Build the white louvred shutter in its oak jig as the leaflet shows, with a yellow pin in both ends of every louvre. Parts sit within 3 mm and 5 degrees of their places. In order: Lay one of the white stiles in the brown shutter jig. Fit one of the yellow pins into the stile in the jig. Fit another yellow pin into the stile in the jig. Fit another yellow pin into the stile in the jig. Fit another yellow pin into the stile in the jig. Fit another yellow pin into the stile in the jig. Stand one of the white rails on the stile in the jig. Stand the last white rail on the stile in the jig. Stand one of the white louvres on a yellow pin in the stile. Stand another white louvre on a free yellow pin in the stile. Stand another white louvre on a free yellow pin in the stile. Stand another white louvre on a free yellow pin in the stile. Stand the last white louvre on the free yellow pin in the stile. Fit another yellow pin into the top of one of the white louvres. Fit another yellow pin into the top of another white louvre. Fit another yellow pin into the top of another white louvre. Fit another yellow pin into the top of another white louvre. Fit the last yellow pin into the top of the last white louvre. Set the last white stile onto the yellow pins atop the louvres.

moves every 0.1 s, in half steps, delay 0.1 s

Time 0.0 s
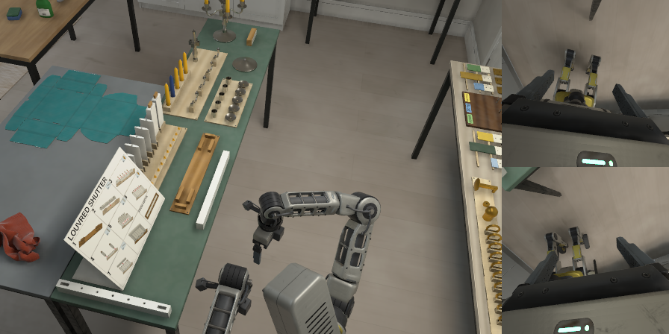C548 R522809444500600500548500588110e591770455 L497801382500600500548500588110e481760313

hold
R500498500 L500498500
R500490500e500490500 L500490500e500490500
R500480500e500478500 L500480500e500478500
R500470500e500468500 L500470500e500468500
R500462500e500462500 L500462500e500462500
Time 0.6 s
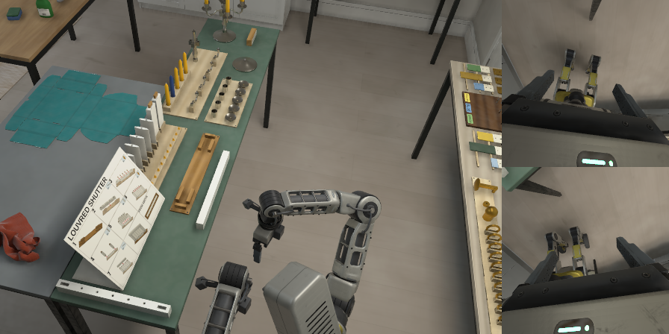C548 R522807444500600500548500588110e591768455 L497798382501600500548500588110e481757313

R500454500e499458499 L500454500e501458501
R500448500e497456497 L500448500e503458503
R500452500e499458499 L500454500e501460501
R500460500e500460500 L500460500e500460500
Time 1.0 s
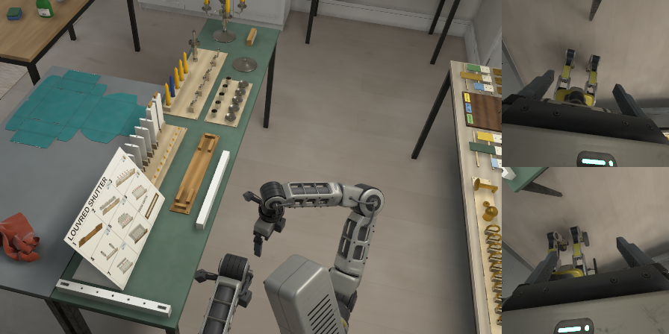C548 R522798444500600500548500588110e591759455 L497790382500600500548500588110e481749314

R500462500e500460500 L500460500e500460500
R500460500e500460500 L500458500e500460500
R500462500e500460500 L500462500e500460500
R500460500e500460500 L500462500e500460500
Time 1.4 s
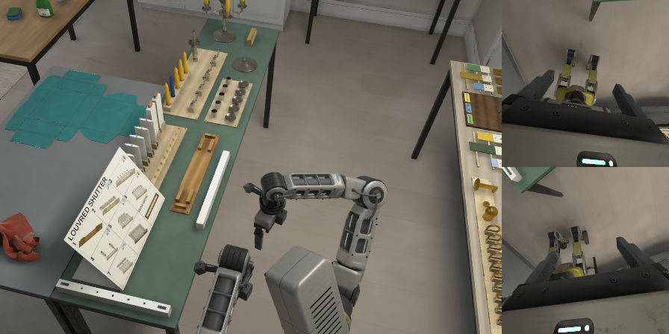C548 R522787444500600500548500588110e591750455 L497779382500600500548500588110e481740314

R500462500e500460500 L500462500e500460500
R500460500e500460500 L500458500e500460500
R500462500e500460500 L500460500e500460500
R500460500e500460500 L500460500e500460500
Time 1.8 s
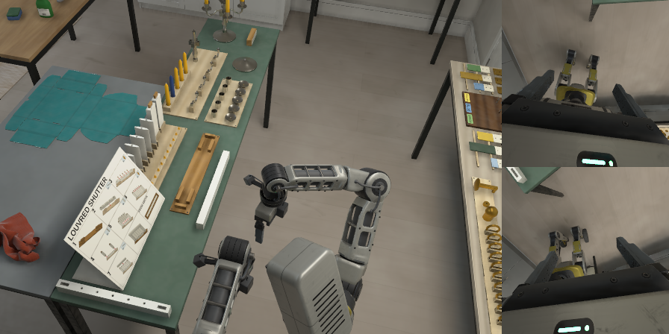C548 R522779444500600500548500588110e591741455 L497770382500600500548500588110e481731314

R500462500e501460501 L500462500e500460500
R500460500e501460501 L500462500e500460500
R500460500e500460500 L500462500e500460500
R500460500e500460500 L500460500e500460500
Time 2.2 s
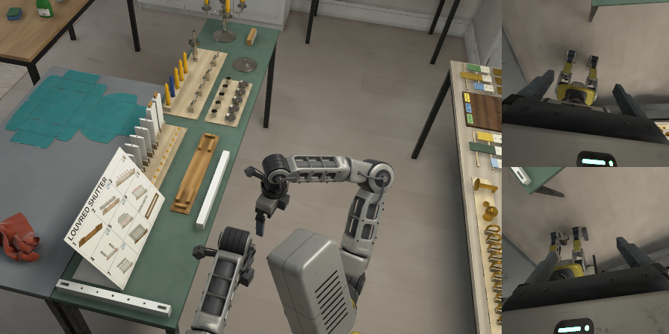C548 R522770444500600500548500588110e591732455 L497761382500600500548500588110e481722314

R500460500e500460500 L500460500e500460500
R500460500e500460500 L500460500e500460500
R500460500e500460500 L500460500e500460500
R500462500e501460501 L500462500e500460500
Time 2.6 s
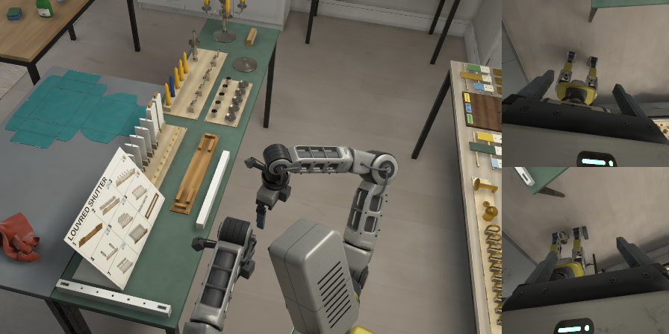C548 R522762444500600500548500588110e591723455 L497754382500600500548500588110e481713314

R500464500e501462501 L500462500e497460500
R500468500e501462504 L500468500e497460500
R500476500e501468504 L500476500e497466497
R500486500e501482501 L500486500e499480499
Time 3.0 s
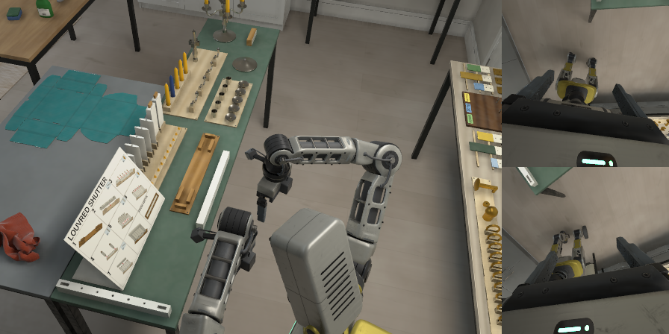C548 R522753444500600500548500588110e591714455 L497744382500600500548500588110e481704314

hold
hold
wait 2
R500498500 B500500499
B500500494
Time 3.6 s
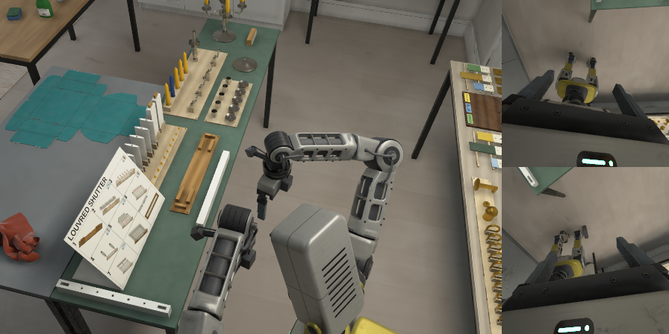C548 R522751444500600500548500588110e591712455 L497743382500600500548500588110e481702313

B500500486
B501500477
R501500501 B501500469
R501500501 B501500461
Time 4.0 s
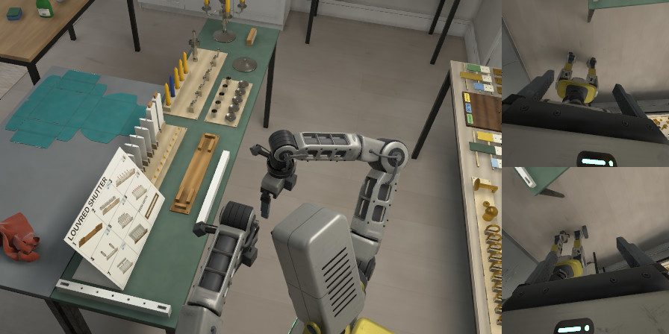C548 R524751445500600500550500586110e595712454 L498743384500600500551500586110e479702317

B501500454
B501500447
B501500440
L502500501 B501500434
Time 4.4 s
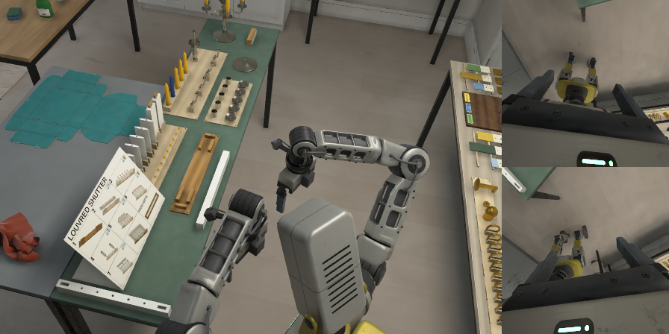C548 R537751449500600500561500579110e609712448 L502743392500600500561500579110e475702328

B502500430
B502500426
B502500423
R503500499 B502500420
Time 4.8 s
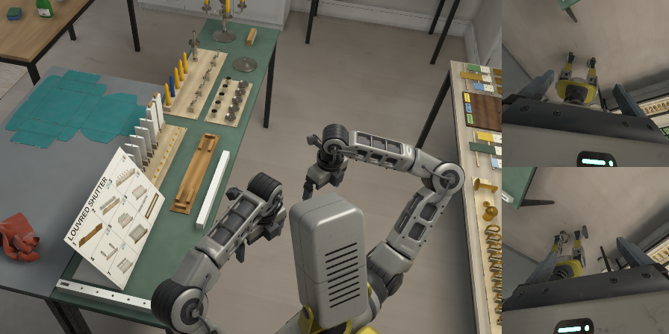C548 R560751451500600500578500563110e628712436 L513743404500600500578500562110e472702347

B502500419
B501499419
B501499420
B502500422
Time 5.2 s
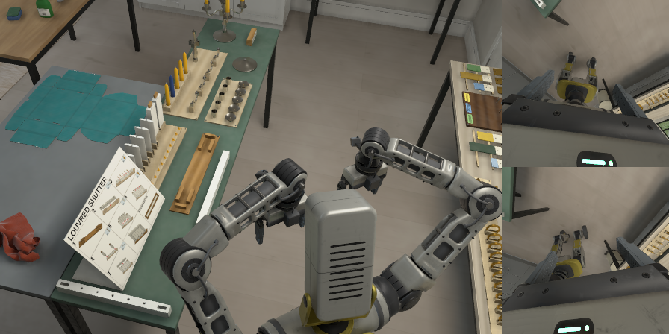C548 R584751448500600500591500542110e647712416 L527743414500600500591500541110e473702369

B502500424
B502500427
B501500432
B501500437
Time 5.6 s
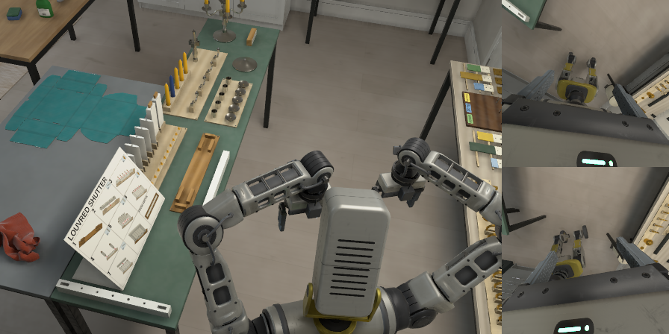C548 R606751440500600500598500519110e660712394 L543743420500600500598500519110e480702389

R498498500 B501500443
B501500450
B501500457
B501500464
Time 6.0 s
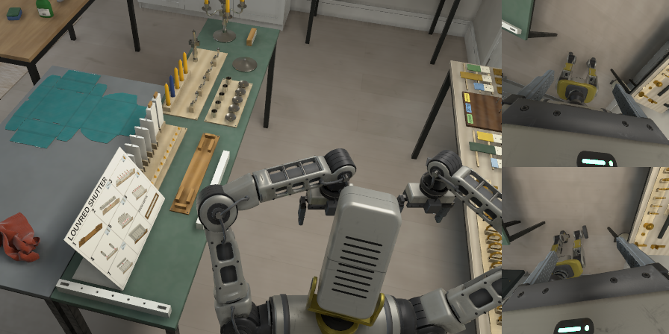C548 R621751431500600500600500501110e665712376 L555743422500600500600500501110e487702403

B501500472
R499500503 L498500501 B501500481
B500500490
B501500497
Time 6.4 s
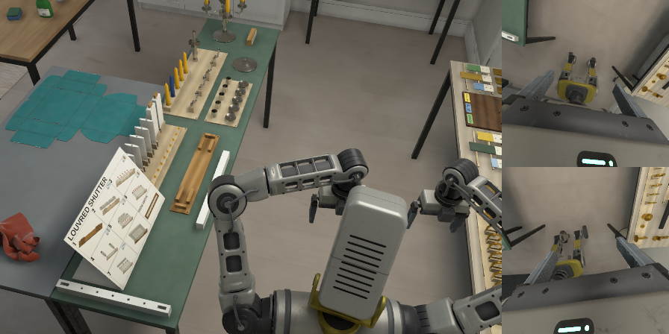C548 R628751425500600500600500492110e667712367 L561743422500600500600500492110e492702409

B507500500
B515500500
R500502504 B524500500
B532500500
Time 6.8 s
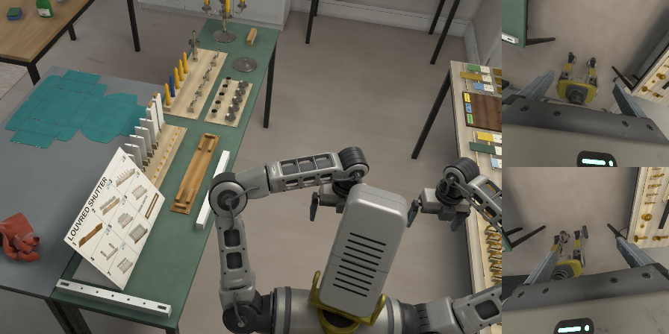C548 R628751427500600500600500492110e667712369 L562743425500600500600500491110e492702413

B540500499
L499500503 B547500499
B552500499
B557500499
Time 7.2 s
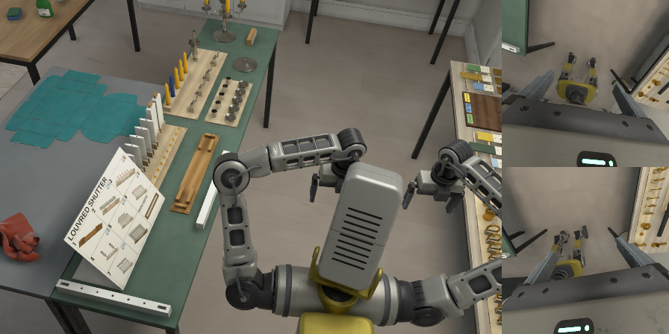C548 R629751444500600500600500492110e668712386 L563743442500600500600500491110e494702429

B562500499
B565500499
B567500498
B569500498
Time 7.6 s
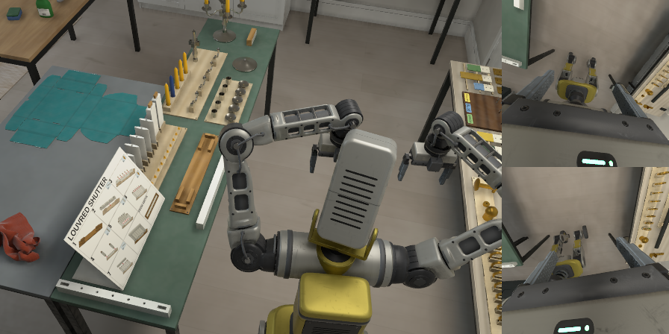C548 R632751471500600500600500491110e671712413 L566743469500600500600500491110e496702456

B569500499
B568500499
B566500499
B564500499
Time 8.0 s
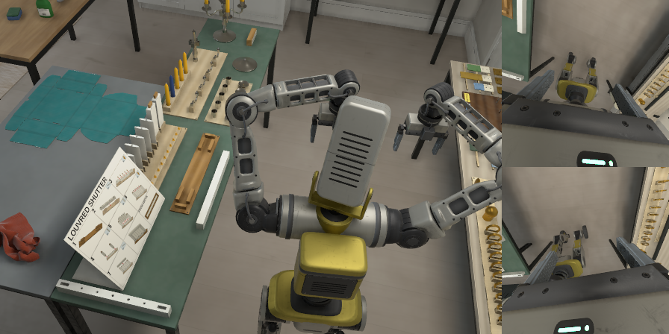C548 R635751501500600500600500491110e673712442 L569743500500600500600500491110e499702487

B560499499
B555499499
B549500499
B543500499
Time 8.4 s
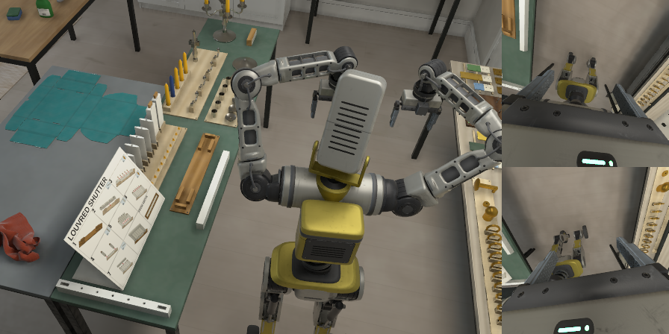C548 R638751528500600500600500491110e676712469 L572743527500600499600500490110e502702514

B536500499
B528500499
B520500500
B511500500
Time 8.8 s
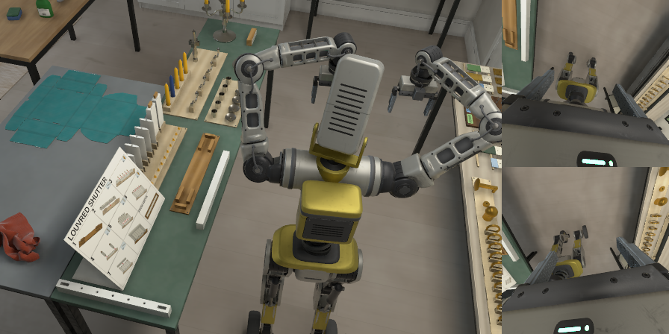C548 R639751543500600500600500490110e678712485 L573743542500600499599500490110e504702531

B504500501
B502500504
B503500511
B506500519
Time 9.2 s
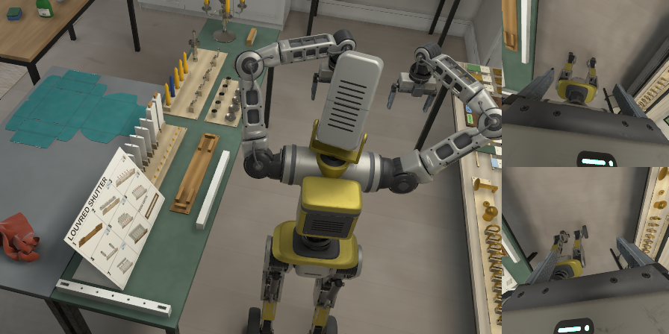C548 R640751547500600500600500491110e678712489 L573743546500600500600500490110e504702533

B510501526
R499500503 B513501533
B514500539
B516500545
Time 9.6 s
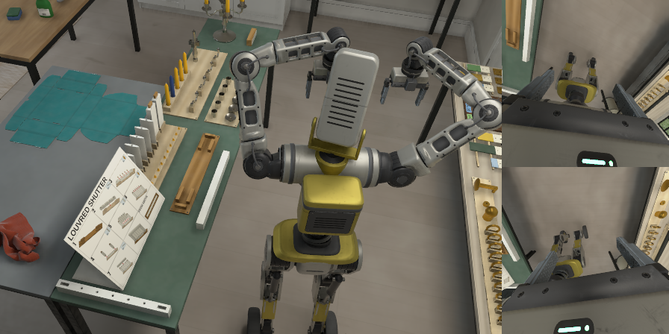C548 R634751556500600500600500498110e677712501 L568743550500600500600500498110e500702532

B518501551
B520501557
B522501562
R498500500 L498500500 B524502567
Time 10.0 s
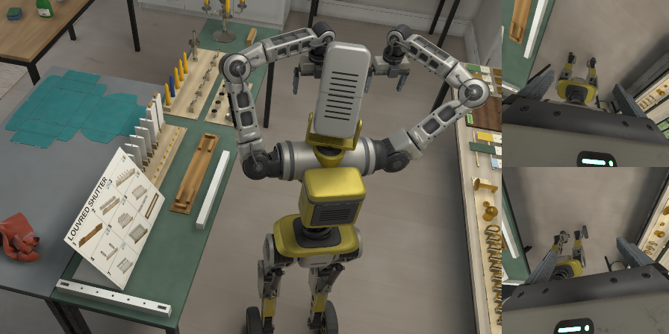C548 R623751571500600500599500512110e672712525 L559743556500600500599500511110e492702529

B525502571
B526502574
B527502576
B528502579
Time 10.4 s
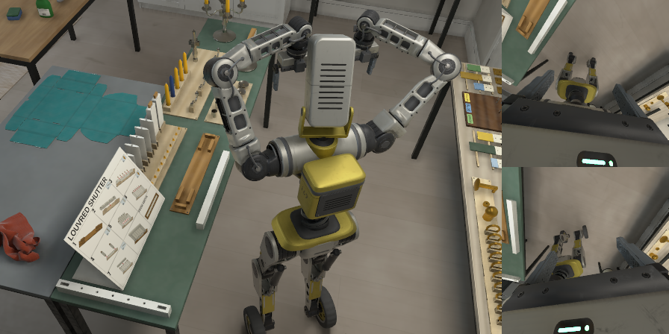C548 R598751594500600500594500535110e659712557 L539743563500600500594500534110e482702522

B528502581
B529502583
B529502583
B529502583
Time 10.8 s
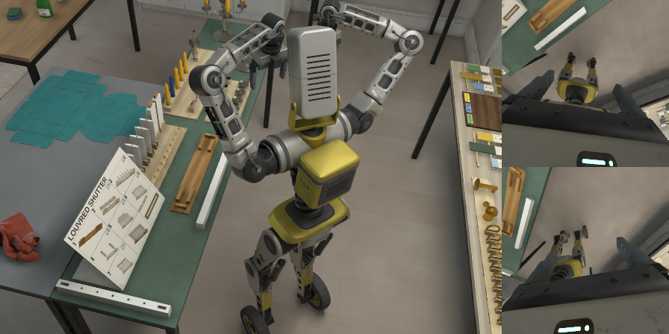C548 R568751610500600500582500557110e635712589 L519743566500600500582500557110e473702512

B529502582
B528502580
B527502578
B527502576
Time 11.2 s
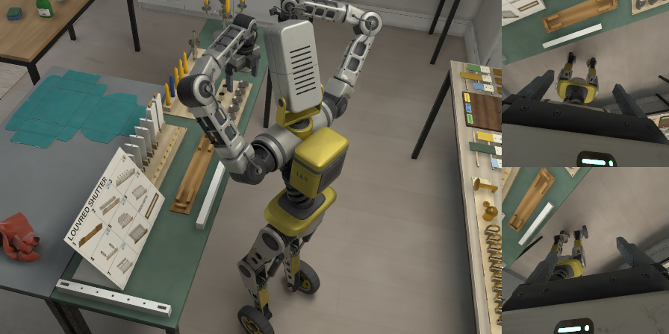C548 R538751618500600500568500574110e604712615 L500743564501600500568500573110e467702500

B526502573
B524502569
B523502565
B521501560
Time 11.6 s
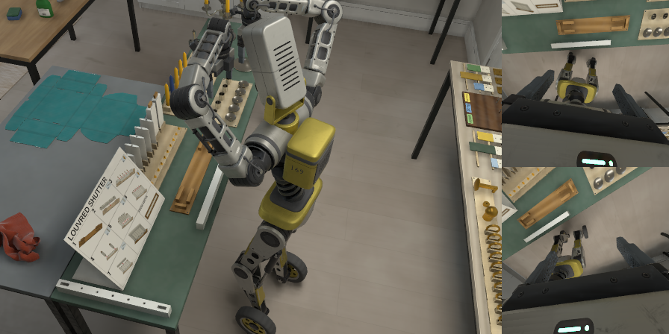C548 R503751619500600500547500588110e572712631 L479743557501600500547500588110e464702488

B519501555
B517501549
B515500543
B513500537
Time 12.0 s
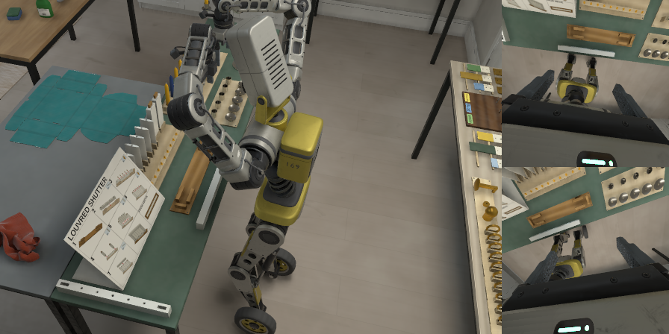C548 R482751614500600500532500595110e545712638 L468743550501600500533500594110e463702478

B511500530
R501500502 L501500502 B508500523
B506500517
R504500503 B503500510
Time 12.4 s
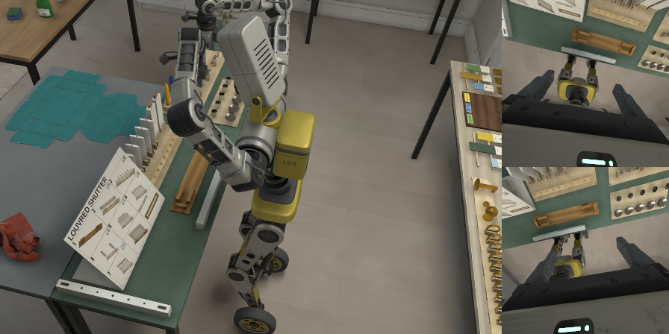C548 R467751610500600500521500598110e530712640 L460743544501600500522500598110e464702473

R503500501
hold
hold
hold
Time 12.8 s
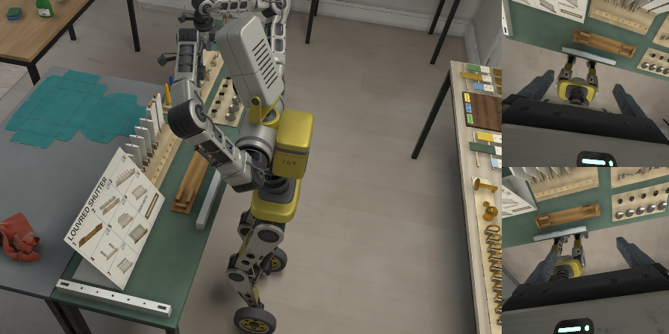C548 R465751609500600500520500598110e528712641 L460743543500600500520500598110e464702472

hold
E500501
E500505
E500508
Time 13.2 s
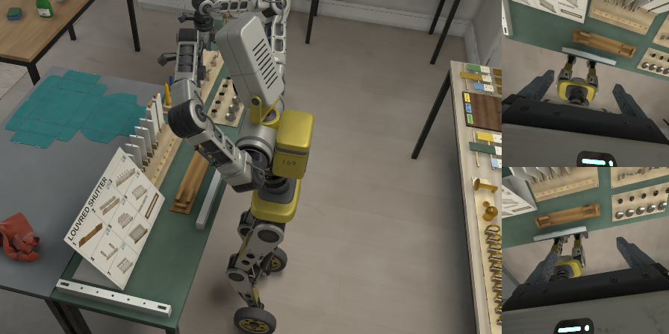C548 R465751609500600500520500598110e528712641 L459743543500600500520500598110e464702472

hold
hold
hold
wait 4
R508516511 L495510494500492500500
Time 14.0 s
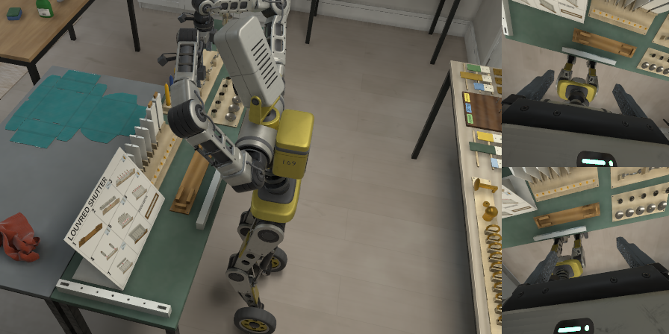C548 R465751609500600500520500598110e528712641 L459743543500600500520500598110e464702472

R517532523 L490520485500484500500
R526550536 L483532477500476500500
R530558543 L479536473500472500500
R520540530e527528517 L486524482500482500500
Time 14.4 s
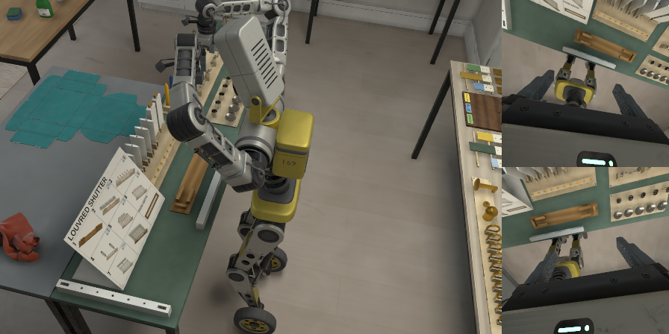C548 R468758614500600500520500598110e531718646 L457747540500600500509500600110e464703469

Re521488489 L497508495500494500500
Re518468475
Re517464468 L499500498
R506512511500500500460e522482482 L495508494500494500460
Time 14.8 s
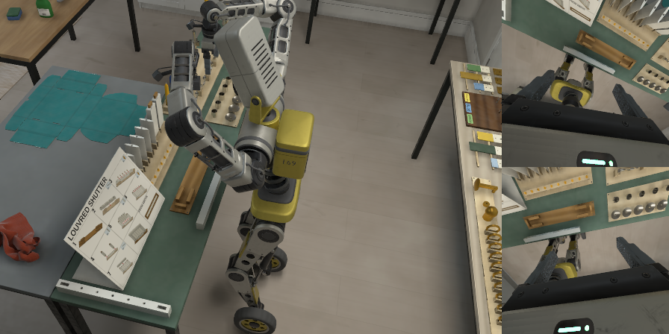C548 R471763617500600500520500598110e536719646 L456750537500600500501500600110e463703466

R522542534500502500460e531528515 L485526481500478500460
R536568551500502500460e538570543 L478542471500468500460
R540578558500500500460e541592548 L473548467500464500478
R538576555500500500460e539596540 L475546466500464500500
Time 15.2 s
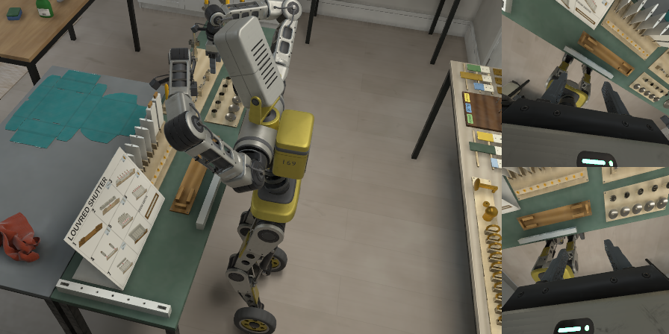C548 R475771624500600500521500598068e543724648 L453755534500600500487500599066e463704462

R534568548502500499479 L476542467500466500500
R532562544 L478538471500470500500e504506478
R531566549 L478540471500468500500e505506479
R531574554 L476544467500466500500e501508477
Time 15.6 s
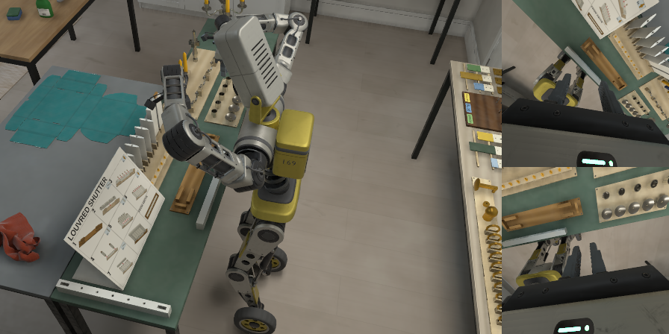C548 R483786635500600500520500598018e552741654 L447765527501600500462500592053e463706456

R504578546 L474548464500464500500e496512475
R465574532 L474548464498462501500e485526472
R433558515 L473548467498464501500e482530471
R415534497 L474546468500466500500e491522475
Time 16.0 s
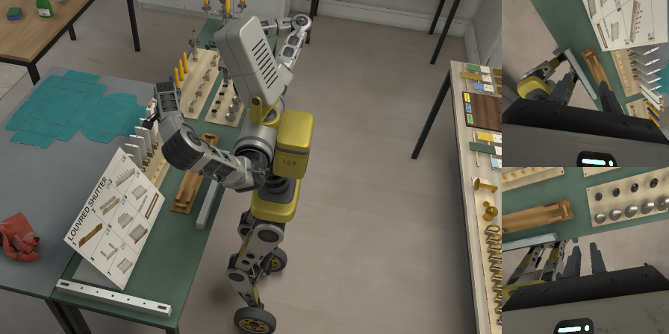C548 R483803644500600500520500598018e554743654 L442775519500600500438500578053e462710451

R412520487500502500500 L476542467500466500500e492520477
R414518487e390642519 L477540469500468500500e484530474
R413516485e389610500 L478542471500468500500e487528475
R406514480e390570488 L476544467500466500500e490528476
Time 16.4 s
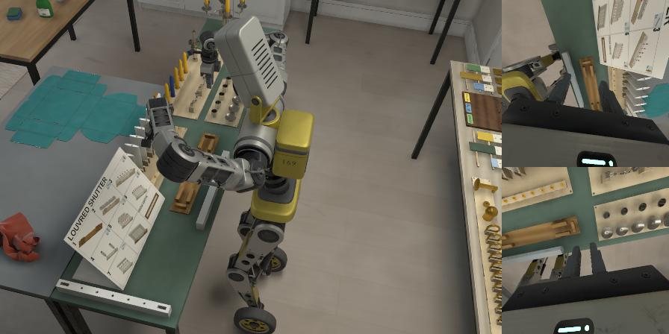C548 R464809643501600499522501598018e532769662 L437785512501600500420500560053e459716445

R403516479e396536483 L474546464500464500500e485540472
R404516481e409508482 L474548464500464500500e481552467
R415514484501500502500e425492483 L474550464498464501500e486548469
R437510488e448488487 L474548464498462501500e490548472
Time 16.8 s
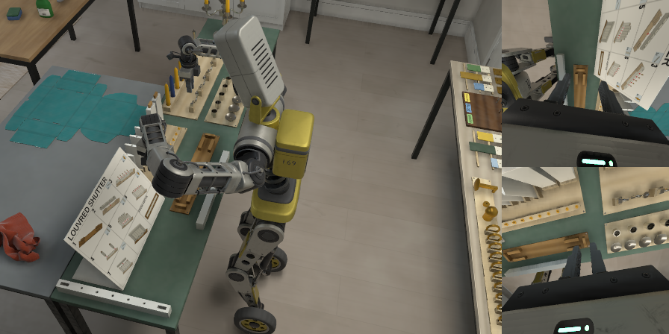C548 R443812639501600500521500598018e509779658 L431795505501600501407501536053e456725439

R461508494e469488492 L475546466500462500500e491554471
R480504497 L475546466501464502500e494552471
L475544466501464502500e500538475
L479542464500462500500e503538476
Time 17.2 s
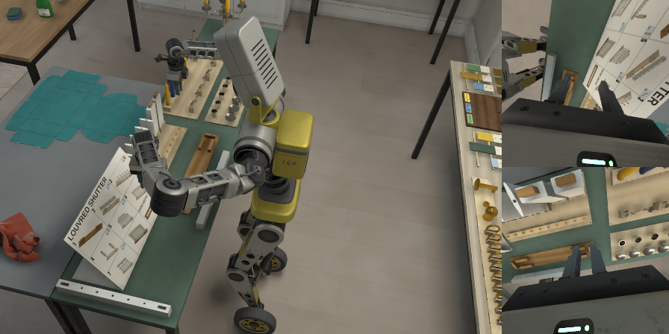C548 R433814637500600500522500598018e500777656 L426806497500600500400500508053e454736432

L480542463500462500500e504538478
L480542461500464500500e507536478
L478544455500464500500e511542474
L475550443498462501500
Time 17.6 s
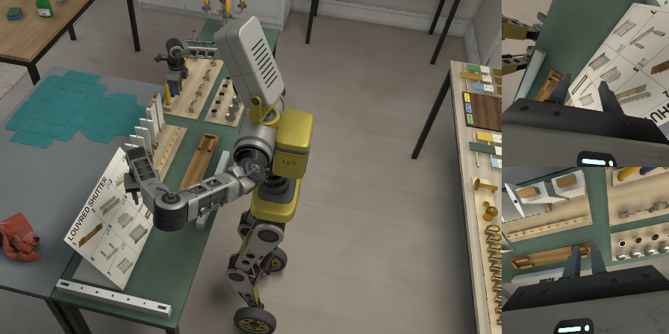C548 R433814637500600500522500598018e501777656 L421815489501600501402501479053e455744427

L474556433498462501500e522544468
L477558426500464500500e526546468
L479554425500464500500
L481550426500462500500
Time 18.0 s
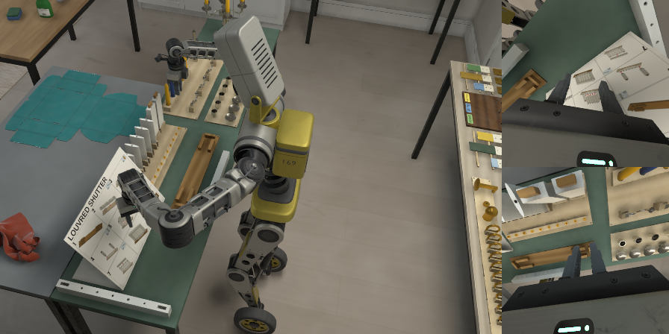C548 R433814637500600500522500598018e501777656 L416827474501600500412501452053e459754420

L481548426500462500500
L481548426499464503500e526530480
L481548426498464501500e521526484
L483548425500462500500e515518490
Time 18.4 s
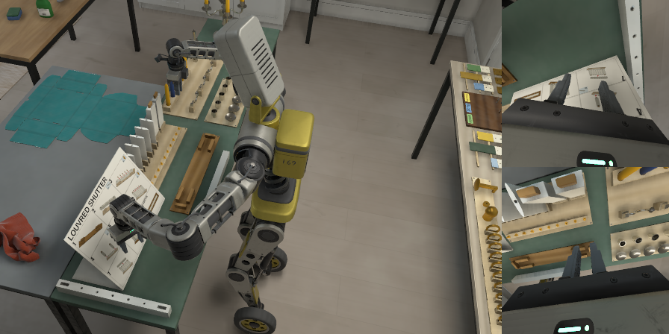C548 R433814637500600500522500598018e501777656 L411838458500600500429500429053e465760416

L481548424500462500500e508514494
L481548426500462500500e502512499
L482548428498464501500e496510502
L484544431498466501500e493510504
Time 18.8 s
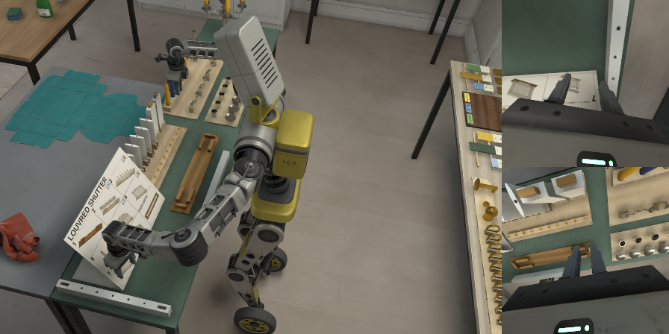C548 R433814637500600500522500598018e501777656 L408849441501600500453501412053e467763414

L485538438500470500500
L488530452500476500500
L490520469499484503500
L495508487
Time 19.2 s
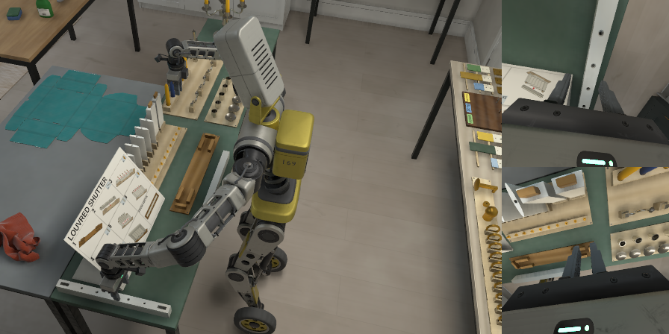C548 R433814637500600500522500598018e501777656 L405858428501600500474501403053e465766416

hold
hold
E500503
E501521
E502551
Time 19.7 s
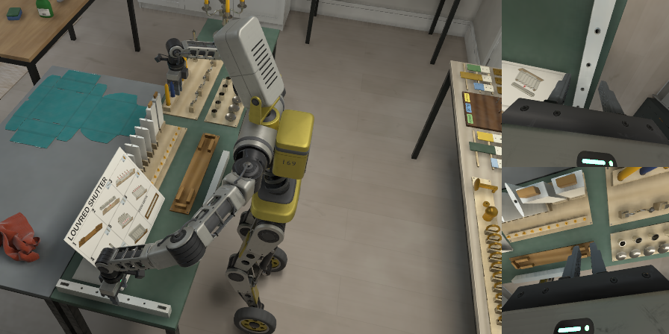C548 R433814637500600500522500598018e501777656 L404859426500600500477500403053e465766416

E503584
E504606
E504611
E503595
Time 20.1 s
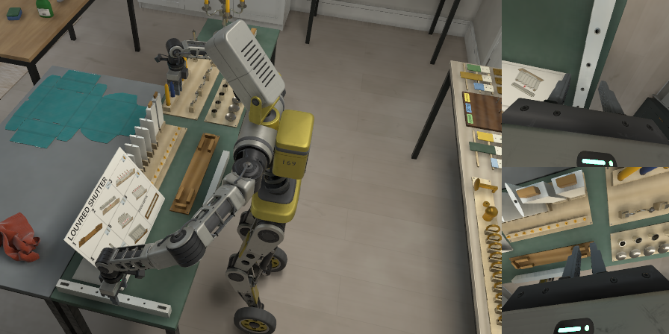C548 R433814637500600500522500598018e501777656 L404859426500600500477500403053e465766416

E502563
hold
hold
hold
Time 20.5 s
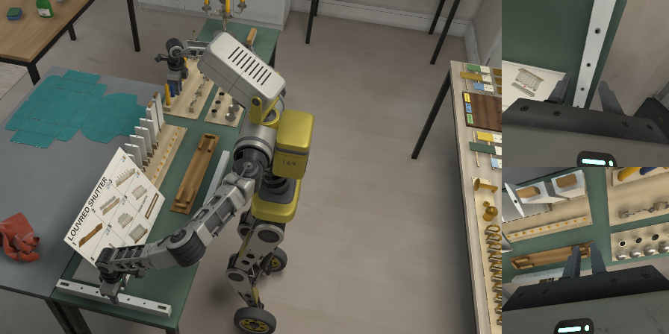C548 R433814637500600500521500598018e501777656 L404859426500600500477500403053e465766416

hold
hold
hold
L502514499
L502530499499498498500
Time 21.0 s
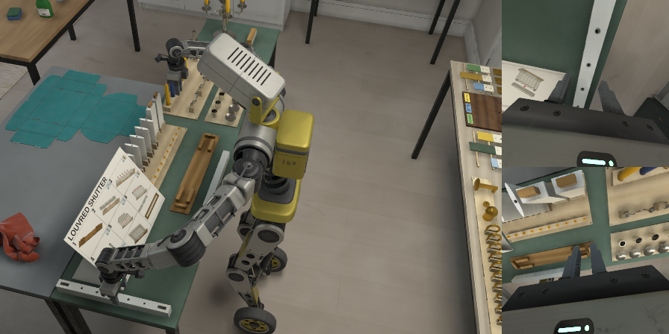C548 R433814637500600500522500598018e501777656 L404859426500600500477500403053e465766416

L501538497
L502536499e488522508
L500532500
L500526500
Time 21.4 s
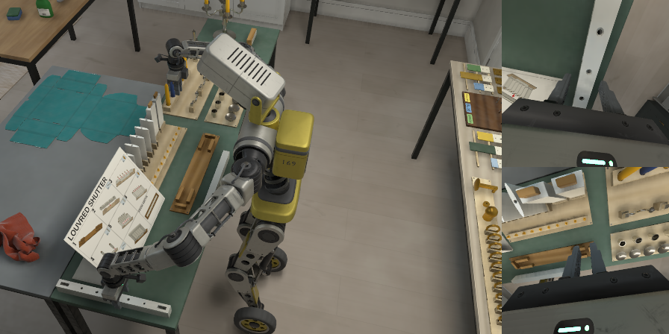C548 R433814637500600500522500598018e501777656 L404867426501600499478500402053e462769418

L500516500
hold
hold
L500498500500500500460
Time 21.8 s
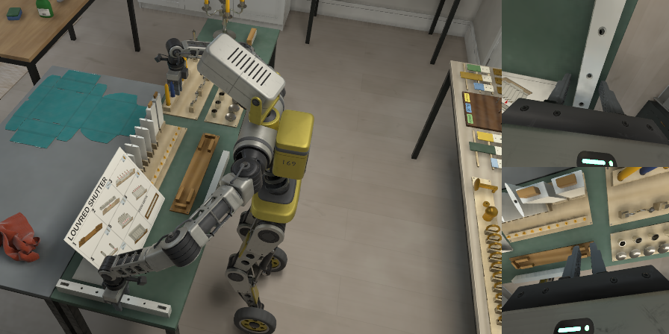C548 R433814637500600500522500598018e501777656 L404870426501600499478500402053e461771419

L500498500500500500460
L500500500500500500465
hold
R500504500 L500496500
R498518501 L502480499
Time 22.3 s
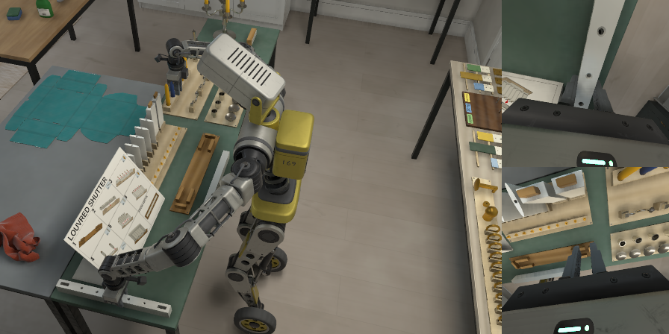C548 R433814637500600500522500598018e501777656 L404870426501600500478500402028e461771419

R498536501 L507458496
R496558502500502500500 L527436491
R495574503 L548424485
R494586501 L560420481
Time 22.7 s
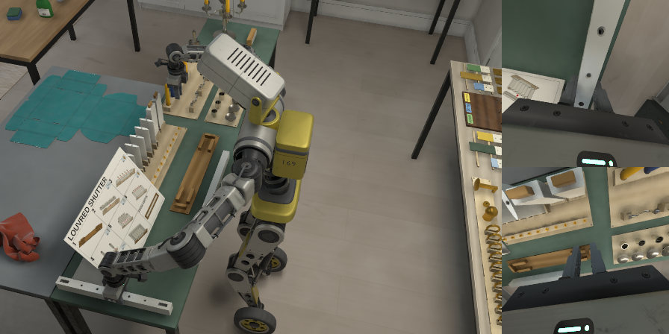C548 R433820637500600500522500598018e501779656 L406864425501600499478499403028e467768414

R494592501 L566418480
R493594504 L570418479
R493592504 L570418479
R494586501 L570420479
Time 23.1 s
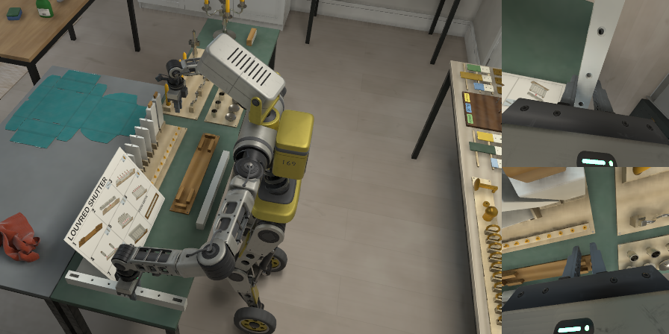C548 R431842638500600500522500597018e501786654 L421844420500600499478499402028e488766406

R494576501 L569420481
R496556500 L564426497502504499500
R498536501 L555436517500510500500
R498518501 L535460539498522501500
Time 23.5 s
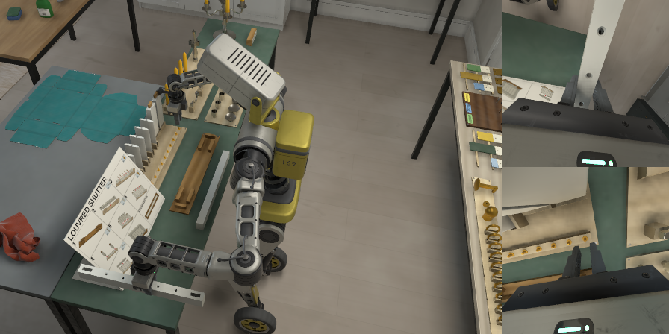C548 R430858638500600500522500597018e500792651 L436826417500600500477500403028e507769404

L514486555499532503500
L501504569499538503500
L494510579498538505500
L494512586498538505500
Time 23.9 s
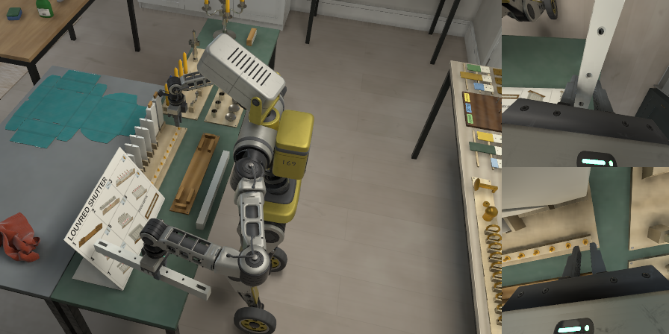C548 R430860638500600500522500597018e499793651 L441822428498600498456497410028e509769404

L492512587500538504500
L494512586500538504500
L494512586498536505500
L494512586497536504500
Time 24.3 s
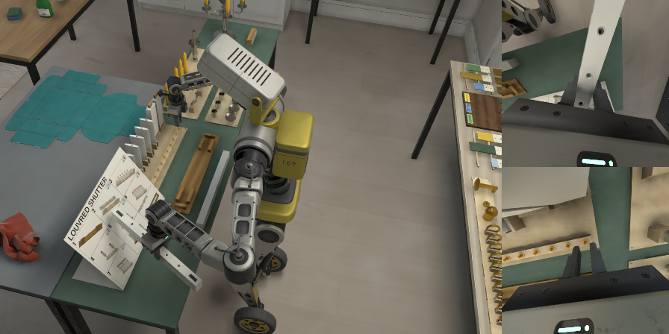C548 R430860638500600500522500597018e500792651 L439825447494600498432494427028e499767404

L493510584499538503500
L494512586500538504500
Re499500498 L495512585498538505500e418484528
L498514586498538505500e414482534
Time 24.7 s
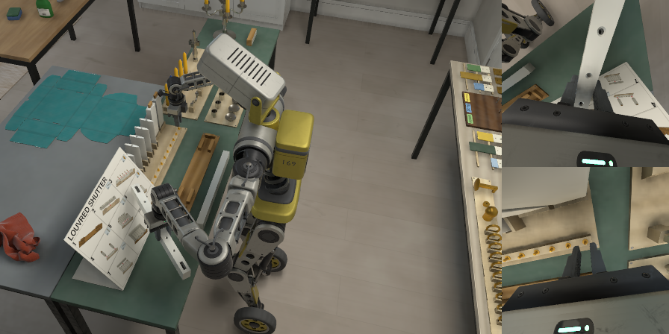C548 R430860638500600500522500597018e499792651 L437828466490600498415491449028e482765407

L498514586498536505500e413488541
L503518588500536504500e413494554
L503516592500534504500e411496564
L508520597499526503500e408502579
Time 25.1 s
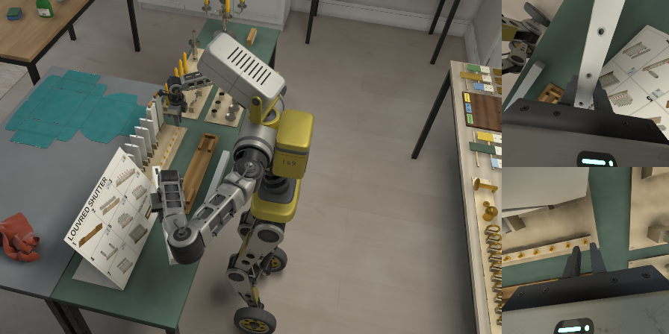C548 R430860638500600500522500597018e500792651 L437832485486599500404487475028e462762417

L510524602501520502500e411506591
L516526604501516502500e418512601
L520526604501514502500e429518609
L520526604501514502500
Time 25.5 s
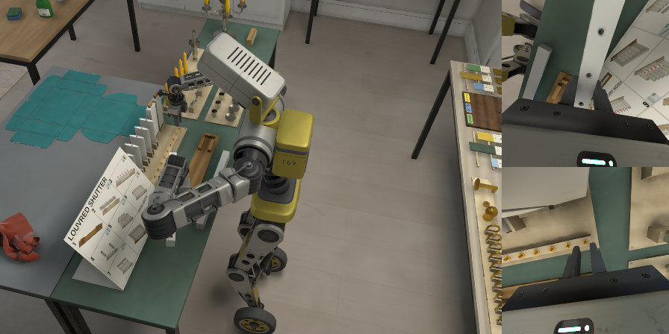C548 R430860638500600500522500597018e500792651 L440837507485599501401485492028e443763437

L521528601501516502500
L523528600501516502500
L524528602501514502500
L524530602499514503500
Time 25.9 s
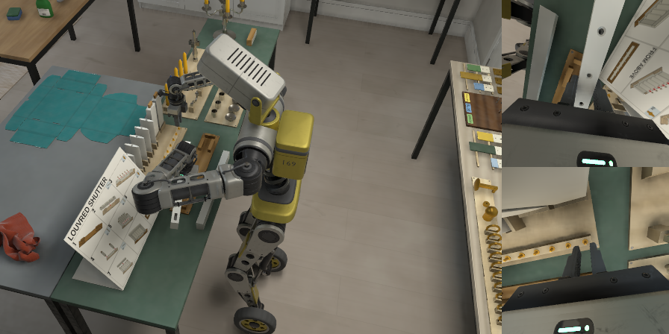C548 R430860638500600500522500597018e500793651 L444843527484599502401484502028e432769462

L521530601499516503500
L521528601501516502500e509522603
L523528600501514502500e516518599
L521530592501514502500
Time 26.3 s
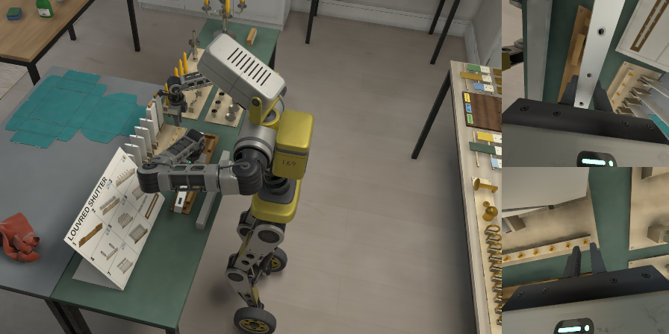C548 R430860638500600500522500597018e500793651 L449850552483599503403483514028e432776487

L517532579501514502500
L510534551
L504534522
L498520505
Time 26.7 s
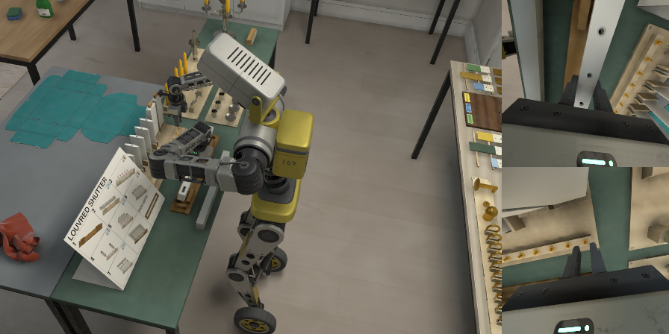C548 R430860638500600500522500597018e500792651 L453857569482598504404482522028e437781504

hold
hold
hold
L499502498
L497506499501500502500
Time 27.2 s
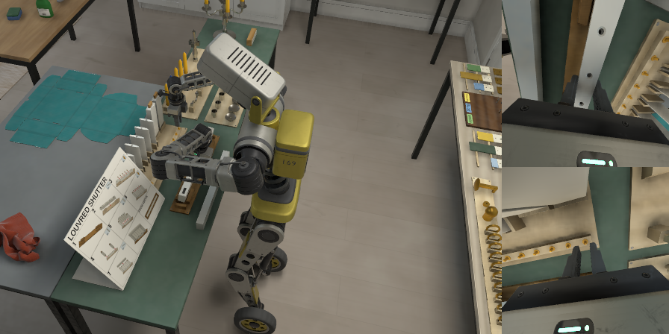C548 R430860638500600500522500597018e500792651 L453860570482598505404482522028e438783504

L497508499
L500508500
L501508497
hold
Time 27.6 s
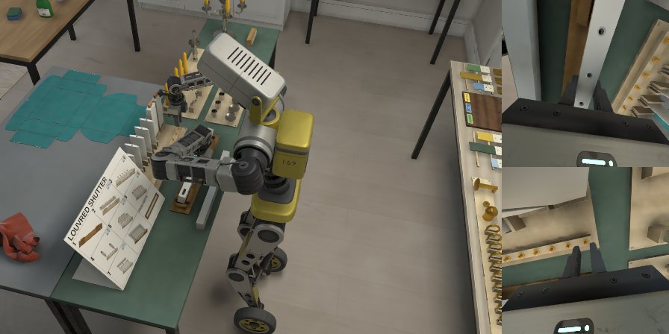C548 R430860638500600500522500597018e500792651 L453862570482598505404481522028e438783504

L499502498
hold
L502502499498500501500
L504500498
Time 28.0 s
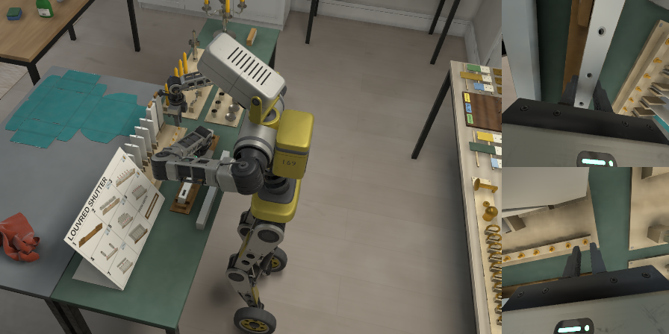C548 R430860638500600500522500597018e500792651 L453863570482598505404481522028e438784504

L504502500498500496500
L500506500499500489500
L500508500497500486500
L500508500497500486500
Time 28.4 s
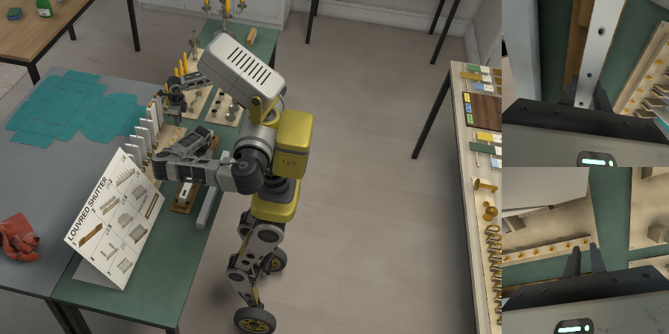C548 R430860638500600500522500597018e500792651 L453864570484599504404484522028e438785504

L500510500497500486500
L500510500497500486500
L500510500498500487500
L500510500499500489500
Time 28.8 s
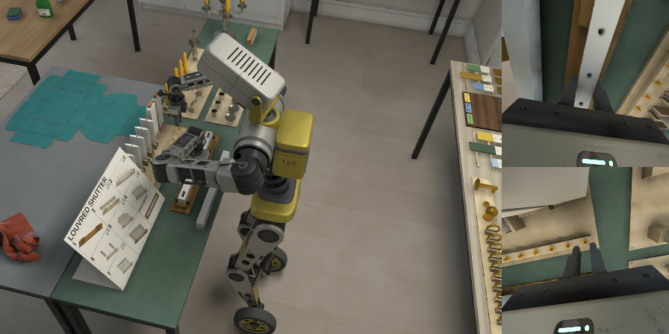C548 R430860638500600500522500597018e500792651 L453866570495600501403495522028e438787503

L500510500
L500508500
hold
hold
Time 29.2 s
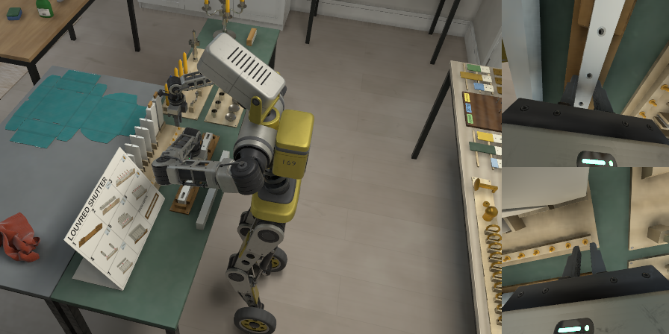C548 R430860638500600500522500597018e500792651 L453868570500600500403500522028e439788503

L500498500
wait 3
L500500500500500500512
hold
hold
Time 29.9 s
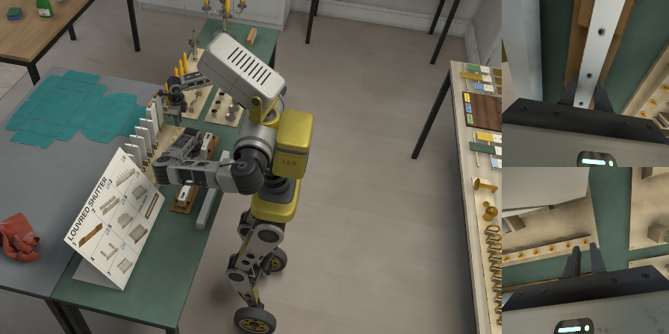C548 R430860638500600500522500597018e500792651 L453868570500600500403500522040e439788503

hold
L500494500
L500478500
L504460498
L516446488
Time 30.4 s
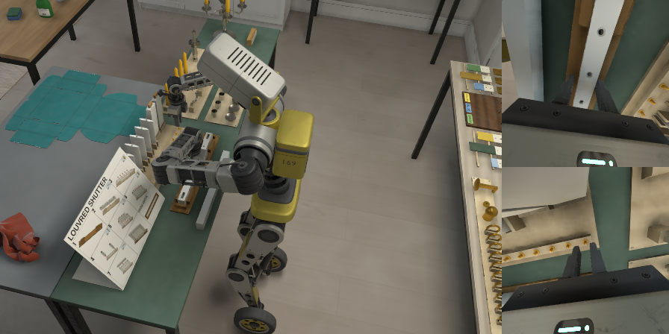C548 R430860638500600500522500597018e500792651 L453866570500600500403500523040e438787503

L533446472
L556468452
L572492438
L573502437
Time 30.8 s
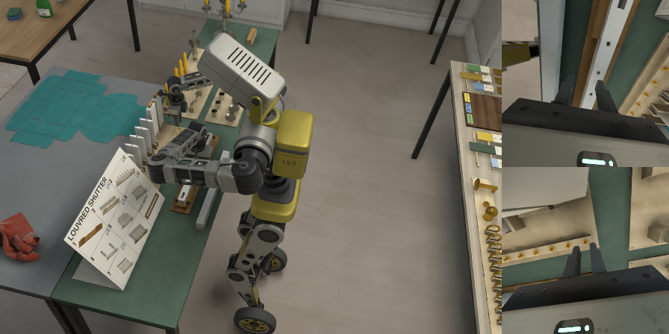C548 R430860638500600500522500597018e500792651 L458856566500600501403500522040e435782498

L565506446499500498512
L543516465
L522522482
L508514494
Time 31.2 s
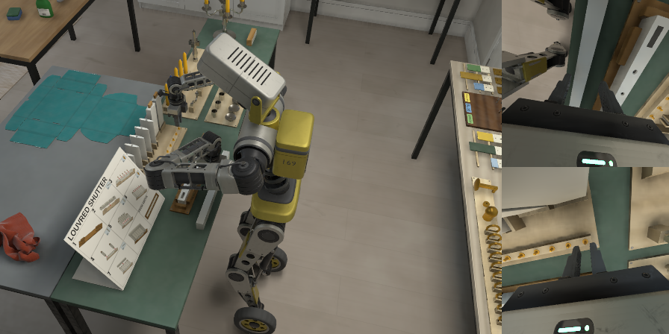C548 R430860638500600500522500597018e500792651 L473856553500600501403500523052e435784494

hold
L500500500
hold
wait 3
Re496484504
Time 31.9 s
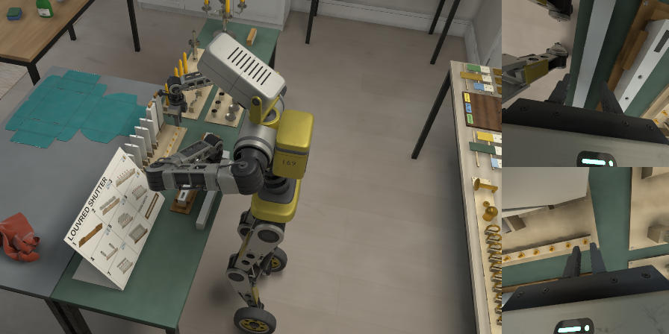C548 R430860638500600500522500597018e500792651 L474859552500600500403500523052e435785494

Re491470509
Re491468509
Re490470507
Re489470505
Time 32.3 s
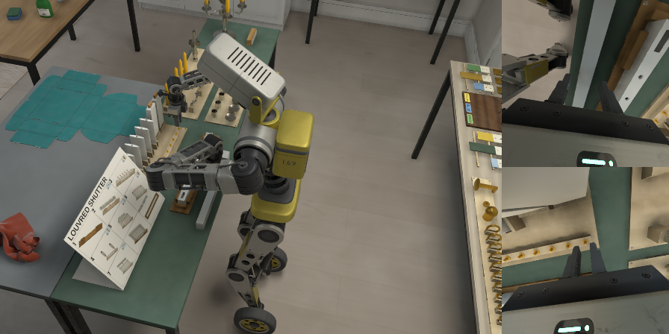C548 R430860638500600500522500597018e498788652 L474859552500600500403500523052e435785494

Re491470504
Re488470504
Re490474503
hold
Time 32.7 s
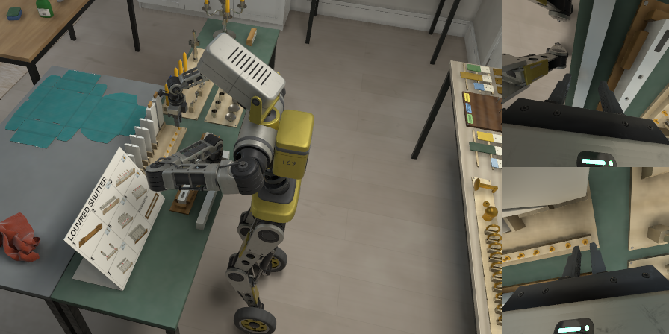C548 R430860638500600500522500597018e496781653 L474859552500600500403500523052e435785494

hold
R500502500 L500502500
R500516500 L500514500
R498528501500502500500 L500528500
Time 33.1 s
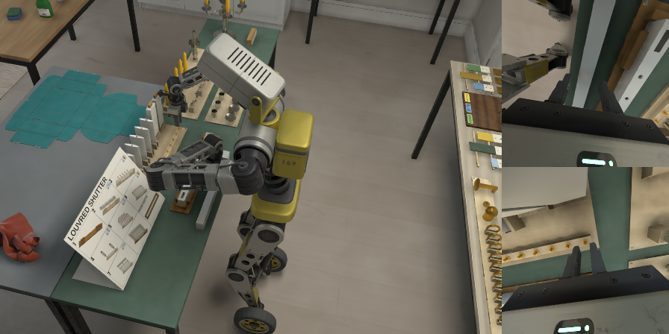C548 R430861638500600500522500597018e495779653 L474859552500600500403500523052e435785494

R500532500 L500536500
R500530500 L501536502
R500518500 L501532502
L500526500
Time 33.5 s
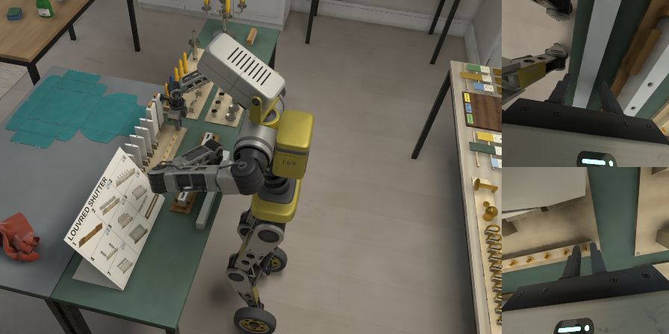C548 R430867638500600500523500597018e494782652 L475867552500600500403500522052e436789494

R500500500 L499516498
hold
hold
R500500500500500500482 L500500500500500500460
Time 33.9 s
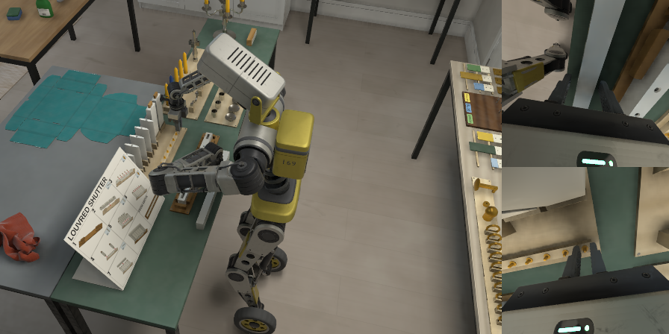C548 R430868638500600500523500597018e494783652 L474870551500600500403500523052e437791494

L500500500500500500460
L500500500500500500462
hold
L501496502
L501480502
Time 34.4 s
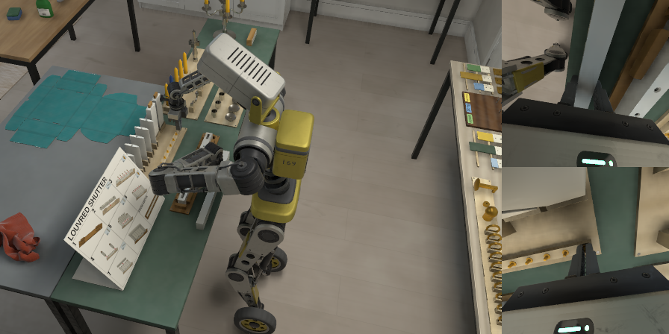C548 R430868638500600500523500597004e494783652 L474870551500600500403500523028e437791494

L500460500
L497438495
L492426484
L480440456
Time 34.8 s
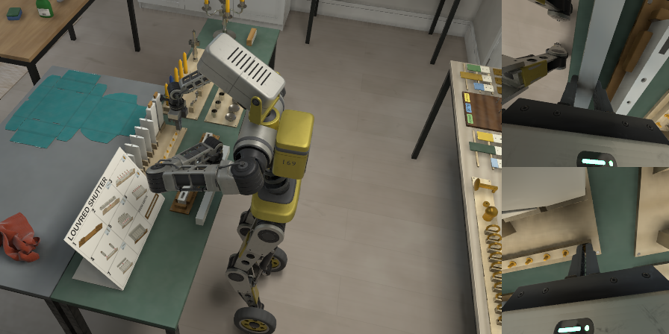C548 R430868638500600500523500597004e494783652 L474859551500600500403500523028e436787494

L469464428
L461484412
R500496500 L459494409e496468397
R500482500 L460496410
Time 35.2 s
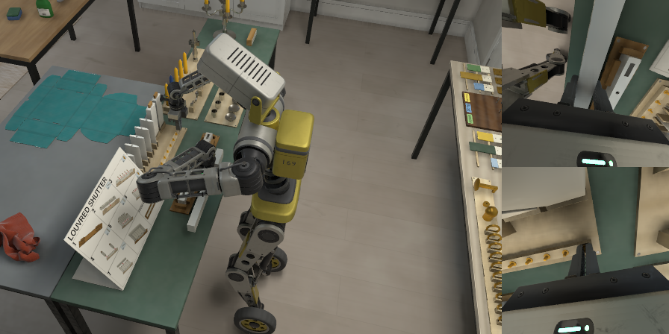C548 R430868638500600500523500597004e494783652 L467853535500600501403500523028e432779477

R502464499 L461496408
R507444492 L461496408
R513434482 L460496410
R535454463 L459496409
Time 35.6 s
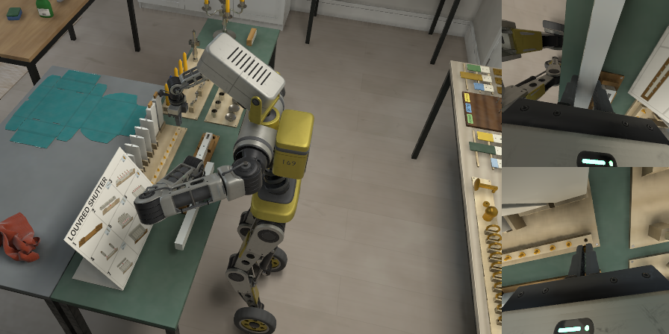C548 R431858637500600500523500597004e496779653 L458852515500600501403500523028e435773453

R556480441 L459496409e554470406
R565496432 L461496408
R566502431 L459494409
R566504431 L459496409
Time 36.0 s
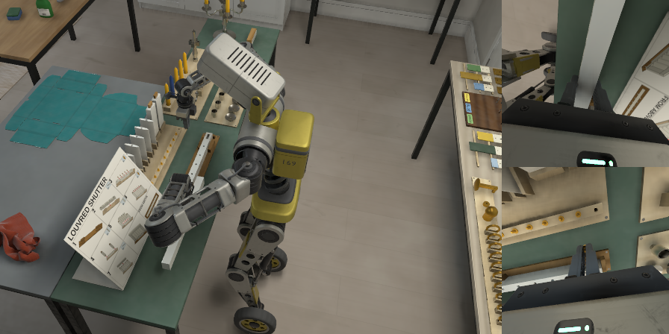C548 R441854626500600500523500597004e502776657 L451851497500600501403500523028e447767431

R566502431e511498504 L460496410
R560502437 L464496418
R551502446 L468496427
R539506461 L474498444
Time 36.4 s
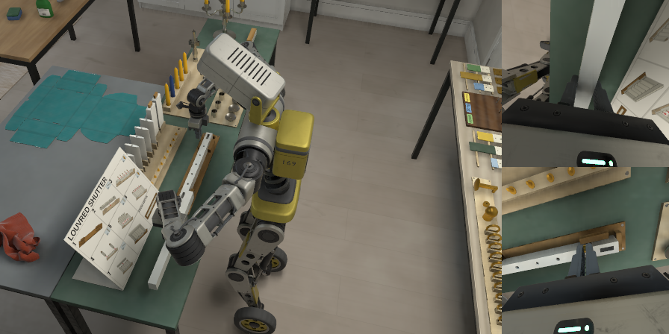C548 R456854610500600500523500597004e505776658 L441850476500600501403500523028e464765416

R522510476 L481498462
R510508488 L491498482
L497498495
hold
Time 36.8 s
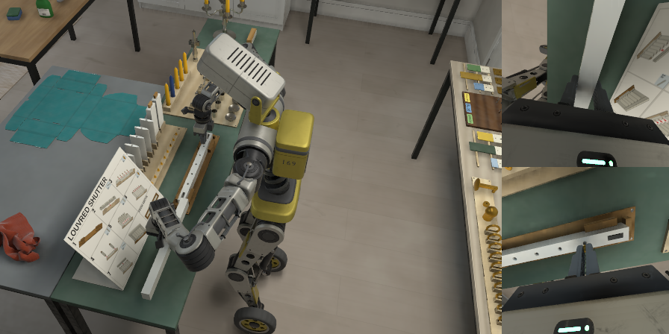C548 R461856605500600500523500597004e505778657 L438850468500600500403500523028e471765412

hold
R500508500
R500516500
R500520500500498500500
R500518500
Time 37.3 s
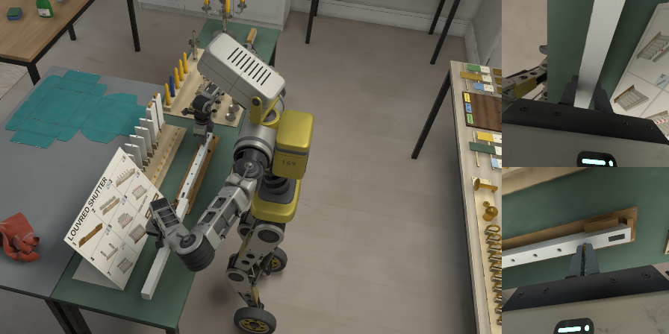C548 R461858605500600500523500597004e505779657 L438850469500600500403500523028e471765412

R500516500
R500514500
hold
R500502500
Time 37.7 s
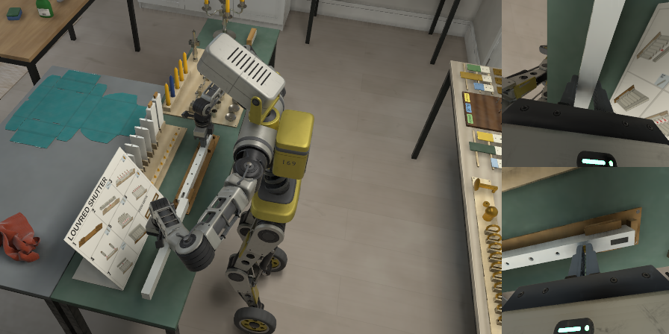C548 R461861605500600500522500597004e504780656 L438850469500600500403500523028e471765412

hold
hold
R500500500500500500514
hold
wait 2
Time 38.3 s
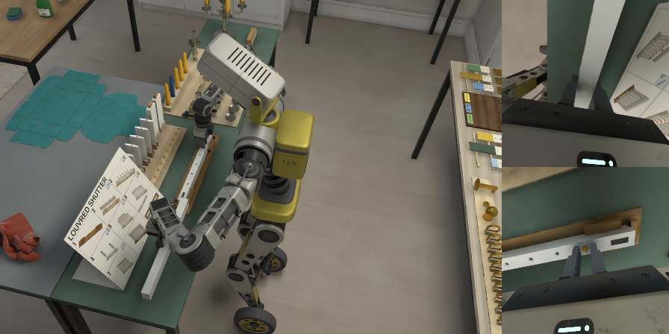C548 R461861605500600500522500597018e504780656 L438850469500600500403500523028e471765412

R500490500
R500472500
R486464512
R462468528
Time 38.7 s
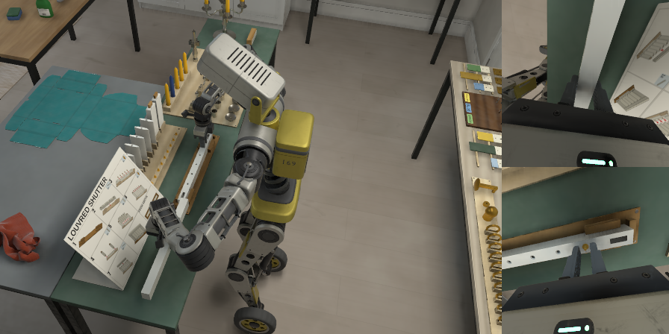C548 R460858605500600500522500597018e505779657 L438850469500600500403500523028e471765412

R441482543
R426498553
R418506556
R418506559
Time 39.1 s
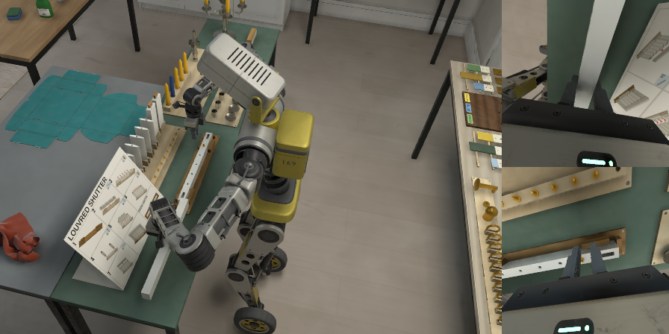C548 R449854614500600500522500597018e502777656 L438850469500600500403500523028e471765412

R421506557
R427508552e462502481
R445516538e467500483
R470526521e478508487
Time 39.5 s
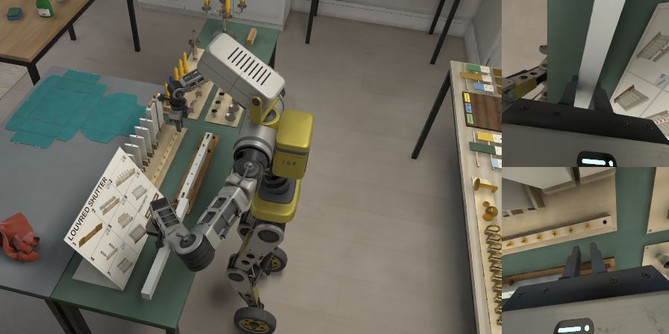C548 R431856626501600500522500597018e494778653 L438850469500600500403500523028e471765412

R489524510
L500498500
R500502500
hold
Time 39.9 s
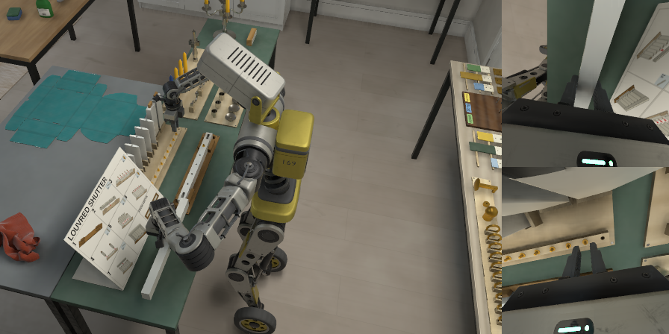C548 R427860629500600500522500597018e491780651 L438850469500600500403500523028e471765412

hold
R500516500
R501532502
R502536499
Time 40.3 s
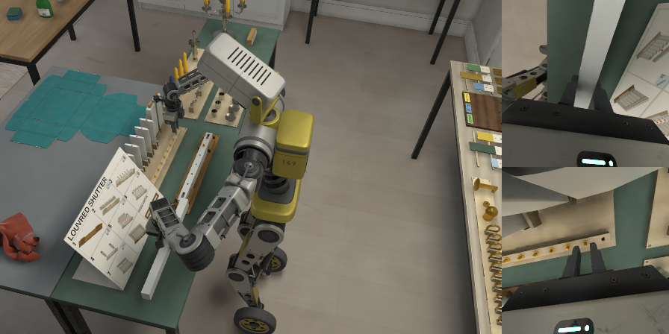C548 R427862629500600500522500597018e491780651 L438850468500600500403500523028e471765412

R500530500
R500518500
hold
hold
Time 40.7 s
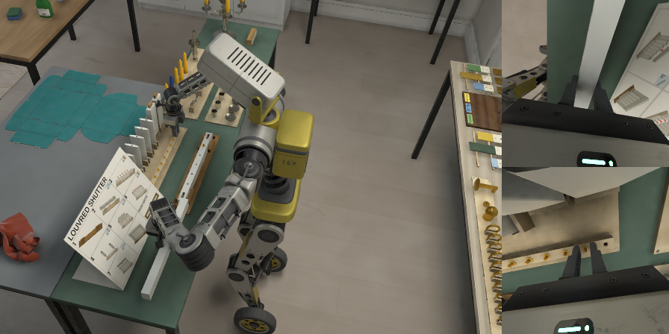C548 R427868629500600500522500597018e490783649 L438850469500600500403500523028e471765412

R500500500500500500481
hold
hold
hold
R500496500
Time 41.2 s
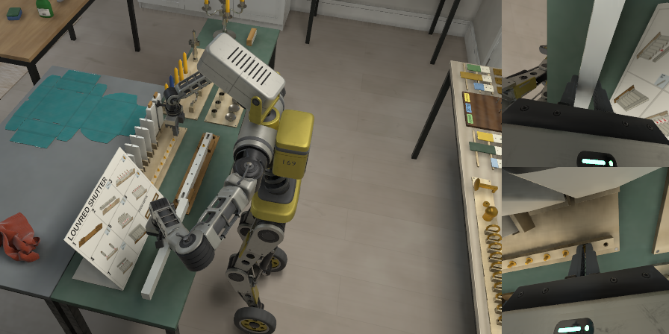C548 R427868629500600500522500597004e490783649 L438850468500600500403500523028e471765412

R500480500
R502462499
R509442491
R518436478
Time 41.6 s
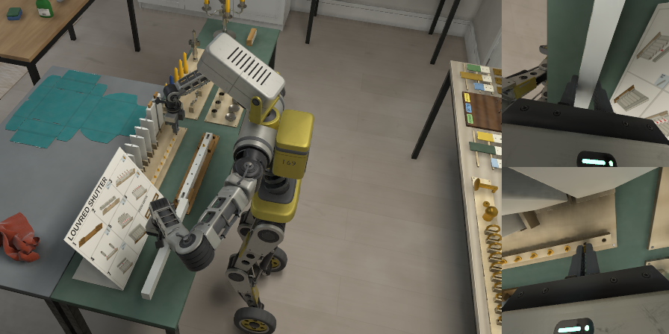C548 R428862628500600500522500597004e491781650 L438850469500600500403500523028e471765412

R536454455
R552482434
R561498425
R565502423
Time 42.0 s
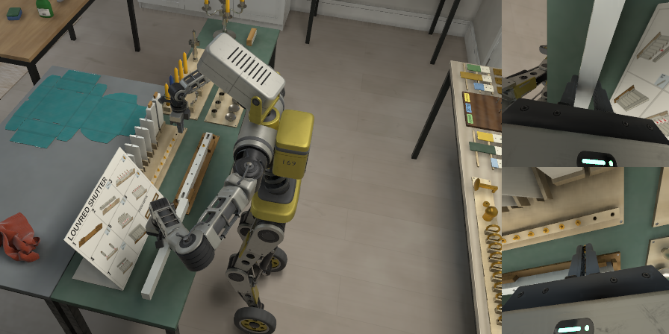C548 R436854617500600500522500597004e495777653 L438850468500600500403500523028e471765412

R564502421
R562502422
R557502429
R549502437
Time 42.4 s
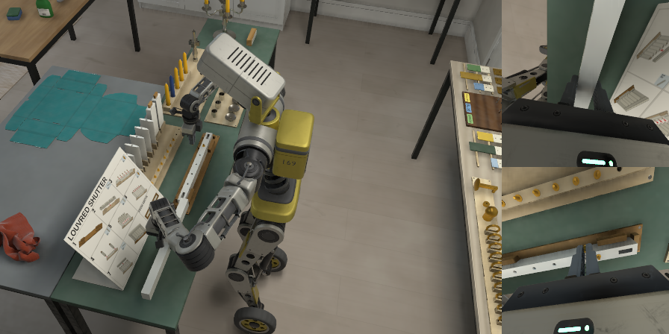C548 R450854600500600500522500597004e496779653 L438850469500600500403500523028e471765412

R536506455
R522510473
R512508488
hold
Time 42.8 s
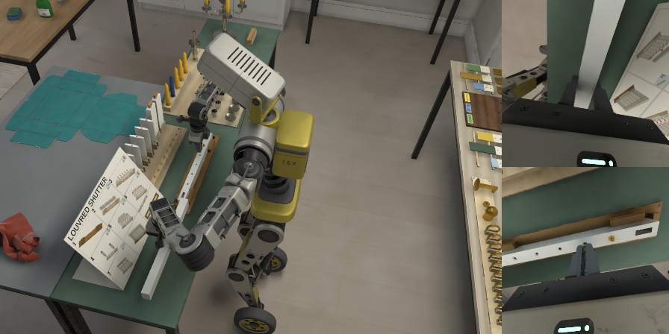C548 R457855592500600500522500597004e493782651 L438850469500600500403500523028e471765412

hold
hold
R498508501
R498516501
R500520500
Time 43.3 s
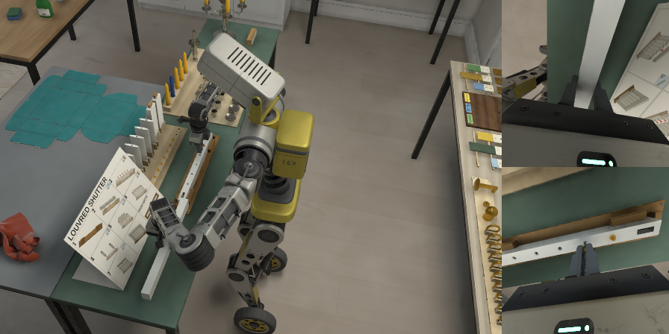C548 R457856591500600500522500597004e493783651 L438850469500600500403500523028e471765412

R500518500e496502497
R500516500e496502497
R500512500e496502497
R500506500
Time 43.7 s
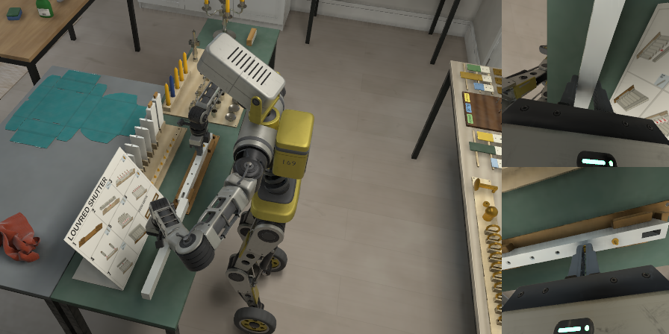C548 R457860592500600500522500597004e493784651 L438850468500600500403500523028e471765412

hold
R500500500500502500500
hold
hold
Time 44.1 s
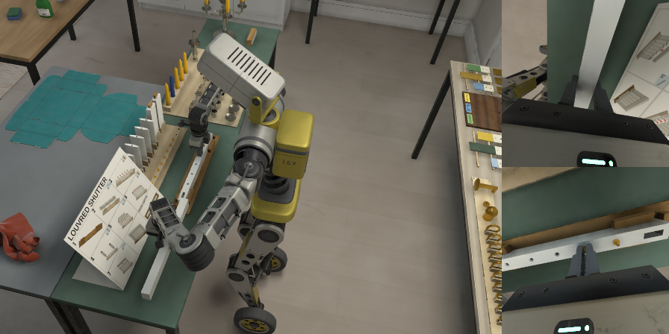C548 R457861591500600500523500597004e492784650 L438850469500600500403500523028e471765412

R500500500500500500514
hold
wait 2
R500498500
R500480500
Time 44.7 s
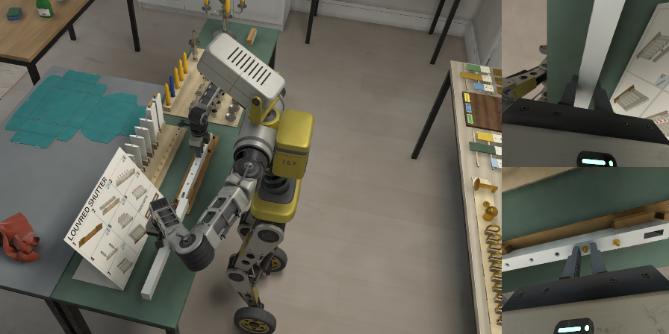C548 R457861591500600500523500597018e492784650 L438850469500600500403500523028e471765412

R496464504
R473464522
R452476542
R435492557
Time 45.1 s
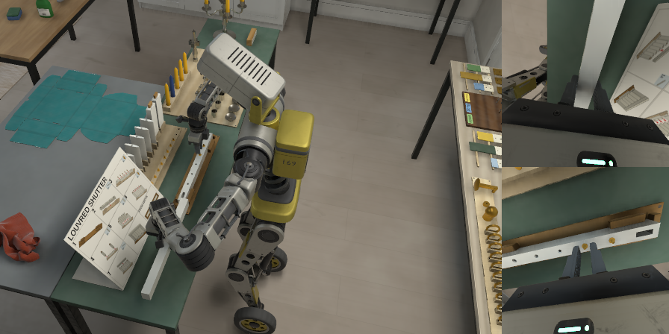C548 R455855593500600500523500597018e493781652 L438850468500600500403500523028e471765412

R426502566
R423506570
R422508568
R427508563
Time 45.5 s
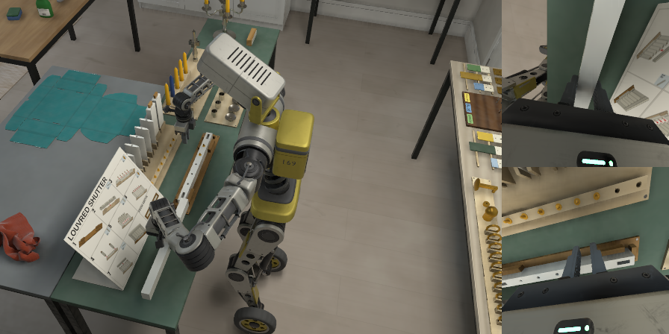C548 R442855605500600500523500597018e492779652 L438850469500600500403500523028e471765412

R435510554
R458520537
R482526518
R496518504
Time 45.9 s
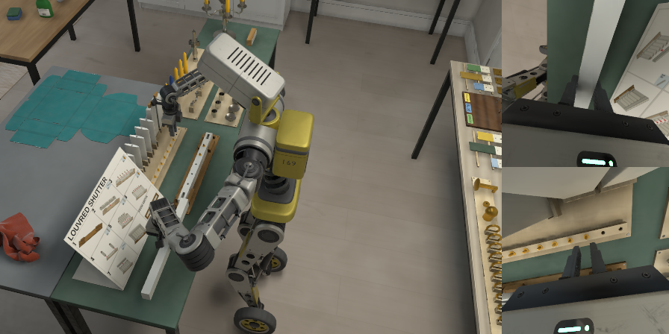C548 R426857618500600500523500597018e487780648 L438850469500600500403500523028e471765412

hold
R500502500
hold
R501504502
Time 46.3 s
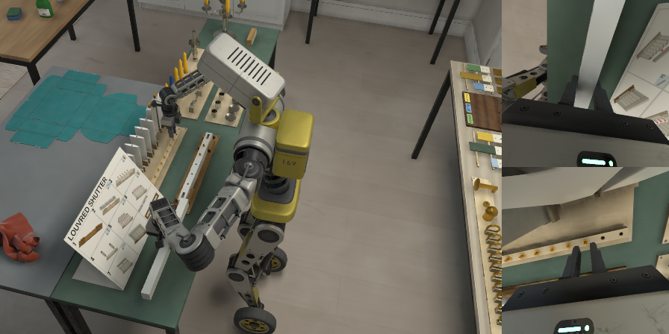C548 R425860619500600500523500597018e487781648 L438850468500600500403500523028e471765412

R501516502
R500530500
R499534498
R502530499
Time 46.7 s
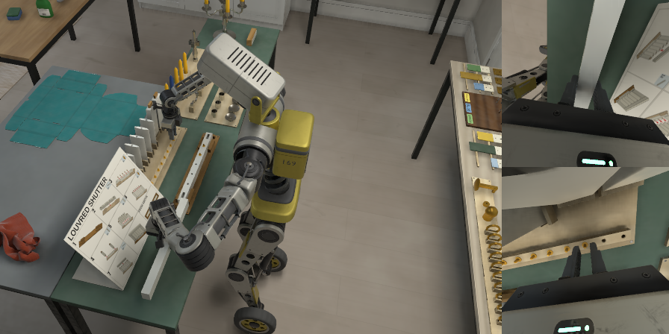C548 R425865620500600500523500597018e487783647 L438850469500600500403500523028e471765412

R502516499
hold
R500500500
R500500500500500500481
hold
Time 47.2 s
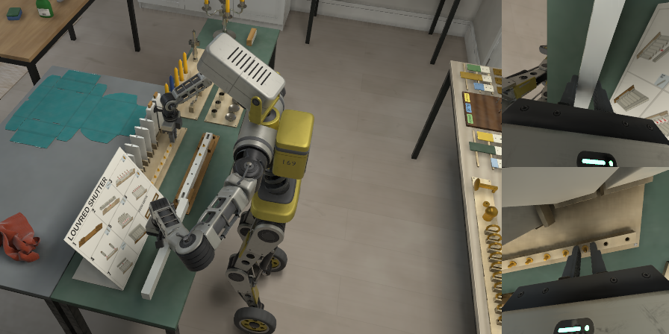C548 R425868619500600500523500597018e486785646 L438850469500600500403500523028e471765412

hold
hold
R500498500
R500480500
R502460499
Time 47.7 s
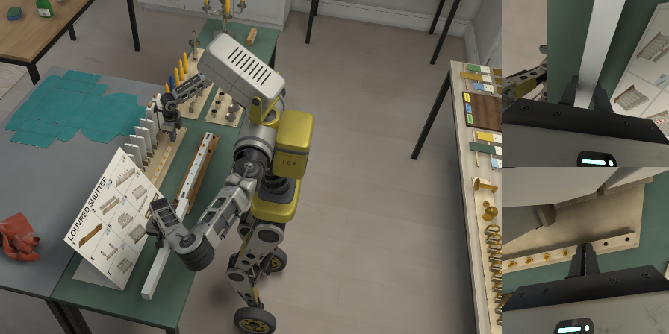C548 R425867619500600500523500597004e486785646 L438850469500600500403500523028e471765412

R508440489
R518434473
R537456448
R552484425e502492504
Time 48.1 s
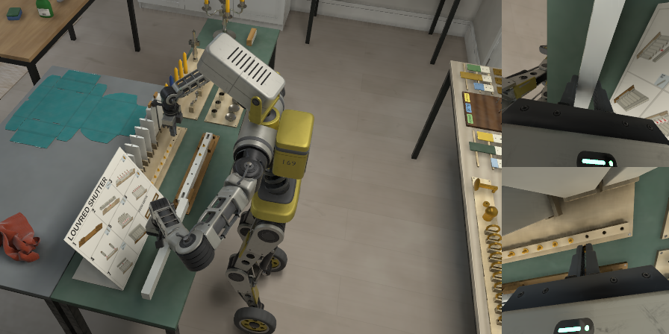C548 R427856617500600500523500597004e488780649 L438850469500600500403500523028e471765412

R557500418e497498499
R558502415
R560502414
R558502415
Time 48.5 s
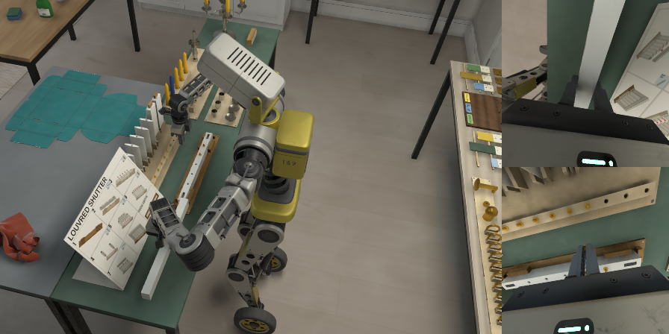C548 R439854599500600500523500597004e488779649 L438850469500600500403500523028e471765412

R555502421
R548504431
R535506449
R521508470
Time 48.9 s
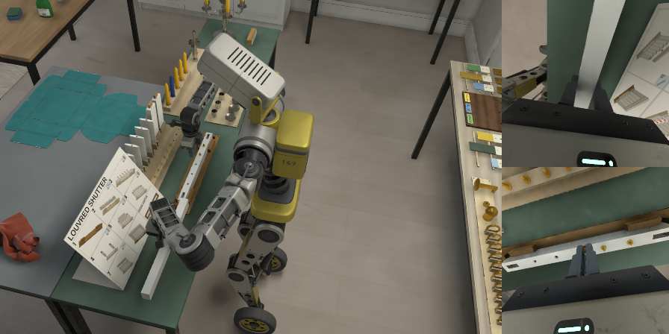C548 R450854584500600500523500597004e483783645 L438850468500600500403500523028e471765412

R511506486
hold
hold
hold
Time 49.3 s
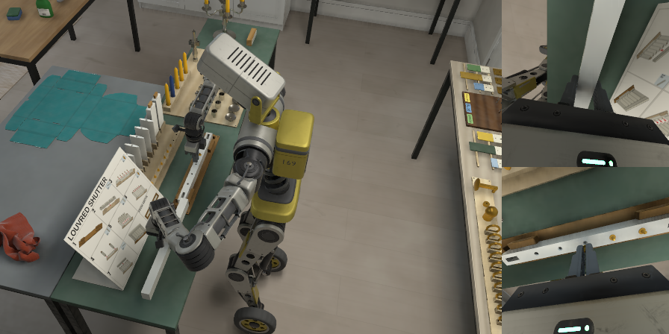C548 R454856578500600500523500597004e482785643 L438850469500600500403500523028e471765412

R498510501
R500518500
R500520500
R500518500
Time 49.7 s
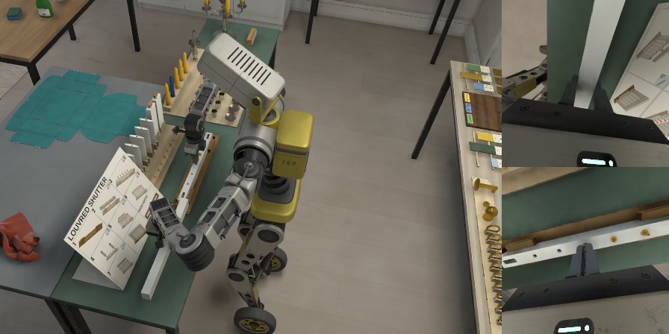C548 R454858578500600500523500597004e482786642 L438850469500600500403500523028e471765412

R500516500
R501512502
R501506502
R500502500
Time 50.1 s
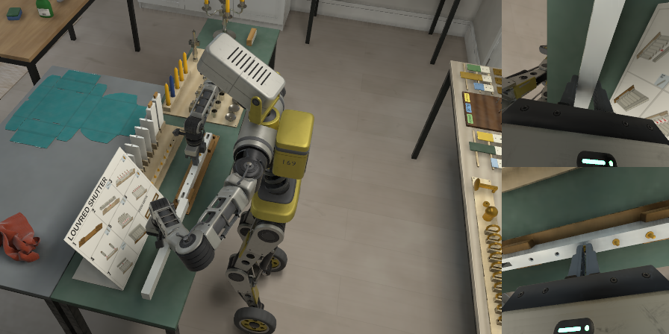C548 R454861578500600500523500597004e482788642 L438850469500600500403500523028e471765412

hold
hold
R500502500500500500514
hold
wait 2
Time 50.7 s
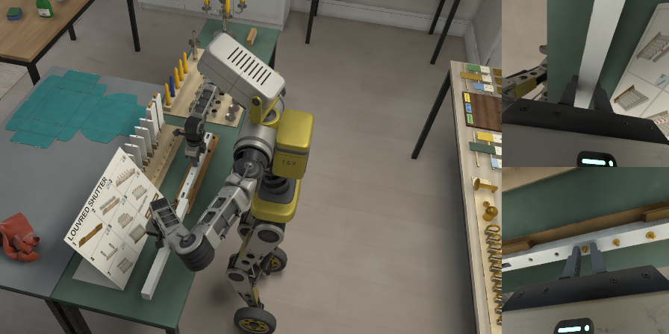C548 R454861578500600500523500597018e482788642 L438850469500600500403500523028e471765412

R500488500
R500468500
R485462514
R461472539
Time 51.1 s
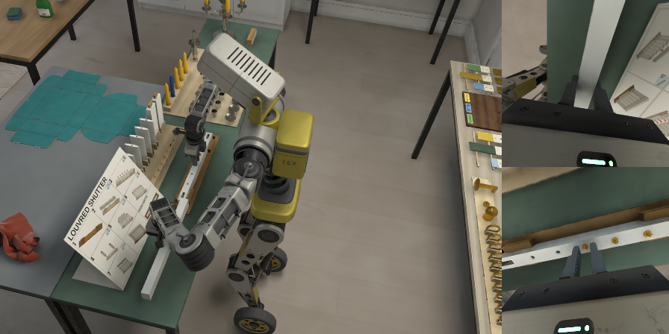C548 R454858578500600500523500597018e482786642 L438850469500600500403500523028e471765412

R443484560
R431498572
R426504577
R426506579
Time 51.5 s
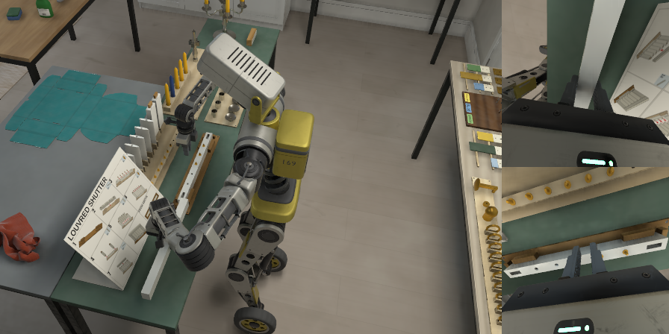C548 R445854587500600500523500597018e484782646 L438850469500600500403500523028e471765412

R428508576
R434508569
R448514553
R470524530
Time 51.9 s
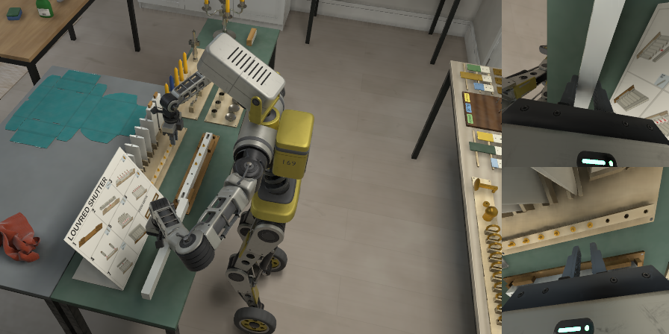C548 R429856604501600500523500597018e484781646 L438850469500600500403500523028e471765412

R488524512
R497514504
hold
hold
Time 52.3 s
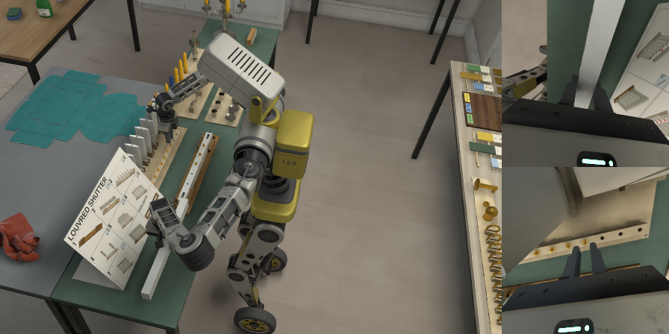C548 R423860610500600500523500597018e482782644 L438850469500600500403500523028e471765412

hold
R500514500
R500530500498498501500
R501536497
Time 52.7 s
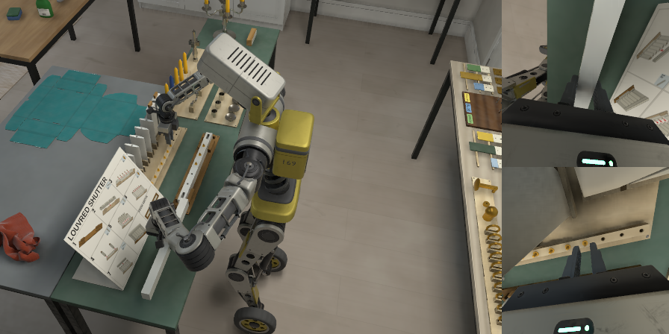C548 R423862610500600500523500597018e482783644 L438850468500600500403500523028e471765412

R500530500
R500516500
hold
hold
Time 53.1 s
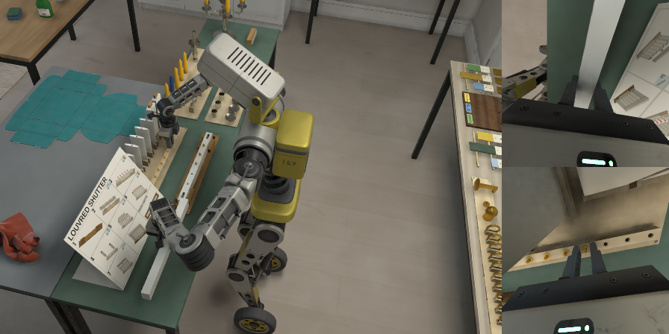C548 R423867610500600499522501597018e482786643 L438850469500600500403500523028e471765412

R500500500500500500481
hold
hold
hold
R500496500
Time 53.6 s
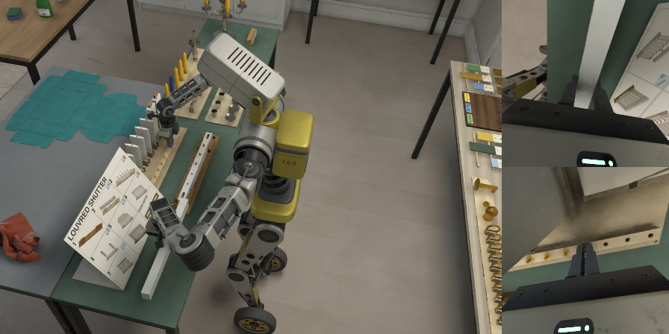C548 R423867610500600499522501597004e482786643 L438850469500600500403500523028e471765412

R500480500
R501458497
R510440484
R522434467
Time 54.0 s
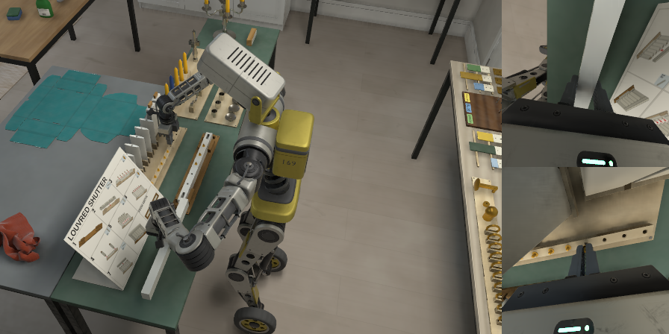C548 R423861609500600499522501597004e482784644 L438850469500600500403500523028e471765412

R536458442
R549486420e490494494
R556500410
R557502407
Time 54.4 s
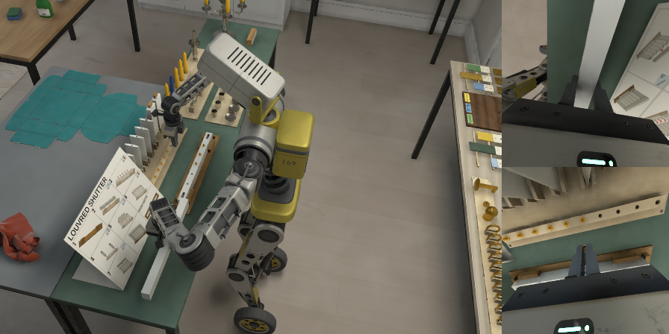C548 R432854595500600500522500597004e482780645 L438850469500600500403500523028e471765412

R557504409
R556502410500500500500
R551502414
R547502423
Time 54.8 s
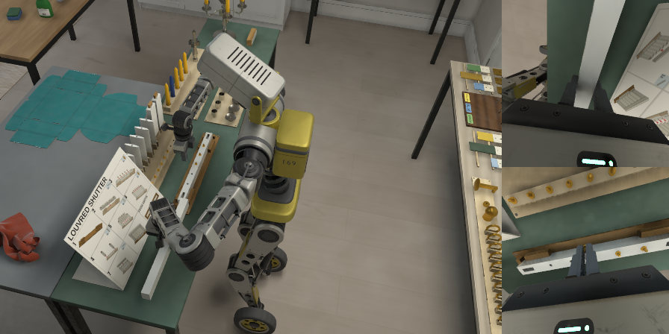C548 R444854575500600500522500598004e477783639 L438850469500600500403500523028e471765412

R534506443
R522510464
R510508484
R503502496
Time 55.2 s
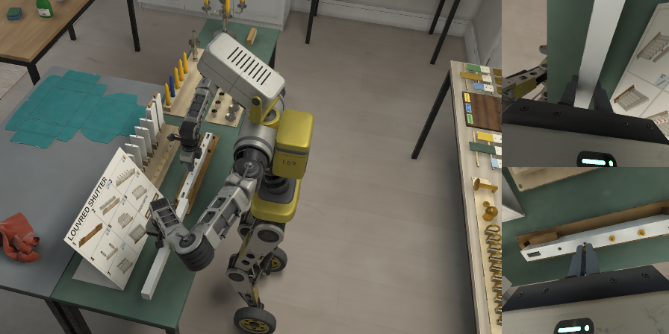C548 R451856564500600500522500598004e472787632 L438850469500600500403500523028e471765412

hold
hold
R498508501
R498516501
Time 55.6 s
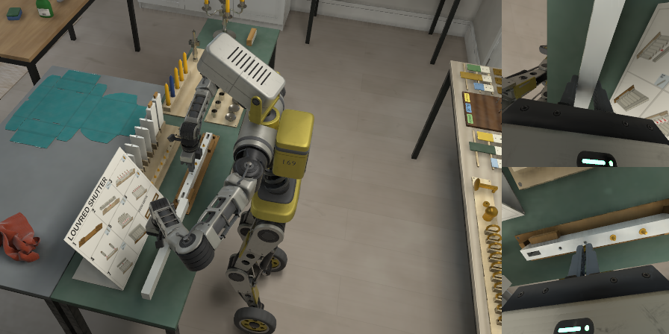C548 R451856564500600500522500597004e472788632 L438850469500600500403500523028e471765412

R500518500
R500518500
R500516500
R500514500
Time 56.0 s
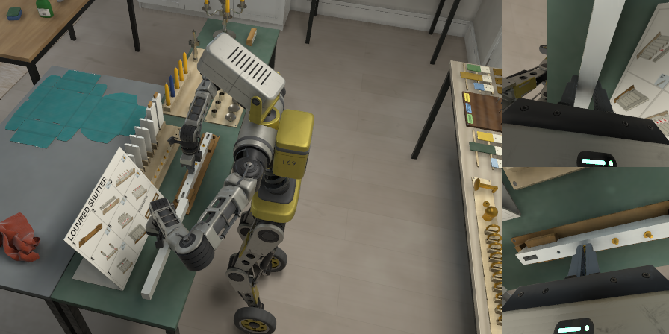C548 R451860564500600500522500597004e473789632 L438850468500600500403500523028e471765412

hold
hold
R500502500500502500514
hold
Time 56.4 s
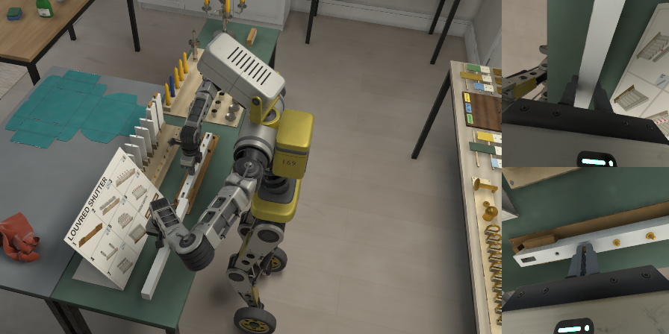C548 R451861564500600500522500597004e473790631 L438850468500600500403500523028e471765412

hold
hold
R500496500
R500482500
R497466504
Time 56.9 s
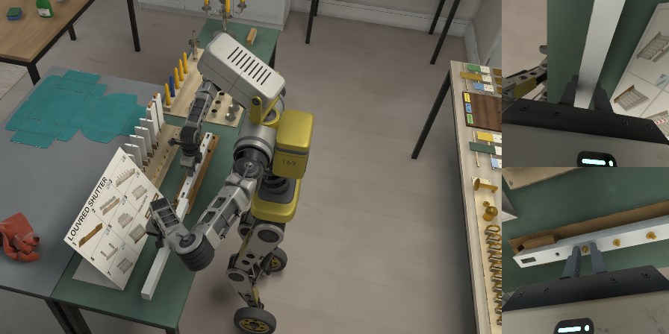C548 R451861564500600500523500597018e473790631 L438850469500600500403500523028e471765412

R484464521
R469472540
R451486558
R443500569
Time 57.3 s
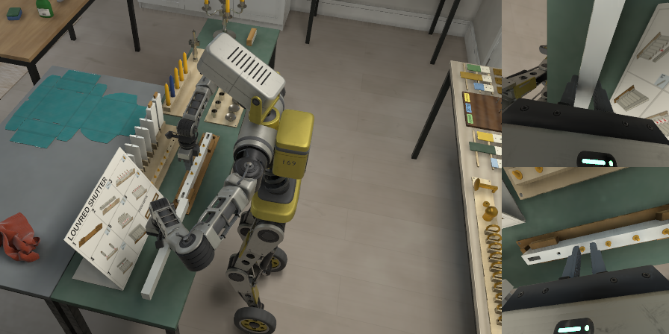C548 R447854569500600500523500597018e474786635 L438850468500600500403500523028e471765412

R441506574
R441506574
R438506573
R440506572
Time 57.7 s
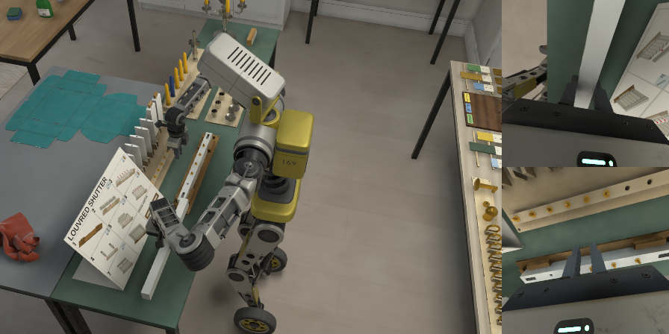C548 R436855582500600500523500597018e478783640 L438850469500600500403500523028e471765412

R446508567
R454510556
R470518535
R487526515
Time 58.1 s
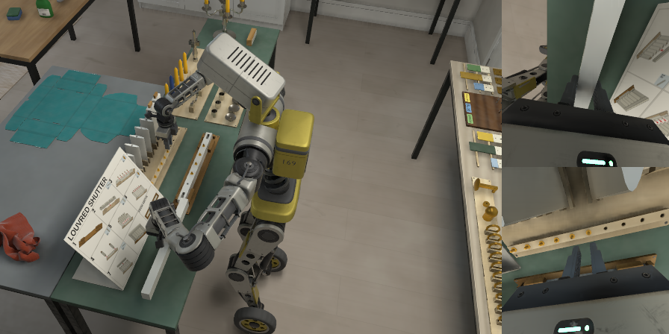C548 R423856599500600499523501597018e478782641 L438850469500600500403500523028e471765412

R497518504
hold
hold
hold
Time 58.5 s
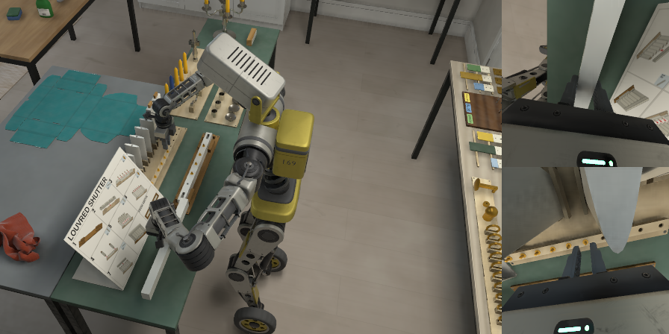C548 R421860601500600500523500597018e478783640 L438850468500600500403500523028e471765412

hold
R500516500
R500532500
R500536500
R501530502
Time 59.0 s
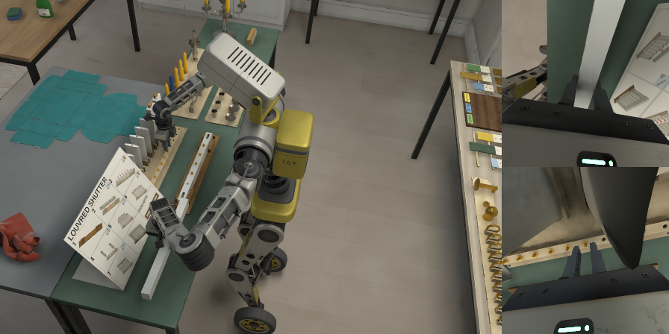C548 R421863601500600500523500597018e478785639 L438850469500600500403500523028e471765412

R503518501
R500506500
hold
R500500500502498499481
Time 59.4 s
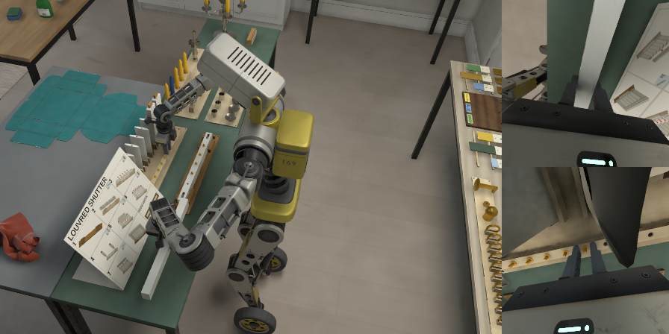C548 R421868601500600500523500597018e477787638 L438850469500600500403500523028e471765412

hold
R500500500500500500500
hold
R500496500
R500482500
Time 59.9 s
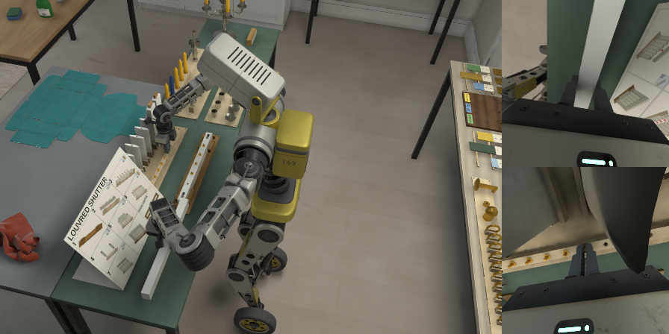C548 R421868601500600500523500597004e477787638 L438850469500600500403500523028e471765412

R501464497
R504444491
R512434479
R525452452
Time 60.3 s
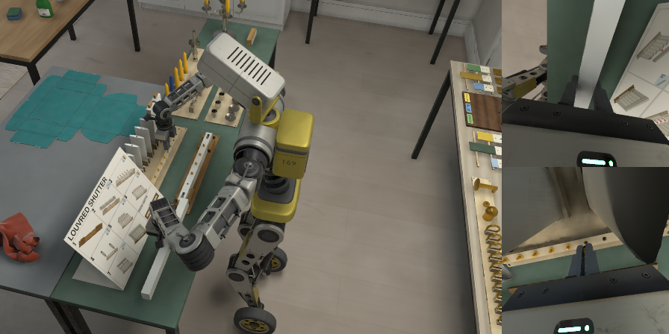C548 R421860600500600500523500597004e478784640 L438850469500600500403500523028e471765412

R540480427
R546496417
R547502414
R547502414
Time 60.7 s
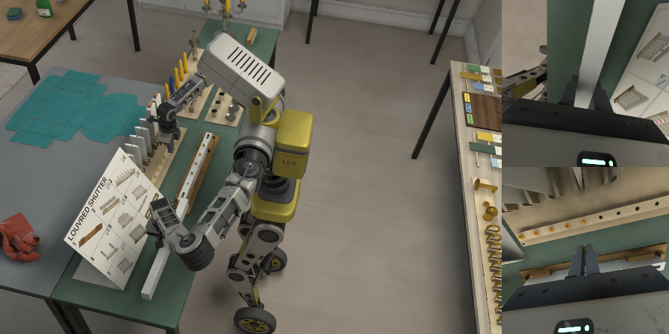C548 R429854586500600500523500597004e476782638 L438850468500600500403500523028e471765412

R547502414e471508465
R545502415
R545500415
R541500421
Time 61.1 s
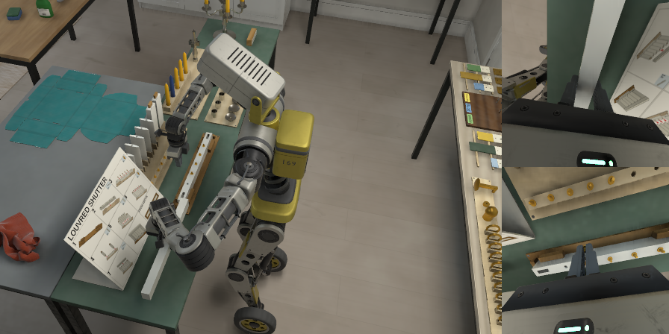C548 R439854567500600500523500597004e470785631 L438850469500600500403500523028e471765412

R538502432
R528508453
R516510470
R506506486
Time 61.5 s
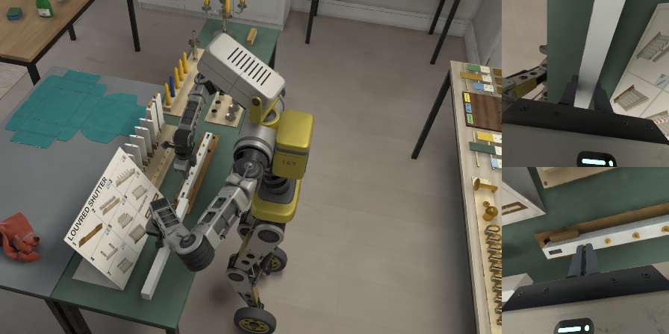C548 R446854553500600500523500597004e465788621 L438850468500600500403500523028e471765412

hold
hold
R501508502
R501516502
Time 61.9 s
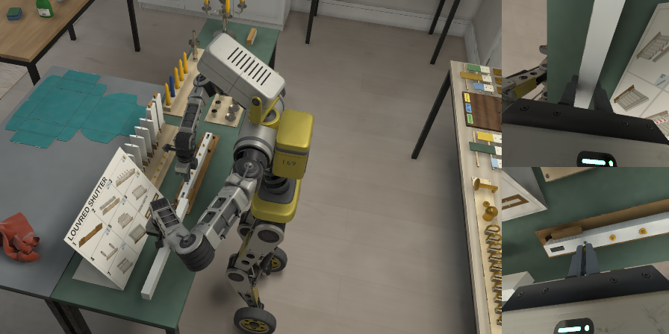C548 R448856551500600500523500597004e464789620 L438850469500600500403500523028e471765412

R498520501
R500518500
R500516500
R500514500
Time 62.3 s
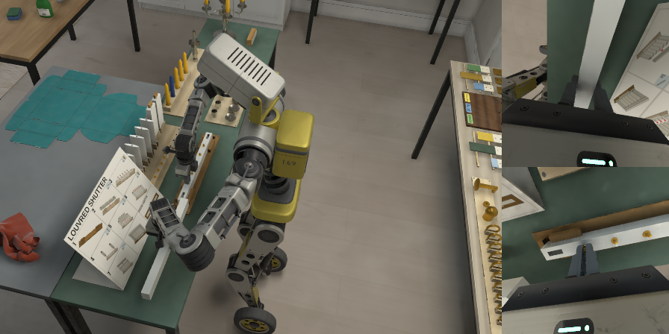C548 R448859551500600500523500597004e465791619 L438850469500600500403500523028e471765412

R500508500
hold
hold
R500500500500500500514
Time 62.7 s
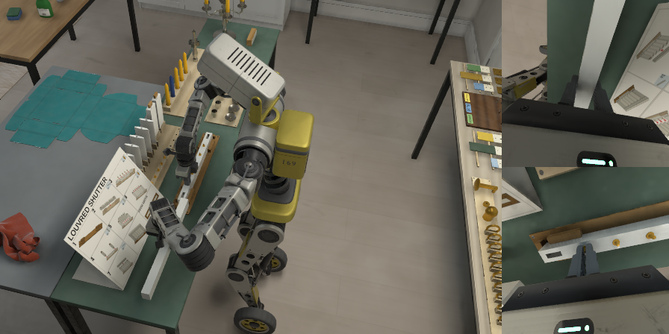C548 R448861551500600500523500597004e465791619 L438850469500600500403500523028e471765412

hold
hold
hold
R500490500
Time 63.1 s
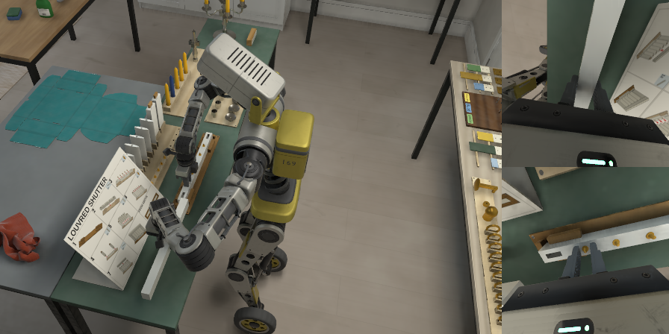C548 R448861551500600500523500597018e465791619 L438850469500600500403500523028e471765412

R500470500
R494454514
R486444538
R478444563
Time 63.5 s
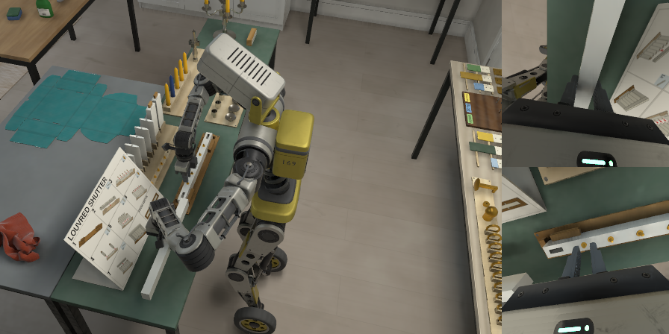C548 R447854553500600500523500597018e465788621 L438850468500600500403500523028e471765412

R472448579
R470452584500500500525
R469452585
R469452585
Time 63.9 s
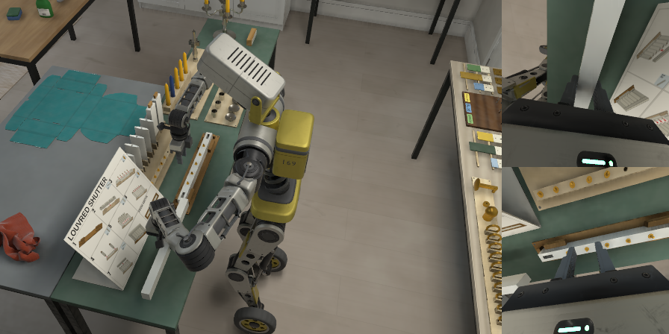C548 R441842570500600500523500597044e470780633 L438850469500600500403500523028e471765412

R469454587
R468452588
R468452588
R469452585
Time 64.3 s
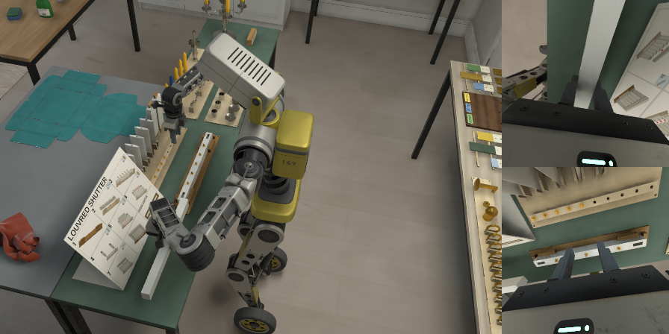C548 R434832589500600500523500597043e479773644 L438850469500600500403500523028e471765412

R469454585
R469454585
R467452586
R459456583
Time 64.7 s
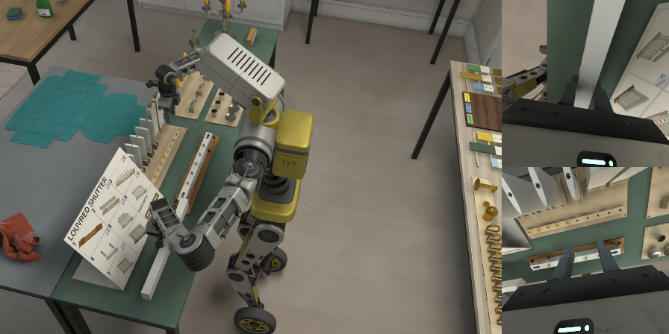C548 R427821608500600500523500597043e485768649 L438850469500600500403500523028e471765412

R445466574
R431478559
R422492541
R427500525
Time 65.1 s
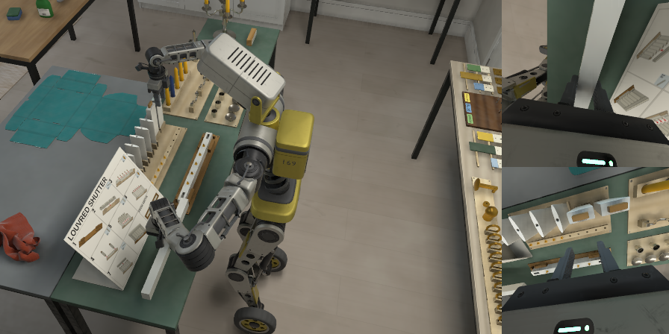C548 R414815623500600500523500597043e483765648 L438850469500600500403500523028e471765412

R446502513
R467502505
hold
hold
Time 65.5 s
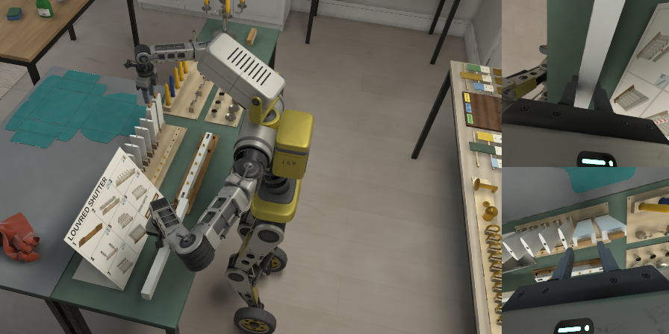C548 R404815626500600500523500597043e474764640 L438850469500600500403500523028e471765412

hold
hold
R498512501
R498524501
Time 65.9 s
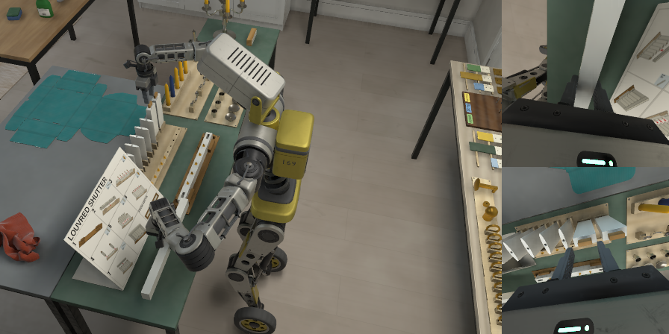C548 R404815626500600500523500597043e474764640 L438850469500600500403500523028e471765412

R500532500
R499534498
R500530500
R500522500
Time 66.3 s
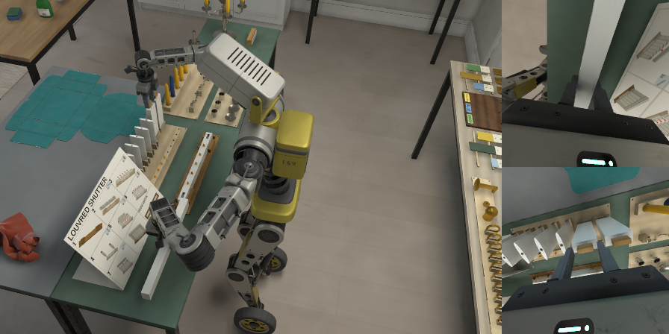C548 R403822626500600500523500597043e474767640 L438850469500600500403500523028e471765412

R500512500
hold
hold
R502500499500500500460
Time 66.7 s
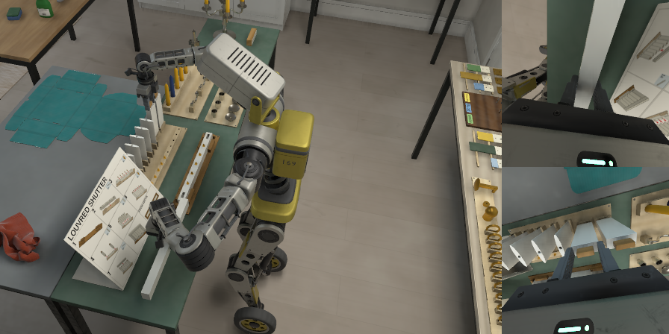C548 R403824626500600500523500597043e474768640 L438850469500600500403500523028e471765412

R502500499500500500460
R501500502500500500471
hold
R500496500
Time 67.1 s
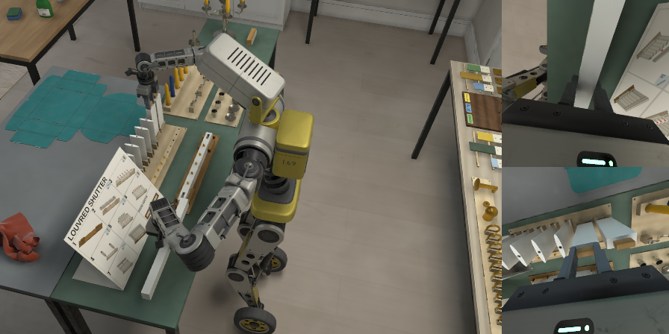C548 R404824626500600500523500597029e474768640 L438850468500600500403500523028e471765412

R500480500
R502460499
R514440497
R532432493
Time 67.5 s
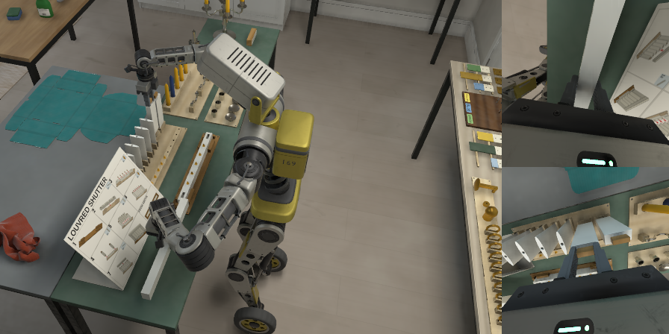C548 R404818626500600500523500597029e474767640 L438850468500600500403500523028e471765412

R558452482
R580482467e555490544
R575496445 Le501502502
R560500423
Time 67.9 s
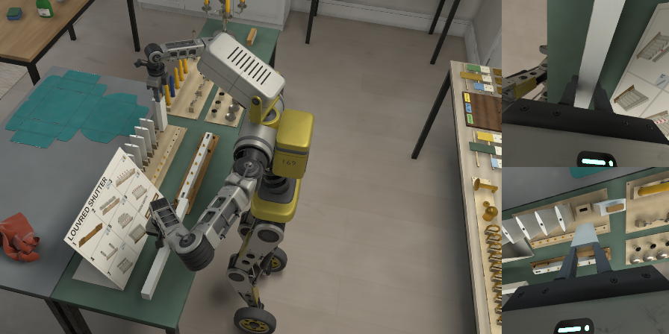C548 R418810620499600501523500597029e483762647 L438850469500600500403500523028e471765412

R541502408
R532500402
R528500399
R526500400497500499500e466494472
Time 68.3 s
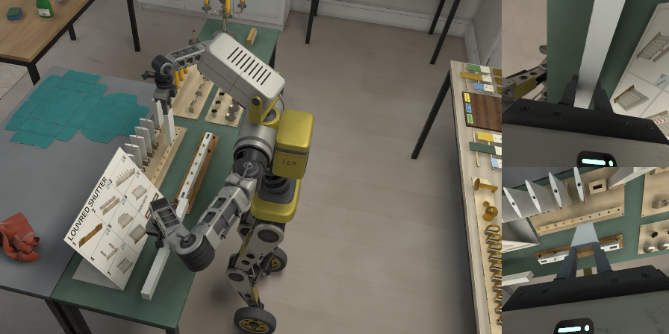C548 R426810603500600501523499597029e482763647 L438850468500600500403500523028e471765412

R527500402
R527500402
R527500402
R527500402
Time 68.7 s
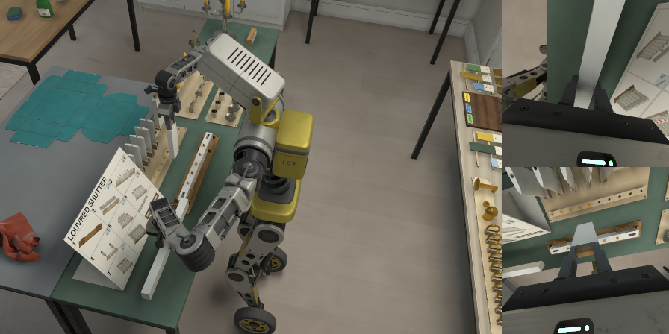C548 R432810578500600500523500597029e474762639 L438850469500600500403500523028e471766412

R527500402
R527500402
R527500402
R526500404
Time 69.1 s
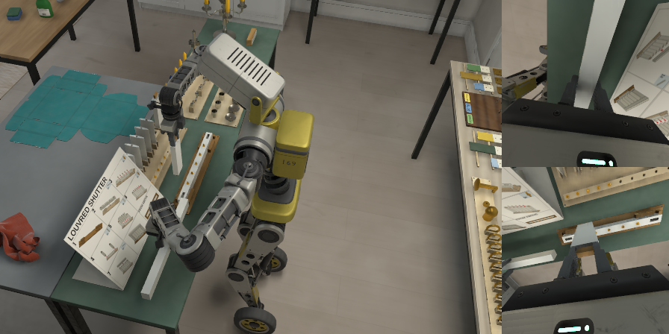C548 R438810556500600500523500597029e463762626 L438850469500600500403500523028e471766412

R524500410
R523502420
R515512445
R508520471
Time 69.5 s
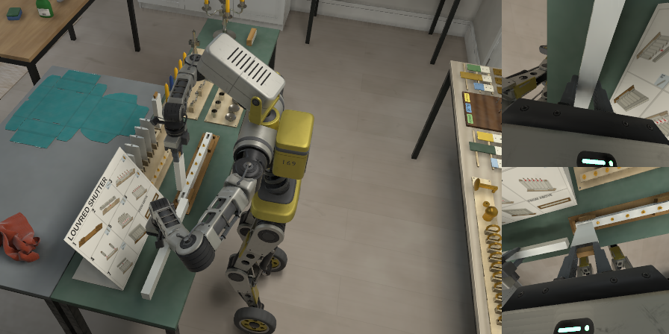C548 R444811538500600500523500597029e456761610 L438850468500600500403500523028e471766412

R504514489
hold
hold
R499508503
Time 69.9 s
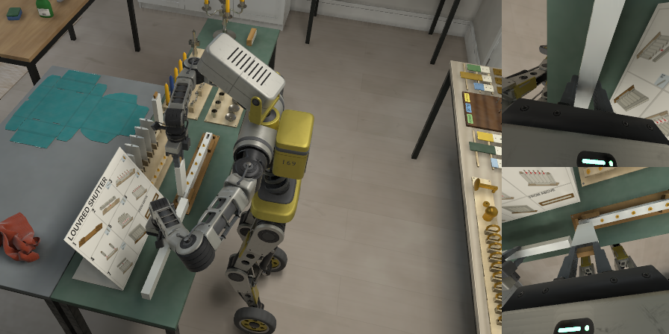C548 R444813535500600500523500597029e455763607 L438850469500600500403500523028e471766412

R499516503
R501522502
R501526502
R500524500
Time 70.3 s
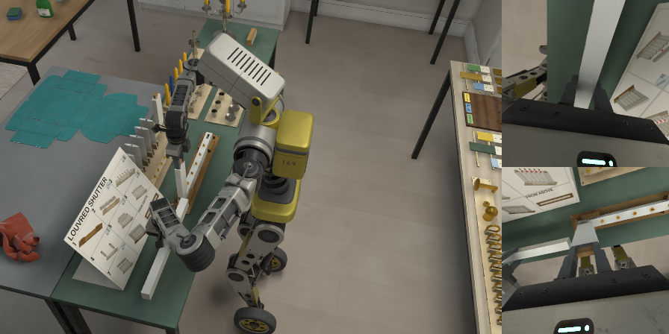C548 R444817536500600500523500597029e455764607 L438850468500600500403500523028e471766412

R500520500
hold
R500502500
hold
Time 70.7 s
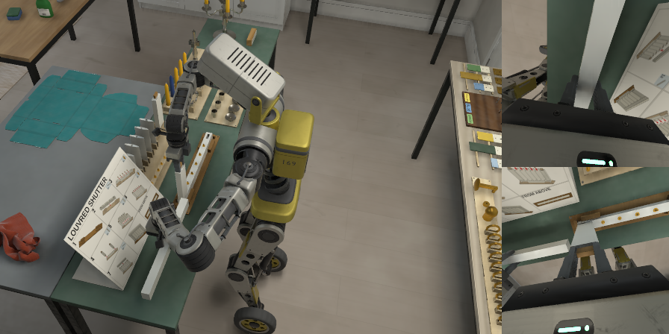C548 R444821536500600500523500597029e455767607 L438850468500600500403500523028e471766412

hold
R500500500500500500510
R500500500500500500505
hold
hold
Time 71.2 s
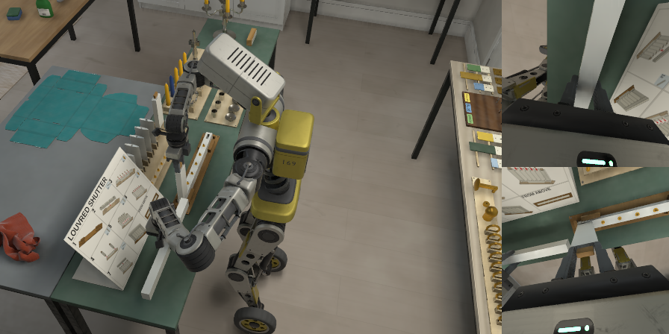C548 R444821536500600500523500597034e455767607 L438850468500600500403500523028e471766412

R500490500
R500470500
R497458517
R489462546
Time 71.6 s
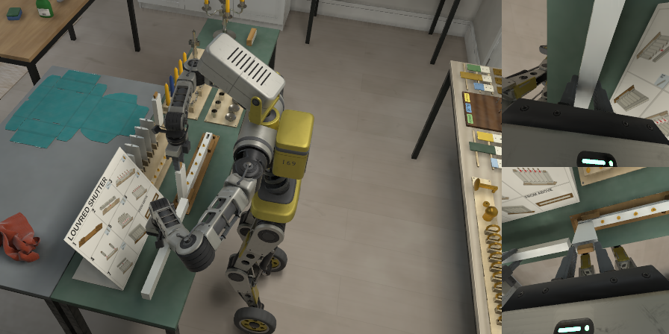C548 R444818536500600500523500597034e455765607 L438850469500600500403500523028e471766412

R481474574
R477490594
R477500601500500500510
R476504604
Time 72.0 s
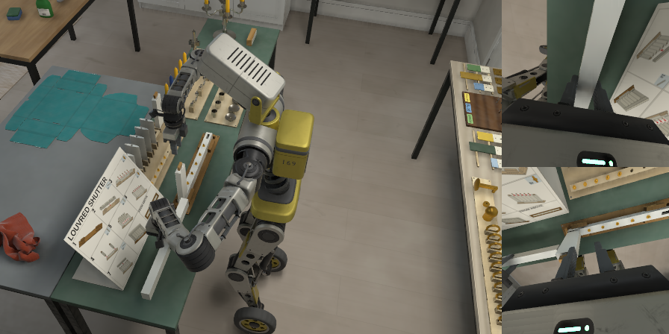C548 R440812553500600499523501597034e460763620 L438850469500600500403500523028e471766412

R476502604
R476502604502500499500e550494565
R475502602
R475502602
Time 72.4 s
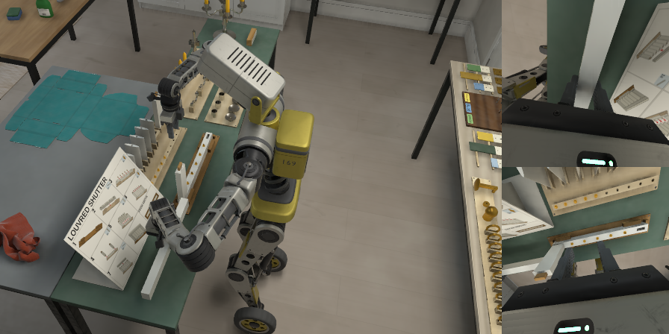C548 R435813576500600500523500597044e471763636 L438850469500600500403500523028e471765412

R476502604
R476502604
R475502602
R475502602
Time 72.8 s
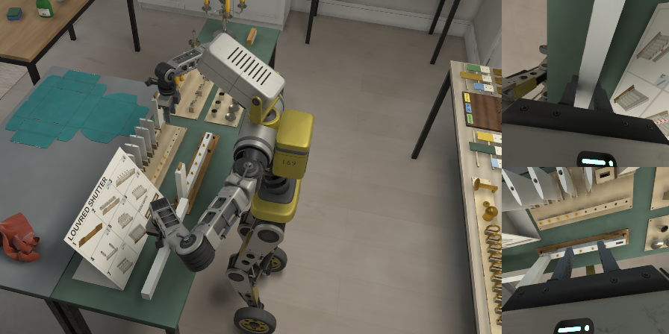C548 R429813599501600500523500597044e481763646 L438850469500600500403500523028e471765412

R476502604
R474504605
R473504603
R469502600
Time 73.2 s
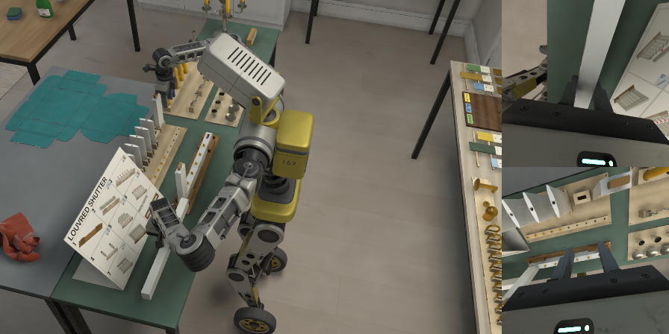C548 R423814622501600500523500597044e488764651 L438850469500600500403500523028e471765412

R457504588
R440506568
R437506545
R449504523
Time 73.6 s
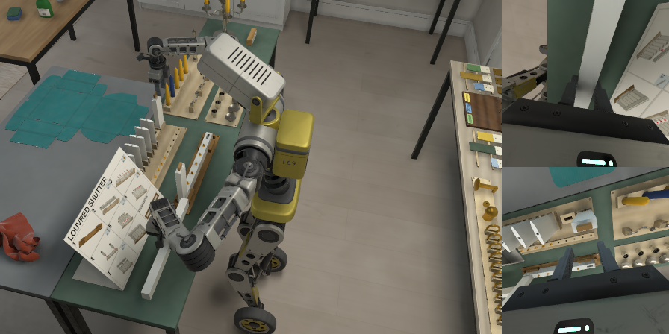C548 R413815640501600499523501597044e485764649 L438850469500600500403500523028e471765412

R469502509
R486500503
R496500500
hold
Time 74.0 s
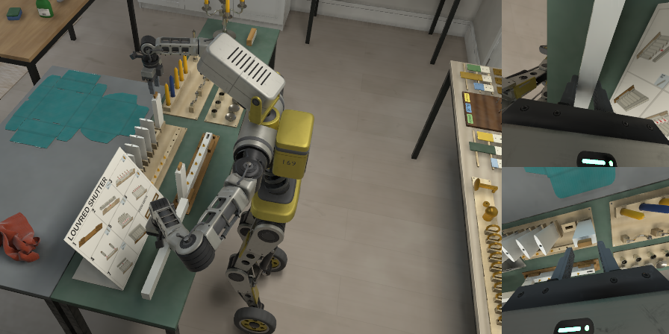C548 R407815642501600500523500597044e479764644 L438850469500600500403500523028e471765412

hold
R499520498
R499538498
R502542499
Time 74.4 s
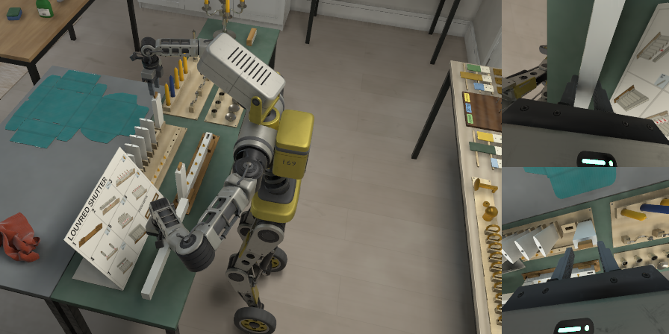C548 R407818642500600500523500597044e479765644 L438850468500600500403500523028e471765412

R502536499
R500522500
hold
hold
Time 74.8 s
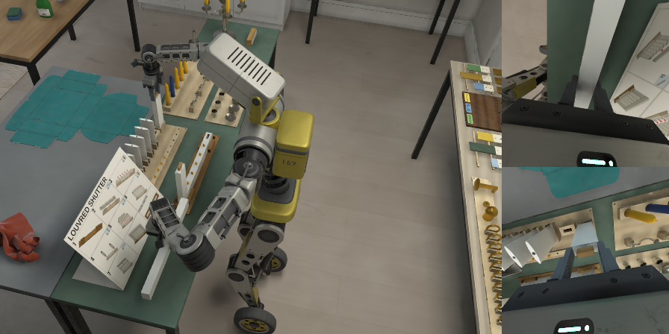C548 R407824642500600500523500597044e479768644 L438850469500600500403500523028e471765412

R500498500500500500460
R500498500500500500460
R500500500500500500471
hold
R500496500
R500480500
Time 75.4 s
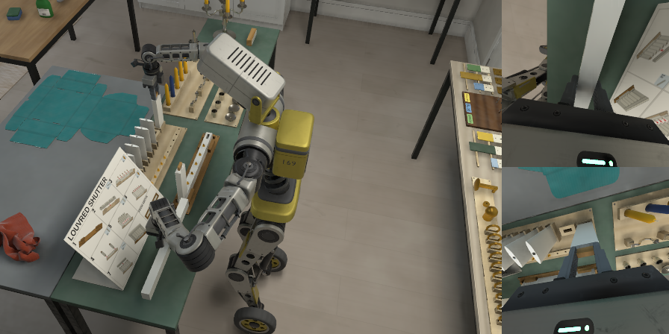C548 R407824642500600500523500597029e479768644 L438850469500600500403500523028e471765412

R504460498
R513442494
R530434489
R558454478e549480536
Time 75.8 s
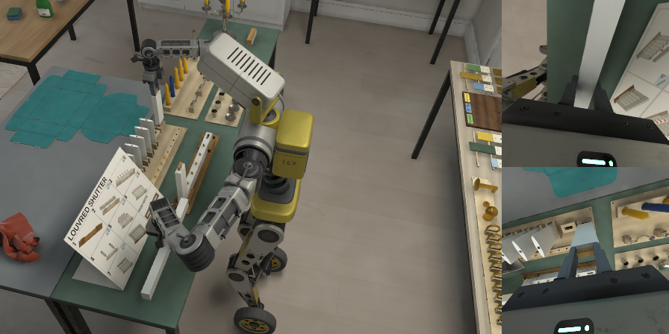C548 R408817641500600500523500597029e480765645 L438850468500600500403500523028e471765412

R583484470e570492546
R595500466e575502543
R597504465e574504537
R596506464e573502531
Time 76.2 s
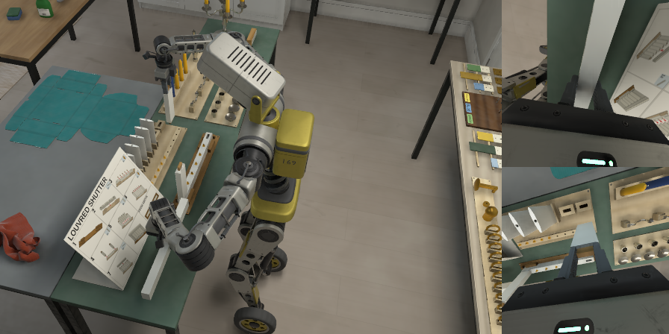C548 R424811635500600500523500597029e494763654 L438850469500600500403500523028e471765412

R596506464
R596504464
R594504464
R589504467
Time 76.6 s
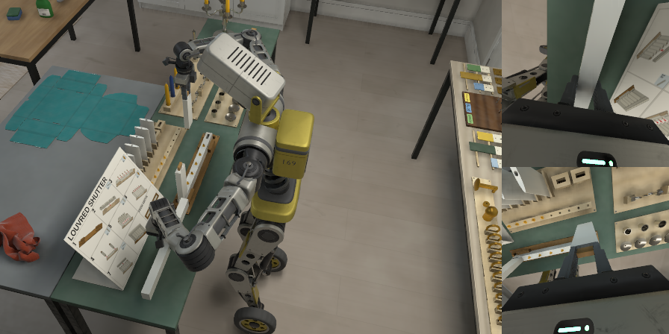C548 R445811627500600500523500597029e509763660 L438850469500600500403500523028e471765412

R580504472
R556508479
R536512487
R517508494
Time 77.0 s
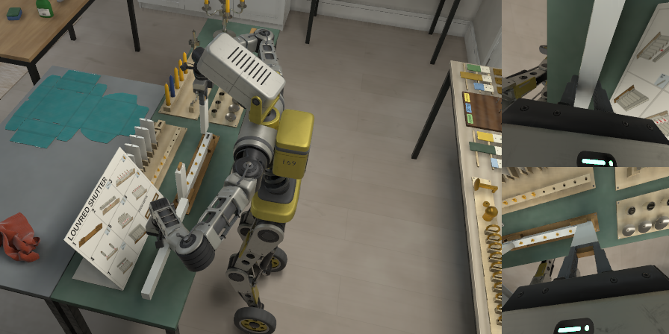C548 R462813621500600500523500597029e521764662 L438850468500600500403500523028e471765412

hold
hold
hold
R497508499
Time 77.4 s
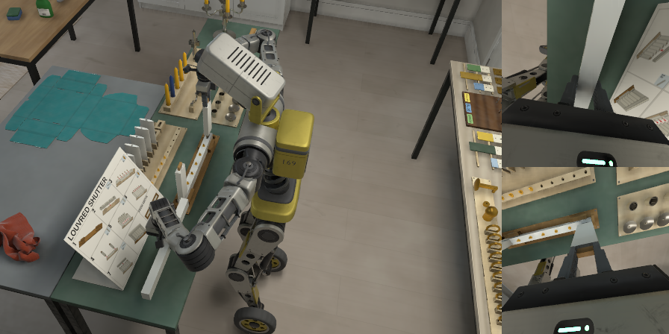C548 R464814620501600500523500597029e523764662 L438850469500600500403500523028e471765412

R497516499
R500522500
R500524500
R500524500
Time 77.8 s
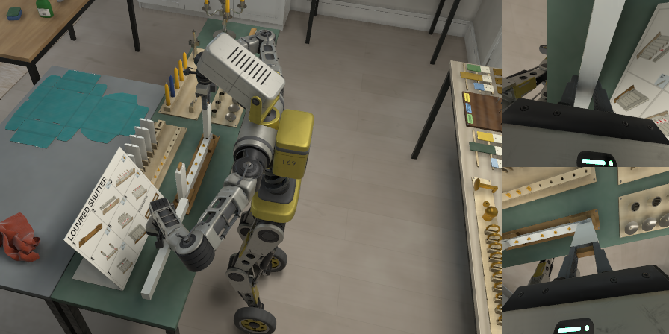C548 R464817620501600500523500597029e522765662 L438850469500600500403500523028e471765412

R500520500
hold
R500502500
hold
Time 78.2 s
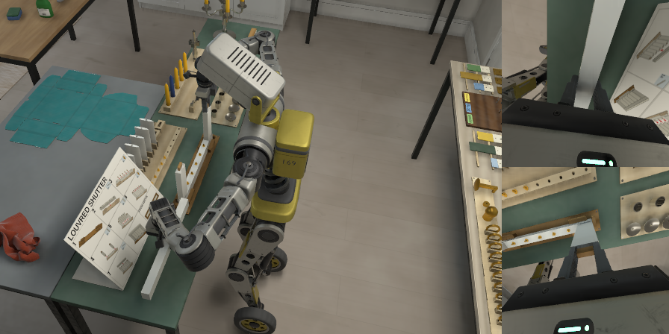C548 R464821620501600500523500597029e522765662 L438850468500600500403500523028e471765412

hold
R500500500500500500510
R500500500500500500505
hold
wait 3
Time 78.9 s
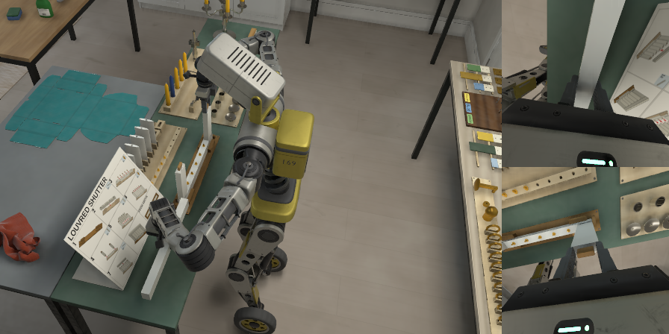C548 R464821620501600500523500597039e522765662 L438850468500600500403500523028e471765412

hold
hold
R500490500
R500470500
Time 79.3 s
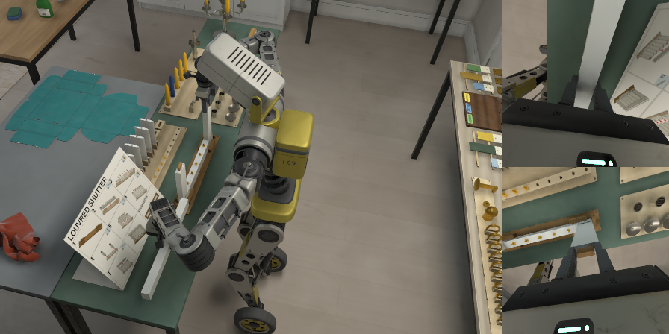C548 R464821620501600500523500597034e522765662 L438850469500600500403500523028e471765412

R485462496
R457466490
R428482486e426492490
R411500482e412494481 Le500502500
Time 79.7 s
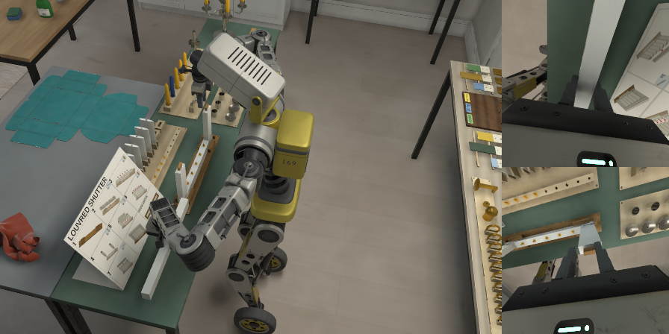C548 R457813619501600500523500597034e517764661 L438850469500600500403500523028e471765412

R403512479500500500494e407500475
R399514477
R397514477
R398514479
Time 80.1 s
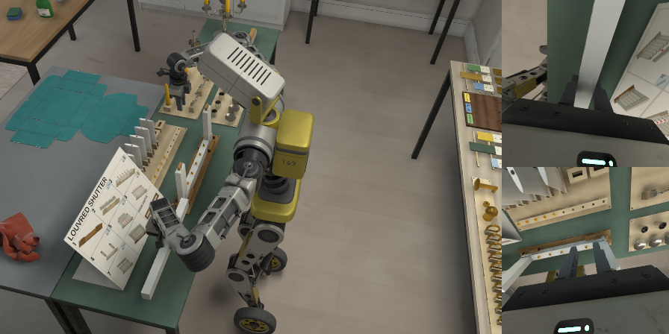C548 R436815614501600500523500597028e497764656 L438850468500600500403500523028e471765412

R399516481
R401520485
R406528491
R416536502
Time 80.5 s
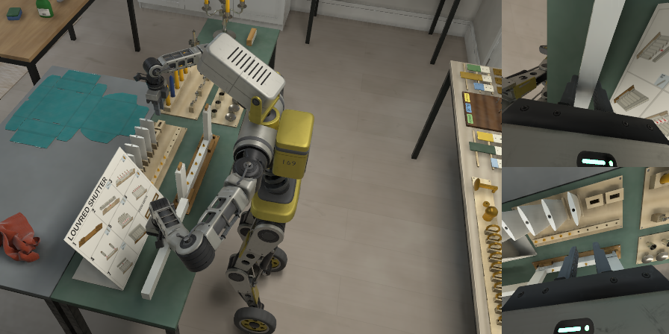C548 R414819610502600500523500597028e479766645 L438850468500600500403500523028e471765412

R435538508
R453532510
R472520507
hold
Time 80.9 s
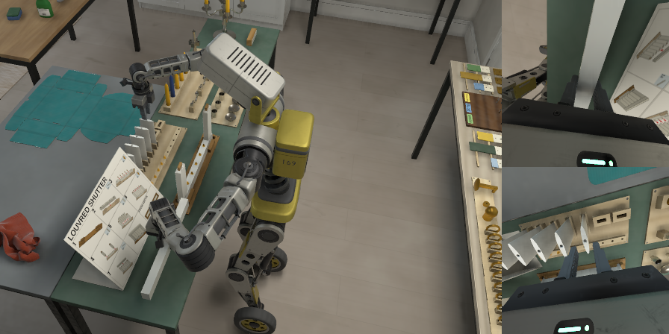C548 R401826611501600500523500597028e469769634 L438850469500600500403500523028e471765412

R498502501
R500500500499500503500
hold
hold
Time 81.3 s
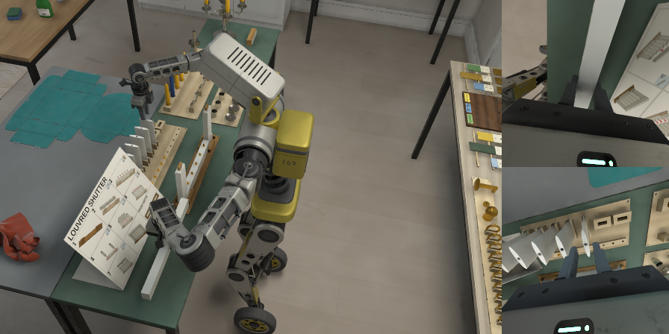C548 R400827612500600500523500597028e469769633 L438850468500600500403500523028e471765412

R501516502
R501530502
R501538502
R500536500
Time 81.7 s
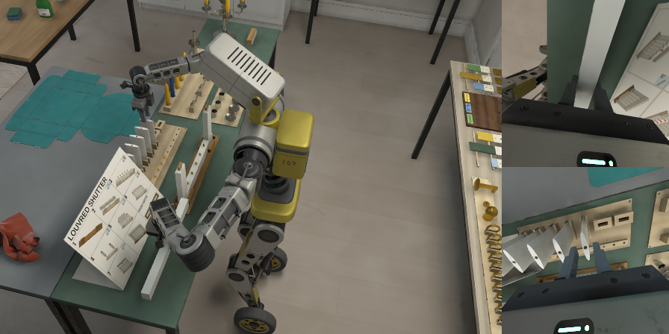C548 R400831612500600499523501597028e469771634 L438850469500600500403500523028e471765412

R502534499
R500528500
R500516500
hold
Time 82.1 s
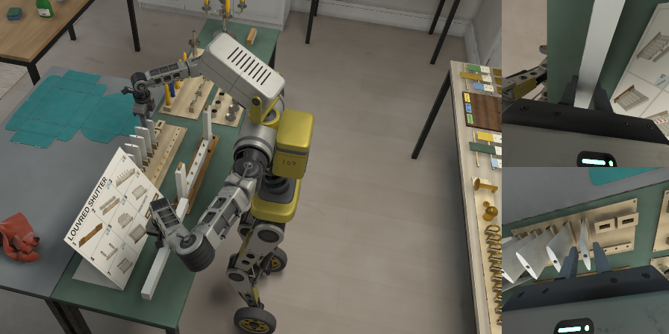C548 R400838612500600500523500597028e469774633 L438850469500600500403500523028e471765412

hold
R500498500500500500472
hold
hold
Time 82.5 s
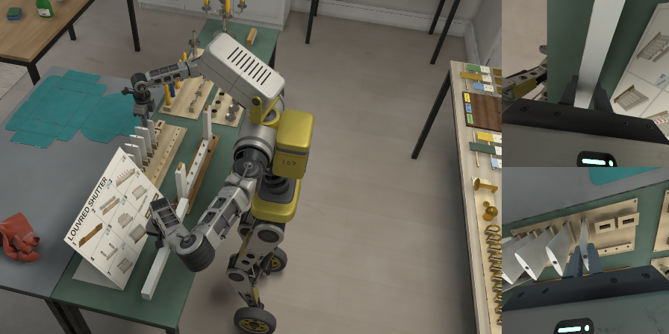C548 R400838612500600500523500597010e469774633 L438850468500600500403500523028e471765412

hold
R500496500
R500480500
R503458501
R512434501
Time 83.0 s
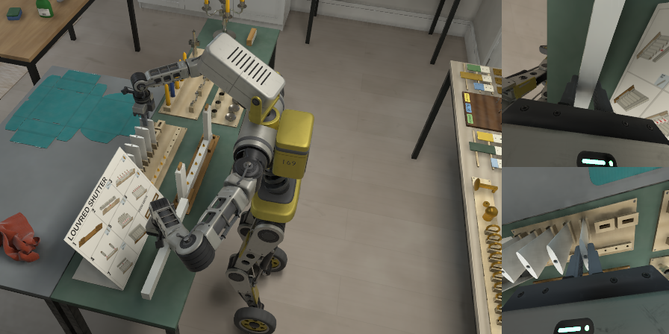C548 R400836612500600500523500597010e469774633 L438850469500600500403500523028e471765412

R523422497500502500500
R550444497500516500500
R578476495500528500500
R595496493499532498500e562492556
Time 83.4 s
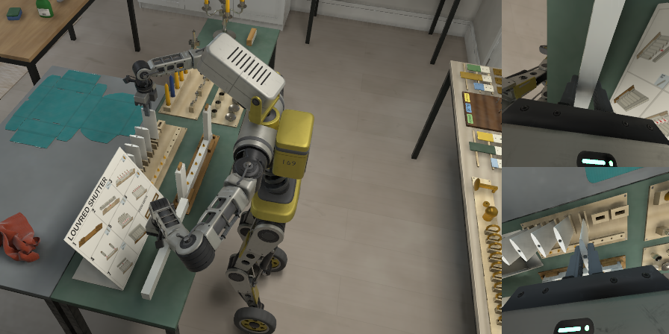C548 R406822611499600500528500596010e473768639 L438850468500600500403500523028e471765412

R603502491499534498500
R607502491499534498500
R607502491499534498500
R603502491499534498500
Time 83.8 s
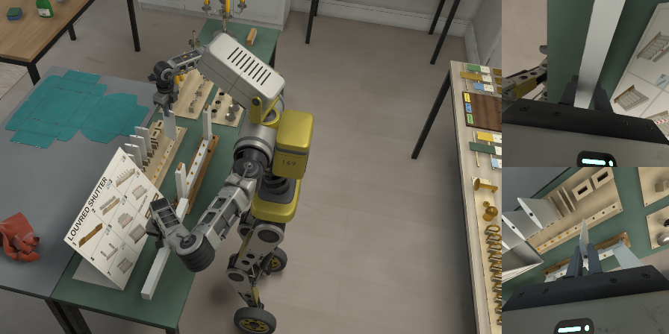C548 R428822610499600500550500586010e488767651 L438850468500600500403500523028e471766412

R598502491499532498500
R594502487499522498500
R586502484
R567502487
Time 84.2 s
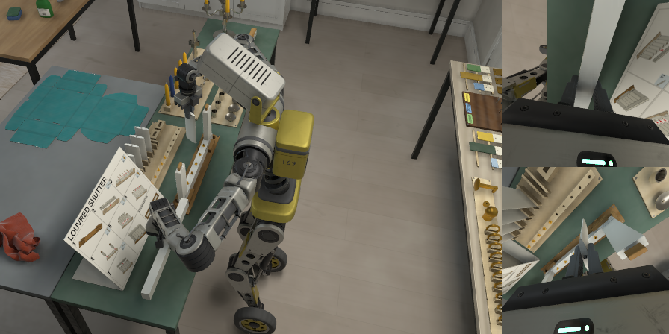C548 R450822607499600500568501573010e502767658 L438850469500600500403500523028e471766412

R547504490
R524502495
hold
hold
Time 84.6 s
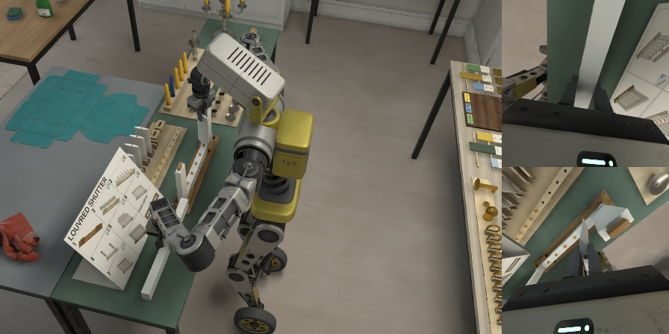C548 R460822605500600500568500573010e508767659 L438850468500600500403500523028e471766412

hold
R498508501
R498516501
R500518500
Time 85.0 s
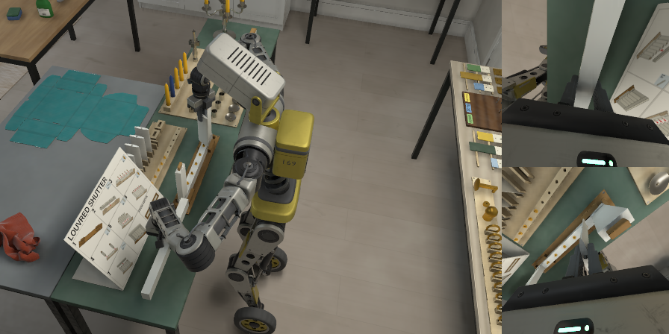C548 R460823605500600500568500573010e508767659 L438850468500600500403500523028e471766412

R500518500
R500516500
R500512500
R500506500
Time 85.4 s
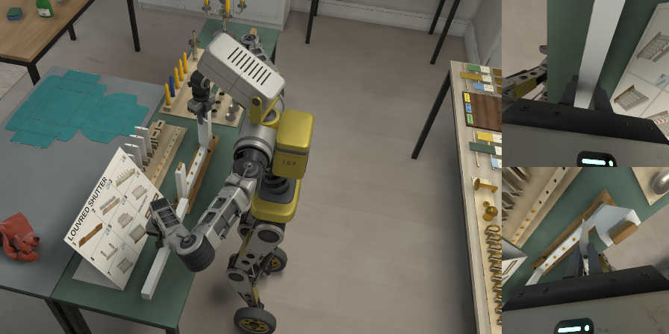C548 R460827605500600500568500573010e508769659 L438850469500600500403500523028e471766412

hold
hold
R500500500500500500510
R500500500500500500504
R500490500
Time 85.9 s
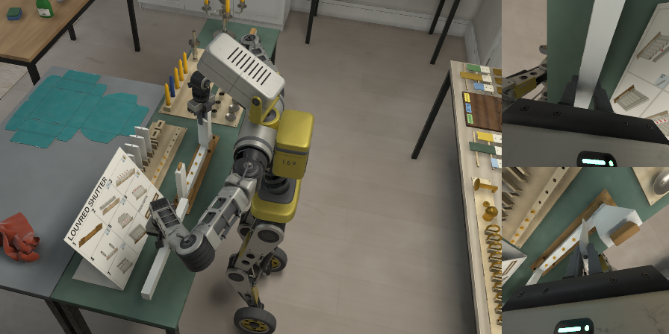C548 R460828605500600500568500573018e508769659 L438850468500600500403500523028e471766412

R500470500
R490454498500496500500e490480498
R470452495500490500500e472476494
R442468491500484500500
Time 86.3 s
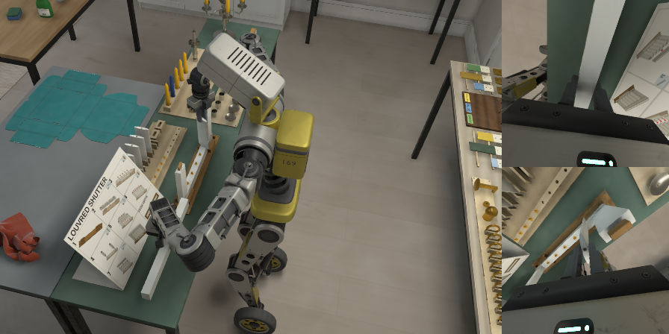C548 R459822605500600500567500574014e507767659 L438850469500600500403500523028e471765412

R414490485500476500500
R400504483500472500500
R395510483500470500500
R395512483501470502514
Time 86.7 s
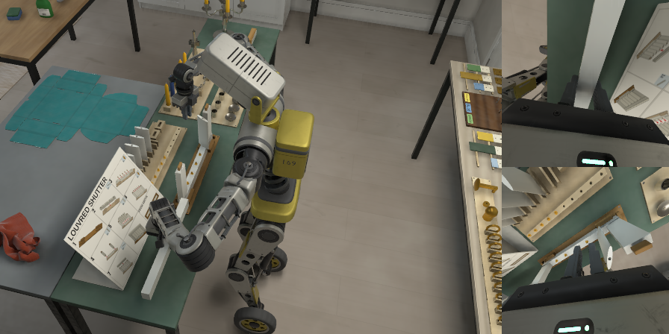C548 R442818602500600499554500584014e493765654 L438850469500600500403500523028e471765412

R395512483501470502500
R398512484501468502500
R404512487501468502500
R410518494501476502500
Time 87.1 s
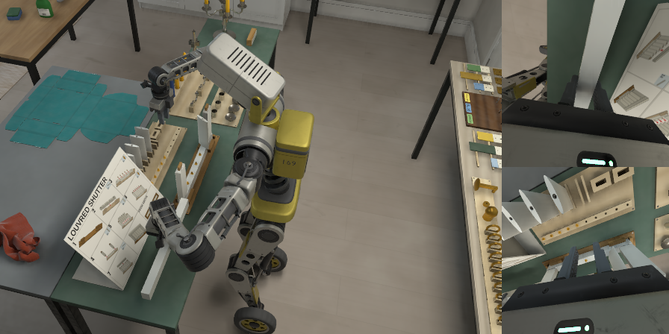C548 R422820599501600500537500593028e477767642 L438850469500600500403500523028e471765412

R411526502501488502500
R426528508
R447524511
R469516509
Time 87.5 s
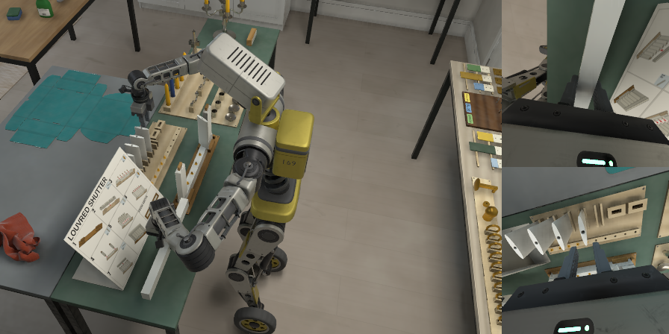C548 R401825598501600500523500597028e466769630 L438850468500600500403500523028e471765412

hold
hold
R501500502500500500500
hold
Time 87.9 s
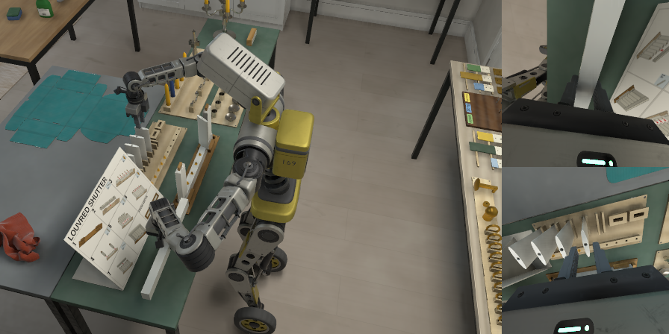C548 R397827599500600500523500597028e464769627 L438850468500600500403500523028e471765412

hold
R500514500
R500530500
R501538502
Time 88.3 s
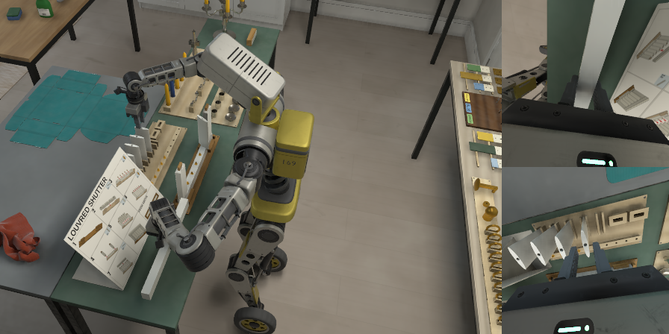C548 R397828599500600500523500597028e464770627 L438850468500600500403500523028e471765412

R500536500
R500534500
R500528500
R500514500
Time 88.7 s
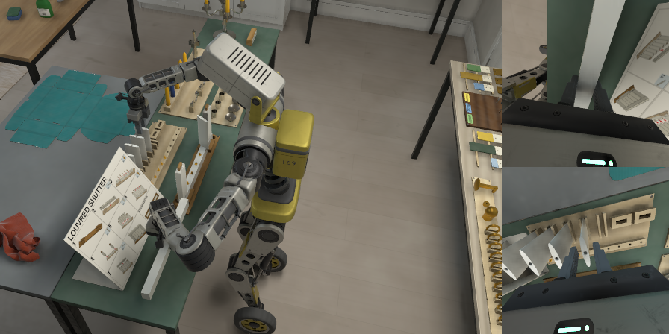C548 R397836599500600500523500597028e464774626 L438850468500600500403500523028e471765412

R502504499
hold
R500500500500500500472
hold
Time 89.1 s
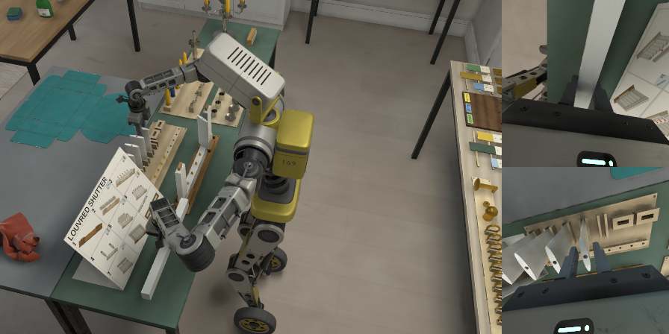C548 R397838599500600500523500597028e464775626 L438850468500600500403500523028e471765412

R500500500
hold
R500488500
R500470500
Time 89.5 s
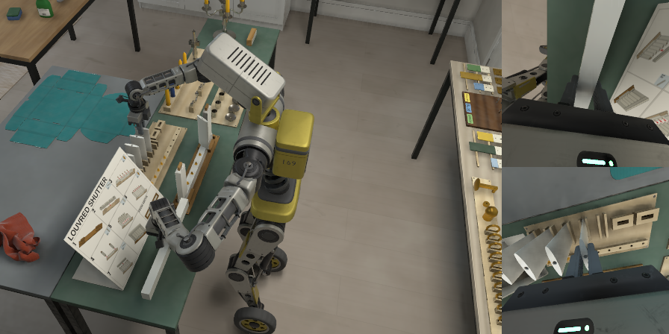C548 R397838599500600500523500597010e464775626 L438850468500600500403500523028e471765412

R504446500
R515424499
R537430497500508500500
R564460495500522500500
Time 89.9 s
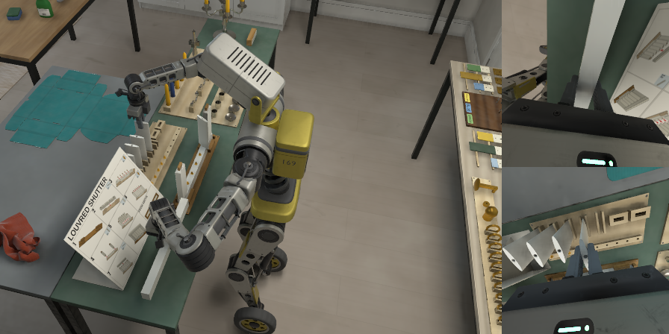C548 R399827599500600500523500597010e465770628 L438850468500600500403500523028e471765412

R588488492499532498500
R600498490499534498500e554494560
R606502488499534498500
R607502487499534498500
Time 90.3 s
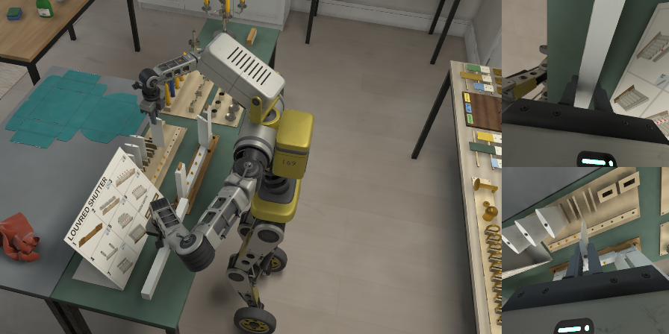C548 R416822598500600500542500591010e474767640 L438850469500600500403500523028e471766412

R604502489499534498500
R600502490499536498500
R595502489499528498500
R590502484
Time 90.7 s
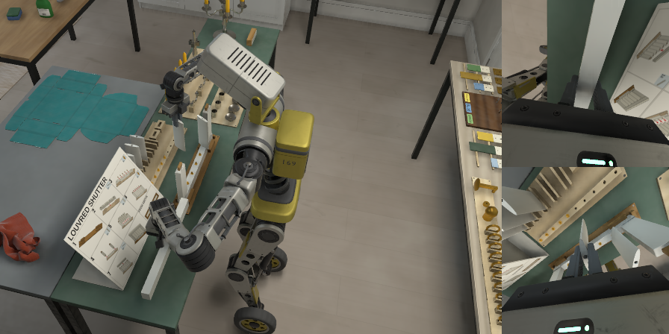C548 R439822595500600500564500577010e486767650 L438850469500600500403500523028e471766412

R577502484
R556502488
R534502492
hold
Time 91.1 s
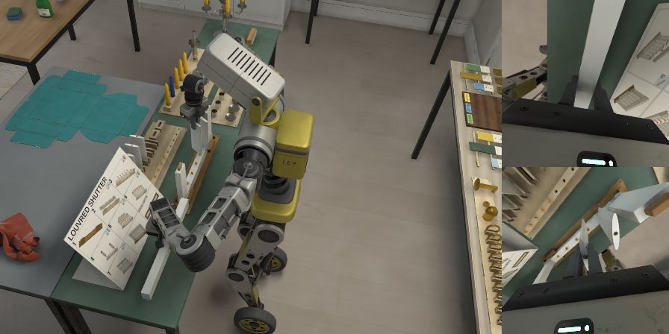C548 R456822592500600500568500573010e493768654 L438850468500600500403500523028e471766412

hold
hold
R500508500
R500514500
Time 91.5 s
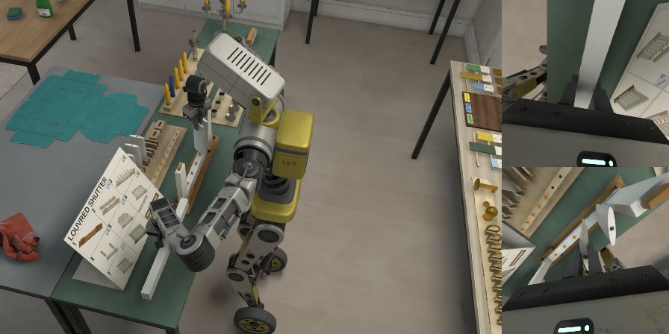C548 R457822592500600500568500573010e494768654 L438850468500600500403500523028e471766412

R500518500
R500518500
R500516500
R500512500500502500500
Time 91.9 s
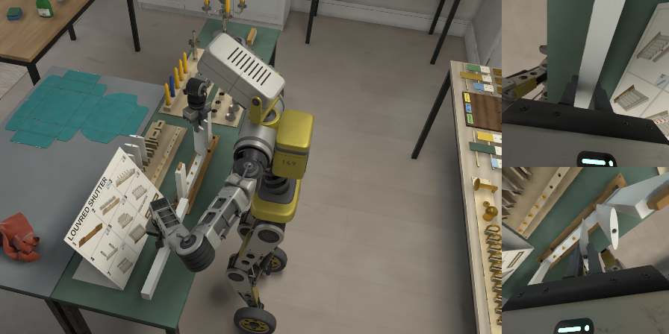C548 R457826592500600500568500573010e494770654 L438850469500600500403500523028e471766412

R500506500
R500502500
hold
hold
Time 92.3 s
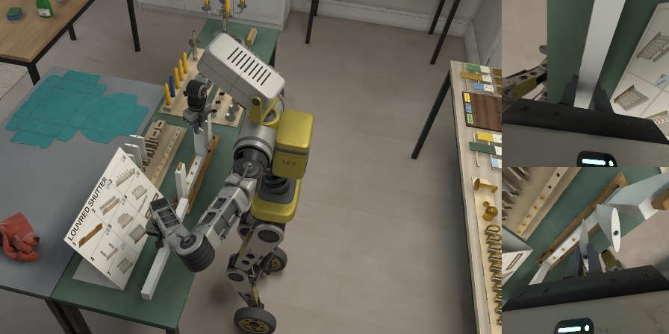C548 R457828592500600500569500573010e494770654 L438850468500600500403500523028e471766412

R500500500500500500510
R500500500500500500504
R500496500
R500480500
R497462499500498500500
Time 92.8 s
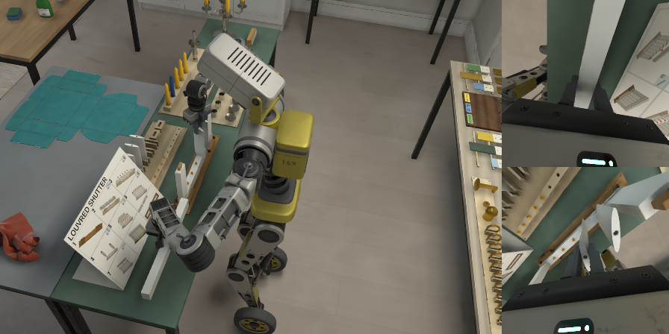C548 R457827592500600500569500573014e494770654 L438850469500600500403500523028e471766412

R480452496500494500500e487476495
R457456495500488500500e471472486
R428478491500480500500
R406500486500472500500
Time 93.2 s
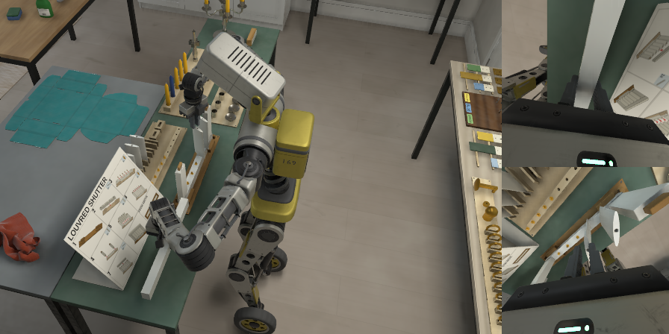C548 R453818591500600500565500576014e490766652 L438850469500600500403500523028e471765412

R396510485500470500500
R396512485500470500514
R396510485501470502500
R396510485501468502500
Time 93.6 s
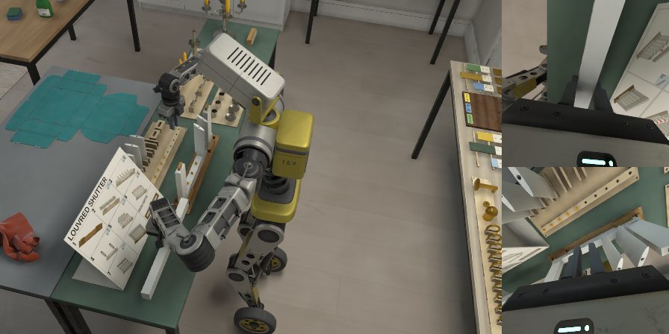C548 R431819588501600500547500588014e477766643 L438850469500600500403500523028e471766412

R400514487501468502500
R406516491499470503500
R411522500499482503500
R419526507
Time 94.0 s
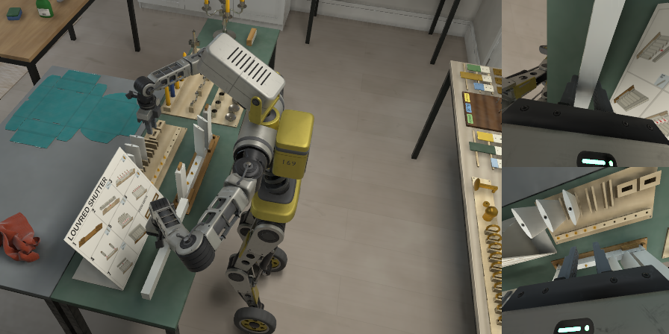C548 R409821585501600500525500597028e466767630 L438850468500600500403500523028e471766412

R437526509
R458520510
R479512506
hold
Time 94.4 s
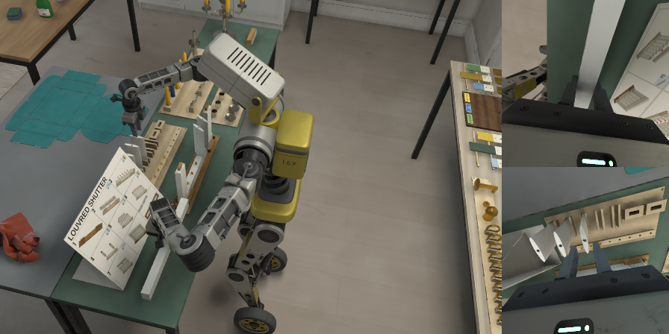C548 R395826586500600500523500597028e460769619 L438850468500600500403500523028e471766412

R498500501500500500500
hold
R500500500
R502502499
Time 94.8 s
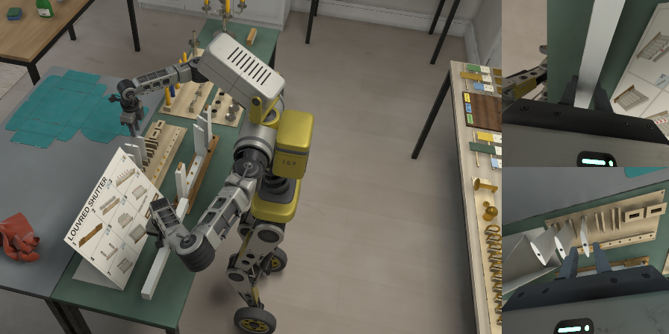C548 R394827587500600500523500597028e459769618 L438850469500600500403500523028e471766412

R502514499
R500528500
R500536500
R500538500
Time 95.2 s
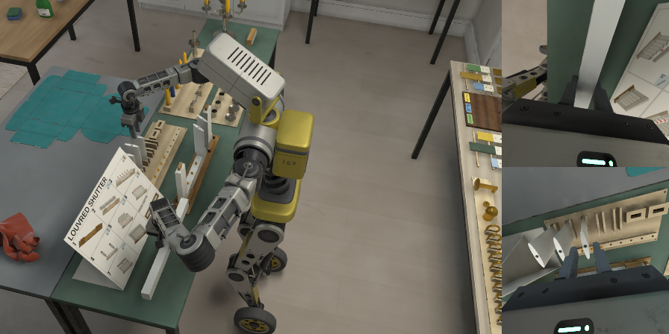C548 R394830587500600500523500597028e459771618 L438850468500600500403500523028e471766412

R500534500
R500528500
R500514500
hold
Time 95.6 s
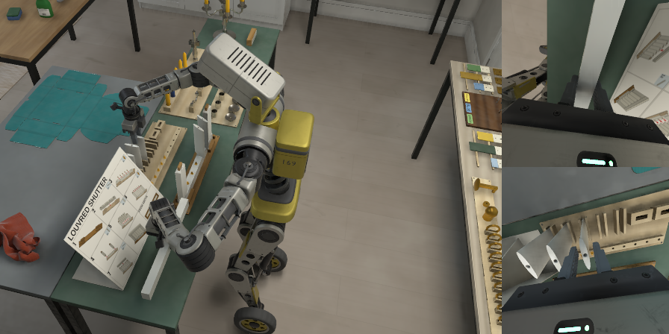C548 R394837587500600500523500597028e459774617 L438850468500600500403500523028e471766412

hold
R500500500500500500472
hold
hold
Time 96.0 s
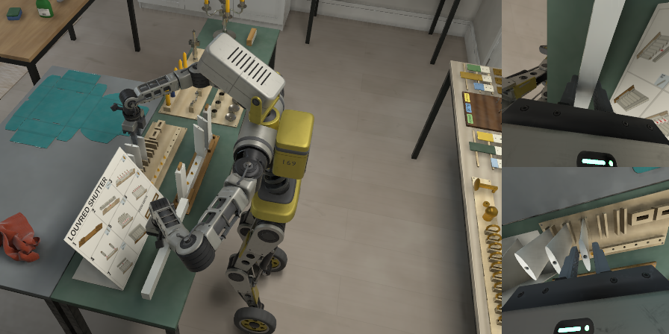C548 R394838587500600500523500597026e459775617 L438850468500600500403500523028e471766412

hold
R502488499
R502470499
R504446500
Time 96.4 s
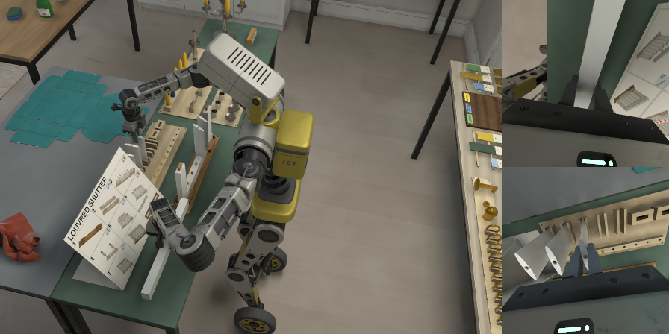C548 R394838587500600500523500597010e459774617 L438850468500600500403500523028e471766412

R513424498
R536430496500508500500
R565462492500522500500
R588488492500532500500
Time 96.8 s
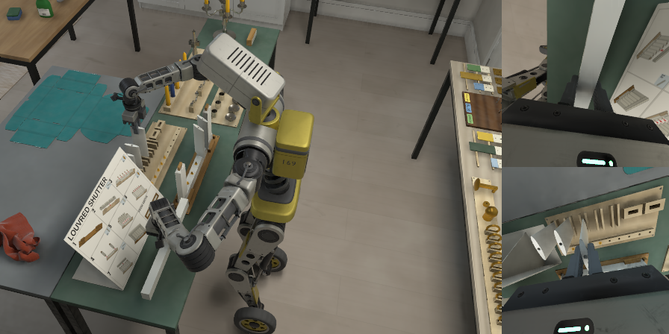C548 R398823586500600500525500597010e461768622 L438850468500600500403500523028e471766412

R600498490499534498500
R606502488499534498500
R607502487499534498500
R605502486499534498500
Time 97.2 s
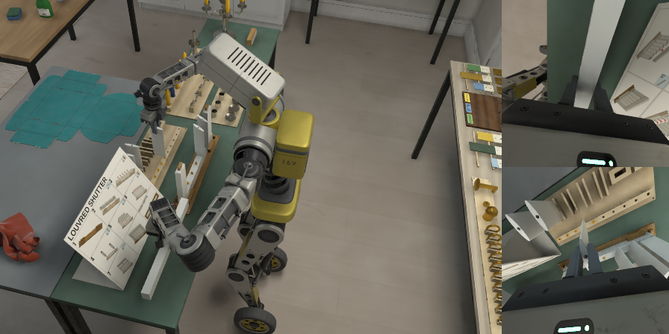C548 R419822584499600500548500588010e470768635 L438850469500600500403500523028e471766412

R598502487499534498500e531494531
R594502487499528498500e529496526
R590502484e523500520
R577504484e518506513
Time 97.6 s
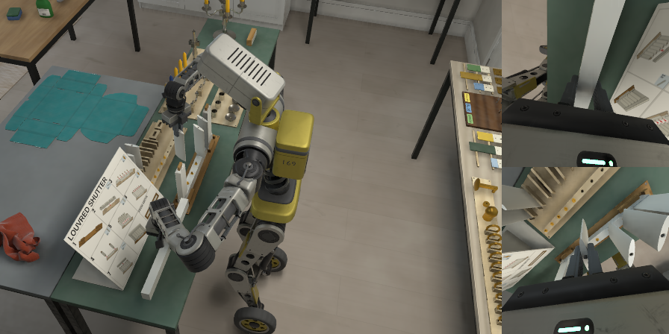C548 R441822581499600500567500574010e478768643 L438850468500600500403500523028e471766412

R556502488e510504506 Le498498501
R534502492
R514502497
R502498499
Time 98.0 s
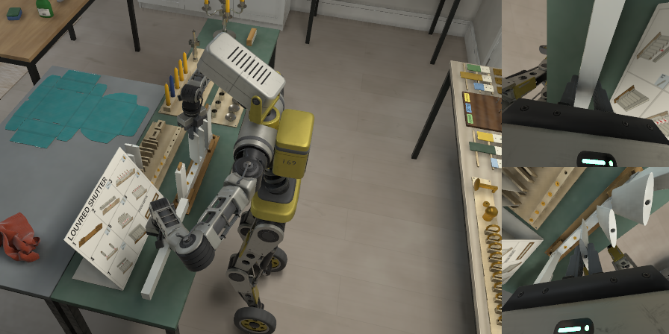C548 R454822578500600500568500573010e480768645 L438850468500600500403500523028e471765412

hold
hold
R500508500
R500514500502502499500
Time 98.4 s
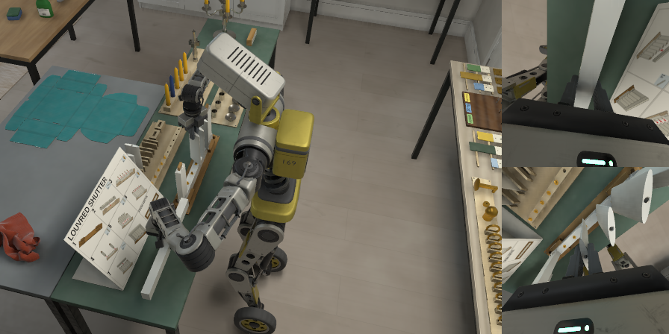C548 R454822578500600500568500573010e480768645 L438850468500600500403500523028e471765412

R500518500
R500518500500500500500
R500516500
R500512500
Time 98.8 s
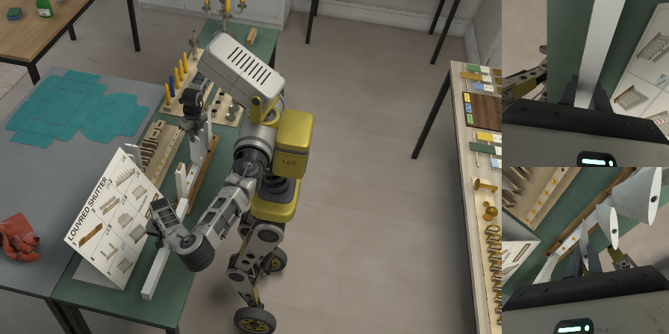C548 R454826578500600500569500573010e480770645 L438850468500600500403500523028e471765412

hold
R500502500
hold
hold
R500500500500500500510
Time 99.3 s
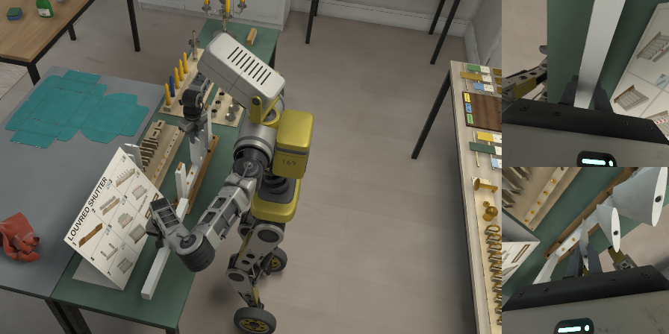C548 R454827578500600500569500573010e480771645 L438850468500600500403500523028e471765412

R500500500500500500504
R500498500
R500480500
R496460500
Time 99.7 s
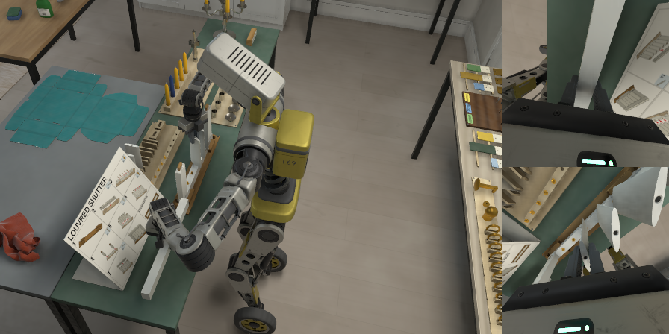C548 R454827578500600500569500573014e480771645 L438850469500600500403500523028e471765412

R479452497500494500500
R459456494500486500500
R430478490500480500500
R407500488500474500500
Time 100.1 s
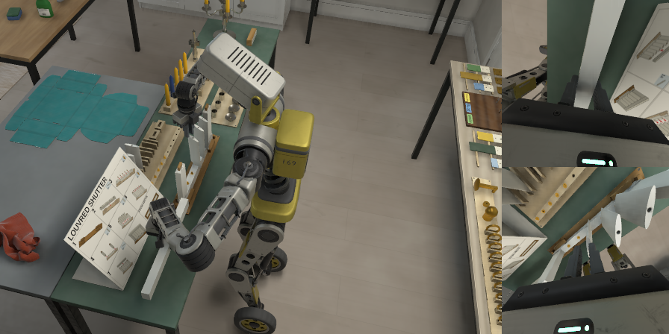C548 R448817577500600500563500577014e478767643 L438850468500600500403500523028e471765412

R395510487500470500500
R395510487500468500514
R395512487500468500500
R395512487501468502500
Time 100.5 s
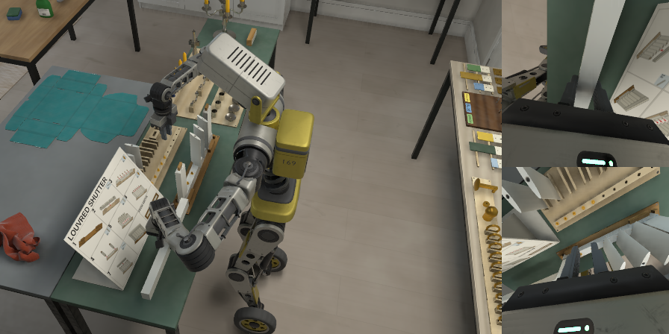C548 R425819574501600500544499590028e469767634 L438850468500600500403500523028e471765412

R401512489499468503500
R407514493499470503500
R411522502501482502500
R419528507
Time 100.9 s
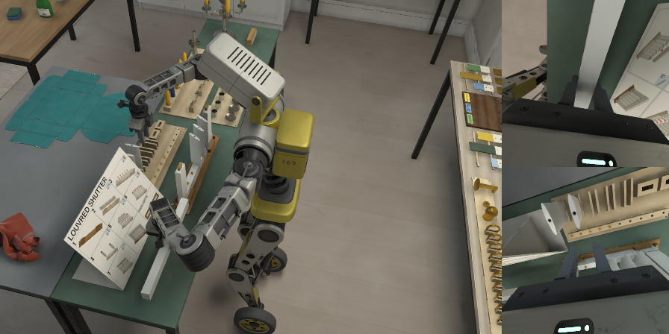C548 R404822572501600500524500597028e460767620 L438850469500600500403500523028e471765412

R437526509
R457520508
R479512506
hold
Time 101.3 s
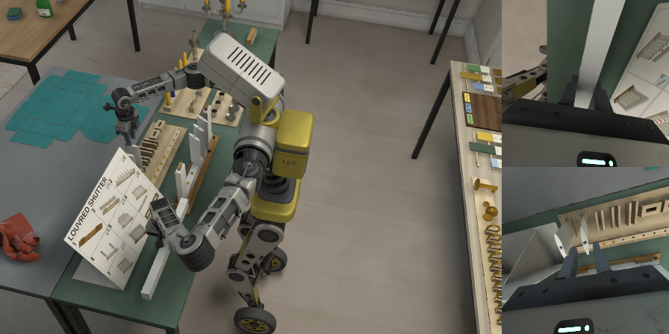C548 R392827574501600500523500597028e455769608 L438850469500600500403500523028e471765412

hold
hold
R500514500
R500528500
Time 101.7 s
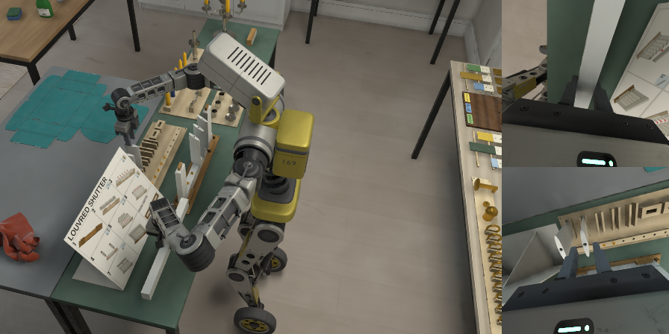C548 R391827574500600500523500597028e455769607 L438850468500600500403500523028e471765412

R500538500
R500538500
R500534500
R502526499
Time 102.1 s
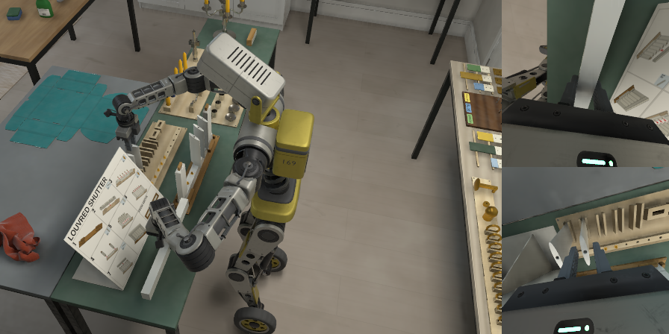C548 R391835574500600500523500597028e455773606 L438850468500600500403500523028e471765412

R500514500
R500504500
hold
R500500500500500500472
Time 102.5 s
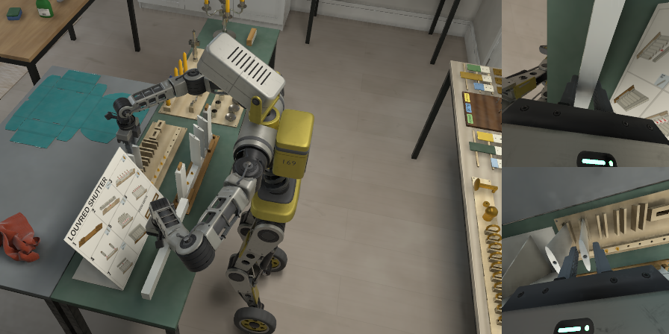C548 R392838574500600500523500597028e456775606 L438850468500600500403500523028e471765412

R500500500
hold
hold
R500496500
R500480500
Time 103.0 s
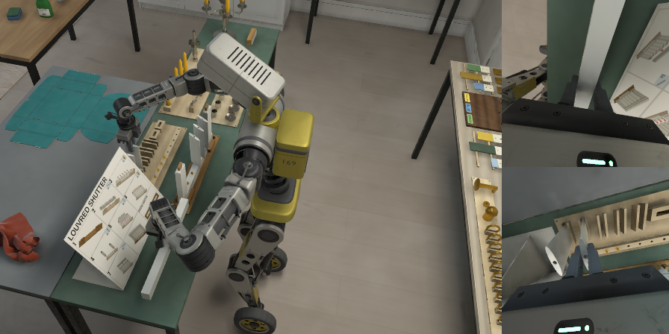C548 R392838574500600500523500597010e455775606 L438850468500600500403500523028e471765412

R502458499
R511434499
R523422497500502500500
R548444494500514500500
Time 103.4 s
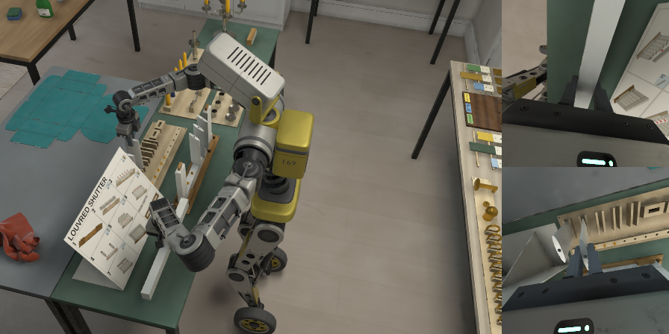C548 R393827574500600500523500597010e456771608 L438850468500600500403500523028e471765412

R575476489500528500500
R595494489499534498500
R603500487499534498500
R606502485499534498500
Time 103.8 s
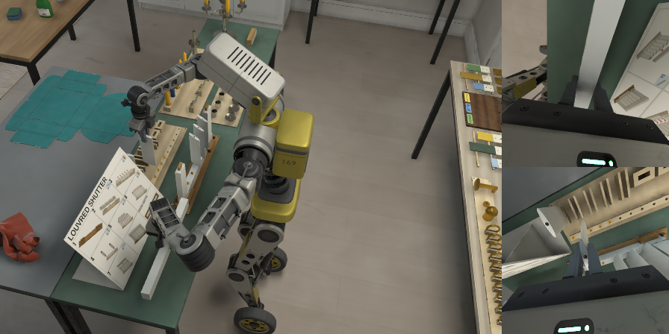C548 R407821572500600500539500592010e460767621 L438850469500600500403500523028e471765412

R606502485499534498500
R602502485499536498500
R597504483499534498500e521502530
R592504483499520498500e515496521
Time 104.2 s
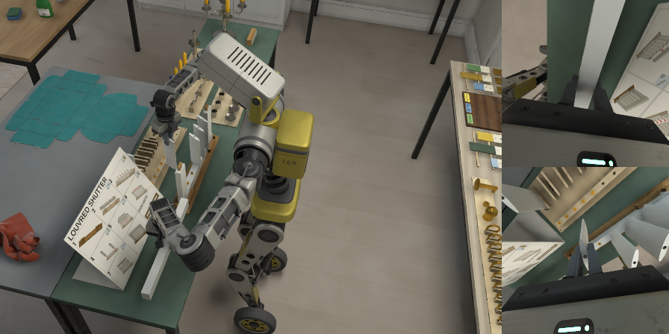C548 R433822568499600500564500577010e467769631 L438850468500600500403500523028e471765412

R585504482e511502513
R566502485e505504506 Le500500500
R546500488
R524502495
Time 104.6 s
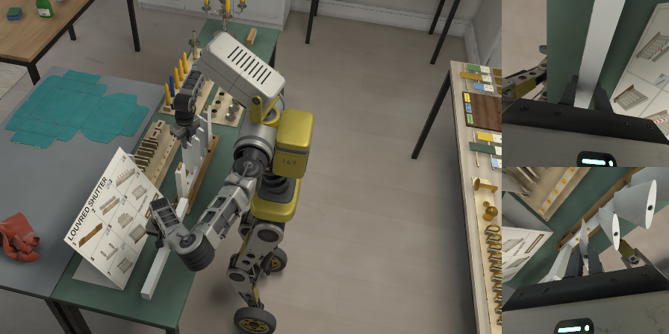C548 R449822565500600500568500573010e469768634 L438850468500600500403500523028e471765412

hold
hold
hold
R500508500
R500514500
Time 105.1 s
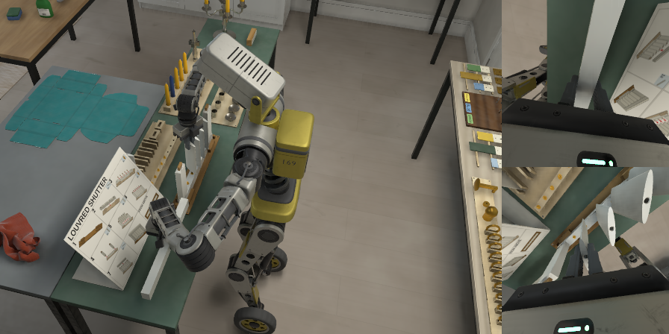C548 R451822564500600500568500573010e469769634 L438850469500600500403500523028e471766412

R498518501
R498518501500502500500
R500516500
R500512500
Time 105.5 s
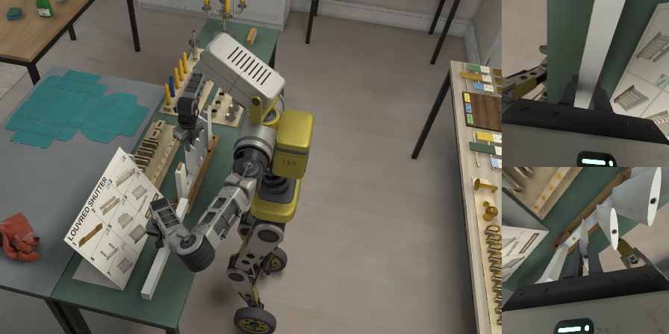C548 R451825564500600500568500573010e469771634 L438850468500600500403500523028e471766412

R500508500
hold
hold
R500500500500500500510
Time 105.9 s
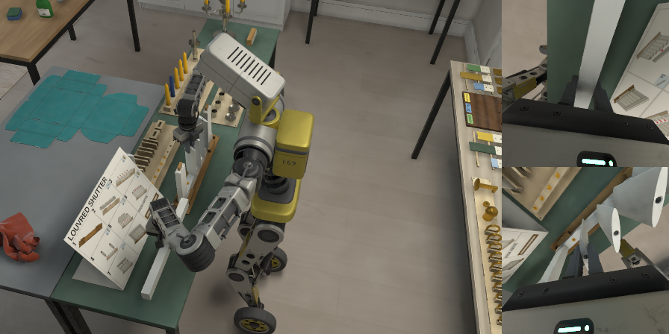C548 R451827564500600500569500573010e469772634 L438850468500600500403500523028e471766412

R500500500500500500504
R501490502
R501470502
R495456498499502498500
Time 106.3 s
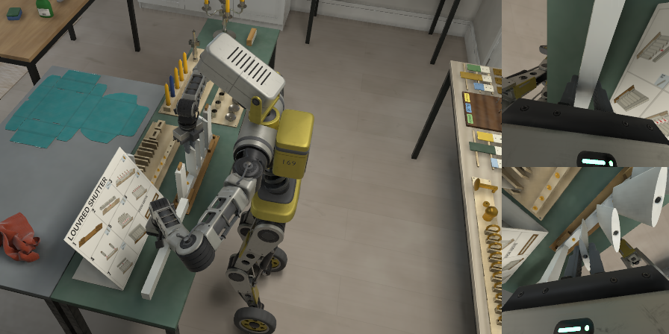C548 R451827564500600500569500573014e469771634 L438850468500600500403500523028e471766412

R487450495496508497500
R473462495492516497500
R457484495487524497500
R447502493485530496500
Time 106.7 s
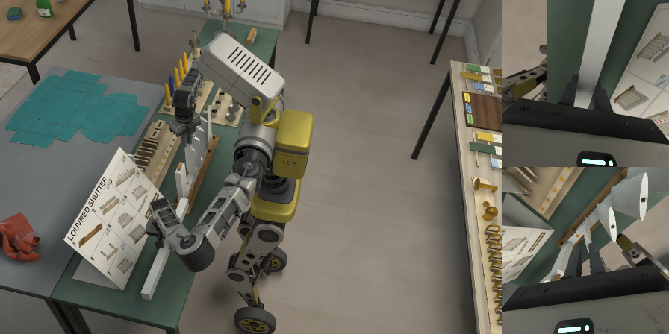C548 R448817564502600497573501568014e469767634 L438850468500600500403500523028e471766412

R445506492484532495500
R445504492482532495540
R445504492482532495540
R445506492485534496540
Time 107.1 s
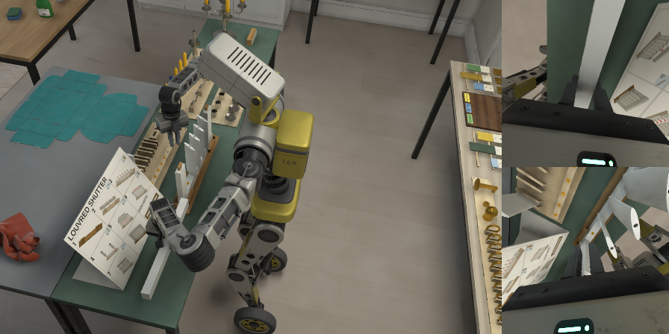C548 R436818562503599484587505549016e469770634 L438850468500600500403500523028e471766412

R444506490485532496529
R445504492483532497500
R443504493483532497500
R443504493482532495500
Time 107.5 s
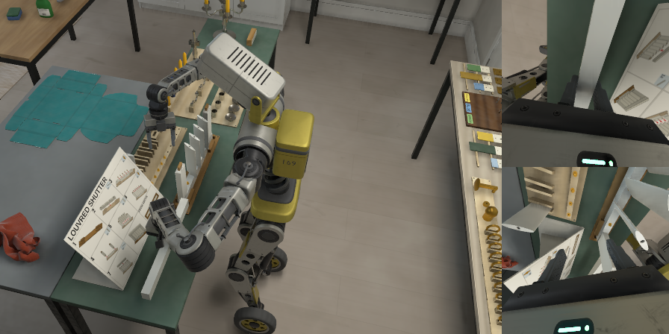C548 R425819560502596473596506528076e468773632 L438850468500600500403500523028e471766412

R443504493484532495500
R443504493485532496500
R447504493483532497500
R451504495485532496500
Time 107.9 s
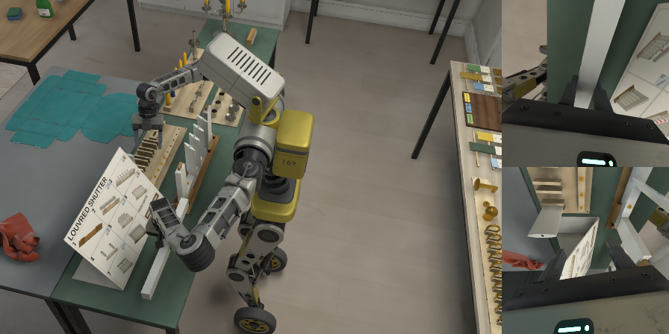C548 R412820559497592461600504503076e466776629 L438850468500600500403500523028e471766412

R454506498485530496500
R448512499487522497500
R434522506
R433526509
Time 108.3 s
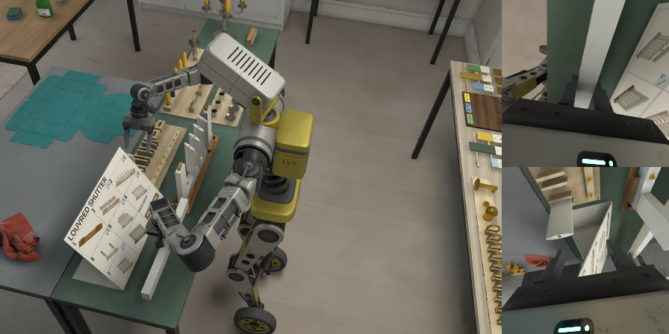C548 R400822558489587451598500478076e465779626 L438850469500600500403500523028e471766412

R451524509
R472514507
R488506504
hold
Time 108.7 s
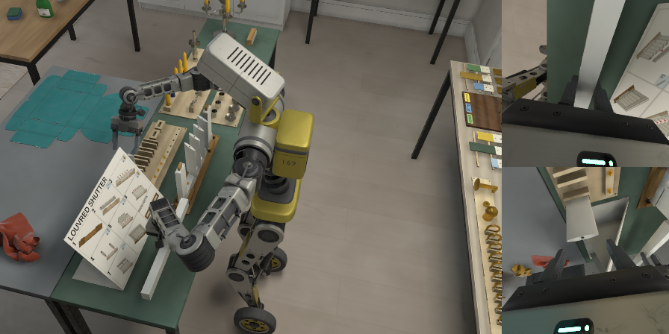C548 R389826560489586451597499477076e460780617 L438850468500600500403500523028e471766412

hold
hold
R501514502
R502528499
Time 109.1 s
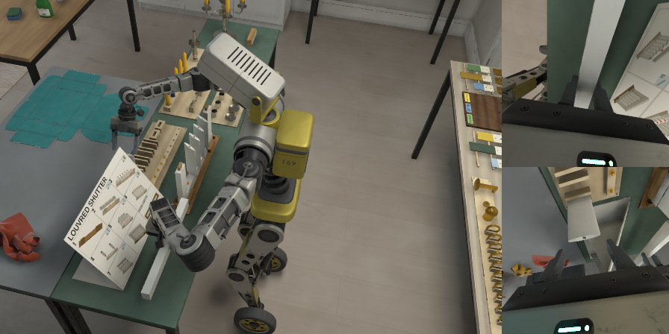C548 R388827560489586451597500478076e460780616 L438850468500600500403500523028e471766412

R502536499
R502538499
R500534500
R500528500
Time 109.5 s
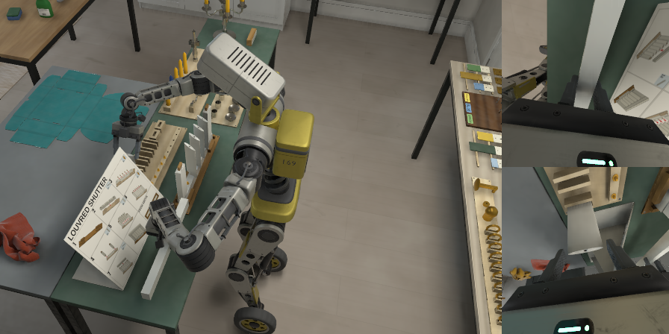C548 R388835560489587451597500478076e461783615 L438850468500600500403500523028e471766412

R500514500
hold
hold
R500500500500500500460
R500500500500500500460
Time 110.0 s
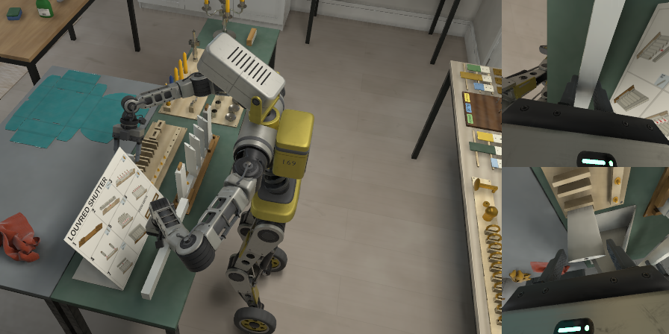C548 R388837560489587451597500478076e461785615 L438850468500600500403500523028e471766412

R500500500500500500460
R500500500500500500490
R500488500500500500490
R500468500500500500490
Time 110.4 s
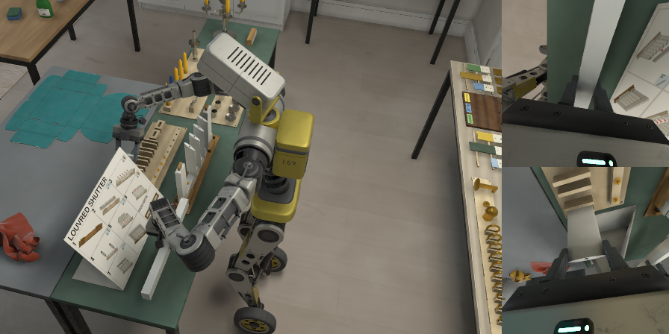C548 R388837560489587451597500478062e461785615 L438850468500600500403500523028e471766412

R506444499
R517424498
R537432497500508500500
R561462497500522500500
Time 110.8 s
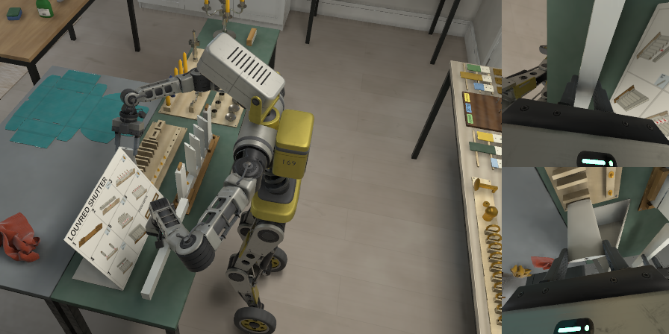C548 R390826560489587451597500477062e461780618 L438850468500600500403500523028e471766412

R582488495500532500500
R597498492499534498500
R605500490499532498500
R607502491499532498500
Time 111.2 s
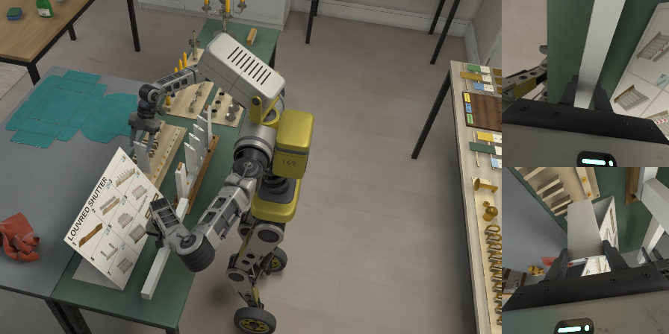C548 R406821559478587455590501457062e470779633 L438850469500600500403500523028e471766412

R605502490499532498500e537494539
R598502489499534498500
R592500483500528500500
R589502472
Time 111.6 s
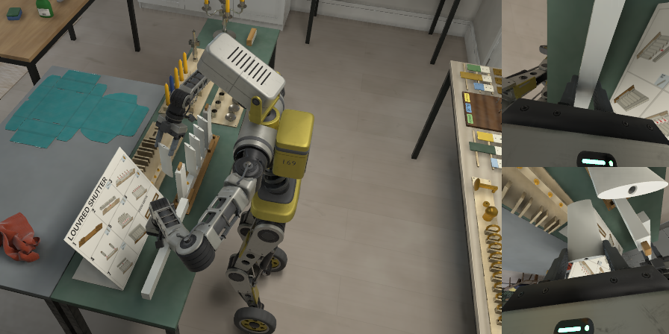C548 R429821557468587462577500436062e479778642 L438850469500600500403500523028e471766412

R575502467
R553502471499500498500
R533502481
hold
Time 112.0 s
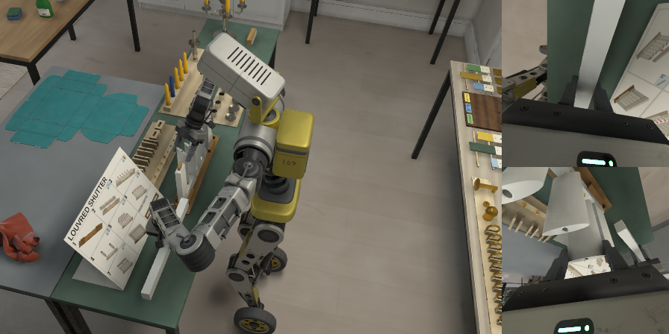C548 R445822551465586464573501432062e478781641 L438850468500600500403500523028e471766412

R504500498
hold
R500498500
R500502500
R500508500
R500516500
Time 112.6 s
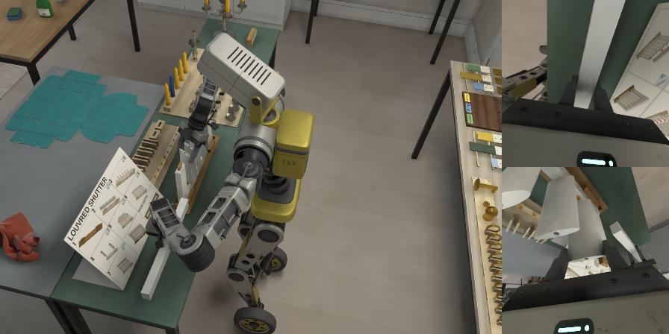C548 R447822550466587463573500432062e478781641 L438850468500600500403500523028e471766412

R500518500
R501518502
R501516502
R500510500
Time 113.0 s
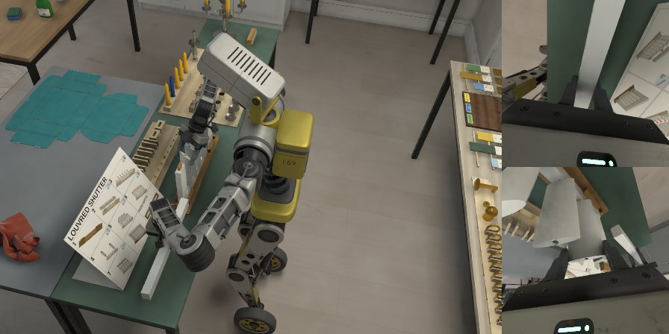C548 R447826550466587463573500432062e478783641 L438850468500600500403500523028e471766412

R500504500
hold
hold
R500500500500500500510
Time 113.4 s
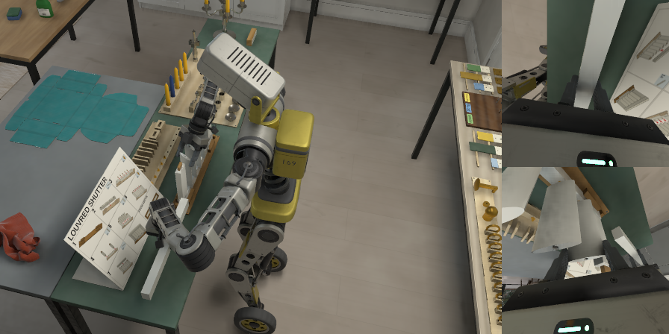C548 R447827550466587463573500432062e479784641 L438850468500600500403500523028e471766412

R500500500500500500505
R500498500
R500482500
R497462499e489472501
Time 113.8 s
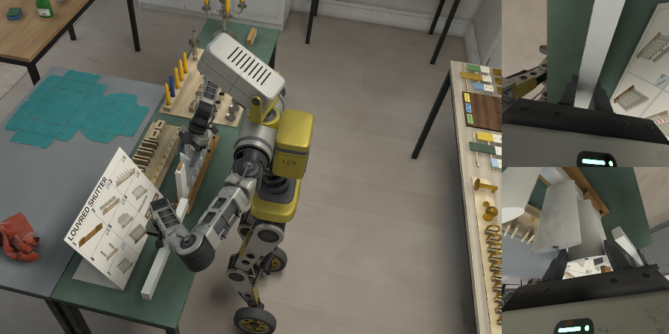C548 R447827550466587463573500432067e479784641 L438850468500600500403500523028e471766412

R481448503500496500500
R460444504500490500500
R435468508500484500500
R417504508500478500500
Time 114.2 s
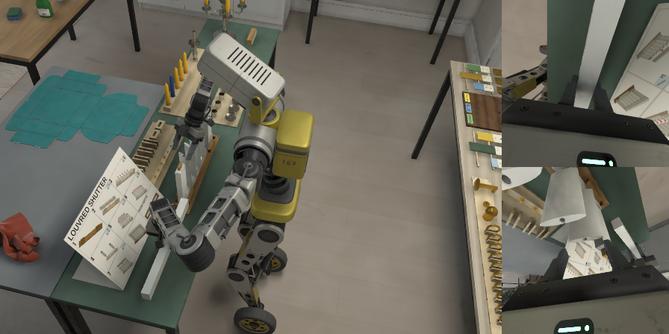C548 R442817550467586462575500434067e477777641 L438850468500600500403500523028e471766412

R417542508500474500500
R428568507500474500460
R434578506500476500460
R436582505500476500462
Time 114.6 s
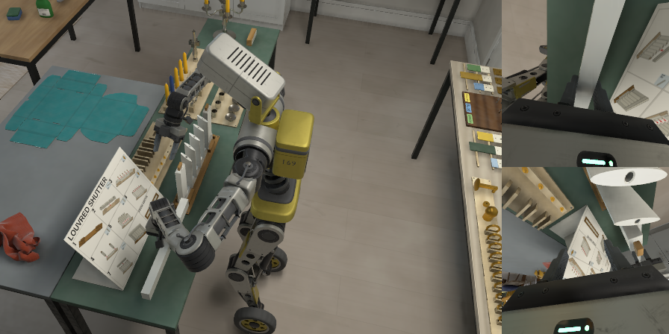C548 R425824552475587457586500449056e475780638 L438850468500600500403500523028e471766412

R443588506500474500500
R453592505501472502500
R469592504501478502500
R481588503501484502500
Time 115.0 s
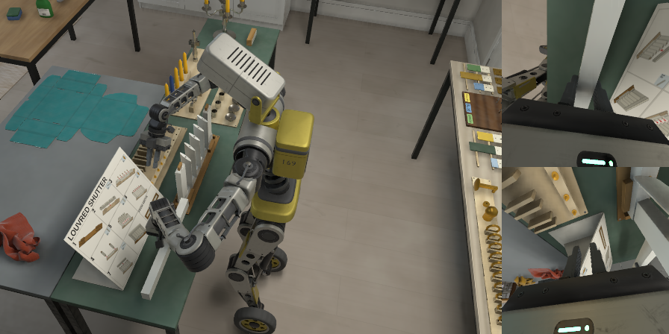C548 R413840553483587453593499464018e471788631 L438850468500600500403500523028e471766412

R492570502501488502500
R498548501500490500500
R502524499
R502508499
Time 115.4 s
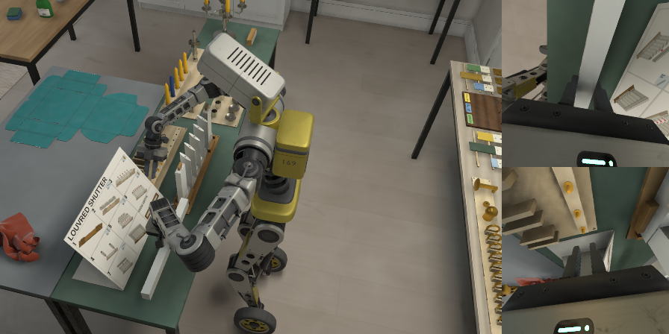C548 R410857553488587452597500476018e470795625 L438850468500600500403500523028e471766412

hold
hold
R500516500
R500530500
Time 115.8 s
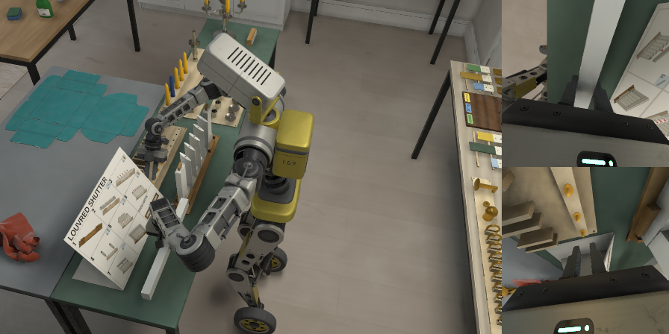C548 R410859553489587451597499477018e470795624 L438850468500600500403500523028e471766412

R500534500
R500530500
R502518499
R500504500
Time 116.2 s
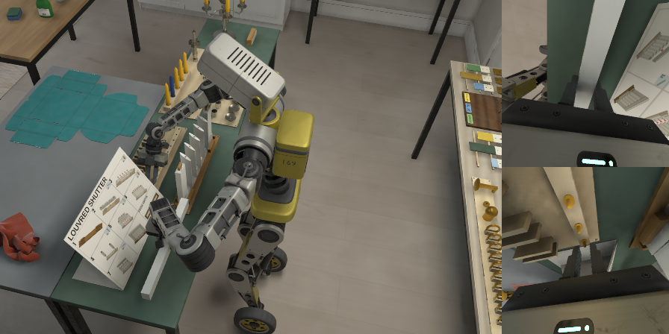C548 R410866553489587451597499477018e471799622 L438850468500600500403500523028e471766412

hold
R500500500501500502482
hold
hold
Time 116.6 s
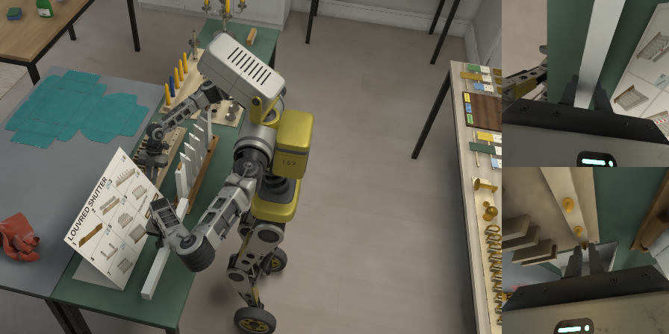C548 R410866553489587452597500477005e471799622 L438850468500600500403500523028e471766412

hold
R498496501
R501480502500496500500
R502458499498492501500
R502432499500486500500
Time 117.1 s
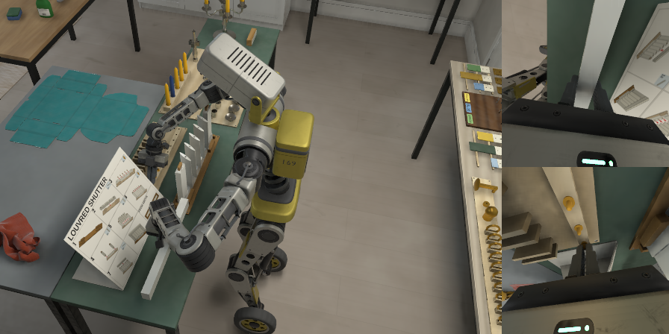C548 R410865553489587452598500478004e471798623 L438850468500600500403500523028e471766412

R507414501499482498500
R519404497499480498500
R531406496500478500500
R544414494500472500500
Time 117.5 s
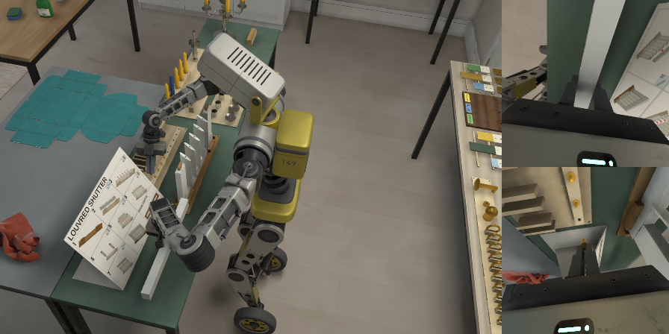C548 R412847553495587450600500490004e469790627 L438850468500600500403500523028e471766412

R555420495499464498500
R564422493499462498500e500462518
R570422492500462500500
R571430494500462500500
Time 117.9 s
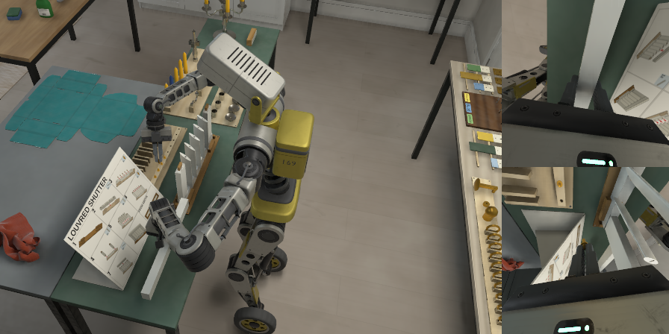C548 R423828552507586450599500515004e469782631 L438850468500600500403500523028e471766412

R567438496500464500500
R571456494501466497500
R574474492501470497500
R559490493499476498500
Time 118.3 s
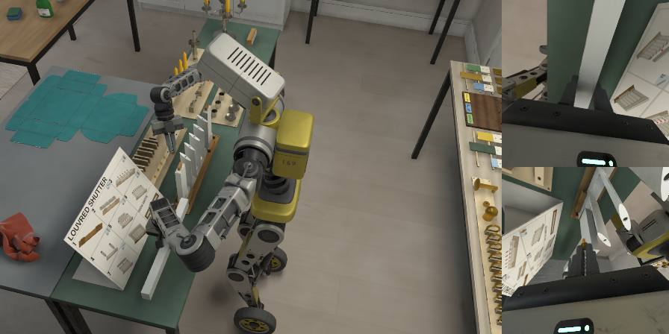C548 R439815550520587455591500541004e470777634 L438850469500600500403500523028e471766412

R540498496500484500500
R520502499500492500500
hold
hold
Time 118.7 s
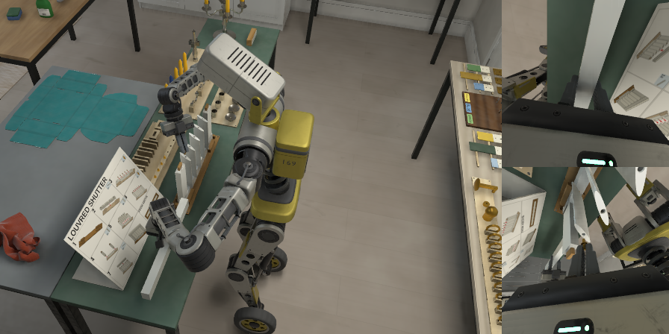C548 R448814549526587458585500552004e470777634 L438850469500600500403500523028e471766412

R500500500
R500502500
R502508499
R502516499
R500520500
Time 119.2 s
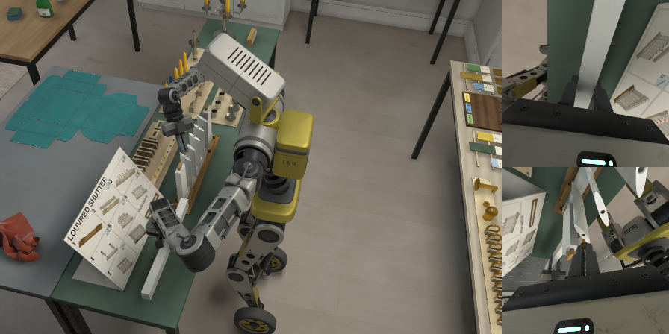C548 R449815549526587457585500553004e471777634 L438850468500600500403500523028e471766412

R500518500
R500516500
R500512500
R500508500
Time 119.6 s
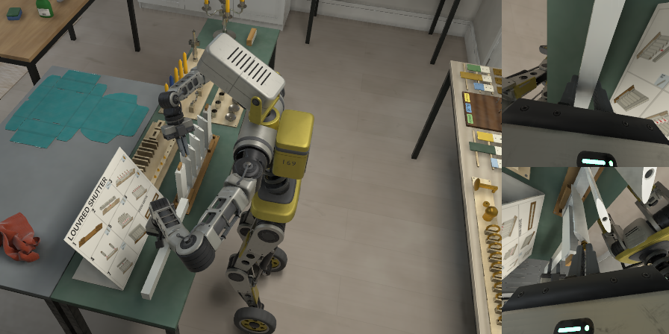C548 R449819549526587458585500553004e471779634 L438850468500600500403500523028e471766412

hold
hold
R500500500500500500514
hold
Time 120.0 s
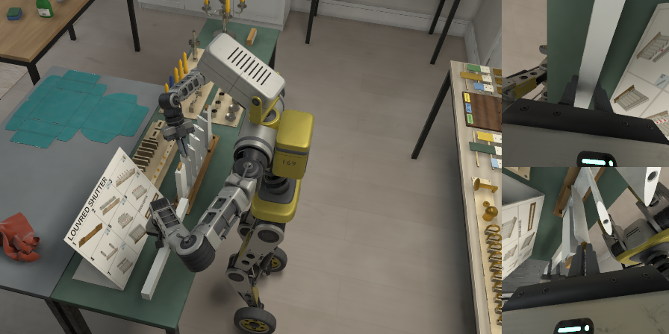C548 R449820549526587457585500553004e471780634 L438850468500600500403500523028e471766412

hold
R500500500
R500498500
R500482500
R495464503500498500500
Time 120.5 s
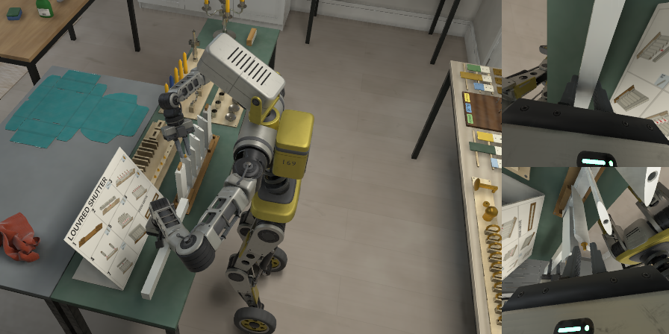C548 R449820549526587457585500553018e471780634 L438850468500600500403500523028e471766412

R476470510504490504500
R455488518508480512500
R442508522512474514500
R438526524512472516500
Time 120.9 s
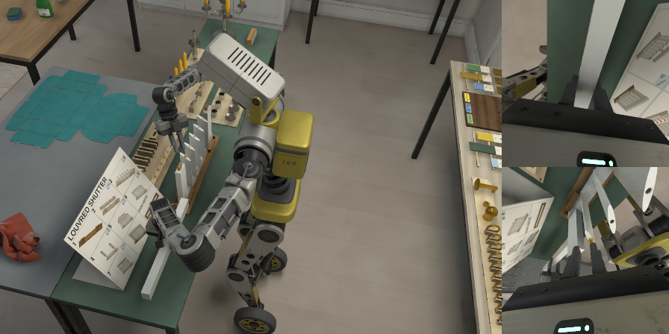C548 R442814552525590464579503561018e468776632 L438850468500600500403500523028e471766412

R442546522513470518500
R444560523512470519500
R444568523511470517500
R444568523512470516500
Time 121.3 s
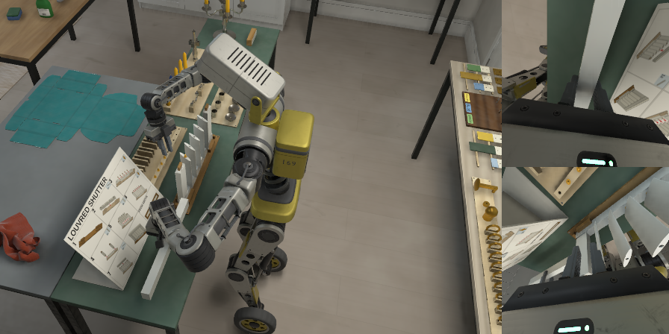C548 R429825557520595477563505578018e464776626 L438850468500600500403500523028e471766412

R447564520513470518500
R451562518512472519500
R459566516511472517500
R467570514511474517500
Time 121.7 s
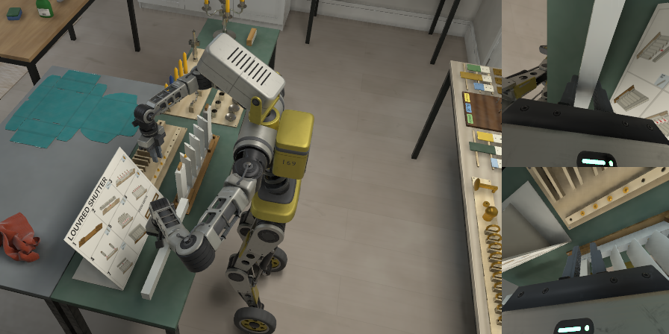C548 R418840562512599490543504590018e461779620 L438850468500600500403500523028e471766412

R476576510510476515500
R481576507509478513500
R491564504507484510500
R496544502504490507500
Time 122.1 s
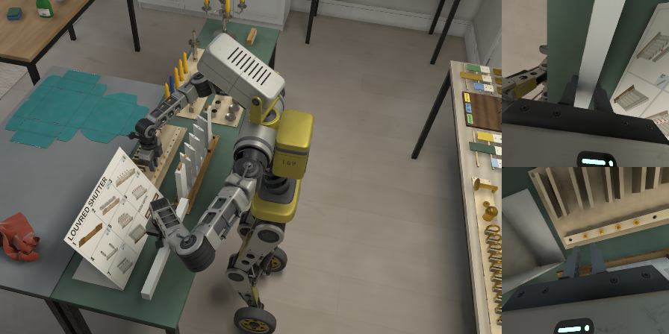C548 R413856564503600499526501597018e461785615 L438850468500600500403500523028e471766412

R498520501502494504500
R500506500501498502500
hold
hold
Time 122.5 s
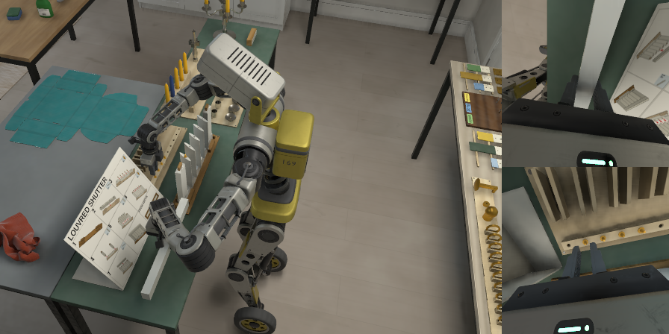C548 R412860564500600500522500597018e461787614 L438850468500600500403500523028e471766412

R501514502
R500530500
R500534500
R498530501
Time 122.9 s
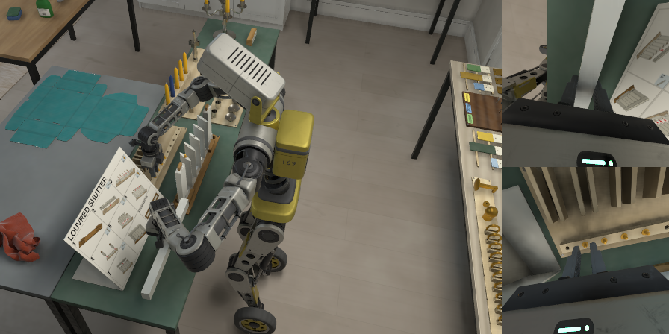C548 R412864564500600500523500597018e461789613 L438850468500600500403500523028e471766412

R500518500
hold
hold
R500500500500500500481
hold
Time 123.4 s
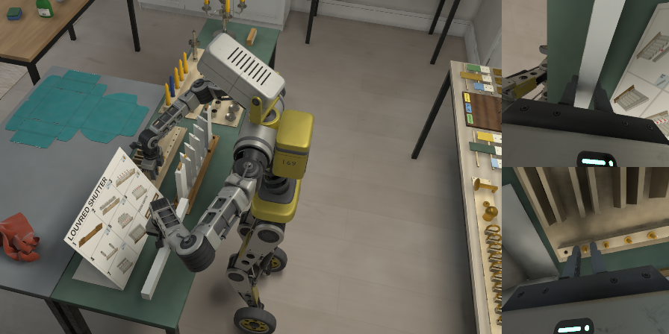C548 R412868564500600500523500597018e462791612 L438850468500600500403500523028e471766412

hold
hold
R500496500
R500480500
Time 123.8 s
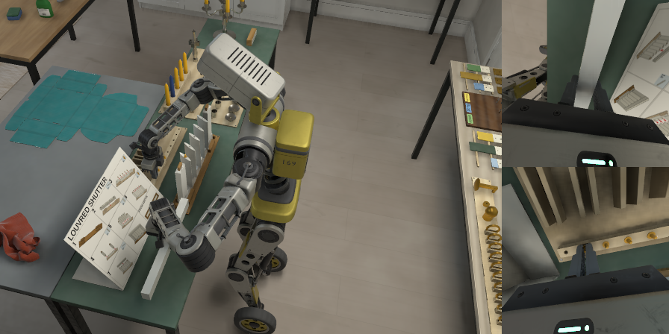C548 R412868564500600500523500597004e462791612 L438850468500600500403500523028e471766412

R501460502
R501436502
R504418500
R513406500
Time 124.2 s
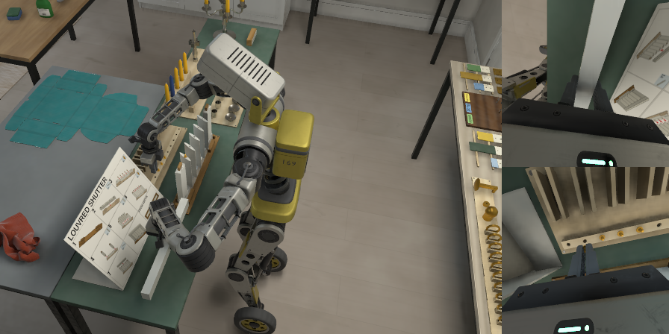C548 R412857564500600500523500597004e461786614 L438850469500600500403500523028e471766412

R527406500
R540410500
R554416500
R564420502
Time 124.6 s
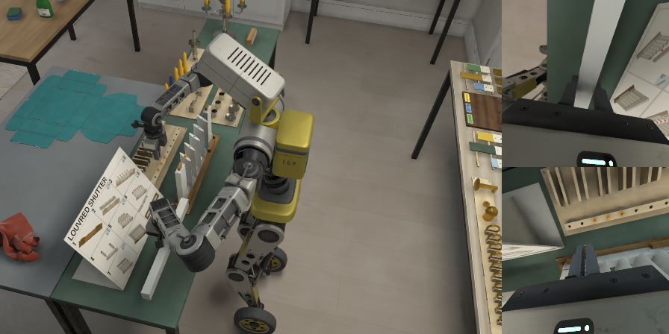C548 R419836564499600500523500597004e462777621 L438850468500600500403500523028e471766412

R568424502
R570426501
R572434502e515464526
R578456499e514470524
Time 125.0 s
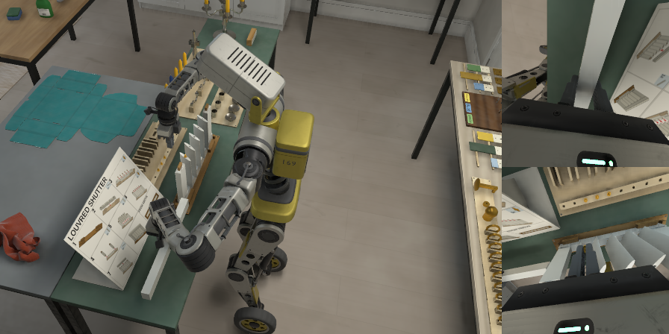C548 R434820564499600500523500597004e465769629 L438850468500600500403500523028e471766412

R578478499e515486521 Le498498501
R563492500
R542500499
R522504500
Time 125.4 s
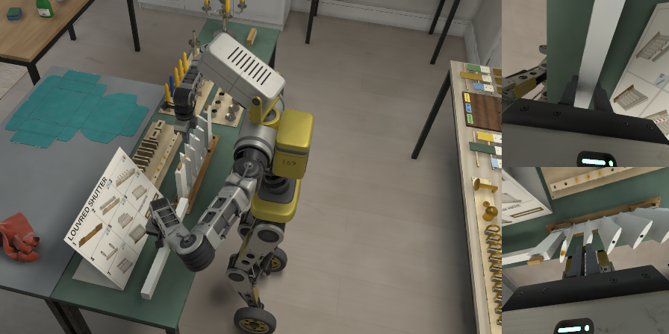C548 R449815564500600500523500597004e468765634 L438850469500600500403500523028e471765412

hold
R500500500
hold
R499502498
R499510498
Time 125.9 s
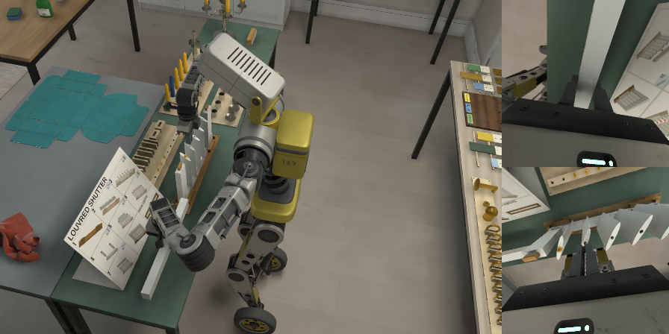C548 R451815564500600500523500597004e469765634 L438850469500600500403500523028e471765412

R500516500
R500518500
R500518500
R500516500
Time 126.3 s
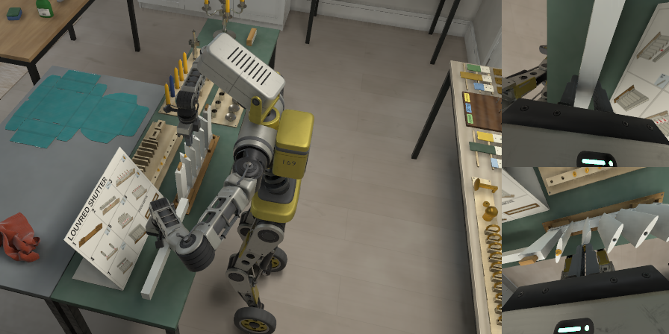C548 R451819564500600500523500597004e469767634 L438850469500600500403500523028e471765412

R500514500
hold
R500502500
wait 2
R500500500500502500514
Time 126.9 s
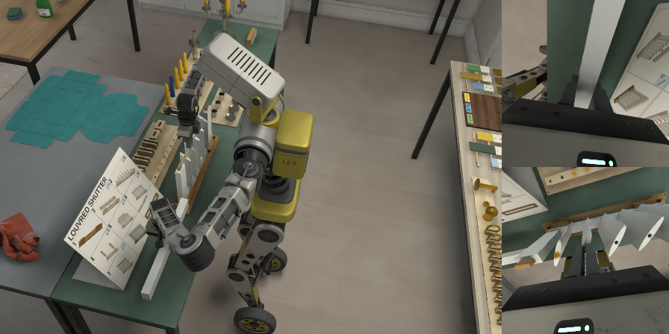C548 R451821564500600500523500597004e469768634 L438850468500600500403500523028e471765412

hold
hold
hold
R500490500
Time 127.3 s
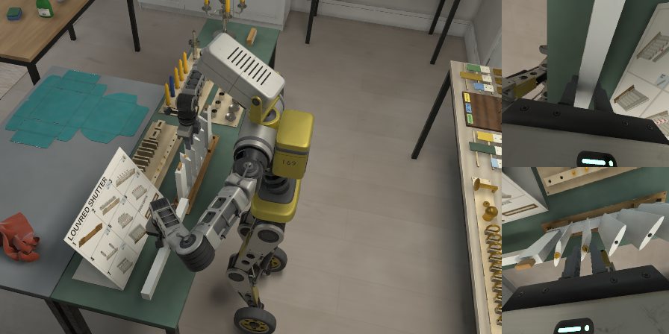C548 R451821564500600500524500597018e469768634 L438850468500600500403500523028e471765412

R500474500
R482468504
R451476513
R428500518
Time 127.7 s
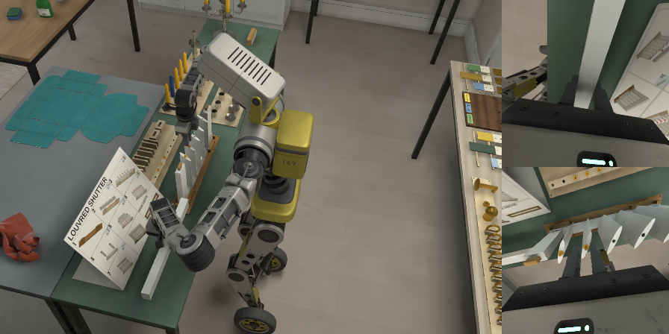C548 R448816565500600500524500597018e469766634 L438850468500600500403500523028e471765412

R422532519
R427556519
R433568518
R436576516
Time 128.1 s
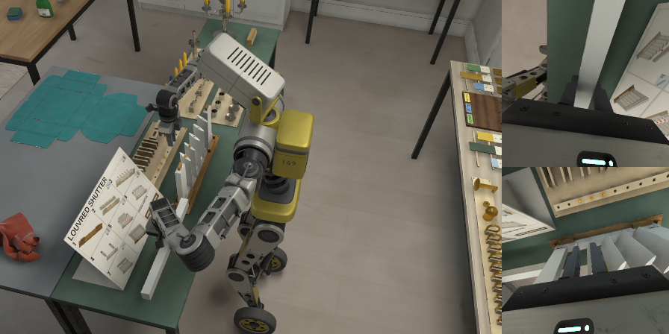C548 R433822569501600500524500597018e467769632 L438850468500600500403500523028e471765412

R438578515
R445582514
R454586512
R466588508
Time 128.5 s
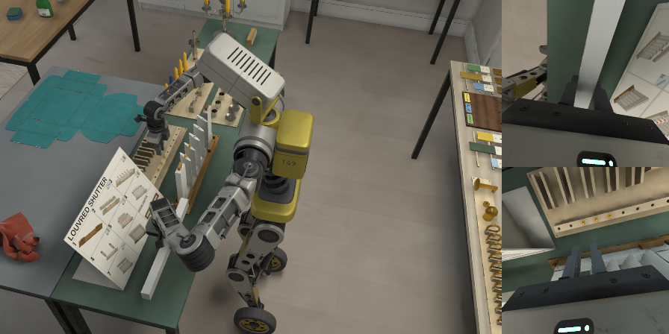C548 R419841572501600500524500597018e465776627 L438850469500600500403500523028e471765412

R478584504
R489570501
R498550501
R500530500
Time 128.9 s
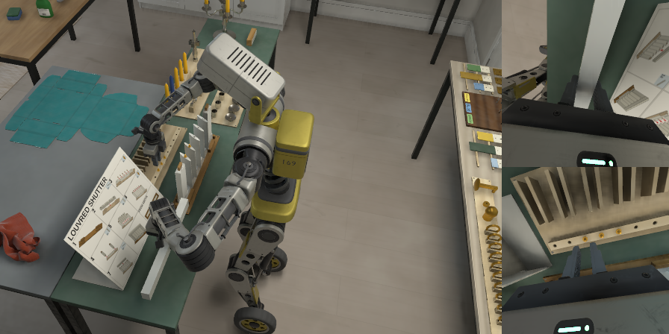C548 R414856573501600500524500597018e464784622 L438850469500600500403500523028e471765412

R500512500
hold
hold
hold
R500516500500498500500
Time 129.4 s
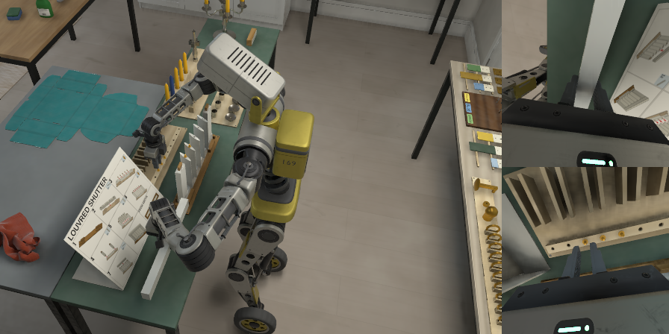C548 R415860573500600500524500597018e465786622 L438850468500600500403500523028e471765412

R500530500
R500534500
R500530500
R500518500
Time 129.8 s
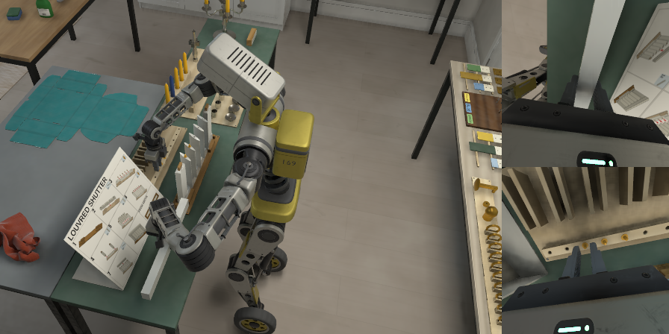C548 R414865573500600500523500597018e465789620 L438850469500600500403500523028e471765412

R500506500
hold
R500500500500500500481
hold
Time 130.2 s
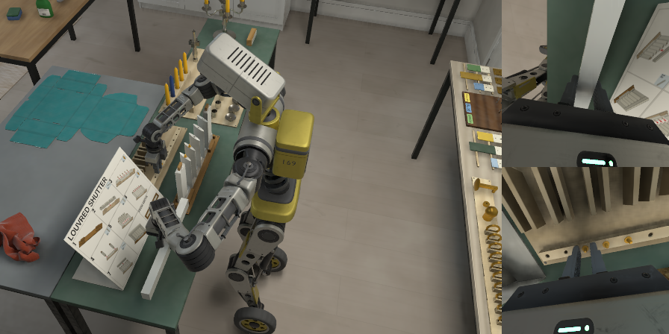C548 R415868573500600500523500597018e465790619 L438850469500600500403500523028e471765412

hold
hold
R500496500
R500480500
R501458502
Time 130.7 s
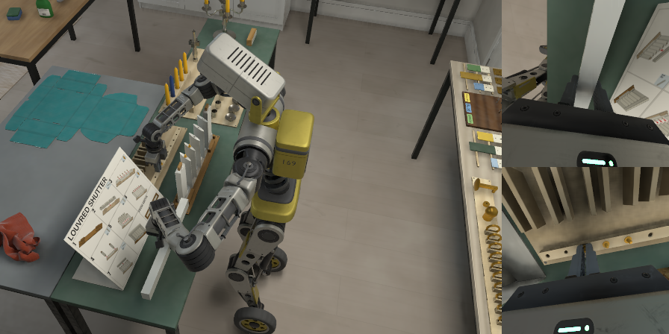C548 R415867573500600500523500597004e465790620 L438850469500600500403500523028e471765412

R503434501
R504416500
R514406502
R529406504
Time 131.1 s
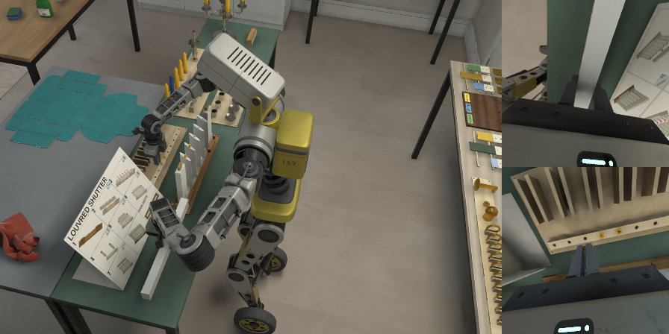C548 R415854573500600500523500597004e465783623 L438850469500600500403500523028e471765412

R543410505
R557416507
R564420508
R570424510
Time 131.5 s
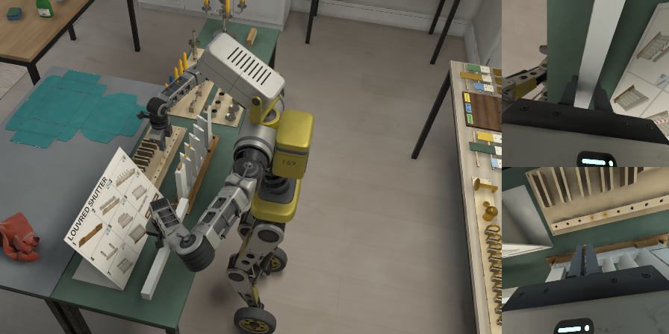C548 R424834574500600500523500597004e468774632 L438850468500600500403500523028e471765412

R572428509
R576436509
R580456509
R580478507e530484530
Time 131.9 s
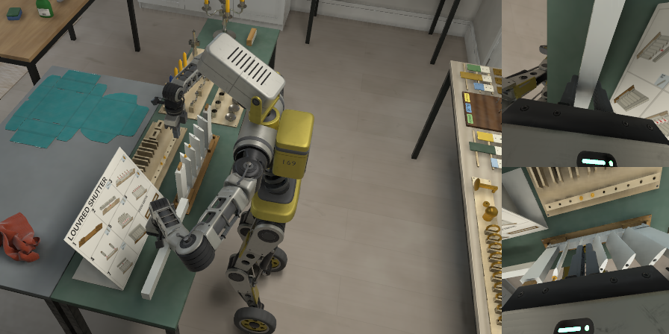C548 R440818576499600500522500597004e474767640 L438850468500600500403500523028e471765412

R563494506
R543502505
R521504503
R506502499
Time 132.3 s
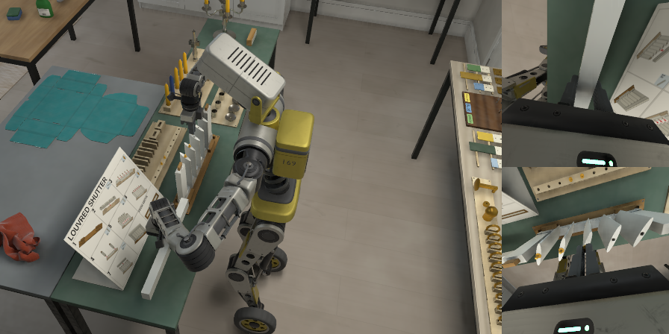C548 R453815578500600500523500597004e480765645 L438850469500600500403500523028e471765412

hold
hold
R500508500
R500516500
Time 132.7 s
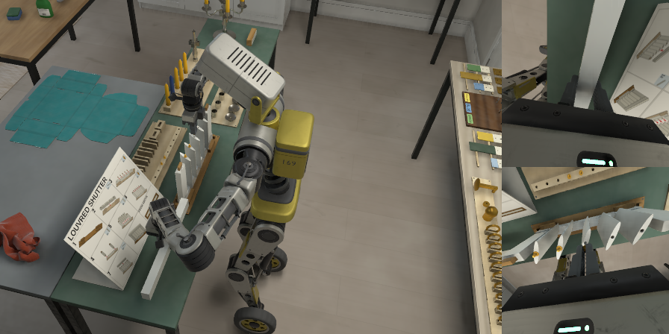C548 R454815578500600500523500597004e480765645 L438850468500600500403500523028e471765412

R500520500
R500518500
R500516500
R500512500
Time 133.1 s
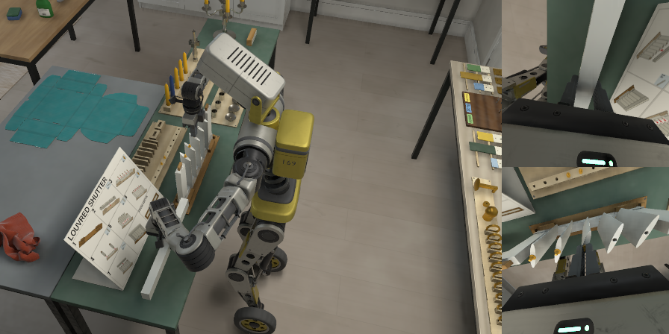C548 R454819578500600500523500597004e480767645 L438850469500600500403500523028e471765412

R500508500
hold
hold
R500500500501500502514
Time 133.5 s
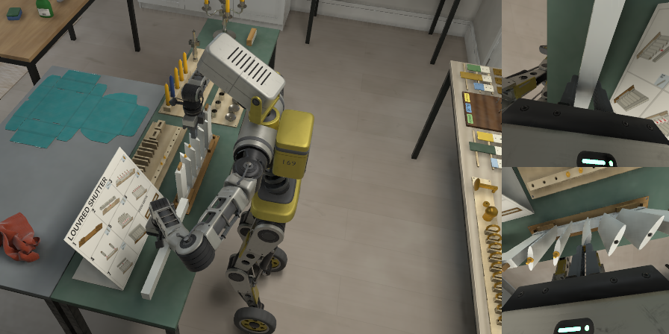C548 R454821578500600500523500597004e480768645 L438850468500600500403500523028e471765412

hold
R500500500500500500500
hold
R500496500
R500480500
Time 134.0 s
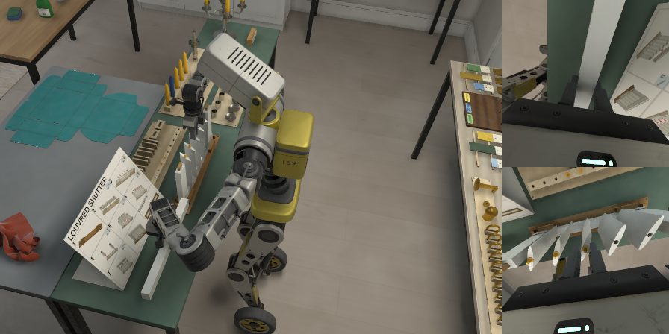C548 R454821578500600500523500597018e480768645 L438850468500600500403500523028e471765412

R494466501
R464472504
R435488508
R422516510
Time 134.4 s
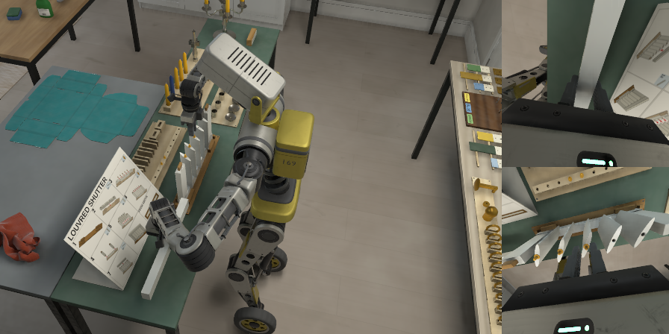C548 R453816578500600500523500597018e479766645 L438850468500600500403500523028e471765412

R422544510
R427564510
R433574509
R436578507
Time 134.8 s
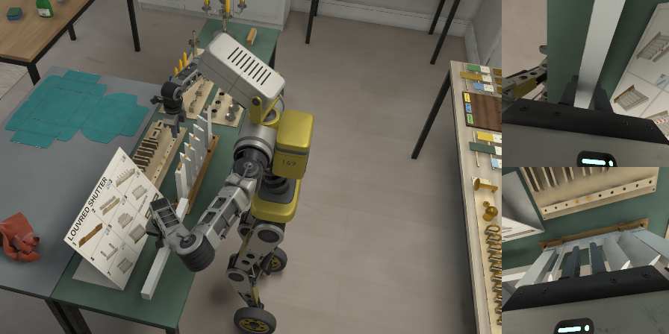C548 R434823580500600500523500597018e474769640 L438850469500600500403500523028e471765412

R439578508
R447584506
R456588506
R470588504
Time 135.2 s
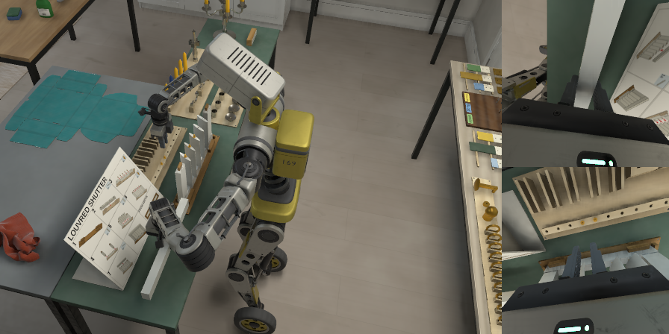C548 R422838582500600500523500597018e470777634 L438850468500600500403500523028e471765412

R485580501
R496562500
R498542501
R500520500
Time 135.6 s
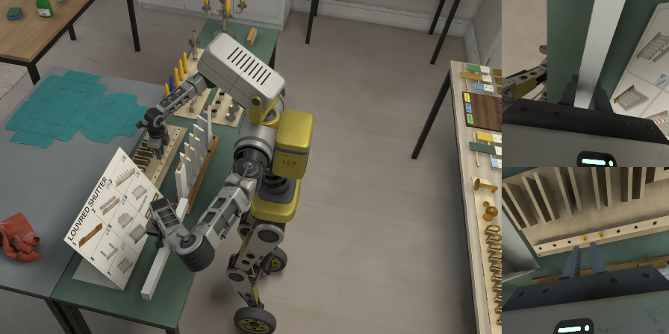C548 R417857582500600500523500597018e469785629 L438850469500600500403500523028e471765412

hold
hold
R500516500
R500532500
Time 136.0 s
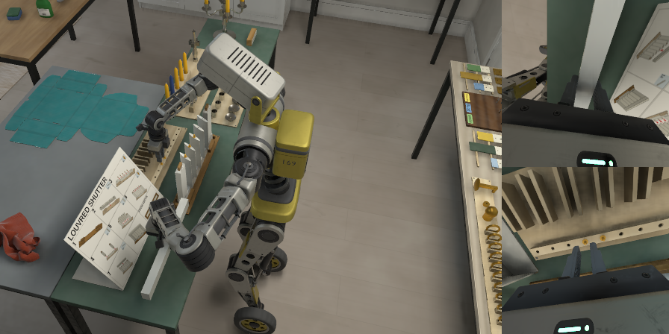C548 R417860582500600500523500597018e469786629 L438850468500600500403500523028e471765412

R500536500
R500530500
R500516500
hold
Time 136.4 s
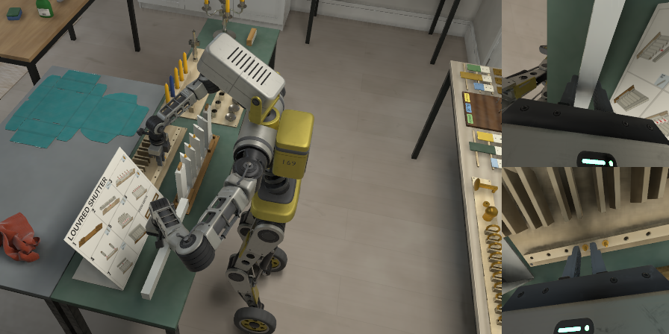C548 R417867582500600500523500597018e469789627 L438850468500600500403500523028e471765412

R500500500
R500500500499500498481
hold
hold
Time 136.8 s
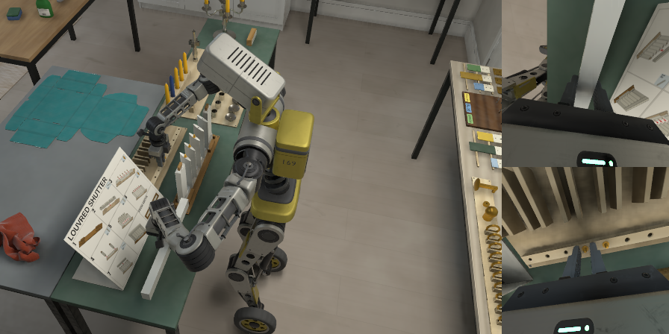C548 R417868582500600500523500597005e469790626 L438850469500600500403500523028e471765412

hold
R500496500
R500480500
R500458500
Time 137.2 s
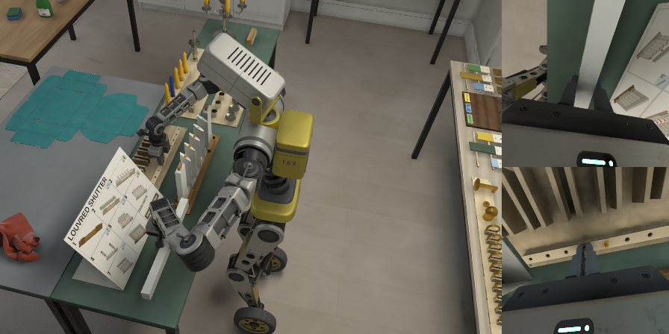C548 R417867582501600500523500597004e469790626 L438850469500600500403500523028e471765412

R503432501
R505414502
R516406505
R529404508500500500500e513446536
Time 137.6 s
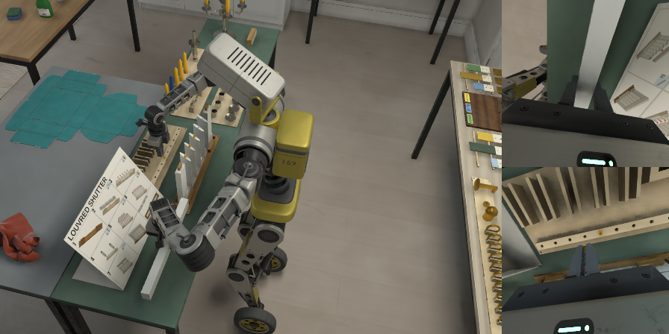C548 R418851583500600500523500597004e469783630 L438850468500600500403500523028e471765412

R546408511e522452540
R560416513e529460541
R568422515
R571426516
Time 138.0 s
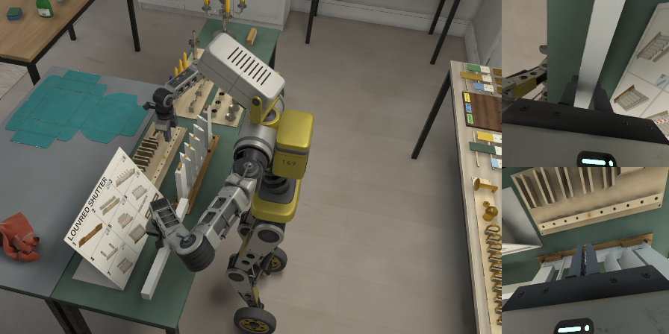C548 R428831585500600500523500597004e474773639 L438850469500600500403500523028e471765412

R573430517
R576436518
R580456518
R580478516
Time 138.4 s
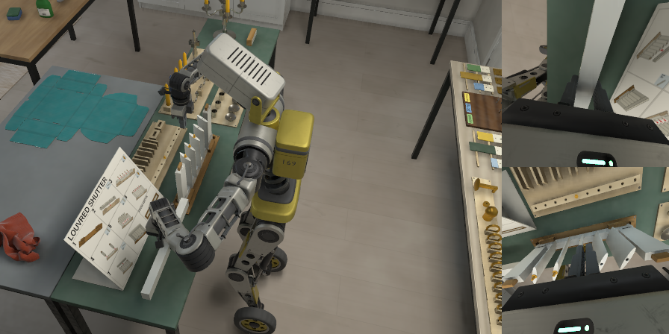C548 R445816589499600500523500597004e484766648 L438850468500600500403500523028e471765412

R564494513
R543502510
R522504505
hold
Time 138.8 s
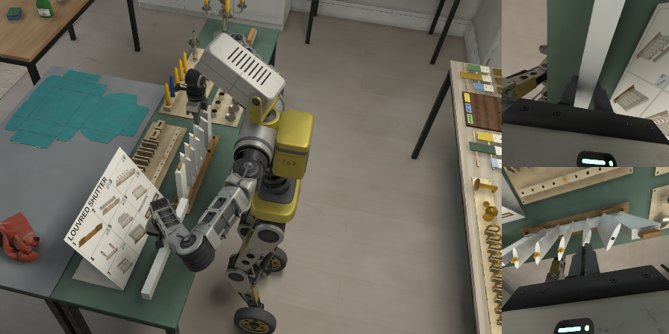C548 R457815592500600500523500597004e493765654 L438850468500600500403500523028e471765412

hold
hold
R499508498
R499516498
R500518500
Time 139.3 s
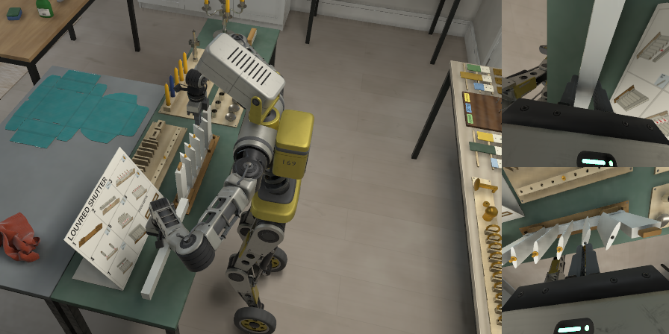C548 R457816592500600500523500597004e493766654 L438850468500600500403500523028e471765412

R500518500
R500516500
R500514500501500502500
hold
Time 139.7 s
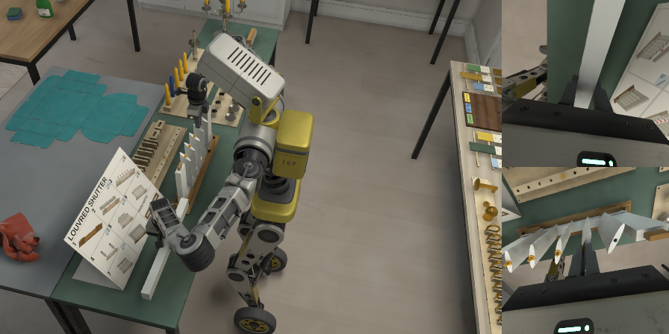C548 R457820591500600500523500597004e493767654 L438850469500600500403500523028e471765412

hold
hold
R500500500500500500514
hold
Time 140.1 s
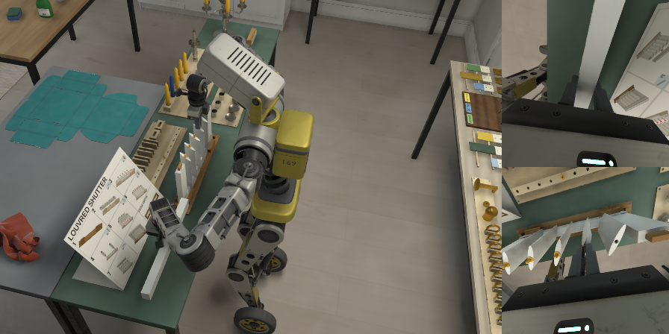C548 R457821591500600500523500597004e493768654 L438850469500600500403500523028e471765412

hold
hold
R500490500
R498472501
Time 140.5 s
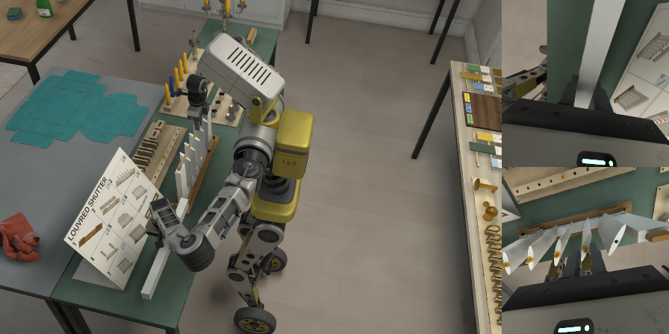C548 R457821591500600500523500597018e493768654 L438850469500600500403500523028e471765412

R480466501
R447478502e470482484
R424502500
R418530501
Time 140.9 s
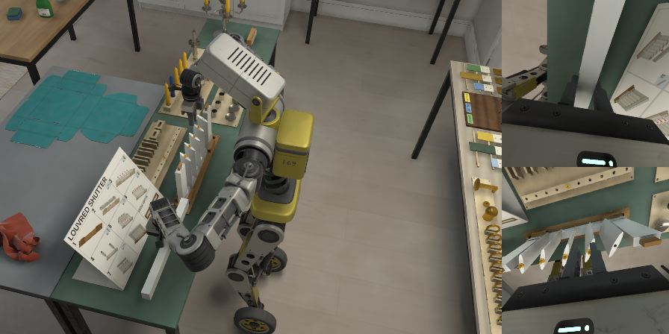C548 R450815592500600500523500597018e491765652 L438850469500600500403500523028e471766412

R422554501
R429570502500500500500
R433576500
R436578501
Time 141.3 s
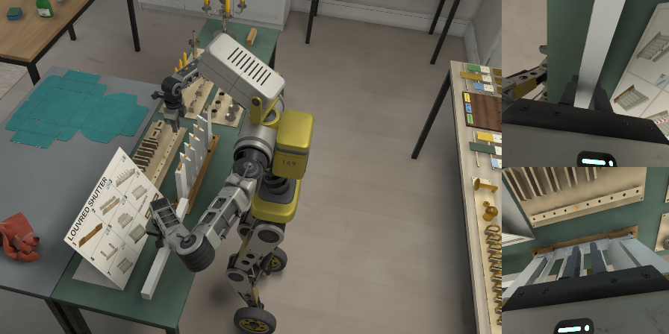C548 R433827592501600500523500597018e482769646 L438850469500600500403500523028e471766412

R442580500
R451586500
R462588501
R478586500
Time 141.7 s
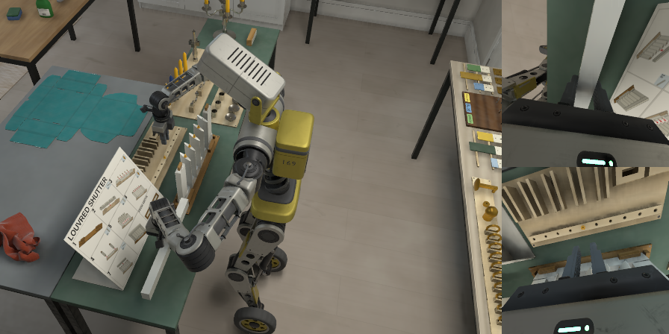C548 R421845592501600500523500597018e475777639 L438850468500600500403500523028e471766412

R489572501
R496552500
R500532500
hold
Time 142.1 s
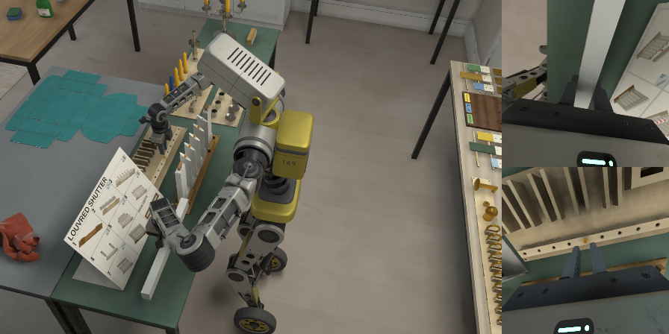C548 R419858592500600500523500597018e473784635 L438850469500600500403500523028e471766412

hold
hold
R500516500
R500532500
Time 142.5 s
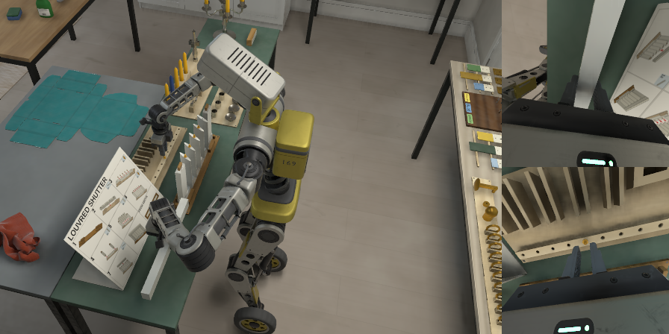C548 R419860592500600500523500597018e473785635 L438850468500600500403500523028e471766412

R502536499
R500528500
R500516500
R500506500
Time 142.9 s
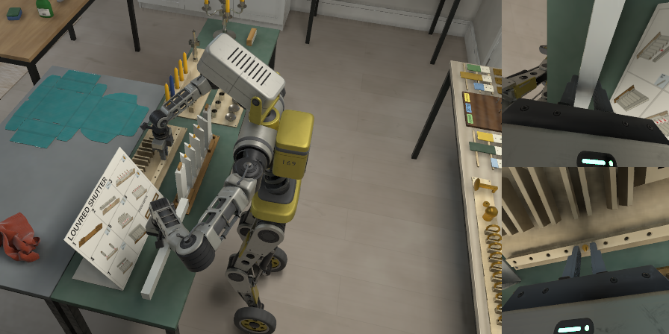C548 R419867592500600500523500597018e473788633 L438850469500600500403500523028e471766412

hold
R500500500500500500481
hold
hold
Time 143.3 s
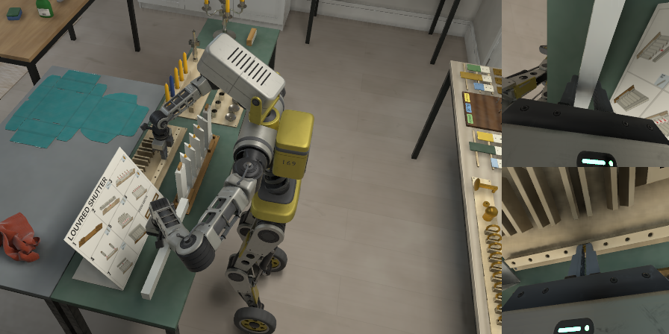C548 R419868592500600500523500597005e473789633 L438850469500600500403500523028e471766412

hold
R500496500
R500478500
R501456502
R501432502
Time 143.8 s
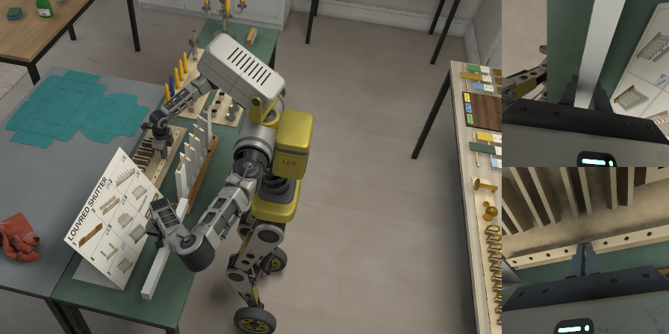C548 R419866592500600500523500597004e473788633 L438850469500600500403500523028e471766412

R505414502
R518404505
R532402511
R549410518
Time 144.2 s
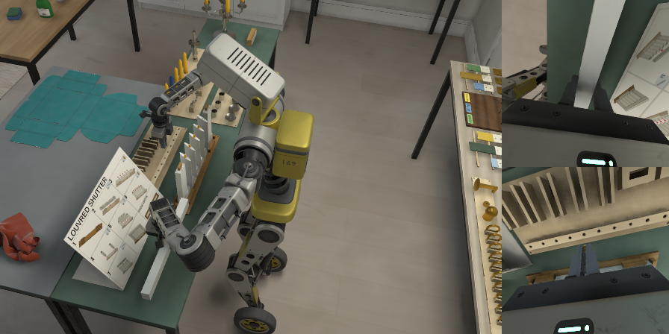C548 R421848592500600500523500597004e475780638 L438850468500600500403500523028e471766412

R562418521
R567422523
R571424525
R575430525e557464539
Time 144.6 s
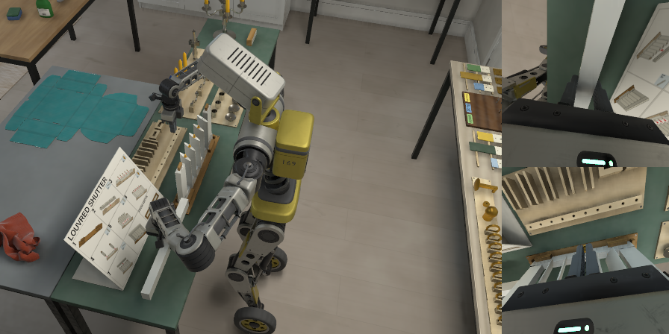C548 R433829596499600500523500597004e484771648 L438850469500600500403500523028e471766412

R578438526e563464538
R582458526e568478533
R581480524
R563496520
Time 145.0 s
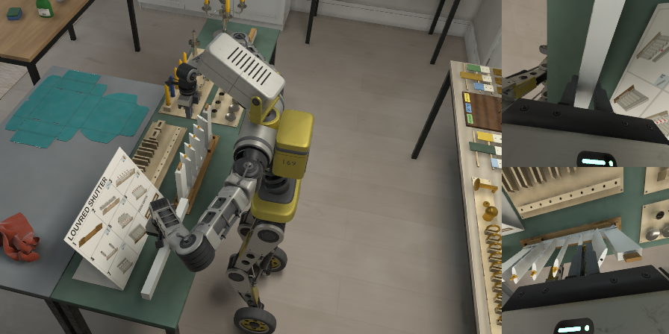C548 R450816602499600500523500597004e498764656 L438850468500600500403500523028e471765412

R543502514
R523502506
hold
hold
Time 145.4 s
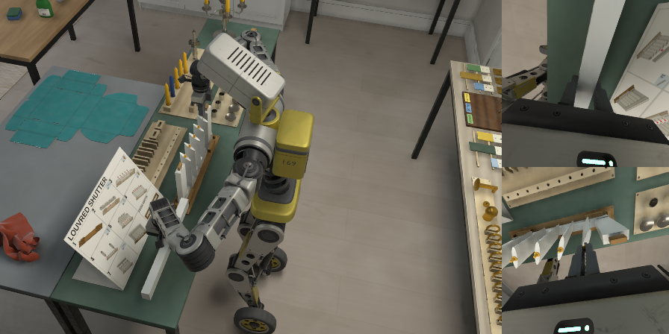C548 R460815605500600500523500597004e508764659 L438850469500600500403500523028e471765412

hold
R500510500
R500518500
R500520500
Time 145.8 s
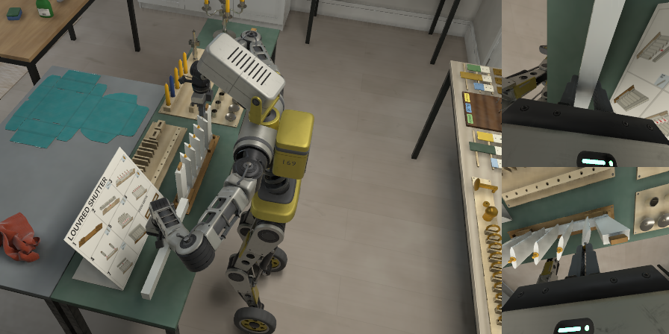C548 R461816605500600500523500597004e508765659 L438850468500600500403500523028e471765412

R498518501
R500516500
R500512500
R500506500
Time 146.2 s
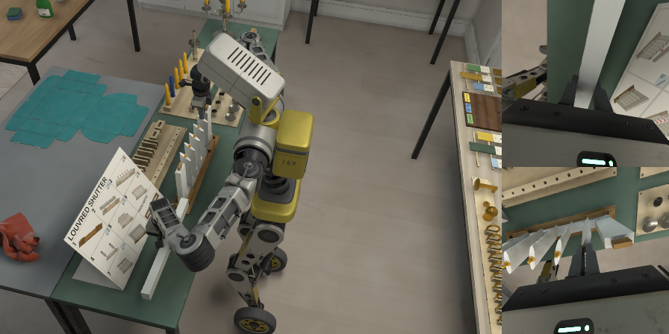C548 R460820605500600500523500597004e508766659 L438850469500600500403500523028e471765412

R500502500
hold
hold
R500500500500500500514
hold
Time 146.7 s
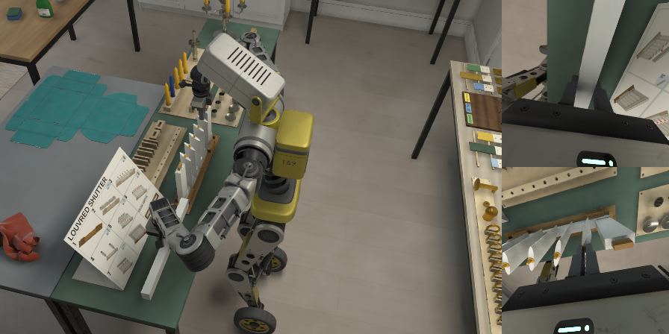C548 R460821605500600500523500597004e508766659 L438850468500600500403500523028e471765412

hold
hold
R500490500 L502490504
R501470502 L504472513
R494454519 L505450524
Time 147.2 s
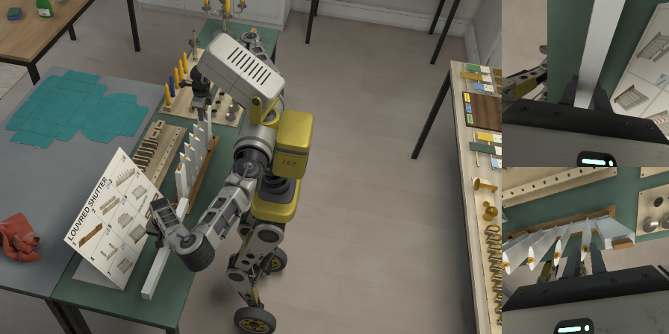C548 R460820605500600500523500597018e508766659 L438849469500600500403500523028e471765412

R481448547 L509430536
R470448571 L513418545
R465450582 L516414550
R463452583500500500525 L520412553
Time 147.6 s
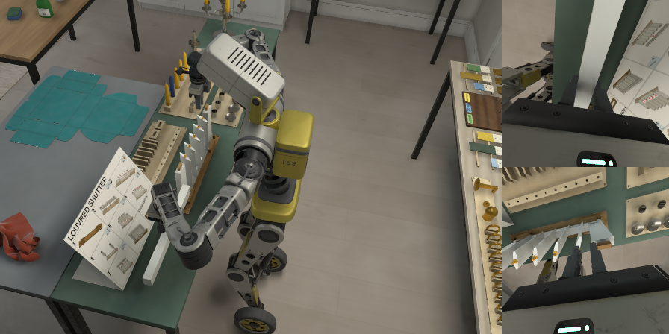C548 R457809614500600500523500597018e512763660 L440835476500600500403500523028e470763413

R468456579 L522412554
R474464564 L524418557e457456535
R481474547 L524426566
R487484529 L520440577
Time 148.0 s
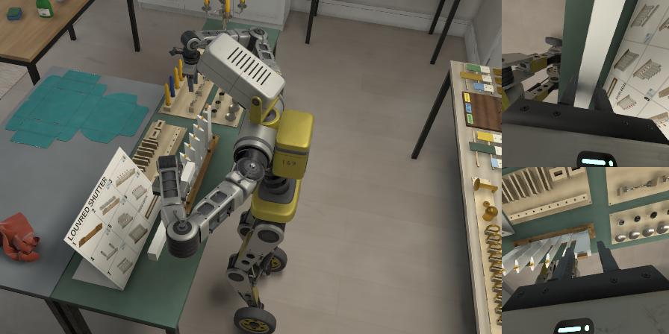C548 R450800630500600499523500597043e513761661 L444818486500600500403500523028e462755418

L516460590
L513478598
L511494604e434466606
L508502606500500500500e443472615
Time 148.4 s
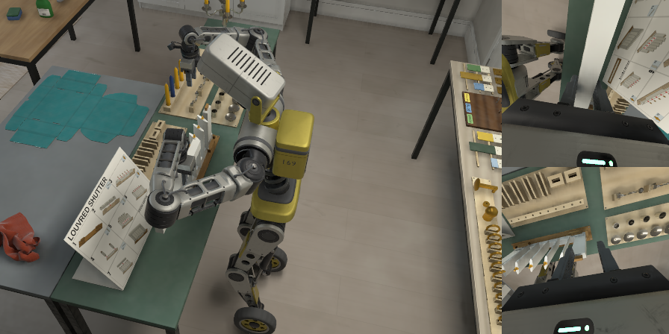C548 R448797635500600500523500597043e513761660 L449807507500600500403500523028e447746436

L507506604e454482614
L507506604e466492611
R500500500 L507504604e476496608
L507504604e485498608
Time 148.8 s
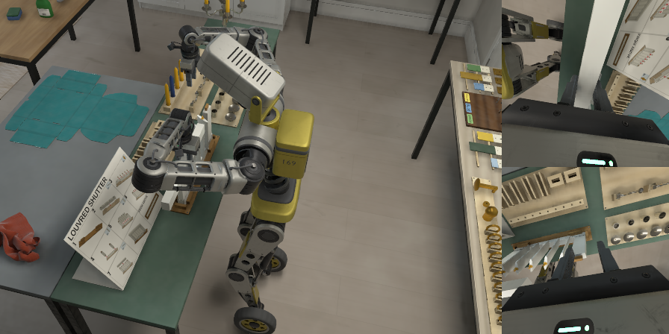C548 R448798635500600500523500597043e513761660 L451808530500600499403501522028e436741461

L505506605e493502606
L505506605e500506603
L505506605e508508601
L505504600
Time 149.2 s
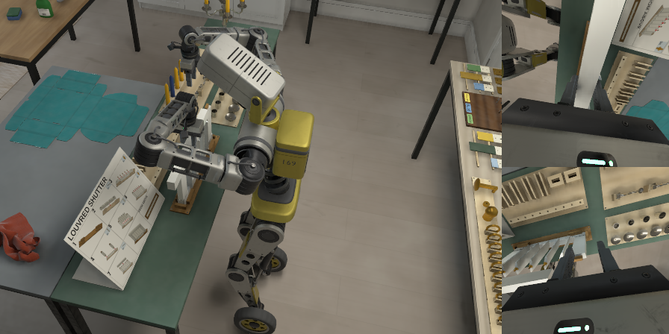C548 R448798635500600500523500597043e513761660 L452809550501600499403501522028e434742485

R500500500 L504504594
L503502577
L501502555
L500500531
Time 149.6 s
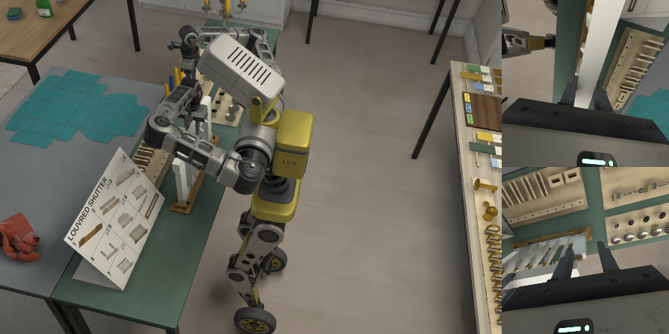C548 R448798635500600500523500597043e513761660 L454810573501600499403501522028e438744505

L499500512
hold
hold
hold
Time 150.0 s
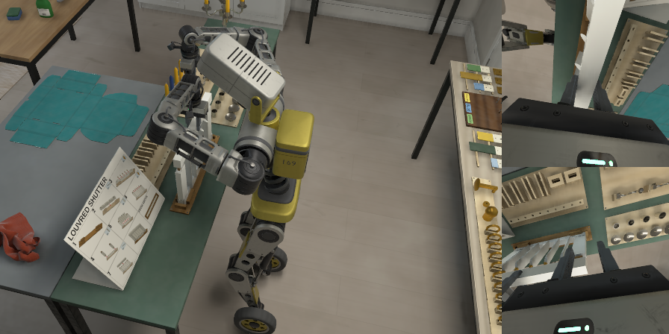C548 R448798635500600500523500597043e513761660 L454810578501600500403501523028e439745508

hold
L497502499
L497508499
L497510499
L500510500503500501500
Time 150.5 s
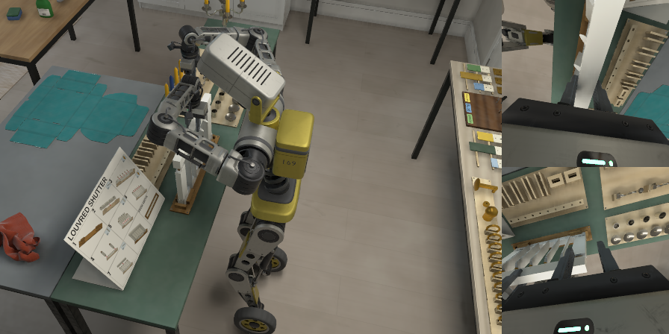C548 R448798635500600500523500597043e513761660 L454811577501600500403501523028e439745508

L500510500
L500510500500500500500
L500510500
L500510500
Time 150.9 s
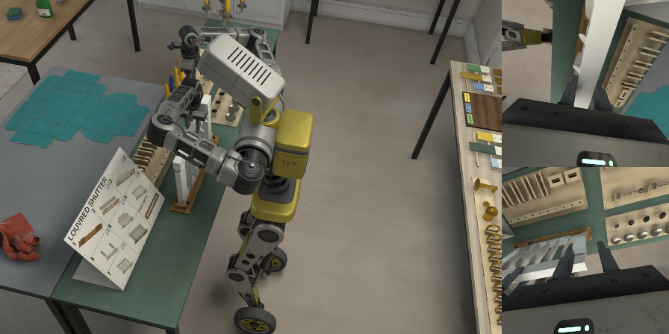C548 R448798635500600500523500597043e513761660 L454814578500600500403500523028e439746508

L500510500
L500510500
L500510500
L500508500
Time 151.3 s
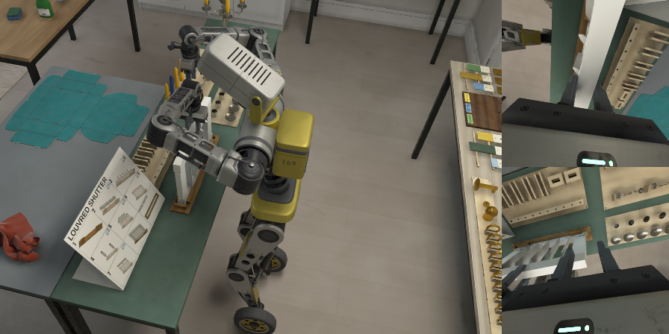C548 R448798635500600500523500597043e513761660 L454816578500600500403500523028e439748508

L500504500
L500502500
hold
hold
L500500500
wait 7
L500500500500500500512
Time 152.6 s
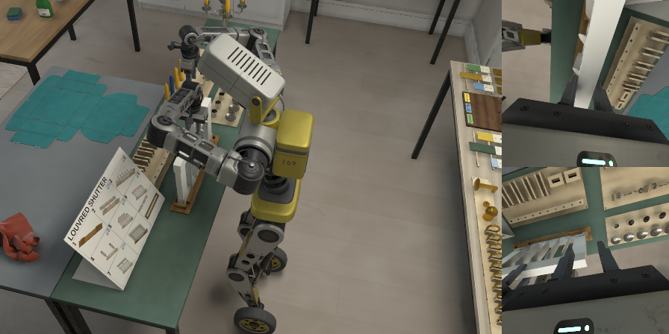C548 R448798635500600500523500597043e513761660 L454817578500600500403500523028e438748508

hold
hold
hold
L500496500
L500484500
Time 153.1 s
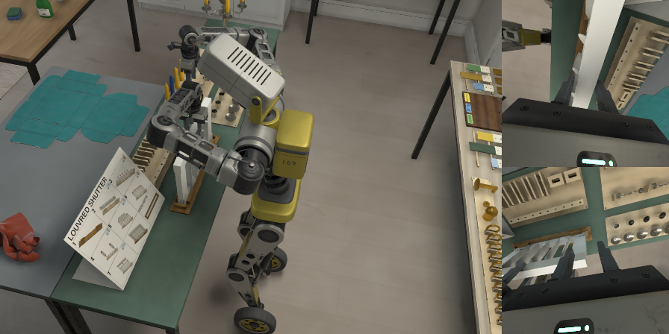C548 R448798635500600500523500597043e513761660 L454817578500600500403500523040e438748508

L500468500
L499446498
L498434487
L497434463
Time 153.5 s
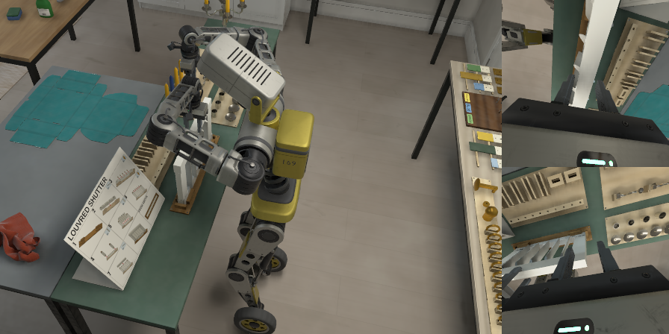C548 R448798635500600500523500597043e513761660 L454810577500600500403500523040e439745507

L496442442
L496452437
L497460444500500500520
L497472459
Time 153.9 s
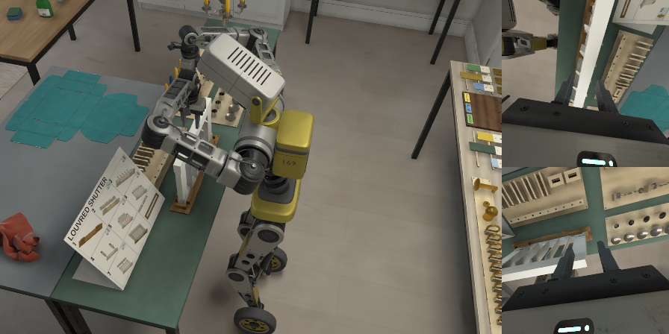C548 R448798634500600500523500597043e513761660 L453797567500600501403500523040e437738496

L497482472
L498492487
hold
hold
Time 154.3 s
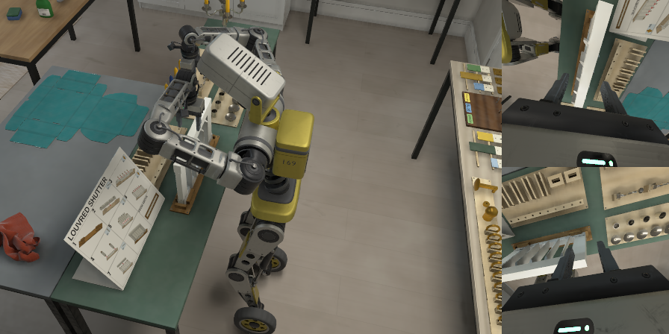C548 R448798635500600500523500597043e513761660 L452792560500600501403500523060e437736489

L500500500
hold
hold
hold
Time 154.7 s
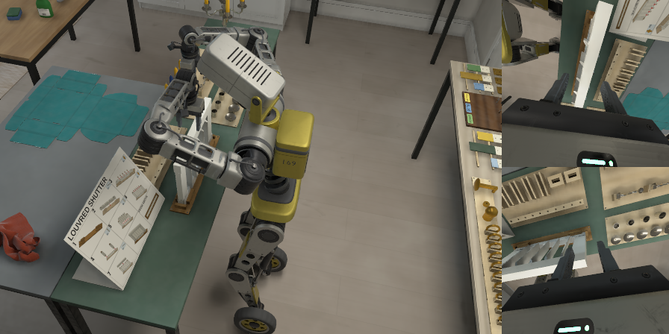C548 R448798635500600500523500597043e513761660 L452792560500600501403500523060e437736490

hold
hold
hold
hold
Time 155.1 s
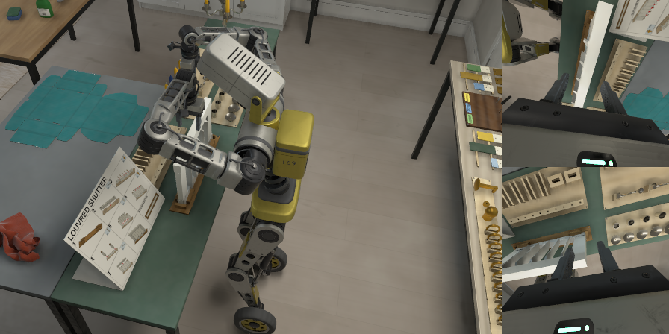C548 R448798635500600500523500597043e513761660 L452792560500600501403500523060e437736490

done
